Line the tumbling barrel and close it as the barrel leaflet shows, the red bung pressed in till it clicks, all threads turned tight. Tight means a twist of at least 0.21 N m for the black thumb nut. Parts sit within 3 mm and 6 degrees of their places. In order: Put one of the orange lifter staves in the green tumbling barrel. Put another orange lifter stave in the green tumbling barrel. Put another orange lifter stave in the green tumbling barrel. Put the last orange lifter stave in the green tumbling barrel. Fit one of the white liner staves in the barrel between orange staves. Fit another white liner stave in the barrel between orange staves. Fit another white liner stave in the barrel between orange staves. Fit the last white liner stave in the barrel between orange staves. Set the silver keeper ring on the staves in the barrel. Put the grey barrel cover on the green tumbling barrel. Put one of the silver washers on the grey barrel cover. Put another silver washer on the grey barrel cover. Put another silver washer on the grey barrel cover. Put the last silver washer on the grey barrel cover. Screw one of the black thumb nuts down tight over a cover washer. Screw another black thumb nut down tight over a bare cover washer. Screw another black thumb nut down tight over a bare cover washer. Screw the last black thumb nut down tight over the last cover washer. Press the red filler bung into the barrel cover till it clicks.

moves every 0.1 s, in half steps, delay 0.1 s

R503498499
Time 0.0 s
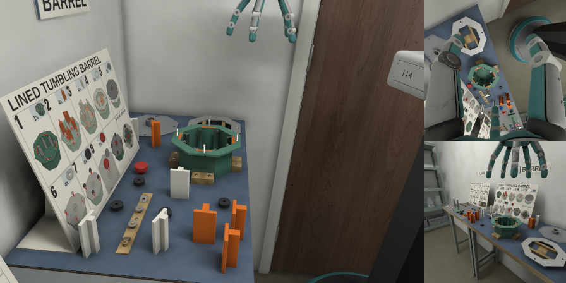C526 R535525476500600500520500402158t500410647i585472647m553573647r447573647l415472647e608413424

B504497500
B513488500
B525477500
R491504507 B533470499
B536468499
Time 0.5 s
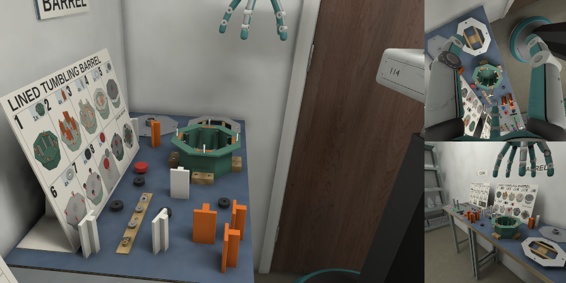C526 R527524481500600500520500402158t500410647i585472647m553573647r447573647l415472647e601413428

B532471500
B523479500
B510491500
hold
hold
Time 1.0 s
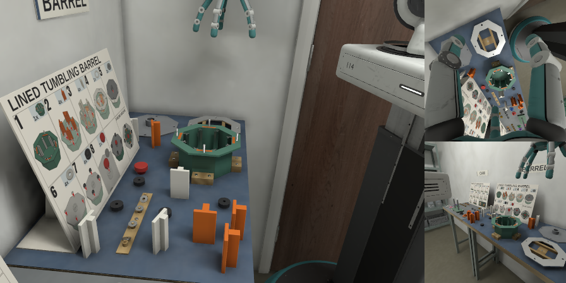C526 R511525491501600500520499402158t500410647i585472647m553573647r447573647l415472647e585413438

hold
hold
hold
hold
hold
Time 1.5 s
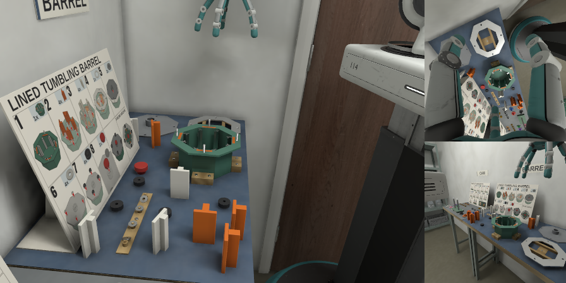C526 R512525490500600500520500402158t500410647i585472647m553573647r447573647l415472647e585413438

hold
hold
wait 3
R491494496500506500500t500501500i499500500m499499500r501499500l501500500
R480490492500514500500t500504500i496501500m497496500r503496500l504501500
R469490487500522500500t500508500i493502500m496494500r504494500l507502500
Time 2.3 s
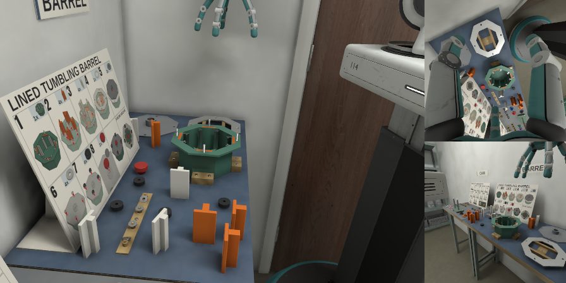C526 R511524489500600500518500402158t500410647i585472647m553572647r447572647l415472647e585414438

R463492485500528500500t500510500i491503500m495492500r505492500l509503500
R461494484500532500500t500510500i490504500m494492500r506492500l510504500
R460496486500532500500t500508500i490504500m494491500r506491500l510504500
R461498484500532500500t500506500i490503500m494491500r506492500l510503500
R461500484499532502500t500505500i490503500m494491500r506491500l510503500
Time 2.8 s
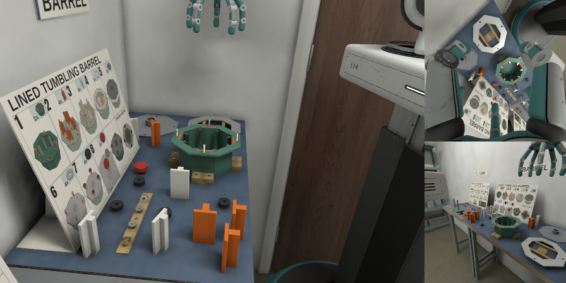C526 R501523486501600500492500400135t500424647i572477647m545561647r455561647l428477647e579416438

R461502484499532502500t500506500i490503500m493491500r507491500l510503500
R461504484500534500500t500507500i490503500m493491500r507491500l510503500
R463508485500532500500t500508500i490503500m493491500r507491500l510503500
R465514485499530502500t500508500i489503500m493491500r506491500l511504500
R467520486501530503500t500508500i489504500m493491500r507491500l511504500
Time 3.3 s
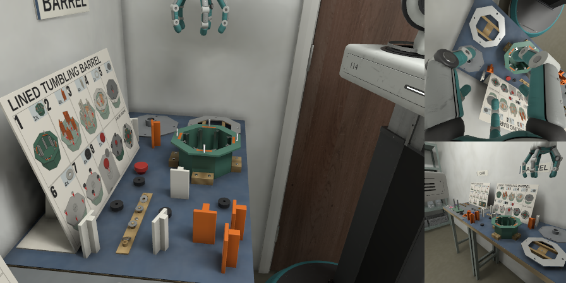C526 R489524481501600500461500408107t500434647i557481647m535548647r465548647l443481647e572419439

R469524487502528501500t500508500i489504500m493491500r507491500l511504500
R472528489500526500500t500508500i489504500m493490500r507490500l511503500
R478532491499524502500t500509500i489504500m493490500r507490500l511503500
R482534492499520502500t500510500i488504500m493490500r507490500l512504500
R483536493500518500500t500511500i488504500m493490500r507490500l512504500
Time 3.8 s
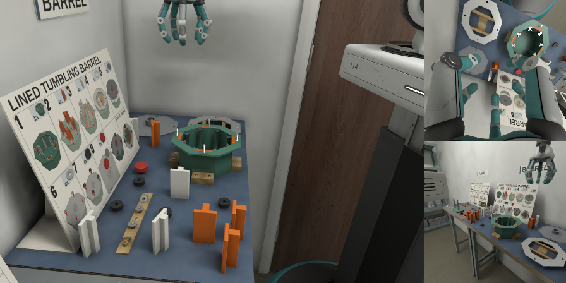C526 R481532478500600500438500421076t500446647i542487647m525534647r475535647l458486647e564423441

R483538493500518500500t500511500i489503500m496495500r504495500l511504500
R485538494499516502500t500511499i494502499m496495499r504495499l506502499
R487538495499514502500t500511499i496501499r503497499l504501499
R488538493500514500500t500511500
R486538492502516501500t500508497i487504495m492489495r508489495l513504495
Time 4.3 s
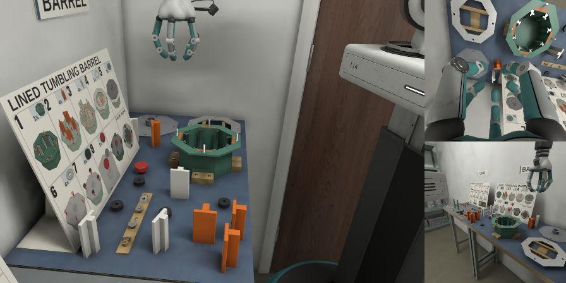C526 R476543476500600499426500432049t500463646i529491647m518525647r482525647l471491647e557429442

R486538492502516501500t500499500i499500500m500499500r500499500l501500500
R487538495500516500500t500500501m501501501
R487538495499516502500t500505499i495502498m497496498r503496498l505502498
R487540495499516502500t500518492i478507488m486481488r514481488l522507488
R487540495500514500500t500501500i503499501m501502501r499502501l497499501
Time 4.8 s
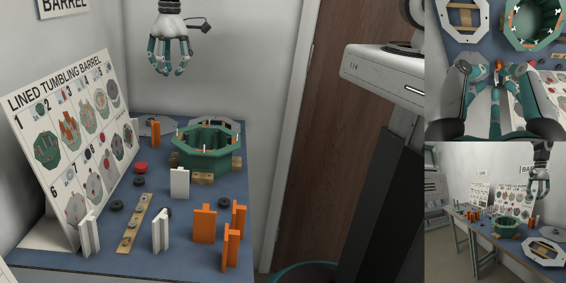C526 R471554475500600500417500444039t500470646i525492645m516521646r484521645l475492646e550435444

R486538492500514500500m506508504r494508504
R486538492502516501500
R487538495501516503500
R487538495499516502500
R488538493500516500500
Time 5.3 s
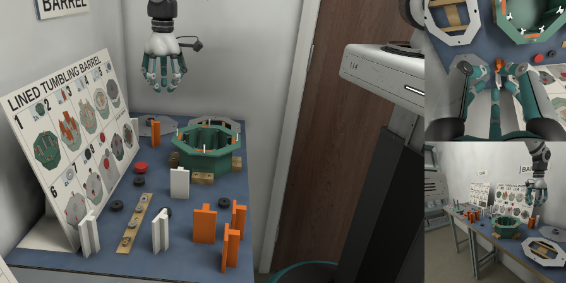C526 R467565473500600500410500457041t500471646i527491646m517523646r483523646l473491646e544442445

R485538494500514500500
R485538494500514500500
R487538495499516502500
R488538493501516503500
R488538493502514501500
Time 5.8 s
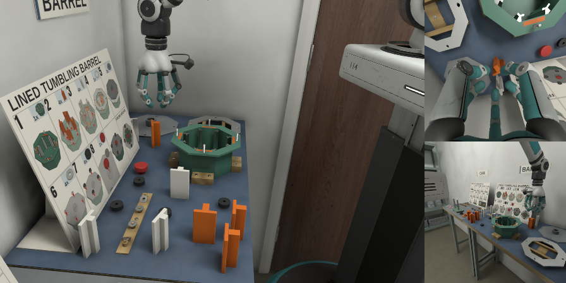C526 R462576472500600500404500471042t500471646i527491646m517523646r483523646l473491646e538450445

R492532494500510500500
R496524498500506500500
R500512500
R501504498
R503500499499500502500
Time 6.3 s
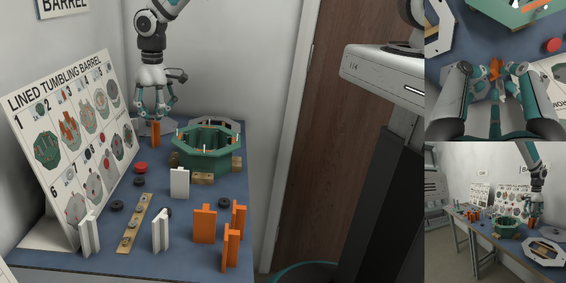C526 R460584471501600500402501479042t500471646i527491646m517523646r483523646l473491646e534456446

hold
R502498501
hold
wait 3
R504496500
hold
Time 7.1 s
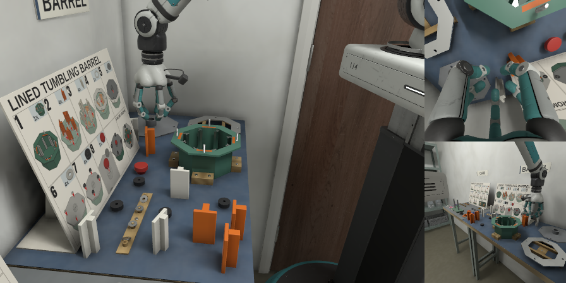C526 R460585471500600500402500479042t500471646i527491646m517523646r483523646l473491646e534456446

hold
R503498499
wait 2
R501488487t500503500i497501500m498497500r502498500l503501500
R501480472501502503500t500503499i495502498m497496498r503496498l505502498
R500484448503504508500t500515494i480507490m487482490r513482490l520507490
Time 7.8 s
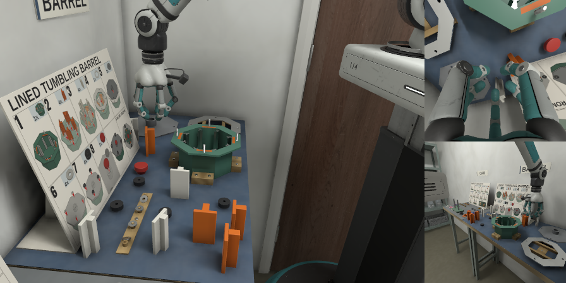C526 R460584470500600500402500479041t500471646i527491646m517523647r483523646l473491646e535455445

R500492431504506512500t500501500i499501500m499499500r501499500l501501500
R498504447t500506498i492503497m495493497r505493497l508503497
R499516476501502503500t500513493i484505490m490486490r510486490l516505490
R500516494t500496502i506498503m504506503r496505503l494498503
R501506498
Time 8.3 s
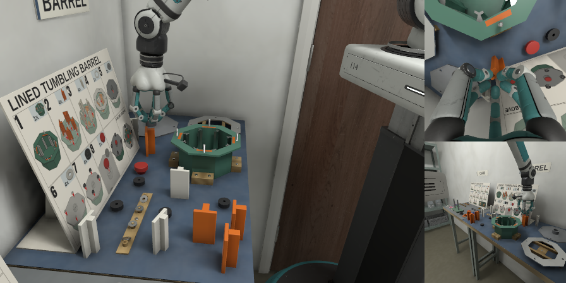C526 R459584457494600502402494483014t500482642i513496641m508511641r492511641l487496641e535451438

R503500499t500489506
Rt500496502
hold
hold
R500512500
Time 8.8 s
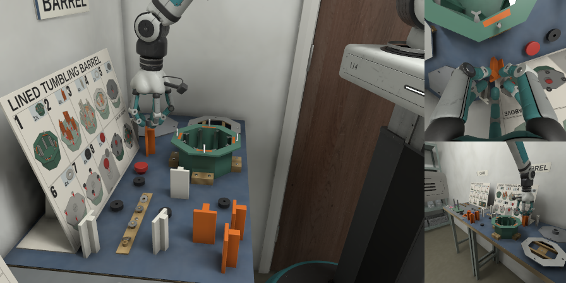C526 R459585457494600502402494483034t500475647i524492646m515520646r485520646l476492646e535452438

R500528500
R500532500
R499526502t500502500i499500500m499499500r501499500l501500500
R500516500t500505500i496501500m497496500r503497500l504501500
R498504499t500505500
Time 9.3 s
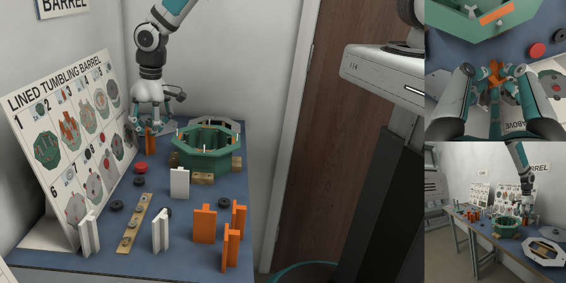C526 R459591457494600502402494483034t500475647i524492646m515521646r485520646l476492646e533456439

Rt500505500i496501500m497496500r503496500l504501500
Rt500500499i496501500m501500500r499500500l504502500
Rt500502499i498501500m499499499r500499499l502501500
Rt500508496i493502496m495492495r505492495l507502496
Rt500513494i487504492m490485491r510486491l513504492
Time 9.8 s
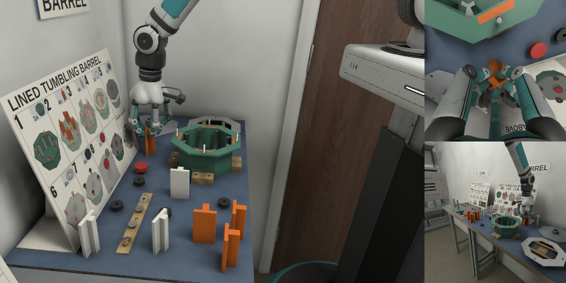C526 R458592457494600502402494483029t500478647i519494646m513519647r487519647l482494646e532457439

Rt500517492i482506489m487481488r513482488l517506489
R502494501t500517491i488504492m489484490r510484490l513504492
R504484500i490503494m491485491l511504493
R510468498r506485492l511503493
R524440490500504500500m493485491
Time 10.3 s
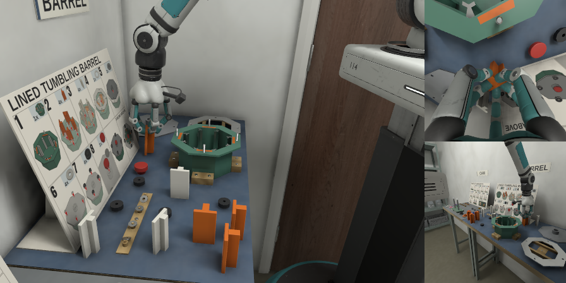C526 R458591457494600502402494483022t500478647i511496642m509516645r491516644l487496643e533456439

R537414485500508500500
R546398482500510500500
R552394478499512497500
R563408472499520497500m494484491r505484492
R574432468499526497500
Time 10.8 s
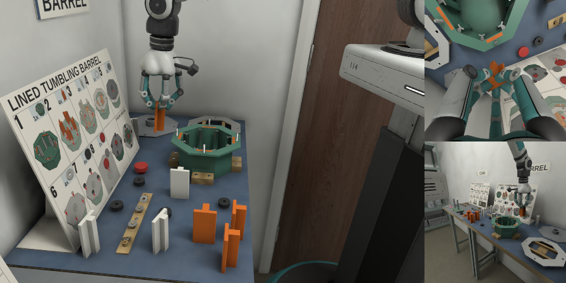C526 R468568453494600503401494490022t500478647i511496642m509516645r491516645l487496643e546437435

R576486469499522497500
R568536472499514497500
R544548483499508497500
R518532494m495484491r504484491l512502493
R507516499
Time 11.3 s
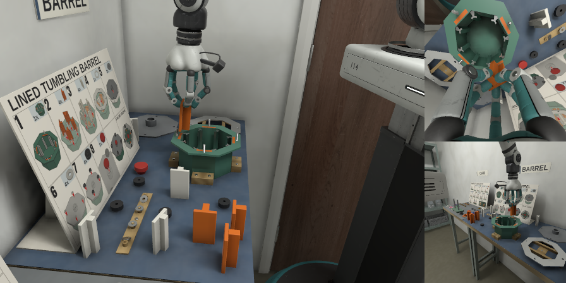C526 R485567445496600503400495507022t500478647i511496642m510515645r491516645l487496643e555428431

R506506500
Rt500518490m496484491r503484492
hold
hold
hold
Ri490503493m497484492r502484493l512503493
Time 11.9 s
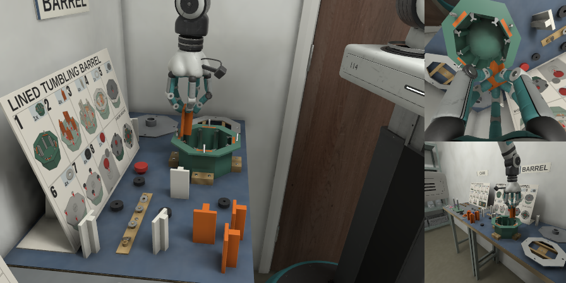C526 R486569445496600503400496507022t500478647i511496642m510515645r491515645l487495643e553429431

hold
hold
hold
R500502500500500496500
R498506499499500491500
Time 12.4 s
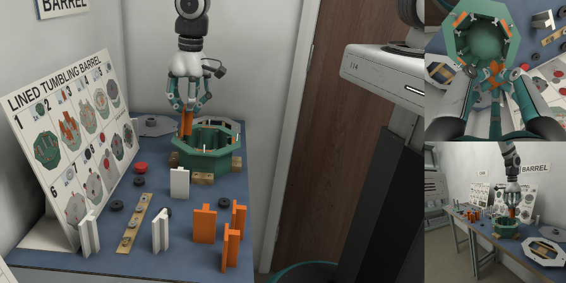C526 R486569445496600503400496507022t500478647i511495642m510515645r490515645l487495643e553429431

R498510499499500493500t500519490m498484493r501484493
R500512500500500496500
R501514503
R500512500501500498500
R502508501
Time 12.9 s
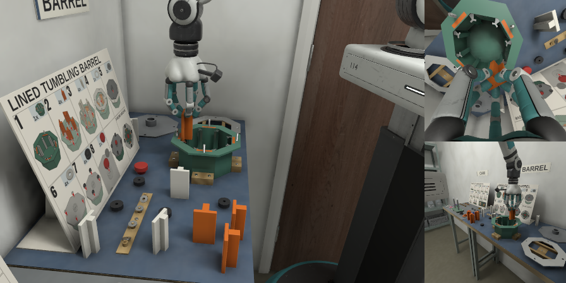C526 R486573445502600503400502507022t500478647i511495642m510515645r490515645l487495643e550432432

hold
Rt500519489i489503493m499484493r500484493l512503492
hold
R502500501
R502510501
R503526499
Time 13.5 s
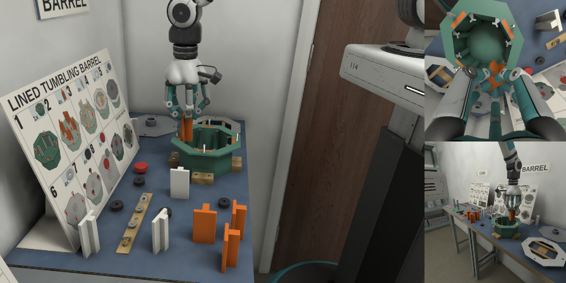C526 R486574445502600503400502507023t500478647i511495642m510515645r490515645l487495643e549433432

R502544501t500520489m500484493r499484493
R502556501
R502546501
R503528499
R503512499
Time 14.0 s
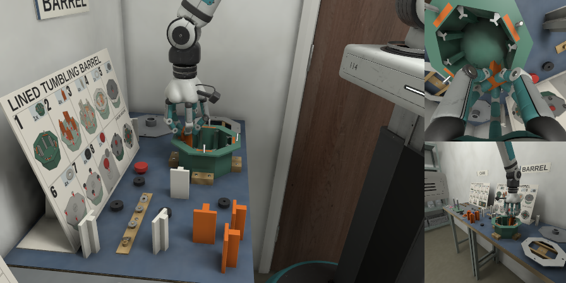C526 R486586445502600503400502507023t500478647i511495642m510515645r490515645l487495643e542440433

hold
Rm501484493l513503492
hold
Rt500515492i492502495m497491496r503491496l510502494
Rt500505498i497501499m500496499r500496499l503501499
Rt500499500i501500500m501500500r499500500l499500500
Rm501500500r499500500
Rm501501500r499501500
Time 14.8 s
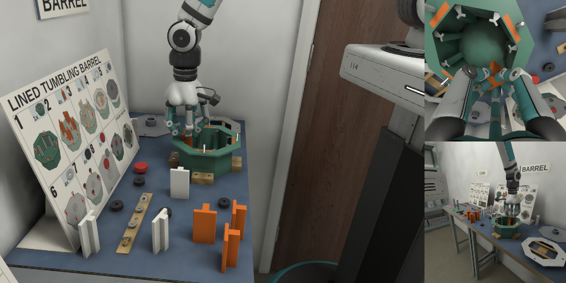C526 R486587445502600503400502507024t500476648i512495643m510515645r490516646l486495644e542441433

Rt500500499i501500499l499500499
Rt500498499i503499500m503503500r497503500l497499500
Rt500497499i504499500m504504500l496499500
Rr496503500l497499500
Rt500499500i501500500m504503501r497503500l499500500
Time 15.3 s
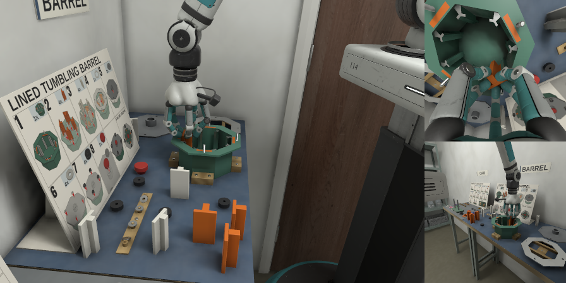C526 R486587445502600503400502507029t500474647i515494642m511517645r488518645l483494643e542441433

Rm503503501
Rr500501500
Rr501499500
Rm501502501
hold
Rm500501502
hold
R501500503
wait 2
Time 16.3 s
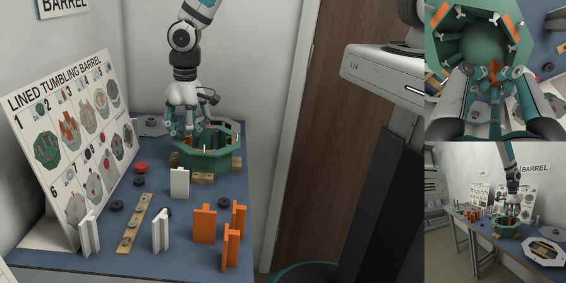C526 R486587445502600503400502507033t500473647i516494642m514519646r487519645l482494643e542441433

R502502501m499502501
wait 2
R502488501t500498500i507498502m502506502r497503501l494498502
R503470499i509498503m503508502r497504501l492498502
R503444493500496500500i509498503m503504500r497504501l492498502
R504426480500486500500i506499503l495499502
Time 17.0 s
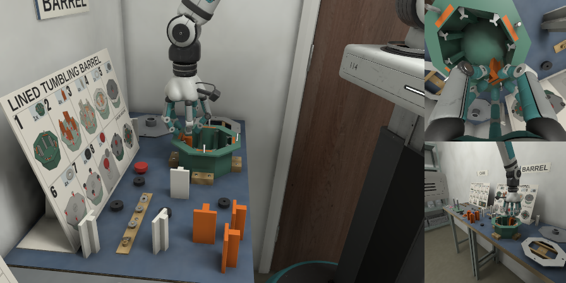C526 R486583445502600503400502507040t500471647i522492644m516524647r485522646l477492645e543439433

R513442443498458499500i504499502m501499500
R522470405496432498500m501499500l498500501
R525490387498420499500l499500500
R526496385498418499500
R526498385496416498500
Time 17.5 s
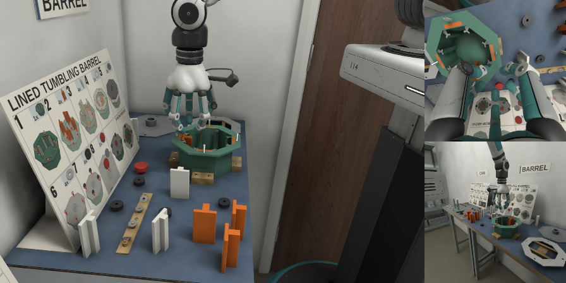C526 R490573423501600502411502455042t500471647i527491647m517523647r483523646l473491646e551430423

R526498385496416500500
R527500388496418500500
R527502388498420499500
R524508389497426501500
R525520393496438500500
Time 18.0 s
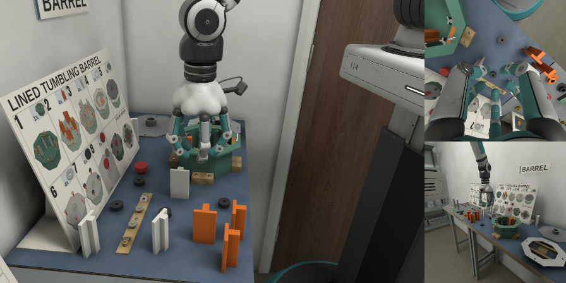C526 R496573391500600502469502405042t500471647i527491647m517523647r483523646l473491646e555428407

R523538408498462499500
R517548427498484499500
R509540458
R506526485
R503512497
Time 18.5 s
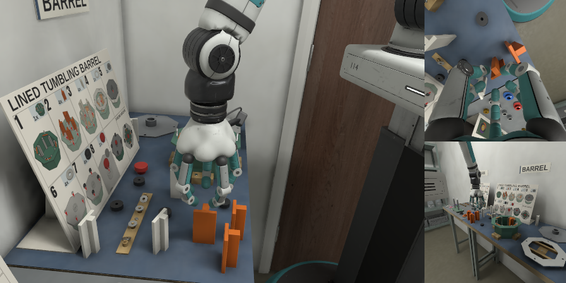C526 R500584371500600501494501400042t500471647i527491647m517523647r483523646l473491646e551435394

R502504501
hold
R501500503
hold
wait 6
R503510503
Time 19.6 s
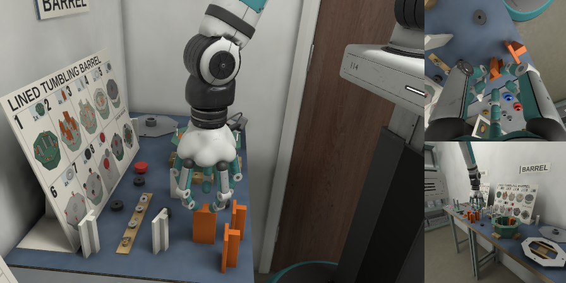C526 R500585371500600500493500400042t500471647i527491647m517523647r483523646l473491646e550436394

R505524504
R503530503
R501526503
R503514503
hold
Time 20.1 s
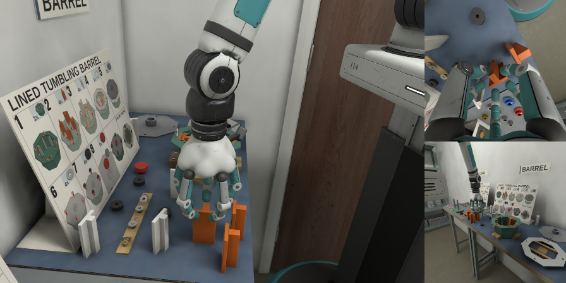C526 R501591371500600500493500400042t500471647i527491647m517523647r483523646l473491646e547440392

R501498503
Rt500502500i498501500m499499500r500499500l501500500
Rt500506500i495502500m497496500r502496500l504501500
Rt500509500i492503500m495493500r504494500l508502500
Rt500508500i495502500m493491500r506492500l510503500
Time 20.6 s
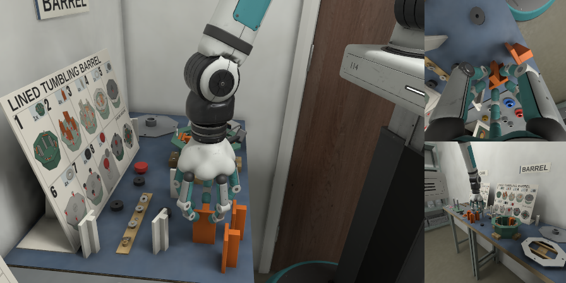C526 R501592371500600500493500400037t500474647i524492647m516522647r484521646l475492646e547440392

Ri494502500m496496500r503496500l505501500
Rt500500499i495501499m500500499r501500500l505502500
Rt500506497i495501497m497494496r503496497l504501497
Rt500511494i488503493m492487492r508489493l511504493
Rt500517492i483505489m488481488r511482489l517506489
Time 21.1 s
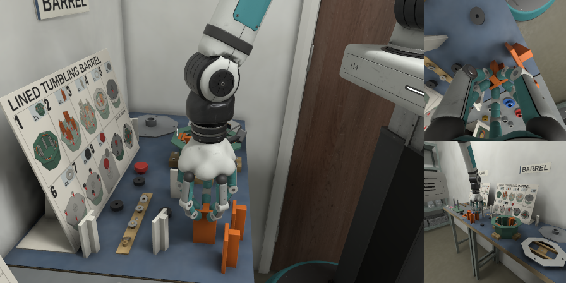C526 R501592371500600500493500400027t500478647i516495645m512517646r488518646l484495645e547440392

Rt500517491r511483489
Rt500518491i487504492r508485491l511503494
Rt500517491l510503494
Rm491483490r507485491
hold
hold
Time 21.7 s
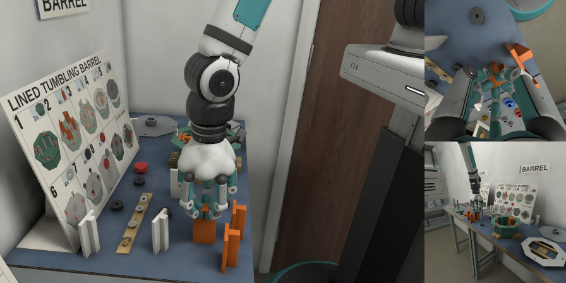C526 R501592371500600500493500400023t500478647i513496643m510516646r490516645l489496642e547440392

R502486505
R502470512m493483490r506484491
R500450532
R499432554
R500418569500502500500
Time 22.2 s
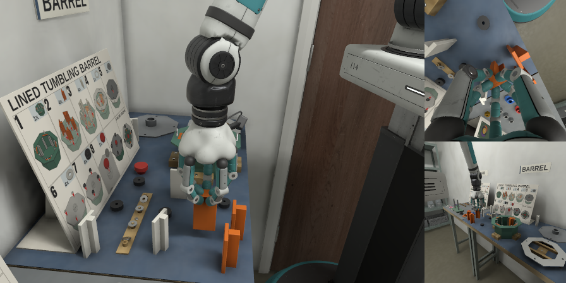C526 R501584376500600500493500400023t500478647i513496643m510516646r490515645l489496642e550436395

R499414575
R498416584m494482490r506484491l511502493
R497422590
R498438599
R497458607
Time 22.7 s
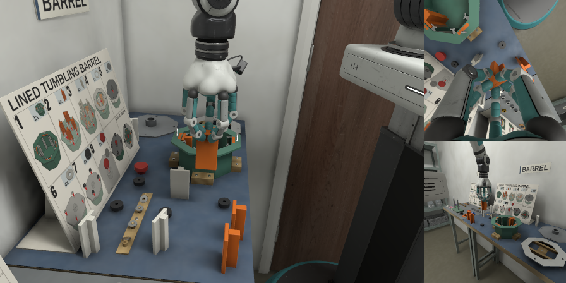C526 R500562398500600499493499400023t500478647i513495643m510515646r490515645l489496642e563422410

R496484613t500518490i487503492m494482490r505484491
R494508614502498501500
R497532601
R498546579m495482491r504484492
R499542545
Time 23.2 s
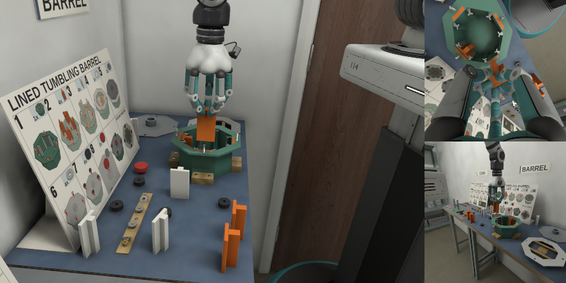C526 R499563426500600499493499400023t500478647i513495643m510515646r490515645l489496642e564421422

R500528520
R502514505
R504506502
R502502501
R502500501m496482491r503484492
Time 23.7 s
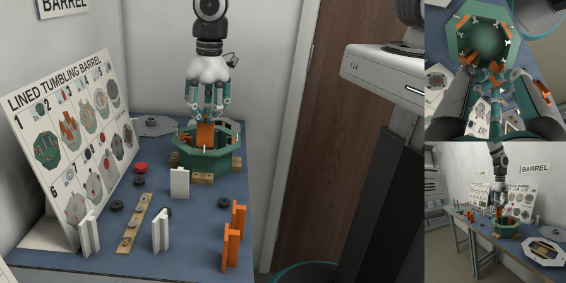C526 R499569431500600500493500400023t500478647i513495643m510515646r490515645l489496642e559424425

hold
hold
hold
hold
R503498499t500519490i487504492m497482491r502484492
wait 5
Rt500519489m498482491r501485493l512503492
hold
hold
R502502501503500499500
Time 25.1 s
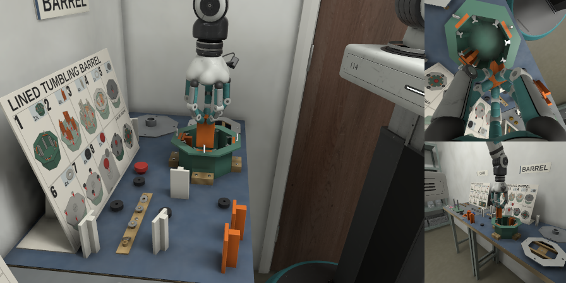C526 R499569430500600500493500400023t500478647i513495644m511515646r489515645l489496642e559424425

R501506498505498498500
R501510498
R501512498503498499500t500520489m499482492
R502512501
R502512501
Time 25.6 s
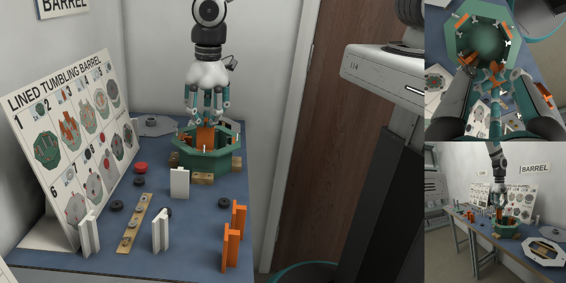C526 R499572430501600503495503400023t500478647i513495644m511515646r489515645l489496642e557426424

R501506503
hold
Rm499483492r500485494
R502498501
R502500501
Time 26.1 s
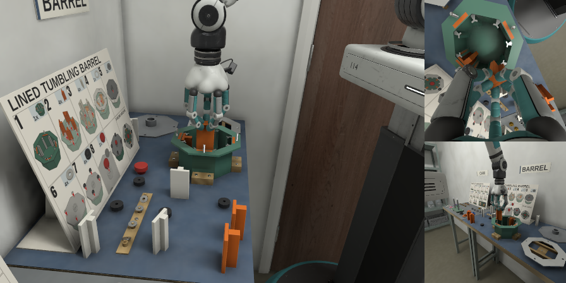C526 R499573430501600503495503400023t500478647i513495644m511515646r489515645l489496642e556426424

R502512501
R502528501
R502548501
R502558501
R502548501
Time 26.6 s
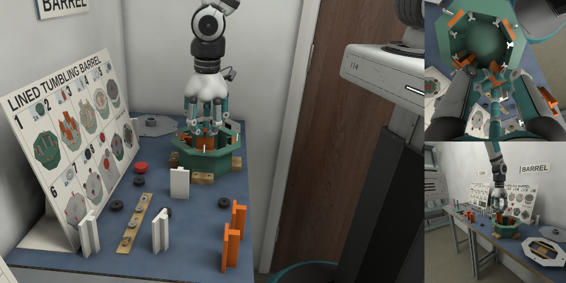C526 R499578430501600503495503400023t500478647i513495644m511515646r489515646l489496642e551430424

R502528501
R502512501
hold
hold
Rt500511495i493502496m498492497r501493497l506501496
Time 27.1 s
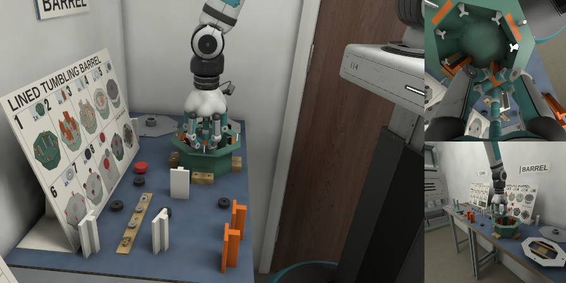C526 R499587430501600503495503400023t500478647i513495644m511515646r489515646l489496642e546435425

Rt500501500i499500500m500499500r500499500l501500500
Rt500499500i501500500m500501500r499500500l499500500
Rm501501500r499501500
Rt500500499i501500499m501501500l499500499
Rt500500499m502502500r498502500
Rt500497499i504499500m504504501r496504501l496499500
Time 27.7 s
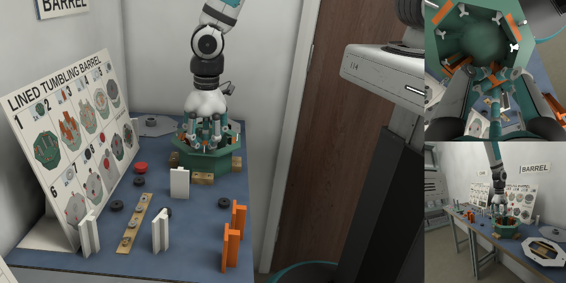C526 R499587430501600503495503400026t500475648i515494644m511516646r489516645l487495643e546435425

Ri504499500m504505501r496505501
Ri503499500m504505501r496505501
Rt500501500i501500500r496504501l499500500
Rt500501500m503504501
Rr497503501
Rm502503502
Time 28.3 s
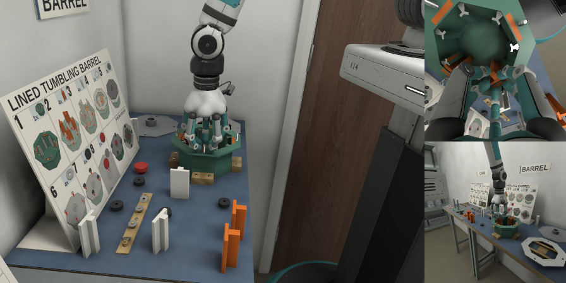C526 R499587430501600503495503400034t500473647i518493644m514520645r486520645l484494643e546435425

Rm502502502
hold
R504492502t500497500i506498502m505506502r496505502l493498502
R502478501i508498502m505507502r496506502l491498503
R506462485500502500500t500498500m503504501r498502501l491498503
R514448460499506502500i505499502m500500499r501500500
R525452430499512502500m498498499r502498500l496499502
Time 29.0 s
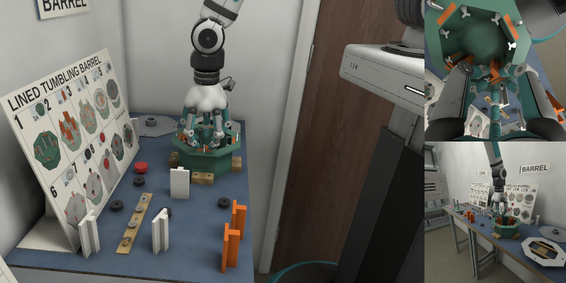C526 R499583429501600503494503400045t500471647i525492646m519525647r481525647l476492645e549432424

R534472403499518502500
R538490388497524501500i501500500
R539498384496526500500l499500500
R539502384496524500500
R541504385496524500500
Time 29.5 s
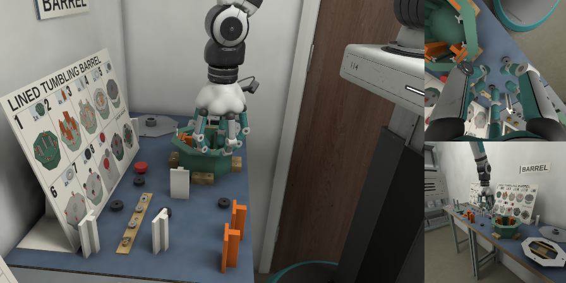C526 R507576402500600502476502403042t500471647i527491647m517524646r483523647l473491647e558425411

R538512392496520500500
R533528405496514498500
R525534430498510499500
R513530464
R506520490
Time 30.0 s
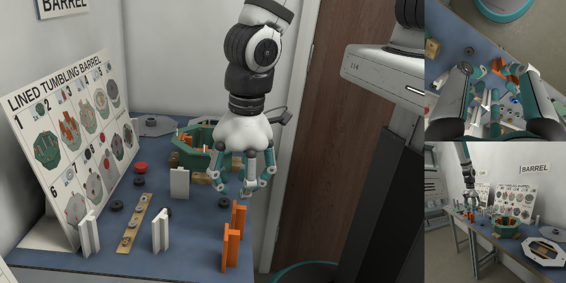C526 R516582375500600501461501408042t500471647i527491647m517523646r483523647l472491647e559429396

R503510499
R502504501
hold
hold
hold
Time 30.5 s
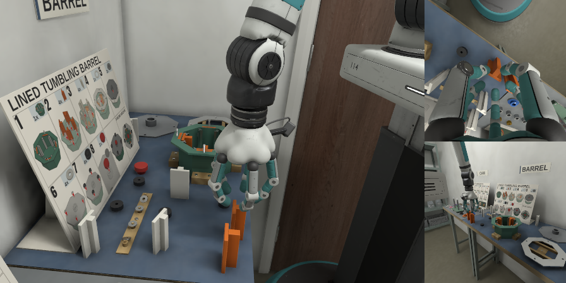C526 R517585373500600500460500408042t500471647i527491647m517523646r483523647l472491647e557431394

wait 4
R501512503
R501526503
R501530503
R501526503
R501514503
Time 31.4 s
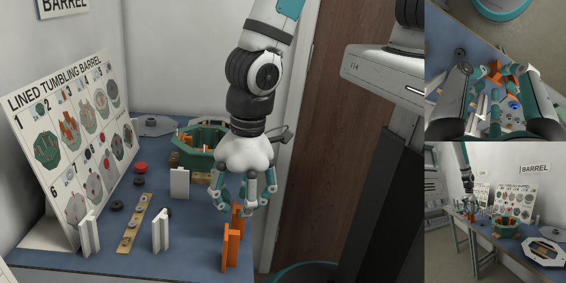C526 R517590373500600500460500408042t500471647i527491647m517523646r483523647l472491647e554434392

hold
hold
Rt500502500i498501500m499499500r501498500l502501500
Rt500506500i495502500m497496500r504495500l505502500
R501498503498498499500t500509500i492503500m495493500r505493500l508503500
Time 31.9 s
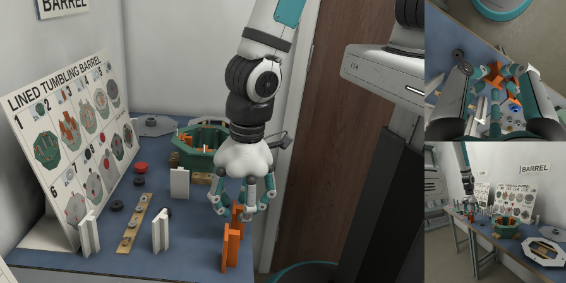C526 R517592373500600500460500408040t500472647i527491647m517523646r484522647l473491647e552435392

Rt500508500i493502500m494491500r504495500l510503500
Rt500506500i495501500m497496500r504495500l505501500
Rt500504500i499500500m497496500r501499500
Rt500503498i493502496m498497497r504494496l506502496
Rt500507495i485505492m493491493r508488492l513504492
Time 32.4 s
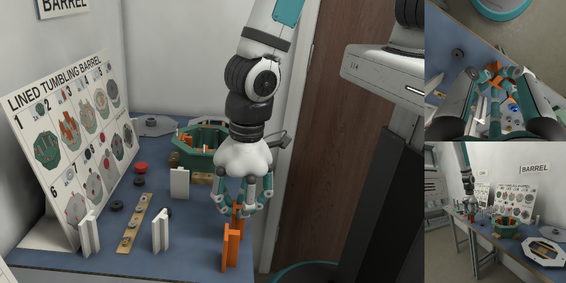C526 R517592373500600500461500408023t500482647i522493648m511515647r488517648l480494647e552435392

Rt500511492i479507487m490486489r512483487l519506488
Rt500510494i477507487m491487491r513484488l519505489
Rm492490493
Ri478508487m493491493r513487490
hold
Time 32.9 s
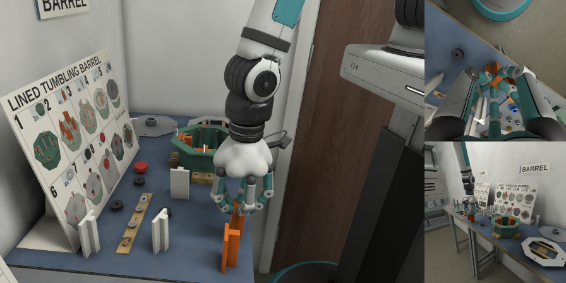C526 R517592373500600500461500408012t500486643i521492647m507510643r488512645l483496645e552435392

R502496501500502500500l518503490
R502484501500504500500
R501468503500512500500
R501442503500542500500
R500418504500572500500
R502408512500590500500r513488490l518502490
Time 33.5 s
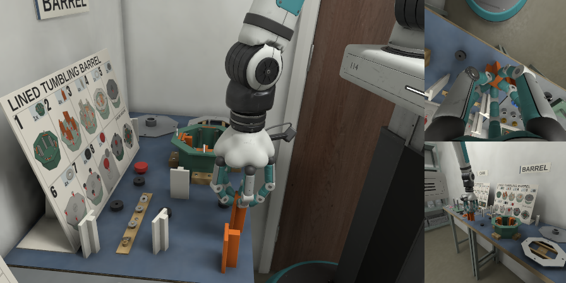C526 R517587373500600500453500412012t500486643i521493647m508510643r488512645l483496645e557431394

R500412526500600500500
R498434551500604500500
R497460575500606500500
R498482594500606500500
R497494607500604500500r514488490l518501490
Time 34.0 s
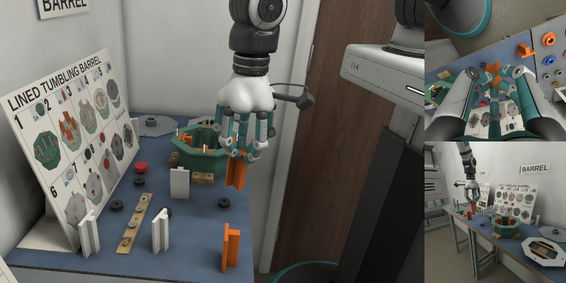C526 R516565384500600500400499492012t500486643i521493647m507510643r488512645l483496645e570419405

R496498613501604498500
R496498615501604498500
R496500615500604500500
R496500613502604501500
R496500613502604501500
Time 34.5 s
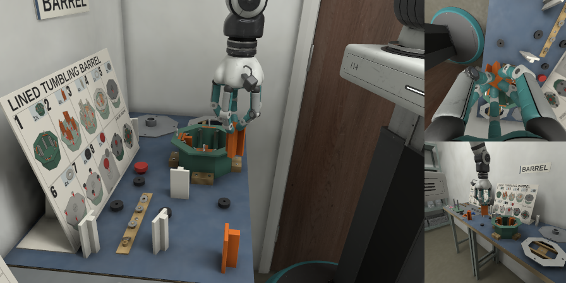C526 R515565414500600499440501580012t500486643i521493647m508510643r489512645l483496645e571417418

R497500611502604501500
R496502602503596499500i478509487r514489490l519500490
R495506585503582499500
R500516548502552501500
R500522515502520501500
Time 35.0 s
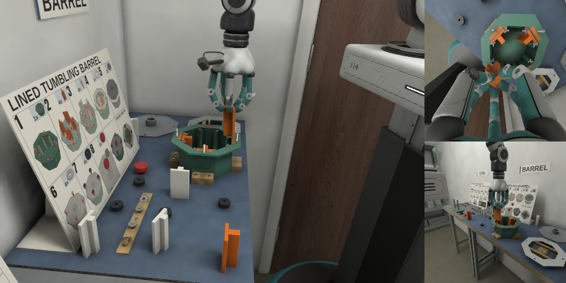C526 R514566442500600499528501596012t500486643i521493647m508510643r489512645l483496645e569418430

R500516500502506501500
R501506498
hold
R502500501
hold
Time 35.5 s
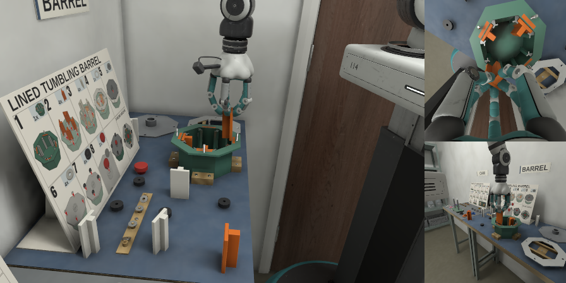C526 R514569444500600500538500593012t500486643i521493647m508510643r489512645l483496645e566420431

hold
hold
hold
R503498499m492492493r515490490l519499489
hold
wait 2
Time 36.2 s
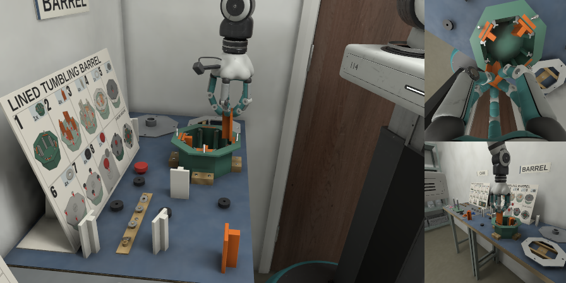C526 R514570443500600500537500593012t500486643i521493647m507510643r489512645l484496645e566420431

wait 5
R504500500498500504500
R508504501500498506500
R507508503500498506500
R504512502
R504514502499500502500
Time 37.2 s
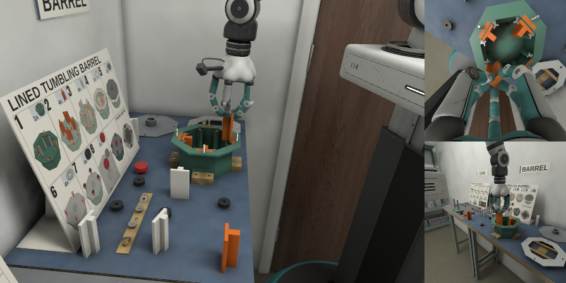C526 R515571444496600499536502593012t500486643i521493647m507510643r489512645l484496645e567420431

R502512501
R502506501i477508486r516491490l519498489
R502502501
hold
hold
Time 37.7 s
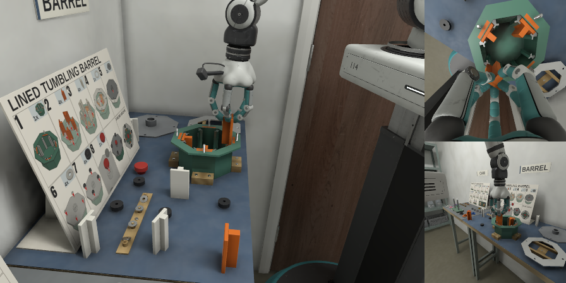C526 R515574444496600499536502593012t500486643i521493647m507510643r489513645l484496645e564421432

R502510501
R502526501
R502546501
R502558501
R503548499
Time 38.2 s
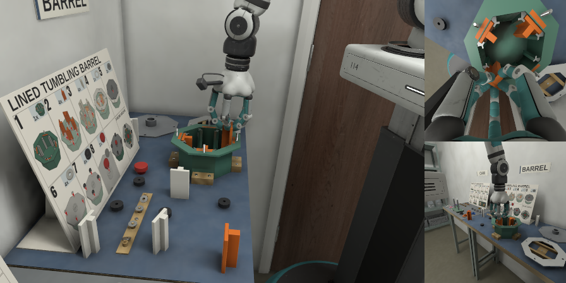C526 R515581444496600499536502593012t500486643i521493647m507510643r489513645l484495645e559425433

R503528499
R502510501
R502502501
hold
hold
R502498501t500506497i482507490m494494495r510492493l514500492
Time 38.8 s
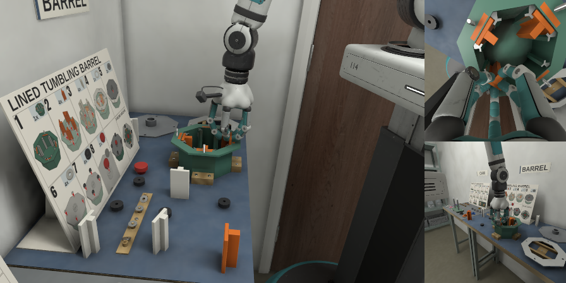C526 R515587443496600499536502593012t500486643i521493647m507510643r489513645l484496645e553430435

Rt500502499i494502497m498498498r504498498l505499498
Rt500499500i501500500m500501500r500501500l500499500
hold
Rt500499500m500501500r500501500l500499500
Rt500499500i500500499m500501500r500501500l499499500
Rt500497500i502499500m502503500r499503500l497499500
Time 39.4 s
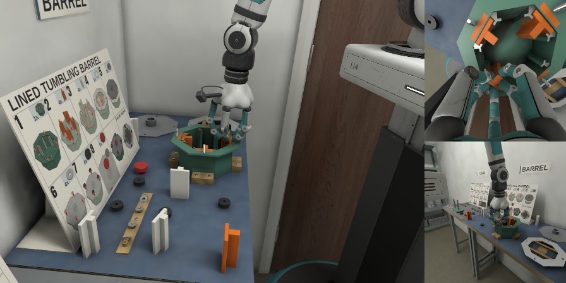C526 R515587444496600499536502593016t500485644i523492647m509511643r487514645l482495645e553430435

Rt500495500i504499500m503504500r498504500l496498500
Rm503504500r498505500
Rt500498500i501500500m501502500r498503500l498499500
Ri499500500r499501500
Rt500501500
Rr500499500
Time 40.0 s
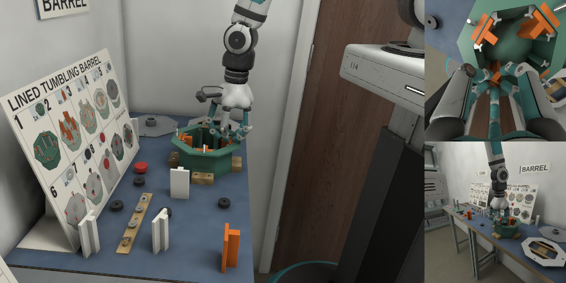C526 R515587444496600499536502593025t500480644i526491647m511515643r485518645l478494645e553430435

Rm500499500
hold
R502496501t500497501i501500500m501502501r499502501l498499501
R502486501t500493502i502500500m504506502r498505501l496498501
R503470499t500492502m505507503r498505501l495498501
R505448487500498500500m504506503r498504501l496498501
R505432467500490500500t500496501m503504502
R504444432502466501500
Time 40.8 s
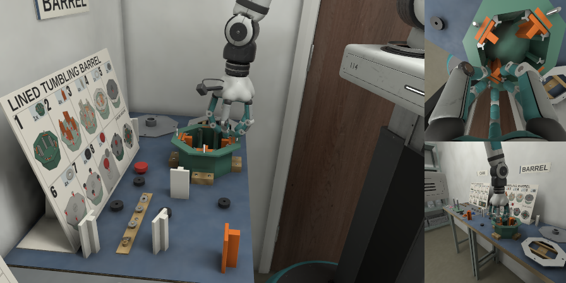C526 R515583443496600499536502593036t500474646i527491647m515520645r484521646l474492646e559425433

R499466402503438499500m501502500r500501500
R498486389503422497500
R497496386503416497500
R497498386501414498500
R498498384501412498500
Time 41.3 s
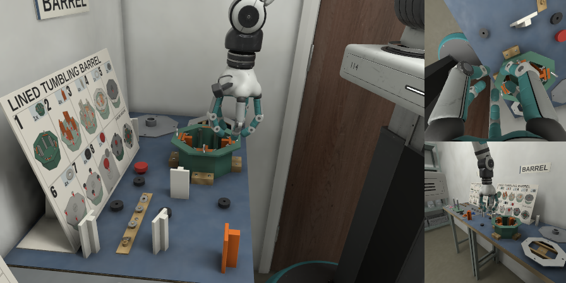C526 R514572417497600500480499598041t500471646i527491647m517523646r483523646l473491647e565420419

R498500384501412498500
R497500386499412497500
R497500386499414497500
R497502386499416497500
R498512389499424497500
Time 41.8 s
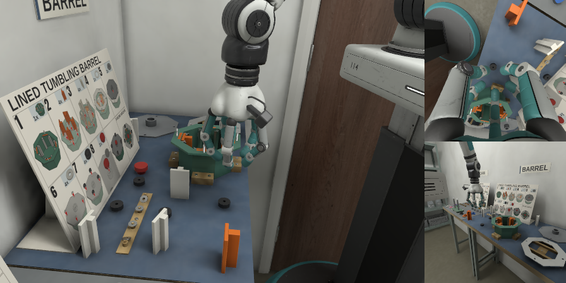C526 R513572385499600500414499551041t500471646i527491647m517523646r483523646l473491647e564423404

R499524393498438499500
R499540409498464499500
R499548430498486499500
R500542459
R500526485
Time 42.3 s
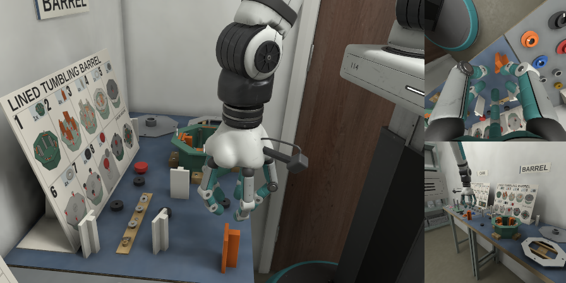C526 R512581358500600501400500507041t500471646i527491647m517523646r483523646l473491647e559432388

R501512498
R502504501
hold
R502500501
hold
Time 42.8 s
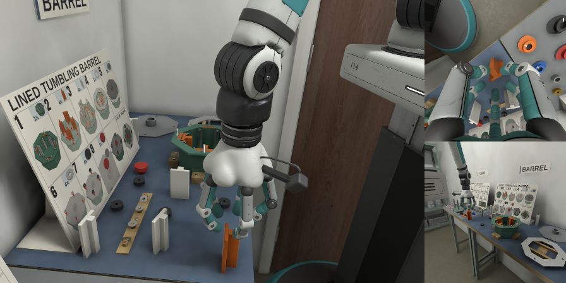C526 R512585356500600500400500507041t500471646i527491647m517523646r483523646l473491647e557435385

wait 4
R500498504
hold
hold
hold
R501510503
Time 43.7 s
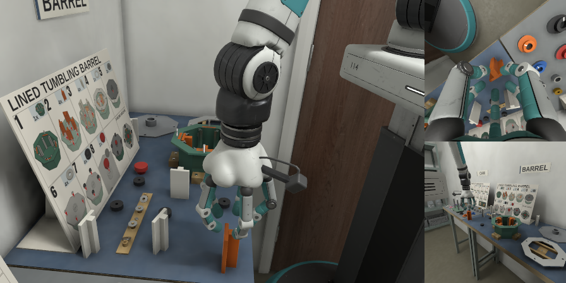C526 R512585356500600500400500507041t500471646i527491647m517523646r483523646l473491647e556435385

R501524503
R499530502
R501526503
R501514503
hold
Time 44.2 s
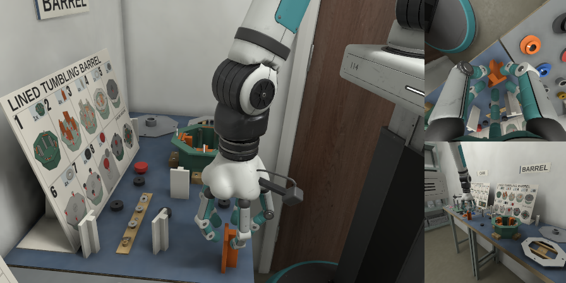C526 R512591356500600500400500507041t500471646i527491647m517523646r483523646l473491647e553439384

hold
Rt500501500i497501499m500499500r501499500l502500500
Rt500505500i494502499m497497500r503496500l505501500
Rt500508500i491503500m495494500r505494500l508503500
Rt500510500i496502500m494492500r506492500l505502500
Rt500505500i495502500m498496500r503496500l505502500
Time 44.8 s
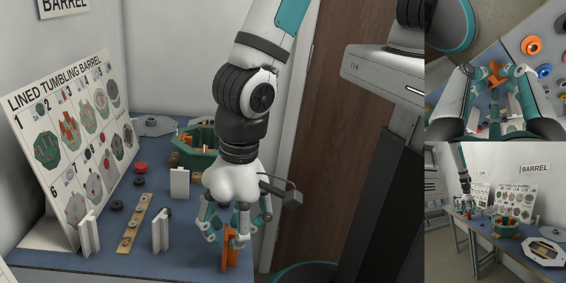C526 R512592356500600500400500507034t500475646i523493647m515521646r485520647l477492647e553439383

Rt500501500m500499500r500499500
Rt500506496i491503496m496494496r505493495l508503496
Rt500512493i485505491m491487491r509486491l515505491
Rt500516491i482506488m488483488r512482488l518506488
Ri487504492m490485490r510484490l513504492
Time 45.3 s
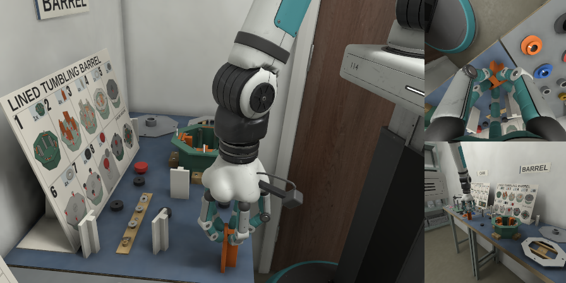C526 R512592356500600500400500507025t500478647i513496644m511517645r489517646l487496644e553439383

Ri489503493m492485491l511503493
Rm493486492r508485491
hold
R501496503
R502486505m494485492
R501472513
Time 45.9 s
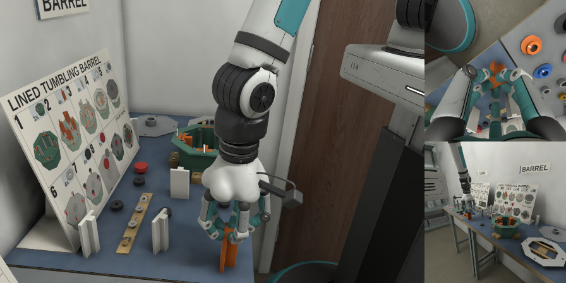C526 R512591356500600500400500507023t500479646i512496643m510516645r490516645l488496643e553439383

R498454536m495485492r507484491
R494440560
R492428577
R493422586500502500500
R492426592500508500500t500516491i489502494m495485492r506484491l510502494
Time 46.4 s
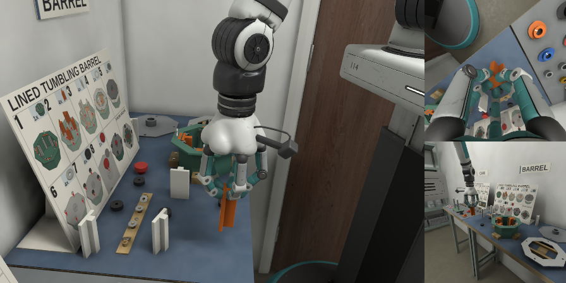C526 R510576370500600499400500507023t500479646i512496643m510516645r490516645l488496643e559429394

R490434598500516500500
R489448606503530499500
R488462612503546499500
R487480616501562498500m496485492r505484491
R488492618500574500500
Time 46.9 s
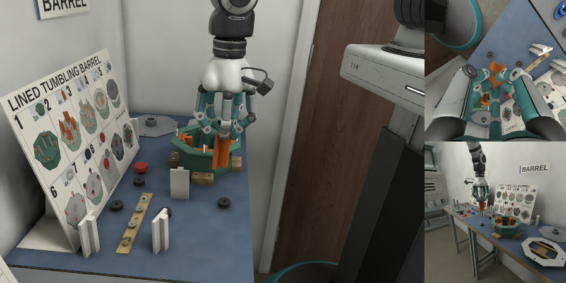C526 R507562398500600499406500535023t500478646i512496643m510515645r490515645l488496643e568419410

R488498618502578501500
R488500618503578499500
R487500620503580499500
R487500620502580501500
R488500618502578501500t500517490m497485492r504484491
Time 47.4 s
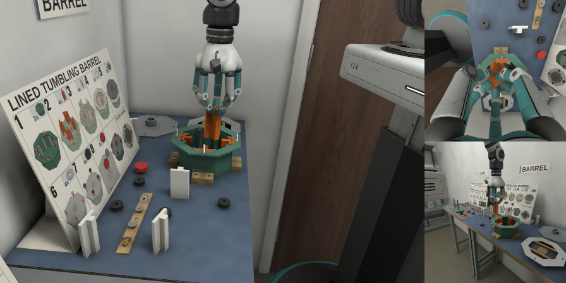C526 R504562430500600499455501589023t500478647i512495643m510515645r490515645l488496643e567419423

R489504616503574499500
R488518603503558499500
R491530585502538501500
R496530552502518501500t500518490m498485493r503484491
R500524522
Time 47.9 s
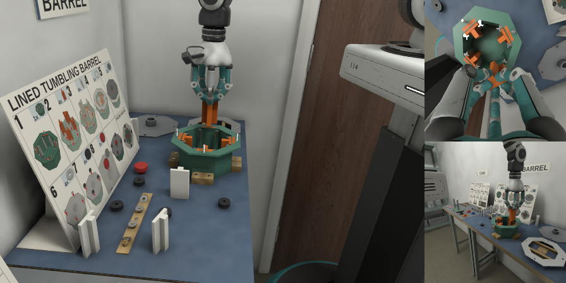C526 R501566457500600499506501600023t500478646i512495643m510515645r490515645l488496643e562424436

R500514504
R500506500
Rr502484492l511503493
hold
hold
hold
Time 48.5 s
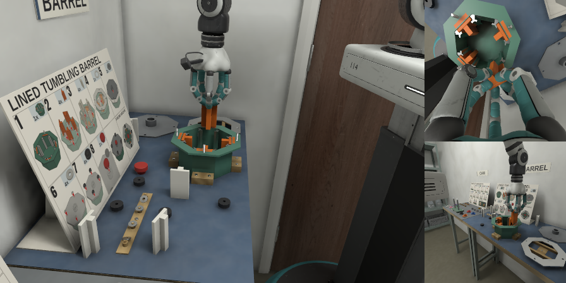C526 R501569459500600500506500600023t500478646i512495643m511515645r490515645l488495643e559426438

Rm499486494
R503498499
R503498497
hold
Rt500519490i488503493r501484493
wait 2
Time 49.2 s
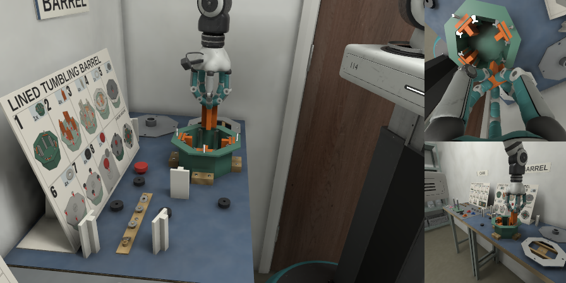C526 R501569458500600500506500600023t500478646i512495643m511515645r489515645l488496643e559426438

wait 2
Rt500519489m500485494
hold
R502500501
R501502503497500501500
R503504503495500502500
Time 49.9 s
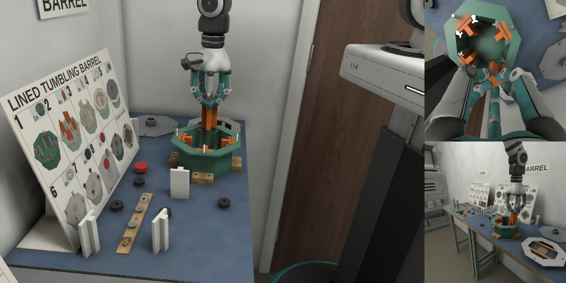C526 R501570458500600500506500600023t500478646i512495643m511515645r489515645l488496643e559426438

R503508503
R503512503497500501500
R502514501i488502493m501485494r500484493
R502512501
R503506499
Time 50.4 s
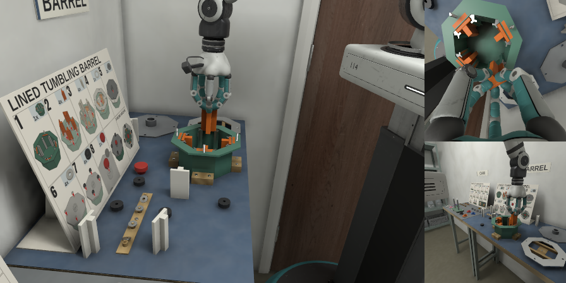C526 R501573459499600497506503600023t500478646i512495643m511515645r489515645l488496643e558427440

hold
hold
hold
R502512501
R502528501
R502546501
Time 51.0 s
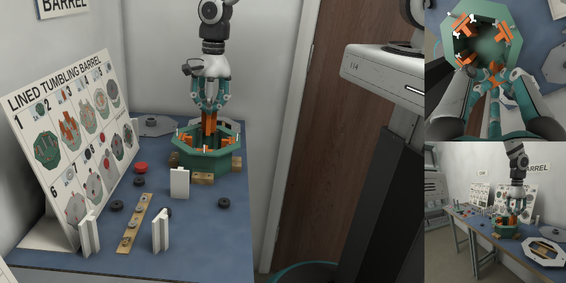C526 R501574459499600497506503600023t500478646i512495643m511515645r489515645l488496643e556429440

R502556501
R503548499
R503530499
R502512501m501486494l511502494
hold
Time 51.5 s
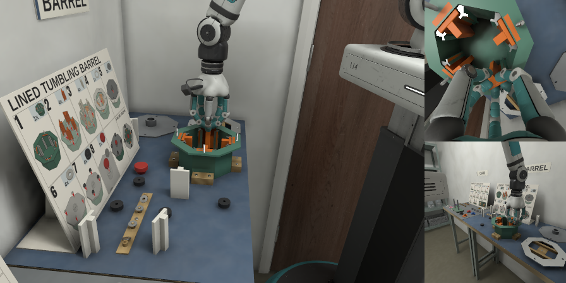C526 R501587459499600497506503600023t500478646i512495643m511515645r489515645l488496643e549436443

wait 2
R503500499t500510495i494501497m499494497r501493497l506501497
Rt500499500i499500500m500499500r500499500l501500500
Ri501500500m501500500r499500500l499500500
Rm501501500r499501500
Rt500500499i501500499l499500499
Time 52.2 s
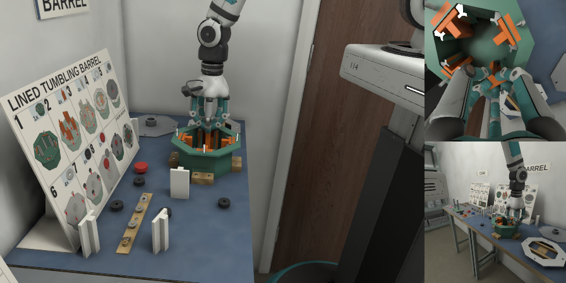C526 R501587459499600497506503600026t500475647i514494644m511516645r489515645l487494644e549436443

Rm502501500r498501500
Rt500498499i503499499m503503500r497503500l497499499
Ri503499500r496503501l497500500
Ri502500500m503503501r496503501
Rt500501500r497503501l499500501
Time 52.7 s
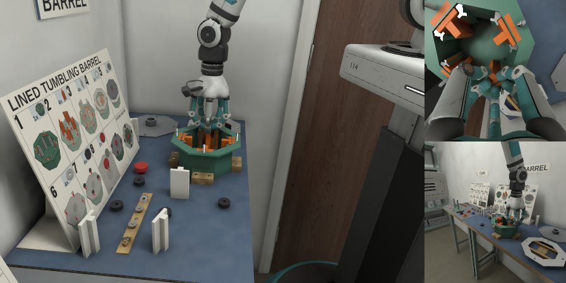C526 R501588459499600497506503600031t500473646i517494643m513518645r487517645l484494643e549436443

Rm502502501
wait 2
R502486501t500499500m502502501r498502501
R501470498
R497452475500496500500i505498502r499501501l495499502
R491446444500490500500i507498503r500501501l493498503
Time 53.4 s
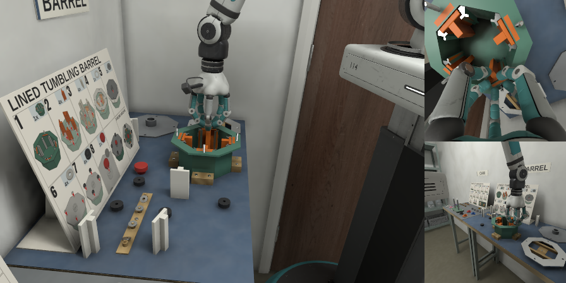C526 R501585459499600497506503600035t500474646i517494643m515520646r484520645l484494643e551434442

R484462413502474501500t500499501i507498503m500501501l492498503
R480482392502460501500i505499502
R477492384500452500500m500501501
R477496384500450500500r500501500l498500500
R478498385499450502500
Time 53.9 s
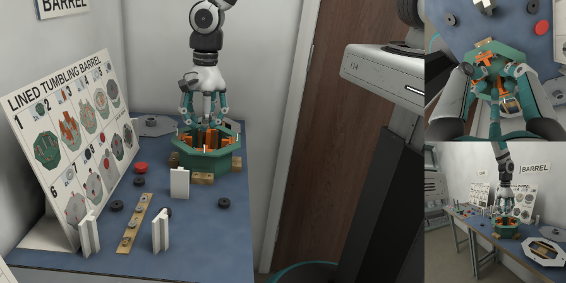C526 R496576435500600498478502598037t500473647i524492646m515522647r484521646l476492646e553429428

R479498383499450502500i501500500l499500500
R477498384500450500500
R477498384500450500500
R478500385500448500500
R477498384499448502500
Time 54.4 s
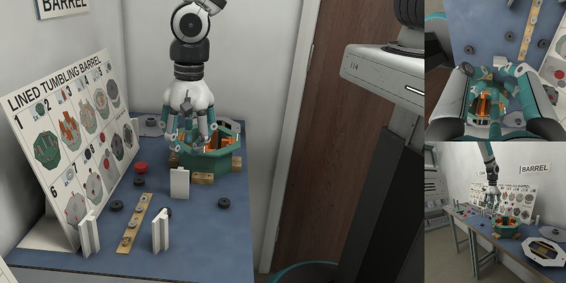C526 R489576402500600500435500576038t500473647i525492647m515522647r484522646l475492646e550432412

R478502387499452502500
R477506389500456500500
R480520401498468499500
R484532420498480499500
R491532453497490501500
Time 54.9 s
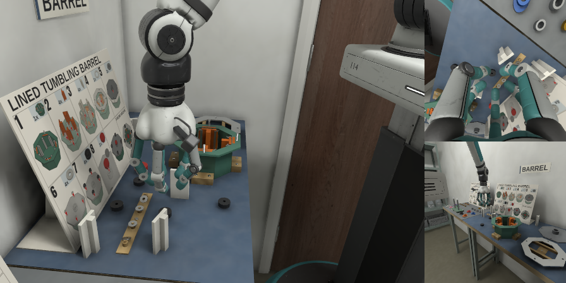C526 R483578374500600501410500544038t500473647i526492647m515522647r484522646l475492646e546440396

R497524481
R501512498
R502506501
hold
hold
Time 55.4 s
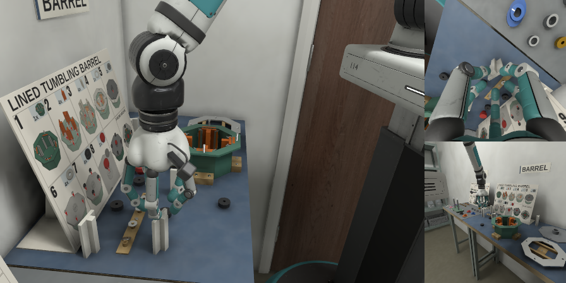C526 R481585364500600500408500539038t500473647i526492647m515522647r484522646l475492646e543445392

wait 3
R500498504
hold
hold
R503498503
hold
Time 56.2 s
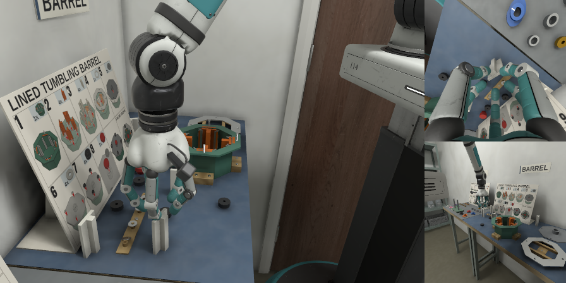C526 R481585364500600499408500539038t500473647i526492647m515522647r484522646l475492646e543446392

hold
R501510503
R501524503500502500500
R501530503
R502526501
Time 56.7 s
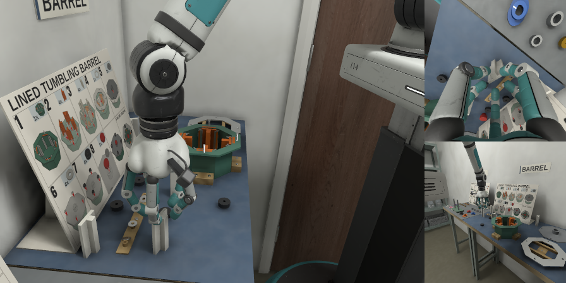C526 R481588365500600500408500539038t500473647i526492647m515522647r484522646l475492646e542447391

R502514501500500500500
hold
hold
Rt500503500i498500500m499498500r501499500l501500500
Rt500506500i495501500m497495500r503496500l505501500
Rt500509500i492502500m495492500r505493500l508502500
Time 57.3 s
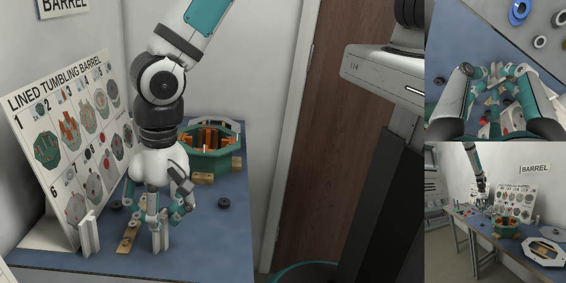C526 R481592365500600500408500539036t500474647i525492647m515521647r485522646l475492646e540450391

Rt500506500i490503500m497495500r506491500l510503500
Rt500506500i495502500m496495500r503496500l505502500
Rt500505500i495502500m497496500r503495500l505502500
Rt500503499i497502498m497496498r502497498l503502498
Rt500506496i490504494m493490493r506491494l510504494
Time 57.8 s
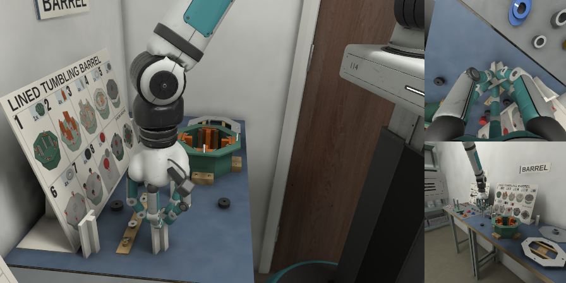C526 R481592365500600500408500539019t500483647i516494647m511515648r489515647l484494647e540450391

Rt500511492i484506489m489485488r510485488l516506489
Rt500513492i485506490m489484488r511484488l515506490
R501498503t500513492m490484488
Rm492484489
Ri487506491r508484489l512507491
R501496503m492483489
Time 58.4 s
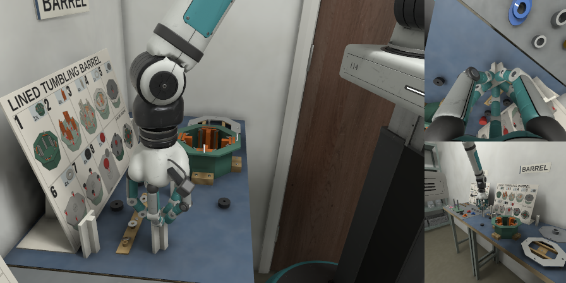C526 R481592365500600500408500539014t500485645i512495644m507513645r492513645l488495644e540450391

R504484506500502500500
R507470514500504500500
R513452538500514500500
R520436562500526500500m493483489l512507492
R526424578500534500500
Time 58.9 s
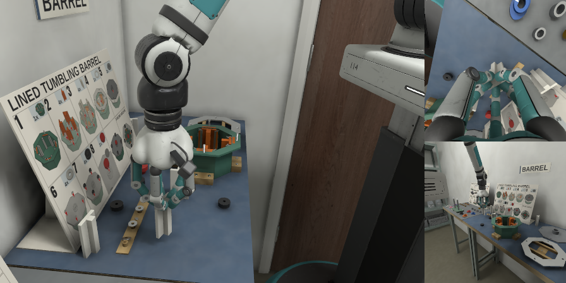C526 R483584370500600500412500547014t500485645i512495644m507513645r492513645l488495644e543445393

R529420586500538500500i488507492m494482489r507483489l511507493
R531424593500544500500
R533432598501550498500
R536450606501562498500
R538468611501574498500
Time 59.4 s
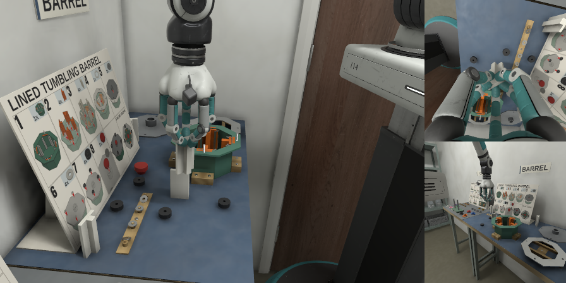C526 R491564395500600499439500579014t500485645i512495644m508513645r492513645l488495644e556427408

R539484616501582498500
R538494617503586499500t500513492m495482489r506482489l511508493
R538500617503588499500
R539500616502590501500
R541500616500590500500
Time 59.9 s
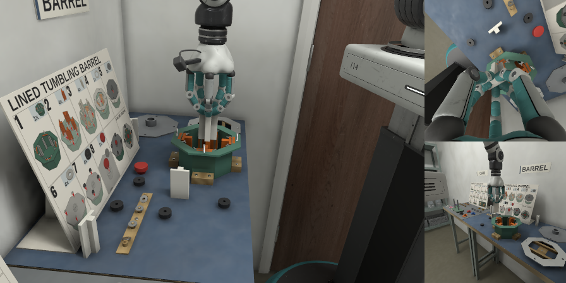C526 R501562426500600499514501599014t500485645i512495644m508513645r492513645l488495644e565420422

R539504616501586498500
R534516605503574499500
R529526588503558499500t500514492i489508493m495481489r505481489
R519530553503532499500
R509526521502512501500
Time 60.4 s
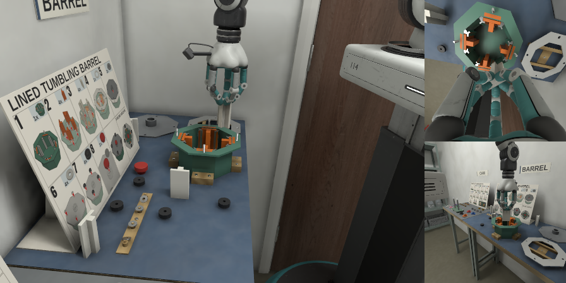C526 R511566453500600499574500568014t500485645i512495644m508513645r492513645l488495644e567420434

R502516505
R502508501
R502502501m496480489r504481489l510508493
hold
hold
hold
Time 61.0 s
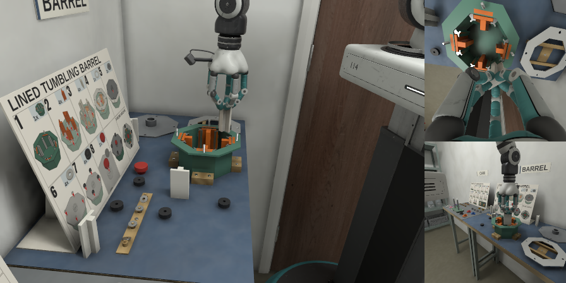C526 R511569455500600500575500566014t500485645i512495644m508513645r492513645l488495644e565422436

hold
R503498499
R503498497
Rt500514491i489509492m497480488l510509493
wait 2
Rr503480488
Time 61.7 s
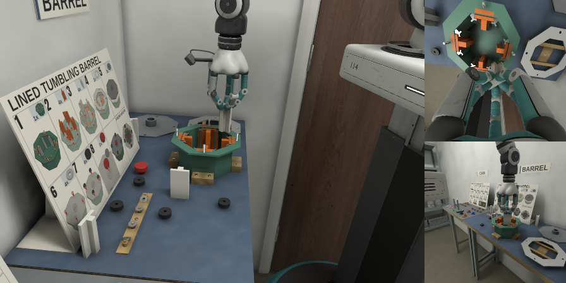C526 R511569454500600500575500566014t500485645i512495644m508513645r492513645l488495644e565422436

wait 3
Rm498479488l509509493
R500502500500502500500
R500506500501504498500
R500510500
R502512501
R502512501t500515491i490510493r503480489
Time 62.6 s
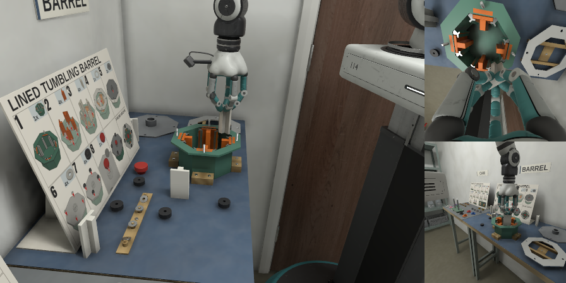C526 R511571454501600500576499565014t500485645i512495644m508512645r492513645l488495644e563423436

R502510501
R502506501
R502502501
Rm499479488r502479488l509510494
hold
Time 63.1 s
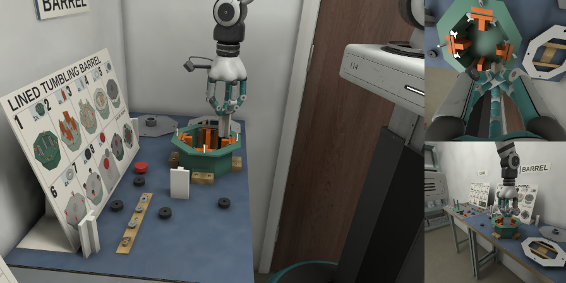C526 R511574454501600500576499565014t500485645i512495644m508513645r492513645l488495644e561424437

hold
R503512499
R502528501
R502548501
R502558501
R502548501
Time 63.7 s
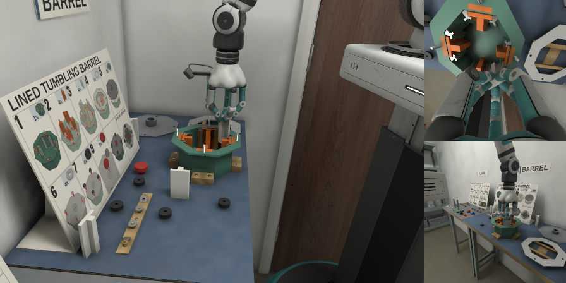C526 R511580454501600500576499565014t500485645i512495644m509513645r492513645l488495644e557428438

R502530501
R503512499
hold
hold
hold
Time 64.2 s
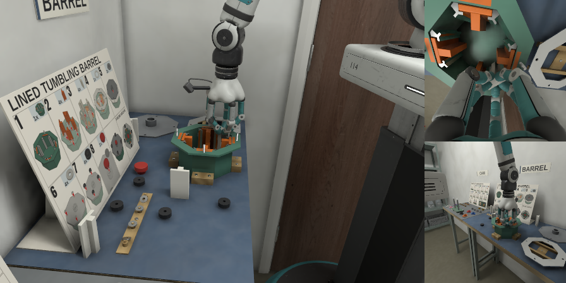C526 R511588454501600500576499565014t500485645i512495644m509513645r492513645l488495644e552432440

R502500501t500508496i495505497m497491495r503490495l504505497
Rt500499500i499500500m500499500r500499500l501500500
Ri501500500m501500500r499500500l499500500
Rm501500500r499500500
Rt500500499i501500500m501501500r499500500l499500500
Rt500499500i502500500m502501500r498501500l499500500
Rt500496500i505499500m504504500r496504500l495499500
Rt500496500i505500500m505504500l495500500
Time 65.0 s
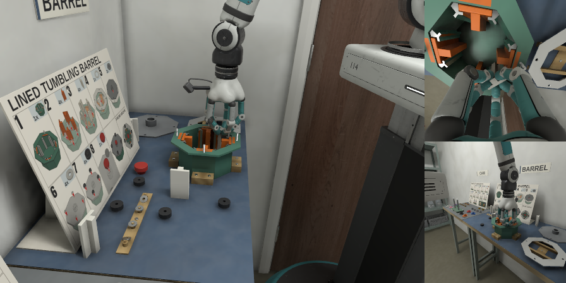C526 R511588454501600500576499565019t500482646i514493645m509514645r491515645l486494645e552433440

Rt500498500i505500500r496504500l495500500
Ri502500500m504503501r497503500l498500500
Ri500499500
Ri499500500l501500500
Rm501502501r501499501
hold
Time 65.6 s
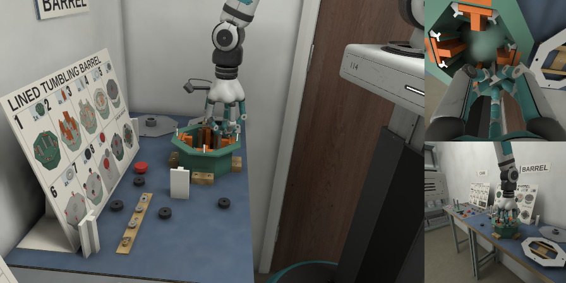C526 R511588454501600500576499565028t500479646i518493645m513518645r487519645l482493645e551433440

hold
R502486501t500496500i505499501m503505502r498502501l495498501
R500468500500496500500t500495500i506499501m504506502r497504501l493498501
R502444501500470500500i506499501m502503501
R503428499500440500500t500497501i504499501l496499501
R499424493500416500500m499499500
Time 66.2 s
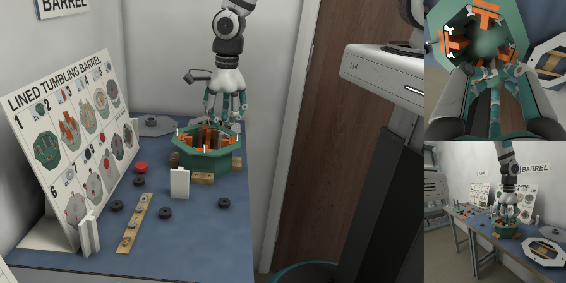C526 R511581454501600500570499572036t500475646i523492646m516523647r485521646l477492646e556428438

R493428486498400499500
R485446472498394499500
R478466454498394499500l499500500
R470482438498394499500i501500500
R464494429498394499500
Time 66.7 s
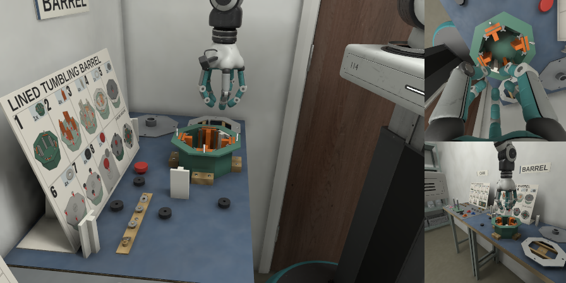C526 R507564446500600500475500597037t500473647i525491646m516522647r485522646l475491646e566420432

R463500426500394500500
R462498426500392500500
R464498425498392499500
R464498425497394501500
R464498425497394501500
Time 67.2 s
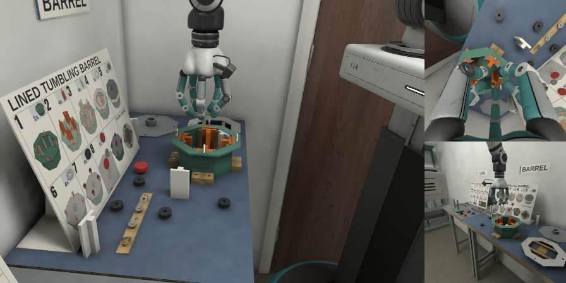C526 R496564425501600501404501529037t500473647i526491646m516522647r485522646l474491646e561423423

R463500426498394499500
R467510434498394499500
R473520445497394501500
R483538463497394501500
R490556478499396502500
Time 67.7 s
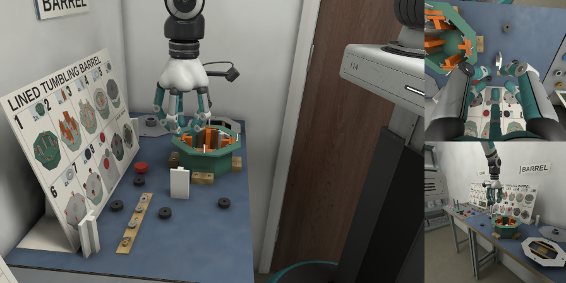C526 R486568407500600500425500434037t500473647i526491646m516522647r485522646l474491646e554428415

R495566491499402502500
R501564498500414500500
R504548502500444500500
R503530503499474502500
R501516503499490502500
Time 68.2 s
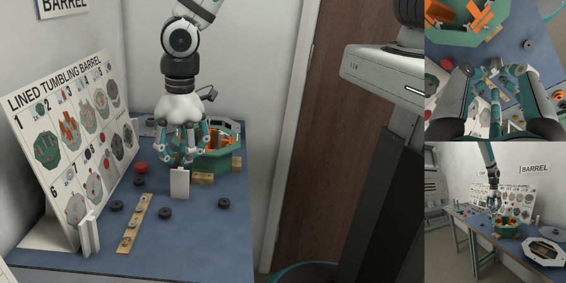C526 R485583405500600500489500401037t500473647i526491646m516522647r485522646l474491646e544437412

hold
R502500501
R504500502500500500500
hold
hold
hold
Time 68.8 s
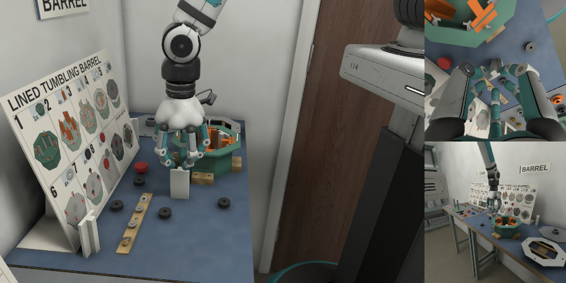C526 R486585405500600500491500400037t500473647i526491646m516522647r485522646l474491646e543438412

hold
R501498503
hold
R501498503
R501498503
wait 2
R502512501
R502524501
R502530501
R501526503
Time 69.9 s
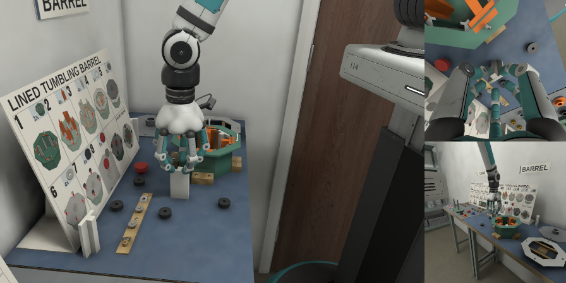C526 R485589405500600500491500400037t500473647i526491646m516522647r485522646l474491646e542440412

R501514503
hold
R502498501
Rt500504500i497501500m498497500r501497500l503501500
Rt500507500i494502500m496494500r503495500l506502500
Rt500510500i491503500m494492500r505492500l509503500
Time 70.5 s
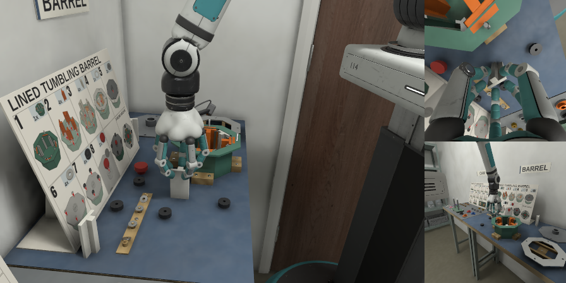C526 R485592405500600500491500400035t500475647i525492646m515521647r485521646l475492646e540443412

Rt500505500i490503500m497495500r506492500l510504500
Rt500506500i495502500m497495500r503496500l505502500
Rt500502500i497501500m498498500
Rt500504498i496502497m496494497r503495497l504502497
Rt500509494i488505492m491488491r508489492l512505492
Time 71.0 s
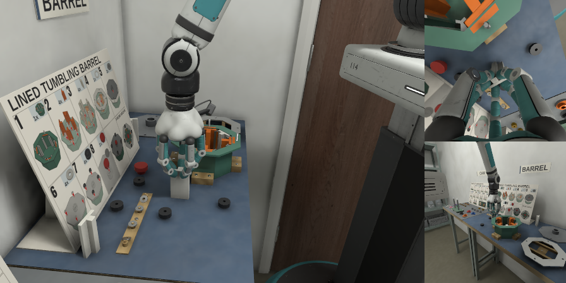C526 R485592405500600500491500400020t500483647i516494647m511515648r489515647l484494647e540443412

Rt500514491i482507487m488482486r512483486l518507487
Ri484506489l515506490
Ri486506491m491483488r509484489l512506493
hold
Rl511506493
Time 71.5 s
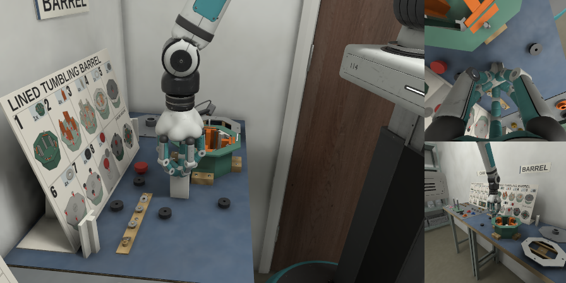C526 R485592405500600500491500400014t500485645i513495644m508513645r493513645l489495644e540443412

hold
hold
R503486503500498500500m492482489r507483490
R506472507500496500500
R513450516499490502500
R522430526498480499500t500513492m493482488l510507493
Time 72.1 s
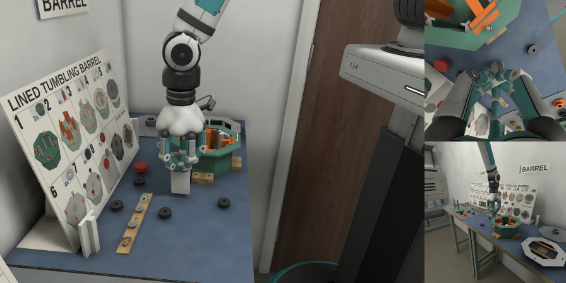C526 R486589406500600500493500400014t500485645i513495644m508513645r492513645l489495644e541441412

R529412534498474499500
R536404539500470500500
R539404547500462500500
R545414553501452498500i487507492m493481488r506483489
R556452564501438498500
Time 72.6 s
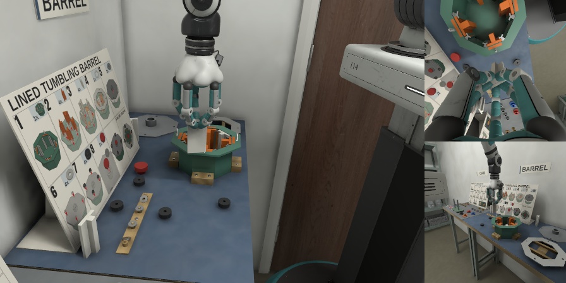C526 R495563416499600499524499403014t500485645i513495644m508513645r492513645l488495644e559424418

R563492574500428500500
R557526567500444500500t500514492m494481488r506482489l509508494
R545542553503468499500
R528540531503486499500
R512526512
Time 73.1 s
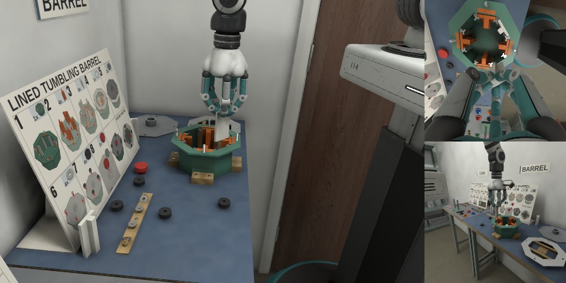C526 R509566433500600500565500424014t500485645i513495644m508513645r492513645l488495644e567419425

R506514502500498500500
R502506501
Ri488508492m495480488r505482489l508508494
hold
hold
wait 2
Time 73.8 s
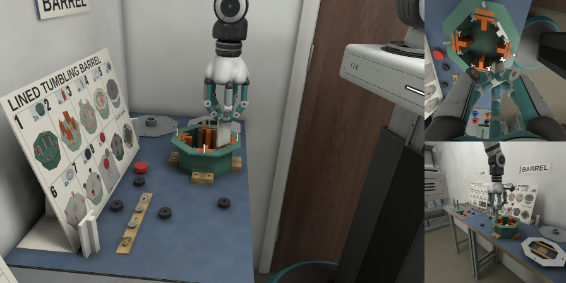C526 R510569433500600500566500425014t500485645i513495644m508513645r492513645l488495644e564421426

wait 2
Rt500515491m496479487r504481489
R501500503
R500506504498502499500
R500510504496504498500l507509495
R501512503
R502510501
R504510500
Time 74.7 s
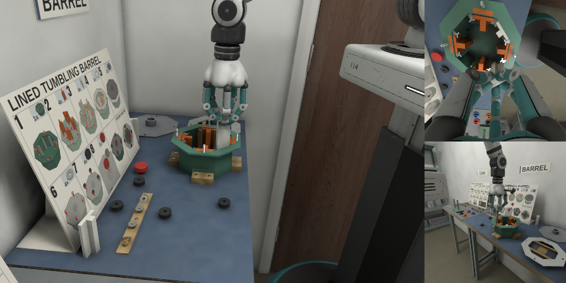C526 R509572434501600498565498424014t500485645i513495644m508513645r492513645l488495644e562422427

R504508502
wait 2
Ri489509492m497478487r503480489
hold
R502504501
R502518501
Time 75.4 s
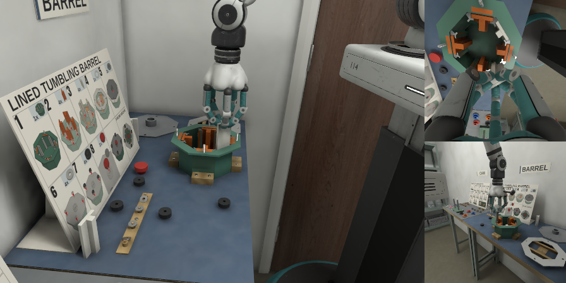C526 R510574434501600498565498424014t500485645i513495644m509513645r492513645l488495644e561423427

R502536501
R502554501
R502556501l506509496
R502542501
R502522501
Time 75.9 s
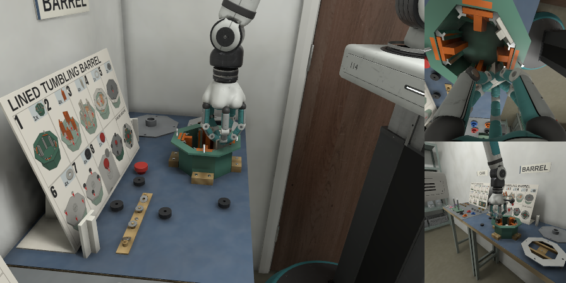C526 R510586433501600498565498424014t500485645i513495644m509513645r492513645l488495644e552430429

hold
R502500501
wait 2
Rt500509495i494505497m498487494r503489495l503505498
Rt500501500i499501500m500499500r500499500l500501500
Rt500499500i501500500m501500500r499500500l499500500
Rm501500500r499500500
Rt500499499i501500499m501500499r499500499l499500499
Ri501500500m501501500l499500500
Rt500496500i505499500m504503500r496503500l495499500
Rt500494501i508499501m505505501r494505501l491499502
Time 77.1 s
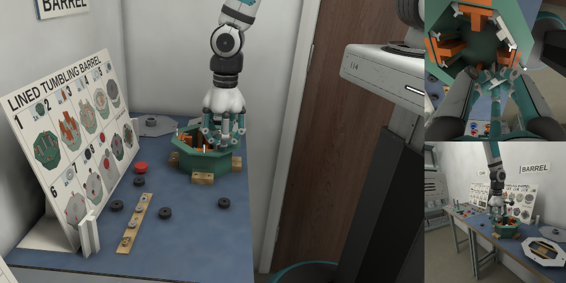C526 R510587433501600498565498424018t500482646i514494645m509514645r491515645l487494644e550432429

Ri510499501m507506501r494506501l489499502
Ri505500502m506506502l494499502
Ri502500501m505505502r497504501
hold
Rm503504502r498502501
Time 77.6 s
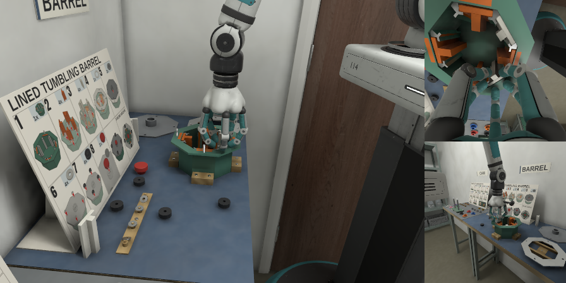C526 R510587433501600498565498424033t500476647i523493646m515519646r485521646l477492647e550431429

Rr498501501
Rm502503502
R502494501r499500501
R502482501
R494466493501508503500i499500500m498499500r502498500
R480450474501524503500m497497499
R465450453499542502500
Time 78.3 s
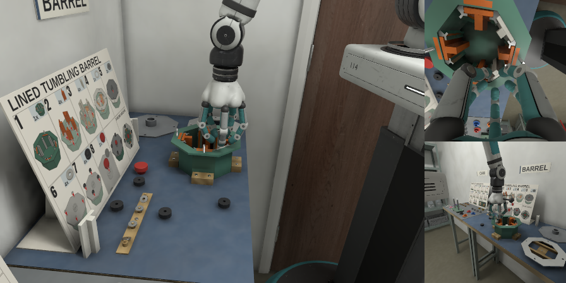C526 R508582432500600499561499421035t500476647i523493646m516522647r485521647l477492647e553429428

R451470434499560502500
R443488424499572502500
R441496423498576504500
R443498424498576504500
R443498424498578506500
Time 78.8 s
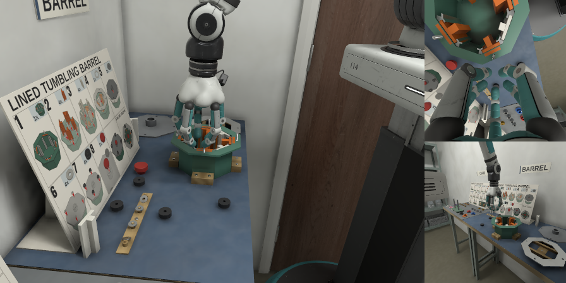C526 R493577413497600500504500400032t500476647i522493646m514519647r486519647l477492647e553429418

R442498422496580505500
R440498421495580507500
R438498420495582507500
R437498417493584506500
R437498417493584506500
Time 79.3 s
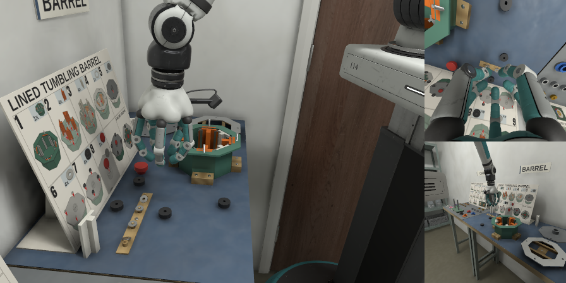C526 R476577391492600501433496425032t500476647i522493646m514519647r486519647l477492647e547436407

R437498417492584508500
R435500417491584507500
R435506417491584507500
R440520425491574507500
R447534439493558506500
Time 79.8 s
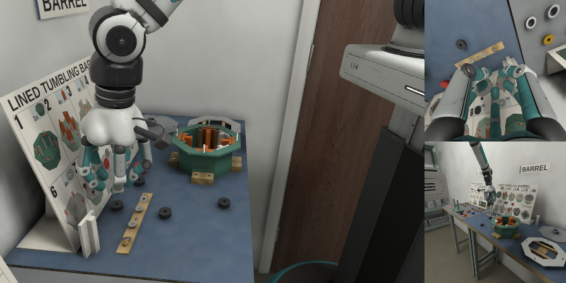C526 R457578368488599503401488495032t500476647i522493646m514519647r486519647l477492647e539449395

R463534463496536505500
R483526484497516503500
R494514498
R499504502
R501500503499500502500
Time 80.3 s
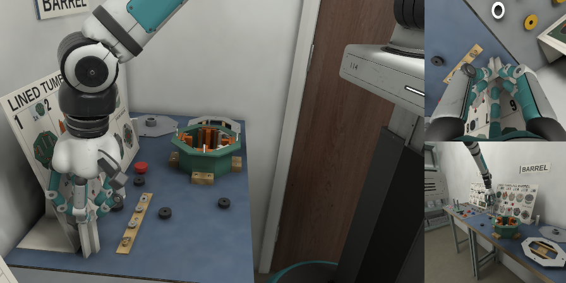C526 R450585360487599503403487519032t500476647i522493646m514519647r486519647l477492647e534461390

hold
hold
hold
R499512502
R497526503500502500500
R497530503
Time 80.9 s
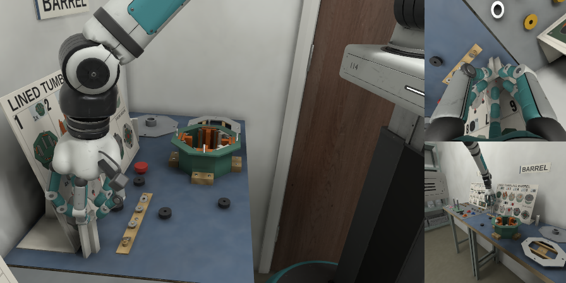C526 R450587360486599503403486519032t500476647i522493646m514519647r486519647l477492647e534462389

R497524503t500502500i499500500m499498500r501499500l502501500
R500514506t500505500i496501500m497496500r503496500l505502500
Rt500505500m497496500
R502498505t500505500i496502500m497496500r503496500l505502500
Rt500505500i496502500m497495500r503496500l505502500
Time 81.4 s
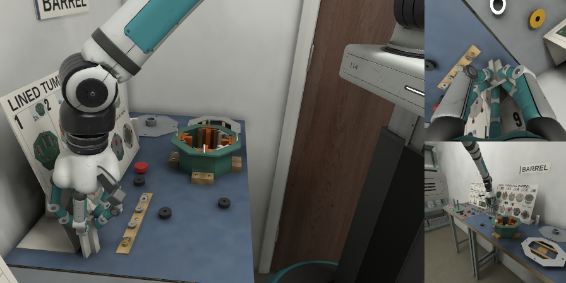C526 R449592361486599503403486520025t500480647i520493646m512517647r488517647l480494647e532467389

Rt500504500i496502500m497496500r503496500l505502500
Rt500502499i497501499m497496498r502496498l504501498
Rt500507495i490504494m493490492r507490493l510504493
Rt500512492i484506489m489484487r511484488l516506489
Rt500510494i489505493m492488491r508488492l511505493
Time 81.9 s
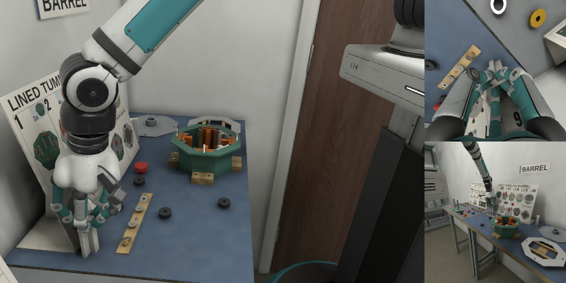C526 R449592361486599503403486520017t500483647i515494646m509514647r490514647l486494646e532467389

Rt500503499i499501500m499497499r501497499l502501499
Rt500498501i504499503m502501502r498501502l498499502
Rt500498501i504499502m503502502r497502501l497499502
Ri504499501l497500501
Rt500498500i504500500m502501500r498501500l497500500
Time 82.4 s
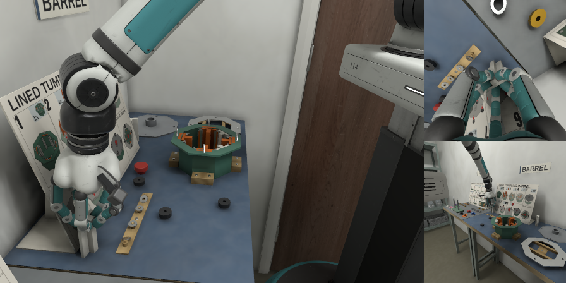C526 R449592361486599503403486520019t500482647i515494646m509515647r491515647l486494646e532466389

Rt500496500i505499500m503503500r497503500l496499500
Rt500493500i507498500m504505499r496505500l493498500
Rt500492500i508498501m505506500r495506500l491498501
hold
Rr498502500
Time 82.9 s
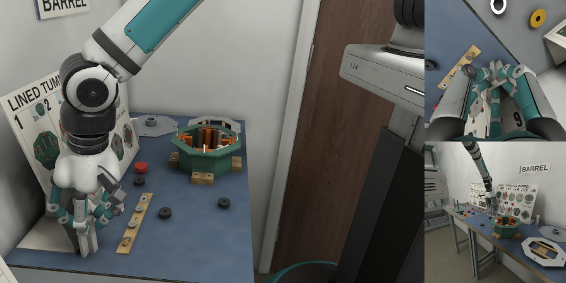C526 R449592361486599503403486520032t500476647i522492646m513520647r486520647l479492646e532466389

Ri501500500m501501500l498500500
R501496503
R504486502
R506474502
R506470500
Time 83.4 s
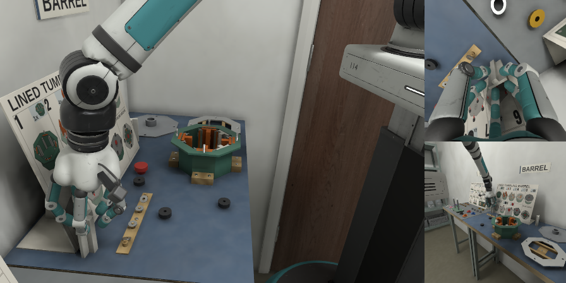C526 R449591361486599503403486520038t500473647i525491647m516522647r484522647l475492647e532466389

R504472502
R504482502
R502490501
hold
R501496503
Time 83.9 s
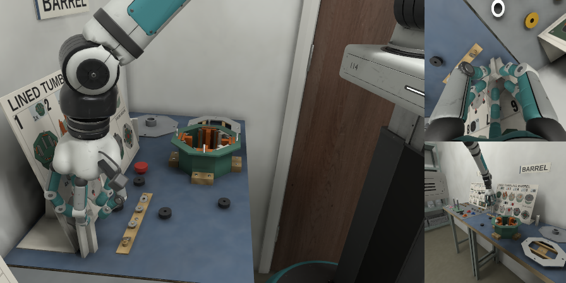C526 R450586361486599503403486520038t500473647i525491647m516522647r484522647l475492647e534462390

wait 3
R502498501t500504500i497501500m498497500r502497500l503501500
R503496499t500504498i494502497m496494497r504495497l506502497
R503496499t500501500i499501500m499498500r501499500l501501500
Rt500502499i498501499m498497499r501498499l503501499
Rt500507497i492503496m495493496r505493496l508503496
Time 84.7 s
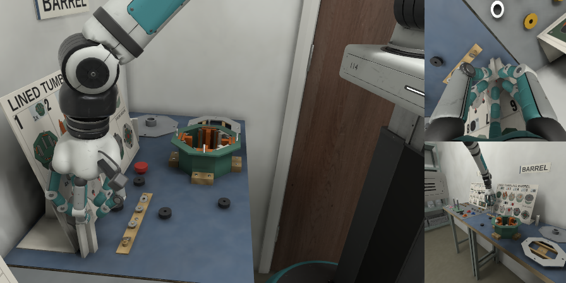C526 R450586360486599503403486520031t500476646i522493646m513519646r487519646l478493646e534461390

Rt500499500i501500500m501500500r499500500l499500500
Rt500503499i495502498m496495497r503495498l505502498
Rt500497502i505498503m503504503r497504503l495498503
R501500503t500501500i499500500m499498500r501499500l502500500
R497510503t500498501i504499502m503504502r498504502l496498502
R492522503m502503501
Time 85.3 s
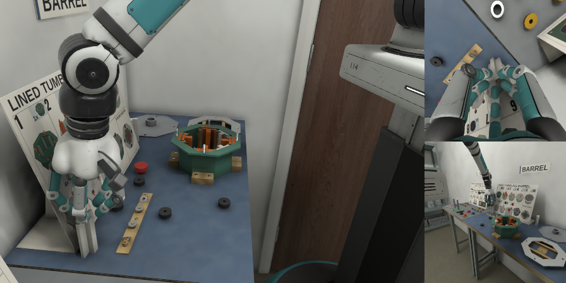C526 R450586360486599503403486520026t500478646i520493645m512516645r488517645l480494645e534462390

R492530503
R495526502t500500501i500500501m500500501r500500501l500500501
R498514506t500504501i496501501m498497501r502497501l504501501
R500502506m497496500r502496500
Rt500505500i495501500m497495500r503495500l505502500
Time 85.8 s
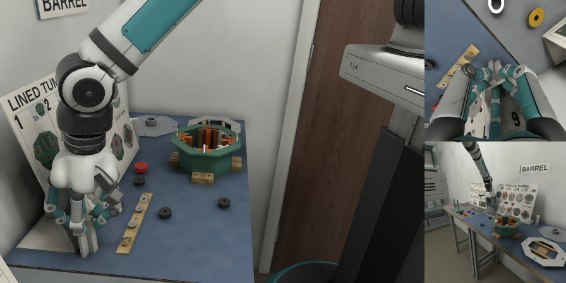C526 R448592361487599503403486520028t500478647i522493647m513518647r487518647l479493647e532467389

Rt500506500i494502500m496495500r503495500l506502500
Rt500503499i496502498m497497498r502497498l504502498
R501498503t500506496i490504494m494491494r506492494l510504494
Rt500511492i484506489m490485488r511485488l516506489
Rt500512492i485506490m490484488r511484488l516507489
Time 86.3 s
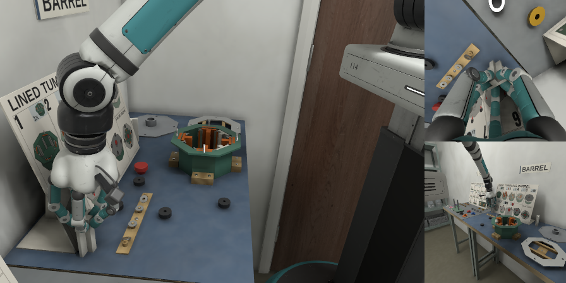C526 R448593361486599503403486520018t500483646i515494646m509514647r490514646l485494646e532467389

R501494503t500512493i488506492m490484488
R505484504i489506493r508485490l513507491
R511472511m492485489r507485490
R519454532r507484490
R529440555
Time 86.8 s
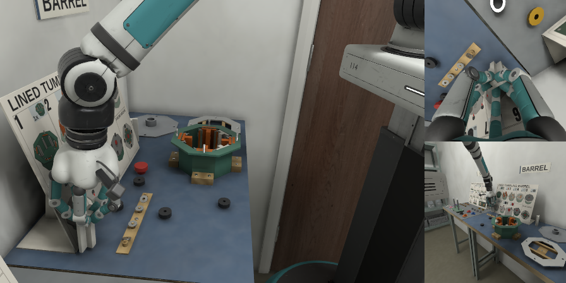C526 R449590362486599503403486520015t500485645i512495644m508513645r492513645l487495644e532464390

R538428570
R544424577
R545426584499502497500t500512493i490507493m493484490r506484490
R546432588499506497500
R544446596501512498500
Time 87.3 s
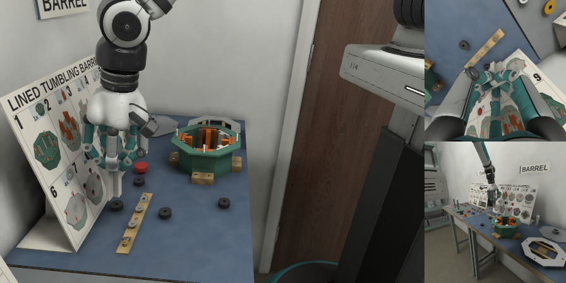C526 R459571380486599502403486520014t500484645i512495644m508513645r492513645l487495644e542442401

R546460603499520497500
R546478608499526497500r505483490
R545490610500530496500
R545496610500532496500
R545498612499534497500t500513492i491507494m494483490r505483490l512508491
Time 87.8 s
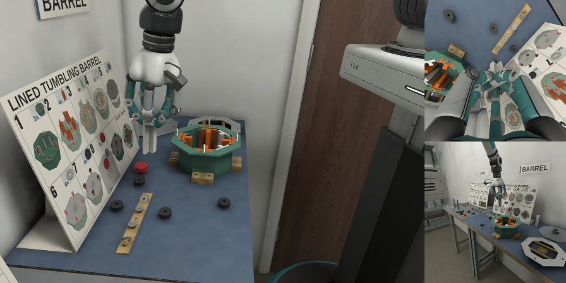C526 R472562408488599503409488539014t500484645i512495644m508513645r492513645l487495644e552429414

R545498612501534498500
R544498609501534498500
R544502609501532498500
R544506607501530498500i491508494r504482490l512508492
R540516597501524498500
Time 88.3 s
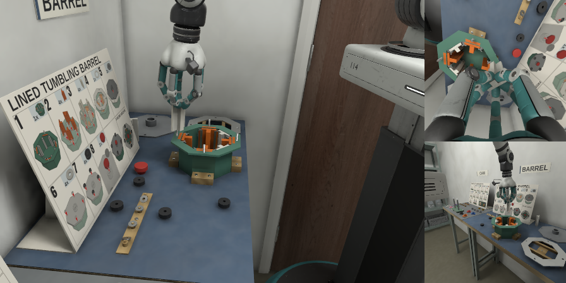C526 R484563438492599506425490566014t500485645i512495644m508513645r492513645l487495644e558425427

R530526579501516498500
R517528548
R507524520i492508494m495482489l512509492
R502514505
R502506501
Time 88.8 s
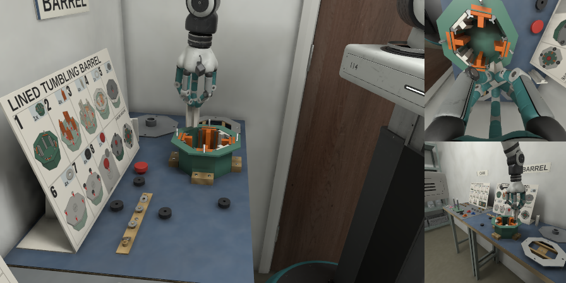C526 R490569456494600506434491575015t500485645i512495644m508513645r492513645l487495644e556427435

Rr503481490
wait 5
Ri493509495m496481489r503480489l511510492
hold
hold
R503504499501502498500
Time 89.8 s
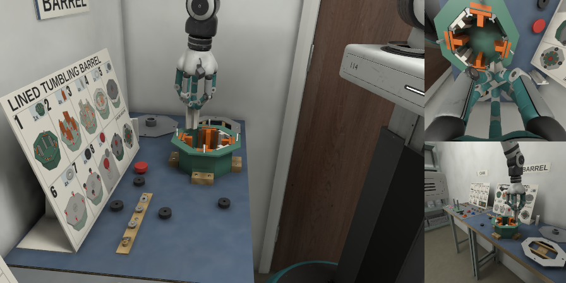C526 R490570456494600507434491575015t500485645i512495644m508513645r492513645l487495645e556428435

R503508497
R501512498499500497500t500514491r502480489
R503512499
R502512501
R502508501
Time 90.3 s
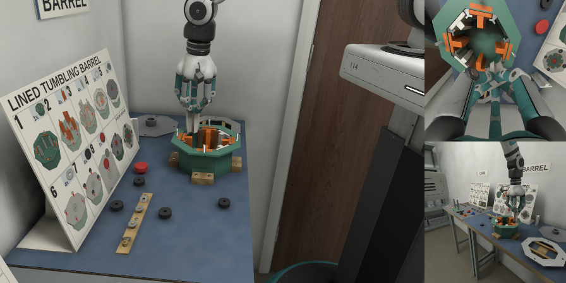C526 R490573455496600506434492575015t500485645i512495644m508513645r491513645l487495645e554430435

R502504501
hold
hold
hold
R503512499i494509496m497480489r501479489l511511492
R503528499
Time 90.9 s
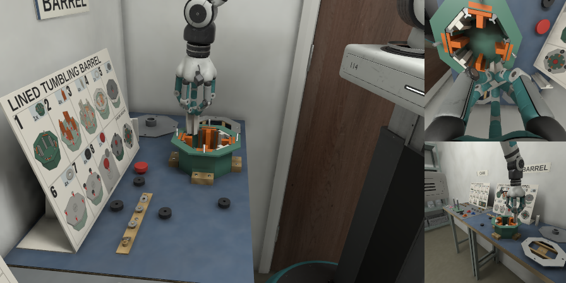C526 R490574455495600507434492575015t500485645i512495644m508513645r491513645l487495645e553430435

R502546501
R502554501
R502546501
R502528501
R503510499
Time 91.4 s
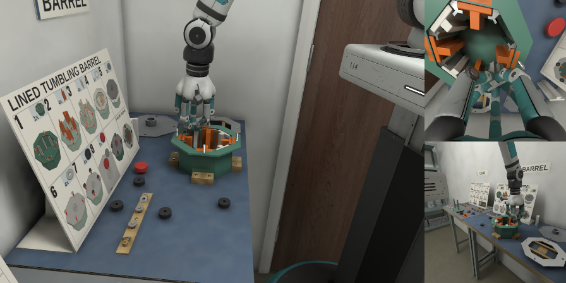C526 R490587455496600506434492575015t500485645i512495644m508513645r491513645l487495645e546437437

R503500499
Ri495510496l510512492
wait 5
R503498499
hold
hold
Rt500508496i497504498m497490495r503491495l505506497
Rt500499500i499500500m500499500r500499500l501500500
Ri501500500m501500500r499500500l499500500
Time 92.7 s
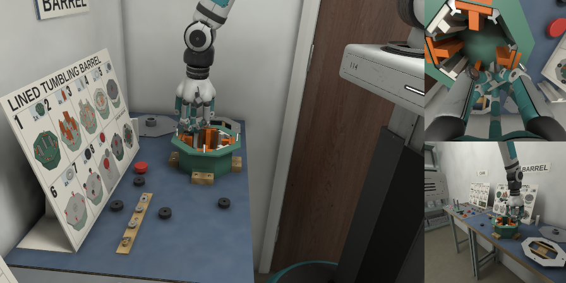C526 R490588455495600507434492575015t500485645i512495644m508513645r492513645l487495645e545438437

Ri501500500m501500500r499500500
Rt500500499m501500499l499500499
Rt500499500i502500500m501500500r499500500
Rt500496500i505499500m503503500r497502500l496499500
Rm504503500r496503499l496499500
Rt500498500i504499500l496500500
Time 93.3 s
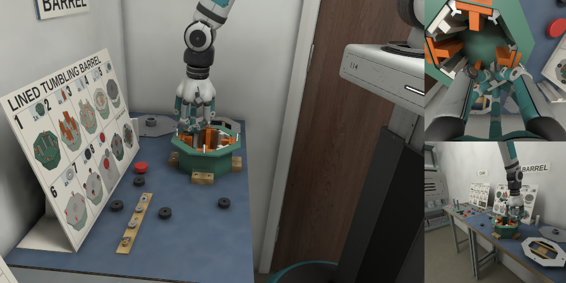C526 R490588455495600507434492575022t500481645i515494644m510516645r490516646l484494645e545438437

Ri503500500r498501500l497500500
Rt500498501i504500501m501501501r499501501l497500501
Ri504500502m501501501r499501502l497499502
Rt500497501i503499502m501501501r499501501
R502500501
hold
Rm502501501
R502498501
R503486499m502502501
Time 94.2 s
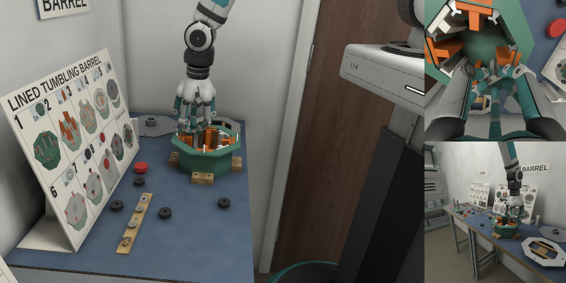C526 R490588455495600507434492575030t500476646i522493646m513518646r487518646l478493646e545438437

R503468499500502500500t500501500
R500438500499508502500m500500501
R492420503497520501500m499499500
R470442516491552501500
R446478532484586502500t500499500
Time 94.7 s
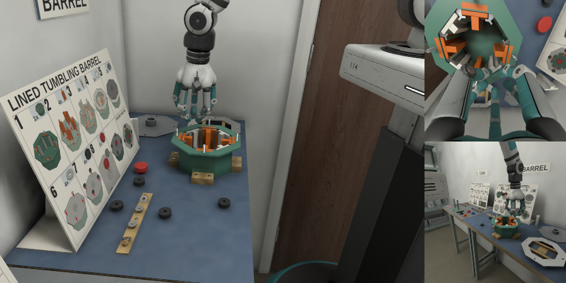C526 R490576455495600506440492580031t500477646i522493646m514519647r486519646l478493647e552431436

R436496540480600500500i501500500l499500500
R436498540479602498500
R438498539483602495500
R438498539483602493500
R436498539482600490500
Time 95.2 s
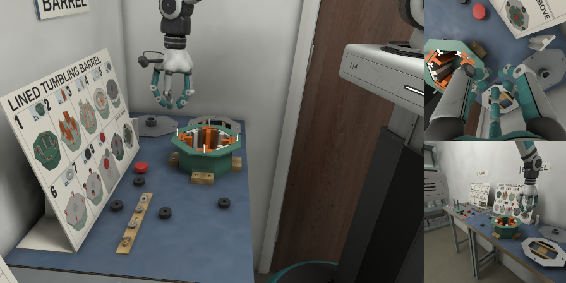C526 R473573465497600493527508596031t500476646i522493647m514519647r486519646l478493647e545440444

R436500539483600489500
R436500539483600484500
R438498539484600482500
R438500539484600480500
R441508534485594479500
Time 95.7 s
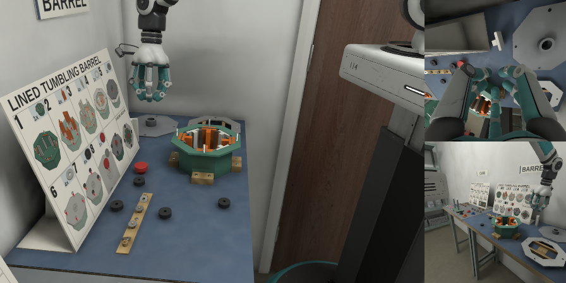C526 R455573475497598479595509531031t500476646i522493647m514519647r486519646l477493647e536458453

R455540514489568485500
R474566494495538491500
R491558485497516497500
R498534488
R500514494
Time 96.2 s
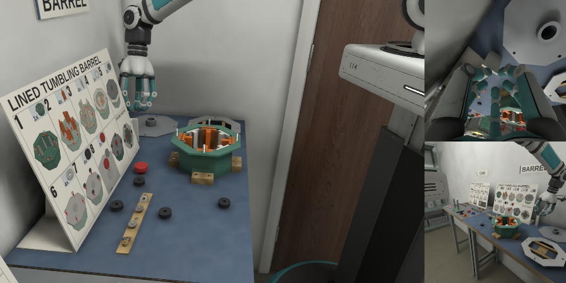C526 R444584478498596472597496478031t500476646i522493647m514519647r486519646l477493647e530480457

R502506496501500503500
hold
hold
hold
hold
hold
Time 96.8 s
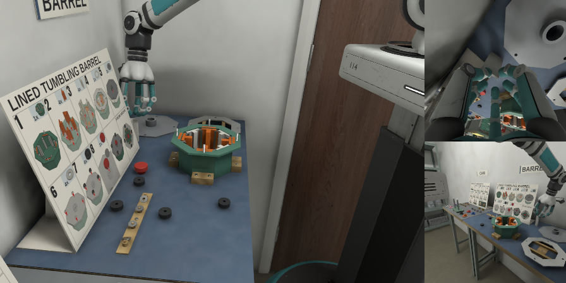C526 R444587477496596472597497477031t500476646i522493647m514519647r486519646l477493647e530481457

R504486502t500496500i504499500m502504500r497504500l496499500
R508472508500496500500
R528462511499476508500m502503500l497499500
R549462512498452516500
R553474507499432523500
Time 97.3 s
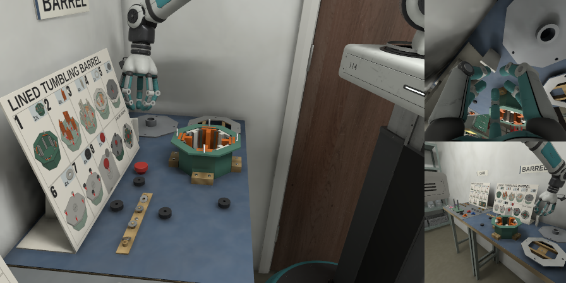C526 R448581479496596471600501490039t500472646i526492647m515522647r484522646l474492647e531476458

R547492502499420528500
R528500501498414532500
R504498500499412534500
R490498498500410537500
R486498496500408537500
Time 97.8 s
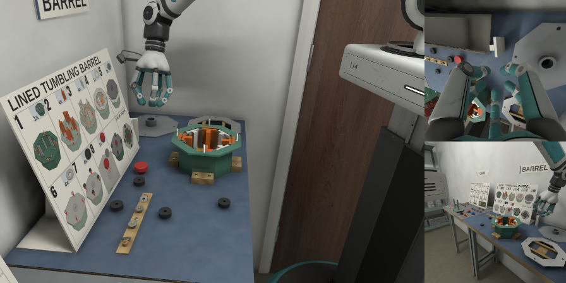C526 R455579480493594467579526555039t500472646i526491647m516522647r483523646l474492647e536466460

R486498498502408538500
R484498498501410539500
R484498498502410542500
R484498496503408545500
R482496497502408546500
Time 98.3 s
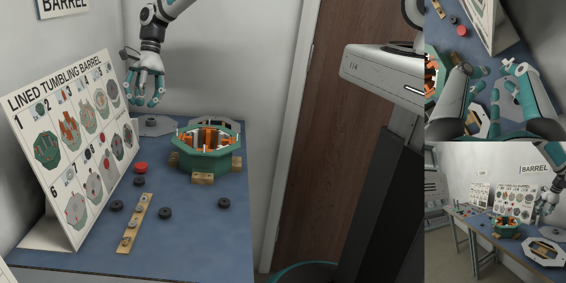C526 R450579479490591460487538591039t500472646i526491647m516522647r483523646l474492647e535472461

R484498498504408547500
R484498498506408548500
R484498496505410550500
R483508493504418547500
R485528489504434536500
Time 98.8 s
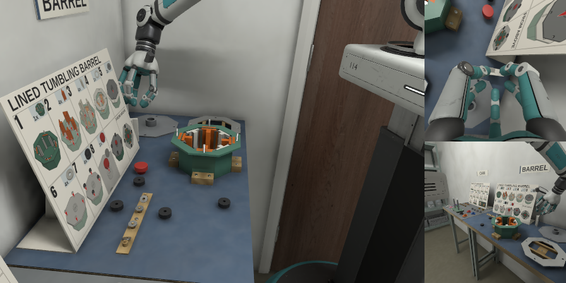C526 R444580479486588454411510545039t500472646i526491647m516522647r483523646l474492647e533478463

R489538485505458526500
R495532485501482513500
R500520489
R501510492500500500500
hold
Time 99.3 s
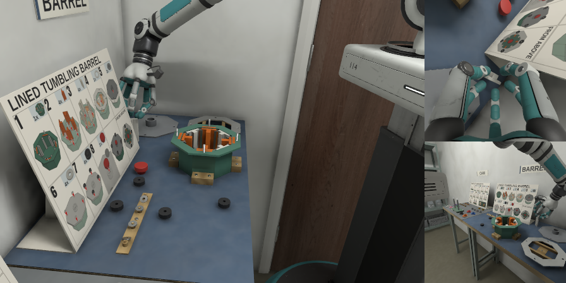C526 R442588476485586452402494520039t500472646i526491647m516522647r483523646l474492647e532487463

R501498498
hold
hold
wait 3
R503496497
hold
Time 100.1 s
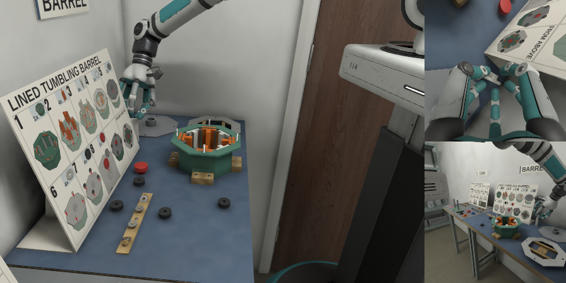C526 R442588475485586452402495520039t500472646i526491647m516522647r483523646l474492647e531488462

hold
hold
R499508497
R497520497
R498524495
R499520497t500501500i498500500m499498500l502500500
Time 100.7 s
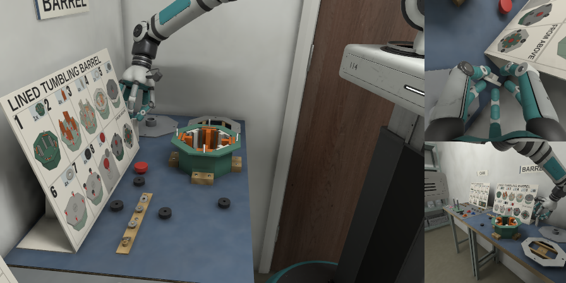C526 R441590475485586452402495520039t500472646i526491647m516522647r483523646l474492647e531491462

R503516497t500505500i495502500m497495500r503497500l505501500
R505508498t500508500i492503500m495493500r505494500l508503500
R505502498t500510501i490503500m494491500r506491501l510504500
Rt500505501i495502500m496495500r506491501l505502500
Rt500498500i494502500m497495500r503496500l499499500
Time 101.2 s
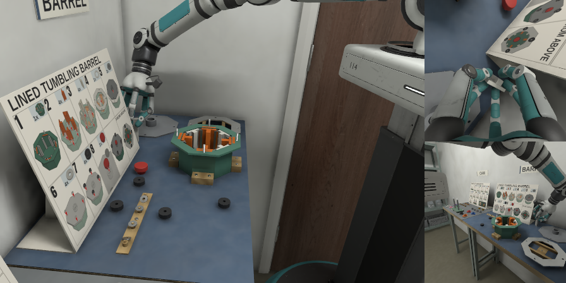C526 R441594475485586452402495520026t500479647i520494647m512516647r487518647l480494647e531494462

Rt500498499i498501499m498498499r502498499l500499499
Rt500506498i495502497m495495497r504495496l507502497
Rt500511497i491503495m493492494r507492494l513504495
Rt500512495i489504493m492490492r509490492l515505493
R503496499t500509495i487504492m491489492r510489492l516504492
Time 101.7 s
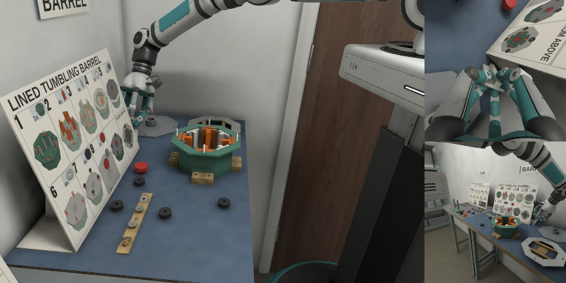C526 R441594475485586452402495520015t500484646i515495646m509511646r489513647l483495646e531494462

R505484504502498501500t500511493i482506488m488486488r513485488l520505487
R511468509503494503500t500511493r513484488l521504487
R524442510510476508500i482507489r513485488
R540418508516456513500l520503488
R550400504521442517500
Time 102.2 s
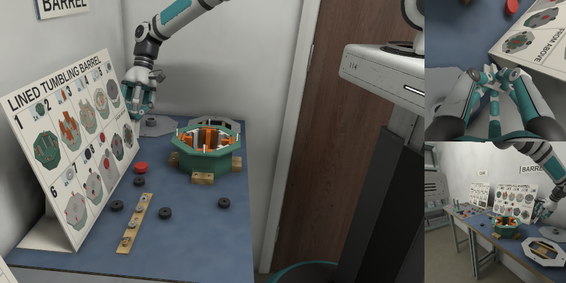C526 R444588477486588454401491512011t500487645i514495645m509509645r490511645l484497646e532485462

R557396498523432518500m488487489l521502488
R561410478523420518500
R566434456522412516500
R565462432521410513500
R565484417518408510500
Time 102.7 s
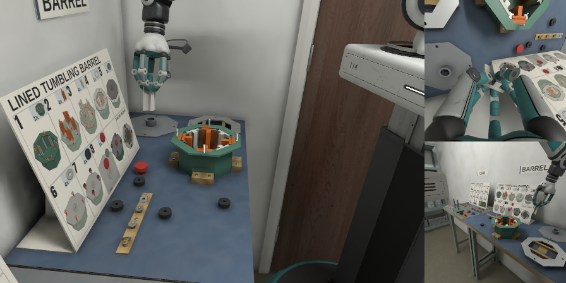C526 R459565473497594467419478445011t500487645i514495645m509509645r490511645l484497646e540454455

R564494409515408506500i483508488r514486488l521501488
R564496409512408503500
R564498408509408499500
R564502409507410499500
R562514418504422495500
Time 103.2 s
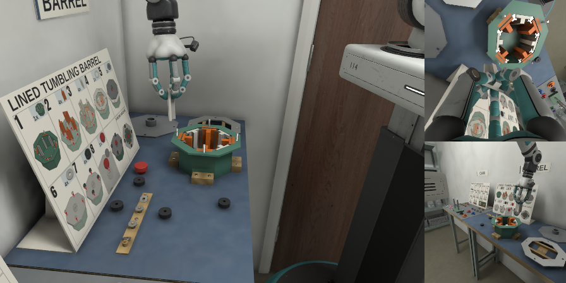C526 R476563449513598485492486401011t500487645i514495645m508509645r490511645l484497646e545438438

R557526431502440494500
R537530457500466496500l521500487
R518524484499488497500
R508514497498498499500
R504506500
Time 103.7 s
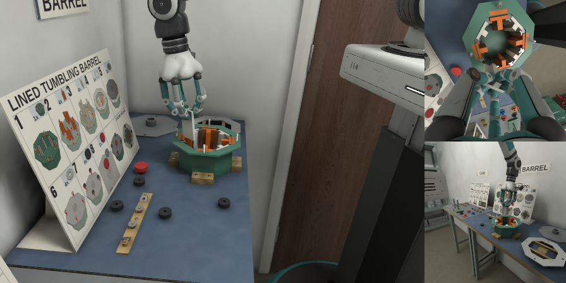C526 R488570434521598495537487408011t500487645i514495645m508509645r490511645l485497646e546435429

R502500501500500500500
R502498501
Ri483509488l522499487
hold
hold
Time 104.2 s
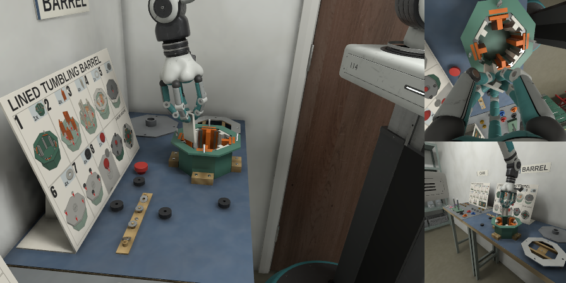C526 R488571434521598495538487408011t500487645i514495645m508509645r490511645l485497646e546436429

hold
R501498503
R501500503r515487488
hold
hold
hold
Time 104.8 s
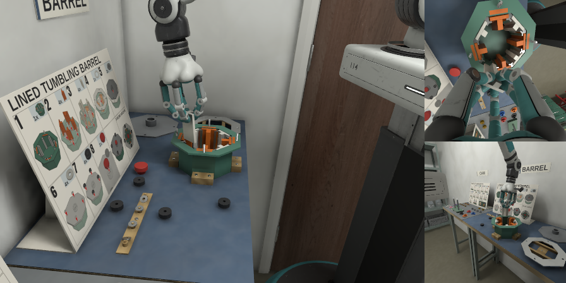C526 R488571434521598495538487408011t500487645i514495645m508509645r490511645l485497646e545436429

hold
hold
Rt500510494m488488490r516487488l522498487
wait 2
R504500502500500504500
R503502503499502508500
R505504504500504511500
R506506502500504511500
R504510502499502508500
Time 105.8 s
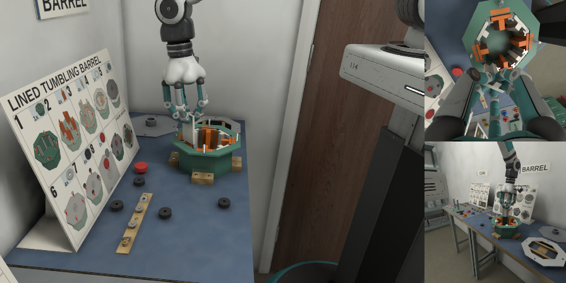C526 R489572435515599494537489408011t500487645i514495645m508509645r490511645l485497646e547434429

R504514502500500506500
R504514502
R503512499
R502508501l522497487
R502502501
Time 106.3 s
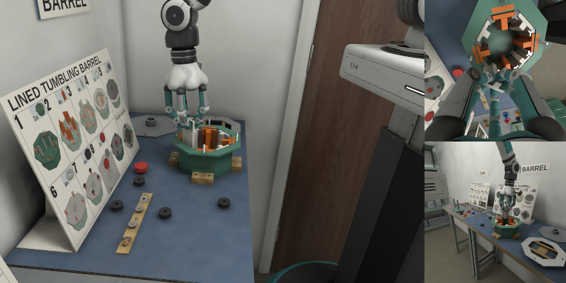C526 R489576435511599494537490408011t500487645i514495645m508509645r490511645l485497646e547435429

hold
hold
R502508501
R502522501
R502538501
R502546501
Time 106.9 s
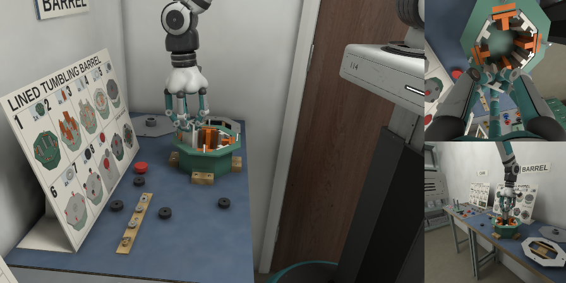C526 R489578435511599494537490408011t500487645i514495645m508509645r490511645l485496646e545436430

R502538501
R502524501
hold
R502500501
Ri482509488r517488488l523496487
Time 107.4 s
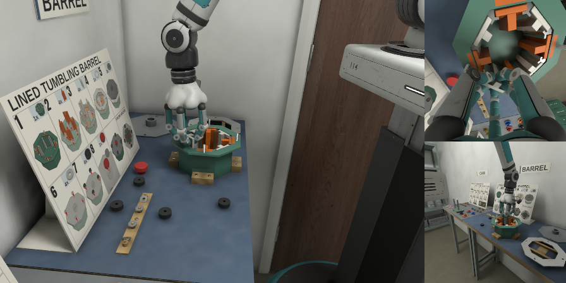C526 R489587435511599494537490407011t500487645i514495645m508509645r490511645l485496646e541442430

hold
Rt500508496i486507491m491491493r511490491l516501491
Rt500503499i495503498m497497498r505497498l506499498
Rt500499500i501500500m500501500r499500500l499500500
hold
Rt500499499m500501499r500501499
Rt500499500i501500500l499499500
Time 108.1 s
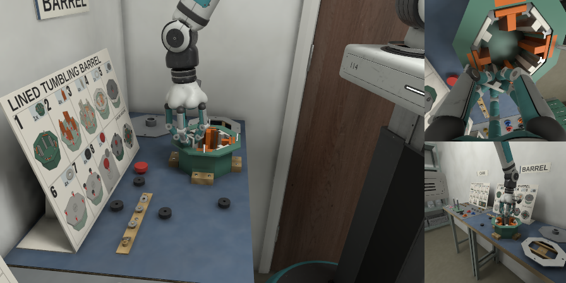C526 R489587435511599494537490407015t500485645i515494646m510511646r488512646l483497646e541442430

Rt500497500i503499500m502502500r499503500l497498500
Rt500493500i506498500m504507500r498506500l494496500
Rt500491501i506498501m505509501r497507501l493495501
Rt500492502m503507502r498505501l493495502
Rt500497502r499502501l494495502
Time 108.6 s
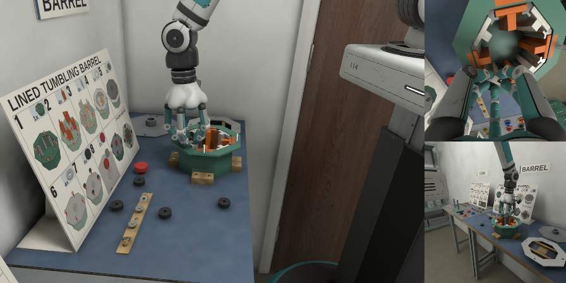C526 R489587435511599494537490408026t500479645i520493646m513516645r487517646l480495645e541442430

Rt500500501m500501501l494496502
Ri501500500l494496502
hold
Rl495497503
R502498501t500498500i502500500m501501500r499501500l493497503
R499486502t500495500i505499500m503504500r497504500l489496503
R499470508t500491500i508498500m505507500r495507500l485495502
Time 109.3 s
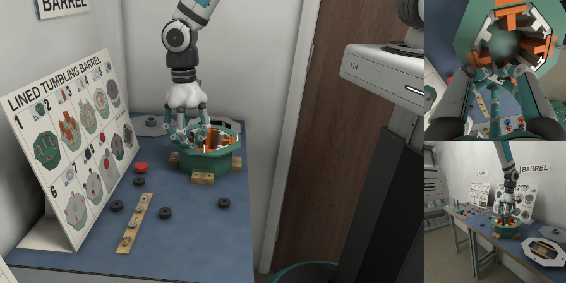C526 R489587435511599494537490408032t500476647i523492646m514519647r485519647l476491646e541441430

R505454535499498502500t500489500i510497500m506509500r494509500l489497500
R514448566501496503500t500489500i511496500m507510500r493510500l493499499
R523464596502492505500t500489500i512496500m507510500r493510500l494499499
R531484613503486508500t500489500i512496500m507510500r493510500l493498499
R535498620504484510500t500489500i512496500m507510500r493510500l491497499
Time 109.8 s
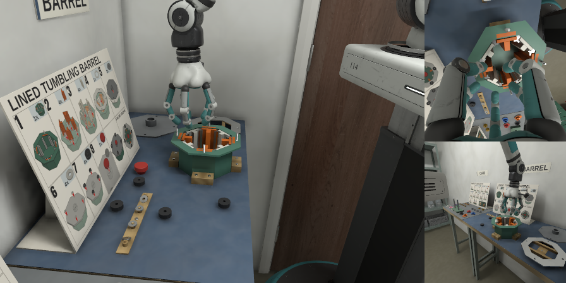C526 R491577448509600495540492409061t500461647i536488646m522531647r477531647l461487647e548435436

R535508620504486510500t500489500i512496500m507510500r493510500l489497500
R533522618505488509500t500489500i512496500m507510500r493510500l489497500
R531538613504490506500t500491500m506508500l491498500
R531558604503494503500
R527572596504496502500m502502500
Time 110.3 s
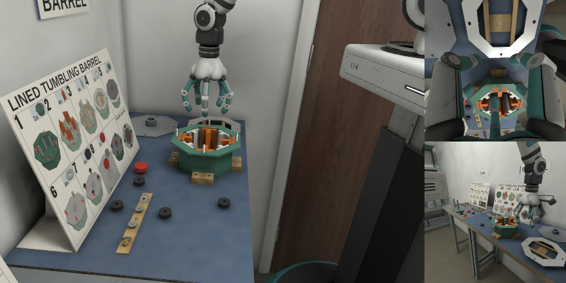C526 R500581481501600498552498415095t500444647i553483646m532545647r467545647l447483647e552437452

R525574586
R522568572
R515552547
R508534523
R504514506
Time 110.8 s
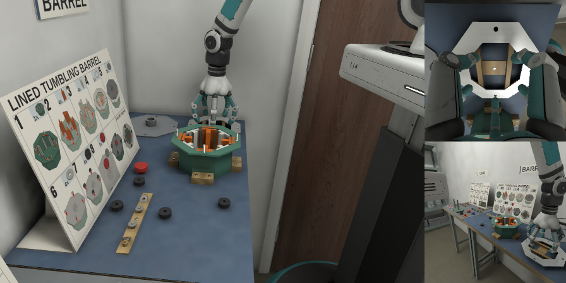C526 R506600502500600499553499415099t500442647i555482646m534547647r466546647l445483647e549452468

R503504499
R501498498
hold
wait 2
R502496496
hold
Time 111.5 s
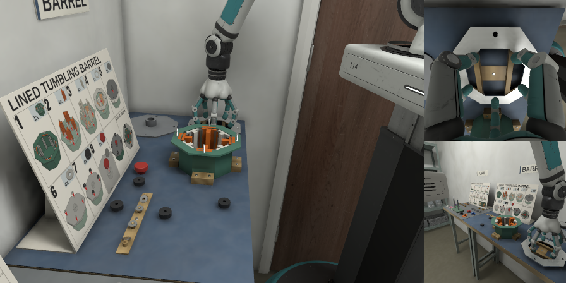C526 R506602503500600500553500415099t500442647i555482646m534547647r466546647l445483647e549453469

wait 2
Rt500497500i504499500m502503500r498503500l497498500
Rt500481500i518494500m511515500r488516500l482494500
Rt500460493i539487494m524533494r476533494l461487494
Rt500452485i549484486m530542485r469542485l451484485
Rt500461481i541487481m525535481r475535481l459487481
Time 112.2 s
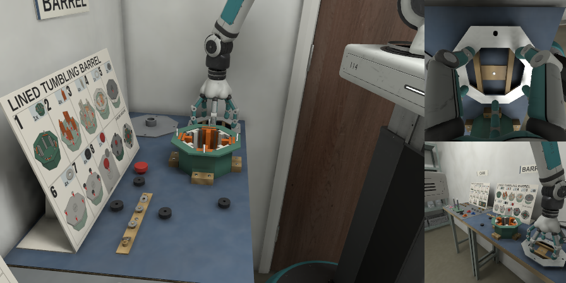C526 R506602503500600500553500415135t500423647i571477647m544561647r456561647l428477647e549453469

Rt500478486
Rt500489492i510497492
Rt500492493
hold
hold
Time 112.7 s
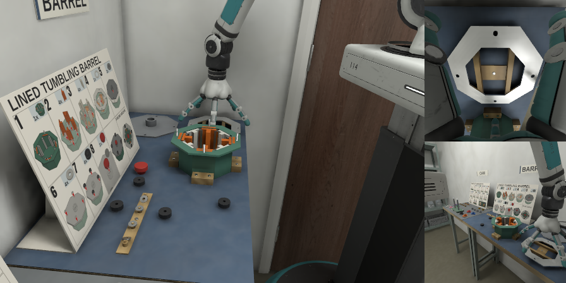C526 R506602503500600500553500415158t500383628i612464629m568594630r432594630l389464630e549453469

R503506499t500504503i496501503m498497503r502497503l504501503
R503516499t500505504i494502504m497495504r503495504l506502504
R503524499r503495503
R503528499t500504503i495501503m497496502r503496502l504501502
R502524501t500503502i499500501m499500500r500501500l501500501
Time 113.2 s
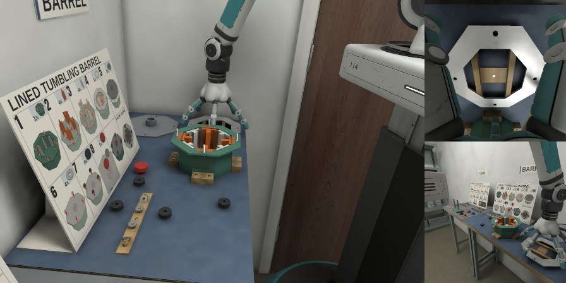C526 R506605503500600500553500415158t500387631i608465632m566591633r435590633l394466633e548456469

R503518499t500506504i495502504m497497503r503497503l506502504
R503508499t500502502i498501501m500499500r500499500l501500500
Rt500502501i497501502m498496503r503496503l503501502
R503498499t500499499i500500499m500500499r499501498l498499498
Rt500502502i499500500m499499501r503496504l505502504
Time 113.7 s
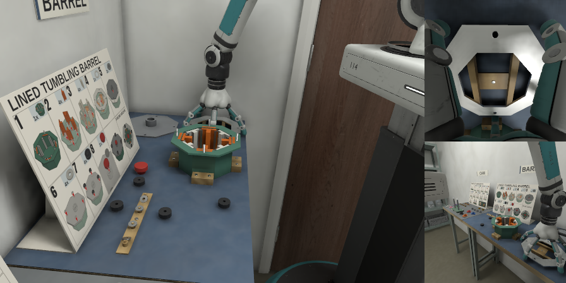C526 R506610503500600500553500415158t500392634i603467635m563587635r437587636l398467635e546459471

Rt500506505i496501502m497497503r505493506l508503506
Rt500509507i493502505m495494506r507490508l512504508
Rt500511507i491503507m494491507r507491507l500500499
Rt500510507i489503508m500499500r500501500
Rt500499499i499500500m496496502r501498501l505502503
Rt500502500i496501501m494493504r505493503l512504507
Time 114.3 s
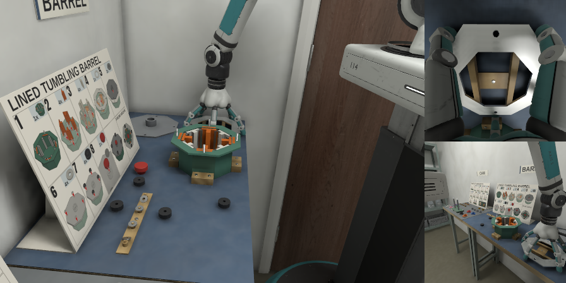C526 R506609503500600500553500415158t500400641i598468639m562585637r441581641l400467637e547459471

Rt500504501i493502502m491489507r509488506l514505508
Rt500506503l512505507
Rr507491505l510505506
Ri493502504
Rt500505502
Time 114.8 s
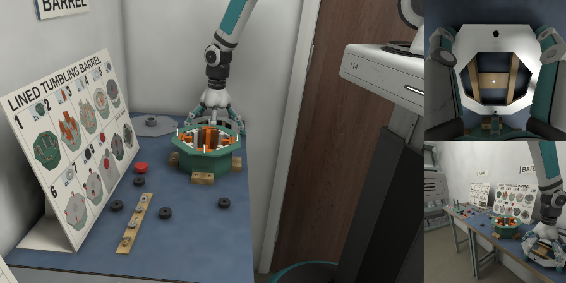C526 R506609503500600500553500415158t500400640i597468639m562584637r442579641l402467639e547459471

Rl510506506
R503494499
R503482499
R503460499
R501434498
R501410498m490491507l509506505
R503394499
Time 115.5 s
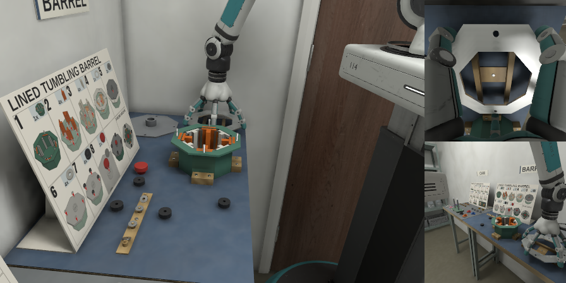C526 R506602503500600500553500415158t500400640i597468639m562583638r443579642l402467639e549453468

R501400477
R496426438
R492458406
R491482390
R491494386t500505503l508505505
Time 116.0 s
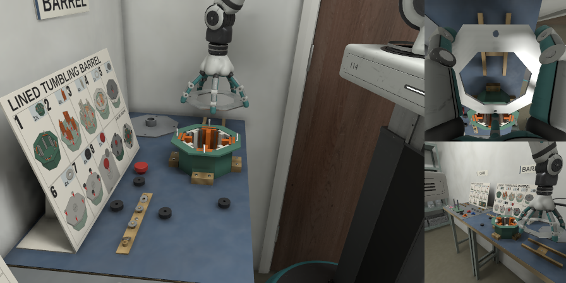C526 R505580491500600500553500415158t500400640i597468639m562583638r443579642l402467639e556436456

R490498383
R490498383
R492498384
R493500391
R493504402i493501503m491492506r508491505l508506504
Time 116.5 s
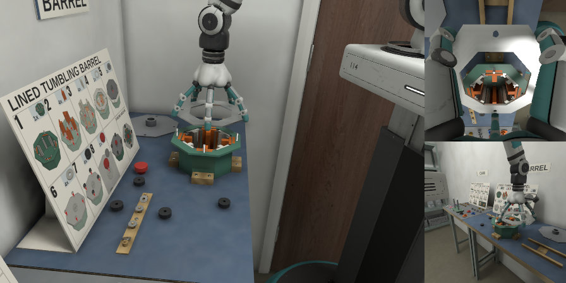C526 R502580459500600501553500415158t500400640i596469639m561583638r442579642l402467639e553431440

R496510431
R500518470
R502518496
R501510503
hold
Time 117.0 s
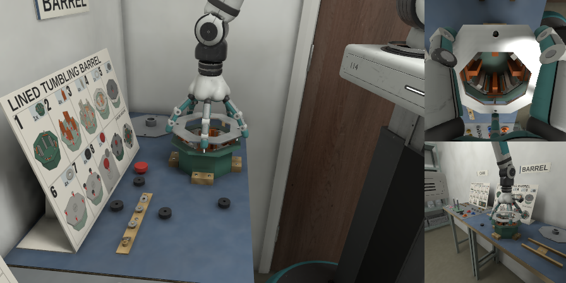C526 R500584444500600500553500415158t500400640i596468639m562584638r443579642l402468639e550432433

hold
R502498501
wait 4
R501498503
Rt500506502m490492505r507490505l508504504
hold
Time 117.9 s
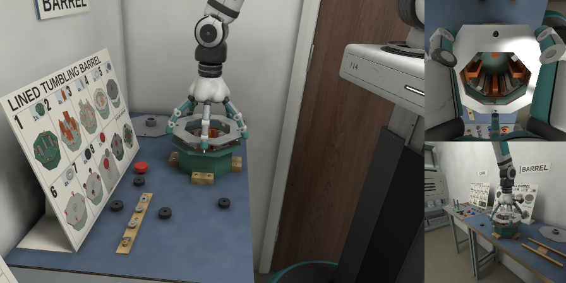C526 R500584444500600500553500415158t500400640i596468639m562584638r443579642l402468639e549433434

hold
hold
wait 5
R500502500497500501500t500507503i494501503r508490505l508506504
R501504498496500500500
R502506501
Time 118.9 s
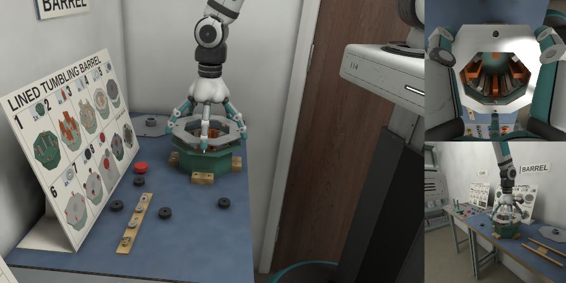C526 R500585444500600499553499415158t500400640i596468639m561583638r442579642l402467638e549433434

R502506501
R502508501
R502506501
R502502501
hold
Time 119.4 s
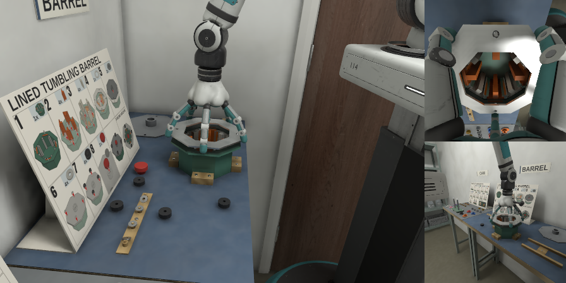C526 R500587444500600498553498415158t500400640i596468639m561584638r442579642l402468638e547435435

hold
R503504499
R502512501
R502516501
R502516501
hold
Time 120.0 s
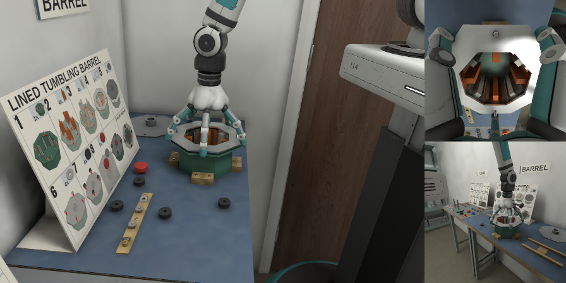C526 R500590444500600498553498415158t500400640i596468639m561584638r442579642l402468638e546437435

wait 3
R503500499t500503502i497501502m496496503r504495503l504503503
Rt500501500i500500501m500500501r500500501l500500501
Rt500499500i500500499m500501500r500501500l499500500
Rt500499499i500500499m500501499r500500499l499500499
Ri501500499r500500499
Rt500499499i502499499m500501499r499501499l499500499
R502498501t500495496i506498497m503505496r497505496l495498496
Rt500492494i506498497m504505496r494508494l493498496
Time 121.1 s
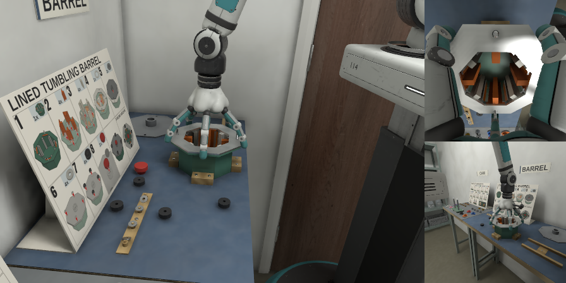C526 R500591444500600498553498415158t500398638i599468637m562585637r441581640l400467637e545438435

Ri504499497m503504497r495507494l495499497
Ri502500498m501501499l498500499
Ri501500499l501501501
Rr499501499l501500500
Rl501500500
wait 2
R502486501t500503502i497501502m498497502r502497502l503501502
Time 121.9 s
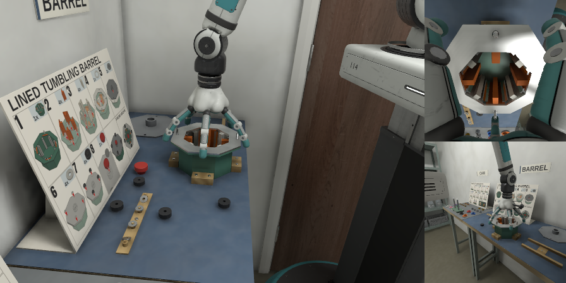C526 R500591444500600498553498415158t500390632i605466634m565589633r435589634l396466634e545438435

R501474503t500506505i494502504m496494505r505494505l506502505
R500466504t500509507i491503506m494492507r506492507l509503507
R497464507t500510508i490503507m493491508r507491508l510504508
R489466515t500510508i489503508m493491508r507491508l511504508
R484470522t500510507i489503507m493490507r507491507l512504507
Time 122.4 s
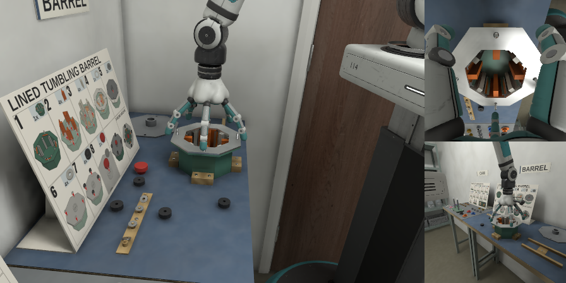C526 R500585445500600498553498415158t500399639i597469639m560582640r441582640l403468640e549434435

R484474524t500510505i489504506m493490505r507490505l512504505
R481476525t500510502i489504503m493490502r507490502l512504502
R480480526t500508501i489504502m494492501r507491501l511503501
R480486528t500505500i490503500m494492500r506492500l510503500
R479490530t500503500i491503500m494492500r506492500l509503500
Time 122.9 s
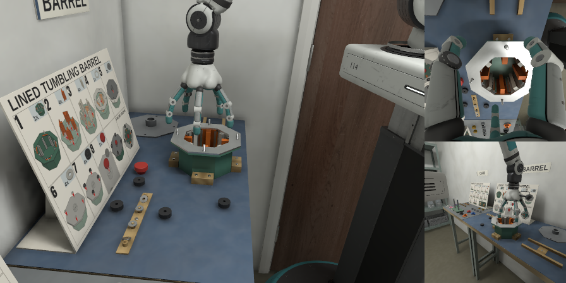C526 R494578451500600498553498415152t500414647i580474647m549567647r451567647l421475647e551432437

R477492529t500504500i490503500m494491500r506491500l510503500
R477494529t500506500i490503500m494491500r506491500l510503500
R479494530t500509500i490503500m493491500r506491500l511504500
R478496532t500510500i490503500m493491500r506491500l511504500
R476496531t500511500i490503500m493491500r507491500l511504500
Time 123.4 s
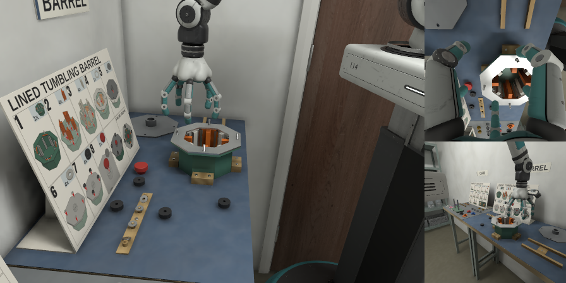C526 R488576460500600498553498415125t500423647i565479647m540555647r460554647l436479647e549435441

R477496529502500501500t500510500i490504500m493491500r507491500l511503500
R479498530t500510500i489504500m493490500r507491500l511503500
R479498530t500510500i489504500m493490500r507491500l511503500
R477498529t500510500i489503500m493490500r507491500l511504500
R477498529t500509500i489503500m493490500r507490500l511504500
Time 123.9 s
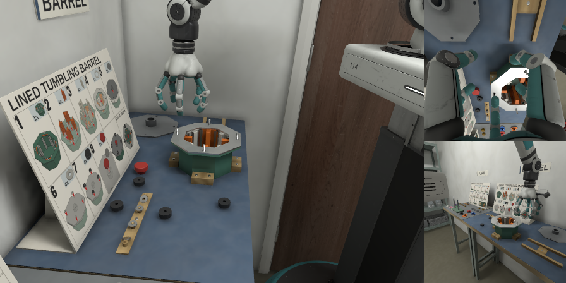C526 R481576468500600498553499415092t500439647i550484647m530541647r470541647l452484647e546439444

R477498529t500509500i489504500m493490500r507490500l512504500
R479500530502500501500t500510500i488504500m497496500r503495500l505502500
R478500532t500511500i494502500m497496500r503495500l505502500
R477502529t500511500i495502500m498497500r502497500l503501500
R477502529t500511500
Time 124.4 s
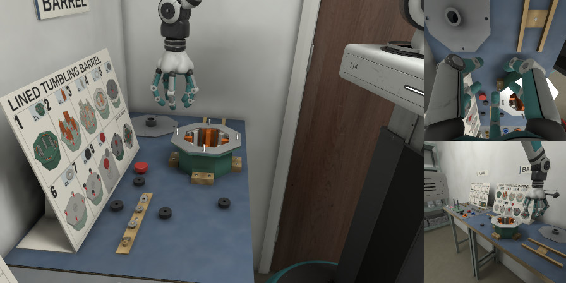C526 R474576477500600499553499415065t500454647i535489647m522530647r478530647l464489647e543444448

R480504528t500503499i494502499m497496499r503496499l505501499
R477506529t500505498i491503497m494492497r506492497l509503497
R477508529t500503500i500500499m499500500r500500499l501500500
R480510528502500501500t500503499i499500499m499499499r501499499l502501499
R480512526t500505499i496501499m498497499r502497499l504501499
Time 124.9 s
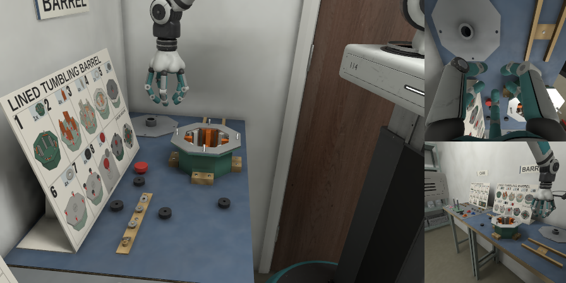C526 R468578485500600499553499415047t500464646i528491645m517524645r483523645l472491645e540452452

R480514526t500501501i503499501m502503501r498503501l497499501
R480516526t500500501r498503501
R481516525
R482518523
R482520523
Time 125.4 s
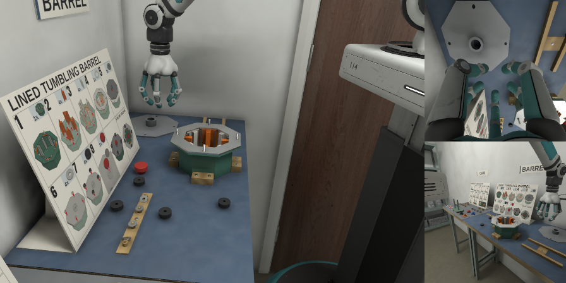C526 R462583493500600500553499415050t500466647i531490646m519527646r481527646l469490647e536461456

R482522523
R484524522
R484524522
R484524522
R484524522
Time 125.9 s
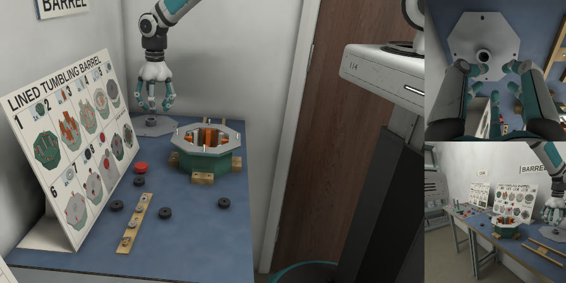C526 R456590499500600500553499416051t500466647i532490646m520528647r480527646l468490647e533473460

R485524520
R483524521
R485524520
R490522513
R495518507
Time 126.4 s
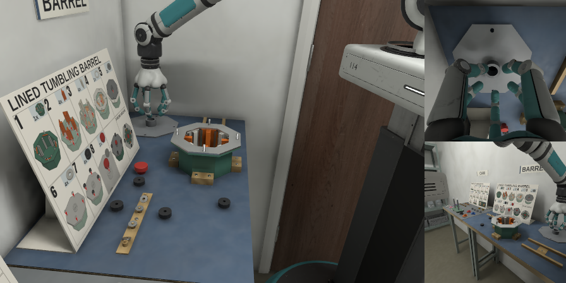C526 R451597506500600500553499415051t500466647i532490646m520528647r480527646l468490647e531488462

R499510502
R502504501
hold
hold
hold
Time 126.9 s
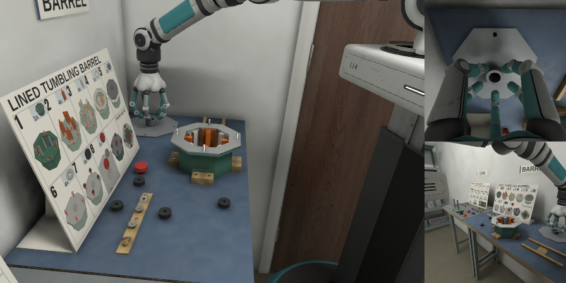C526 R451600507500600500553500415051t500466647i532490646m520528647r480527646l468490647e531493463

hold
hold
R502496496
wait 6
R503510497
R503522497
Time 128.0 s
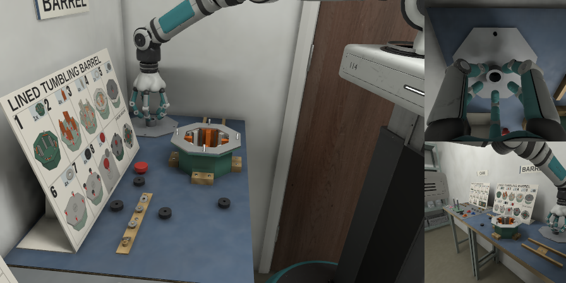C526 R450600507500600500553500415051t500466647i532490646m520528647r480527646l468490647e531493463

R503528499
R503526499
R503514499
hold
hold
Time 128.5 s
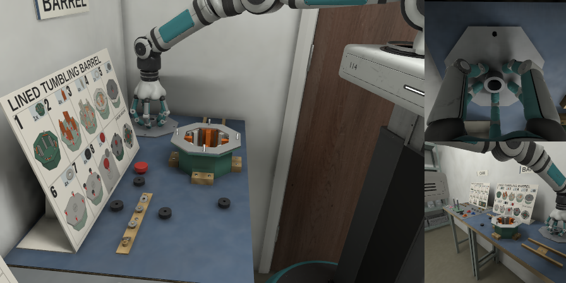C526 R451607506500600500553500415051t500466647i532490646m520528647r480527646l468490647e531499463

Rt500502500i499500500m499498500r501499500l502501500
Rt500505500i495501500m497496500r503497500l505502500
Rt500508500i492502500m495493500r505494500l509503500
Rt500510500i490503500m494491500r506492500l510503500
Rt500505500i495502500m497496500r504495500l506502500
Rt500501500i495502500m497495500r503496500l501500499
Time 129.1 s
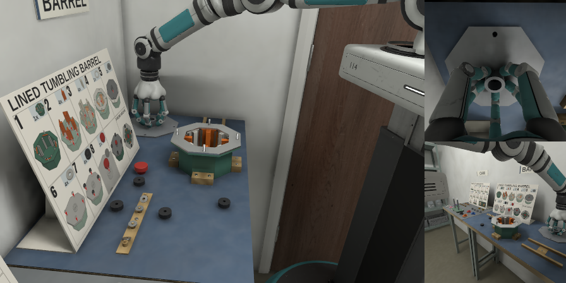C526 R450607507500600500553500415035t500474647i524492647m515521647r485521647l475492647e531499463

Rt500506498i493502497m496494497r504494497l509503496
Rt500516492i480506489m487483489r512483489l522507488
Rt500524486i470510480m482475480r518474480l533511479
Rt500519489i476508485m485480485r514479485l527509484
hold
Ri476506486
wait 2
R503482497
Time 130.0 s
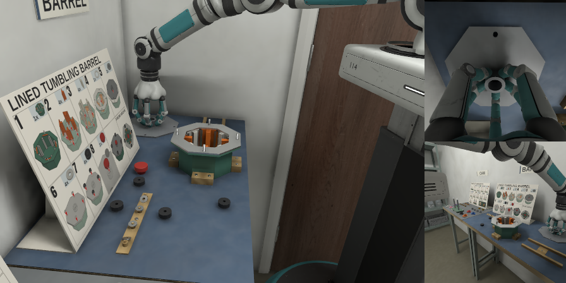C526 R451607506500600500553500415031t500476646i522493646m514519646r487520646l477493647e531499463

R506466492
R516450478t500519489i475506484m484479484r513477484l527509483
R531442463t500522487i471508480m482475480r516474480l531510479
R542432450t500525485i468509477m480473477r518471477l534511476
R551424441l534512475
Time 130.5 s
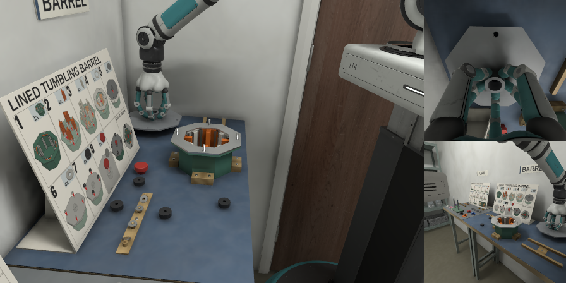C526 R454599502500600500553500415031t500476646i522493646m513518646r487520646l477492647e532483461

R556422432
R560422428i468508478
R565430421
R570444414
R575462408
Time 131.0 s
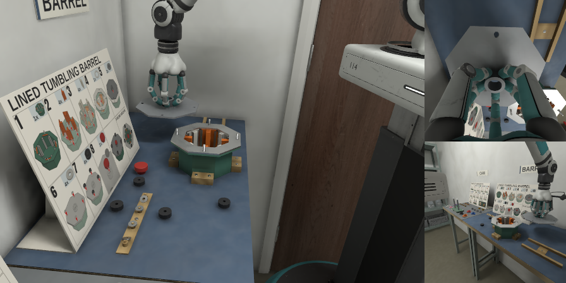C526 R471578481499600500553501415030t500477646i522494646m513518646r487519646l478492646e540450451

R576478406
R578490407
R578496407
R574498410i468507478m481472477l534513475
R569502416
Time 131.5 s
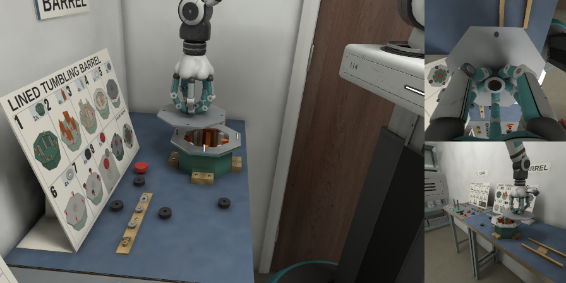C526 R491574455499600500553501415030t500477646i522494646m513518646r487519646l478492646e551432438

R551508439
R526516469
R508516492
R503510499
hold
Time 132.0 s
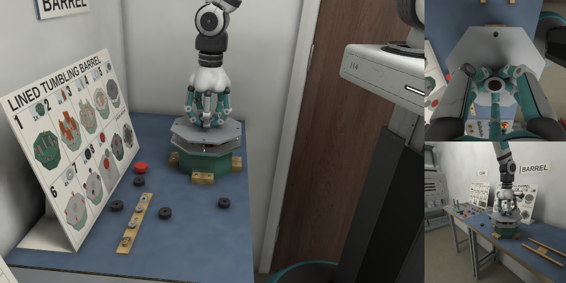C526 R500578444500600500553500415030t500476646i522493646m513518646r487519646l477493646e553429433

hold
R502496501i467506478r517471477
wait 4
R501498503
hold
hold
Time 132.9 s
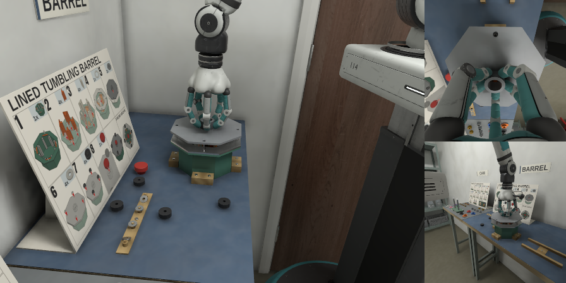C526 R500579444500600500553500415030t500476646i522493646m513518646r487519646l477493646e553430433

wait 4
Rt500525484m481474478r516470477
hold
R504496500
R504500500501500503500
R504502502500498504500
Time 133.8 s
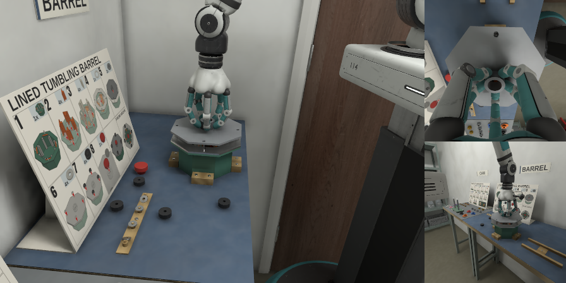C526 R500579444500600500553500415030t500476646i522493646m513518646r486519646l477492646e553430433

R504504502
R502506501
R502506501
R502502501
hold
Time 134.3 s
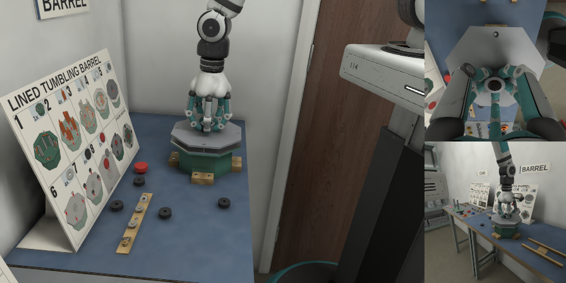C526 R500582444498600500554501416030t500476646i522493646m513518646r486519646l477492646e552431433

Rt500525485i468505478l535514474
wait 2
R502502501
R502508501
R502510501
R502508501
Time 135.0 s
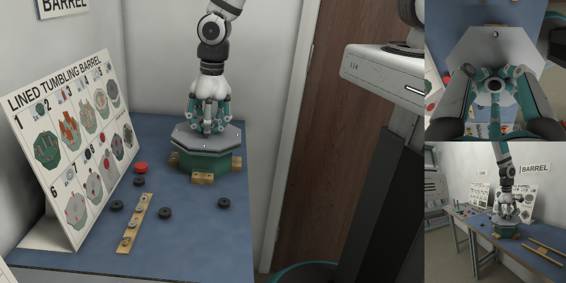C526 R500583444498600500554501416030t500476646i522493646m513518646r486519646l477493646e551432433

R503504499
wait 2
R502496501
R502498501t500520489i475505485m485480485r514477484l527511482
Rt500507497i491501496m495493496r505491496l510504496
Rt500499500i500499500m500500501r500500501l500500501
Rm500501500r499500500l499500500
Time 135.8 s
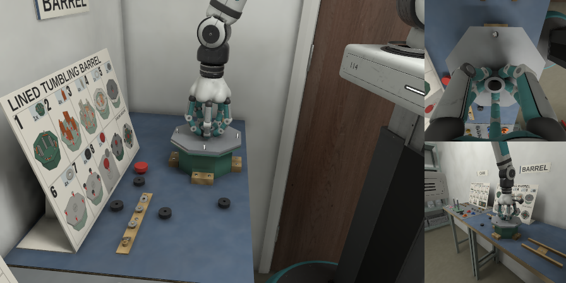C526 R500585444498600500554501416032t500476646i522493646m513519646r486520646l477492647e550433434

Rt500500499i500500499r499500499
Rt500500499i500500499m500500499r500500499l500500499
Rt500498499i502499499m501502499r499502499l498500499
Rt500494500i506498500m504506500r496505500l494498499
Rt500494500i507498500m505507500r495506500l493498499
Rt500496501i505498501m504504501r497503501l496499500
Ri502499501
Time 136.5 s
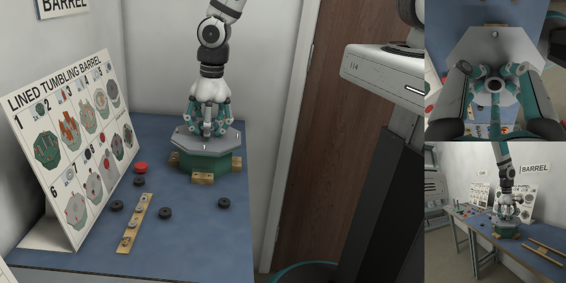C526 R500585444498600500554501416045t500469646i528491646m517524646r482525646l471490646e550433434

hold
hold
hold
R502486501
R501470498t500502500i499501500m499499500r501498500l501500500
R496446490t500506500i495502500m497496500r503496500l505501500
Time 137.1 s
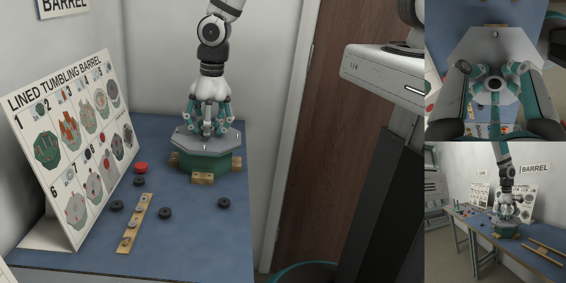C526 R500583444498600500554501416048t500468647i530490647m519526647r481526647l469490646e550432434

R487430475i492503500r503496500l508502500
R468442446501502498500t500505500i495501500m497496500r503496500l505502500
R450464421499504497500t500505500i495502500m497496500r503496500l505502500
R441486408499506497500t500505500i496501500m497496500r503496500l504502500
R441502406t500504498i495502498m497496498r503496498l505502498
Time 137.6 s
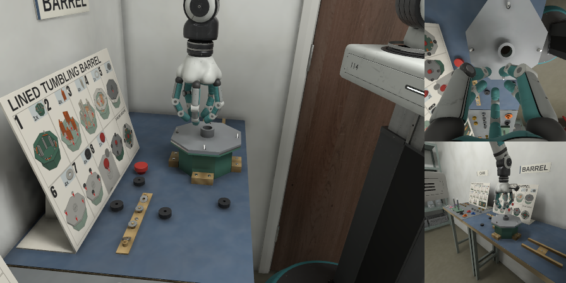C526 R493570433499600500553501415036t500475647i524492647m516521647r485521647l476492647e556427426

R445520408498504499500t500511495i484505492m490487492r510487492l516505492
R446536411t500501499i498501499m498498499r501498499l502500499
R449554418500502500500t500506498i492502497m495493497r505493497l507502497
R453566426t500495503i508497504m504505504r496506504l493498504
R457574432i506498503
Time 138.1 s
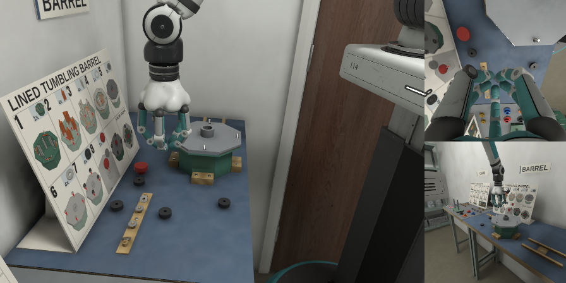C526 R476580406501600501550500413016t500483644i514495643m509513643r491512643l485495643e543438414

R460578436
R465572442
R471562451
R482544471
R492526488
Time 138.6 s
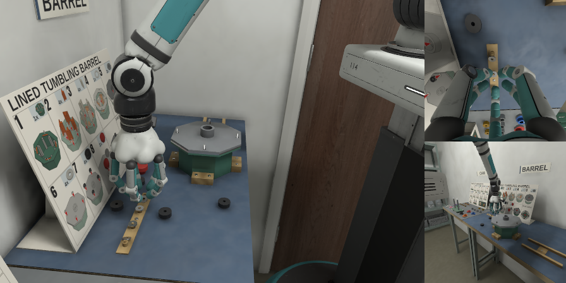C526 R466599390501600501550500413027t500478647i520493646m513517646r488518646l480494646e531458404

R498512499
R501504503
R501502503
hold
hold
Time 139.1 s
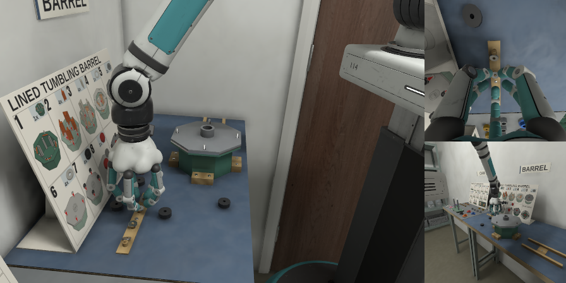C526 R465602389500600501550500413027t500478647i520493646m513517646r487518646l480494646e530461403

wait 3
R501498503
hold
hold
R503508503
R503520503
R501524503
R499520502
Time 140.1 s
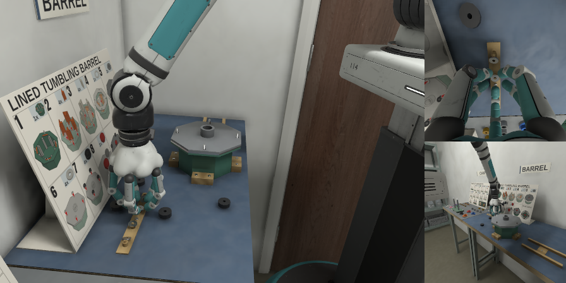C526 R465605389500600500550500413027t500478647i520493646m513517646r488518646l480494646e529463403

R501510503
hold
hold
Rt500502500i499500500m499499500r500499500l501500500
Rt500505500i496502500m497497500r502496500l504501500
Rt500505500i492503500r504494500l507502500
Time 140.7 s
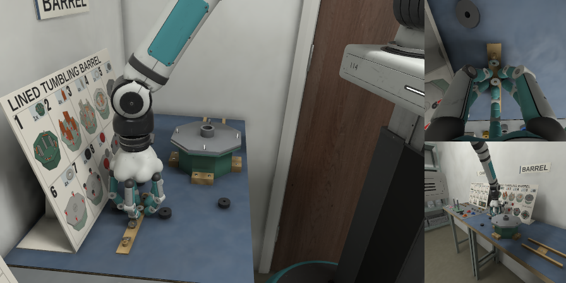C526 R465607389500600500550500413027t500479647i520493646m513517646r488517646l480494646e528465403

Rt500505500i496502500m497496500r502497500l504501500
Rt500505500i495501500m497496500r503496500l504501500
Rt500504500i496501500m497496500r503496500l504501500
Rt500501499i497501499m499498499r502498499l502501499
Rt500504497i493502496m496495496r504494496l506502496
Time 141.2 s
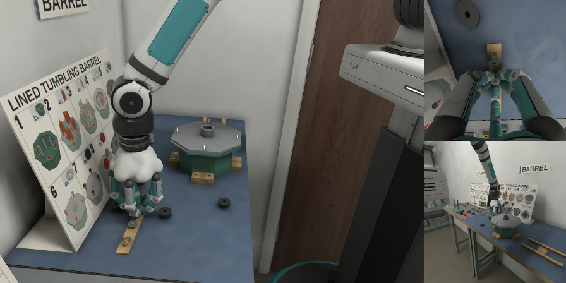C526 R465607389500600500550500413015t500485647i515495647m509513647r490513647l485495647e528465403

Rt500505496i492503494m496494495r505494494l507502495
Rt500505497i493503495r504494495l506502496
Rm497495497r504495496
Rt500504498i494503497
Rl506501497
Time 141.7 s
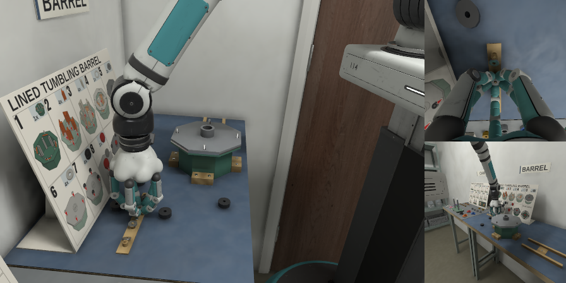C526 R465607389500600500550500413013t500486646i513495646m509512646r490512646l486496646e528465403

R502496501
R503484503
R508468508
R519444521
R533422535
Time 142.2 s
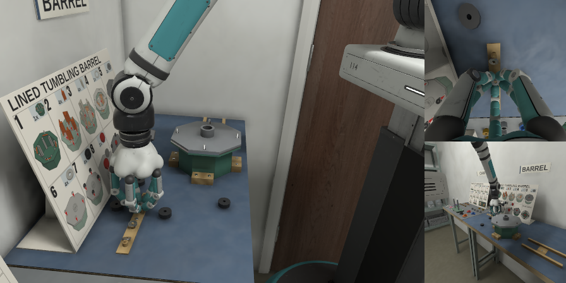C526 R466604390500600500550500413013t500486646i514495646m509512646r491512646l486496645e529462403

R542406545i494504496m496495497r505495497
R547400550498500499500
R553402555
R561412562
R571436575
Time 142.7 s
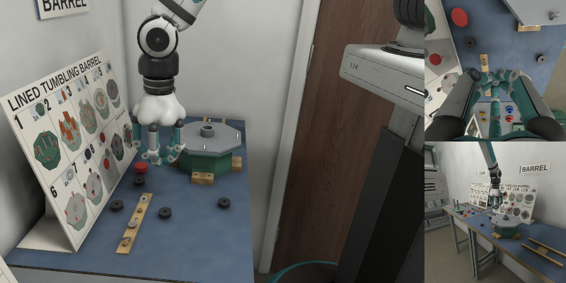C526 R477580401499600499550500413013t500486646i514496646m508512646r491512646l486496645e543439411

R577462582
R577488582
R568504571
R544516544
R518520518
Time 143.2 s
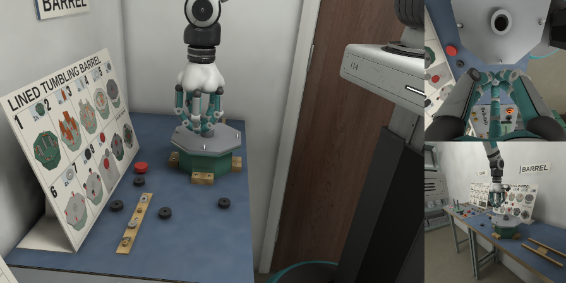C526 R496571422500600499550499413013t500486646i514496646m508512646r491512646l486496645e556426421

R504516506
R503508503
hold
hold
Ri494504497l505501498
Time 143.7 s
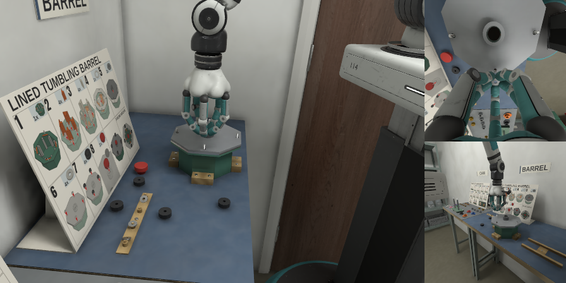C526 R499575424500600500550500413013t500486646i514496646m508512646r491512646l486496645e555427422

hold
hold
hold
hold
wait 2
R502514501
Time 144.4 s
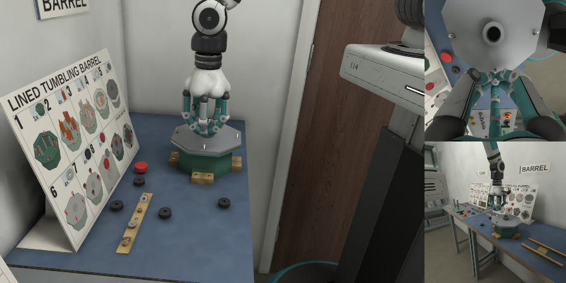C526 R499575424500600500550500413014t500486646i514496646m508512646r491513646l486495646e555427422

R500528500
R499532502
R501528503
R502518501t500503498i494502496m498494496r506494495
R502508501
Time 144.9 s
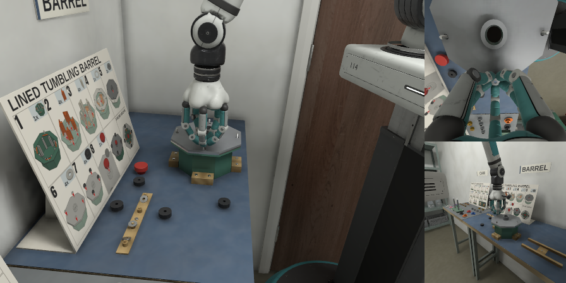C526 R499582424500600500550499413014t500486646i514496646m508512646r491513646l486495646e550431423

R502502501
Rm497496498r505495497
hold
hold
R502502501
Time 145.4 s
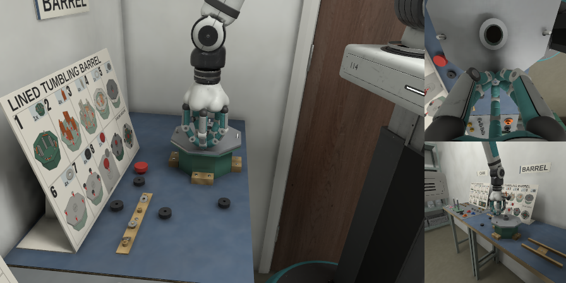C526 R499583424500600500550500413013t500485646i514495646m509512645r491512646l486495646e549432423

R501506503
R501510503
R502510501
hold
Rt500503499i496501498m498497498r501497498l504502498
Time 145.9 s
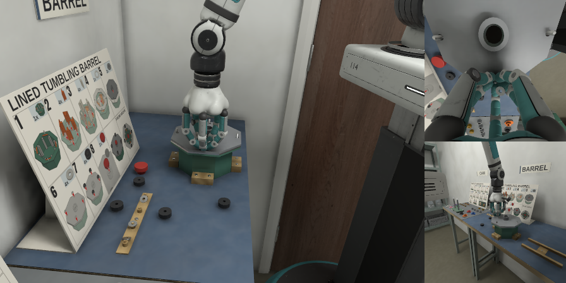C526 R499585424500600500550500413008t500488644i511497644m507510645r494510644l489496645e548433423

hold
Rt500499502i502499503m501501502r498501503l499500502
Rt500498501i502499502m501501501r499502502l499500501
Rt500502499i497501499m497497498r502497499l504501498
Rt500501501i499500501m499499501r500499501l500500501
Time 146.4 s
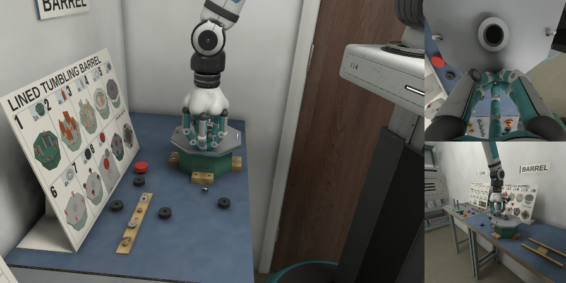C526 R499585424500600500550500413010t500487646i512496646m508511646r493511646l488496646e548433423

Rt500501500i498501499m499499499r501498499l502501499
Rt500504498i495502497m497495497r504495497l506502497
Rt500505497i493502496m496494496r505494496l508502496
Rt500504498r504494497l507502497
Rt500501500i498501499m499498499r502498499l502500499
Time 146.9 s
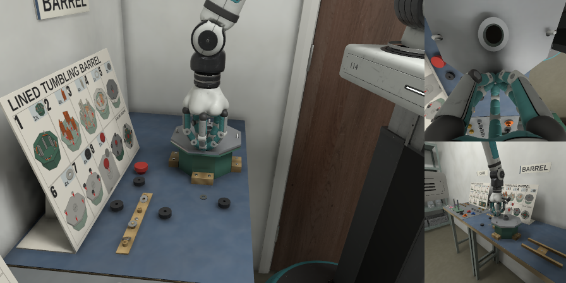C526 R499585424500600500550500413004t500489645i510498645m506508644r494508645l491498645e548433423

Rt500495501i505498501m503504501r497504501l495497501
R501498503t500491501i509496501m506508502r494508501l491496501
Ri508496501r494508501
Rt500494501l494498501
Rt500496501i503499501
hold
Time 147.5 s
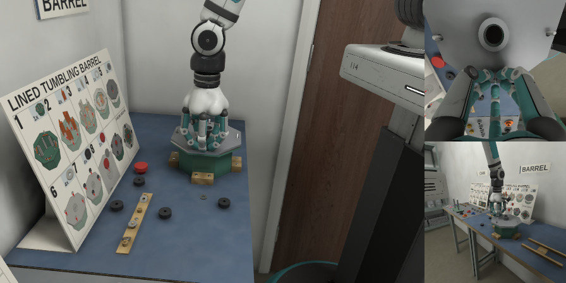C526 R499585424500600500550500413021t500481646i518494646m511515646r489515646l483494646e548433423

Rt500497501
hold
Rl498499501
Rl499500500
hold
R502498501t500496501i502499500m502502500r499501500l497499500
R500484500
R496470494l498499500
R477460467t500501499
R457460437t500502499
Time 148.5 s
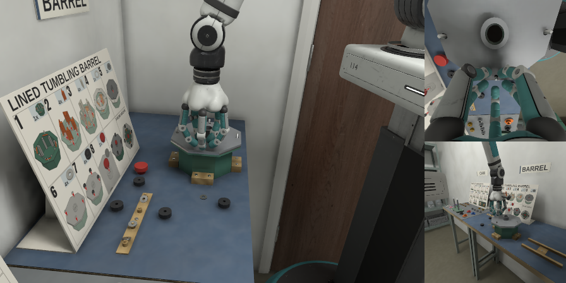C526 R498582424500600500550500413029t500476647i520493646m513518646r488517646l479493646e550431422

R440476415
R431496404500502500500t500501500
R430518402
R433538405
R439558412
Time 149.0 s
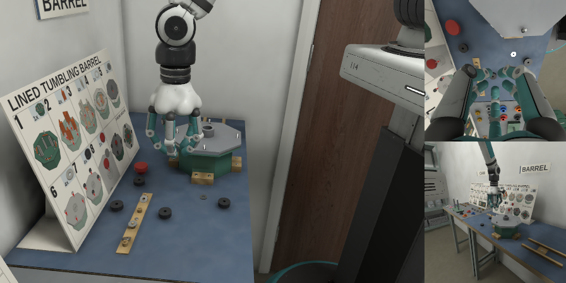C526 R481578401500600500549500413028t500478646i521493646m513518646r487517646l479493646e545437411

R444570421
R449574429
R455568440
R472550463
R489530485
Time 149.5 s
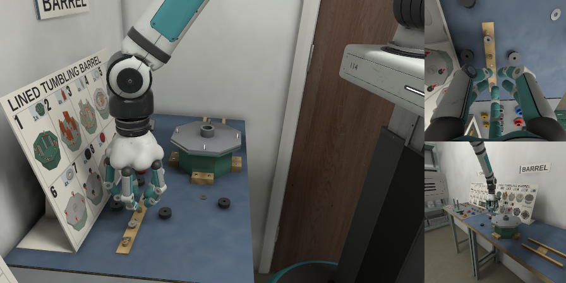C526 R466597379501600500549500413028t500478647i521493646m513518646r487517646l479493646e532459398

R497514497
R500506500
R499502502
hold
hold
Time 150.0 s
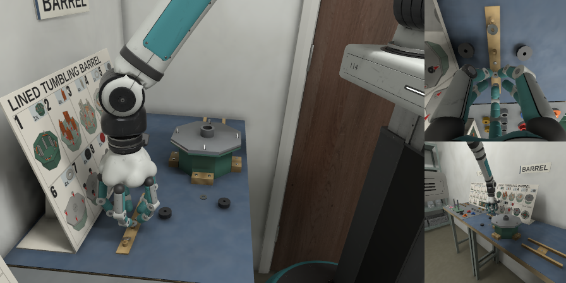C526 R464602376500600500549500413028t500478647i521493646m513518646r487517646l479493646e530464397

hold
R501510503
R503522503
R503526503
R500520500
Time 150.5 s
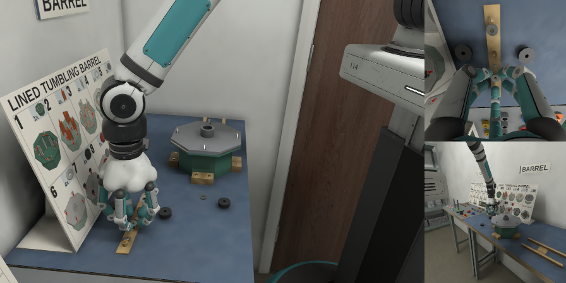C526 R464605377500600500549500413028t500478647i521493646m513518646r487517646l479493646e530466397

R502510501
hold
hold
R501498503t500502500i499501500m499499500r501499500l501500500
Rt500505500i496502500m497496500r503496500l504501500
Rt500506500i492503500m495494500l508503500
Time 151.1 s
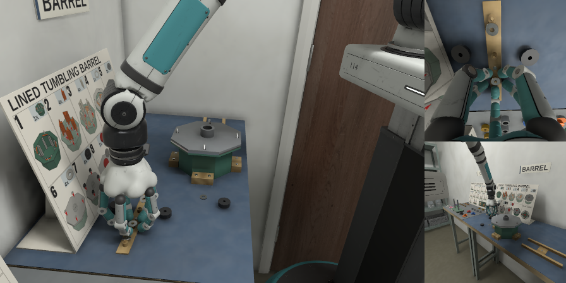C526 R464607377500600500549500413026t500479647i520493646m513518646r488517646l479493646e529468396

Rt500505500i496501500m497496500r503496500
Rt500505500i495501500m497496500r503496500
Rt500504500i496501500m500499500r503496500l504501500
Rt500502499i496501498m497497498r502497498l503501498
Rt500504497i492503495m494493495r505494495l508502495
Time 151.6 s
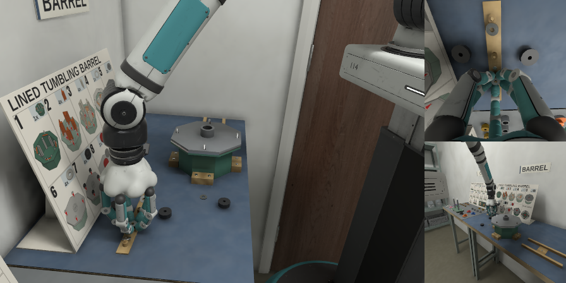C526 R464607377500600500549500413015t500486647i515495647m510513647r491513648l486496647e529468396

Rl507502495
Rt500502498i496502497m497496497r503497497l504501497
Rl503501499
Rm498496498
Rl504501498
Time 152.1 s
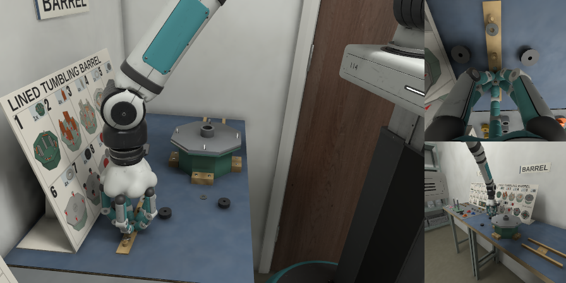C526 R464607377500600500549500413014t500485646i514495646m509512646r491512646l486496646e529468396

R501496503
R502486505
R504470510
R507450529
R511434552
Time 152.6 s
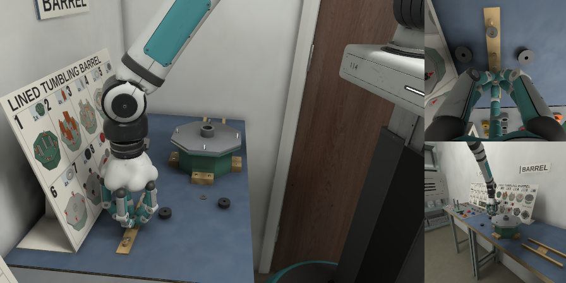C526 R464603378500600500549500413014t500485646i514495646m509512646r491512646l487496646e530465397

R516420567
R517412574
R518410577t500503499i495504497m496496497r503496498l505501498
R519414579i494504497m495495497
R520422586r504495497l506501497
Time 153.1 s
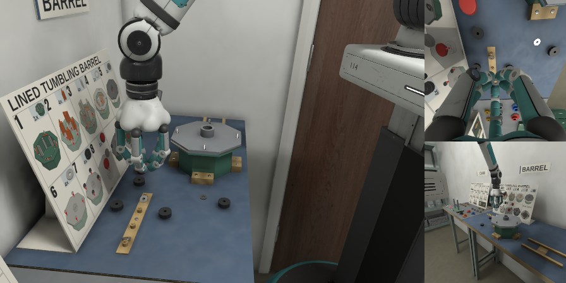C526 R469581397499600499549500413014t500486646i514495646m509512646r491512646l487496646e538446408

R521434595t500503498
R524452605m497494497
R526470610l506502497
R526488615
R525502612
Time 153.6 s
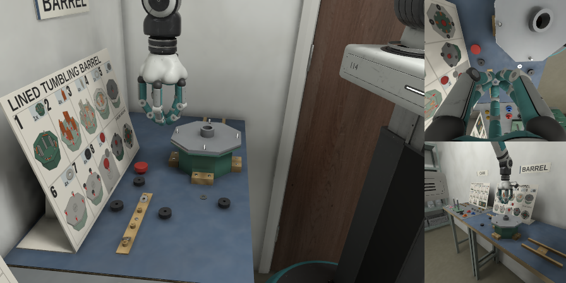C526 R475567424500600499549500413014t500486645i514496646m509512646r491512646l487495646e547433421

R523516601
R520526582
R512528550
R507524520
R503516503t500503499i493502496m496494496r505496497
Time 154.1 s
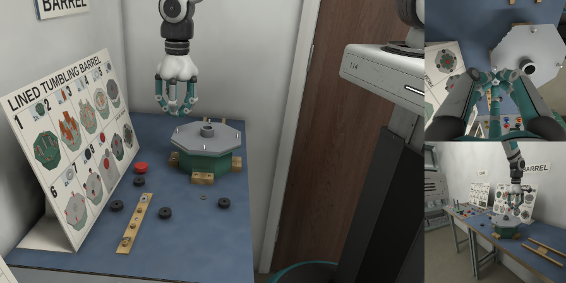C526 R480573446500600499549499413014t500486645i514496646m509512646r491512646l487496646e547435433

R502506501
hold
hold
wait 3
R503498499i494504497m497495497r504495497
hold
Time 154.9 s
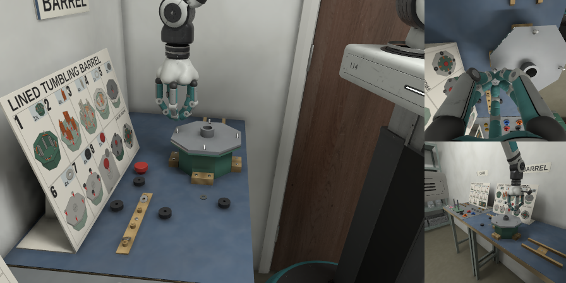C526 R480575446500600500549500413013t500485646i513495646m509512646r491512646l487496646e546436433

hold
hold
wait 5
R500514500
R497530501
R499534502
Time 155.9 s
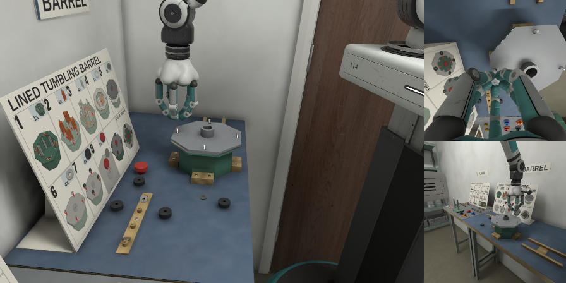C526 R480576446500600500549500413013t500485646i514495646m509512646r491512646l487496646e546436433

R500528500
R503518499
R502508501
hold
hold
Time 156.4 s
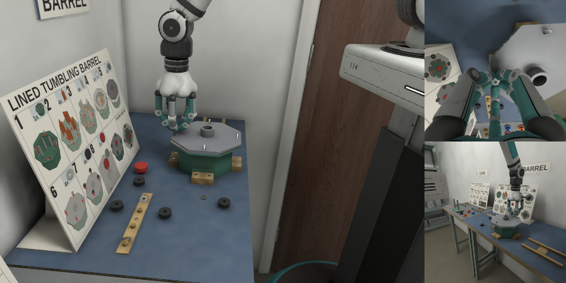C526 R479583446500600500549500413013t500485646i514495646m509512646r491512646l487496646e542441434

hold
R504502500
R504508500
R503510499
R502508501
R502504501
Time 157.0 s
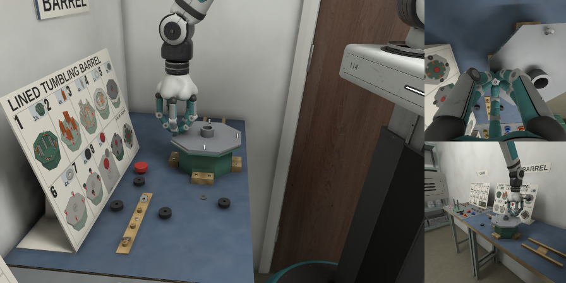C526 R480585446500600500549500413013t500485646i514495646m509512646r491512646l487496646e541441434

hold
Ri494504496r503496497l507502496
hold
Rt500502499i495503497m497496498r503497498l505501497
Rt500501499i498501499m499499499r501499499l502500499
Rt500499500i500499500m500501500r500501500l499500500
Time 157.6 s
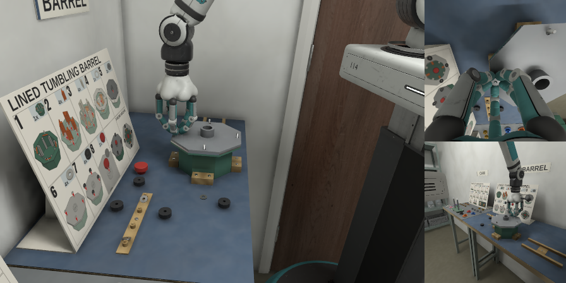C526 R479585446500600500549500413014t500486646i514495646m509512646r490512646l487496646e541442434

Ri501500500
Rt500499500m501501500r500501500l499500500
Rt500498500i502500500m501501500
Rt500496500i503499500m502503500r498503500l497499500
Ri504499500m502503500l498499500
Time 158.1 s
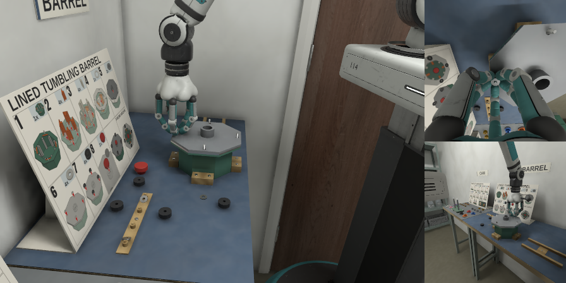C526 R479585446500600500549500413016t500484646i515495646m509513646r490513646l485495646e541442434

Rt500497501m503503501
Rt500497501i503499501r498503501
hold
hold
R502492501
R502480501
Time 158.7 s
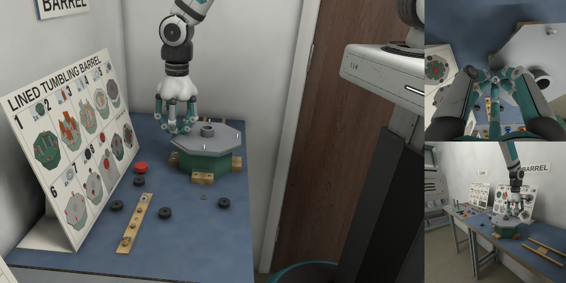C526 R479585446500600500549500413023t500481646i518494646m511515646r488516646l483494646e541442434

R502464501r501499500l499500500
R504454500t500501500m499500500
R504460500r501499500l498499500
R502472501
Rt500500501
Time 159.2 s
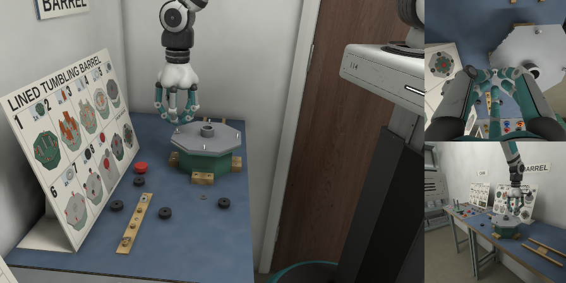C526 R480577446500600500549500413023t500480646i519494646m512516646r488516646l482494646e545437433

hold
R502498501
hold
Rt500499500i501500501m501500501r500501501l499500501
Rt500490503i514496505m506508504r494509504l487496505
Rt500467507i544486507m520526507r481527507l464489507
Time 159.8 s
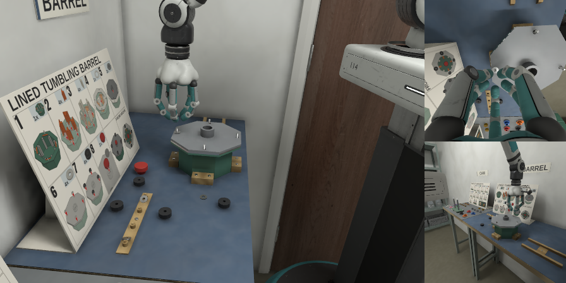C526 R480575446500600500549500413024t500480647i519493647m512517647r488516647l480493647e546436433

Rt500448504i576476493m533545503r468545503l431478497
Rt500445497i577475481m534547497r466547497l420474479
Rt500458492i554483477m525535493r475534493l440480476
Rt500478494
Rt500492497i511496491l487496490
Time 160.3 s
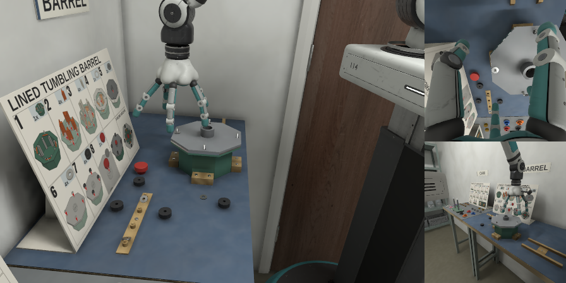C526 R480575446500600500549500413154t500414648i605466636m550568649r450568649l395466635e546436433

hold
hold
R500494496500508500500t500505500m499499500r501499500
R498490488500518500500t500510500m497496500r503496500
R494490482500522500500t500513500m495493500r505493500
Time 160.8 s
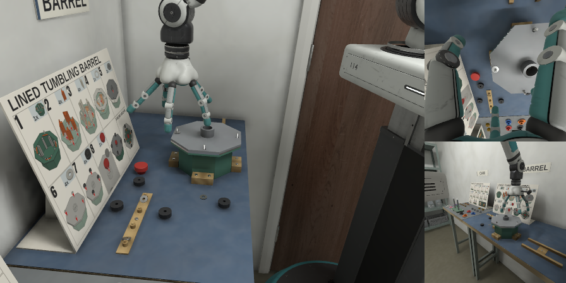C526 R479574445500600500545500411158t500413647i613463629m552572647r448572647l387463629e546436433

R493492480500524500500t500510500m494492500r506492500
R492494477500526500500t500507500m494492500r506491500
R495496476499528502500t500505500m494491500r506491500
R495498476499528502500t500504500m494491500r507491500
R493498475500526500500t500505500m494491500r507491500
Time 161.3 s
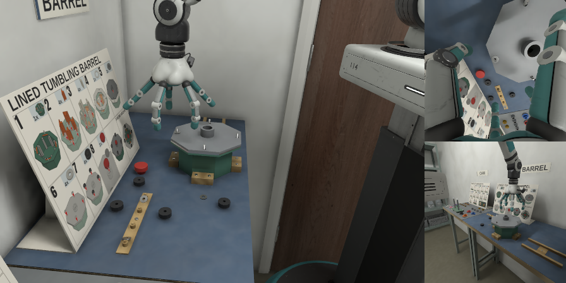C526 R477573439500600500522500402130t500427647i613463629m543559647r457559647l387463629e546435430

R492498477500526500500t500506500m494491500r507491500
R492498477500526500500t500507500m493491500r507491500
R493498475500526500500t500507500m493491500r507491500
R493498475500528500500t500507500m493491500r507490500
R493498475500528500500t500508500m493491500r507490500
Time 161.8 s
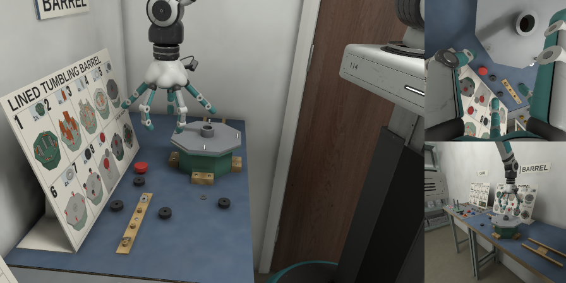C526 R474573432500600500496500400102t500437647i613463629m534546647r467546647l387463629e545436426

R493498475500526500500t500508500m493491500r507490498
R494500478500526500500t500508500m493490496r507490494
R494502478499526502500t500509500m493490491r507490490
R492502477499526502500t500510500m493491488r506491488
R492504477498526499500t500511496m494492489r506492491
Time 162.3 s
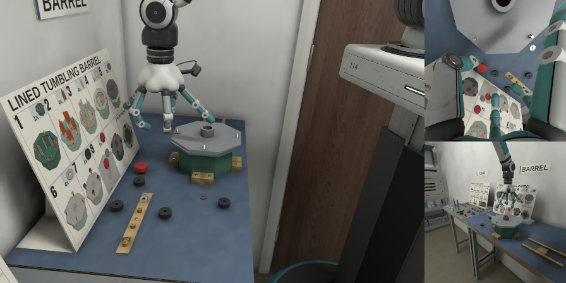C526 R472574425500600500470500404068t500449647i613463629m523531641r478530639l387463629e544437423

R492506477498526499500t500511492m494492493r506492495
R494510478500526500500t500511489m494491497r506491498
R494512478500526500500t500511489m496494499r503495499
R494514478499528502500t500511493m497496500r503496500
R494518478499526502500t500509497m497496500r502498500
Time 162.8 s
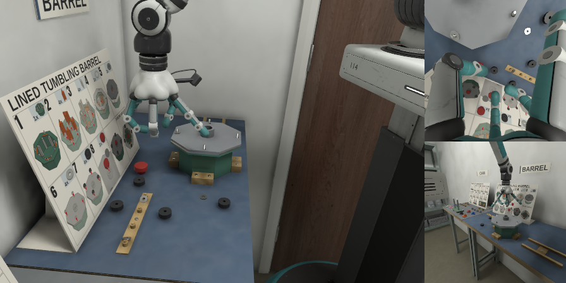C526 R469576419500600500447500415038t500467634i613463629m515520632r486519632l387463629e541440420

R495520481500524500500t500507499m498497500
R494520482500524500500t500506500
R494522484500524500500t500505500
R495524485500522500500t500502499m499499499r501499499l501500501
R497524486499520502500t500501500m500500501r500499500
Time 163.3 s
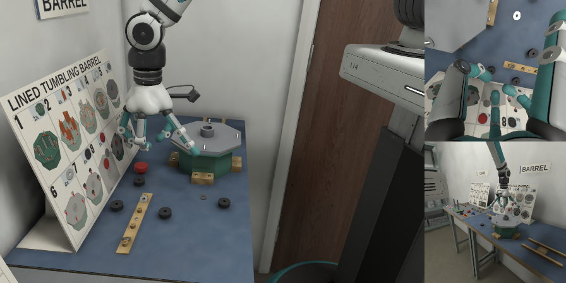C526 R467583414500600500429500430027t500478633i613463629m512517632r487517632l387463629e538445417

R498524488499518502500t500501500m500500501
R496526488500518500500m500500501
R496526488500518500500l500500499
R496524488499518502500m500500499
R498526488499518502500l499500499
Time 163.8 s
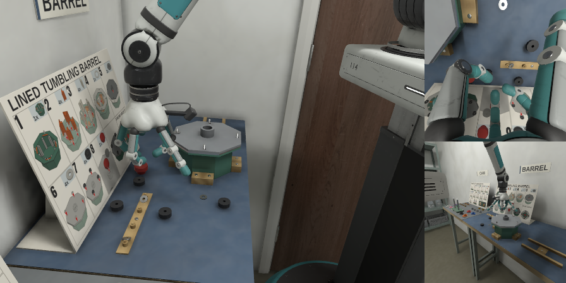C526 R466590410500600500417500444026t500479632i613463629m512517633r487517632l389464630e534450415

R498526488500518500500l496499496
R496526490500518500500l496499496
R496524490500518500500
R496526488500518500500l497499497
R496526488499518502500l498499498
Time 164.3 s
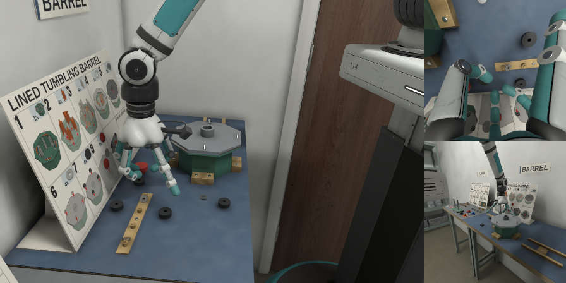C526 R465598406500600501409500459026t500479632i613463629m512517632r487517632l390464631e531456413

R498526488499518502500
R498524490499516502500l497499497
R499522493498510499500
R499518497498506499500
R500510500
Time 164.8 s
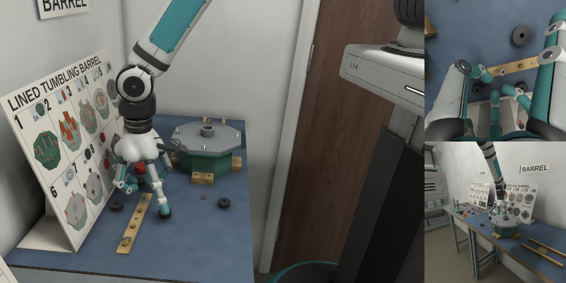C526 R464605403500600500404500472026t500479632i613463629m512517632r487517632l389464631e528462411

R502504501
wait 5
R501498503
hold
hold
hold
R503508503
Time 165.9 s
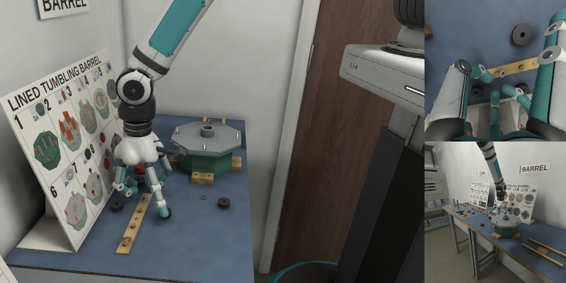C526 R463606403500600500404500473026t500479632i613463629m512517632r487517632l389464630e527464411

R503518503
R503520503
R504518502
R506510500
R509502499
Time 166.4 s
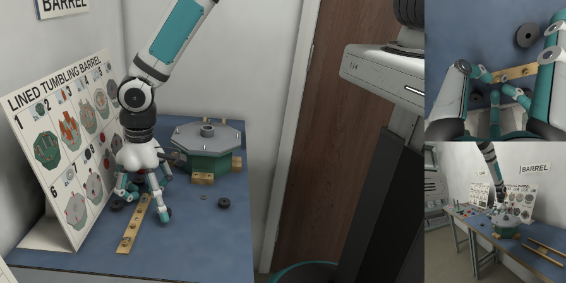C526 R464611404500600500404500473026t500479632i613463629m512517632r487517632l389464630e526467411

R512498498
R514498497
R514498497
R510496498
R506492500
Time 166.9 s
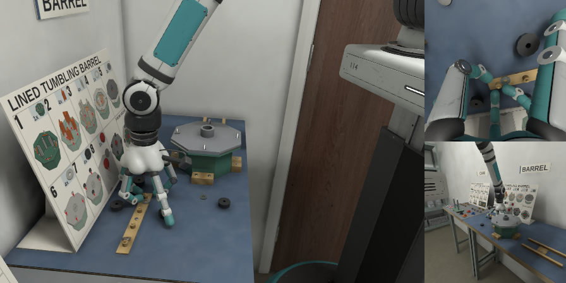C526 R467611403500600500404500473026t500479632i613463629m512517632r487517632l389464630e527466410

R504488502
R502488501
R502488501
hold
R501494503
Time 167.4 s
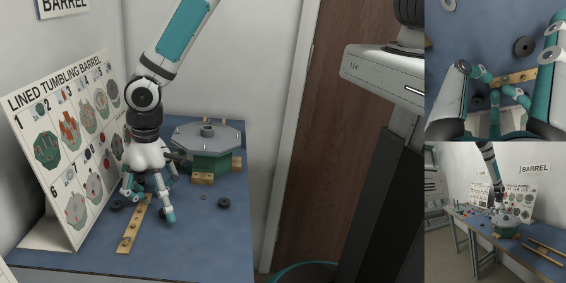C526 R467609403500600500404500473026t500479632i613463629m512517632r487517632l389464630e528464410

hold
hold
hold
R502484501t500501500r501500500l499500499
R502466501t500503499i498501502m499498499r502498499l501500501
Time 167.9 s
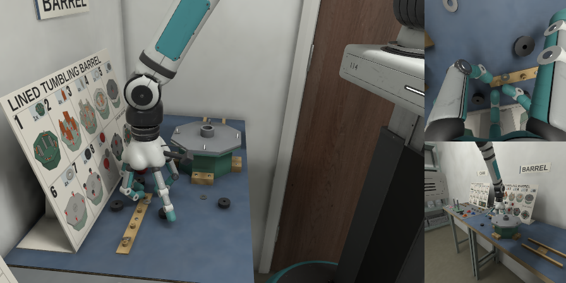C526 R467608403500600500404500473026t500479632i613463629m512517632r487517632l389464630e528463410

R501436498t500501500i500500499m500499500r501500500l499499499
R502410496l498499497
R502390494i501500498m500500501l498499498
R502384494500496500500l498500498
R502382494501474498500i500500501l497499497
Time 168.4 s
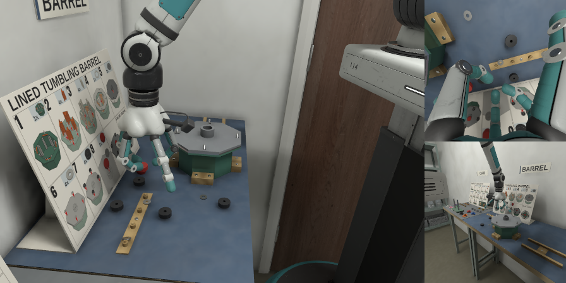C526 R467586401499600500404499473024t500480632i612464629m512516633r489516632l389464631e535450411

R502390494501448498500i501500500l498500498
R502426494500424500500l498499498
R502464496500404500500
R502490496501398498500
R501496498501398498500i502499498l499500499
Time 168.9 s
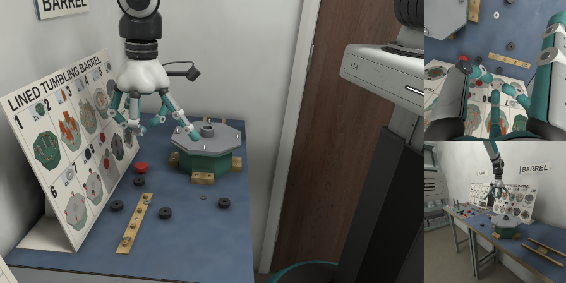C526 R468566400499600500441499419024t500480632i611464631m512516633r489516632l388463630e545437411

R501498498500398500500i503499497
R501498498500398500500
R503498499500400500500i502499498l498499498
R503498499500400500500
R501500498500398500500l498499498
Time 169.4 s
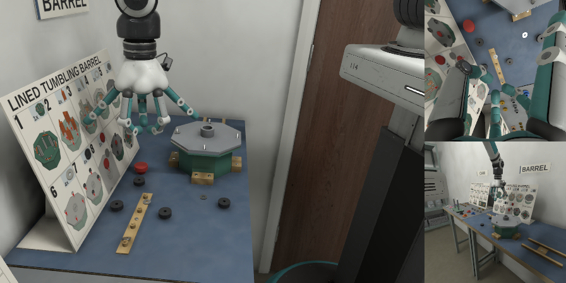C526 R468566399500600500533500405024t500480632i612464630m512516633r489516632l388464630e545437411

R501502498500398500500
R503526499500404500500
R503560499499410502500
R501592498499434502500i499500500
R500610500500468500500
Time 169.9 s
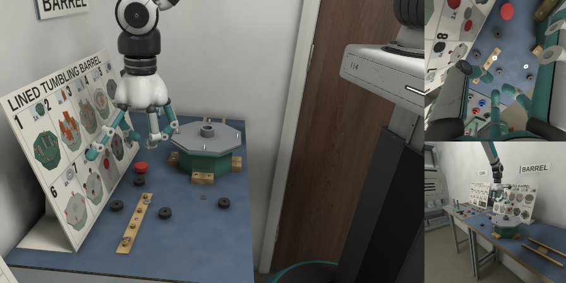C526 R468573398500600500592500461024t500480632i613463629m512516633r489516632l387463629e542441410

R502612501500490500500
R502602501499498502500
R504576502i501500500
R503548503i500500501
R501522503i500500501
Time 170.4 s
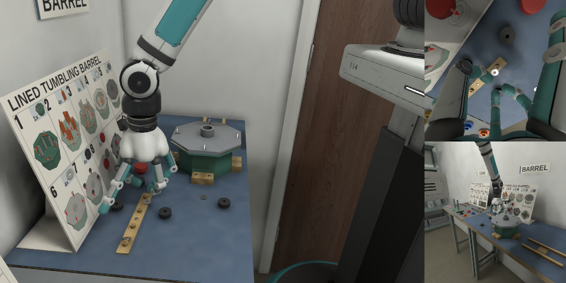C526 R468602398500600500597500475024t500480632i613463628m512516633r489516632l387463629e530458408

R502508501
R502502501
Ri501500499
hold
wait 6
R501510503t500501500m499498499r500499500
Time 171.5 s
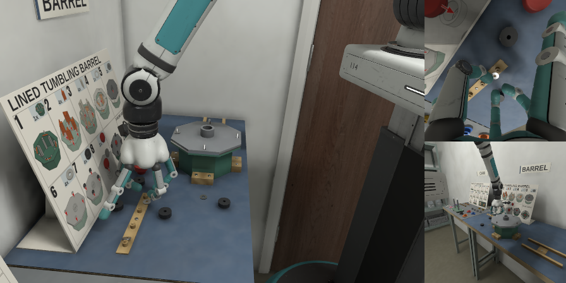C526 R467604398500600500597500475024t500480632i611464631m512516633r489516632l387463629e529460408

R499522502m499499499r499500500
R500526500t500502498i500501500m498498498r501498499l502501502
R502524501t500501500i501500498m499499500r500499500l500501500
R502518501t500500501m500501500r500501500
R501514503t500501500i502499498m500499500r501499500l501500500
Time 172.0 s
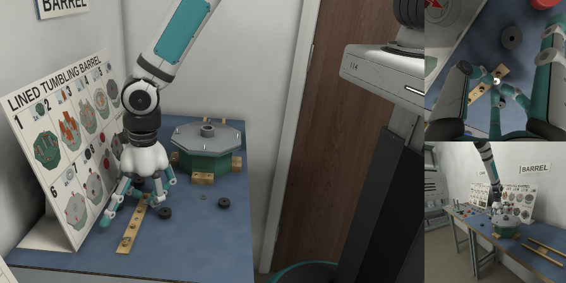C526 R467610398500600500597500475020t500482631i610465632m511514632r489515632l388464630e528465407

R501506503t500503498i499500501m499498499r502498499l506502505
Rt500501501i504498496m499498501r501498501l499499499
R502500501t500500501m499500500r500499500l498499499
Rt500501500i501499499m499499499r500499499l502500502
Rt500501499i497501502l506502505
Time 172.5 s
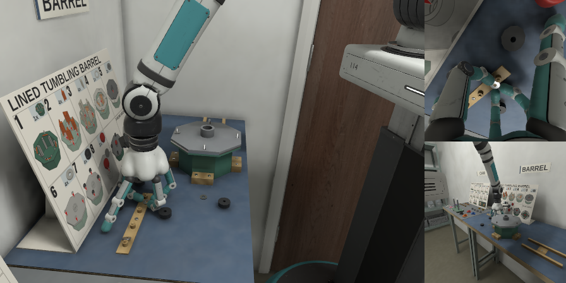C526 R467612398500600500597500475017t500484631i610464632m510513632r490515632l388464630e527466407

Rt500502499i495502504m499498499r501498498l507503506
Ri495502504l504502504
Ri494502505l502501502
Ri494502504l502501502
R501496503i494502504r501497499l503501502
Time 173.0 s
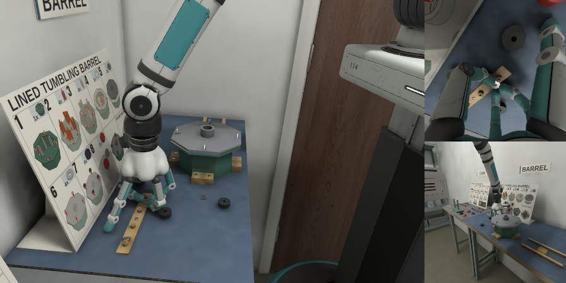C526 R467612398500600500597500475015t500486630i605466636m509512631r490515632l395466636e527466407

R501486503500502500500i497501502
R502470501500508500500t500501500i494502504
R502440501500530500500i495502503l503501502
R504412502498552499500l504501503
R501392503498564499500t500500502i514495489m499499502r500500502l489496491
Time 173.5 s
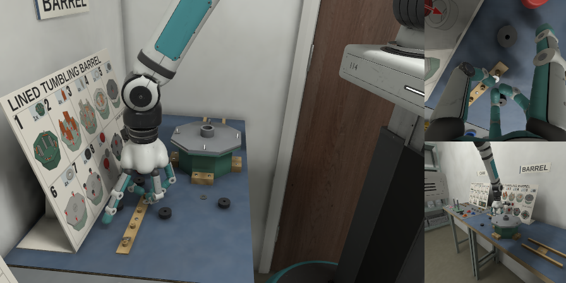C526 R467605398500600500594501465012t500487630i598468640m509512631r491512631l398467638e529461408

R504384506500574500500t500502502m498498502r501498502
R519388517501586498500t500502502r502498502
R538402533499592497500t500500501m499500500r501500500
R558438552498590499500t500500501i502500498m500499500r501500500
R546476541500556500500t500501500r501499500
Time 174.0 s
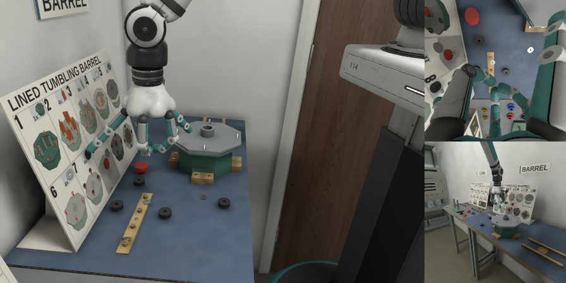C526 R470578400499600500553500415009t500488632i611463630m507510633r492511633l388463630e542440411

R519496517t500503498i499501501m498498498r502497498l501501501
Rt500501500m499500500r500499500
Ri501500500m499500500r501499500l499500499
Rt500499501
hold
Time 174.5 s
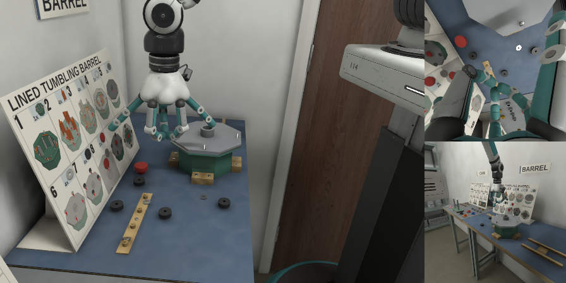C526 R477573406500600500522500402007t500489632i612464630m507509632r493510632l389464630e546435414

hold
Ri501499499
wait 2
R504498502
R509492493500490500500t500496500m502503500r498503500
R521488481497476501500t500493500m504506500r496506500
R541490459496450500500t500490500m506508500r494508500
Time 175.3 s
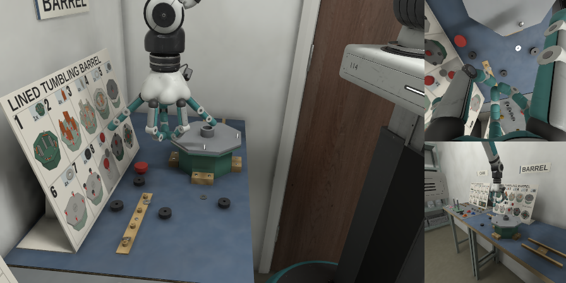C526 R478572405500600500525500403008t500488633i613463629m507510633r493510633l387463629e547434413

R556502439493428501500t500492500m505507500r495507500
R561532430493422501500
R558562433495426502500
R549586440495436502500
R541596448495448502500
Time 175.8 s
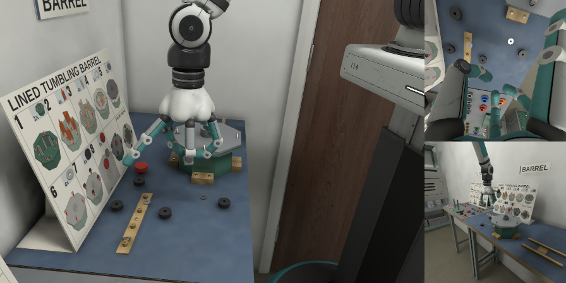C526 R491579389500600495576497436028t500478633i613463629m513518633r487518633l387463629e549433406

R535592456494458504500
R530582465494466504500
R520558478497478503500
R508532490499490502500
R503514499
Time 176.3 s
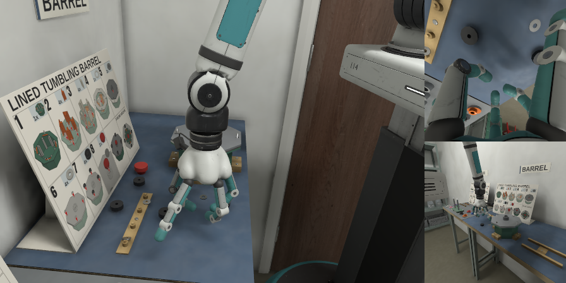C526 R500602377500600492595497468029t500478633i613463629m514518633r486518633l387463629e540446397

R504506502
R502500501498500499500
hold
hold
R501500503
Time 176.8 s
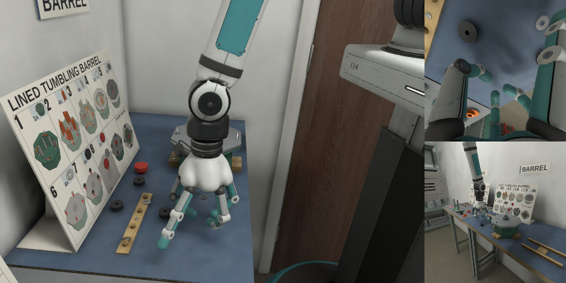C526 R500604377500600491595497470029t500478633i613463629m514518633r486518633l387463629e539448396

hold
R501498503
R501498503
R500508500
R501520498
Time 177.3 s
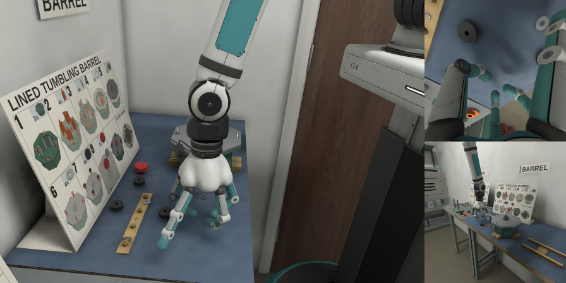C526 R500604377500600491595497470029t500478633i613463629m514518633r486518633l387463629e539448396

R501522498
R502518501
R502514501
R502512501
hold
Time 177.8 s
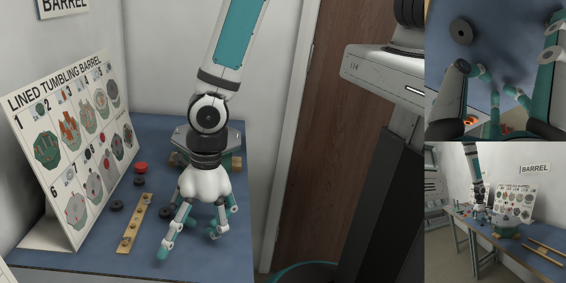C526 R500610376500600491595497470029t500478633i613463629m514518633r486518633l387463629e537453395

Ri499501501
R500500496i499501501
R499500491
R498500488i499500500
R500498489i499500501
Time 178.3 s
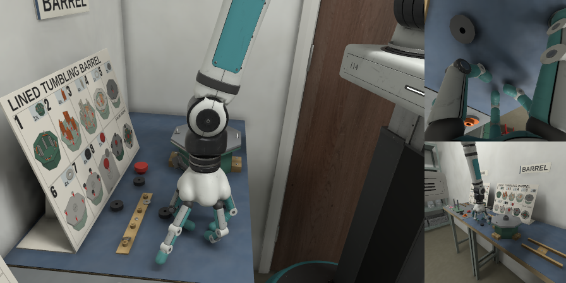C526 R500611375500600491595497470029t500478633i614463628m514518633r486518633l387463629e536454394

R500492494
R501484498i498500502
R501482503i499500501
R501484503
R501490503
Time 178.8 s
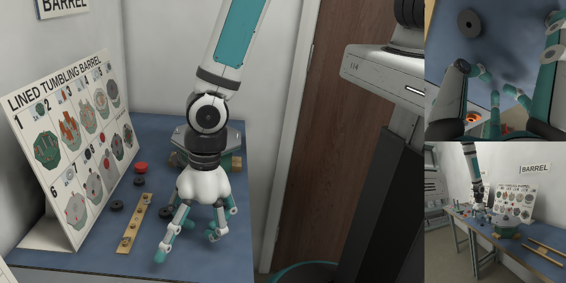C526 R499608373500600491595497470029t500478633i613463629m514518633r486518633l387463629e538452393

hold
hold
R501482503
R502462505500504500500
R502436510500522500500
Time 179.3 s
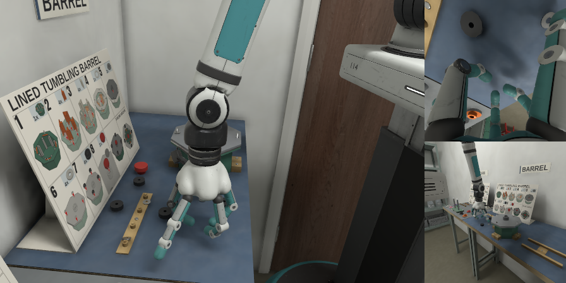C526 R499605373500600491595497469029t500478633i613463629m514518633r486518633l387463629e539450394

R503420514502544496500
R498436514502570494500
R498468514501590492500
R498488514501598492500
R498494514503600493500
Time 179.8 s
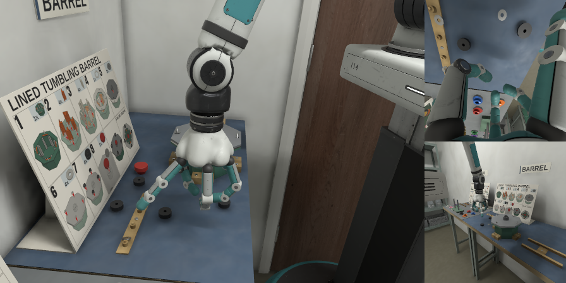C526 R499591376500600492561494421029t500478633i613463629m514518633r486518633l387463629e546439398

R501498513503600493500
R499498513500598494500
R499498513500598494500
R499498513502600494500
R500500511502600494500
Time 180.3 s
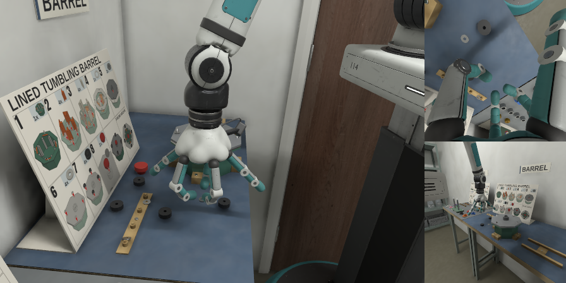C526 R499590380500600494471495405029t500478633i613463629m514518633r486518633l387463629e546439399

R500500511502600496500
R501498513502598496500
R501498513502598496500
R499498513502600496500
R499498513502600496500
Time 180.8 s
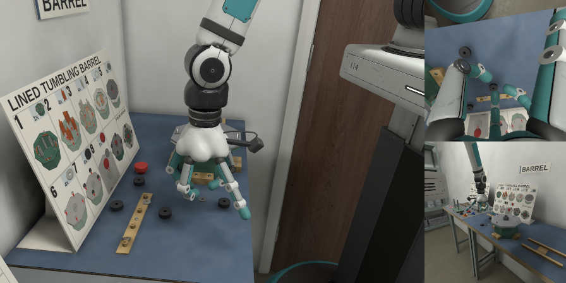C526 R498591382500600497405499468029t500478633i613463629m514518633r486518633l387463629e546439400

R499498513502600496500
R499498513501600498500
R499498513501598498500
R501498513501598498500
R501498513503600499500
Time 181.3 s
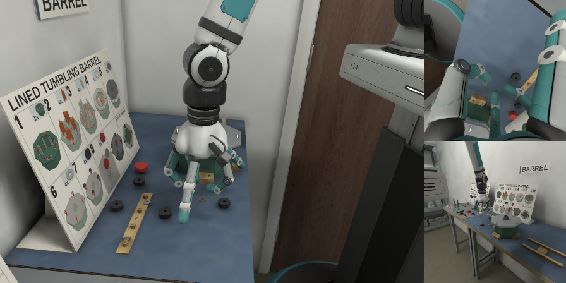C526 R498590385500600498419501559029t500478633i613463629m514518633r486518633l387463629e545439401

R499502517503600499500
R500514530502604501500
R502530548502594501500
R503548566500556500500
R503556566500522500500
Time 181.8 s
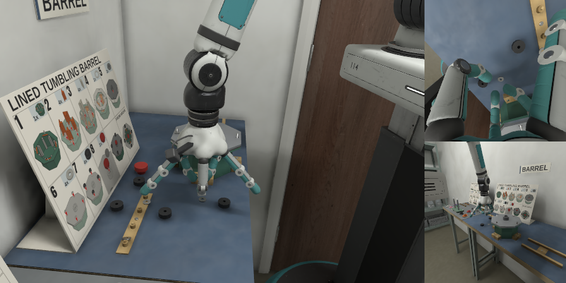C526 R498594392500600500491500600029t500478633i613463629m514518633r486518633l387463629e543441404

R503546545
R502528520
R503512508
R503504503
hold
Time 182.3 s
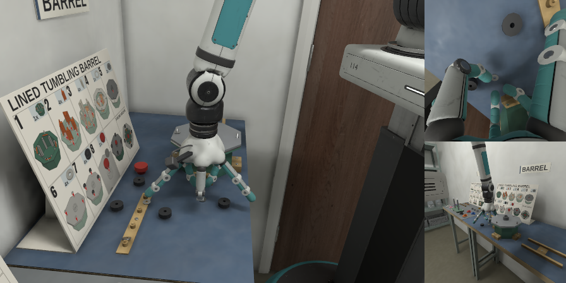C526 R498605402500600500501500600029t500478633i613463629m514518633r486518633l387463629e536448409

hold
hold
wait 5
R503508503
R505518504
R505526504
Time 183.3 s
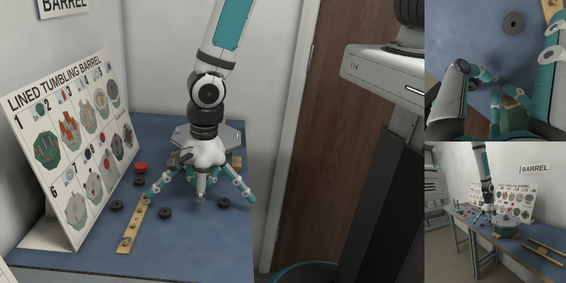C526 R498606402500600500500500600029t500478633i613463629m514518633r486518633l387463629e536448409

R504528506
R505524504
R503516503
R502508501
Rt500501500m499499500r501499500
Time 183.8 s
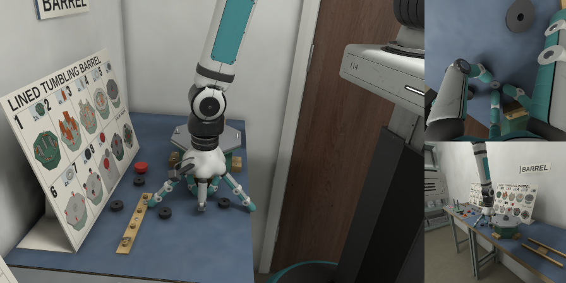C526 R499612403500600500500500600029t500478632i613463629m513518632r486518632l387463629e533453408

Rt500505500m497496500r503496500
R501502503498500499500t500508500m495493500r505493500
Rt500510501m494491501r506492501
Rt500501499i499500501m499499499r501499499l501500501
Rt500502498i496502504m498497498r502498498l506502505
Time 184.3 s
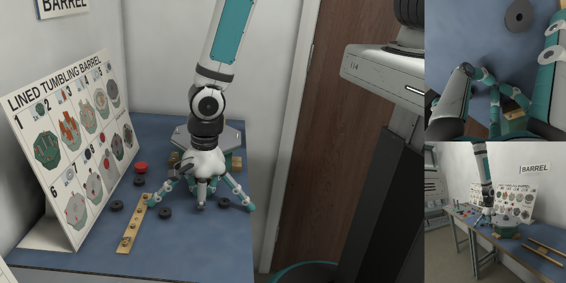C526 R499612403500600500500500600012t500487632i613463629m508512632r491512632l387463629e533454409

Rt500502498i493502506r502498498
Rt500503499i493503506l506502505
Ri493502506m498498500l506502505
Rr502497499l506502505
Ri494502505l506502505
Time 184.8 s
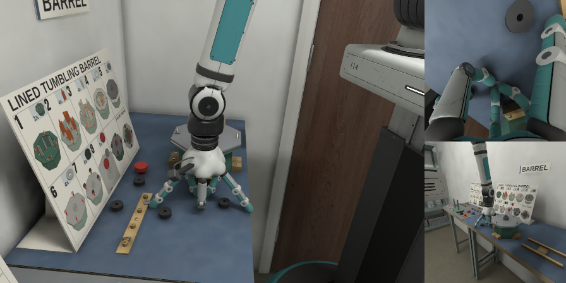C526 R499612403500600499500501600012t500486632i609465633m508511632r492512632l392465633e533454409

R502500501i494502505l506502505
R502490501
R502476501
R500448500m498498498l505501504
R497422497
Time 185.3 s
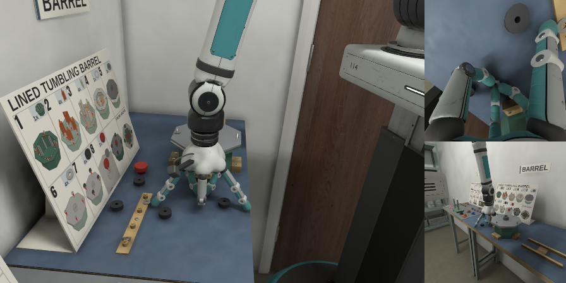C526 R499609403500600499501501600012t500486632i603467638m508511632r492512632l397467638e534452409

R493404495
R493394497l500500499
R494388504
R496394520
R502422553
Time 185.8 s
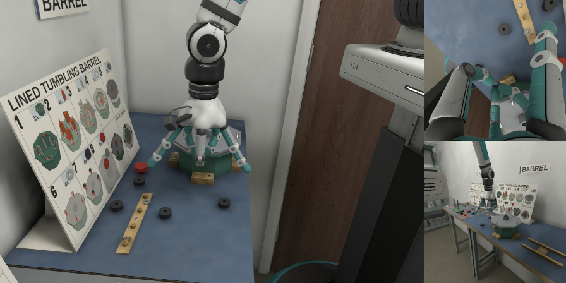C526 R497581403500600499500501600012t500486632i603467638m508511632r492512632l401468641e548433411

R507452583
R509484593
R509506582
R505516550
R502518520
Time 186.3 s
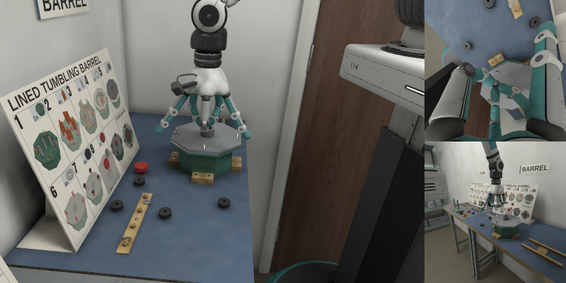C526 R499574423500600499501501600012t500486632i603467638m508511632r492512632l403468642e556426421

R502514505
R504506502
R502500501
hold
hold
hold
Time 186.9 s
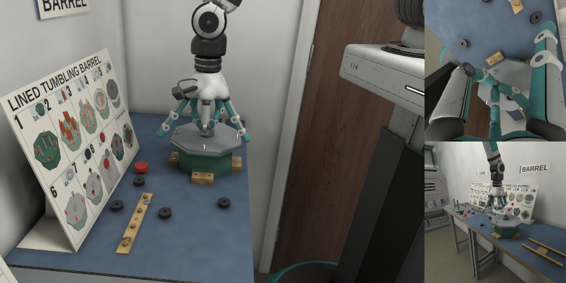C526 R499577424500600500500500600012t500486632i603467638m508511632r492512632l403468642e554428422

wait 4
R504504502497500503500
R504510502492500508500
R504520502486500512500
R504526502484500513500
R503526503488500508500
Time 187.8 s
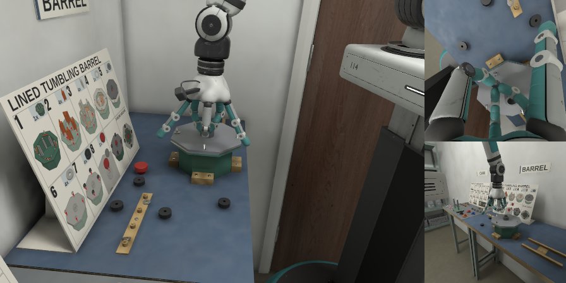C526 R499579424495600494500506600012t500486632i603467638m508511632r492512632l403468642e553428424

R501522503
R500514500499500502500
R502506501
hold
hold
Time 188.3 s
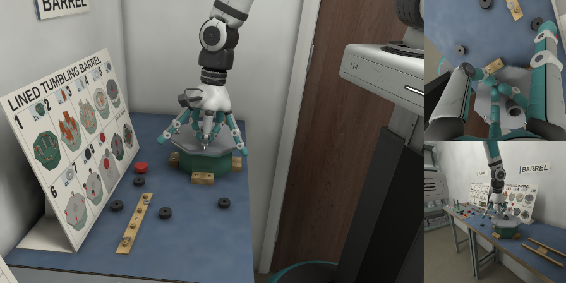C526 R499584424491599489500511599012t500486632i603467638m508511632r492512632l403468642e550431426

R502500501
hold
hold
Rt500502499m498497497r502497497
R502500501
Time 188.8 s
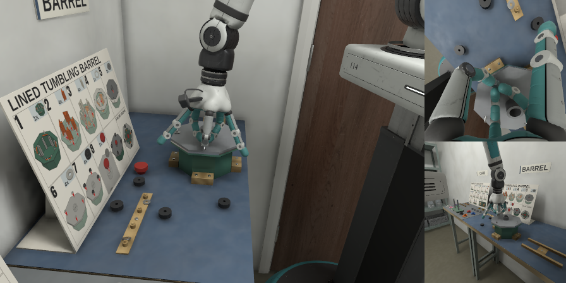C526 R499585424491599489500511599012t500486632i603467638m508511632r492512632l403468642e550431426

R502504501
R500508500
R500510500
R502508501
Rt500503498m499498499r501498500
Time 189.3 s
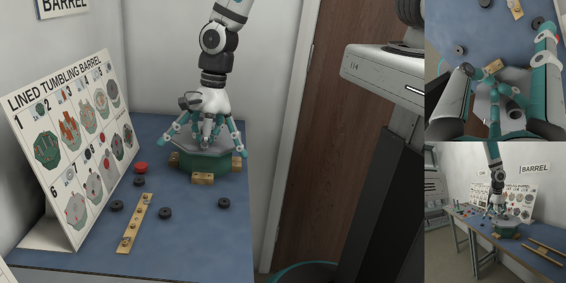C526 R499586424491599489500511599011t500485633i603467638m508510631r492510630l403468642e549432426

hold
R503498499
hold
Rt500502499m499499499r500499499l498499498
Rt500499500m500500499r500500499l499500500
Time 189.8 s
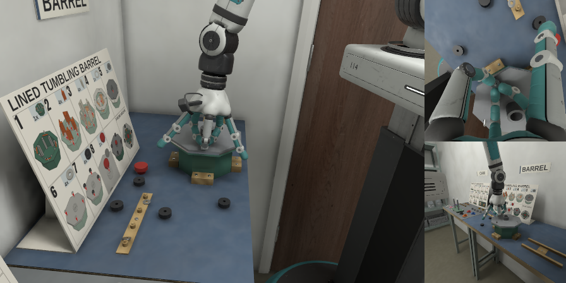C526 R499587424491599489500511599012t500486632i603467638m508511632r492511632l403468642e548433426

hold
Rt500498500m501501500r499501500
Rt500498500
Rt500498500i501500499m501501500r498502500
Rt500497500i503499497m502502500r498502500l495498497
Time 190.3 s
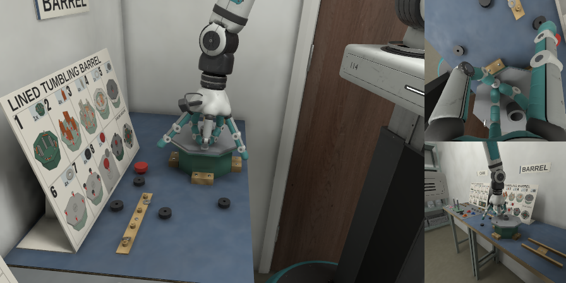C526 R499587424491599489500511599015t500484632i602467638m509512632r491512631l402468641e548433426

Ri505498496m501503501r499502501l490497493
Ri508497493m501502501r499502501l492497494
Ri507498494l496499497
Ri504499497l496499497
Ri504499497l496499496
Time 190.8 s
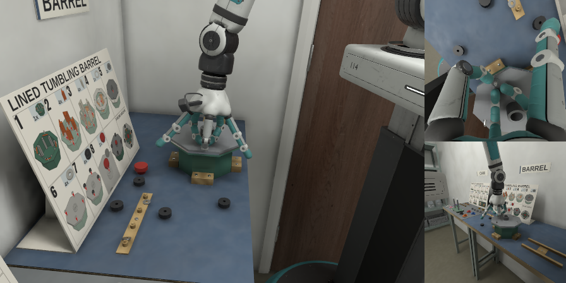C526 R499587424491599489500511599020t500481633i605466636m510514632r489515632l394466636e548433426

hold
R498492499500496500500t500499500i504499496m501502500r499501500l496499497
R495478496502486501500i504498496
R481460483506468502500t500499500i504498496
R462442467507442503500i503499497
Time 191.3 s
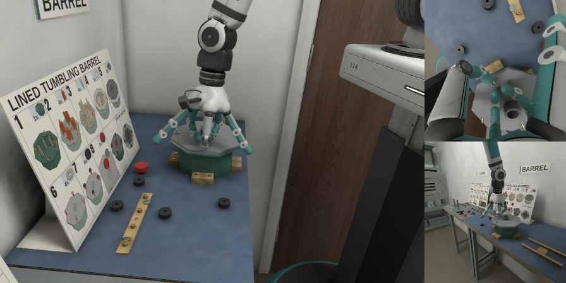C526 R498584423492599489492510599022t500481633i610464631m511516632r489516632l392465634e549432426

R440446447509422504500l496498496
R421466430512412503500
R411490422512408503500
R409508421510404502500l496499496
R425536434509402499500
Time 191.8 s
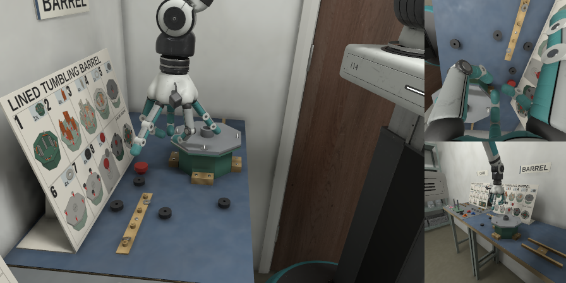C526 R477575406495600495424500564023t500480632i612464629m511516632r488516632l390464632e548433416

R449574455507402499500
R472598478506410500500
R492604492504422500500l497499497
R502584501502444501500
R503554503500472500500
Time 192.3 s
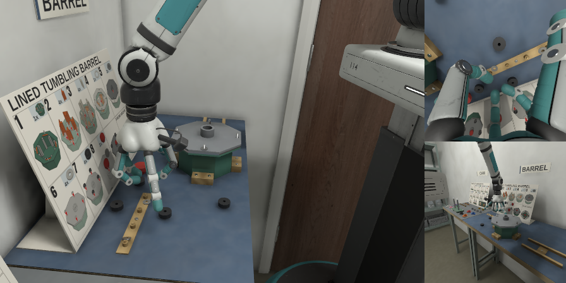C526 R467598397500600500401500486023t500480632i613464629m511516632r488516632l390464632e532454408

R501526503500490500500l496499496
R501512503499496502500
hold
R502500501
R502500501
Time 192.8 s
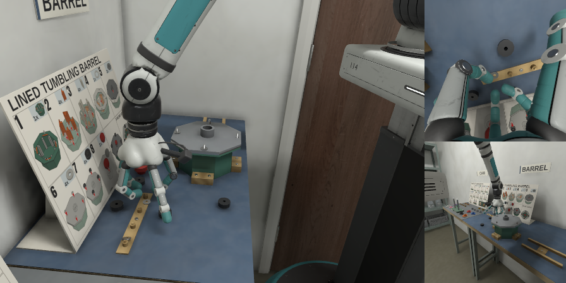C526 R467604397500600499403500477023t500480632i613464629m511516632r488516632l389464631e529460408

hold
hold
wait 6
R503508503t500503500m498498500r502498500l498499498
R503520503t500501499m499499499r501499499l499499499
R501526503t500503498i496501504m498497498r502498499l501500501
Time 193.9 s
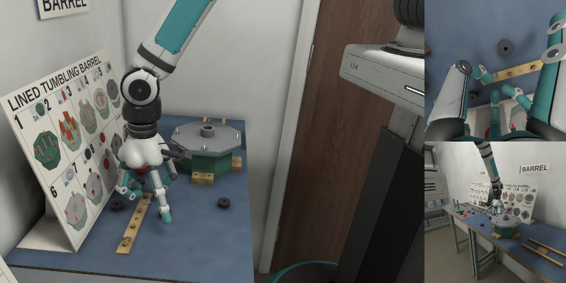C526 R467605397500600499403500478022t500481632i613464629m511516632r489516632l389464631e529461407

R501526503t500501500i501500500m499498500r501499500l499499498
R501520503502500501500t500501500i500500501m500499500l499500499
R501514503t500502499i498501502m499499499r501499499l502501501
R502506501500500500500t500499501i501500499m500500501r499500501l497499497
Rt500501500i499500500m499499500r500499500l498499498
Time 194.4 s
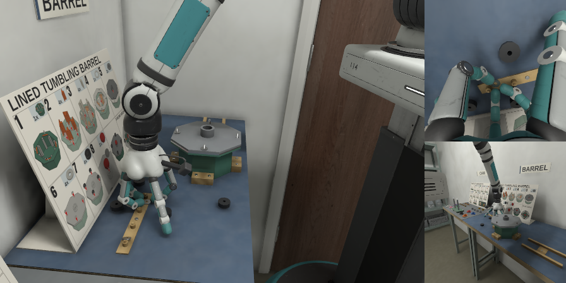C526 R467611397500600500402500478017t500483631i611464631m510513632r490514632l391465632e527466407

Rt500502499i497501502m499498499r501498499l500500499
Rt500502499i494502505m499499499r501499499l503501502
Rt500502499i494502505m499498499r501498499l504501503
Ri494502505l502501502
Rt500501502i506498495m500499502r501499502l491497492
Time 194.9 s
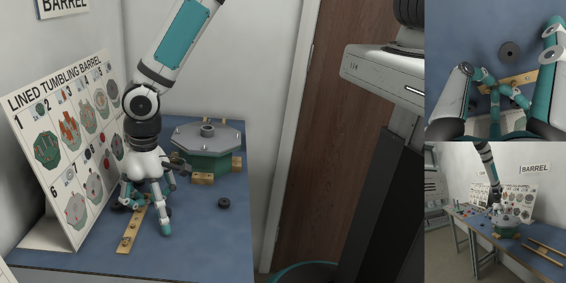C526 R467611397500600500403500478014t500485631i607466634m509512631r491512631l396466637e527466407

Rt500503502m498498502r502498502
Rr502497501
Rt500501499m499500499r501499499
Rt500503497i497501503m498498497r502498497l499500499
Ri494502505l503501502
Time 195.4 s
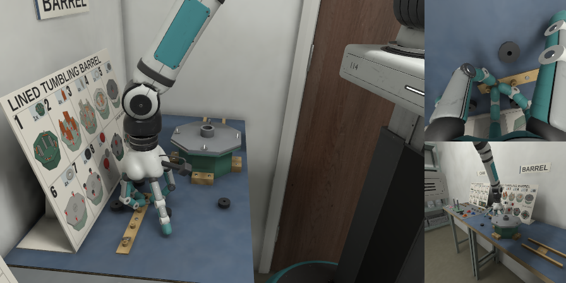C526 R467611397500600500403500478011t500486633i612464630m508511633r492511633l391464632e527466407

Rt500504498m498497498r502497498l505501504
Ri494502505l504501503
Ri494502505
Rt500504497i494502505l501500500
R502498501
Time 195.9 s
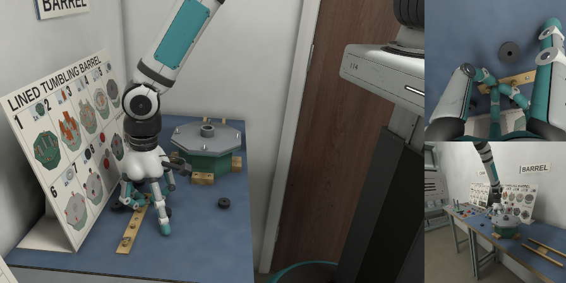C526 R467611397500600500403500478011t500487633i605466636m508511633r492512633l398467638e527466407

R502488501i498500501
R501470503
R501442503
R502416501
R502394501
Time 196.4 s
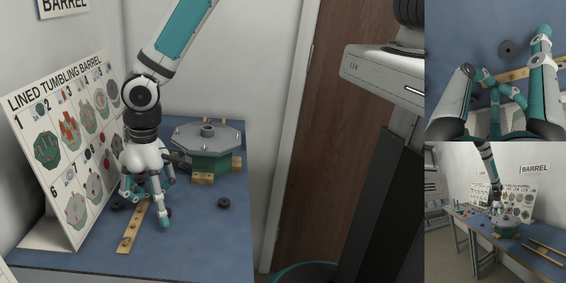C526 R467605397500600500403500478011t500487633i598468641m508511633r492512633l402468641e529461407

R506386507
R522390520
R543404537
R565434557
R580466572
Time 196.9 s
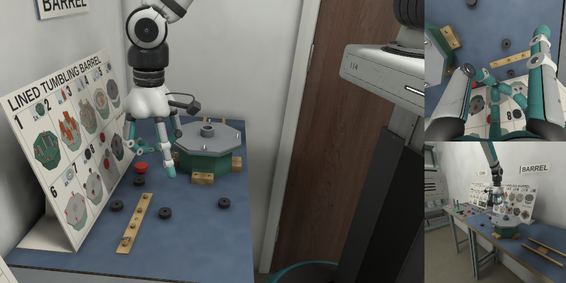C526 R472576401499600500403499478011t500487633i598468641m508511633r492512633l402468641e542439411

R587488577
R591496579
R591498579
R591498579
R592500577
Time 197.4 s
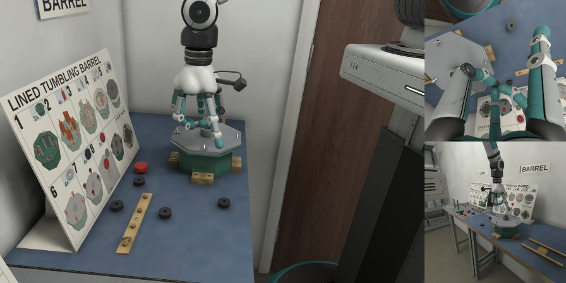C526 R496572422499600500403499478011t500487633i598468641m508511633r492512633l402468641e556426421

R590500576
R583504571
R570510561
R543516537
R518518514
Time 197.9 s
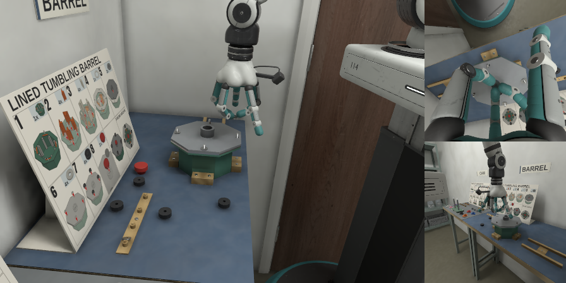C526 R517573439499600500403499478011t500487633i598468641m508511633r492512633l402468641e566420431

R506514502
R502508501
hold
hold
hold
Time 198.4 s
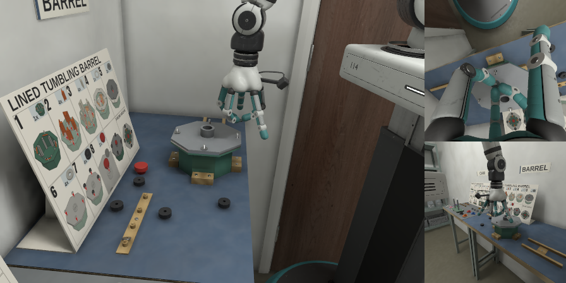C526 R521576443500600500403500478011t500487633i598468641m508511633r492512633l402468641e564422432

hold
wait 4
R499516502
R499530502
R499534502
R502530501
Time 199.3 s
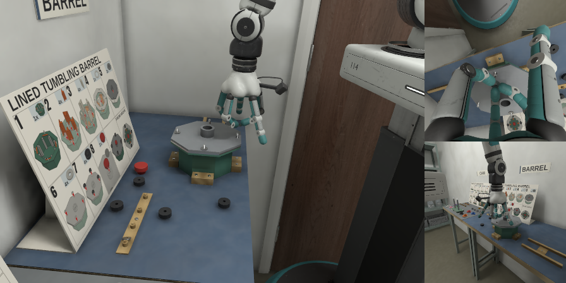C526 R521580443500600500403500478011t500487633i598468641m508511633r492512633l402468641e561424433

R502520501
R502508501
hold
hold
hold
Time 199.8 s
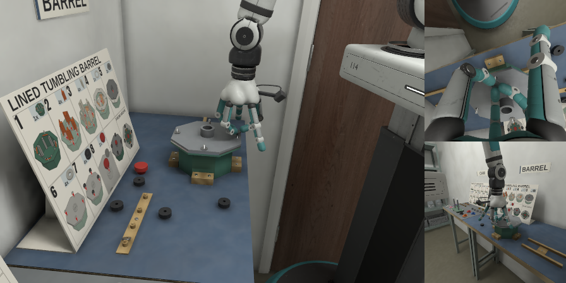C526 R520584443500600500403500478011t500487633i598468641m508511633r492512633l402468641e557427434

R502504501
R502508501
R502510501
R502508501
R502504501
hold
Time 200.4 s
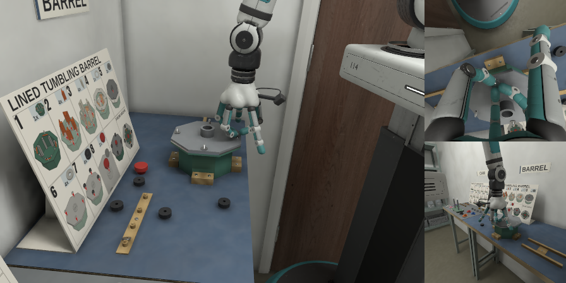C526 R520587443500600500403500478011t500487633i598468641m508511633r492512633l402468641e555428434

hold
R502504501
R502510501t500503498i503499498r502497498l496499498
Rt500501499i501500499m499499499r501499499l499500499
Rt500499500i501500500m500501500r500501500l500500499
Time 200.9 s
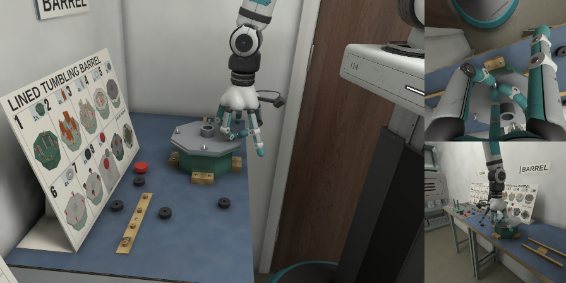C526 R520588443500600500403500478011t500487633i598468641m508511633r492512633l401467641e553429435

Rm501501500r499501500l502501502
Rt500499500
Rt500496500i506498496m502503500r498503500l497499499
Rt500496500i510497493m502503500r498503500l490497493
Rl488496491
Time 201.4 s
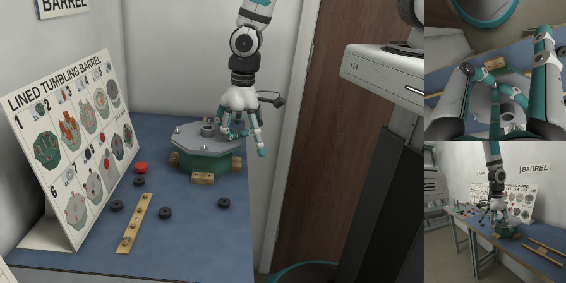C526 R520588443500600500403500478016t500484633i600467640m509513633r490513633l400467640e553430435

Ri506498495r499501500l491497493
Rl496499496
Ri504499497l495499496
hold
Ri504499497l496499497
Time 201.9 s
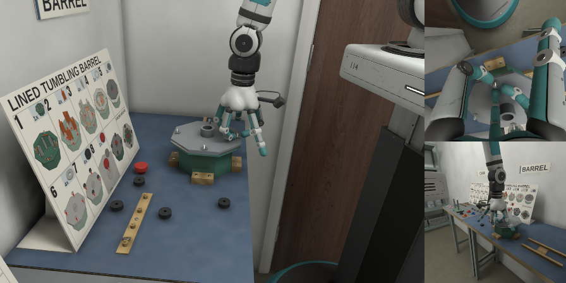C526 R520588443500600500403500478020t500482633i607465635m511515633r489515633l392465634e553430435

Ri505498496l496499496
hold
Rt500498500i503499497m501501500r499501500l498499498
R503486499t500497500m502502500r498502500
R499470493500502500500
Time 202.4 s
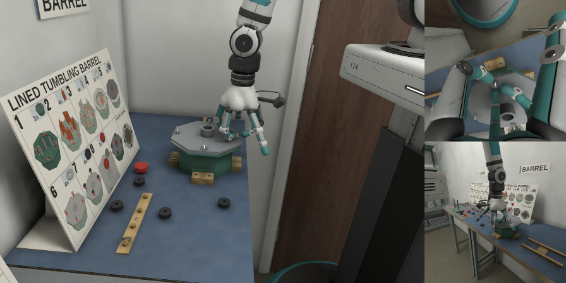C526 R520588443500600500403500478022t500481633i612464630m511515633r489515633l387464629e553430435

R483460469500512500500
R467460445500528500500
R456472428500548500500
R452488422500566500500
R451496419498574499500
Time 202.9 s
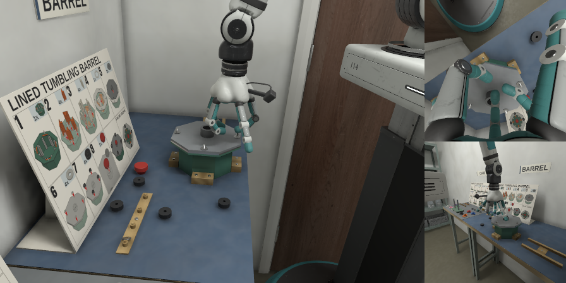C526 R512580430500600501400500506026t500479633i612464629m512517633r487517633l387463629e558425427

R451498419497576501500
R450498421499578502500
R451498419499580502500
R450498417497580501500
R447504413497582501500
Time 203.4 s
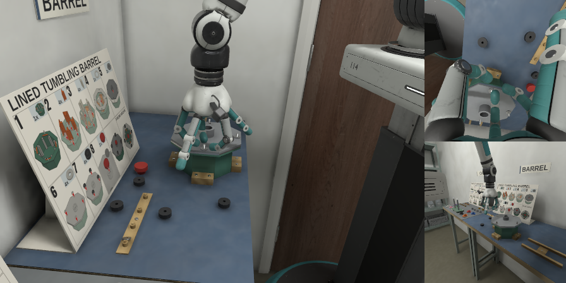C526 R498579407500600501430500572026t500479633i612464629m512517633r487517633l387463629e552429415

R443510407499582502500
R442524405499570502500
R444542410497550501500
R448558416497530501500
R452570422
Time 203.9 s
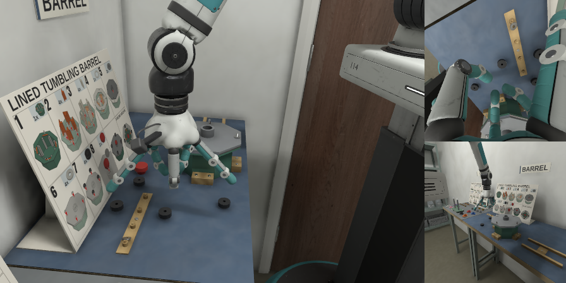C526 R482587382500600500485500599026t500479633i612464629m512517633r487517633l387463629e543441401

R457572430499504502500
R461568438
R473552456
R487534479497498501500
R495518496
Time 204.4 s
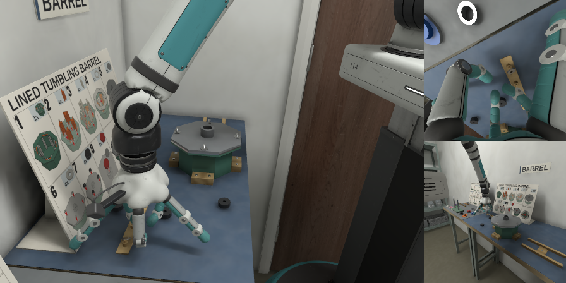C526 R472604365501600501489499599026t500479633i612464629m512517633r487517633l387463629e533463390

R497508501
hold
R502500501
hold
hold
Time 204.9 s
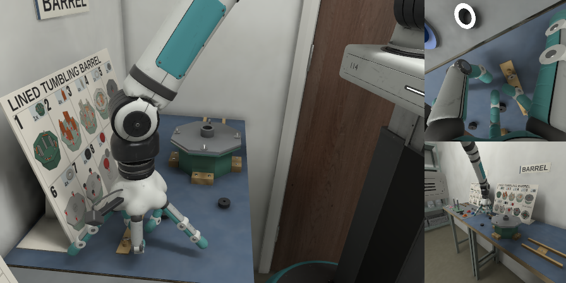C526 R471606364500600500488500599026t500479633i612464629m512517633r487517633l387463629e532465389

R501498503
R501506503
R501516503
R503520503
R503518503
R497508501
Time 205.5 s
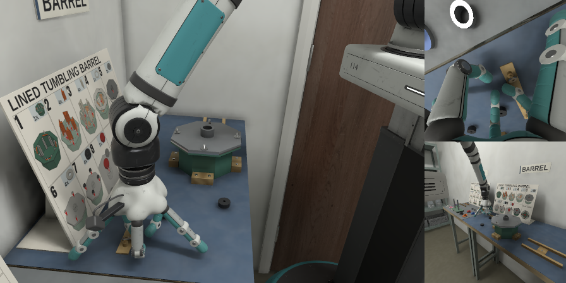C526 R471610364500600500488500599026t500479633i612464629m512517633r487517633l387463629e531468389

R494500500
R491498501
R489498500
R489498500
R493498501
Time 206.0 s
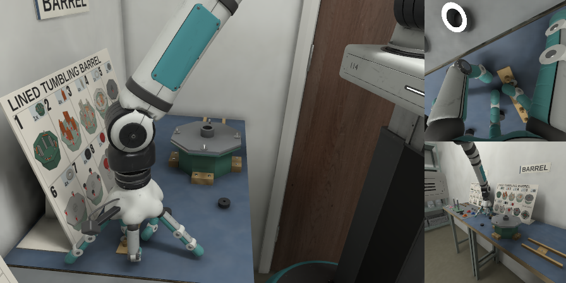C526 R469611364500600500488500599026t500479633i612464629m512517633r487517633l387463629e531470389

R496492500
R499488502
R502486501
R501488503
R501490503
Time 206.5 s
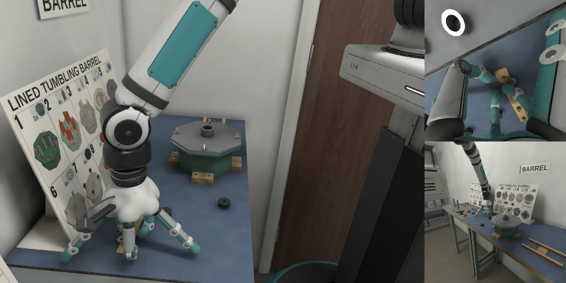C526 R468609364500600500488500599026t500479633i612464629m512517633r487517633l387463629e531470389

hold
hold
hold
R502490501500492500500t500501500m499500500r501499500
R502484501500480500500
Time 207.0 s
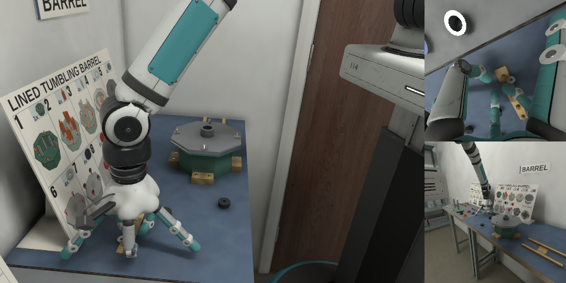C526 R468608364500600500488500599026t500479633i612464629m512517633r487517633l387463629e531469389

R501478503500458500500
R501474503500436500500
R498472504500418500500
R496474505500408500500
R490480509500404500500
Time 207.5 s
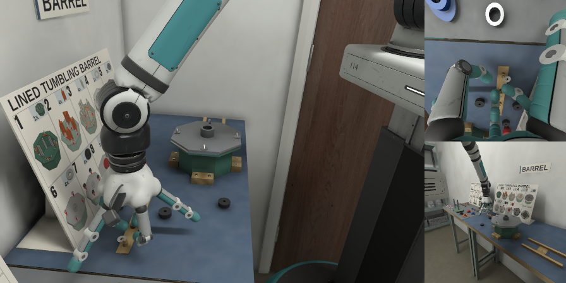C526 R468602364500600500436500577024t500480633i612464629m512517633r488516633l387463629e532465390

R484486513500402500500
R476492516500402500500
R476500516500404500500
R482506512500412500500
R490508509500426500500
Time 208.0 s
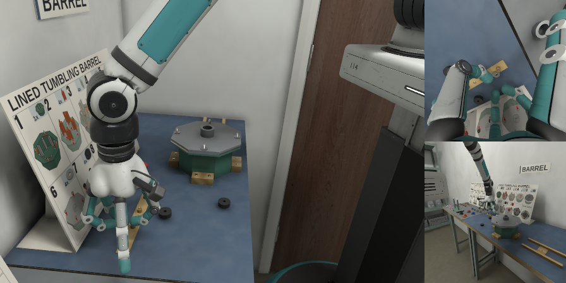C526 R462601367500600500400500496024t500480633i612464629m512517633r488516633l387463629e531466392

R495510507500452500500
R500514504500478500500
R501510503500492500500
R500504500
hold
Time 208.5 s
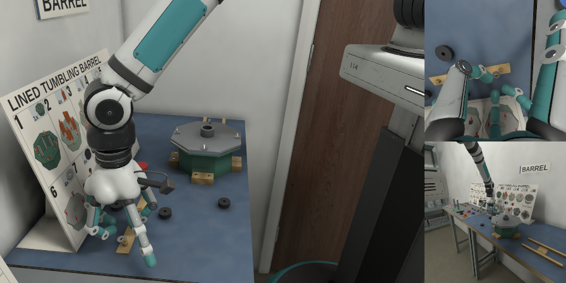C526 R461604368500600500406500465024t500480633i612464629m512517633r488516633l387463629e530469392

hold
R503498503
hold
R501498503
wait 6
R502510501t500502500m500499500r501499500
R503520499t500502499m500499499r501499499
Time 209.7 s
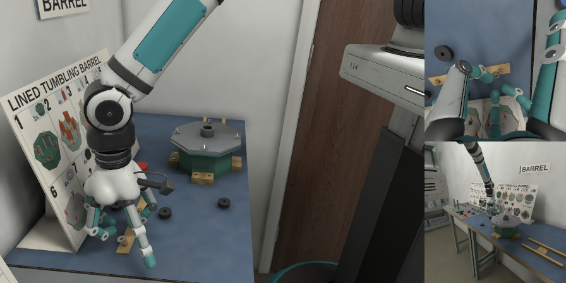C526 R461604368500600500406500465024t500480633i612464629m512517633r488516633l387463629e530470392

R503526499497498501500t500503498i495501504m498497498r502497498l503501503
R502522501t500501500i500500499m500499500r501500500l500500499
R503520503500500500500t500502499i499500501m499499499r501499499l501500501
R501514503t500502499i496502504m499498499r501498499l503501503
Rt500499501i502499499m500500501r500500501l497499497
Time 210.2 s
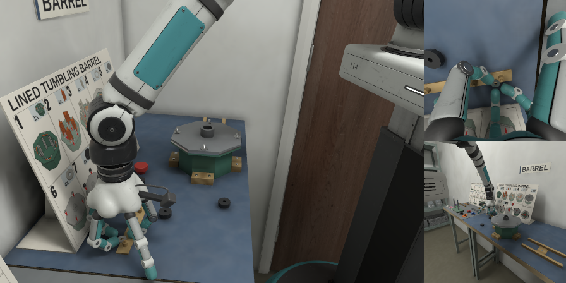C526 R461611368500600500406500465019t500483632i611464630m511515632r490514632l390464632e528474392

R502500501l497499497
Rt500500501m500500501r500500501
Rt500504501m498497501r502497501
Ri501500499m497496500r503496500
Rt500504501m497496500r503496500
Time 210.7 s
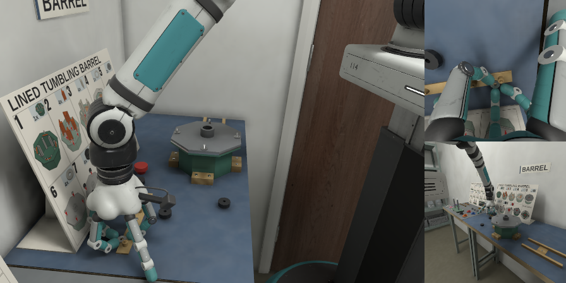C526 R461611367500600500406500465016t500485632i612463630m510514633r491513633l389464631e528475392

Rt500499500m500499499r501499499
Rt500502498i498501502m499498498r501498498l499500499
Rt500503497i494502505m499497497r501497497l503501503
Rl505502505
Ri494502505l506502505
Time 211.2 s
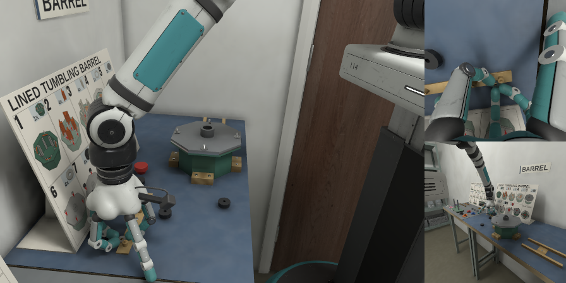C526 R461611367500600500406500465013t500486632i609464632m508513633r492512633l391465633e528475392

Ri494502505m500497499l505502504
Ri494502505l504501503
R503496503i494502504r501496498l504501503
R504486506i494502504l504501503
R507472514m500497498
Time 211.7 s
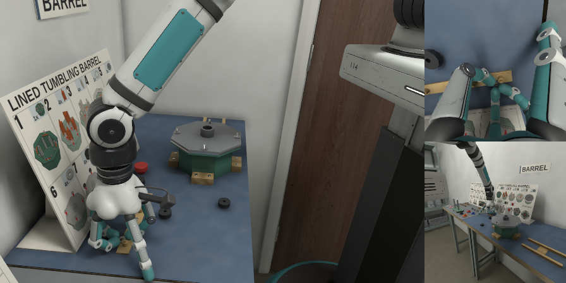C526 R461611368500600500406500465012t500487632i602467638m508512633r492511632l397467638e528475392

R513452536t500502499i495501503r501498499l501500500
R523436559i498501501m499498498l498500499
R530424575l498500499
R533418583i501500499r501499499l501500500
R536416586l499500499
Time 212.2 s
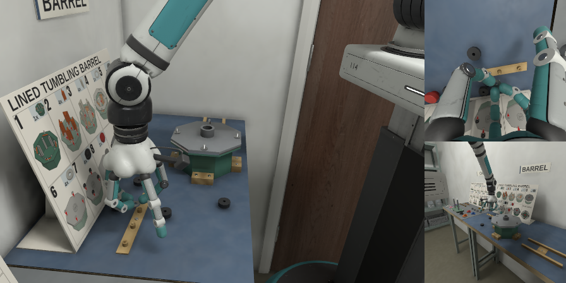C526 R467596381499600499406499465012t500487632i597469641m509512633r492511632l397467638e532459398

R536418586t500503498i499500500m498498498r501498499l499500499
R536424591501496498500i498500501l503501502
R540434597501492498500i497501502
R544448603501488498500l505501503
R544464607501482498500l503501502
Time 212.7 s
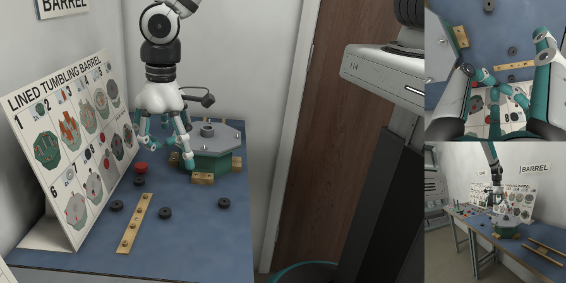C526 R477576406499600499408499461012t500487632i595469642m509512633r492511633l401468640e544438412

R545480612500476500500
R546492614502472501500i499500501r502498498l503501501
R548498615503472499500
R548500615503472499500
R546500614500470500500l502500501
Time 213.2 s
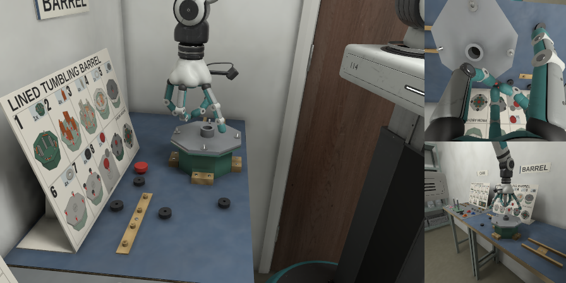C526 R490572437500600499420499440012t500487632i594469643m509512633r492511632l405469642e552430427

R547500611500470500500
R544504603503474499500
R537508589503480499500
R523516555502488501500
R510520522
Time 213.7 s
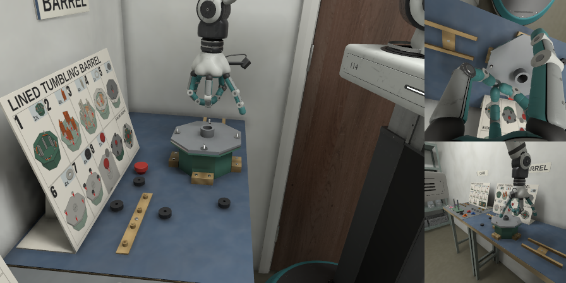C526 R501574464500600499436499423012t500487632i594469643m509512633r492511632l407469643e557428441

R505514504m498498499r501499499l499500500
R502506501i502499498m498499499l497499499
Ri504499497l496499498
Rl496499498
Ri504499498l497499498
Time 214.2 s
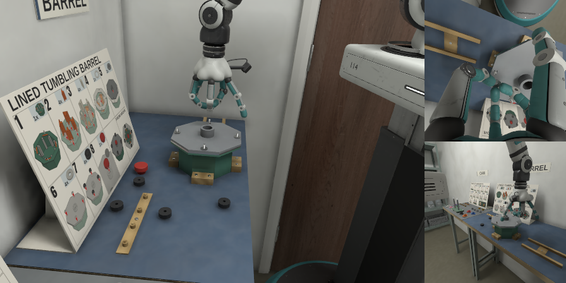C526 R502577465499600500437499423012t500487632i596469642m509513633r492511633l404468642e555430443

hold
hold
hold
hold
R501500498
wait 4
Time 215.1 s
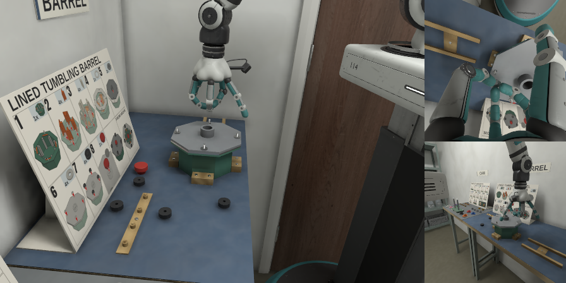C526 R502577465500600500437499423012t500487632i599468640m509513633r492511633l401468640e555430443

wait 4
R501512503498500499500
R501526503
R501530503
R502526501499500502500
R502516501i501500499m498498498r502499499l499500499
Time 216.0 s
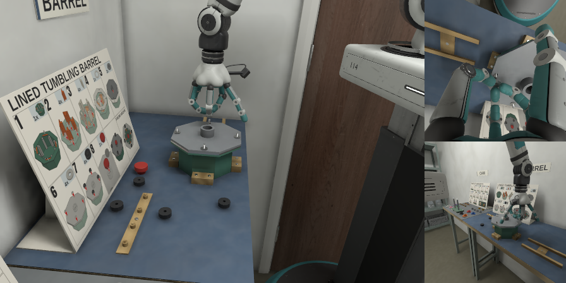C526 R501582465500600499437499423012t500487632i599468640m509513633r492511633l401468640e552433445

R503506499
hold
hold
hold
R500504500
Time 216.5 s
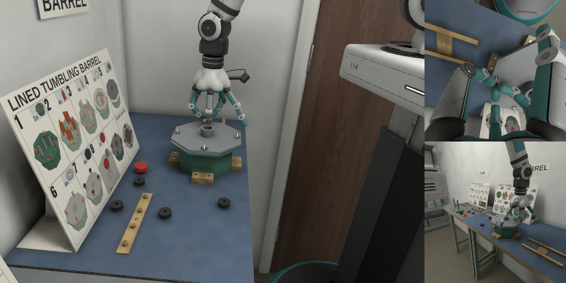C526 R501584465499600498437498423012t500487632i600468639m509513633r492512633l401468639e551435445

R500508500
R500510500
R502508501
hold
hold
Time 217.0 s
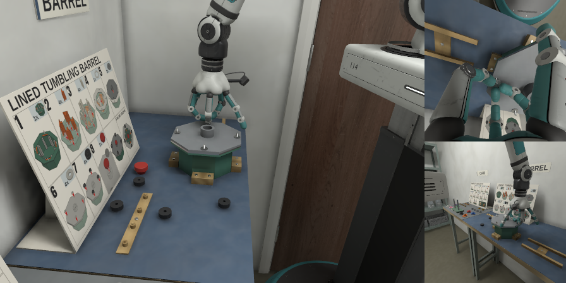C526 R501587465499600498437498423012t500487632i600468639m509513633r492512633l400468639e550436446

hold
R502504501
R502510501t500501499
Rm500499500r500499500
Rt500499500m500501500r500501500
R503498499m501501500r499501500
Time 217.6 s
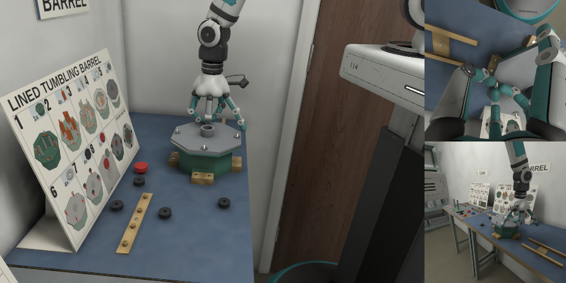C526 R501588465499600498437498423012t500487632i600468639m509513633r492512633l400468639e549437446

Rt500498500
Rt500496501i505498497m502503500r497503500l495498497
Ri507498495m502502500l493498495
Rt500497501i509497493l491497493
Rt500498500i508497494l492498494
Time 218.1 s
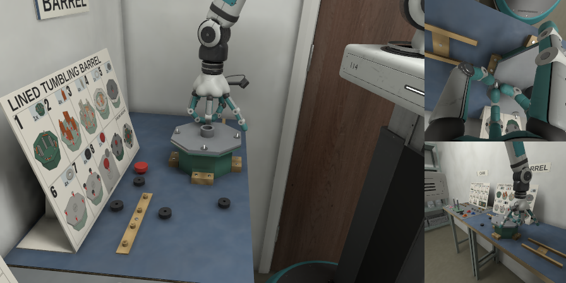C526 R501588465499600498437498423018t500483632i604466637m510515633r490514633l397466637e549437446

Ri506498495l494498495
Ri504499497l496499497
Rl498499498
hold
R500496500
R500486500
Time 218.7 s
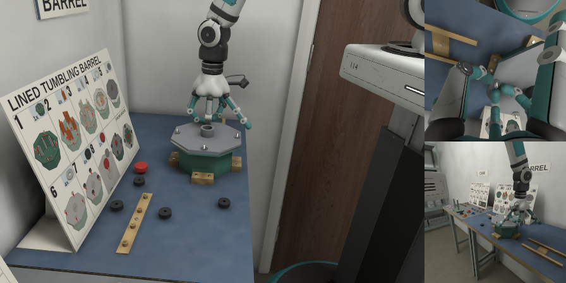C526 R501588465499600498437498423021t500482633i613464630m511515633r489515633l388463630e549437446

R502472501i500500499
R504454500
R502440501
R502446501i504499496
R502464501i504498496
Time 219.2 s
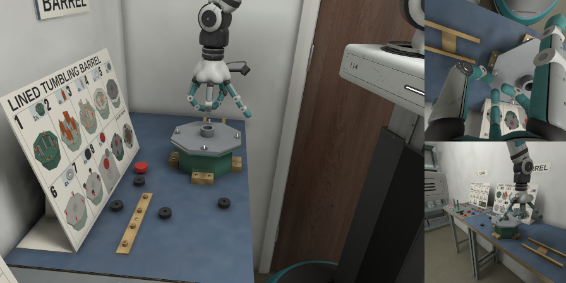C526 R501577466499600499437498423021t500482633i609465633m511515633r489515633l387463629e554432444

R502484501
R502494501
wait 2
Rt500497503i501500499m502502502r498502502l501501501
Rt500482512i495502504m510514511r489515511l507503506
Rt500458517i485505511m526535517r474536517l517506512
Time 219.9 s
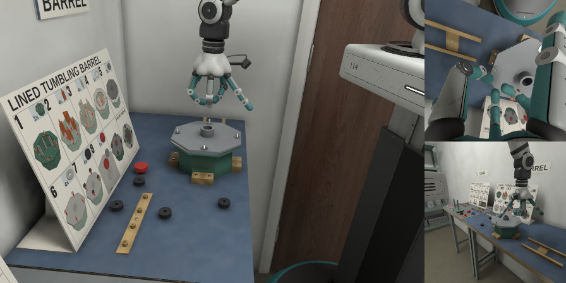C526 R501574466499600498437498423022t500481633i611464631m511516633r489515633l388463630e557429443

Rt500443512i478507514m535548513r465548513l523507515
Rt500449503i482506510m532544503r469544503l521506512
Rt500467497i490503504r480528497l513504507
Ri498501499m509513496r491513496
hold
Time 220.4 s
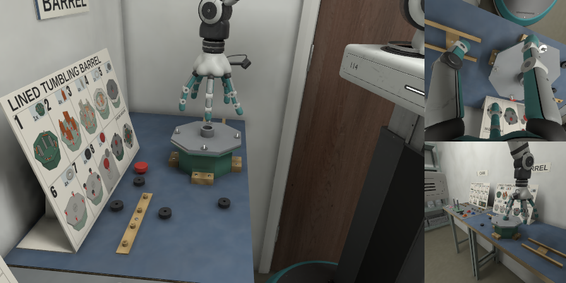C526 R501574466499600498437498423152t500416648i583473649m550568649r451568649l412471646e557429443

hold
R504494486500496500500t500506500i499500498m499498500r502498500l504501500
R506488474500492500500t500510500i495502499m496495500r504495500l507502500
R509488463500486500500t500511500i492503500m494492500r505492500l509503500
R509492456500480500500t500509499i491503499m494492499r506491499l509503499
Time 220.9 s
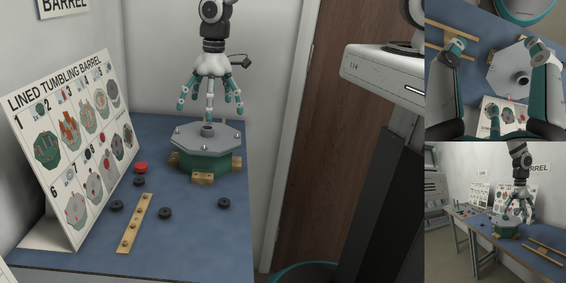C526 R502573463499600498439498421155t500416647i582473647m551570647r449570647l418473647e558428441

R509496452500476500500t500506499i490503499m494492499r506491499l510503499
R509498452500476500500t500505500i490503500m494492500r506492500l510503500
R510496454500476500500t500505500i490503500m494492500r506492500l510504500
R510496454500476500500t500505500i489503500m494491500r507491500l511504500
R511498453500476500500t500506500i489504500m494491500r507490500l511504500
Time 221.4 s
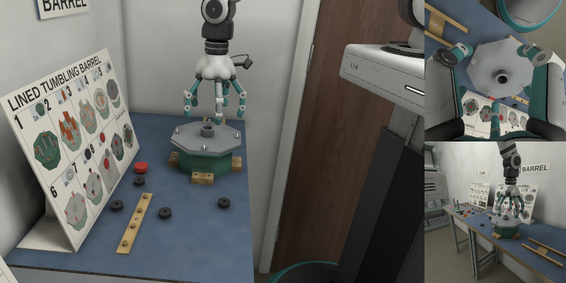C526 R504572450500600499457499410127t500427647i567478647m541557647r459557647l433478647e559425435

R509498452499474502500t500507500i489504500m494491500r507490500l511503500
R509498452499474502500t500508500i489504500m493491500r507491500l511503500
R510498454500474500500t500508500i488504500m493491500r507491500l511504500
R510500454500474500500t500509500i488504500m493490500r507490500l511504500
R508500454500476500500t500509500i489503500m493490500r507490500l511504500
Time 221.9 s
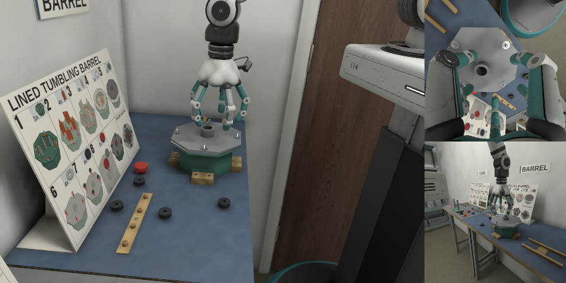C526 R506572437500600499481499402097t500438647i551484646m532544647r469543647l449483647e560423428

R511498453498476499500t500509500i489503500m493490500r507490500l511504500
R511498453498476499500t500510500i489503500m493490500r507490500l512504500
R510498454500474500500t500510500i489504500m493490500r507490500l512503500
R508498454500474500500t500511500i489504500m493490500r507490500l512503500
R508498454499476502500t500511500i494502500m495494500r503496500l505501500
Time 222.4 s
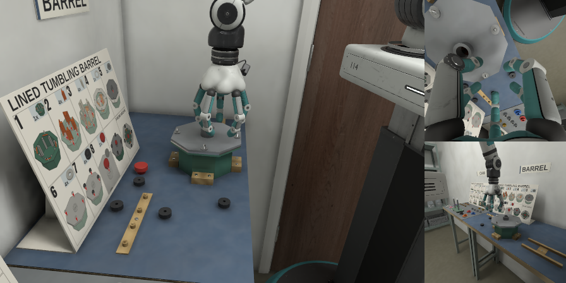C526 R508572424500600500505500400064t500453647i535489647m522530647r479529647l466489647e561423422

R510498454499476502500t500511500i495502500m496495500r503496500l505502500
R510498454500474500500t500511500i496501500m497497500r502497500l504501500
R510500454498474499500t500506499i499500499m499498499r501499499l502501499
R508506456498476499500t500504498i493502497m496494497r505494497l507503497
R509512456500476500500t500501500i499500500m500499500r501499500l501501500
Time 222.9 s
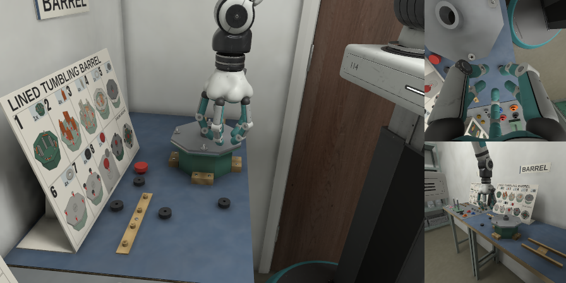C526 R510572410500600500529500404041t500469647i526491647m516522647r484522647l474491647e562422416

R508518460500478500500t500503501l500500501
R508524464500480500500m501502501
R507534473500484500500t500501500i499500500m499499500r500499500l501500500
R506540481497490501500t500502500i501500500m500501500r499500500l499500500
R504544491497494501500
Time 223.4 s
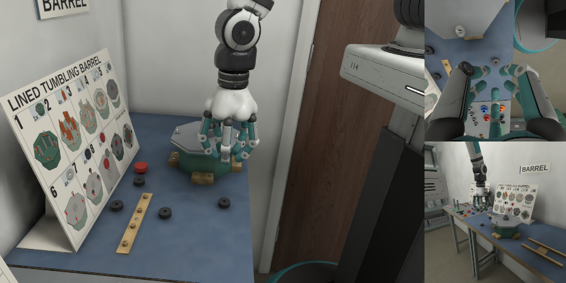C526 R512579400500600501547500412037t500472647i525492646m515521647r485521647l475492647e558426409

R503544497i501500500m501501500l499500500
R502546501r500501500
R501546503
R501546503
R502544501
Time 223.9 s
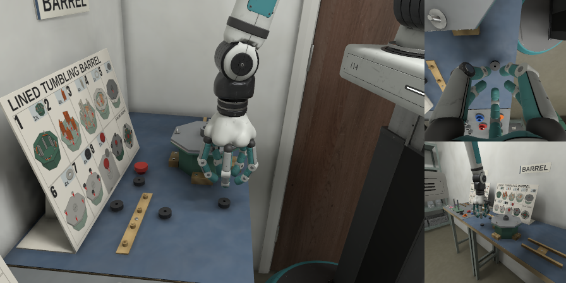C526 R512590398500600500549500413037t500473647i526492646m516522646r484521646l475492647e548434407

R502536501
R501526503
R501514503
R502506501
hold
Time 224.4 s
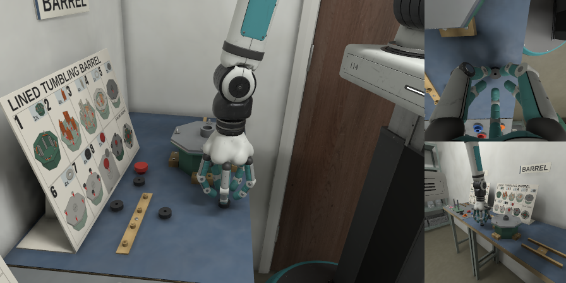C526 R512601398500600500549500413037t500474647i526492646m516522646r484522646l475492647e542441405

R501500503
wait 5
R501498503
hold
hold
R501512503
R500526504
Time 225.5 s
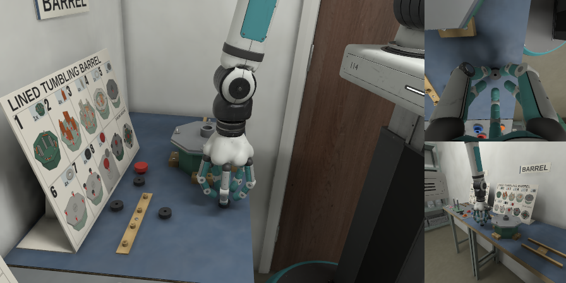C526 R512601398500600500549500413037t500474647i526492646m516522646r484522646l475492647e542441405

R501530503
R503526503
R503514503
hold
R502498501
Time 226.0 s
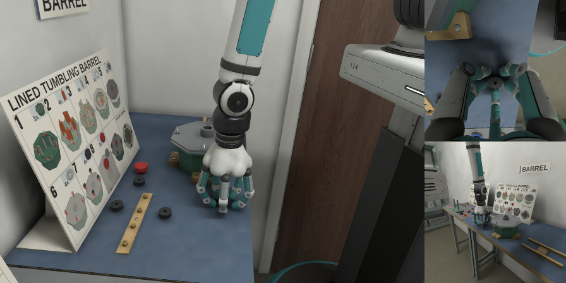C526 R512608399500600500549500413037t500474647i526492646m516522646r484522646l475492647e538447405

Rt500502500i499500500m499499500r501499500l502500500
Rt500505500i496501500m497496500r503496500l505501500
Rt500505500i492503500
Rt500505500i496502500m497496500r503496500l505502500
Rt500505500i495502500m497496500r503496500l505502500
Ri496501500m497496500r503496500l505502500
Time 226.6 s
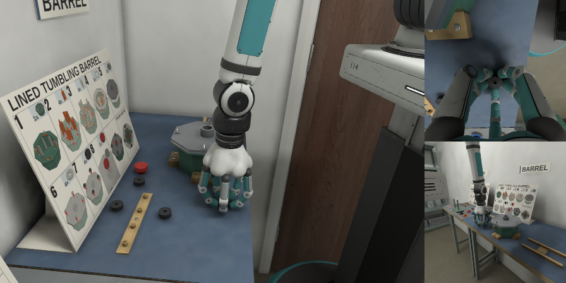C526 R512608398500600500549500413027t500479647i520494647m513518647r487518647l480493647e538447405

Rt500504498i494502497m497495497r504494497l506502497
Rt500512493i484505490m490487490r510485490l516505490
Rt500519488i476508483m485479483r515478482l524508483
Rt500519488i476508484r515478482l525508483
Rt500519488i476509483m485479483r516477481l526508482
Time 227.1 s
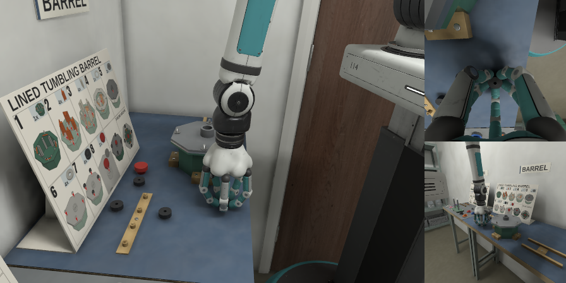C526 R512608398500600500549500413022t500481646i517494645m511515645r489516646l482494646e538447405

Rt500519488i476509483
hold
R501496503r514476481
R500484504500498500500
R500466506500494500500
R493438517500484500500
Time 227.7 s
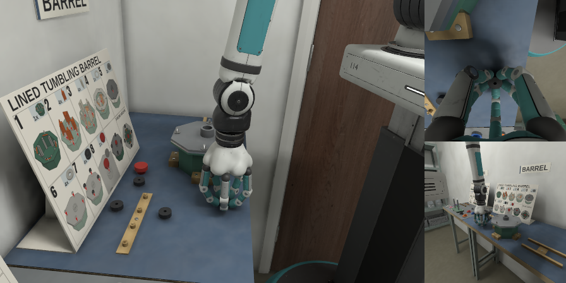C526 R512607399500600500550500413021t500482646i517494645m510515645r490516646l482494646e539446405

R489414528500474500500
R484396534500466500500
R481390540500460500500i476510484m486479484r513475482l526508481
R475392550500452500500
R470404561501444498500
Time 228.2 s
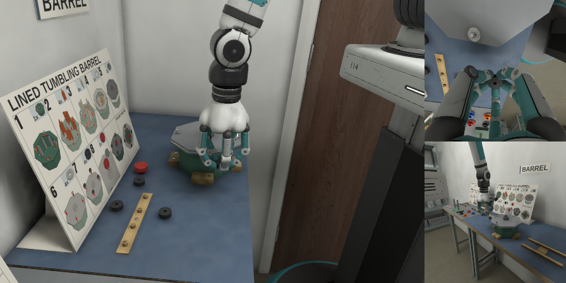C526 R508583406499600499571500429021t500482646i517494645m510515645r489516646l482494646e553429413

R462444575501438498500
R461486579500438500500
R473512554500460500500
R490520524502484501500
R500514506
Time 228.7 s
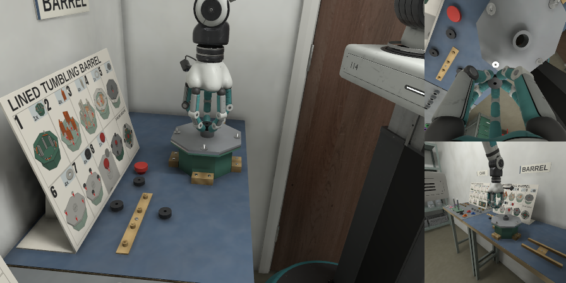C526 R499571423500600499596499472021t500481646i517494645m510515645r489516646l482494646e557425422

R503508503
hold
hold
R500498500
hold
Rt500520488i477511484m487479485r513475481
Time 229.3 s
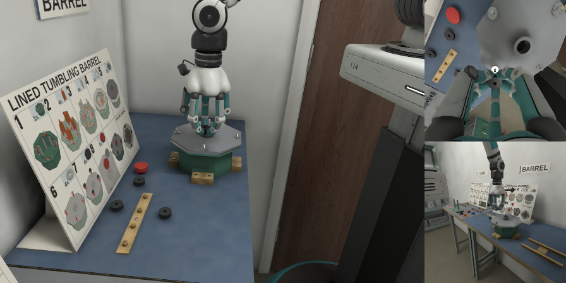C526 R499574424500600500596500474021t500481646i517494645m510515645r489516646l482494646e556426422

hold
hold
hold
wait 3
R502512501
R502524501
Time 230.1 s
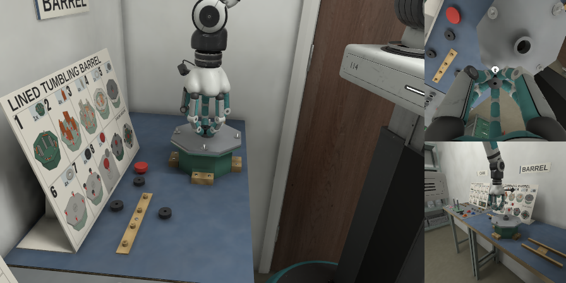C526 R499574424500600500596500474022t500482646i517495645m510515645r488516646l482494646e556426422

R502530501
R502528501
R502522501
R501516503
R502514501
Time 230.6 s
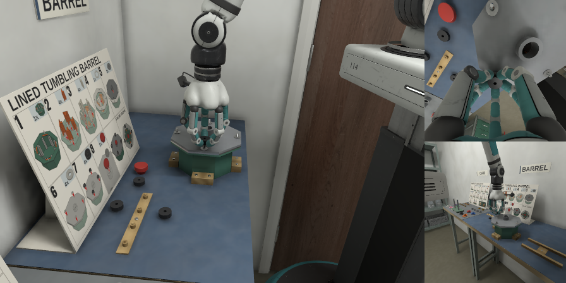C526 R499582424500600500596500474022t500482646i517495645m510515645r488516646l482494646e551431422

R502512501
R502506501
hold
hold
R502502501500544500500
R504502502500588500500
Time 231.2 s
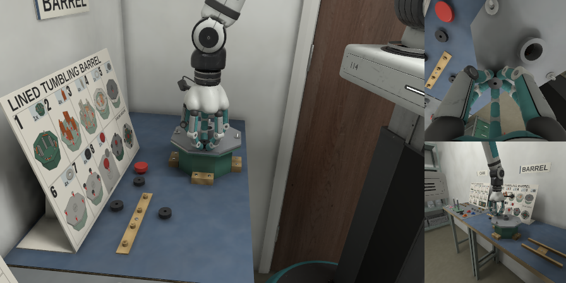C526 R499584424500600500596500474022t500482646i517495645m511515645r488516646l482494645e549432423

R504500502500602500500
R504500502500604500500
R504500502500606500500
R504500502498606499500
R504502502498606499500
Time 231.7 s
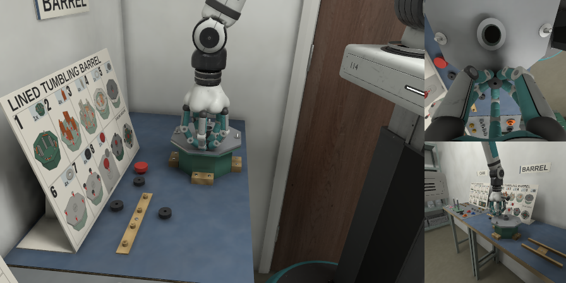C526 R499584424499600500538500408022t500482646i517495645m511515645r488516646l482494645e549432422

R504502502501604498500
R504500502501604498500
R504500502500604500500
R504502502500604500500
R503500499498604499500
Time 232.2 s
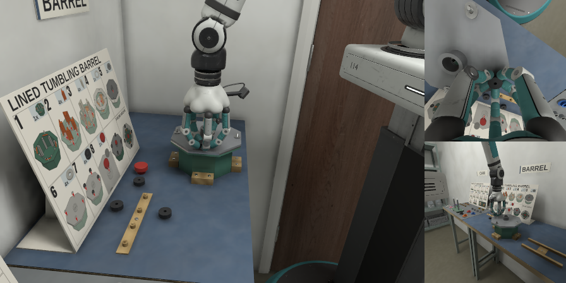C526 R499584424500600500443500418022t500482646i517495645m511515645r488516646l482495645e549432422

R503500499498604499500t499520487m487479485r513474480l526508482
R502502501500604500500
R502500501500604500500
R502500501500604500500
R502500501500604500500
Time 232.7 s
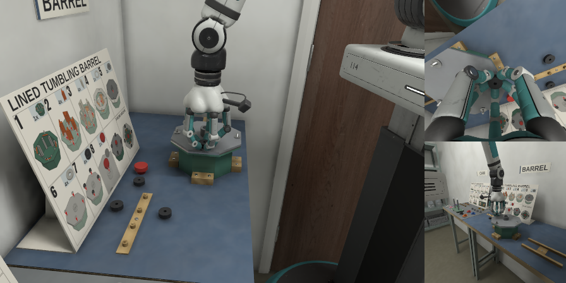C526 R499584424500600500400500493022t500482646i517495645m511515645r488516646l482495645e549432422

R502500501500604500500
R502500501500604500500t499519488r515475480
R502500501500604500500
R502500501500604500500
R502500501499604502500
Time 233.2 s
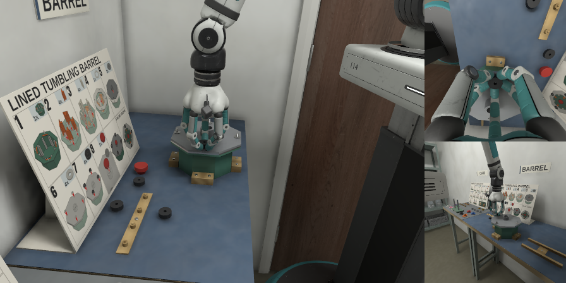C526 R499584424500600500448500585022t500482646i517495645m511515645r487516646l482495645e549432422

R502500501499604502500
R502500501500604500500
R502500501500604500500
R502500501500604500500
R502500501500604500500t499518489i479510486m488481487r515477483l524506485
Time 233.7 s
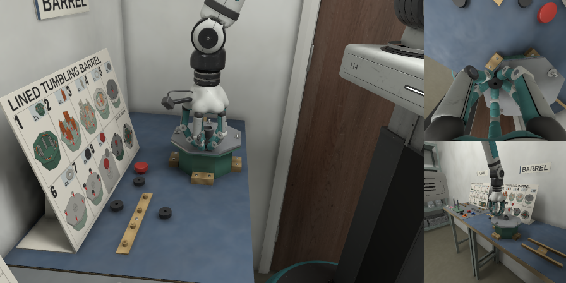C526 R499584424500600500543500590022t500482646i517495645m511515645r488516645l482495645e549432422

R502500501500604500500t500508496i490505495m494491495r507489494l511503494
R502500501500604500500t500499500i499500500m499500500r500499500l500501500
R502502501500576500500i501500500m500501500r499500500l499500500
R502502501500534500500
Rt500500499i501500499m500500499r499500499l500500499
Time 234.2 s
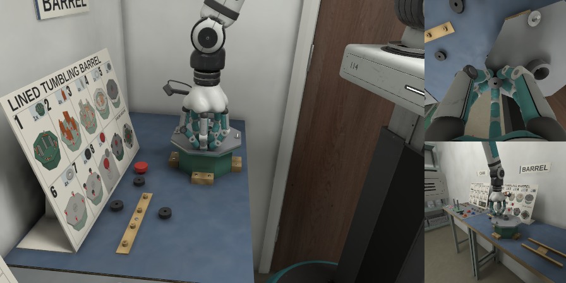C526 R499584424500600500598500522025t500480646i519493646m512516646r487517646l481495646e549432422

Rt500498499i501500499m501501499r498501499l499499499
Rt500496500i504500500m502503500r497503500l496498500
Rt500496500i504500500m502504500r497503500l496498500
Rm501502500r499501500l497499500
R502496501500472500500t500498500i502499500m501501500l498499500
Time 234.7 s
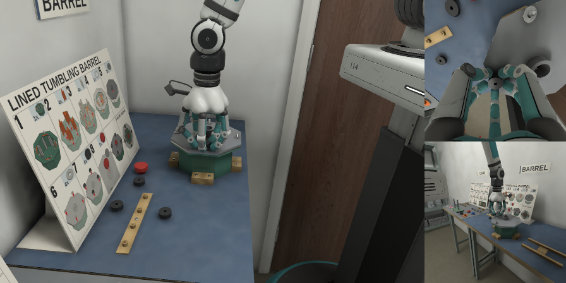C526 R499584424500600500598500519032t500477646i522493646m514519646r485520646l478493645e548433422

R504496502500430500500t500498501i501499501m501501501r500501501l499499501
R504496502499404502500i501499501l499499501
R502496501499396502500i501499501m501501501l499499501
R501498503500396500500
R501498503500396500500
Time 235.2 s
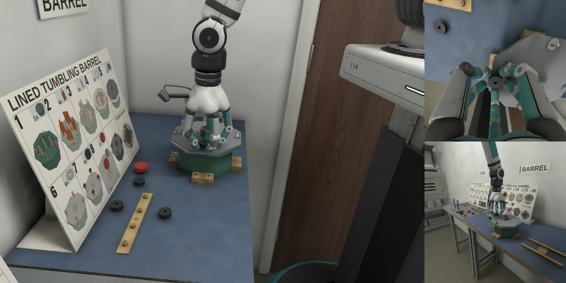C526 R499584424500600500567500574036t500474646i524492646m515521646r484521647l476492646e549432422

R500498500500396500500
R502498501500396500500
R502498501500396500500
R502498501500396500500i501500500
R502498501498396499500
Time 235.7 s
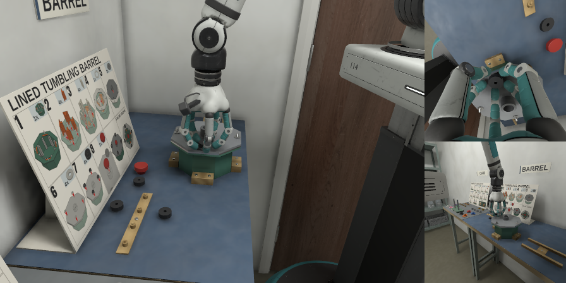C526 R499584424500600500475500597036t500474646i525492647m515521647r484521647l475492646e549432422

R502500501498396499500
R501500503500396500500
R501498503500396500500
R502498501500398500500
R502498501500398500500
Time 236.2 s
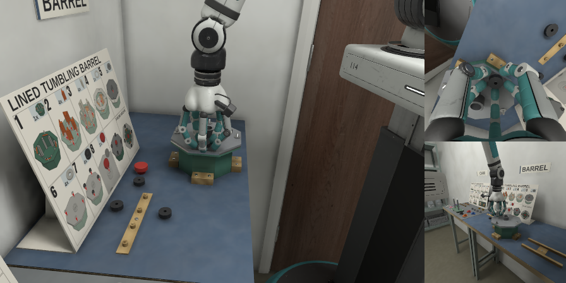C526 R499584424500600500405500532036t500474646i525492647m515521647r484521647l475492646e549432422

R502498501500396500500
R500498500500396500500
R502500501500396500500
R502500501500396500500
R502498501500396500500
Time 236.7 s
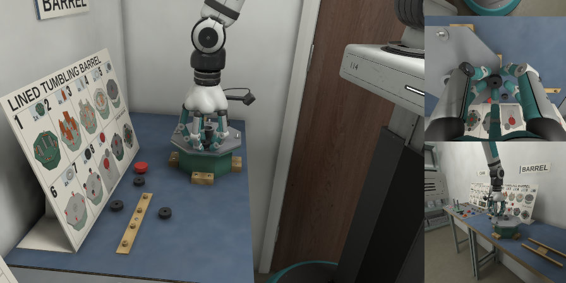C526 R499584424500600500421500438036t500474646i525492647m515521647r484521647l475492646e549432422

R502498501500396500500
R502498501500396500500
R502498501498396499500
R502498501498396499500
R501500503499396502500
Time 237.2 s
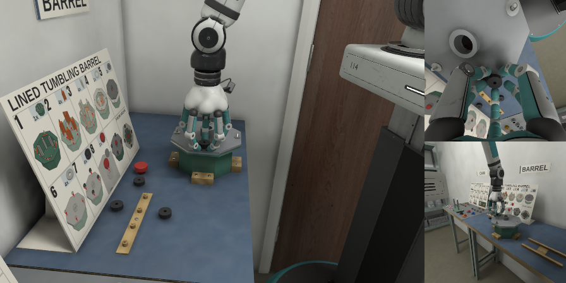C526 R499584424501600500509500400036t500474646i525492647m515521647r484521647l475492646e549432422

R501500503499396502500
R502498501500396500500t500503500i497501500m499498500r502498500l502501500
R502498501500396500500t500505500i495502500m497496500r503496500l504502500
R502498501500410500500r503496500
R502498501500450500500t500505500i495502500m497496500r503496500l504501500
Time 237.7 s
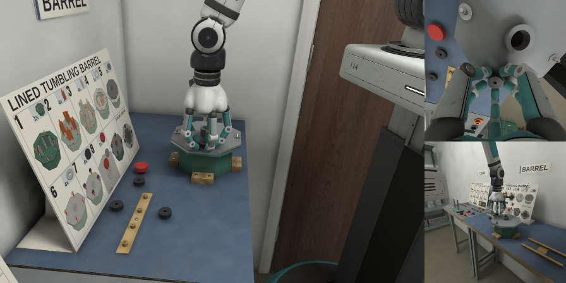C526 R499584424500600500588500453032t500476647i523492647m514520647r485520647l477492646e549432422

Rt500501499i498501499m499498499r502498499l502500499
R502498501499498502500t500508496i489503494m493491494r507490494l511503495
Rt500515491i480506487m487482487r513483487l520507488
Rt500520488i474508482m483477481r516478482l526509482
R502496501500514500500t500515492i480506488m488482487r512484488l519507488
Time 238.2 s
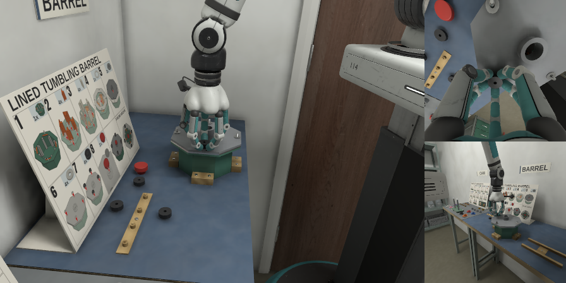C526 R499584424500600500597500474023t500480646i519494645m511516646r489515645l482494645e549432422

R501496503500554500500t500513493i483505490m490484489r510486490l516506490
R501496503500588500500
R502496501500602500500i481506489m489483488r510484489l517507489
R502496501500604500500t500517491i477508486m487480485r512481486l521508486
R503496503500604500500t500519489i475508483m485478483r514479484l524509484
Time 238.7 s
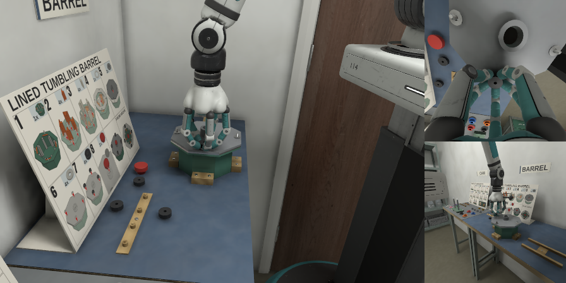C526 R499584424500600500568500426022t500480645i518494645m511516645r490515645l482494645e549432422

R504496502500604500500
R504496502500604500500m486477483
R504496502500604500500
R504496502500604500500
R504496502498604499500
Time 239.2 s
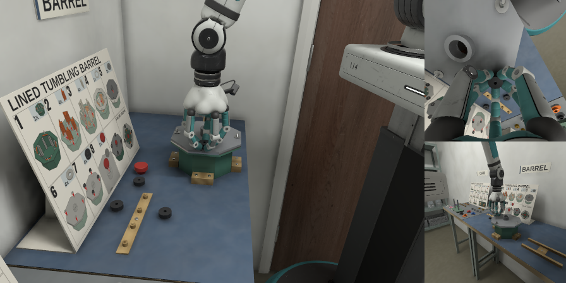C526 R499584424500600500475500403021t500481645i518494645m511516645r490515645l483494645e549432422

R504496502498604499500
R504496502500604500500
R504496500500604500500
R504496500500604500500
R504496500500604500500i476508484m487476483r513478484
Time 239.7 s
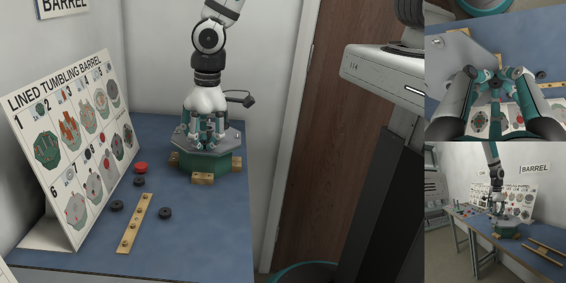C526 R499584424500600500405500467021t500481645i518494645m511516645r490515645l483494645e549432422

R503496499500604500500
R503496499498604499500
R503496499500604500500
R503496499500604500500
R503496499500604500500
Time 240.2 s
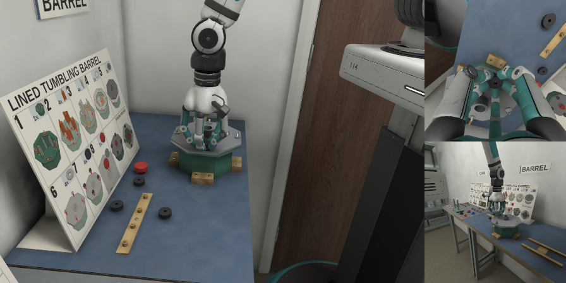C526 R499584424500600500421500561021t500481645i518494645m511516645r490515645l483494645e549432422

R502496501500604500500
R502496501500604500500
R502496501500604500500
R502496501500604500500
R502496501500606500500
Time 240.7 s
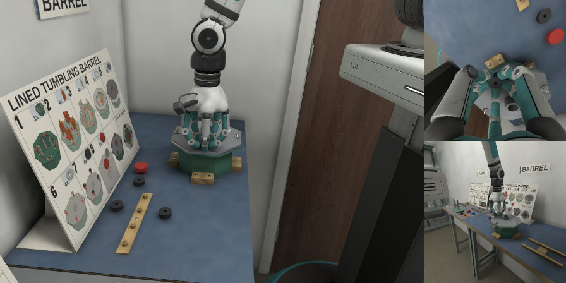C526 R499584424500600500498500600021t500481645i518494645m511516645r490515645l483494645e548432423

R502496501500606500500
R502496501500604500500t500515492i480507488m489480487r510482488l519507488
R502496501502604501500t500506497i492503496m496492496r504493496l508503496
R502496501502600501500t500499500i500500501m500501500r500501500l499500500
R502496501500568500500i501500500
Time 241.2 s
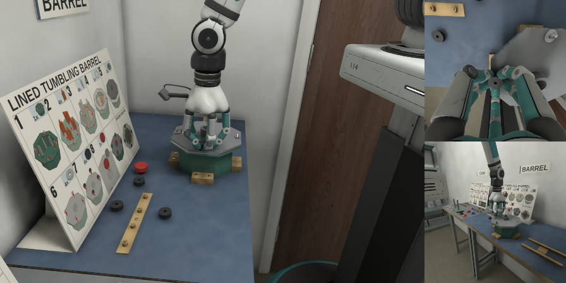C526 R499584424500600500588500547022t500480646i519494645m512516646r490515645l482494645e549432422

Rm500500499r500500499
R501498503500506500500t500500499i500500499m500500499r499500499l500500499
Rt500498499i502500499m501502499r498501499l498499499
Rt500497499i503499499m502502500r498502500l498499499
R502498501500496500500l498499500
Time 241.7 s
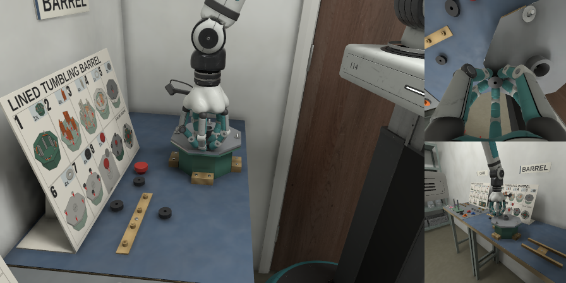C526 R499584424500600500598500518027t500478646i520493646m513518645r489517645l480493645e549432422

R502498501500464500500t500499500r498502500
R502500501500422500500t500499501i502499501m501502501r498502501l498499501
R502500501500400500500t500498501m501502501r498502501l497499501
R502498501500396500500t500498501m501502501r498502501l497499501
R502498501498396499500i501500501
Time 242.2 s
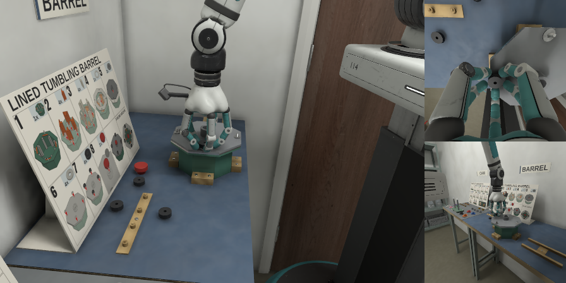C526 R499584424500600500578500563033t500475646i524492646m514520646r486520646l477492645e549432422

R502498501498396499500i501500501
R501498503499396502500l499500501
R502498501499396502500
R502498501500396500500
R502498501500396500500
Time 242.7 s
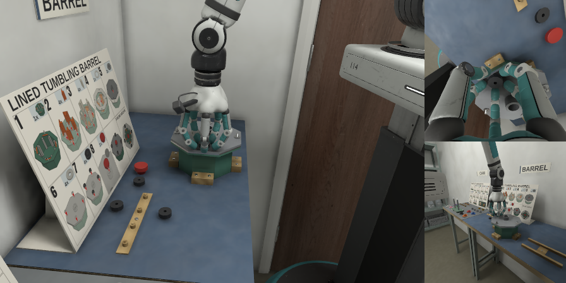C526 R499584424500600500490500600036t500474646i525492647m515521646r485521646l475492647e549432422

R502498501500398500500
R502498501500398500500
R502498501500396500500
R501500503500396500500
R501500503500396500500
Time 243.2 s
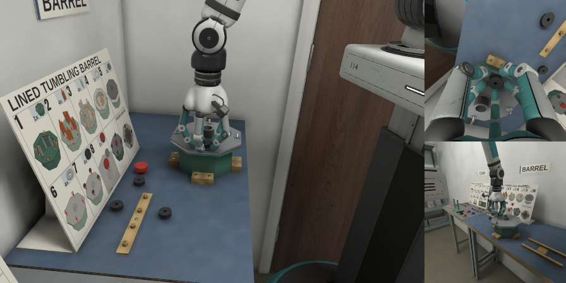C526 R499584424500600500412500547036t500474646i525492647m515521646r485521646l475492647e549432422

R502498501500396500500
R502498501500396500500
R502498501500396500500
R502498501500396500500
R502498501500396500500
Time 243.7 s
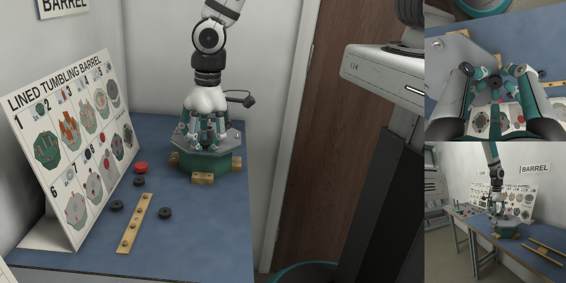C526 R499584424500600500413500451036t500474646i525492647m515521646r485521646l475492647e549432422

R502498501500396500500
R502498501500396500500
R502500501500396500500
R502500501500396500500
R501498503500396500500
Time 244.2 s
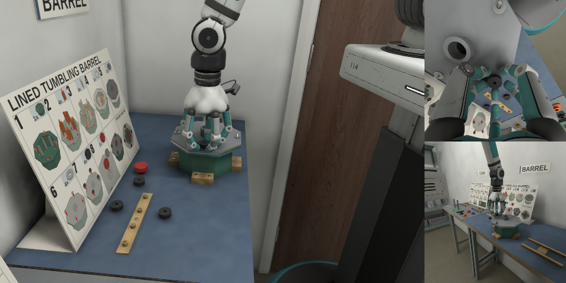C526 R499584424500600500493500400036t500474646i525492647m515521646r485521646l475492647e549432422

R501498503500396500500
R502498501499398502500
R502498501499398502500t500503500i496501500m498497500r501498500l504501500
R502498501500396500500t500504500i495502500m497496500r502497500l505502500
R502498501500416500500t500504500i495502500l505502500
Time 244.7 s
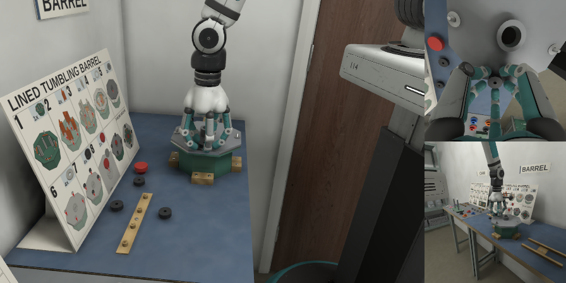C526 R499584424500600500579500439035t500474646i525492647m515521647r485521646l475492647e549432422

R502498501500458500500t500504501i495502500m497496500r503497501l505502500
R502498501500488500500t500504501i497501500r503497501
Rt500501499i496501498m499498499r501498499l503501498
R502500501t500507495i487504492m493490493r506491493l513504492
R502500501500520500500t500511493i482505489m490485489r509487490l518506489
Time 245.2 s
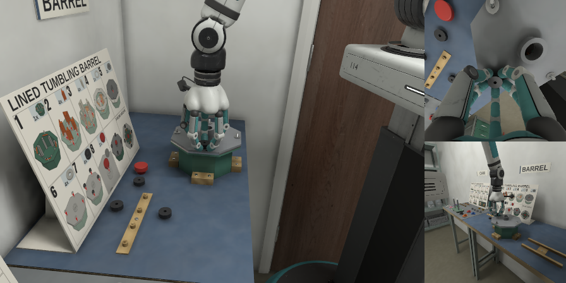C526 R499584424500600500597500474025t500479647i520494647m512517647r488517647l480494647e549432422

R502498501500562500500t500511494i481505489m490486490r509488491
R502496501500594500500t500512493i480506488m488485489r510487491l520505488
R502496501500604500500t500513493i478506487m487484488r511486490l522505487
R502496501500604500500t500516490i475508483m485481484r513483486l526506483
R502496501500604500500t500517490i473508482m484479483r514481485l527506482
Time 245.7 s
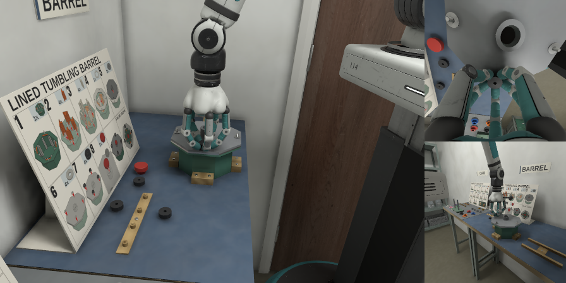C526 R499584424500600500564500424021t500481645i518495646m511515645r489515645l481495646e548432422

R502496501500604500500m484480483
R502496501500604500500r514482486l527506482
R501496503500604500500
R501496503500604500500
R502496501500604500500
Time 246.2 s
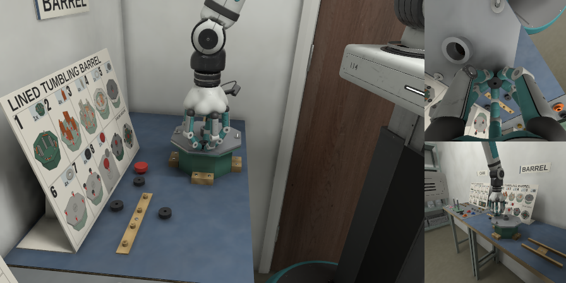C526 R499584424500600500471500404021t500481645i518495646m511514645r489515644l481495646e548432422

R504496502500604500500
R504496502500604500500
R504496502500604500500i473506482m484480483l528505482
R504496502500604500500
R504496502500604500500
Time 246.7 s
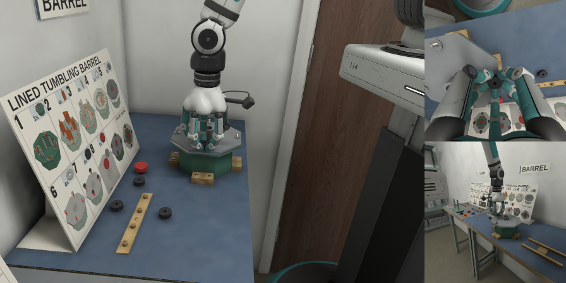C526 R499584424500600500404500471021t500481645i518495646m511514645r489515644l481495646e548432422

R504496502500604500500
R504496502500604500500
R504496502500604500500r515483487
R504496502500604500500
R504496502500604500500
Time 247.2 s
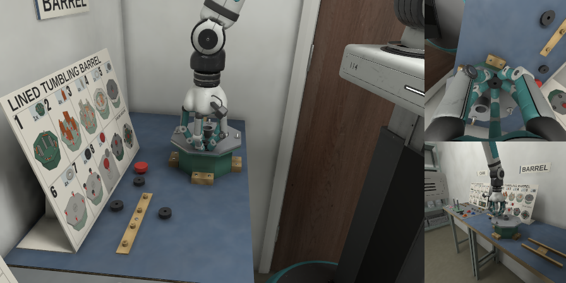C526 R499584424500600500424500564021t500481645i518495646m511514645r489515644l482495646e548433422

R504496500500604500500
R504496500500604500500i473506481m483480483l528504481
R503496499500604500500
R503496499500604500500
R503496499500604500500
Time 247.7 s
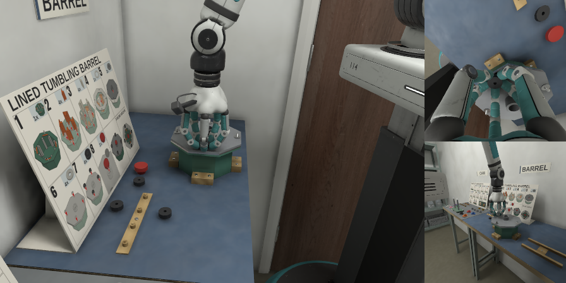C526 R499584424500600500512500599021t500481645i518495646m511514645r489515645l482495646e548433422

R503496499500604500500
R503496499500604500500t500512493i480504488m487486489r511488491l521503488
R503496499500604500500t500504498i494501497m496496497r503496498l506501497
R502496501502598501500t500499500i501500500m500501500r500501500l499500500
R502496501502560501500
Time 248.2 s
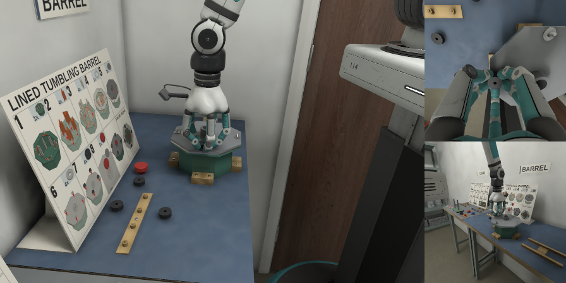C526 R499584424501600500590500544022t500480645i519495646m511515645r489515645l481495646e548433423

R502498501500520500500t500499500m500500499r500501500
R502498501i500500499m500500499r499500499l500499499
Rt500497499i502499499m501502499r498502499l498498499
hold
R502498501499494502500m501502500r499502500l498499500
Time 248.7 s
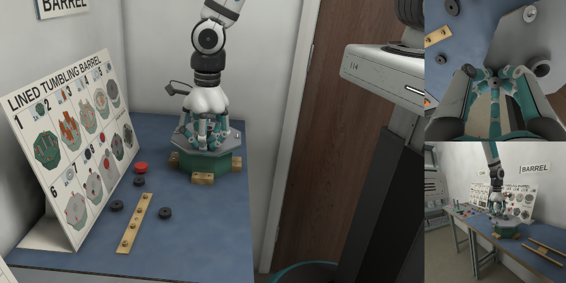C526 R499584424500600500598500519026t500478645i521494646m513517645r488517645l479494646e548432422

R502498501499456502500t500499501i503499501m501502501r499502501l498499501
R502498501500416500500t500499501m502503501r498502501l498499501
R502498501500400500500t500498502i502499501r498502502l498499501
R502498501500398500500m502502501r498502501
R501498503500396500500
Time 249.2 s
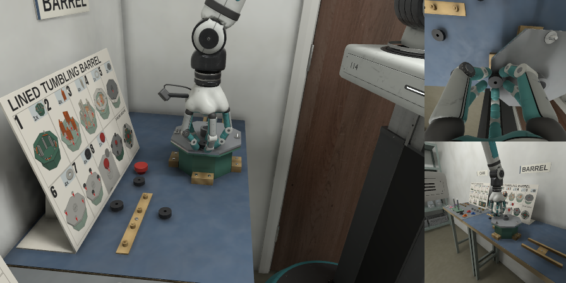C526 R499584424500600500576500565033t500475646i524493646m515520646r486520646l476492646e549432422

R501498503500396500500i501499500l499500500
R502500501500396500500
R502500501500396500500m500501500
R502498501500396500500
R502498501498396499500
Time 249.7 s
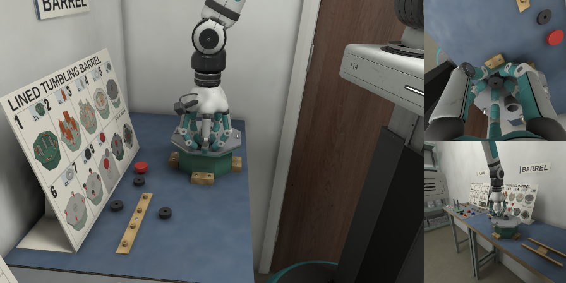C526 R499584424500600500487500599036t500474647i525492646m516521646r484521646l475492646e548432422

R502498501498396499500
R501498503500396500500
R502498501500396500500
R502498501500396500500
R502498501500396500500
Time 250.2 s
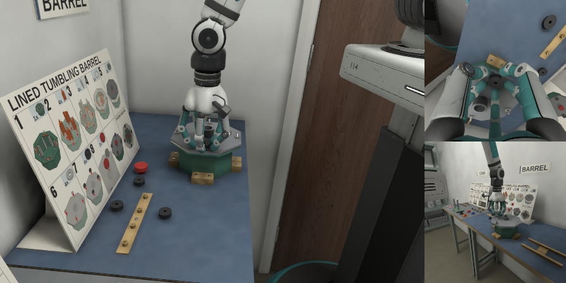C526 R499584424500600500410500543037t500474647i525492646m516522646r484521646l475492646e549432422

R502500501500396500500
R502500501500396500500
R502498501500398500500
R502498501500398500500
R502498501500396500500
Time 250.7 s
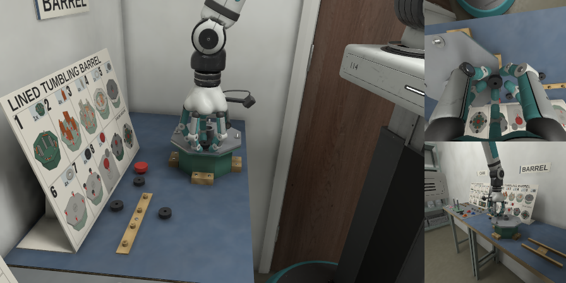C526 R499584424500600500414500448037t500474647i525492646m516522646r484521646l475492646e548432422

R502498501500396500500
R501498503500396500500
R501498503498396499500
R502498501498396499500
R502500501499396502500t500502499
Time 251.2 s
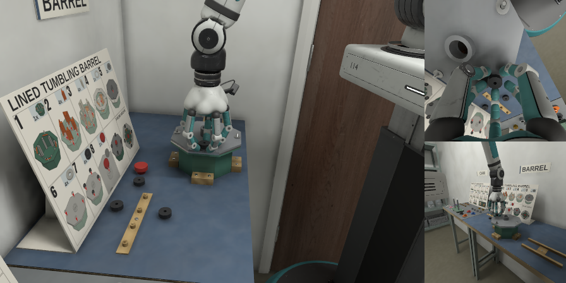C526 R499584424501600500497500400037t500474647i525492646m516522646r484521646l475492646e548432423

R502500501499396502500t500505499i496501500m498497500r502497500l504501500
R502498501500398500500t500505500m496494500r504494500
R502498501500428500500i496502500r503497500l504501500
R502498501500470500500t500504500i496502500r503497500l504501500
Rt500505500i496502500m497496500r503497500l504501500
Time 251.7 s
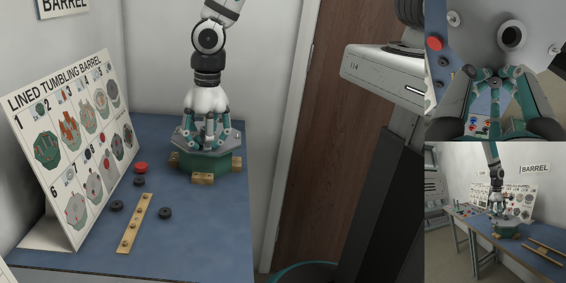C526 R499584424500600500576500435027t500478647i522493646m513517647r487517646l478493646e548432422

Rt500500499i495501500m499500500l500500501
Rt500506497i493502496m495493496r504494496l508503496
R502500501500532500500t500514492i482505489m488484488r510485489l519506488
R502500501500574500500t500518490i478507485m485480484r513481485l524508484
R502498501500596500500t500515491i482506488m487483487r511484488l520506487
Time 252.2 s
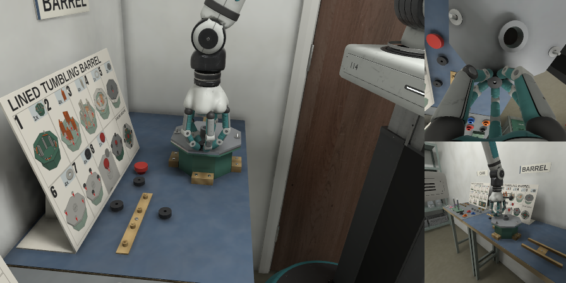C526 R499584424500600500576500434023t500479646i518494646m512516646r489515646l480494647e548432422

R502496501500602500500t500517491i479506487m485482486r512483487l522507486
R502496501500604500500t500518489i477507484m484480483r514480484l525508483
R502496501500604500500t500519488i475507483m483478482r515479483l526509482
R502496501500604500500
R502496501500604500500
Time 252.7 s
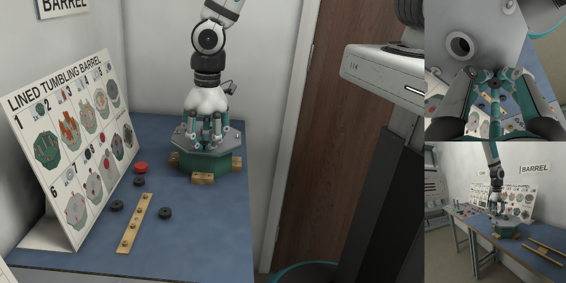C526 R499584424500600500484500401021t500481646i518495645m511515646r489515645l481493646e548433422

R502496501500602500500
R502496501500602500500
R502496501500604500500
R502496501500604500500
R504496502500602500500
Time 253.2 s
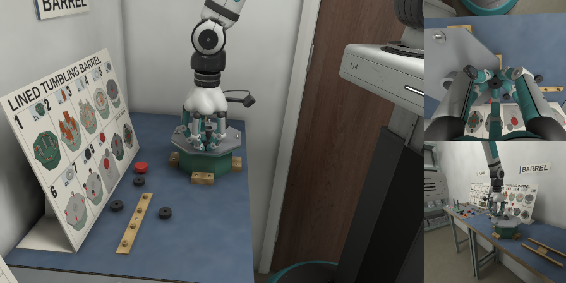C526 R499585424500600500409500459021t500481645i518495645m512514646r490515645l481494645e548433422

R504496502500602500500t500519489m482479482
R502496501500604500500
R502496501500604500500
R504496502500604500500
R504496502500604500500t500515492i480505488m483483486r511482487l521507487
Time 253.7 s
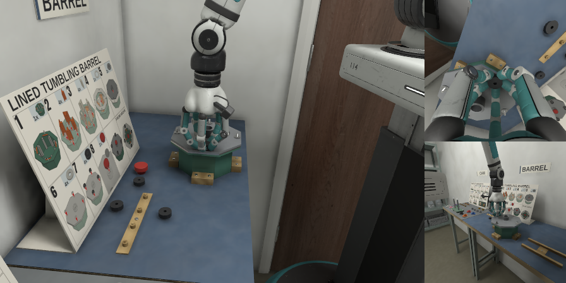C526 R499585424500600500415500553021t500481646i518495645m512514646r490515645l482494645e548433422

R502496501500604500500i481505488m484484487r510482488l520507488
R502496501500604500500t500517491i478506486m482482484r512480486l523507486
R502496501500604500500t500515492i481506488m483484486r510482488l520506488
R502496501500604500500t500517490i479508486m481482484r511480486l523506485
R502496501500604500500t500519488i476509483m479480481r512477483l526506483
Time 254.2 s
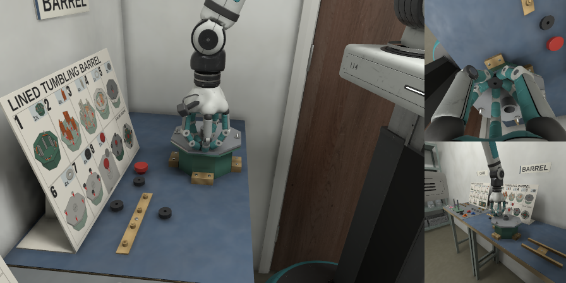C526 R499585424500600500497500600022t500481646i517493645m513514646r491516645l481495646e548433422

R502496501499602502500i476510483m478480481
R502496501499574502500m478481481r510476483l526504483
R504496502500532500500i478514484m477481481r508474483l527500483
Ri480517485m477483482r505473484l528496483
R503496499i481518485l529495483
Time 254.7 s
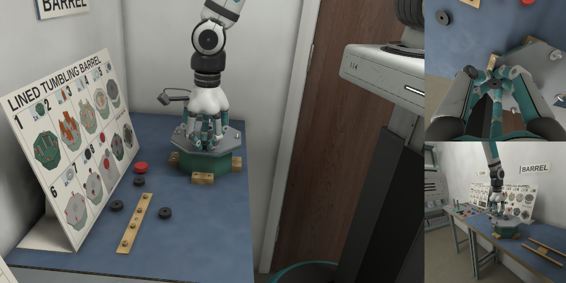C526 R499585424500600500563500577020t500481645i514489645m513512645r495518645l481500645e548433423

R503496499500502500500i482519485m477484482r504472484l529494483
R503496499500518500500i482520484r503472484l529493483
R503496499500542500500
R503496499500554500500i482522484m476484482r502471483l529493482
R503496499500558500500
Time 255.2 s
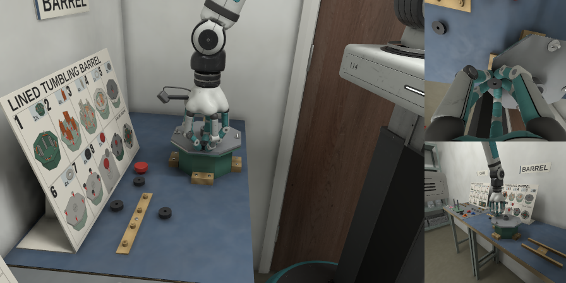C526 R499585424500600500574500567020t500481645i515490645m513513645r494517645l481497645e548433423

R503496499500542500500t501519489i483523484r501470483l530494482
R503496499500518500500
R503496499500506500500t501519489i483524484m476484482r500469483
hold
Rt501517490i482520485m482482484r503471483l527501483
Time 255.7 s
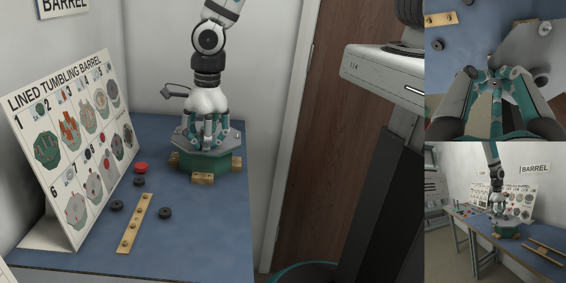C526 R499585424500600500590500544020t500481646i515492645m511514645r493517645l482494646e548433423

Rt500508496i491508494m491492494r503487493l513500494
Rt500499500i499499500m501499500r501500500l500501500
Ri500499500m501500500r500501500
Rr499500500l500499500
Rt500500499i500501499m499500499l500499499
Rt500499499i501500499m500501499r498500499l498498499
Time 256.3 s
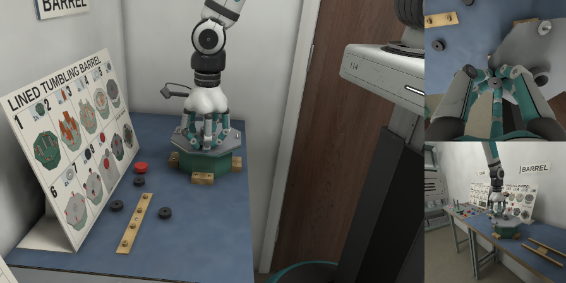C526 R499584424500600500590500543025t500479646i517490646m513515646r494520646l480495646e548432422

Rt500498499i502500499m500502499r497501499
Rt500498500m500502499l498499500
hold
hold
hold
R502484501t500499500i501500500m501501500r499501500l499500500
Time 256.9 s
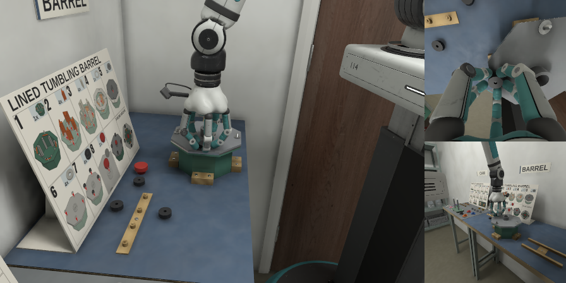C526 R499584424500600500590500543029t500477645i519490645m514517645r491520645l478493646e548432422

R501468498500492500500
R493458486500466500500i502500500m501502500
R484458470500436500500t500498501i503501501m501502501r497501501l498499501
R472472447500412500500i504502502m501503502r496500502
R466492432500398500500t500498501r496500502l498499501
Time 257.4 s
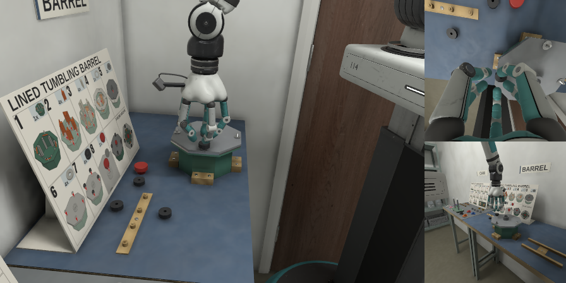C526 R496576419500600500571500571032t500475646i522490645m515519645r489521645l477493646e553429420

R461514421500394500500i503501501r497500501
R458534418498396499500r498500500
R461558421498408499500
R463576428497420501500
R468582437499432502500
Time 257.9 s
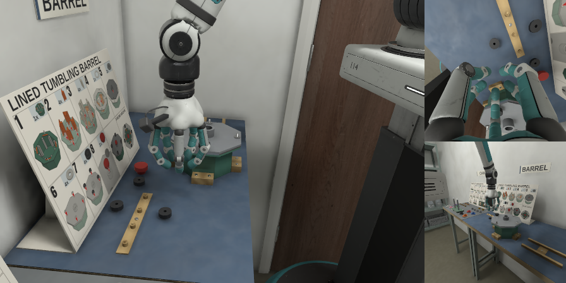C526 R486583399501600500492500600036t500474647i525492647m515521647r485521646l475492647e544438409

R474574448499446502500
R485554468497468501500
R495532487497486501500
R498514499
R501504503499498502500
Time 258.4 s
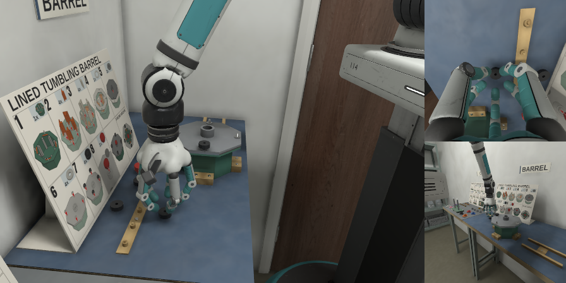C526 R479601387501600500451500587036t500474647i525491647m515521647r485521646l475492647e535453401

R501500503
R502500501
hold
hold
hold
R501512503
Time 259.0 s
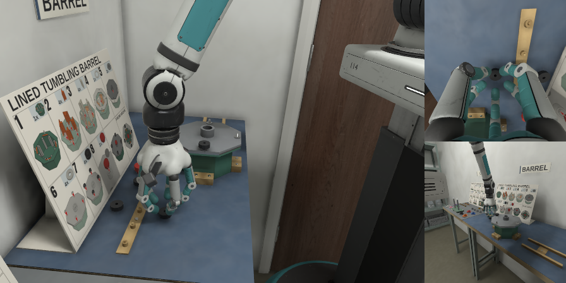C526 R479602387500600500450500587036t500474647i525491647m515521647r485521646l475492647e534454401

R502526501
R502528501
R500522500
R501514503
hold
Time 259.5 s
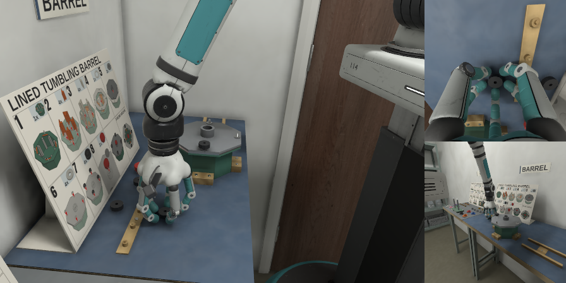C526 R479608387500600500450500587036t500474647i525491647m515521647r485522646l475492647e532458400

hold
Rt500502500i498501500m499498500r500499500l502500500
Rt500505500i495502500m497496500r503496500l505501500
Ri495502500m497496500r502496500
Rt500505500i494502500m496495500r503496500l505502500
Rt500505500i494502500m497496500r503496500l505502500
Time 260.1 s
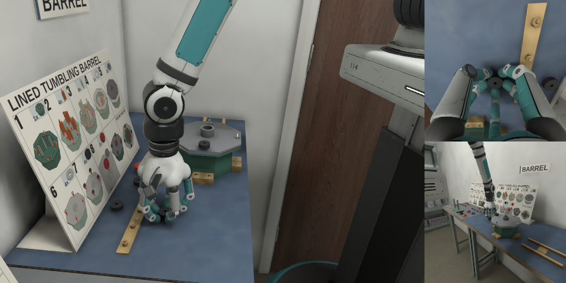C526 R479608387500600500450500587028t500479647i521493647m513518647r486518646l479493647e532459401

Rr503496500
Rt500504498i494502496m496494496r504495497l506502497
Rt500512493i483506489m489485489r510486490l516505490
Rt500517489i477508484m485479483r514480484l523508484
hold
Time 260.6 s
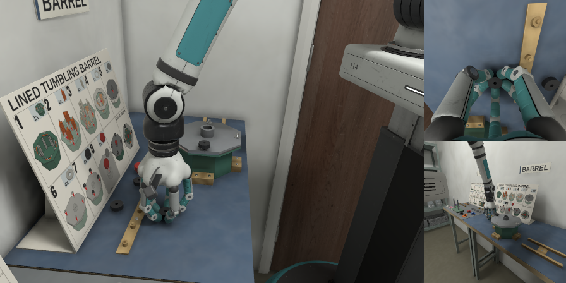C526 R479608387500600500450500587023t500481646i517494646m511515646r488516646l482494646e532459401

Rt500519489i475509483m484478482r516478483l526508482
Rt500519488i474510482m484477481r515477482l527508481
Rr515477482
R502496501
R502484501500498500500i475510482
R501466503500488500500
R501436503500458500500
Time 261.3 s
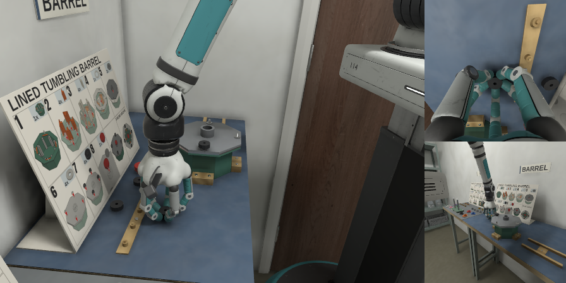C526 R479607387500600500450500587021t500482646i517494646m511515646r489516646l482494646e532458401

R501410503500430500500
R501394503500412500500
R502388505501402498500
R504400517501400498500
R509418532500402500500i475511483m484477482r514476482
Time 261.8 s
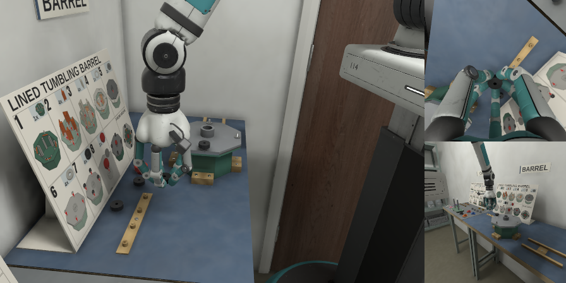C526 R479583387500600500407500537021t500482646i517494646m511515646r489516646l482494646e542441403

R515444554498408499500
R520470571501412498500
R524486583501414498500
R526494589500416500500
R527498591500418500500
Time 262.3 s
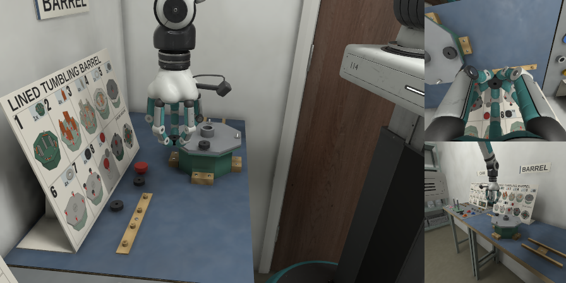C526 R484570402500600499412500452021t500482646i517494646m510515646r488516646l482494646e551431412

R527498591502418501500
R525498591502416501500
R526500589500418500500
R526498589500420500500
R526498589502420501500
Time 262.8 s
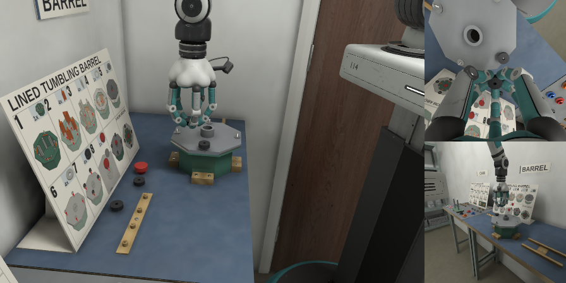C526 R491570427500600499471499404022t500482646i517494646m510515646r488516646l482494646e554427424

R527500587502420501500
R525498586502420501500
R527498587503420499500
R527500587503420499500i476510483m486476482r514475481l527509480
R527504587500418500500
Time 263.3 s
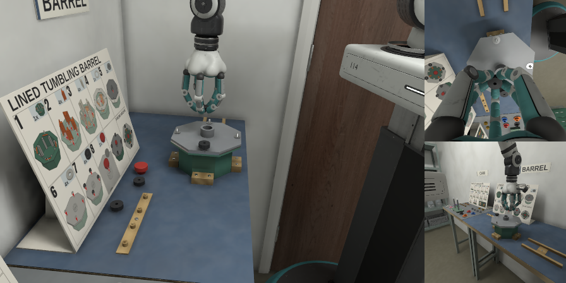C526 R497570449500600499538499408022t500482646i517494646m510515646r488516646l482494646e558426435

R520510567500434500500
R512520533502464501500
R505520509502488501500
R502510501500496500500
R500502500
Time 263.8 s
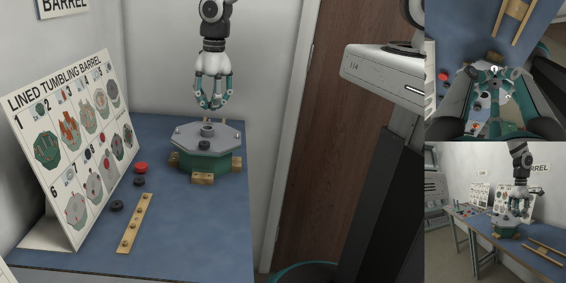C526 R502574465500600500581500441022t500482646i517494646m511515646r488516646l482494646e557428442

R503500499
hold
hold
hold
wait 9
R501512498
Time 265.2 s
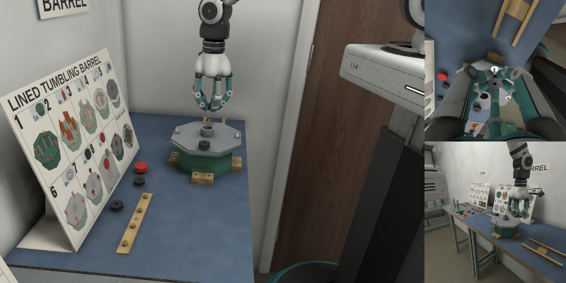C526 R502574465500600499581499442022t500482646i517494646m511515646r488516646l482494646e557429442

R498524499
R500530500
R502528501
R502522501
R503516499t499519488i476511484m486477483r516476481
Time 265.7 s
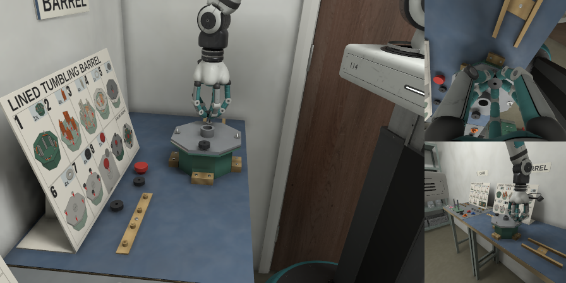C526 R501580465500600499581499442022t500482646i517494646m511515646r488516646l482494646e553432444

R503514499
R503512499
R503506499
hold
R503504499
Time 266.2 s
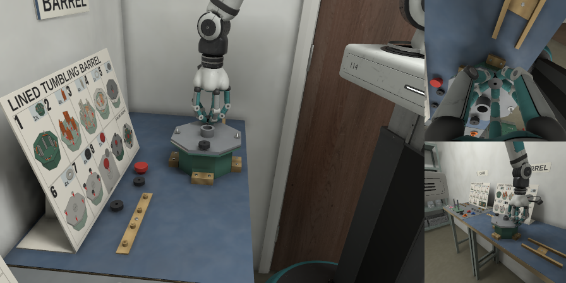C526 R501584465500600500581500442022t500482646i517494646m511515646r489516646l483494645e551434445

hold
R503502499500508500500
R503502499500544500500
R503502499500582500500t499519488i476512482m485477482l527507481
R503502499500602500500
R503502499500606500500
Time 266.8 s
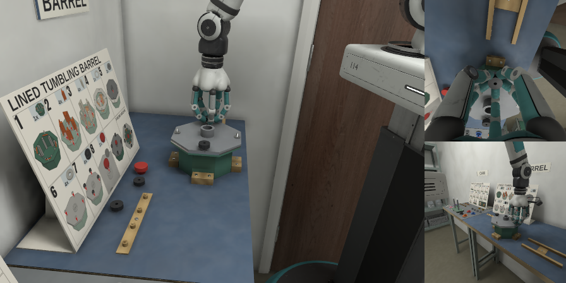C526 R501584465500600500559500419022t500482645i517494646m511515646r489516646l482495645e551434445

R503502499500606500500
R503502499500606500500
R501502498500604500500
R501502498500604500500
R501502498500606500500
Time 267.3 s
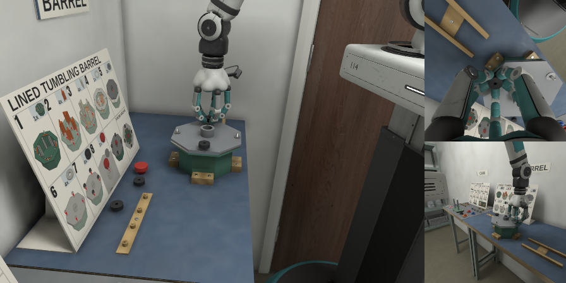C526 R501584465500600500465500406021t500482646i517494646m511515646r489516646l483494645e551434444

R501502498500606500500i476513483m484478483r514475481
R501502498500606500500
R501502498500606500500
R501502498500606500500
R501502498500604500500
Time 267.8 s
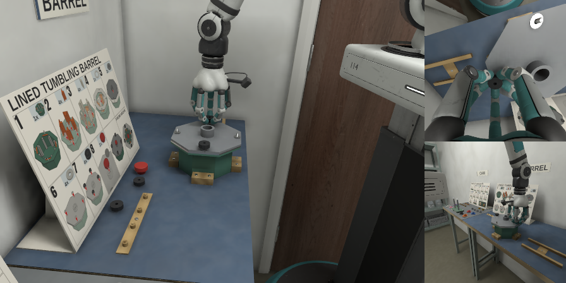C526 R501584465500600500402500479022t500482646i517494646m511515646r488516646l482494645e551434444

R500502500500604500500
R500502500500606500500
R500502500499606502500
R502502501499606502500
R502502501500606500500
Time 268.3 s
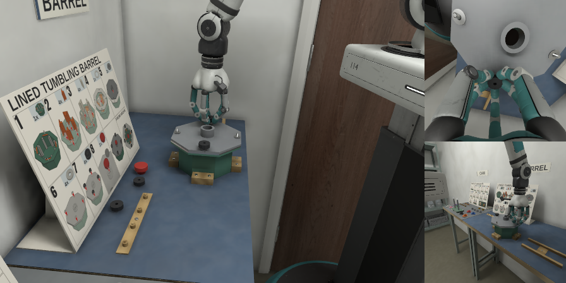C526 R501584465500600500428500570021t500482646i517495646m510515646r488516646l482494645e551435444

R502502501500606500500
R502502501500606500500
R502502501500606500500
R503502499500604500500
R503502499500604500500t499519488m486477482
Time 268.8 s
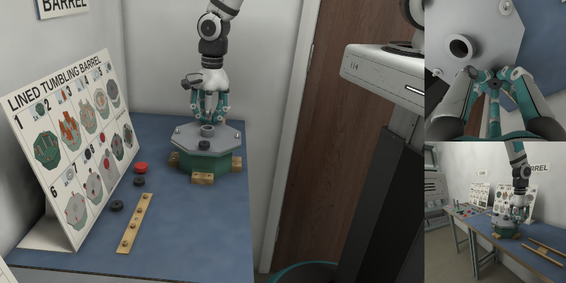C526 R501584465500600500520500598022t500482646i517495646m510515646r488516646l482494645e551435444

R503502499500606500500
R503502499500606500500
R503502499500606500500t499517490i478510485m487479485r514477483l525507484
R503502499500606500500t500508496i490505494m494490494r507489493l512503494
R503502499500604500500t500499500i500501500m499500500r500499500l500500501
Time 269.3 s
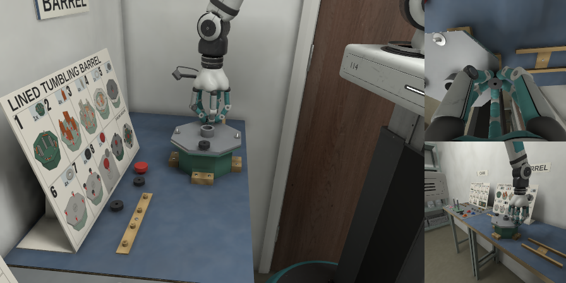C526 R501584465500600500593500537022t500482645i517495646m511515646r488516646l482494645e551435444

R503502499500578500500i501500500m500501500r499500500l499500500
R503502499500536500500t500499500r499500500
Ri500500499m500500499l500499499
Rt500498499i501500499m500501499r499501499l499499499
Rt500496499i504500499m502503499r497503499l496498499
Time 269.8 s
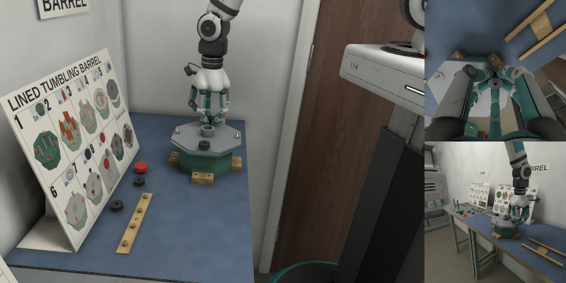C526 R501584465500600500599500484026t500480646i519493646m512517646r487518646l480494646e551435444

Rt500495500i504500500m502504500r497504500l495498500
Rt500498500m502503500r498502500l497499500
R502496501500474500500t500499501i503499501r500501501l498500501
R502494501500430500500t500499501l499500501
R503494499499404502500m501501501
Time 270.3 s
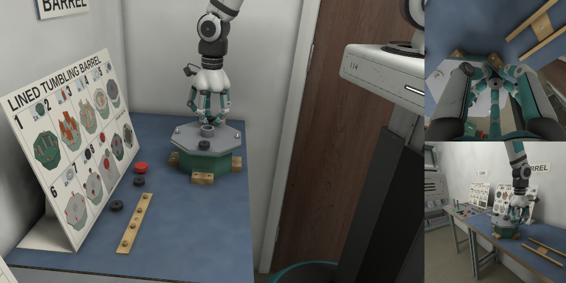C526 R501584465500600500600500491034t500475645i523493646m514520646r484521646l476492645e551435444

R503496499499398502500l499500501
R502498501500396500500t500499500
R502498501500396500500r500501500
R503498499500396500500
R503498499500396500500
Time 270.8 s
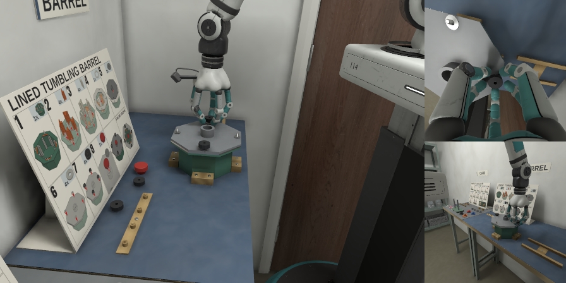C526 R501584465500600500564500577036t500474646i525492646m515521647r485521646l475492647e551434444

R502500501500396500500
R502500501500396500500
R502498501500396500500
R503498499500396500500
R503498499500396500500
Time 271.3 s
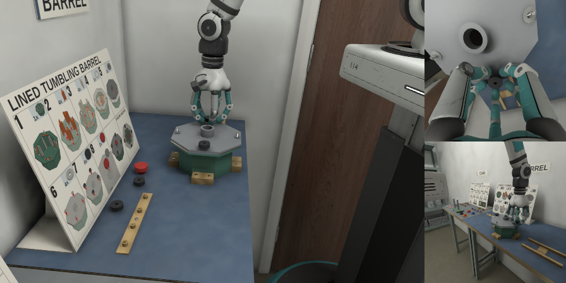C526 R501584465500600500471500596037t500474646i525492646m515521647r485522646l475492647e551434444

R500498500500396500500
R500498500500396500500
R502500501500396500500
R503500499500396500500
R503498499500396500500
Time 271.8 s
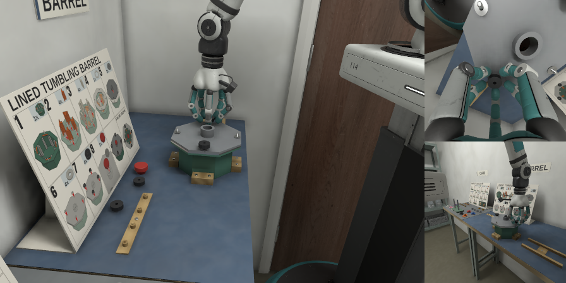C526 R501584465500600500404500528037t500474646i525492646m515521647r485522646l475492647e551434444

R502498501500396500500
R502498501500398500500
R502498501500398500500
R503498499500396500500
R503498499500396500500
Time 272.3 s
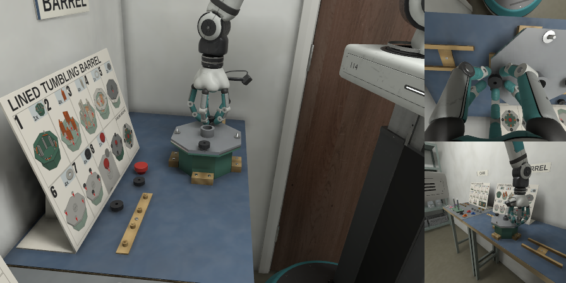C526 R501584465500600500424500435037t500474646i525492646m515521647r485522646l475492647e551434444

R503498499500396500500
R502498501500396500500
R502498501500396500500
R502500501500396500500
R503500499500396500500t500502500i498500500m498497500r501498500l503501500
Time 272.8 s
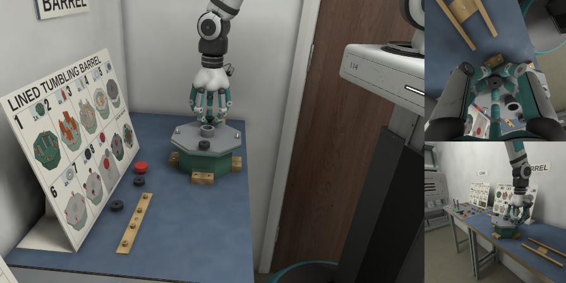C526 R501584465500600500513500401037t500474646i525492646m515521647r485522646l475492647e551434444

R503498499499396502500t500504500i495501500m497495500r502496500l505502500
R502498501499410502500l505502500
R502498501500450500500t500504500i495502500m497496499r503496500l505501499
R500498500500484500500i499501500m499499499r502498500l502500499
Rt500505498i492503496m494492496r505493496l509503496
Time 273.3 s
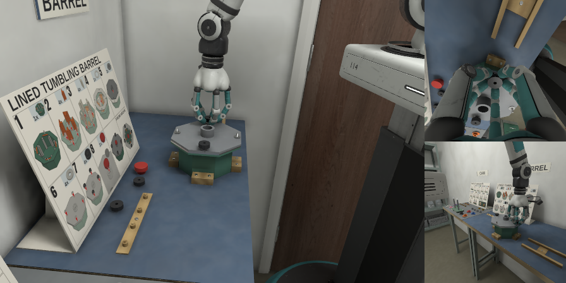C526 R501584465500600500581500441028t500478646i520493647m513517647r487518646l479494647e551434444

Rt500512493i481506488m488483488r511485489l519506488
R503498499500514500500t500517490i474508483m483477482r515479484l526508483
R503496499500552500500t500512493i482506489m488483488r510486490l519506489
R502496501502588501500t500511494r509487491
R502496501502602501500t500512493i481506488m488482487r509486490l518507488
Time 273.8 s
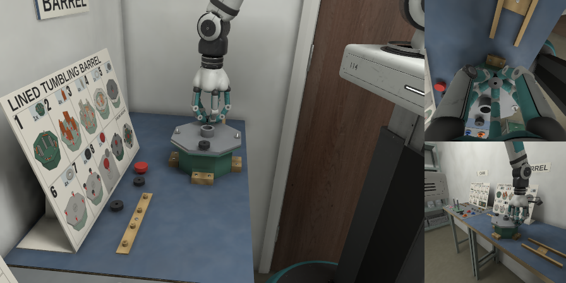C526 R501584465500600500570500429022t500481645i518494645m511516646r490515645l483494645e551435444

R502496501500604500500t500515491i477507485m486479484r512483487l523509485
R502496501500604500500t500517490i474508483m484477482r513481485l525510483
R503496499500604500500
R503496499500604500500l525509483
R503496499500604500500m485477482
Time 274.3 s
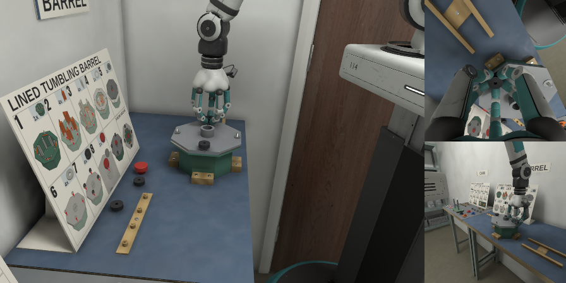C526 R501584465500600500480500402021t500481645i518494645m511516646r490515644l483494645e551435444

R503496499500604500500
R503496499500604500500
R503496499500604500500
R503496499500604500500
R503496499500606500500
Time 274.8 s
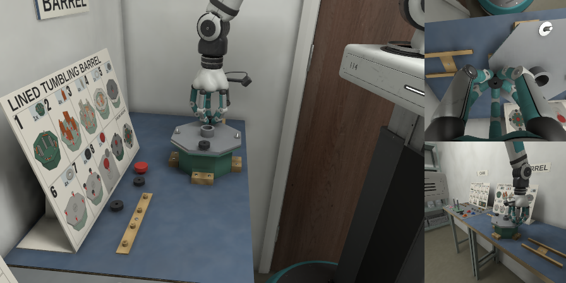C526 R501584465500600500407500464021t500481645i518494645m511516646r490515644l483494645e551435444

R503496499500606500500
R503496499502604501500i475509483m486476482r512480486
R503496499502604501500
R501496498499604502500
R501496498499604502500
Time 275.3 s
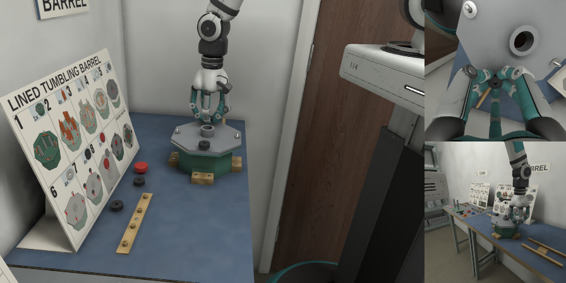C526 R501584465500600500419500559021t500481645i518494645m511516646r490515645l483494645e551435444

R501496498500604500500
R501496498500604500500
R501496498500604500500
R501496498500604500500
R501496498500604500500
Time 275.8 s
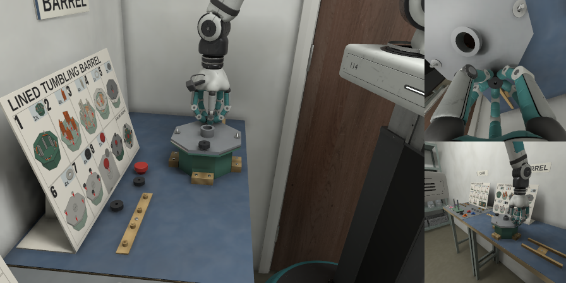C526 R502584465500600500504500600021t500481645i518494645m511516646r490515645l483494645e551435445

R501496498502604501500
R501496498502604501500
R500496500499604502500
R500496500499604502500t500514492i479508487m488479486r509484489l520508487
R500496500500604500500t500505498i492503496m495492496r504494497l508503496
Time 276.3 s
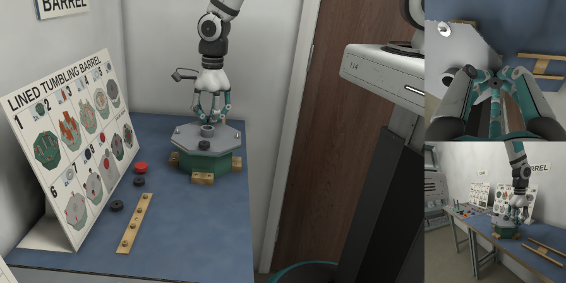C526 R502584465500600500586500551021t500481645i518494645m511516646r490515645l483494645e551435444

R500496500500600500500t500499500i500500501m500500501r500500501l500500501
R500496500500568500500i501500500m500501500r500501500l499500500
R502498501500528500500m500500499r500500499
Rt500499500i500500499m500500499r499500499l500499499
Rt500497500i502499499m501501499r498501499l498499499
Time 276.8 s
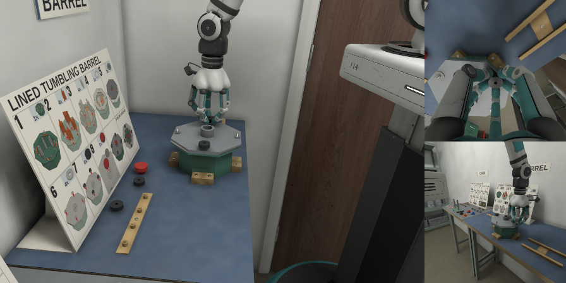C526 R501584465500600500599500483026t500479645i520494646m513518647r489517646l481494646e551435444

R503498499i503499499m501502499r498501499
Rl498499499
R503498499500496500500i502499500m501502500r499501500l498499500
R502498501500464500500t500499500i502499501m502502500r498502501l497499501
R502498501500422500500t500498501m502502501l497499502
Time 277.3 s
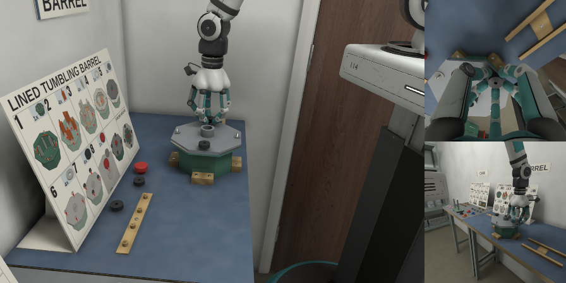C526 R501584465500600500599500484031t500476645i523493645m514520646r487518645l479493645e551434444

R503498499500402500500i502499501r498502502
R503498499500398500500t500498501l498500501
R502498501500396500500r499501501
R502498501500396500500
R502500501500396500500
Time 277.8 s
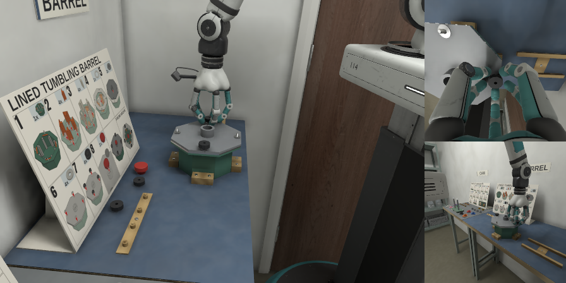C526 R501584465500600500576500565036t500474646i525492646m515521646r485521647l475492647e551434444

R503500499499396502500
R503498499499396502500
R502496501500396500500
R502498501500396500500
R502500501500396500500
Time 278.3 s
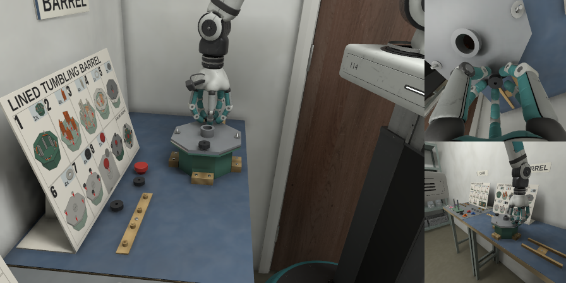C526 R501584465500600500487500599036t500474646i525492646m515521647r485521647l475492647e551434444

R503500499500396500500
R503498499500396500500
R502498501500396500500
R502498501500396500500
R500498500500396500500
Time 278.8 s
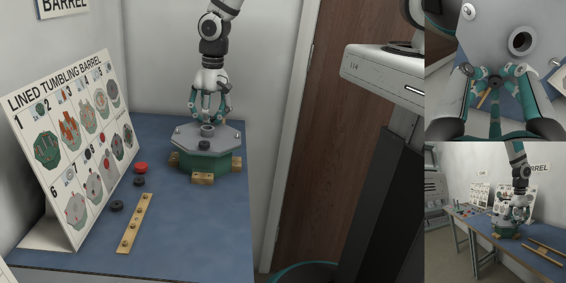C526 R501584465500600500410500543036t500474646i525492646m515521647r485521647l475492647e551434444

R501498498500396500500
R503498499500396500500
R502498501500396500500
R502498501500398500500
R503498499502398501500
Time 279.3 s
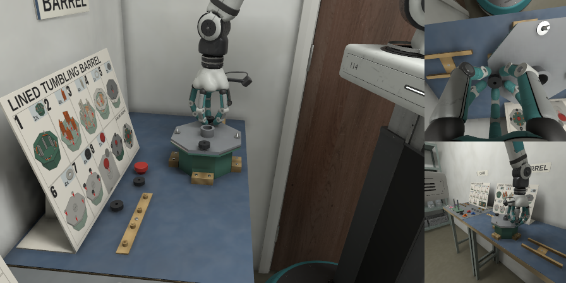C526 R501584465500600500415500448036t500474646i525492646m515521647r485521647l475492647e551434444

R503498499502396501500
R502498501500396500500
R502500501500396500500
R502500501500396500500
R503498499500396500500
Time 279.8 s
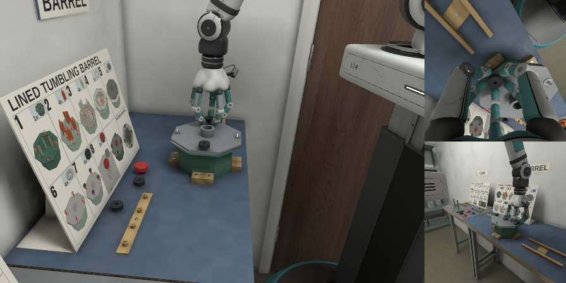C526 R501584465500600500497500400036t500474646i525492646m515521647r485521647l475492647e551434444

R503498499500396500500t500503500i498501500m498497500r502497500l504501500
R502498501500396500500t500505500i496502500m497496500r503496500l505502500
R502498501500416500500m497496500r503496500l505502500
R502498501500458500500t500505500i496501500m497496500r503496500l504501500
Rt500501500i499500500m499499499r501499499l502500499
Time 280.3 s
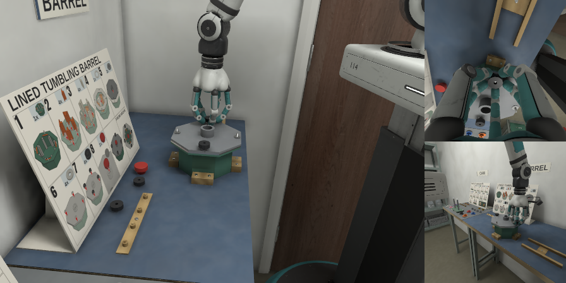C526 R501584465500600500578500438028t500478647i522493646m513518647r487518647l479493647e551435444

Rt500505498i493502497m495494496r505493496l509503496
Rt500510494i486505492m491488492r509487491l516505491
R503498499500520500500t500513493i482506490m489485490r511484489l519506489
R503496499500562500500
R502496501499592502500t500512493i482505490m489486490r511485490l519505489
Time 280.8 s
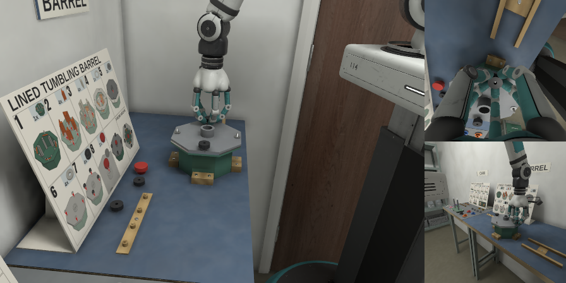C526 R501584465500600500573500432021t500481646i519494645m512515645r489515645l482495646e551435444

R502496501499602502500t500514492i480506488m487484488r513483488l522506486
R502496501500604500500t500517490i477507485m485481485r515480485l526507483
R503496499500604500500t500518489i475507483m484480484r516479483l527507482
R503496499500604500500
R503496499500604500500
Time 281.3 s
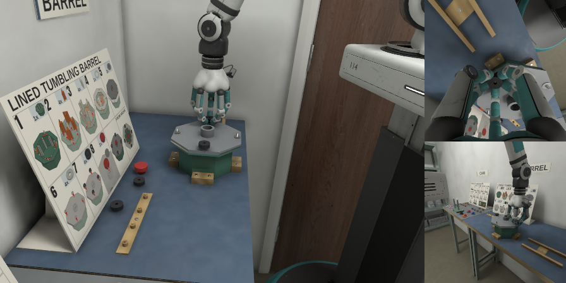C526 R501584465500600500485500401021t500481645i519494645m511514645r489514645l482495646e551435444

R503496499500604500500
R503496499500604500500
R503496499500604500500
R503496499500604500500
R503496499500604500500m484481484l527506482
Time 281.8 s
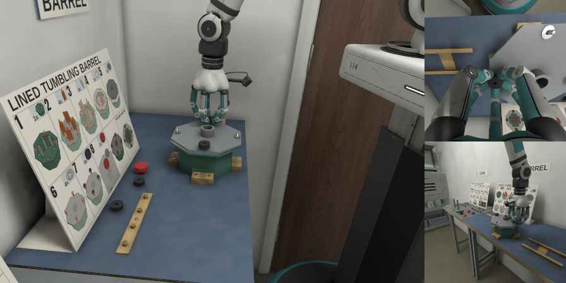C526 R501584465500600500409500458021t500481645i519494645m511514645r489514645l482495646e551435444

R503496499500604500500
R503496499500604500500
R503496499500604500500
R503496499499604502500
R503496499499604502500m483481484l527505482
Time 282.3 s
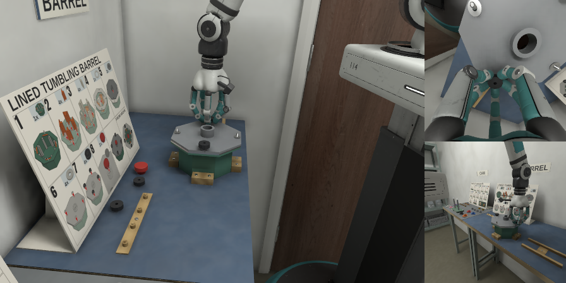C526 R501584465500600500415500553021t500481645i519494645m511514645r489514645l482495646e551435444

R503496499500604500500
R501496498500604500500
R501496498500604500500
R501496498499604502500
R501496498499604502500
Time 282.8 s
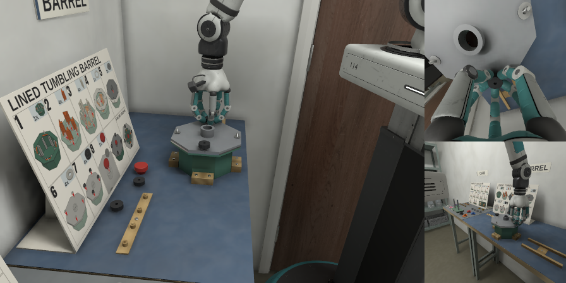C526 R501584465500600500498500600021t500481645i519495645m511515645r489514645l482494646e551435444

R501496498500606500500i475505483
R501496498500606500500
R501496498500604500500
R501496498502604501500
R501496498502604501500t500513493i481504489m488487490r512486489l520503488
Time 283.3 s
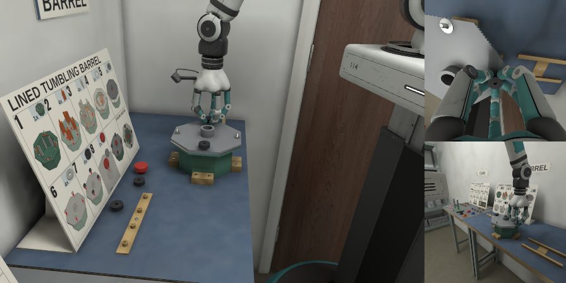C526 R502584465501600500583500556021t500481645i519494645m511515645r489514645l482494646e551435445

R501496498499604502500t500504498i494501497m496496497r504496497l506501497
R500496500499596502500t500499500i501500500m500501500r499500500l499500500
R500496500500560500500r499500500
Rt500499500m500500499r499500500
Ri500500499m500500499l500499499
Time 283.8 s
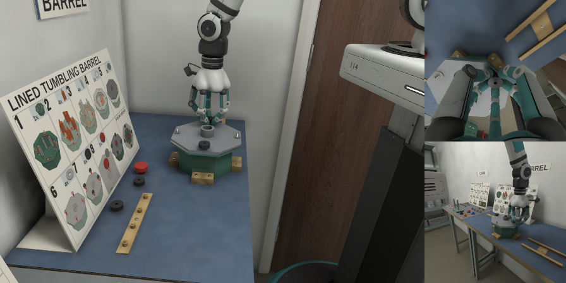C526 R501584465500600500599500484025t500479646i521494646m513517646r488516646l480495646e551435445

R503498499502500501500t500497499i502499499m501502499r498502499l498498499
Ri503499499l497498499
Rt500498500m501502500l497499500
R502498501500492500500i501499500
R502498501500456500500t500498501i501499501m501502501r498502501l498499501
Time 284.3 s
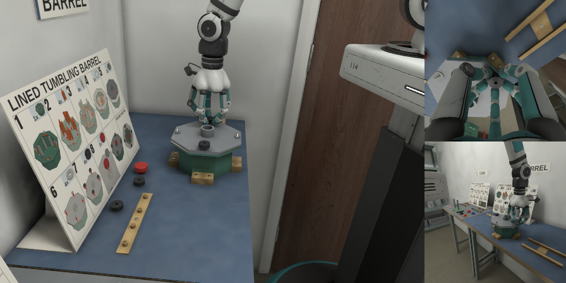C526 R501584465500600500599500484030t500477645i523493645m514518645r486518645l477493645e551435444

R502498501500418500500i501499502m501502501r498503501l498499501
R503498499500400500500t500498501m501502501
R503498499500396500500t500498501i501500501
R502498501498396499500
R502500501498396499500
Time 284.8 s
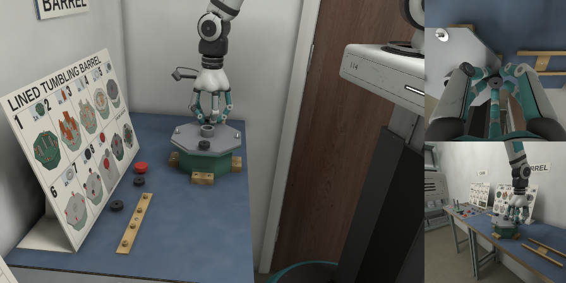C526 R501584465500600500579500561035t500474646i525492646m515521646r484521646l475492646e551434444

R502500501500396500500
R503498499500396500500
R503498499500396500500
R502498501500396500500
R502498501500396500500
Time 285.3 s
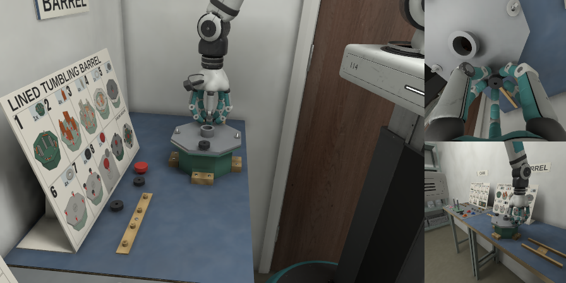C526 R501584465500600500492500600036t500474647i525492646m515521646r484521646l475492646e551435444

R502498501500398500500
R502498501500398500500
R502498501500396500500
R503498499500396500500
R503498499500396500500
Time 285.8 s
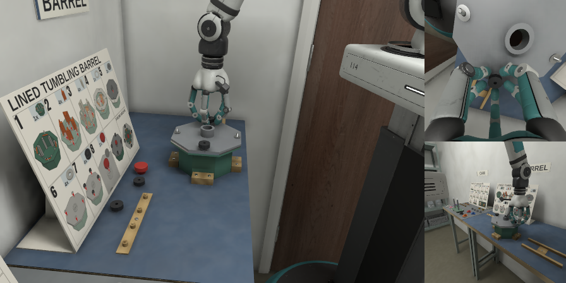C526 R501584465500600500413500549036t500474647i525492646m515521646r484521646l475492646e551435444

R501498498500396500500
R502498501500396500500
R502500501500396500500
R502500501500396500500
R503498499500396500500
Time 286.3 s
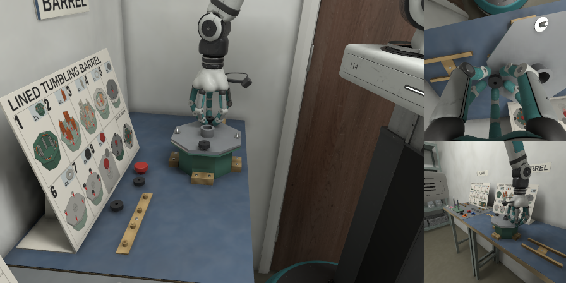C526 R501584465500600500412500453036t500474647i525492646m515521646r484521646l475492646e551435444

R503498499500396500500
R502498501500396500500
R502498501500396500500
R503498499500396500500t500501500i499500500l501500500
R501498498500396500500t500505500i496501500m498497500r502497500l504501500
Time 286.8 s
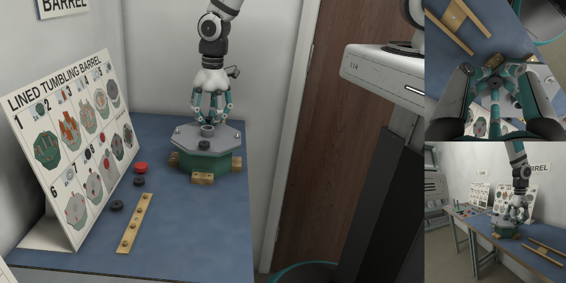C526 R501584465500600500491500400036t500474647i525492646m515521646r484521646l475492646e551435445

R500498500500398500500r504494500
R502498501500428500500t500505500i495501500r503497500l505502500
R502498501500470500500t500505500i495501500m497497500r503497500l505502500
Ri495501500m498497500r503497500l505502500
R503498499t500500499i499500500m498497501l501500500
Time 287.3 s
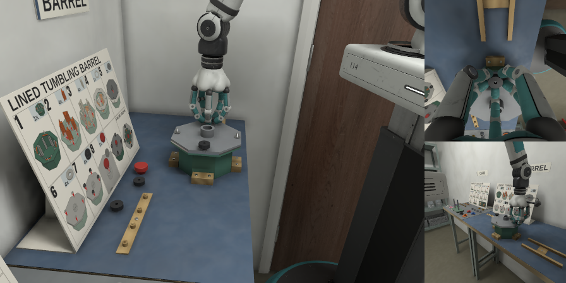C526 R501584465500600500551500414026t500480647i520493647m513518646r488517646l480494647e551435444

Rt500506496i491503495m495494496r504494496l509503495
R503500499500532500500t500514492i481506488m489485489r510485489l519506488
R502500501500574500500t500521488i472509481m484478481r516479482l528509480
R503498499502598501500t500521488i473509481r515479483
R503496499502604501500r515479483l527509481
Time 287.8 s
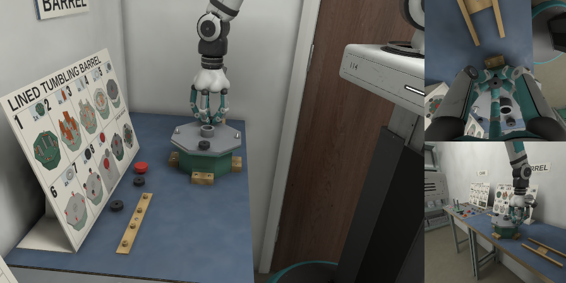C526 R501584465500600500517500401021t500482646i518494646m512515645r489515645l482494646e551435445

R503496499500604500500m483480483l526510482
R503496499499602502500
R503496499499602502500
R503496499500604500500
R501496498500604500500
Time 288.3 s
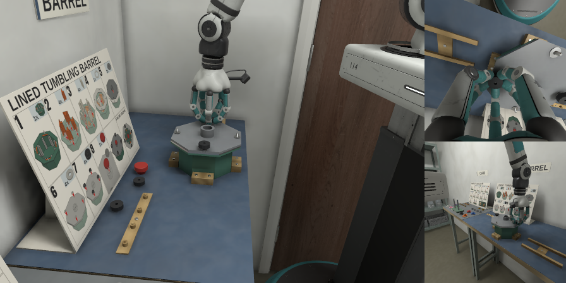C526 R501584465500600500427500431021t500482646i518495646m512515645r489515645l482493646e551435445

R501496498500602500500
R501496498500602500500i473507482
R501496498500604500500
R501496498499604502500
R501496498499604502500
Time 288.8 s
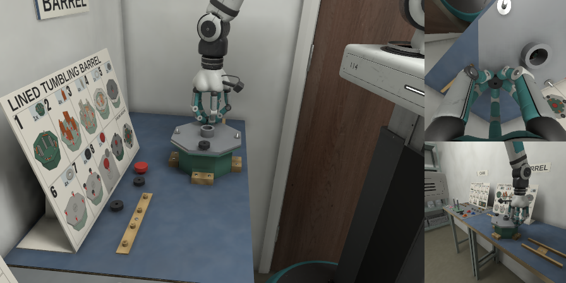C526 R501584465500600500403500523021t500482646i518495646m512515645r489515645l482494646e551435444

R501496498500604500500
R501496498500604500500
R501496498500602500500
R500496500500602500500
R500496500502604501500
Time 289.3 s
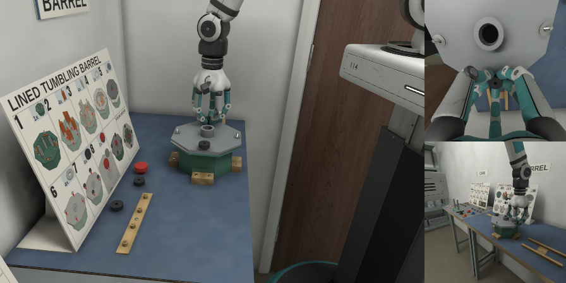C526 R501585465501600500464500593021t500482646i518494646m513515645r490515645l482495646e551435444

R500496500501604503500i474507482m481481482
R500496500499604502500
R500496500500604500500i474508482m479481482r512476482l526507482
R500496500500606500500i474509482r511476483l526505483
R500496500502604501500
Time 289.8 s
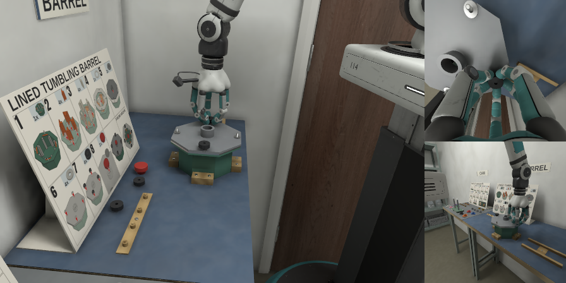C526 R501585464500600500558500582022t500482646i517492646m514515646r492517645l483497645e551435444

R502496501502574501500i475511482m477482482r510475483l526503483
R502496501500532500500i476514483r508473483l527500483
Ri479516483r506472482l529496482
R503496499i480518484m478484483r505471483l529495483
Ri480519484m477485483r504471483l530494482
hold
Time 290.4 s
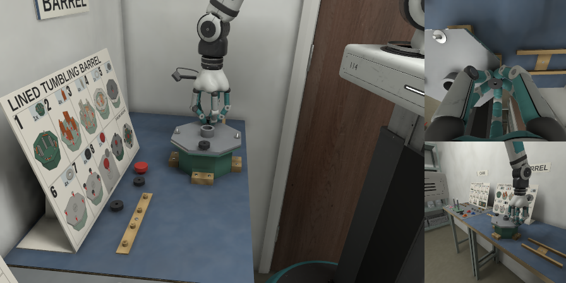C526 R501585465500600500586500550021t500482646i514489645m513513645r494518645l482499645e551435445

R503496499500508500500i481521484r503470483l530493482
R503496499500530500500
R503496499500552500500t501520488i481522483r502469482l530493482
R503496499500560500500
R503496499500552500500t501520488i481523483r501468482
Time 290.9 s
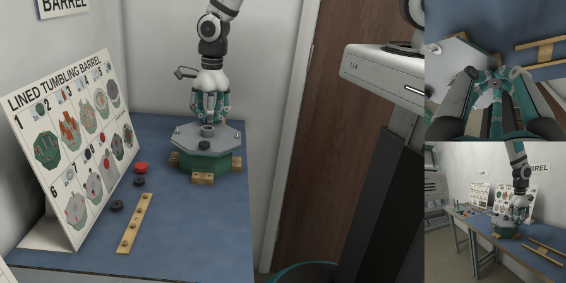C526 R501585465500600500596500527021t500482646i515490645m512514645r494518645l482496646e551435445

R503496499502530501500t501520488i482524483r500468481l530496481
hold
hold
Rt501518489i481519484m483483485r504470482l527502483
Rt500508495i491507494m491493494r503486493l513500493
Rt500499500i500499500m500500501r500499500l501500500
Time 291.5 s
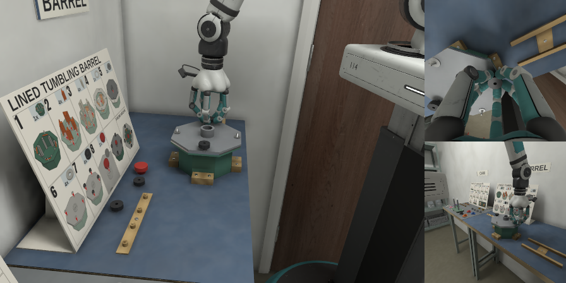C526 R501585465500600500600500510021t500482646i516492645m511514645r493517645l482494646e551435444

Rm500501500r499500500l500499500
Ri501501500r498500500l500499500
Rt500500499m499501499r498500500l500499500
Rt500499499i502501499m500501499r498501499l499499499
Rt500497499i503501499m501503499r497502499l497498499
Rt500497500i503501499
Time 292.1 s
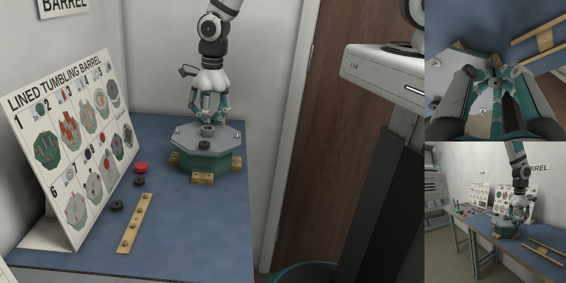C526 R501584465500600500600500509027t500479646i518490646m513517645r491520645l480493646e551435444

Rt500498500m501502500r498501500l498499500
Ri502500501m500500501r499500501
Rt500499501i502501501m500500501r498499501l499500501
Ri502501501m500501501r497499501
Ri502501501r497499501
Rl499500500
Rt500499500m501501501
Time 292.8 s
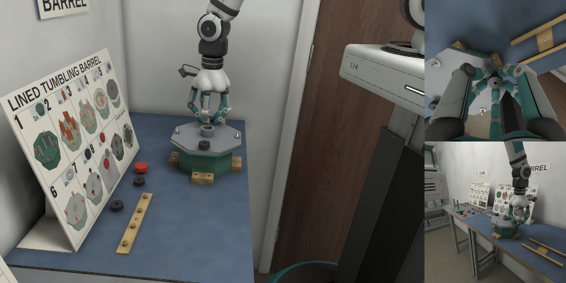C526 R501584465500600500600500509032t500476647i523492646m514519646r486520646l477492647e551435444

R502488501t500498500i502500500m502502500r498501500l498500500
R501474498500496500500i502500500
R491462485500472500500m501501500r499501500
R474456468500438500500
R453466441500412500500
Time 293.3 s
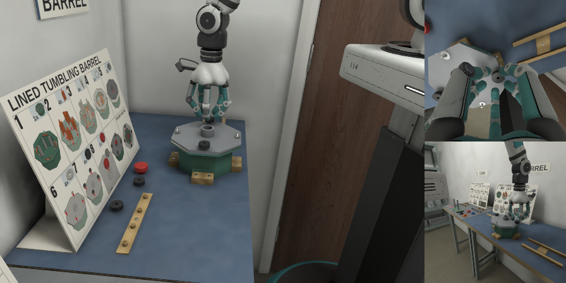C526 R500578463500600500597500524036t500474647i525492647m516521646r485521646l475492647e553432443

R432484420498398499500
R424496408498392499500
R420500406500390500500
R420498406499390502500
R422498405497392501500
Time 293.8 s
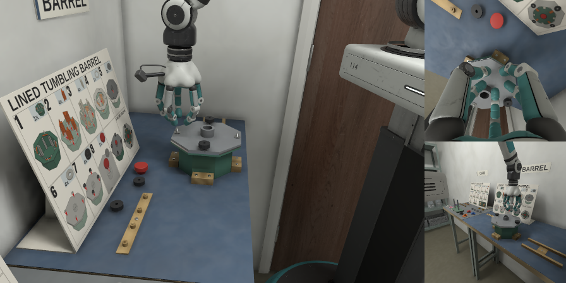C526 R479576440500600501533499595036t500474647i525492647m516521646r485521646l475492647e547435431

R425502410498392499500
R429510416500390500500
R443534433499390502500
R463562454497392501500
R481586477497398501500
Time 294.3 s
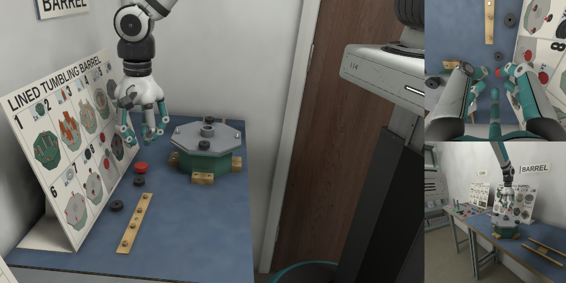C526 R461581418500600501435500576036t500474647i525492647m516521646r485521646l475492647e536447420

R496596494497406501500
R501578503499432502500
R503548503499464502500
R502522501499486502500
R504508502
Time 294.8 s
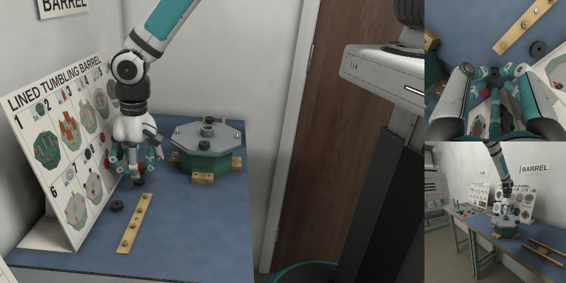C526 R459601416500600500403500523036t500474647i525492647m516521646r485521646l475492647e528462418

R502502501500498500500
hold
hold
R501498503
hold
hold
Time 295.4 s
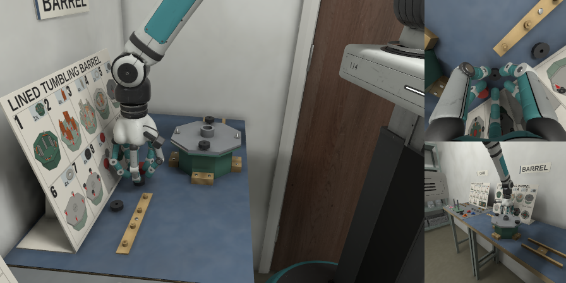C526 R459602416500600500402500521036t500474647i525492647m516521646r485521646l475492647e527463418

R502512501
R504524502
R504528502
R502524501
R502514501
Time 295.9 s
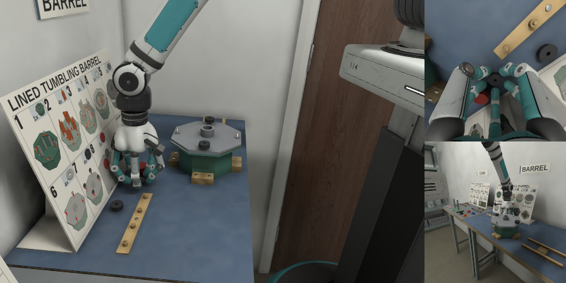C526 R459607416500600500402500521036t500474647i525492647m516521646r485521646l475492647e526466418

hold
hold
Rt500502500i499501500m499499500r501499500l502500500
Rt500505500i495502500m497496500r503496500l505501500
Rt500505500
Rt500505500i495501500m497496500r503496500l505502500
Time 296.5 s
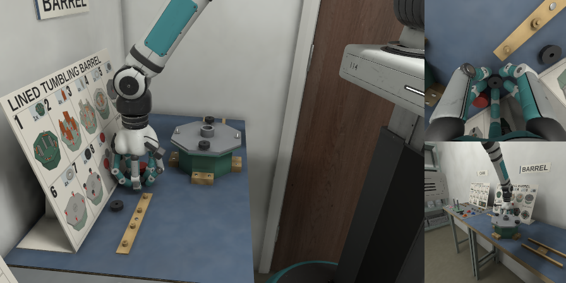C526 R459608416500600500402500521032t500477647i523493647m514519647r486519647l477492647e525468418

Rt500505500i495502500m497496500r503496500l505502500
Rt500503500i497501500m498498500r502498500l503501500
Rt500507496i489504494m494491494r507490494l510504494
Rt500515491i479507486m487483487r513482486l520507486
Rt500519488i474508482m484479483r516477482l525508482
Rt500519488i474509482m485479483r516477481l526508482
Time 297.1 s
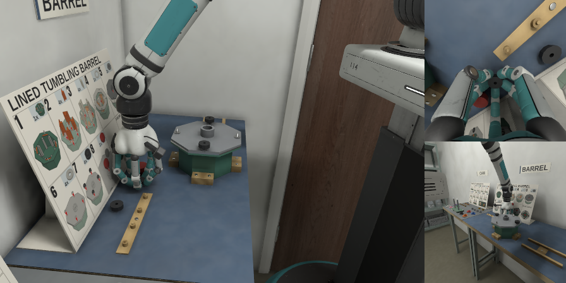C526 R459608416500600500402500521023t500481646i518494646m511515646r488516646l482494646e525468418

hold
Rm484479482r517477481l525506483
Ri475510482r517478482
R501496503
R503486503500498500500
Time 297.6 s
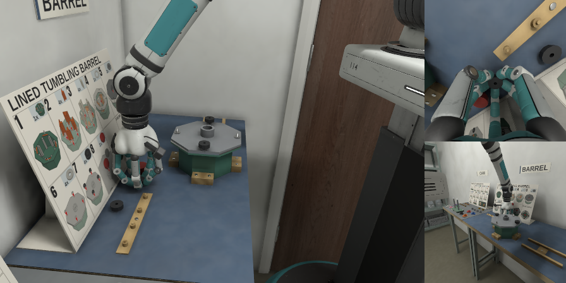C526 R459608416500600500402500521021t500482646i517493646m511515645r488515646l482495645e525468418

R507470503500492500500
R520444508500468500500
R532422516500444500500
R544406520500430500500
R550398521500420500500
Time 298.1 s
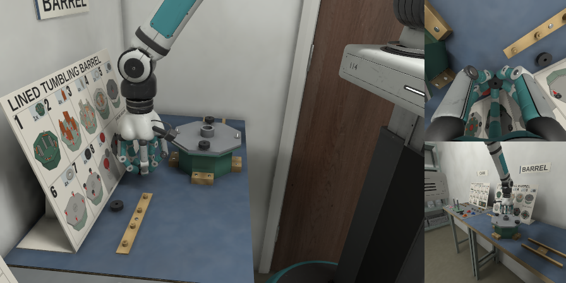C526 R463597418500600500400500498021t500482646i517493646m511515645r488515646l482495645e530457419

R555398523500412500500
R560408527501408498500i475511482m484480483r518478482l526505483
R568432530501406498500
R573456532501404498500
R577476534501406498500
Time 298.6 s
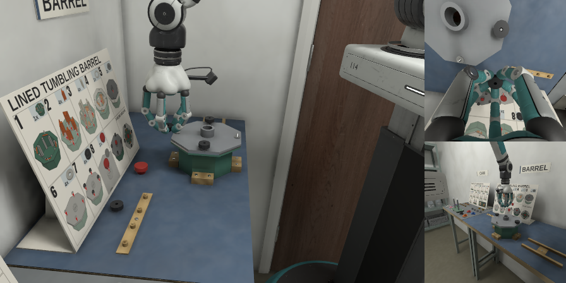C526 R478572424499600500434499425021t500482646i517494646m511515645r488515646l483495645e547434422

R579490535501406498500
R579498535501406498500
R578500537501408498500
R579500535500410500500
R577498534500410500500
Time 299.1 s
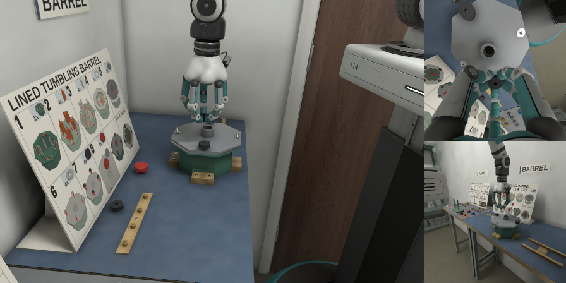C526 R500570434500600500517500401021t500482646i517494646m511515645r488515646l483494645e559424427

R575498533500410500500
R571504532501414498500
R562508528503422499500
R539514516502450501500i476512482r519479481
R515520506500478500500
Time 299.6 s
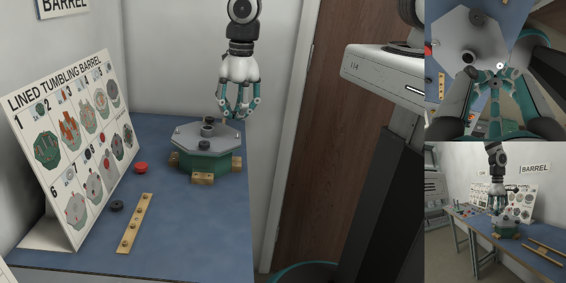C526 R519571442500600500584500445021t500482646i517494646m511515645r488515646l483494645e568419430

R502516501
R500508500
R500502500
hold
hold
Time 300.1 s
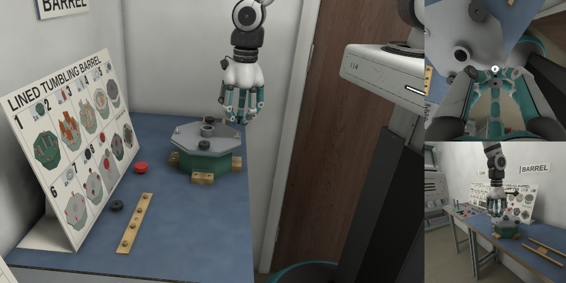C526 R521574443500600500589500453021t500482645i518494645m511515645r489516646l483494645e565421431

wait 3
Rm485479484r518478481l525505484
hold
hold
R501512503
R501524503
R501528503
R501528503
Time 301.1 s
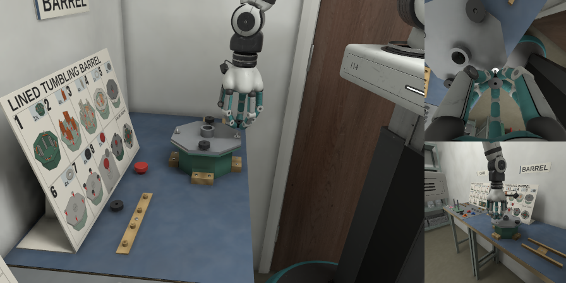C526 R520578443500600500588500453021t500482645i518494646m511515645r489516646l483494645e563422432

R502522501
R502516501
R502512501
R502512501
R502508501
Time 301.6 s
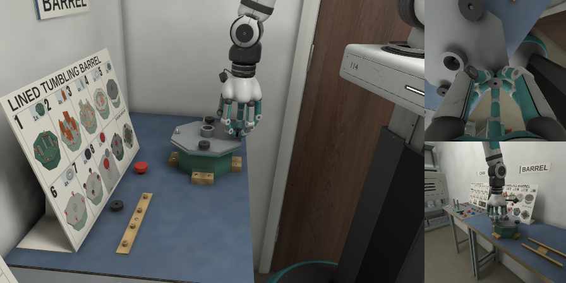C526 R520583443500600500588500453021t500482645i518494646m511515645r489516646l483494645e558426434

hold
hold
R502502501500544500500
R502502501500588500500
R502502501500602500500
R502502501500604500500
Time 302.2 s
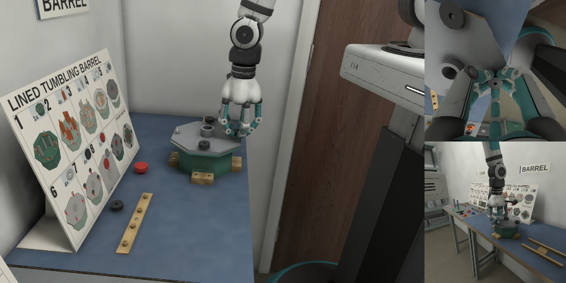C526 R520584443500600500569500428021t500482645i518494645m511515645r489516646l483494645e557426434

R502502501500606500500
R502502501500606500500
R502502501500606500500
R502502501500606500500
R502502501500606500500
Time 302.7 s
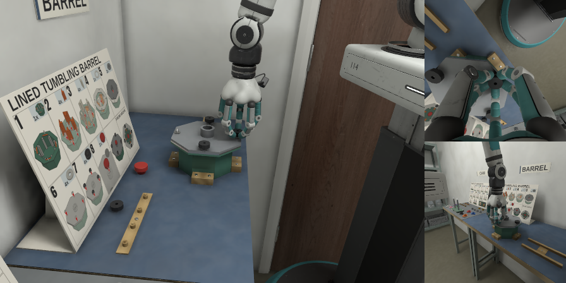C526 R520584443500600500478500403021t500482645i518494645m511515645r489516646l483494645e557426434

R502502501500604500500
R503502499500604500500
R503502499500606500500i476512482m485479483r518477480
R502502501500606500500
R502502501500606500500
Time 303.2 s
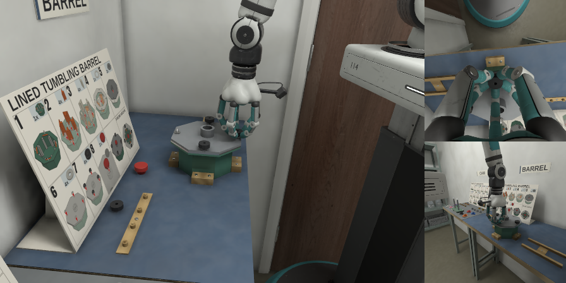C526 R521584443500600500406500465021t500482645i518494645m511515645r489516646l483494645e557426434

R502502501500606500500
R502502501499604502500
R502502501499604502500
R502502501498606499500
R502502501498606499500
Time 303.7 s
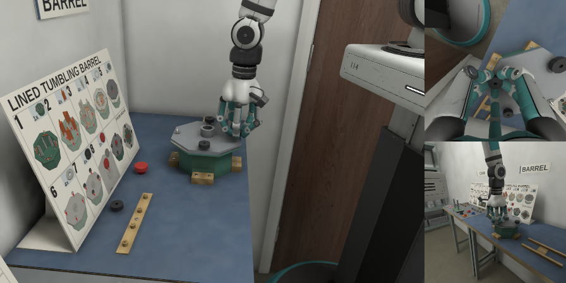C526 R521584443499600500419499559021t500482645i518494645m511515645r488515646l483494645e557426434

R502502501500606500500
R502502501500604500500
R502502501500604500500
R502502501500606500500
R502502501500606500500
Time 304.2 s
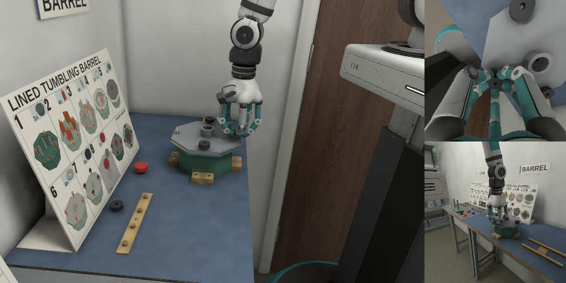C526 R520584443500600500505500600021t500482645i518494645m511515645r488515646l483494645e557427434

R502502501500606500500
R502502501500606500500
R502502501500606500500t499516490i477510484m486481485r518480482l522505486
R502502501500604500500t500508496i489506494m493491494r509490493l510502495
R502502501500604500500t500499500i500501500m500499500r500499500l501500500
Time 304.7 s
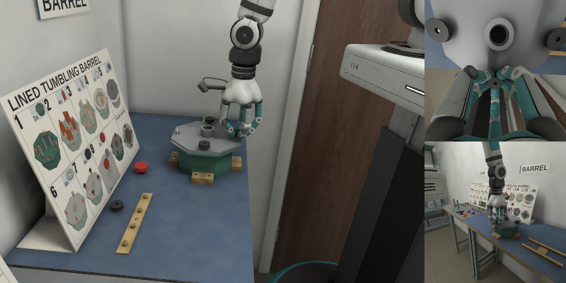C526 R520584443500600500587500550021t500482645i518494645m511515645r488515646l483494645e557427434

R502502501500578500500i501500500m500501500r499500500l500499500
R502502501500536500500t500499500l500499500
Ri500500499m500501499r500500499l500499499
Rt500498499i501500499m501501499r499501499l499499499
Rt500496500i504500500m502503500r498503500l496498500
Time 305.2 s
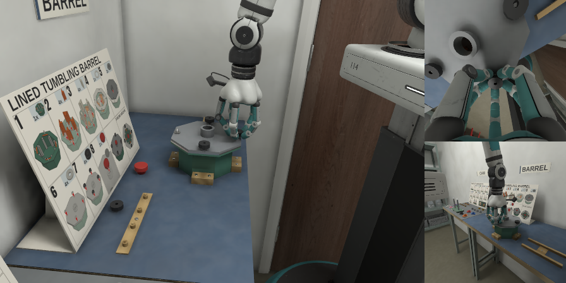C526 R520584443500600500600500497026t500480646i520493646m512517646r487517646l481494646e557427434

Rt500496500m502503500r498503500l496498500
Rt500498500i503500500m501502500l497499500
R502496501500474500500t500498500i502499500m501502500l498500500
R502494501500430500500t500498501i502499501m501501501r499501501l498500501
R504494502500404500500m501501501
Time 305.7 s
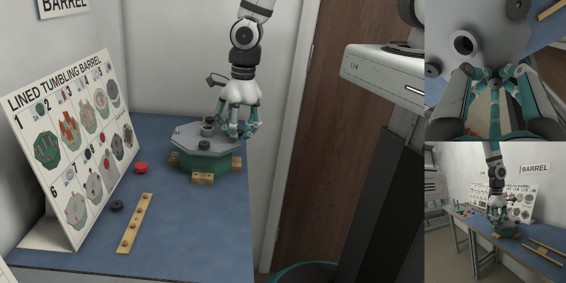C526 R520584443500600500600500500033t500476646i523493646m514519645r485520646l477492645e557427434

R504496502500396500500m501501501r500501501
R502498501500396500500
R502500501500396500500
R502500501500396500500
R502498501498396499500
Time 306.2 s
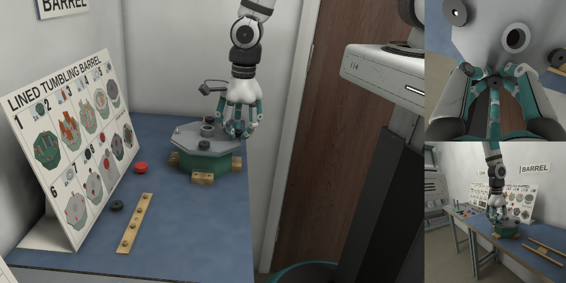C526 R521584443500600500553500585036t500474647i525492647m515521646r485521647l475492646e557426434

R502498501498396499500
R502498501499396502500
R502498501499396502500
R502498501500396500500
R502500501500396500500
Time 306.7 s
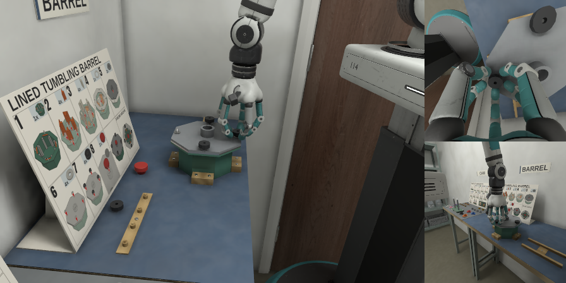C526 R521584443500600500458500591036t500474647i525492647m515521646r485521647l475492646e557426434

R502500501500396500500
R502498501500398500500
R502498501500396500500
R502498501500396500500
R502498501500396500500
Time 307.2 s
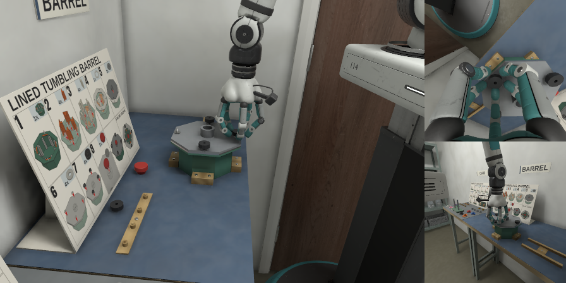C526 R521584443500600500401500514036t500474647i525492647m515521646r485521647l475492646e557426434

R502498501500396500500
R502500501500396500500
R502500501500396500500
R500498500499396502500
R502498501499396502500
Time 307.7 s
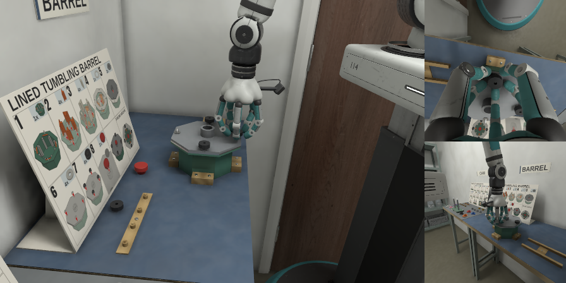C526 R521584443500600500434500425036t500474647i525492647m515521646r485521647l475492646e557426434

R502498501500396500500
R503498499502396501500
R503498499502398501500
R502500501500398500500
R502500501500396500500t500503500i497501500m499498500r502497500l502500500
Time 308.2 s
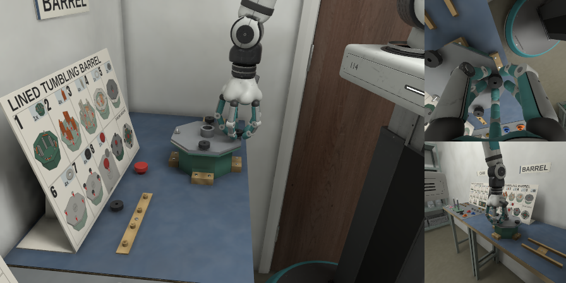C526 R520584443500600500526500403036t500474647i525492647m515521646r485521647l475492646e557426434

R502498501500396500500t500505500i495502500m497497500r503496500l504501500
R502498501500410500500t500505500r503495500
R502498501500448500500t500505500i495502500m497497500r503496500l504501500
Rt500502499i497501499m499499499r502498499l502500499
Rt500508496i489503494m494491495r507490494l511503495
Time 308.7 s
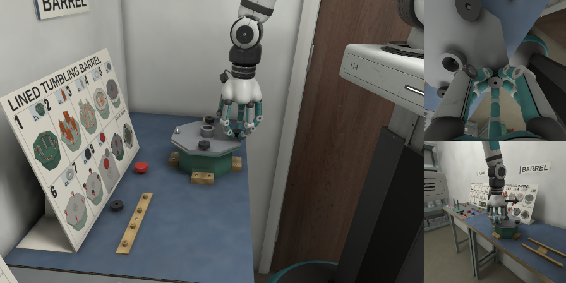C526 R520584443500600500588500453027t500479647i520494647m513518646r488517647l479493646e557426434

Rt500515491i479506487m488482488r513482487l520507488
R502498501500514500500t500519489i474508483m485478484r516478482l524508484
R502498501500552500500t500519489i474508483m485479484r516478482l524508484
R502496501499588502500i475509482
R502496501499602502500m486479484
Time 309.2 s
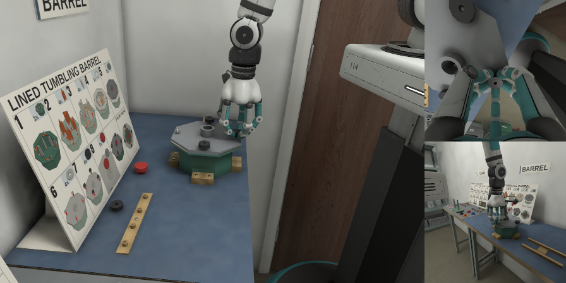C526 R520584443500600500584500446022t500481646i518494645m511516645r490515645l483494645e557427434

R502496501500604500500l522509485
R502496501500604500500r514478483
R502496501500604500500
R502496501500604500500
R502496501500604500500
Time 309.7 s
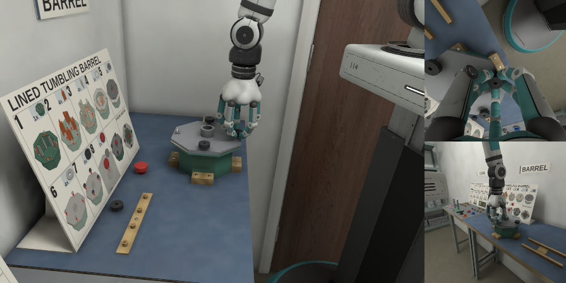C526 R520584443500600500493500400022t500481646i518495645m510516645r490515645l483494645e557426434

R502496501500604500500i475508483m487478484
R502496501500604500500
R503496499499604502500
R503496499499604502500
R502496501500604500500
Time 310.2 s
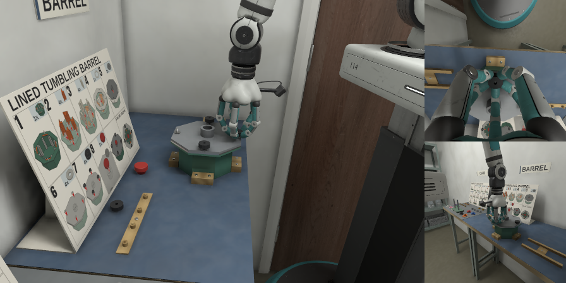C526 R520584443500600500413500451021t500481646i518494645m511516645r489515645l483494645e557427434

R502496501500604500500
R503496499500604500500
R502496501500604500500
R502496501500604500500
R502496501499604502500
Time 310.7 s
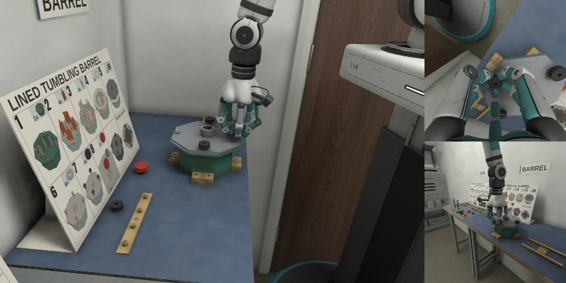C526 R521584443500600500411500546021t500481646i518494645m511516645r490515645l483494645e557427434

R502496501499604502500t500519489m488477484
R502496501500604500500
R502496501500604500500
R500496500500604500500
R502496501500606500500
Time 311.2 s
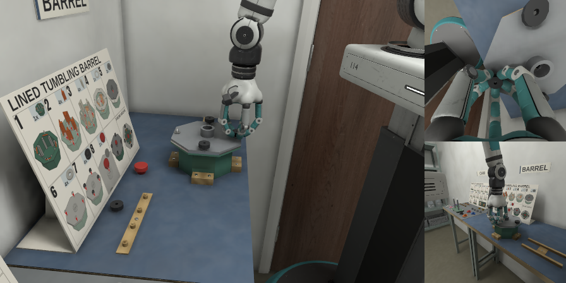C526 R521584443500600500490500599021t500481646i518494645m511516645r490515645l483494645e557427434

R502496501500604500500
R502496501500604500500
R502496501500604500500
R502496501500604500500t500515491i479507487m490481487r511482487l518508488
R502496501500604500500t500506497i492503496m496492496r504493496l507503496
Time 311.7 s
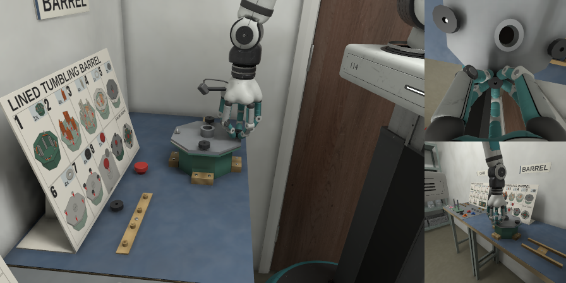C526 R521584443500600500578500563021t500481646i518494645m511516645r490515645l483494645e557427434

R502496501500602500500t500499500i500500501m500500501r500501500l500499500
R502496501500568500500i501500500m500501500
R502498501500526500500r500500499l500500499
Rt500500499i501500499m500500499r500500499l500500499
Rt500498499i502500499m501502499r498501499l498499499
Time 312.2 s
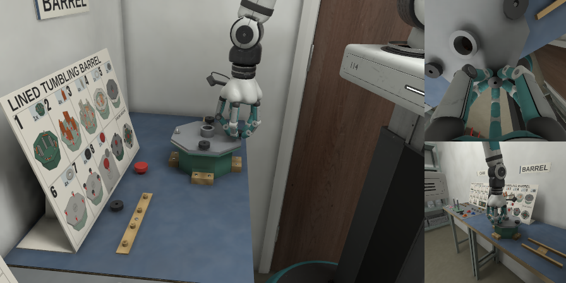C526 R520584443500600500600500497026t500479646i520493646m512517646r489517646l481493645e557426434

Rt500497500i503499500m502503500r498502500l497499500
R502498501500498500500t500497500i503499500m502503500r498502500
R502498501500464500500m501501500r498502500
R502498501500422500500t500498500i502499500m501501500r498502500l498500501
R502498501500402500500t500498501i502499501m501501501r498502501l497500502
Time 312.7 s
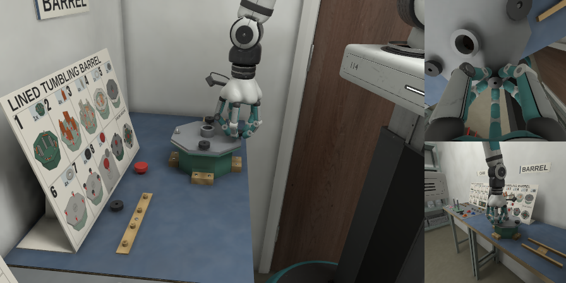C526 R520584443500600500600500508032t500475646i523493646m514520645r487519646l478492645e557427434

R502498501500398500500
R502498501499396502500m501501501
R502498501499396502500i501500500
R502500501500396500500
R502500501500396500500
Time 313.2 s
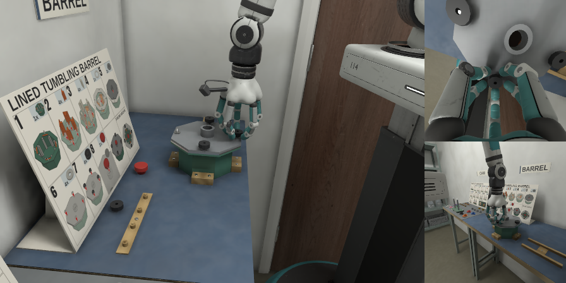C526 R520584443500600500550500587036t500473647i525492647m515521646r485521646l476492647e557426434

R502498501500396500500
R502498501500396500500
R502498501500396500500
R502498501500396500500
R502498501500396500500
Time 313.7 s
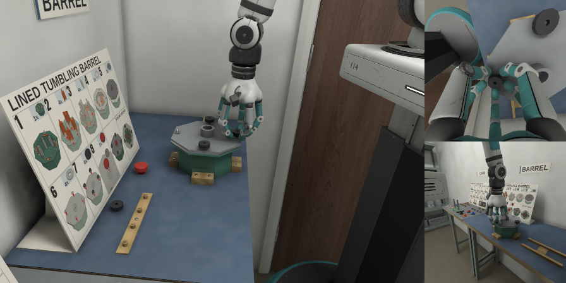C526 R520584443500600500454500589036t500473647i525492646m515521646r485521646l476492647e557427434

R502498501500396500500
R502500501500396500500
R502500501500396500500
R502498501500396500500
R502498501500398500500
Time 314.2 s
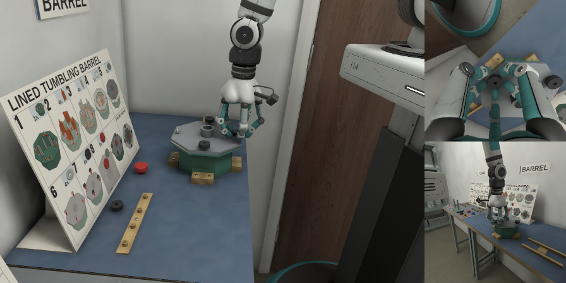C526 R520584443500600500401500510036t500473647i525492646m515521646r485521646l476492647e557427434

R503498499500398500500
R502498501500396500500
R502498501500396500500
R502498501500396500500
R502500501500396500500
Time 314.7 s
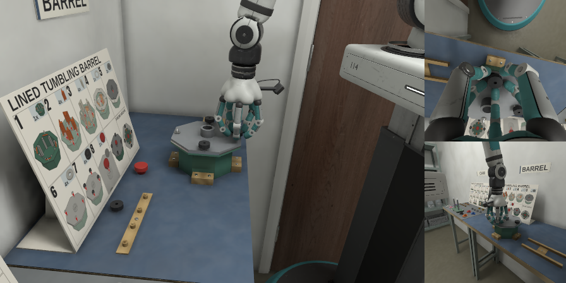C526 R520584443500600500436500423036t500473647i525492646m515521646r485521646l476492647e557426434

R502500501500396500500
R502498501500396500500
R502498501499396502500
R502498501499396502500
R504498502500396500500t500504500i497501500m498497500r502497500l504501500
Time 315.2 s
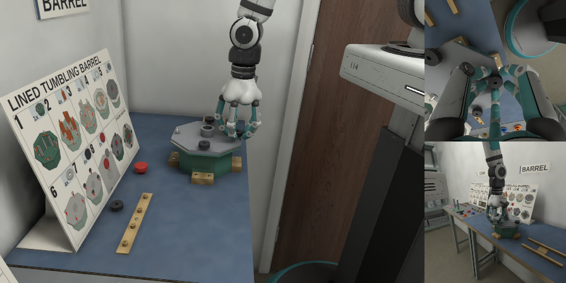C526 R520584443500600500530500405036t500473647i525492646m515521646r485521646l476492647e557427434

R502498501500396500500t500505500i496501500m498496500r503496500l505501500
R502498501500416500500t500505500i496501500m497496500
R502498501500458500500t500505500i495502500m497496500r503496500l504501500
Rt500502499i498501499m499498499r501498499l503501499
Rt500507496i490503495m494492495r506492495l511504494
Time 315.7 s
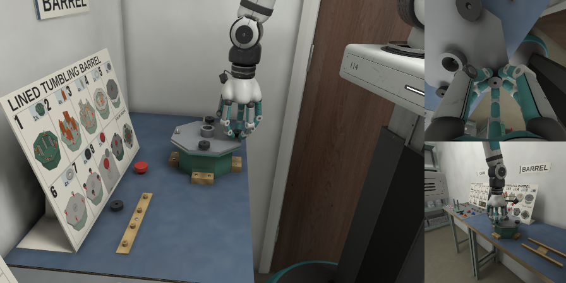C526 R520584443500600500588500453026t500479647i521493647m513517647r487517647l480493647e557426434

Rt500511493i484505490m490486490r510486490l518507489
R502500501500520500500t500511494i484505491m490486490r510486490l518507489
R502498501500560500500t500511494i483505490m489486490r510486490l519507489
R502496501500592500500t500511494r510485490l519506489
R502498501500604500500t500513492i481506488m486484487r511483488l521507486
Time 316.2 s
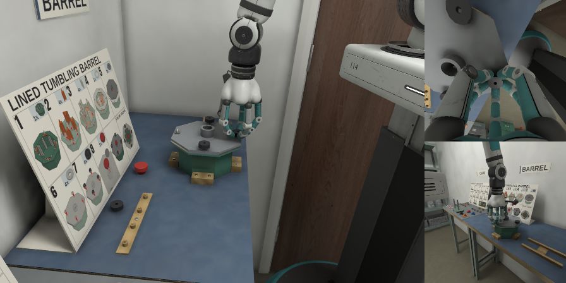C526 R520584443500600500577499436022t500481645i519494645m512515645r489516645l482494646e557427434

R502498501502604501500t500516490i477507485m484481484r513480485l525508483
R502496501502604501500t500517490i476508484m483480483r514479484l526508482
R503496499500604500500
R502496501500604500500i476507484
R502496501500604500500m483481484
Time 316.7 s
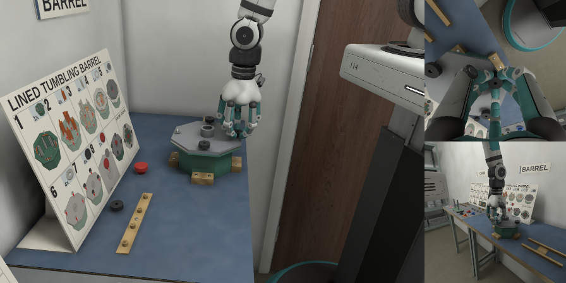C526 R520584443500600500489500401021t500482645i518494645m512515645r489515645l482493645e557427434

R502496501500604500500
R502496501500604500500
R502496501500604500500
R502496501499604502500
R502496501499604502500
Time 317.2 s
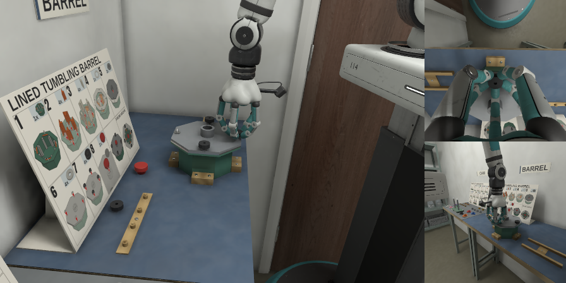C526 R520584443500600500411500455021t500482645i518494645m512515645r489515645l482493645e557427434

R502496501500604500500
R502496501500604500500
R502496501500604500500
R502496501500604500500
R502496501499604502500i476506484m482482483
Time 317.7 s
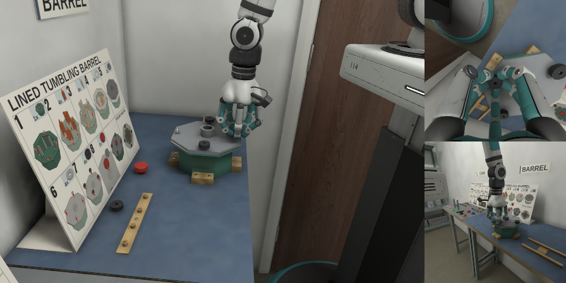C526 R521584443500600500409500541021t500482645i518494645m512515645r489515645l482493645e557427434

R502496501499604502500
R502496501500604500500
R502496501500604500500
R502496501500604500500
R502496501500604500500
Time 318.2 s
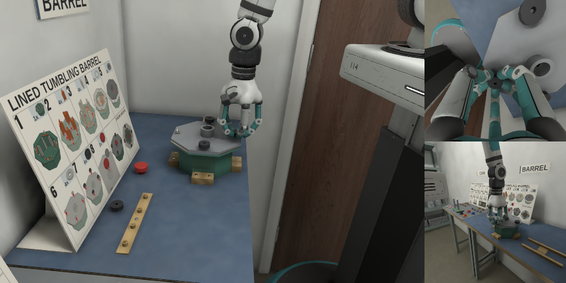C526 R521584443500600500494500600021t500482645i518494645m511515645r489515645l482493645e557427434

R502496501499604502500
R502496501499604502500
R502496501500604500500
R502496501500604500500t500512493i483504490m487487489r511486489l519507488
R502496501500604500500t500504498i495501497m496496497r503496497l506502497
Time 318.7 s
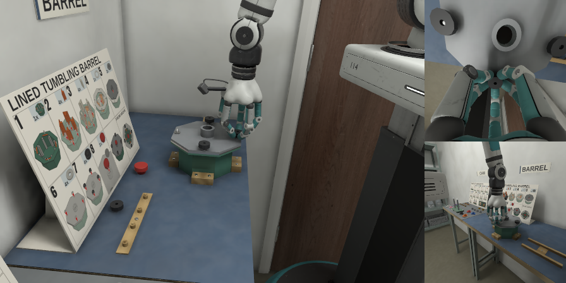C526 R520584443500600500580500560021t500482645i518494645m511515645r489515645l482493645e557427434

R502496501500598500500t500499500i501500500m500501500r499500500l499500500
R502496501500560500500
R502498501500520500500t500499500m500500499r499500500
Ri500500499m500500499l500500499
Rt500498500i502499500m501502500r499502500l498499500
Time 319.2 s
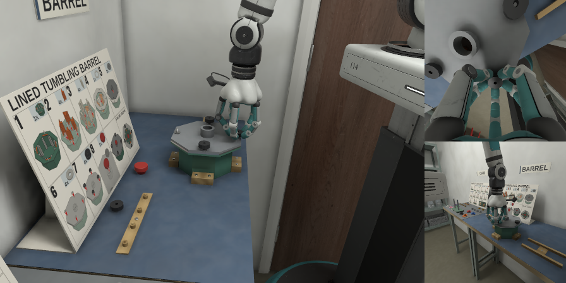C526 R520584443500600500600500497025t500480645i520494645m513517645r488517645l480493646e557427434

Rt500497500i503499500m501502500l498499500
Ri502499500
Rt500498500i501500500m501502500r499502500l498499500
R502498501500494500500t500498501i502499501m501502501r498502501l498499500
R502498501500456500500t500498501m501502501r498502501l498500500
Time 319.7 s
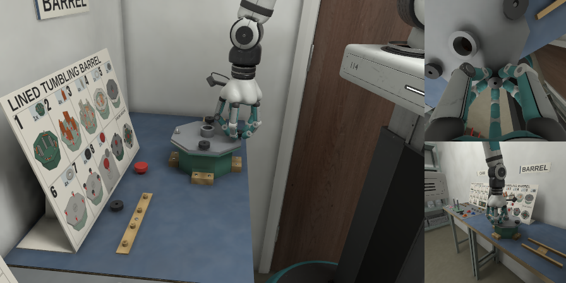C526 R520584443500600500600500497030t500476645i522493645m514519645r487518645l478492646e557427434

R502498501500416500500t500498501m501502501r498502501
R502498501500400500500i502500501l499500501
R502498501500398500500i501500501
R502498501499396502500t500499500l499500500
R502498501499396502500
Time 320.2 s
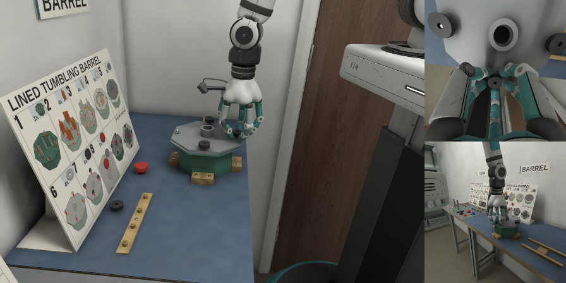C526 R520584443500600500577500564035t500474646i525492646m515521646r485521646l475492647e557427434

R502498501500396500500
R503500499500396500500
R503500499500396500500
R504498502500396500500
R502498501500396500500
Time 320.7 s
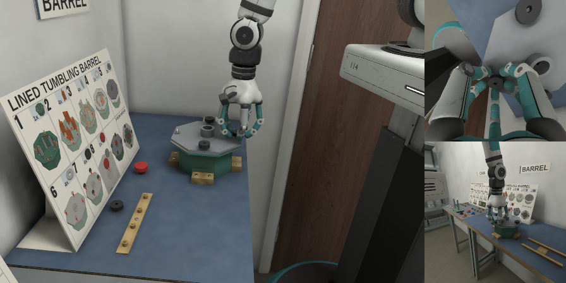C526 R520584443500600500479500598036t500474646i525492647m515521646r485521646l475492646e557427434

R502498501500396500500
R502498501500396500500
R502498501500396500500
R502500501500396500500
R502500501500398500500
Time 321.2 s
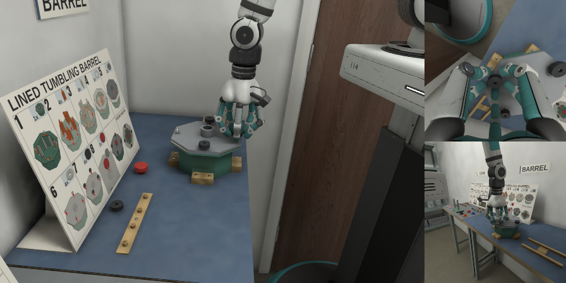C526 R521584443500600500406500535036t500474646i525492647m515521646r485521646l475492646e557427434

R502498501500398500500
R502498501500396500500
R502498501500396500500
R502498501500396500500
R502498501500396500500
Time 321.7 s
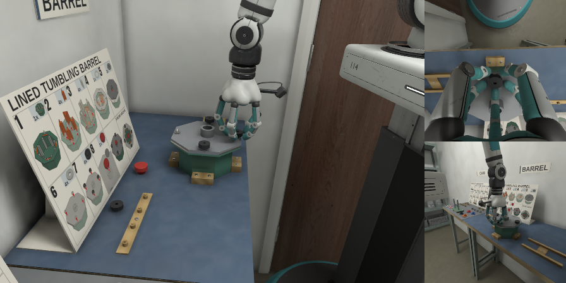C526 R520584443500600500419500442036t500474646i525492647m515521646r485521646l475492646e557427434

R502498501500396500500
R502498501500396500500
R502500501500396500500
R502500501499396502500t500501500i499500500r501500500
R502498501499396502500t500504500i495501500m498497500r503497500l504501500
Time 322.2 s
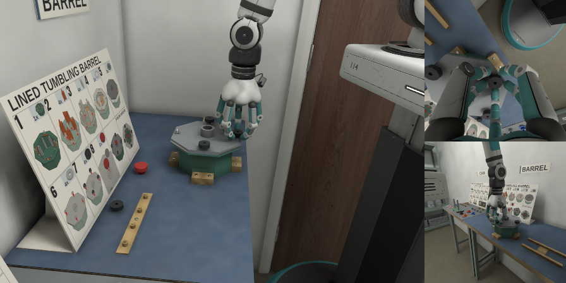C526 R520584443500600500505500400036t500474646i525492647m515521646r485521646l475492646e557427434

R502498501500398500500t500505500m496495500r503496500l507502500
R502498501500428500500t500505500i495502500m498497500l504501500
R502498501500470500500t500505500i495502500m497497500r503496500l504501500
Rt500505500i496502500m500500501r503496500l504501500
Rt500504498i493502496m496494497r504495497l507502497
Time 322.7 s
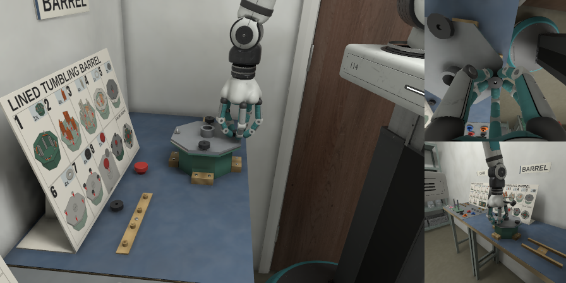C526 R520584443500600500562500422026t500480647i520494647m512518647r488517647l480493647e557427434

Rt500510494i484505490m491486491r509487491l516505491
Rt500513491i480506486m488482487r511484487l519507487
Ri481506488
Rt500512493m488485489r511485489l518507489
R502496501500528500500
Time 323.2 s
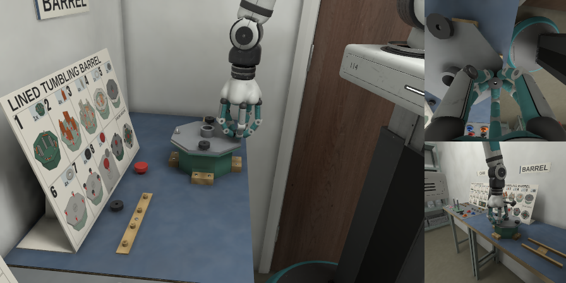C526 R520584443500600500562500422022t500481645i518495646m512515645r489515645l482493645e557427434

R502496501500570500500i481505489
R502496501500594500500
R502496501500602500500t500513493i480506488m487484488r511484489l519508488
R502496501500604500500t500515491i477507485m485482486r513482486l521509486
R502496501500604500500t500517490i475507483m484480484r514480484l524510484
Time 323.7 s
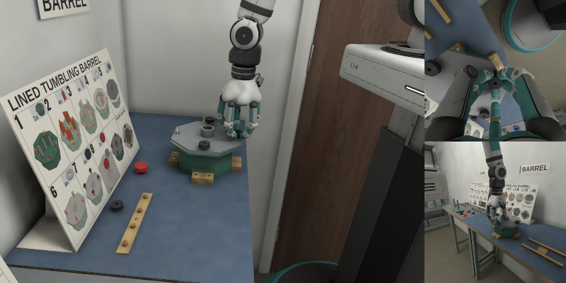C526 R520584443500600500493500400022t500481645i518495646m512515645r489515645l482494645e557427434

R502496501500602500500t500518489i474508482m483479482r515479483l525510482
R502496501500602500500
R503496499500604500500i474507482
R503496499500604500500
R502496501500604500500
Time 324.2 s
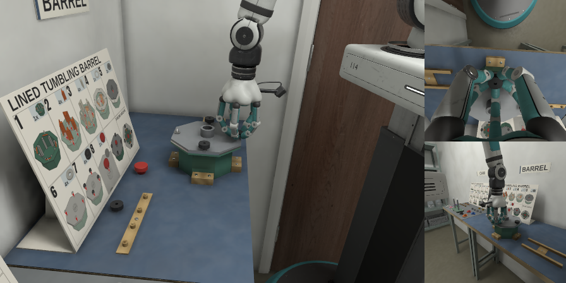C526 R521584443500600500413500450021t500482645i518495646m512515645r489515645l482494645e557427434

R502496501500604500500
R502496501500602500500
R502496501500602500500
R502496501500604500500t500517490m482480483r515478483
R502496501500604500500
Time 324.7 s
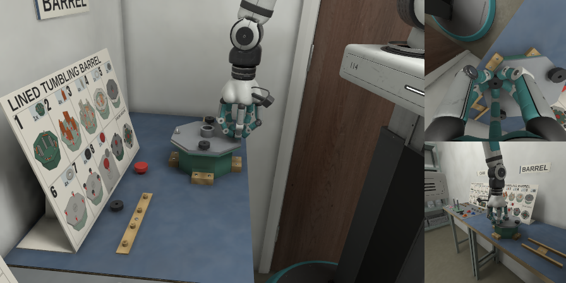C526 R521585443500600500406500535021t500482645i518495646m512515645r489515645l482494645e557427434

R502496501500604500500
R502496501500604500500
R502496501500602500500
R502496501500602500500
R502496501500604500500
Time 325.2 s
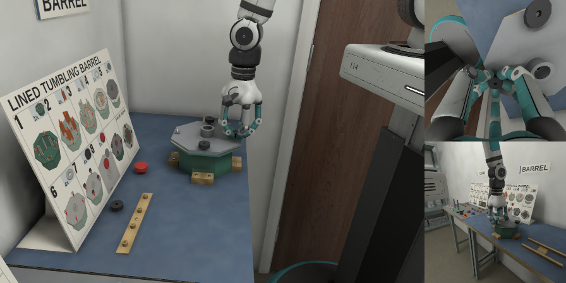C526 R520585443500600500487500599021t500482645i518495646m512515645r490515645l482494645e556427434

R502496501500604500500
R502496501500604500500m481481483
R502496501500604500500
R502496501502576501500m479481482r512477483l525508483
R502496501502534501500i475511482r510476484l525505483
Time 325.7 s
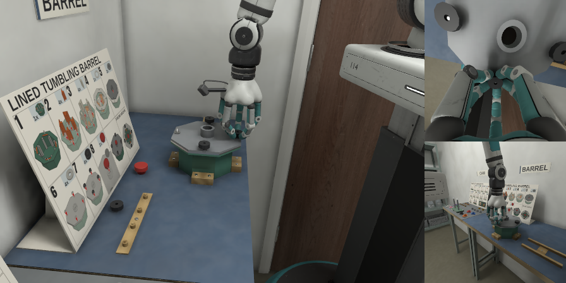C526 R520585443500600500574500568022t500481645i516491645m513515645r493517645l482497645e556427434

Ri477513483r508475484l526502483
Ri478515484m480483483r507474484l527500483
hold
Ri479516484m479483483r506473484l527499483
R502496501500506500500t501518489i479517483l528499483
R502496501500528500500
R502496501500548500500i479518483m479484483r505473483l528498483
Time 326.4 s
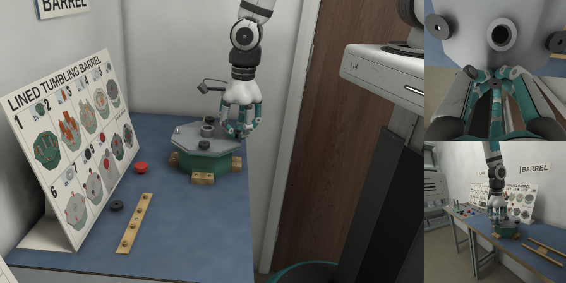C526 R520585443500600500579500561021t500481645i515491645m512514645r493517645l482497645e556427434

R502496501500558500500
R503496499499554502500t501518489i480520483r504472483l529496482
R503496499499532502500
R502496501500512500500t501518489i480521483r503471483l529495482
hold
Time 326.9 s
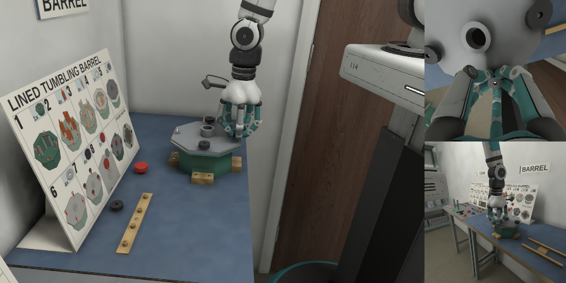C526 R520585443500600500597501524021t500481645i515491645m511514645r493517645l482496645e557427434

Rt501518489i481522483r502470483l529496482
hold
hold
hold
R503494499t501518489i481521483m481483484r502470482l529500482
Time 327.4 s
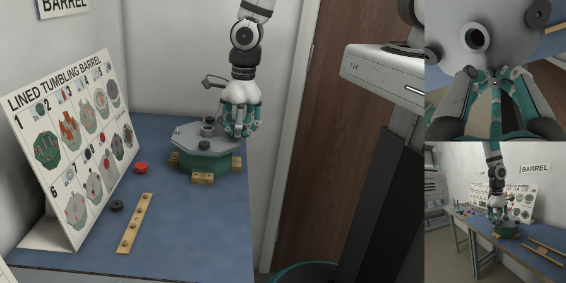C526 R520585443500600500597500523021t500481645i516493645m510515645r491517645l482493645e557427434

hold
hold
Rt501513493i485514489m487487490r506478487l521503488
Rt500504498i495504497m496496497r501493497l507501497
Rt500499500i500499500m501500500r501500500l500500499
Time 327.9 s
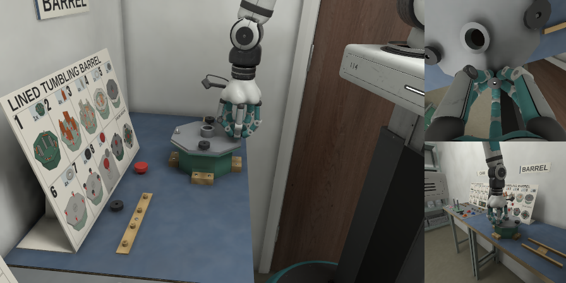C526 R520584443500600500597500524021t500481645i517495645m509515645r491516645l482493646e557427434

Ri500499500r499500500l500499500
Rt500500499i500500499m500501499l500499499
Rt500500499i500501499r498500499l500499499
Rt500499499i501501499m500502499r498501499l499499499
Rt500499500l498499500
Rt500499500i501501499l499499500
hold
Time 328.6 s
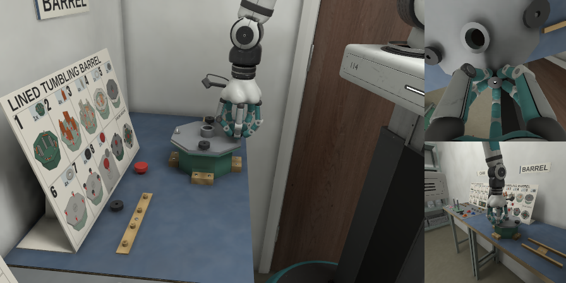C526 R520584443500600500597500522027t500478645i519492646m512518645r489519645l480492645e557427434

Rm500499500
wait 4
R502500501
hold
R502500501
hold
hold
R502496501
R502484501500498500500
R500472500500492500500
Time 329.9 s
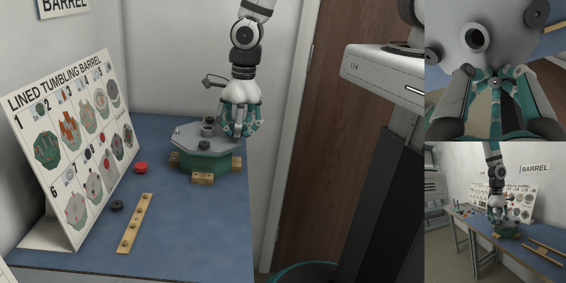C526 R521584443500600500597500522028t500477645i520493645m512517644r489519645l479491645e557427434

R492462492501466503500i501499500
R482458482500436504500t500499501i502499501m502502501r498500501l498501501
R463470463502414505500t500498501i503499502m502502502r497501501
R446488452503402508500m502502502l498501501
R439498444504398506500r498501501
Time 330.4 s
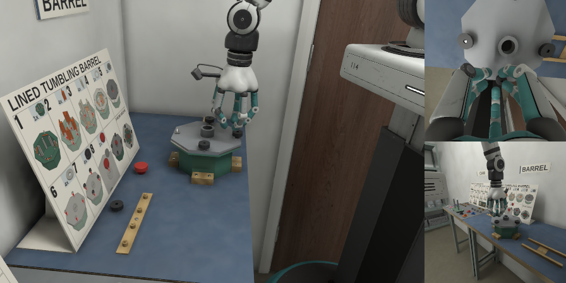C526 R514575437496600501572502569031t500476646i522492646m513519646r487520646l478492646e563422430

R437498443506398507500m501501500
R438498442508398508500l499500500
R439498442508398508500
R439498444510398508500
R437498443510398506500
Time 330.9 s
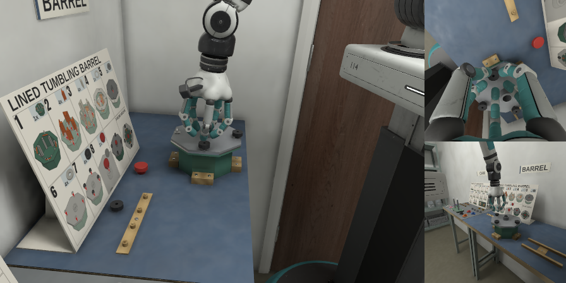C526 R498575423490600501493498600033t500476646i523492647m514520646r485521647l477492646e557426421

R437498443512398507500
R437498443514398508500
R438498442517398507500
R438498442517400507500
R439500444517400507500
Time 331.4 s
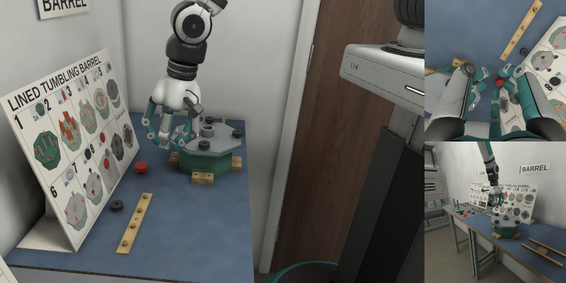C526 R478575405483598501410484540033t500476646i523492647m514520646r485521647l476492646e550431413

R440502447519400506500
R445514455521400507500
R452532465523400507500
R459554479525400508500
R465570490525402508500
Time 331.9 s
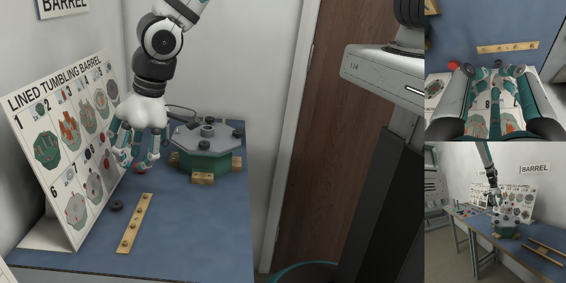C526 R462581392476597502418481446034t500476646i523492647m514520646r485521647l476492646e542440406

R474576500524410505500
R479570504522422505500
R485552505513450505500
R492530503505478504500
R498514504504492502500
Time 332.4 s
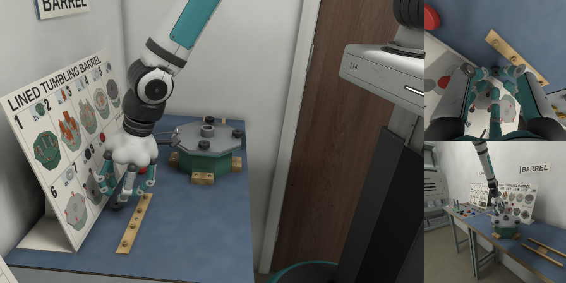C526 R455599392471596501471492405034t500476646i523492647m514520646r485521647l476492646e533455404

hold
R501500503
R501500503
hold
R502498501
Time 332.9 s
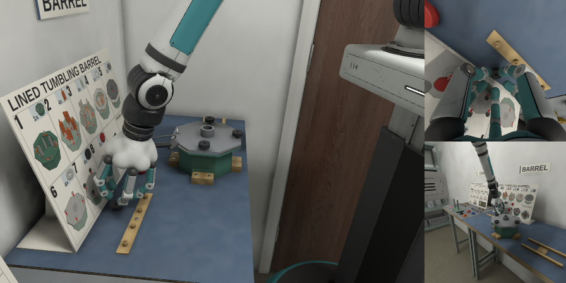C526 R455600392471596502473494404034t500476646i523492647m514520646r485521647l476492646e532457404

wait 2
R499506502
R497514501
R495520502
R493522501
R495520502
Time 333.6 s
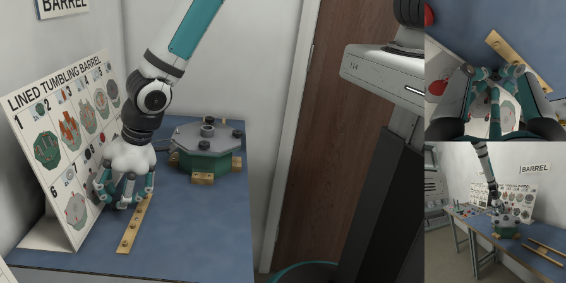C526 R454602392471596502473494404034t500476646i523492647m514520646r485521647l476492646e530460403

R497514503
R499506502
hold
hold
Rt500501500i498501500m500499500r501498500l501500500
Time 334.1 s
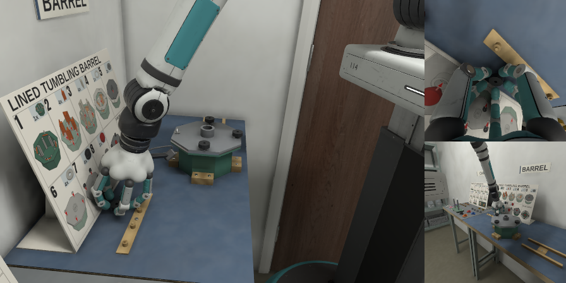C526 R453607392471596502473494404034t500476646i523492647m514520646r485521647l476492646e529463403

Rt500505500i495502500m498497500r503496500l504501500
Rr503496500
Rt500505500i495502500m498497500r503496500l504501500
Rt500504500m498497500r503496499l504502500
Ri499500499m498496500r500500499l504501500
Rt500501499i496501498m499499499r502497498l501501499
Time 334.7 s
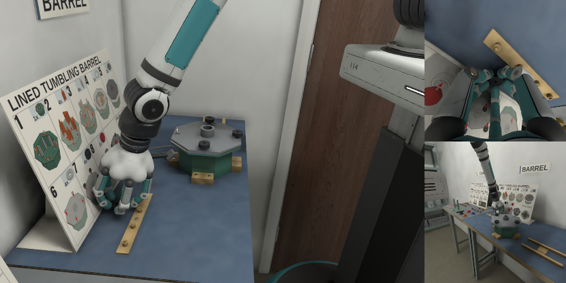C526 R453607392471596502473494404025t500481647i519494647m513518646r488517647l480493646e529463403

Rt500504497i492503496m497495497r505493496l505502497
Rt500507496i488505494m494492495r508490495l509503495
Rt500506498i491504496m496493496r506493497l506501497
Rt500505497i491504495m495492495r506494496l506501497
Rt500505497m496491495r506493495
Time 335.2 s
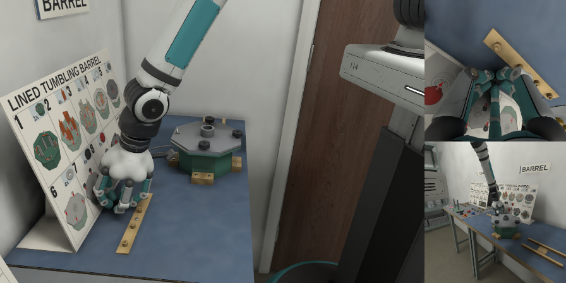C526 R453606392471596502473494404020t500483645i516494646m511516646r489514646l484495645e529463403

hold
Ri492504496
hold
R503498503
R507486503
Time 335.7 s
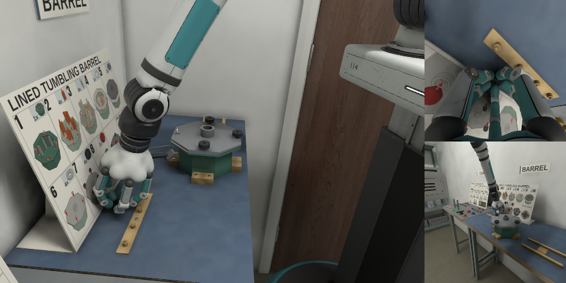C526 R453607392471596502473494404020t500483645i516494646m511516646r489514646l484495645e529463403

R516472504
R549470512
R580478520
R572486519498498499500
R547494513i492505496m496491495r507494496l506500497
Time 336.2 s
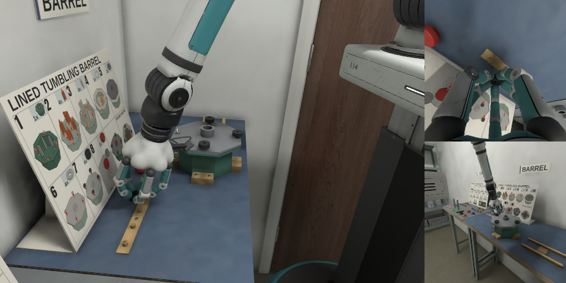C526 R465601395471596502473493404020t500483645i516494646m511516646r489514646l484495645e533454404

R534500512500500500500
R533502509
R535500510
R535498510
R535498510
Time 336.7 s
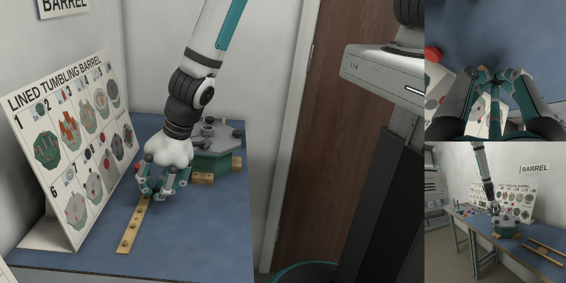C526 R474601397471596501474493404020t500483645i516494646m511516646r489514646l484495645e536449405

R533500509
R528504510
R527506509
R525504508m496490495r508494495
R527504509
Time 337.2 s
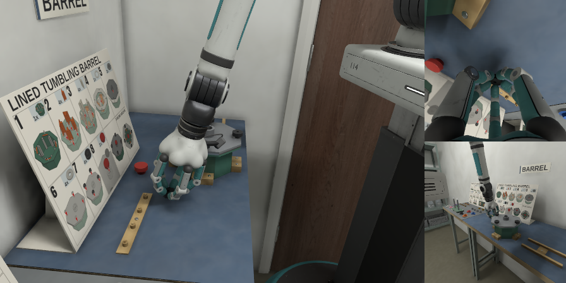C526 R482602399472596501474493404020t500483645i516494646m511516646r489514646l484495645e537447406

R527504509
R525504508
R525504508
R525506508
R522514509
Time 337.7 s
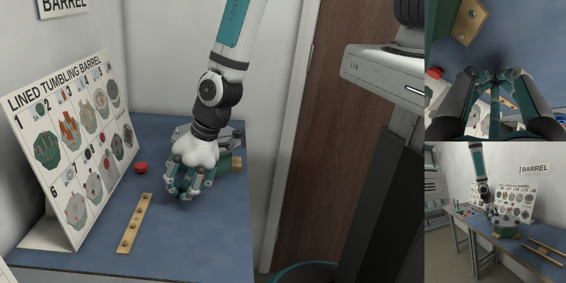C526 R488603401471596502474494404020t500483645i516494646m511516646r489514646l484495645e538446406

R518522508t500504498i493504496m497492495r507496496l505499498
R511516505t500502499i497502498m499497498r503498498l502500499
Rt500499500i501500500m500501500r500501500l499500500
R501500503r499501500
R501500503t500499500i501500500m500501500
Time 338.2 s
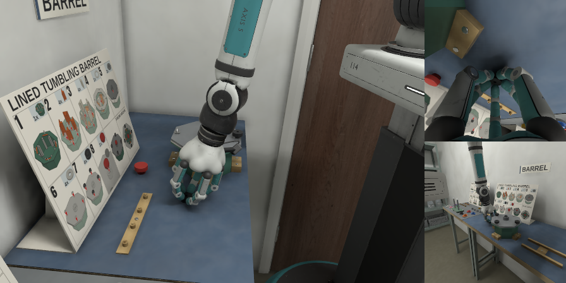C526 R491606402471596501474493404022t500482645i517494646m512517646r489515646l484495645e536448406

Rt500499500i501500500m501500500r499501500l498499500
Rt500497500i503499500m502502500r498503500l496499500
Rt500494500i508498500m505505500r495507500l493497501
Rt500494500i508498500
Rt500495501m503503501r497504501l495498502
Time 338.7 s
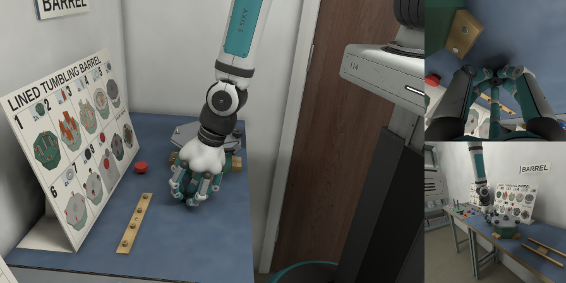C526 R491607402471596501474493404028t500479645i520493646m513519646r487517646l480494645e536448406

Ri502500501m500500501l497499501
Rt500498501
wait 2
R501500503500500496500
R501500503499500493500
R499500502500500494500
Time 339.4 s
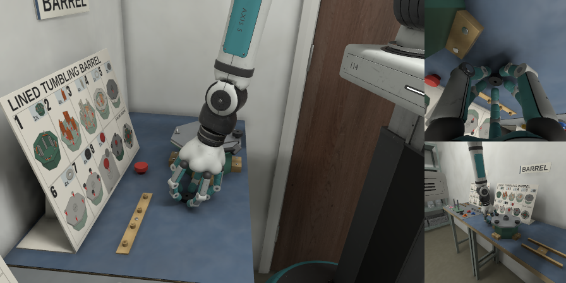C526 R491607402472596501474494404037t500474647i525492647m515521647r484521647l475492647e536449407

R499500502500500496500
R502500501500500496500i501499500
hold
R501498503
hold
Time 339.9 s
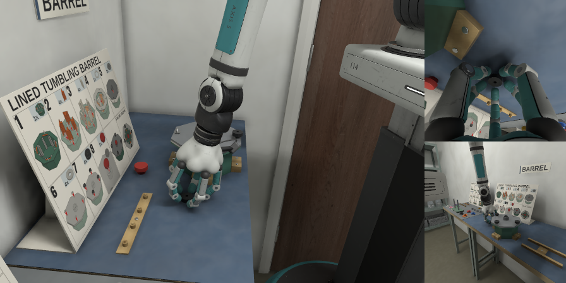C526 R491607402476597501473494404037t500474647i524492646m515521647r484521647l475492647e536449407

hold
hold
R502498501504500502500
R502498501506500500500
R502498501507500499500
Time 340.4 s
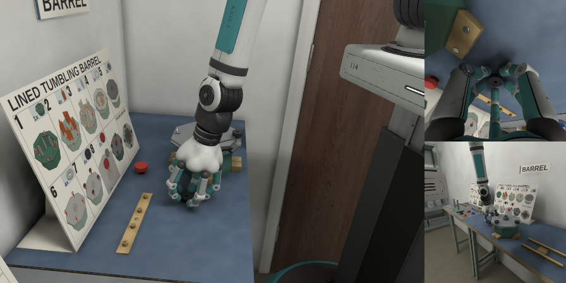C526 R491607402476597502473495404037t500474647i525492647m515521647r484521647l475492647e536449407

R501498503506502496500
R501500503504502495500
R502500501503500493500
R501500503503500493500
R501502503501500492500
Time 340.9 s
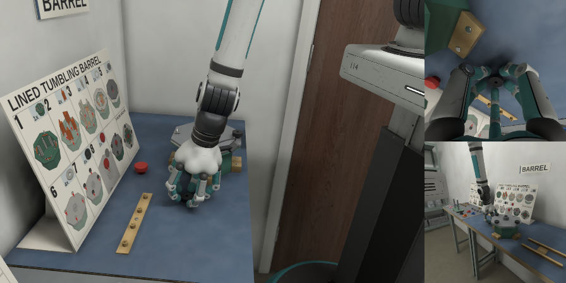C526 R491607402479598507473501404037t500474647i525492647m515521647r484521647l475492647e536449405

R501502503500500489500
R499502502499500487500
R501502503496500483500
R499502502490500483500
R500500500488500482500m501501500
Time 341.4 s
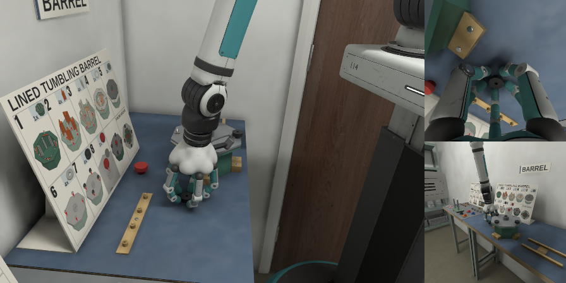C526 R490608402490599506473503404036t500474647i525491647m515521647r484521647l475492647e535451406

R500498500490500487500
hold
hold
Rt500501500i499501500m500499500r501500500l501500500
Rt500504500i496502500m497496500r503497500l504501500
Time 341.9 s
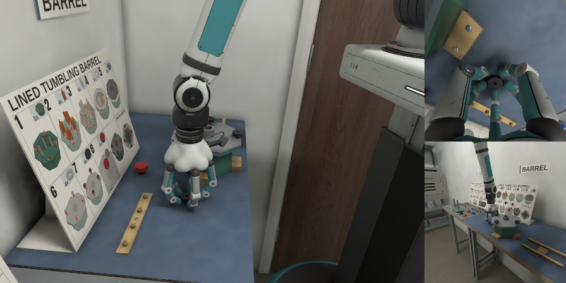C526 R490608402499600500473500404037t500474647i525491647m516522647r484521647l475492647e533452409

Rt500505500i495502500r503496500l505501500
Rt500505500i495502500m497496500r503496500l505502500
Rt500505500i495502500m497496500r503495500l505502500
Rt500505500i495502500m497496500r503496500l505502500
Rt500505497i492502496m495494496r505493496l507502496
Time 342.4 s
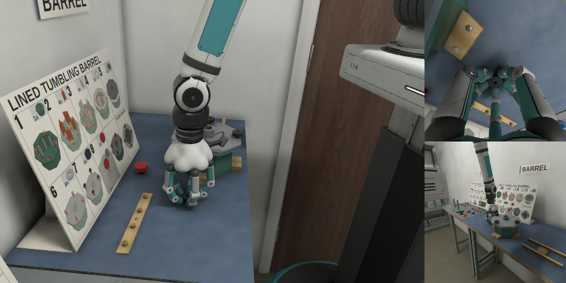C526 R490608402499600500473500404026t500480647i520494647m512517647r487517647l480494647e533452409

Rt500512493i482506489m489485489r511485489l518506489
Rt500517489i475508482m485479483r516478482l525508483
Rt500518488i474509481m484478482r517478481l526508482
hold
Rl526507482
Rt500517490
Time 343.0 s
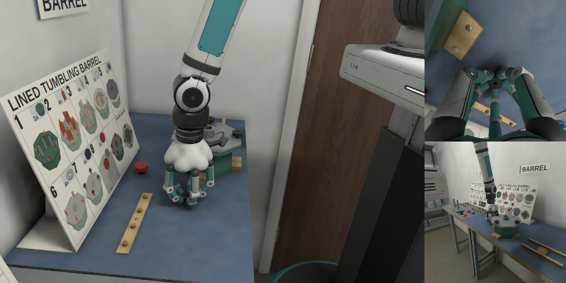C526 R490608402499600500473500404021t500482645i517493645m511515646r488515646l482495646e533452409

Ri475510483
R501488503
R501472503
R504444502
R504414502
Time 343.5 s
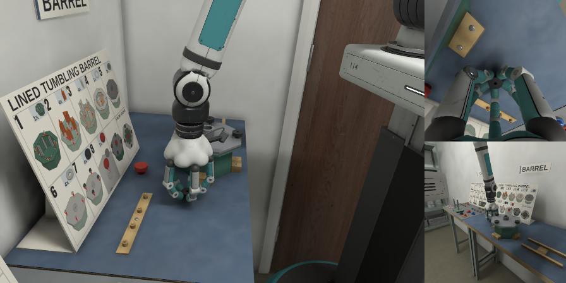C526 R490604402499600500473499404021t500482645i517493646m511515646r488515646l482495645e535450409

R502390501
R503380503501498498500i476511482r518479482l526506482
R498388521501482498500
R490404546501460498500
R485438567501440498500
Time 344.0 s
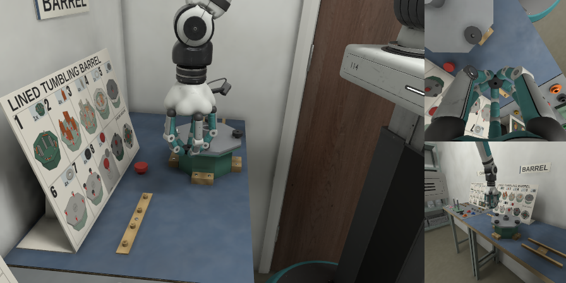C526 R490575405499600500482500402021t500482645i518494646m511515646r488515646l483495645e550431412

R481474583500426500500
R478496588500420500500
R478500588502418501500
R480500589502416501500i475512482l526505482
R482500590502416501500
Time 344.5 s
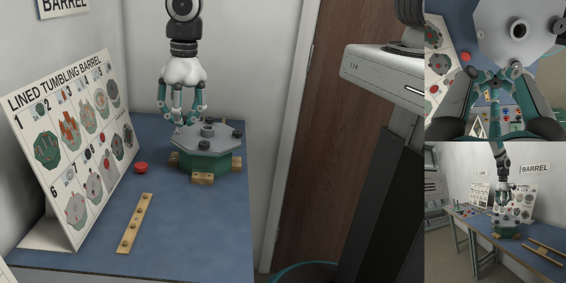C526 R484569427499600499552500414021t500482645i518494645m511515646r488515646l483495645e552429423

R480500589502416501500
R482504581502424501500
R488516549502454501500
R498522516502484501500
R502516501
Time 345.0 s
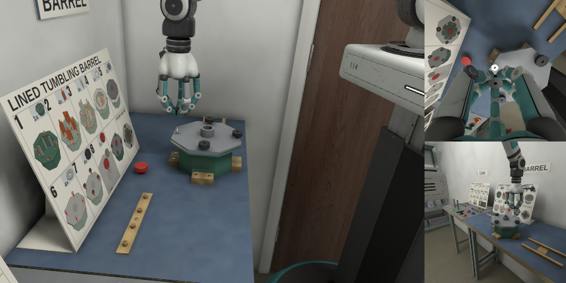C526 R480572446499600499591500459021t500482645i518494646m511515646r488515646l483494645e548434433

R503506499
R503502499500500500500
hold
hold
Rr519480482l526505483
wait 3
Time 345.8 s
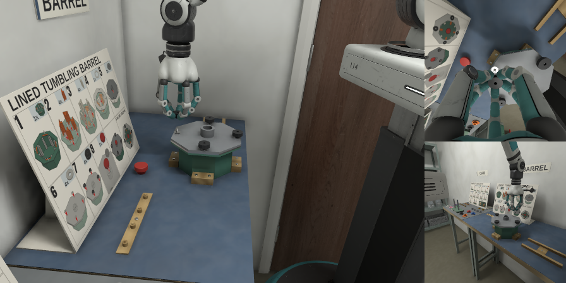C526 R480574446499600500591501459021t500482645i518494646m511515646r488515646l483494645e547435433

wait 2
R500510500
R498524499
R500530500
R500528500
R502520501
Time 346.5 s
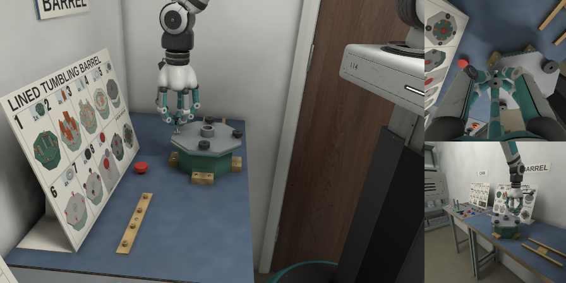C526 R480579446499600500591500459021t500482645i518494646m511515646r488515646l483494645e545438433

R503516499
R503514499
R502512501
R502506501
hold
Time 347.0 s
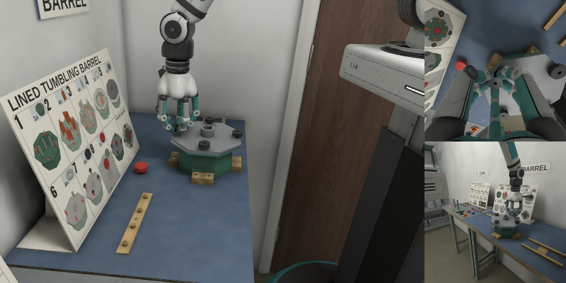C526 R479584446499600500591501459021t500482645i518494646m511515646r488515646l483494645e542441434

Ri476513482m484478482l526504483
hold
R502500501500508500500
R502500501500544500500
R502500501500582500500
R502500501500600500500
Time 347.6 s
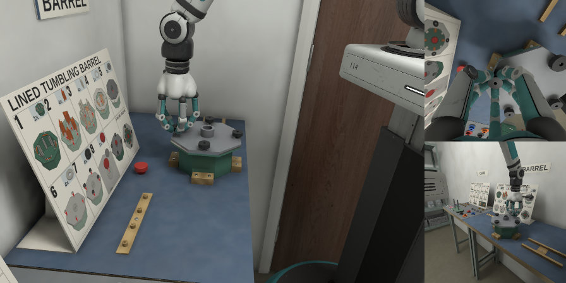C526 R479584446499600500580500439021t500482645i518494646m511515645r488515646l483494645e542441434

R504500502500604500500
R504500502500604500500
R504500502500604500500
R504500502500604500500r520481482
R504502502500604500500
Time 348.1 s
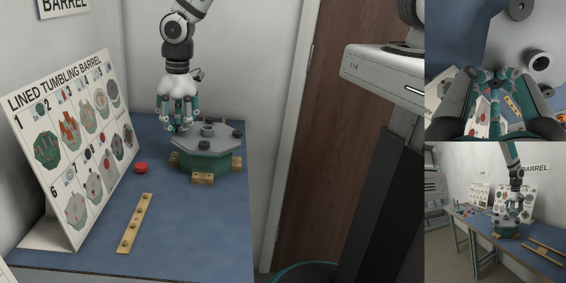C526 R480584446499600500494500400021t500482645i518494646m511515645r488515646l483494645e542441434

R504500500500606500500
R504500500498606499500
R503502499498604499500
R503500499500604500500
R503500499500604500500
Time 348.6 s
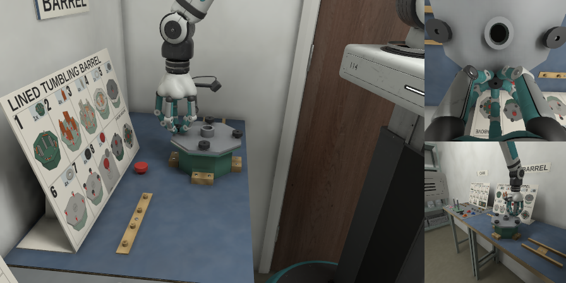C526 R480584446500600500413500451021t500482645i518494646m511515646r489515646l483494645e542441434

R503502499500604500500
R503500499500604500500
R503500499500604500500
R503500499497604501500
R501500498497604501500
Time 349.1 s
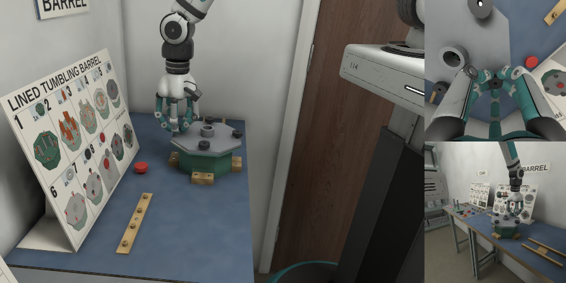C526 R480584446500600500411499546021t500482645i518494646m511515646r489515646l483494645e542441434

R501500498500604500500
R501500498500604500500
R500500500500604500500
R500500500497604501500
R500500500499604502500
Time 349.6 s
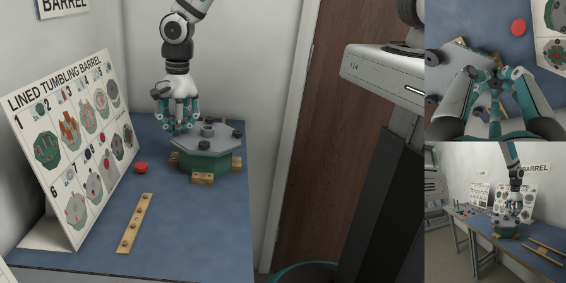C526 R480584446500600500490500600021t500482645i518494646m511515646r489515646l483494645e542441433

R500500500500604500500
R500500500500604500500
R500500500499604502500
R500500500499604502500t500515492i477510484m485480484r517481484l523504485
R501500503497604501500t500507497i489506494m493490494r509491494l511502495
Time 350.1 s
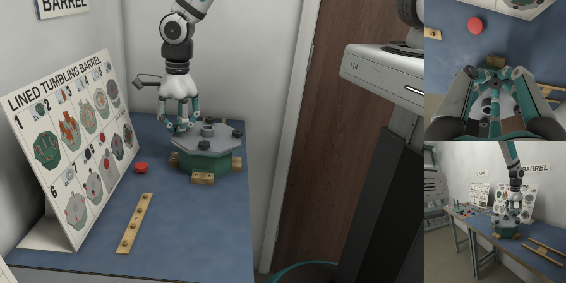C526 R480584446499600500578500563021t500482645i518494646m511515646r489515646l483494645e542441434

R501500503500604500500t500500499i500501500m499500500r500500501l500500501
R499502502500576500500t500500499i501500500m500501500r500501500l499500500
R502502501500534500500t500500499m500501500r500501500
Rt500499500i500500499m500500499r500500499l500499499
R502500501t500498500i501500499m501501499r499501499l499499499
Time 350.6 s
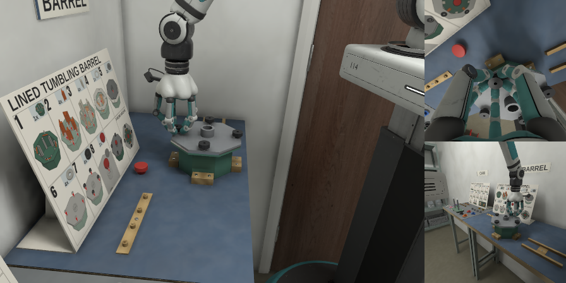C526 R479584446500600500600500503025t500480645i520492646m513517646r487517646l480495646e542441434

Rt500496500i504500499m502503499r498503499l497498499
Ri504500500
Rt500499500m501502500
R502496501499472502500t500499501m501502501r499502501l497499501
R502494501499430502500t500498501i502500501m501502501
R502494501500404500500m501502501r499501501
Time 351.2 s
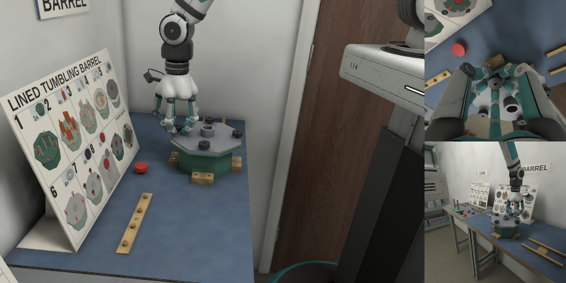C526 R479584446499600500599501512032t500477645i523492645m515519645r485520645l477493645e542441434

R502498501502396501500t500498501
R502500501502396501500l499500501
R503498499500396500500
R503498499500396500500r500501500
R502498501500396500500
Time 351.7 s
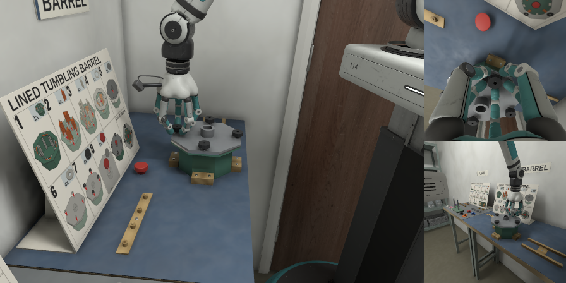C526 R480584446499600500548500588036t500474647i525492646m515521646r485521646l475492646e542441434

R502498501500396500500
R502498501500396500500
R502498501500396500500
R502498501500398500500
R502500501502398501500
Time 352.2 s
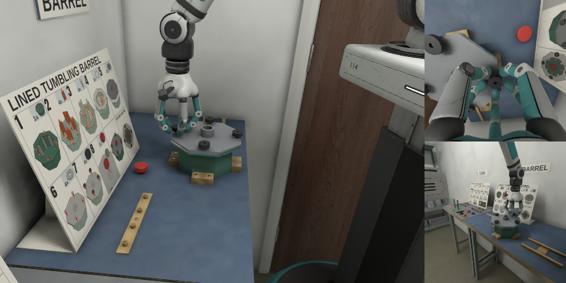C526 R480584446500600500452500588036t500474647i525492646m515521646r485522646l475492647e542441434

R502500501502396501500
R502498501500396500500
R502498501500396500500
R502498501500396500500
R503498499500396500500
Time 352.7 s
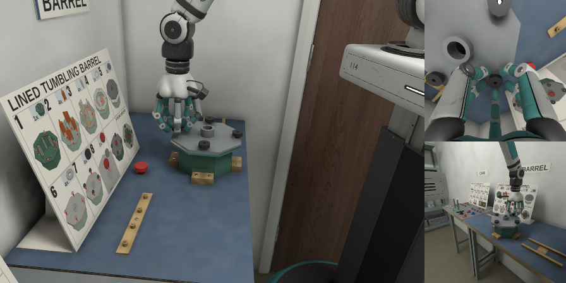C526 R480584446499600500400499509036t500474647i525492646m515521646r485522646l475492647e542441434

R502498501502396501500
R502498501502396501500
R503498499500396500500
R502498501500396500500
R502498501500396500500
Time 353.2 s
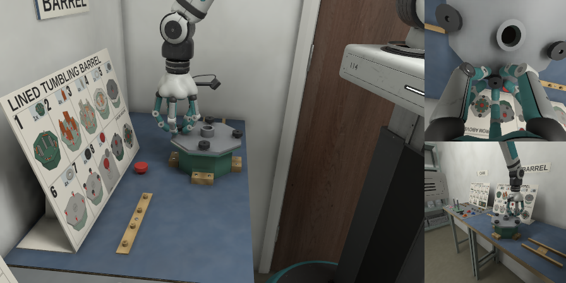C526 R480584446499600500438499421036t500474647i525492646m515521646r485522646l475492647e542441434

R502498501502396501500
R502498501502396501500
R503498499500396500500
R502498501500396500500
R502500501500398500500t500503500i498500500m499499500r501498500l503501500
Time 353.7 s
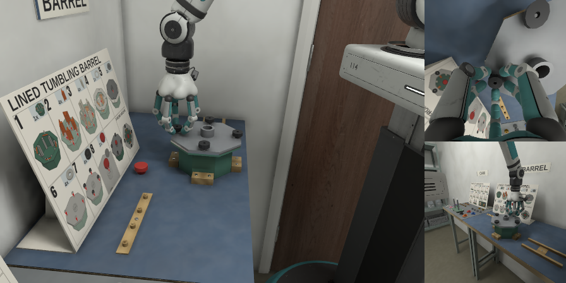C526 R480584446500600500532500405036t500474647i525492646m515521646r485522646l475492647e542441434

R502500501500398500500t500506500i496501500m498497500r502496500l505501500
R502498501500408500500
R502498501502448501500t500505500i496501500m498497500r503496500l505501500
Rt500501500i496501500m497497500r503496500
R503498499499498502500t500503498i498501499m499498499r502498499l503501498
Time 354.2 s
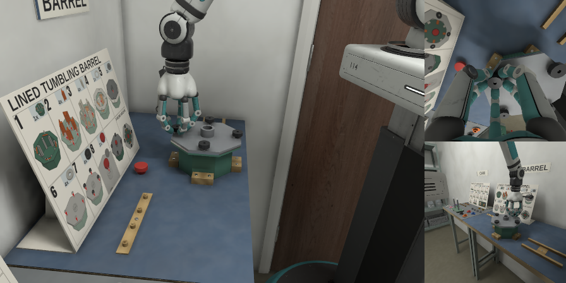C526 R480584446500600500591500459028t500479647i521493646m514518646r487518647l479493647e542441434

Rt500511494i488504493m493490493r508490493l513505492
Rt500517490i480506487m488483487r512483487l521508486
R502498501500514500500t500515492i483505490m489486490r510485489l518507489
R502496501500554500500i485505491m491487491r509486490l517506490
R503496499498588499500r509485490
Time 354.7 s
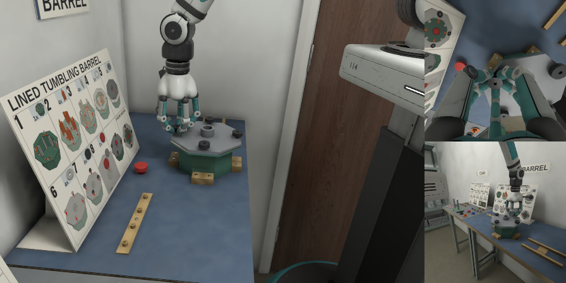C526 R480584446499600500590501456023t500481646i517494645m512516645r489516645l482494645e542441434

R503496499498602499500t500515492i483506490m489485490r509483489l519506489
R502496501500604500500t500518490i479507487m487482487r511480486l523507486
R502496501500604500500t500520488i477508485m485480485r513478484l525507483
R503496499500604500500
R503496499500604500500
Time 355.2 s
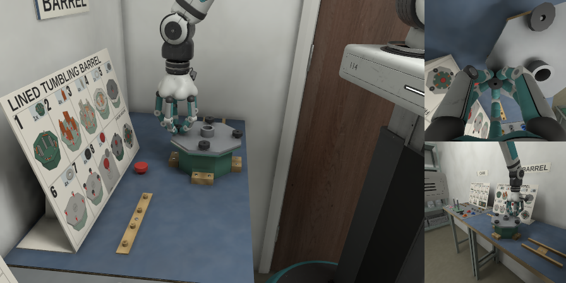C526 R480584446499600500519500402022t500481646i517494645m512516645r490516645l483494645e542441434

R502496501498604499500m486480485r512477483
R502496501498604499500
R502496501500604500500
R500496500500604500500
R500494500499604502500
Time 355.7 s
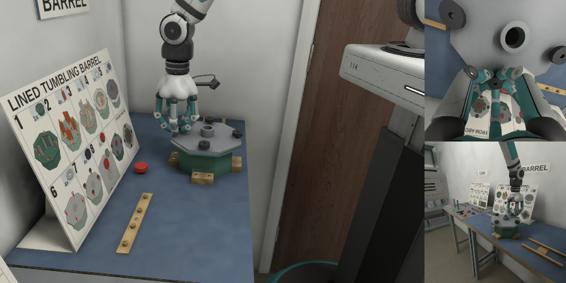C526 R480584446500600500428500430022t500481646i517494645m511516645r489516645l483494645e542441434

R502496501499604502500
R502496501499604502500
R502496501498604499500
R502496501498604499500
R502496501500604500500
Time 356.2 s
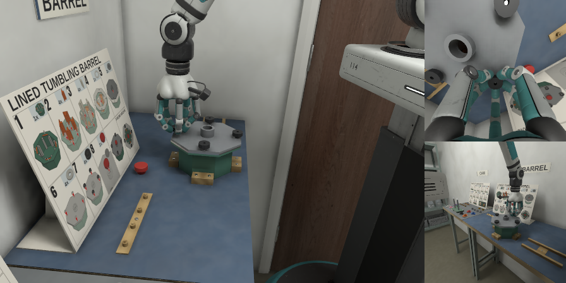C526 R480584446500600500402500522022t500481646i517494645m511516645r489516645l483494645e542441434

R502496501499604502500t500520488m487479485l524508484
R502496501499604502500
R502496501500604500500
R502496501500604500500
R502496501500604500500
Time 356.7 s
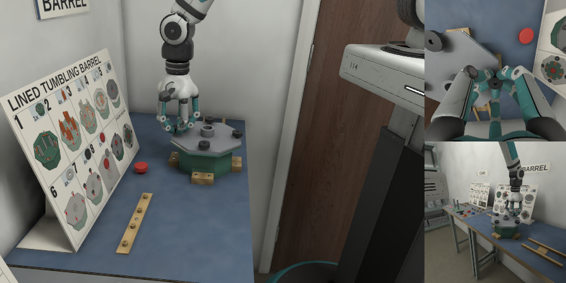C526 R480584446500600500465500594022t500481646i517494645m511516645r489516645l483494645e542441434

R502496501500604500500i478508485r511477484
R502496501500604500500
R502496501500604500500
R502496501500604500500
R502496501500604500500t500517490i482507488m490483488r510481487l520507487
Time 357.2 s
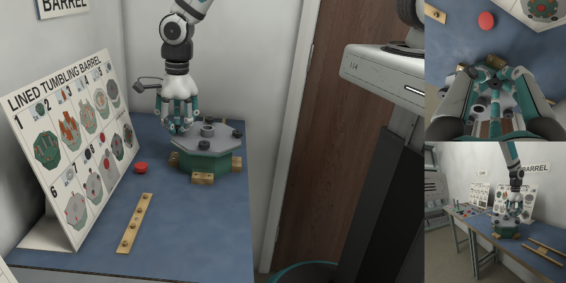C526 R479584446500600500559500581022t500481646i517494645m511516645r489516645l483494645e541441434

R502496501500604500500t500507497i493503496m496493496r504492496l508503496
R502496501500602500500t500499500i500500501m500500501r499500500l500500501
R504496502500570500500i501500500m500501500l499500500
Rt500499499r499500499
R503498499502504501500t500500499i501500499m500500499r500500499l500500499
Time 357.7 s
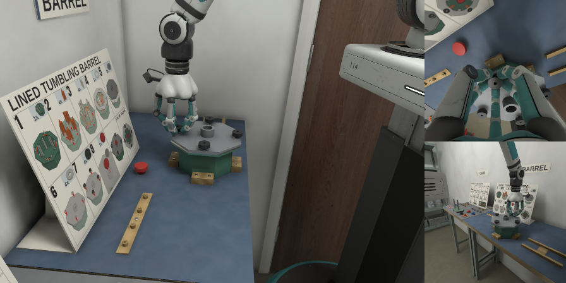C526 R480584446500600499600500505026t500479647i519493646m512517646r488518646l481494647e542441434

Rt500498499i502500499m502502499r499502499l499499499
R502498501500500500500t500497500i503499500m502503500r498503500l497498499
R502498501500496500500i503499500r498502500
R502498501500464500500t500498501r499501501
R503498499500424500500t500498500i502500501m501501501r499501501l498500501
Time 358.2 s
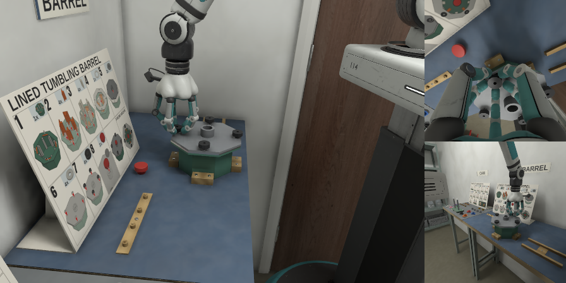C526 R480584446499600500600501504032t500476646i522493645m514519645r487520645l478492645e542441434

R502498501500402500500t500498500i502500501m501501501r499501501l498500501
R502498501500396500500m501501501r499501501l498500501
R502498501500396500500i502499501
R502498501500396500500
R502498501500396500500r499500500
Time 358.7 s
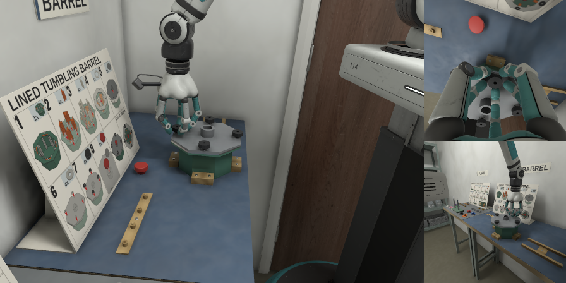C526 R480584446500600500561500579035t500474646i524492646m515521646r485521646l476492646e542441434

R502498501500396500500
R502498501500396500500
R502498501500396500500
R503498499500396500500
R503498499500396500500
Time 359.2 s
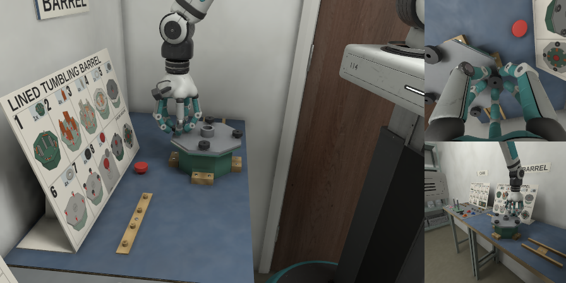C526 R480584446500600500467500594036t500474646i525492647m515521646r485521646l476492646e542441434

R502498501500396500500
R502500501500396500500
R502500501500396500500
R502498501502396501500
R502498501502398501500
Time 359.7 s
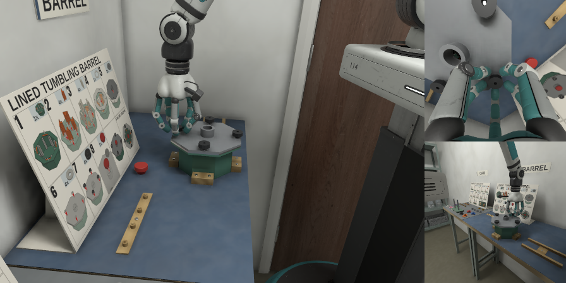C526 R480584446500600500403500524036t500474646i525492647m515521646r484521646l476492646e542441434

R503498499500398500500
R502498501500396500500
R502498501500396500500
R502498501500396500500
R500498500500396500500
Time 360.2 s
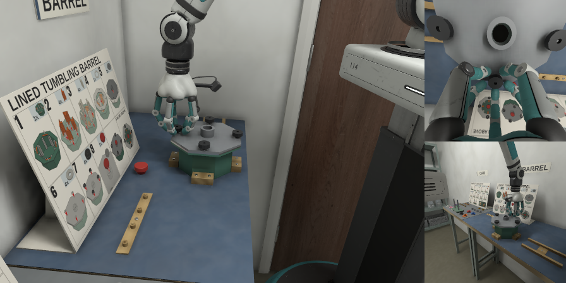C526 R480584446500600500427500432036t500474646i525492647m515521646r484521646l476492646e542441434

R502498501500396500500
R503498499502396501500
R502498501502396501500
R502498501500396500500
R502498501500396500500
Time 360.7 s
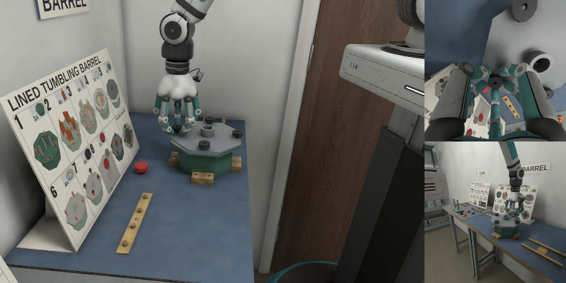C526 R480584446500600500517500401036t500474646i525492647m515521646r484521646l476492646e542441434

R502498501500396500500t500502500i497501500m499498500r502498500l502501500
R503498499500396500500t500504500i496502500m498497500r503496500l503501500
R503498499500416500500i495502500l504501500
R502498501499458502500t500504500i495502500m497497500r503496500l504501500
Rt500504501m497497501l504501501
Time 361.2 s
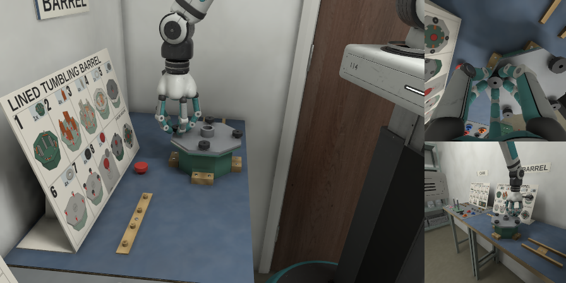C526 R480584446500600500589500455030t500477646i522493647m514519646r487518647l478493646e542441434

R502498501500500500500t500502499i496501498m498498499r502497498l503501499
Rt500507496i488504493m493490494r508490493l511504494
Rt500514491i479507486m488483486r513482486l521507486
R502498501500520500500t500516490i475508483m485480484r515479484l524508483
R502498501500562500500t500516490i475508483m485480483r515479483l525508483
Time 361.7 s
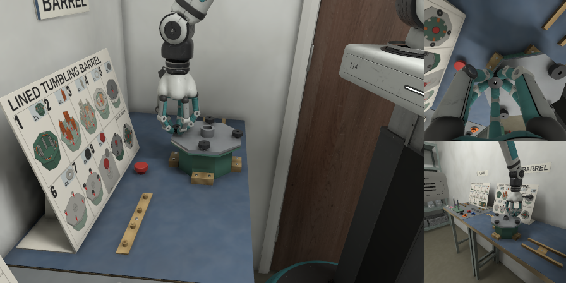C526 R480584446500600500591500459022t500481645i518495646m512515645r489515645l481494646e542441434

R502496501500592500500i475507483
R502496501500602500500m484481484
R502496501500604500500
R502496501500604500500l524509484
R502496501500604500500
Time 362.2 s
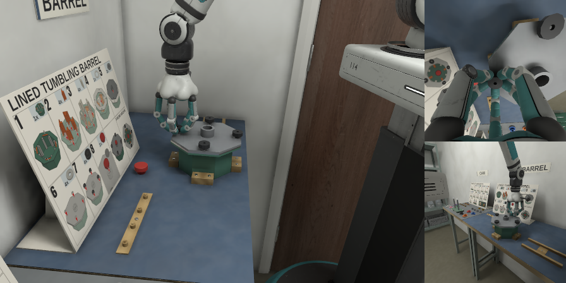C526 R480584446500600500534500406021t500481644i518495645m512515645r489515645l482493645e542441434

R502496501500604500500
R502496501500604500500
R502496501500604500500
R502496501500604500500
R502496501499604502500
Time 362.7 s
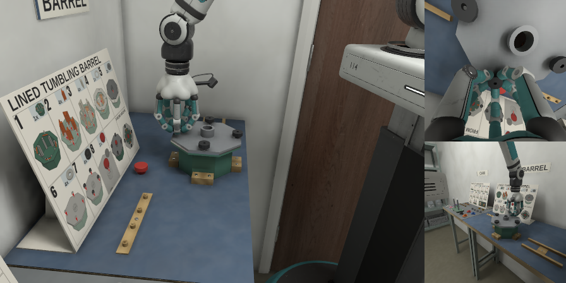C526 R480584446500600500440500420021t500481644i518495645m512515645r489515645l482494645e542441434

R502496501499604502500
R502496501498604499500
R502496501498604499500
R502496501500606500500
R502496501500604500500
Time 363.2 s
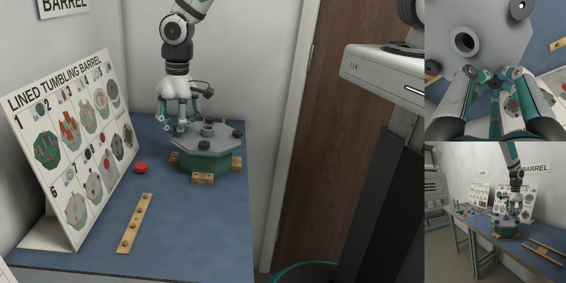C526 R480584446500600500400500506021t500481644i518495645m512515645r489515645l482494645e542441434

R502496501499604502500i474506483m483482484r515479484l524509483
R502496501499604502500
R502496501500604500500
R502496501498604499500
R502496501499604502500
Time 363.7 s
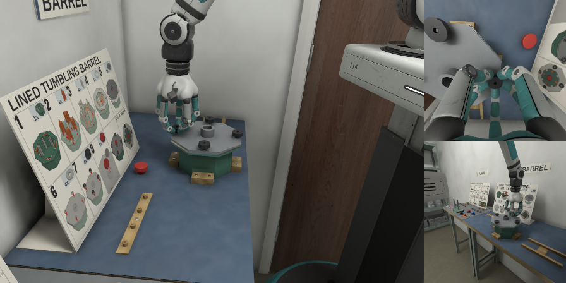C526 R480584446500600500451500587021t500481644i518494645m512515645r489515645l482494645e542441434

R502496501500604500500
R502496501500604500500
R502496501500604500500
R502496501499604502500
R502496501499604502500
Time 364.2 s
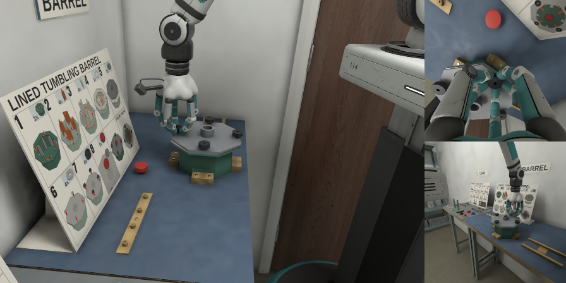C526 R480584446500600500546500589021t500481644i518494645m511515645r489515645l482494645e541441434

R502496501500604500500t500511494i481505489m487487490r511485489l518506489
R502496501500604500500t500503498i494502497m496496497r503495497l506502497
R502496501500596500500t500499500i501500500m501500500r500501500l499500500
R502496501500560500500
R502498501500522500500m500500499r500500499
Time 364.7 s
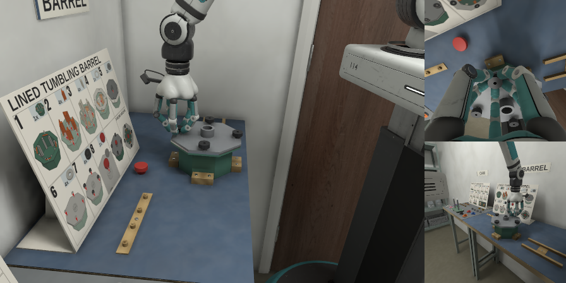C526 R480584446500600500599500513023t500480645i519494646m512516645r488516645l480493646e542441434

Rt500499499i500500499m500501499r500500499l500500499
Rt500498499i502499499m500502499r499501499l499499499
Rt500498500r498501500
Rl499499500
Rt500501500r499500500
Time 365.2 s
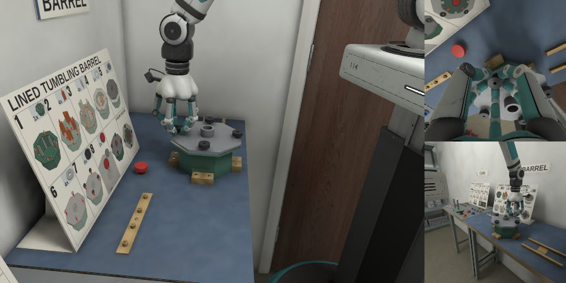C526 R480584446500600500600500503028t500477644i521493645m513518644r487518645l478493645e542441434

Rt500499501i502499501m501502501r499502501l498500501
R503498499500476500500t500498501i503499501m502503501r498503501
R503498499500434500500t500497502i503499502m502503502l497500501
R502498501500406500500t500497501l498499501
R502498501500398500500t500498501r499501501
R502498501500396500500i501500500
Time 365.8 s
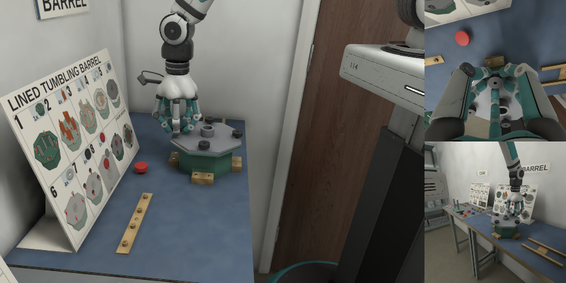C526 R480584446500600500590500544035t500475646i524492646m515521646r485520646l476492646e542441434

R502498501500396500500
R502498501499396502500
R502498501499396502500
R502498501500396500500
R502498501500396500500
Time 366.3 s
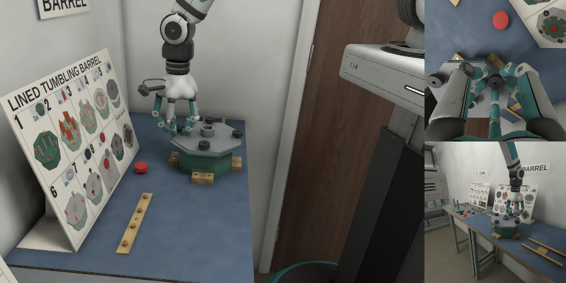C526 R480584446499600500512500599036t500474647i525492646m516521647r484521647l475492646e542441434

R502498501500396500500
R502498501502396501500
R502498501502396501500
R503498499500396500500
R503498499500396500500
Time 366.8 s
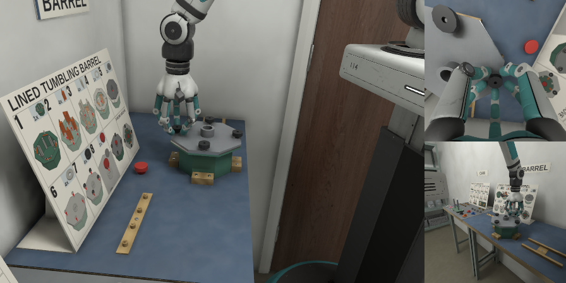C526 R480584446499600500423499564036t500474647i525492646m516521647r484521647l475492646e542441434

R500498500500396500500
R500498500500396500500
R502500501502398501500
R504500502502398501500
R502498501500396500500
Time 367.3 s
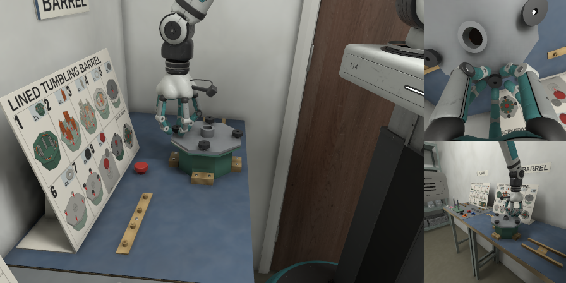C526 R480584446499600500404499472036t500474647i525492646m516521647r484521647l475492646e542441434

R502498501500396500500
R502498501500396500500
R503498499502396501500
R502498501502396501500
R502498501500396500500
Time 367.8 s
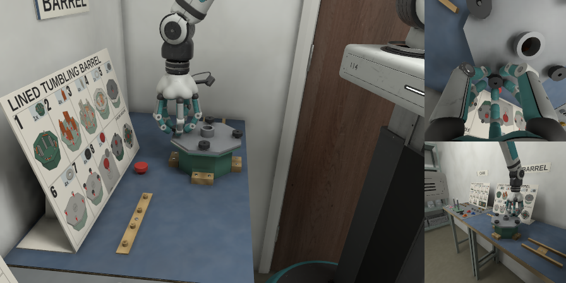C526 R480584446499600500471500404036t500474647i525492646m516521647r484521647l475492646e542441434

R502498501500396500500t500503500i498501500m498498500r502497500l502501500
R502498501500396500500t500505500i496501500m497496500r504496500l504502500
R503498499500410500500t500505500i496501500r504496500
R503498499500450500500t500505500i495501500m497496500r504495500l505502500
R502498501502484501500t500505500i495501500m497496500l505501500
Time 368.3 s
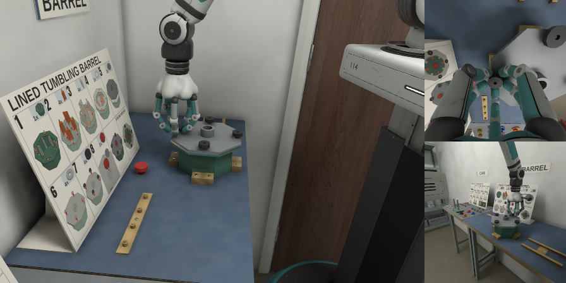C526 R480584446500600500561500421028t500478647i523493647m513518647r487518647l478493647e542441434

Rt500500499i495502500m497496500l505501500
Rt500505497i494502497m495493496r505492495l507502496
Rt500513492i485505490m489485489r512484488l517506489
Rt500516492i482506488m488482487r513481486l520507487
hold
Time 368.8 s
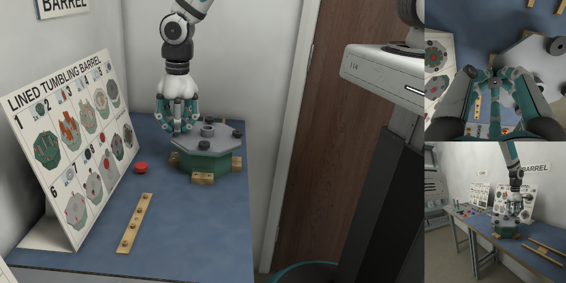C526 R480584446500600500567500426023t500480646i518494646m511516647r489515647l481494646e542441434

R502496501499524502500m488483488
R502498501499566502500
R502498501498594499500
R502496501498602499500t500515491i481506488m487482486r513481486l520508487
R502498501500602500500t500517490i479507486m486479484r514479484l522509485
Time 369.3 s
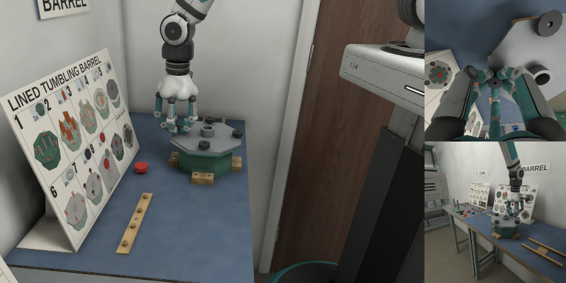C526 R480584446499600500530500405022t500481646i518494645m511516646r490515646l482494646e542441434

R502498501500602500500t500519489i476508484m484477482r516477482l525510483
R502496501500604500500t500520488i475508483m484476480r516475480l526510482
R502496501500604500500
R502496501500604500500
R502496501499604502500
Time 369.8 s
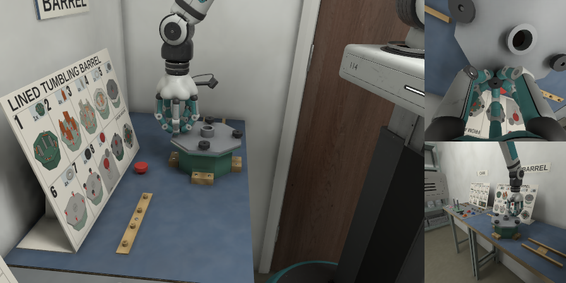C526 R479584446500600500438500422021t500481646i518494645m511516646r490515646l483494646e542441434

R502496501499602502500
R502496501498602499500
R502496501498604499500
R503496499500604500500
R503496499500604500500
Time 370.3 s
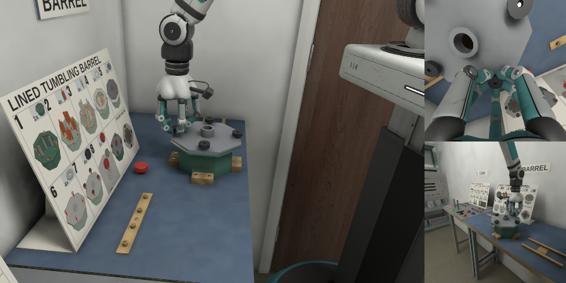C526 R480585446500600500400500509021t500481646i518494645m511516646r491515646l483494646e541441434

R503496499499604502500
R502496501499602502500
R502496501500602500500i476509483r514475480l525510482
R502496501500604500500
R500496500500604500500
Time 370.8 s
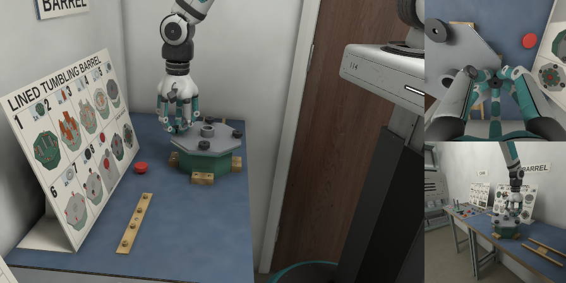C526 R480585446500600500452500588021t500481646i518494645m511516646r491515646l483494645e542441434

R500496500499604502500
R500496500499602502500t500514493i483508490m489481487r509480488l518507489
R500496500500602500500t500516491i481509488m487480485r510478486l520507487
R502496501500604500500t500518489i479511485m484479482r510475483l523506485
R502496501500582500500t500520488i478514484m481479481r510471481l527503483
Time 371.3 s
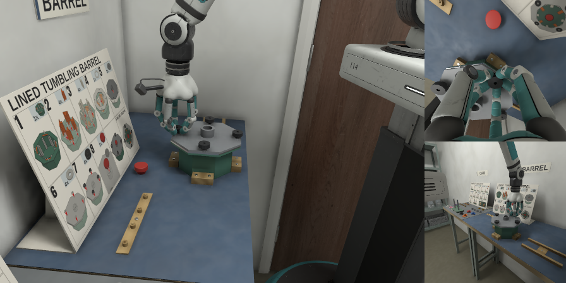C526 R480585446500600500546500589022t500481646i516491645m514513646r493517646l482498645e541441434

R502496501500540500500i480517484m479481482r507470481l528499483
Ri481519484m478483482r506469481l528497483
Ri481520484r505469481l528496483
hold
Ri482521484m477484482r504468480l529496482
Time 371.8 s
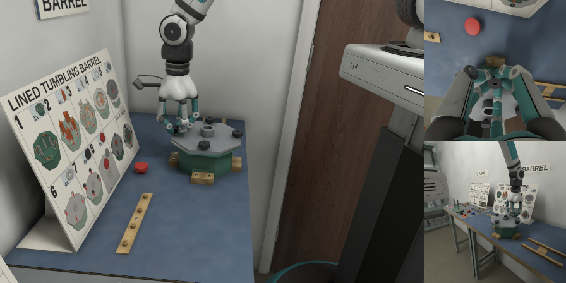C526 R480585446500600500575500566020t500481646i515489645m514511645r495517646l482499645e541441434

Ri482522484r504468480l529495482
R503494499
Rt501520488i482522484m477484482r504467480l530495482
R503494499
hold
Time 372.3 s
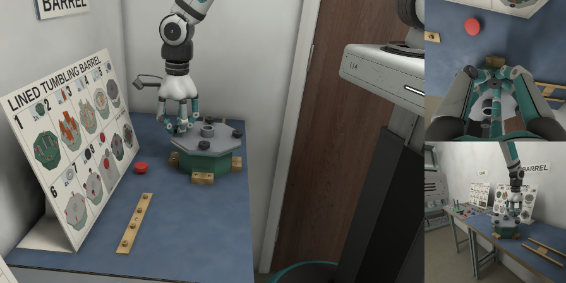C526 R480585446500600500574500567020t500481646i516491645m512513645r492516646l481496646e541441434

hold
Rt500510495i489509493m490490493r505482491l516501492
Rt500501500i499499500m501499500r501500500l500502500
Rt500499500i500499500m502500500r501501500
R503496497r500500499l500501499
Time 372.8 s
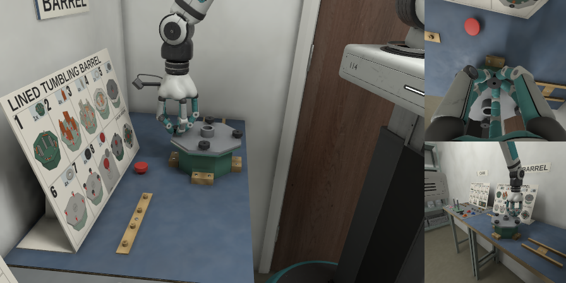C526 R479584446500600500574500567022t500480647i517493645m510515646r490517647l480494647e542441434

Rt500500499i500500499m500500499r499500499l500500499
Rt500499499i500500499m500500499l499499499
Rt500497499i502499499m501502499r498501499l497499499
Ri502499499r498501499l498499500
Ri502499499
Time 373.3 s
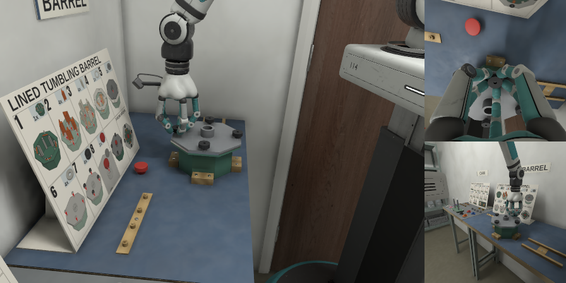C526 R480584446500600500575500566028t500477646i519491645m513517645r490519646l478494646e542441434

Ri501500500
Rt500500501i502501501m501501501r497501501l499499501
Ri502501502m501502501
Rt500499500i502501501
Rt500499500i502501501l500499500
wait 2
Rm500501501
R502500501
hold
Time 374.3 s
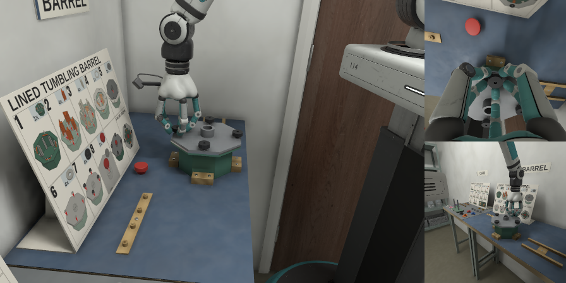C526 R480584446500600500575500566033t500475646i523492646m514520646r486520647l477492647e542441434

hold
hold
R502484501t500496500i504499500m502503500r497503500l496499500
R497466497499494502500
R482446482499476502500i503499500l497499500
R463438463501454503500
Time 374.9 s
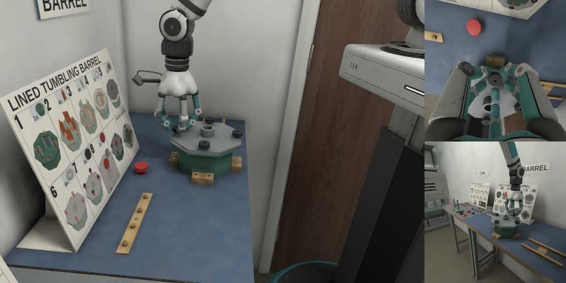C526 R479581445499600500574501567038t500472646i526492646m516522647r484522647l474492647e543439433

R440458441503434503500
R423492429503422503500
R431544441503416503500
R452584465503418503500
R472600489503430503500
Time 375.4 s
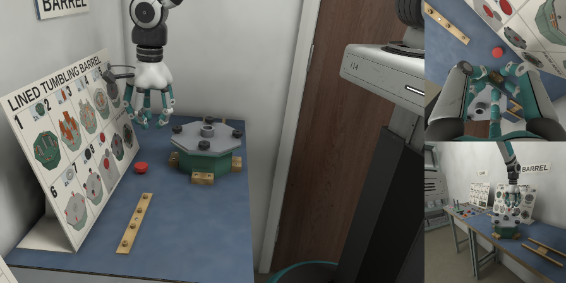C526 R463577431497600501520500598041t500471646i527491647m516523647r483523647l473491647e539443425

R487596501501446503500
R498570506501468503500
R500540504501486503500
R501516503499494502500
R502506501
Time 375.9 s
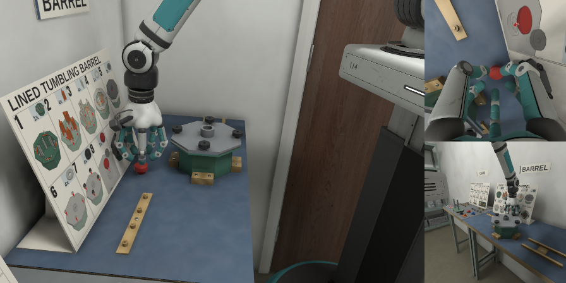C526 R458598430495600501477498597041t500471646i527491647m516523647r483523647l473491647e529459425

R502502501
hold
hold
hold
R501506503
R499514502
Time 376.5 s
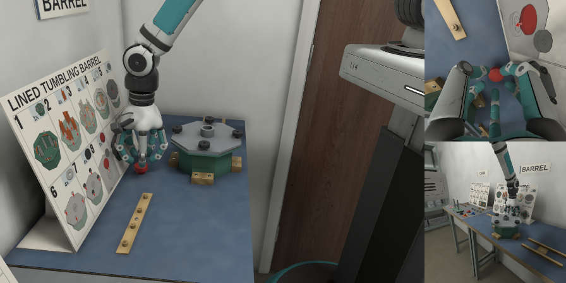C526 R458599430495600500476498597041t500471646i527491647m516523647r483523647l473491647e529460425

R499520502
R499522502
R501522503
R501514503
R502506501
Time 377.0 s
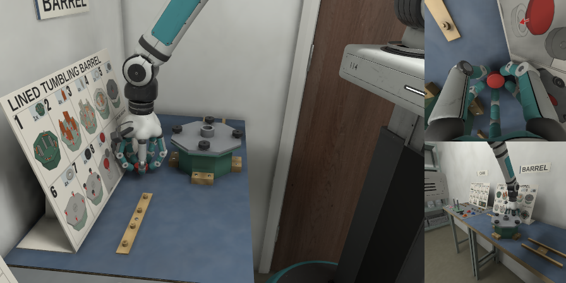C526 R458605430495600500476498597041t500471646i527491647m516523647r483523647l473491647e527464426

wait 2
Rt500501500i499500500m499498500r501498500l502500500
Rt500504500i495501500m497495500r503496500l505501500
Rr503496500
Rt500504501i495502500m497495500r503495500l505502500
Rt500504501i495502500m497496500r503496500l505502500
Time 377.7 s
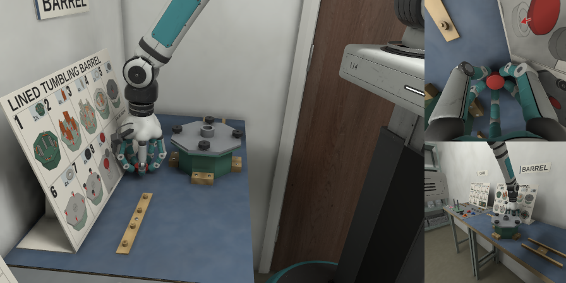C526 R458606430495600500476498597035t500474646i524492647m515520647r485520647l476492647e527465426

Rt500505500i500500499m499499499r501499499l500501499
Rt500505497i493503496m495493496r505494496l508503496
Rt500512493i482506490m488483489r512484489l519506489
Rt500518489i473509484m483476482r517477483l527508483
Rt500519488i472509482m482475480r518476481l528509481
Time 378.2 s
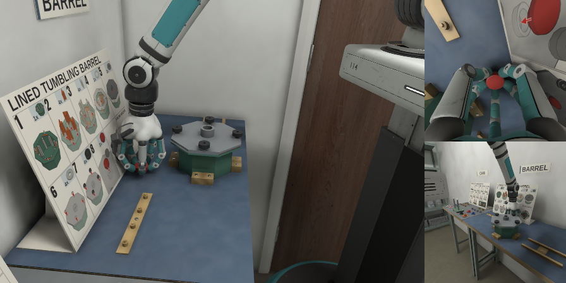C526 R458606430495600500476498597030t500477646i522493646m513519647r487519646l478493646e527465426

Rt500519489l528510482
hold
hold
R502486501
R504468502
R506440500
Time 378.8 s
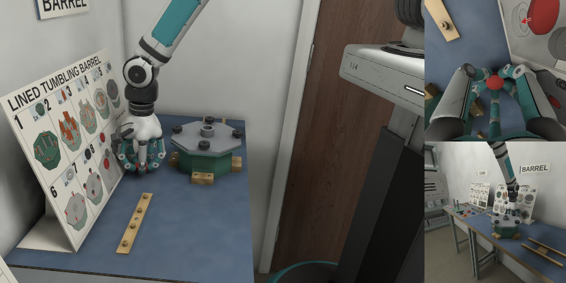C526 R458605430495600500476498597028t500478646i521493646m513518646r487518646l479493646e527464426

R508416497
R510398496
R516388498
R534392506
R556406517
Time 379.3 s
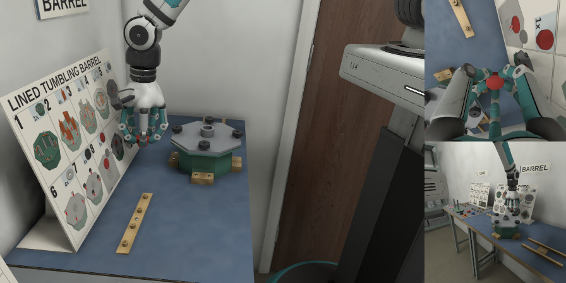C526 R460582429494600500476498597028t500478646i521493646m513518646r487518646l479493646e536447425

R581434529500500496500
R599464539500500494500
R605486544500500494500
R607498544498500495500
R601504540498500495500
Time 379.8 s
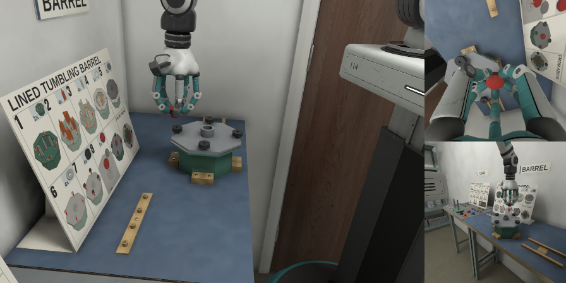C526 R482567437497600501476499597028t500478646i521493646m513518646r487518646l479493646e553429428

R584510533
R550516521
R520520508501500498500
R506514502
R502506501
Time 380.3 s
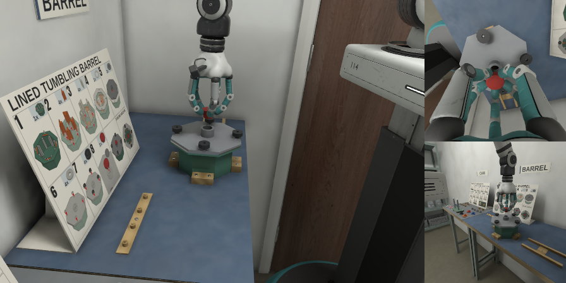C526 R500570444499600499476500597028t500478646i521493646m513518646r487518646l479493646e559425432

R504502502
hold
R502498501
hold
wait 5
R502512501
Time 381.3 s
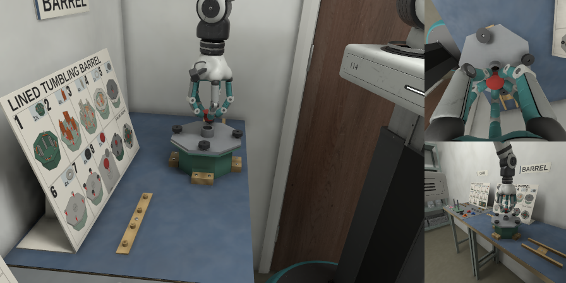C526 R500571444499600500476500597028t500478646i521493646m513518646r487518646l479493646e558425432

R500526500
R500526500
R502520501
R502516501
R502514501
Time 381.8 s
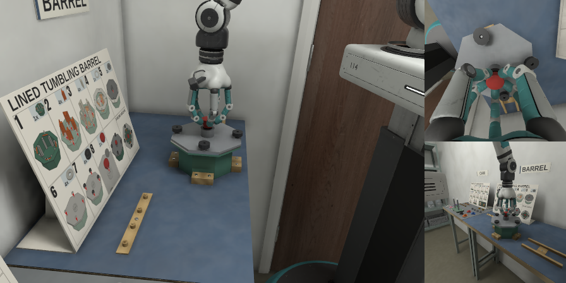C526 R500577444500600500476500597028t500478646i521493646m513518646r487518646l479493646e554428433

R502508501
hold
hold
R502502501
R502506501
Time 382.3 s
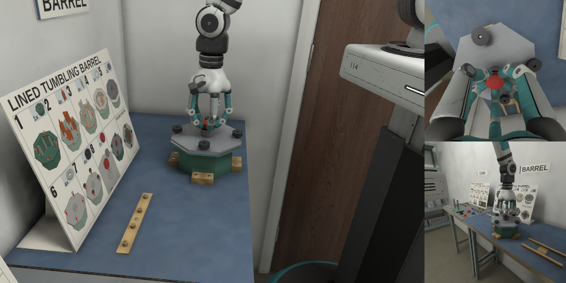C526 R500579444499600500476500597028t500478646i521493646m513518646r487518646l479493646e553430433

R502510501
R502512501
R502514501
R503518499m485479483r515479484
R504518500m484480484l525508484
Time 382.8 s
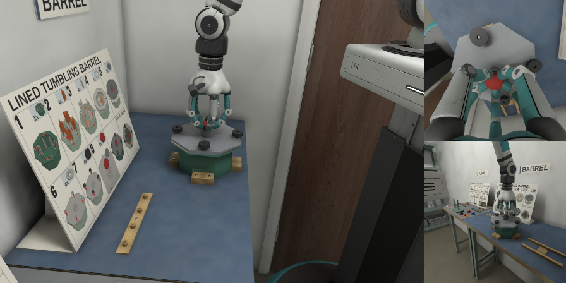C526 R500580444499600500476500597022t500480644i518494644m511514644r490516644l481495644e552430433

Rm484480484
R504510500
R504502500
R504496500i476509484
R502490501
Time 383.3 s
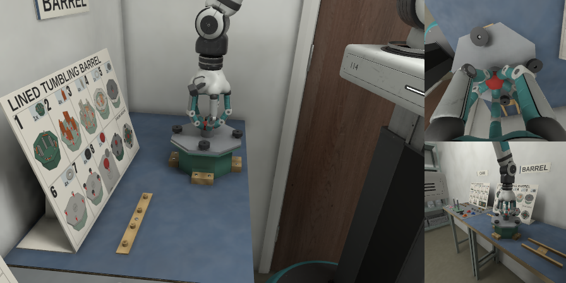C526 R500580444500600500476500597021t500480644i518493644m512514644r491516644l481496644e552430433

R502490501
hold
Rl526507483
hold
R502496501
R502492501
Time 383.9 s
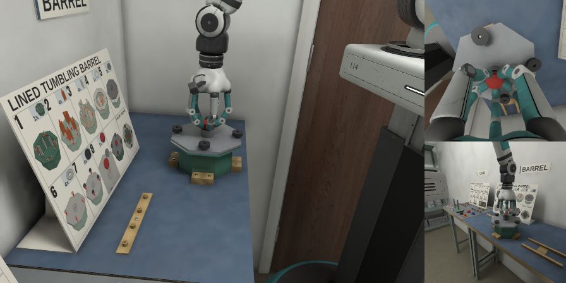C526 R500579444499600500476500597024t500478645i519493645m513515645r490517645l480495645e553429433

R502490501
R502488501
R502490501
R502498501
R502508501
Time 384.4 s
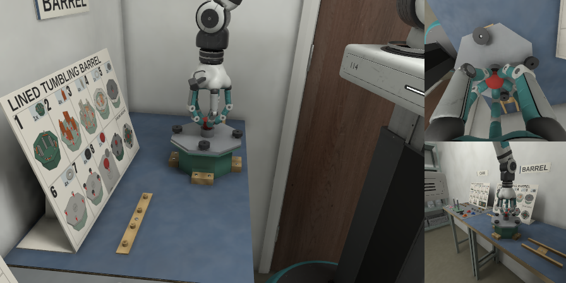C526 R500577444499600500476500597027t500477646i520492646m513516646r489518646l478495646e555428433

R502514501
R502516501
R502516501
R503514499
R503520499
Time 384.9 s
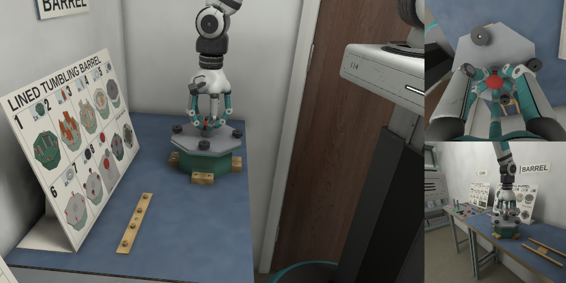C526 R500580444499600500476500597027t500477646i520492646m513516646r489518646l478494646e553430433

R502526501
hold
R503522499
R503514499
R503506499
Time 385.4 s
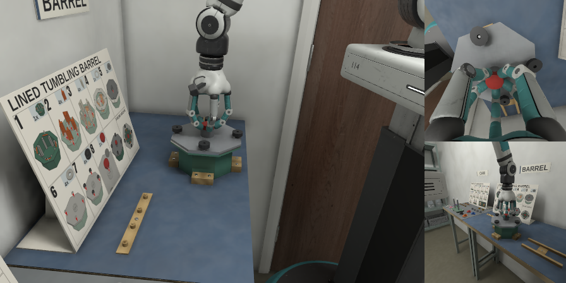C526 R500580444499600500476500597027t500477646i520492646m513516646r489518646l478495646e552430433

R503498499
R503492499
R503490499
hold
hold
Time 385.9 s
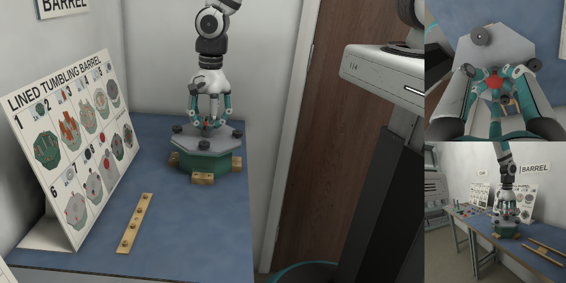C526 R500580444500600500476500597027t500477646i520492646m513516646r489518646l478495646e553430433

Rt500510495i485505492m490488492r508487492l516504492
Rt500499500i499500500m500499500r500499500l501500500
Ri501500500m500501500r499500500l499500500
Rr500500499
Rt500500499i500500499m500500499r500500499l500500499
Rt500499500i500500499m500500499r500500499l499500499
Rt500495500i504498499m502503499r497503499l495498499
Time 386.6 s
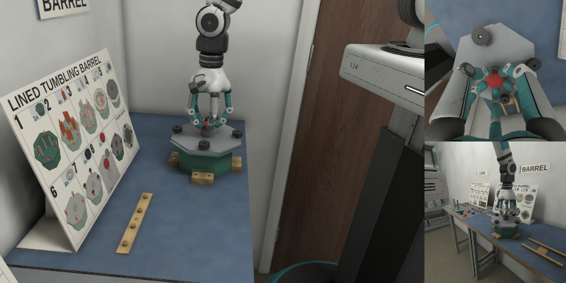C526 R500579444499600500476500597032t500475646i523492646m515519647r487520646l476494646e553429433

Rt500494501i507498500m504507499r495506500l494497500
Rl495497501
Ri504500501m502504501r497503501
R502492501t500497500i503500500m502503501r497502500l497498500
R502478501t500494500i506499500m503505501r496504500l495498500
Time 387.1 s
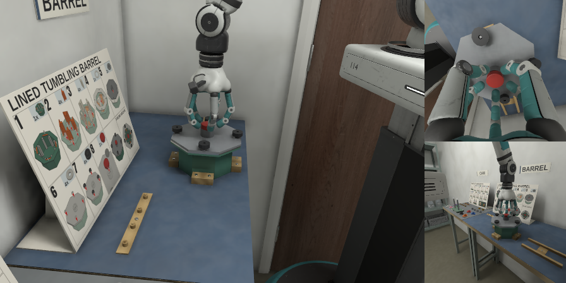C526 R500578444499600500476500597046t500469647i529490646m519525646r482526646l471491647e553429433

R502454501t500491500i509497500m505507500r494507500l492497500
R504428502t500490500i510497500m506509500r494508500l490496500
R504412502
R504408502
R502422501
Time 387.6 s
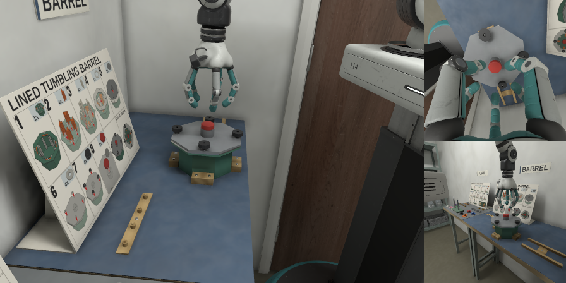C526 R500561444499600500476500597068t500458647i540487646m525534647r476534646l460487646e563422431

R500446500
R500470500
R502488501
hold
hold
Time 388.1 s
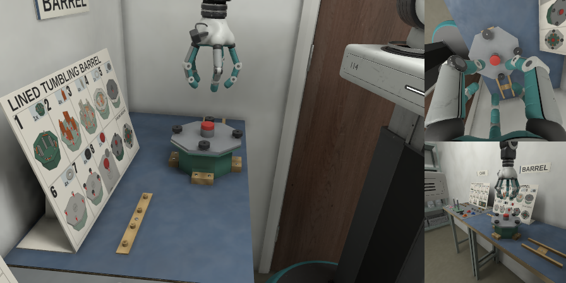C526 R500551444499600500476500597070t500457647i541487646m526535647r475535646l459486646e572417429

hold
hold
hold
hold
hold
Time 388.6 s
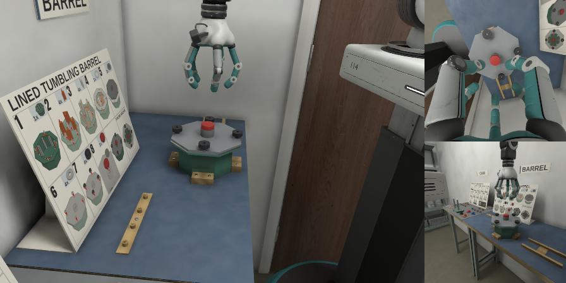C526 R500551444499600500476500597070t500457647i541487646m526535647r475535646l459486646e572417429

hold
hold
hold
hold
hold
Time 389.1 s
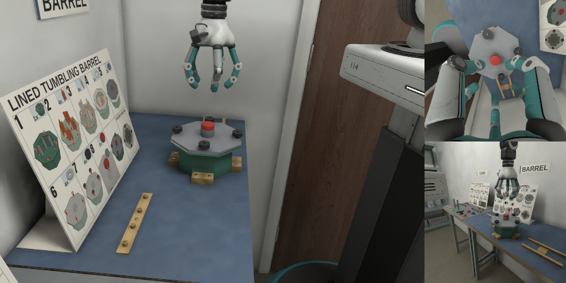C526 R500551444499600500476500597070t500457647i541487646m526535647r475535646l459486646e572417429

done
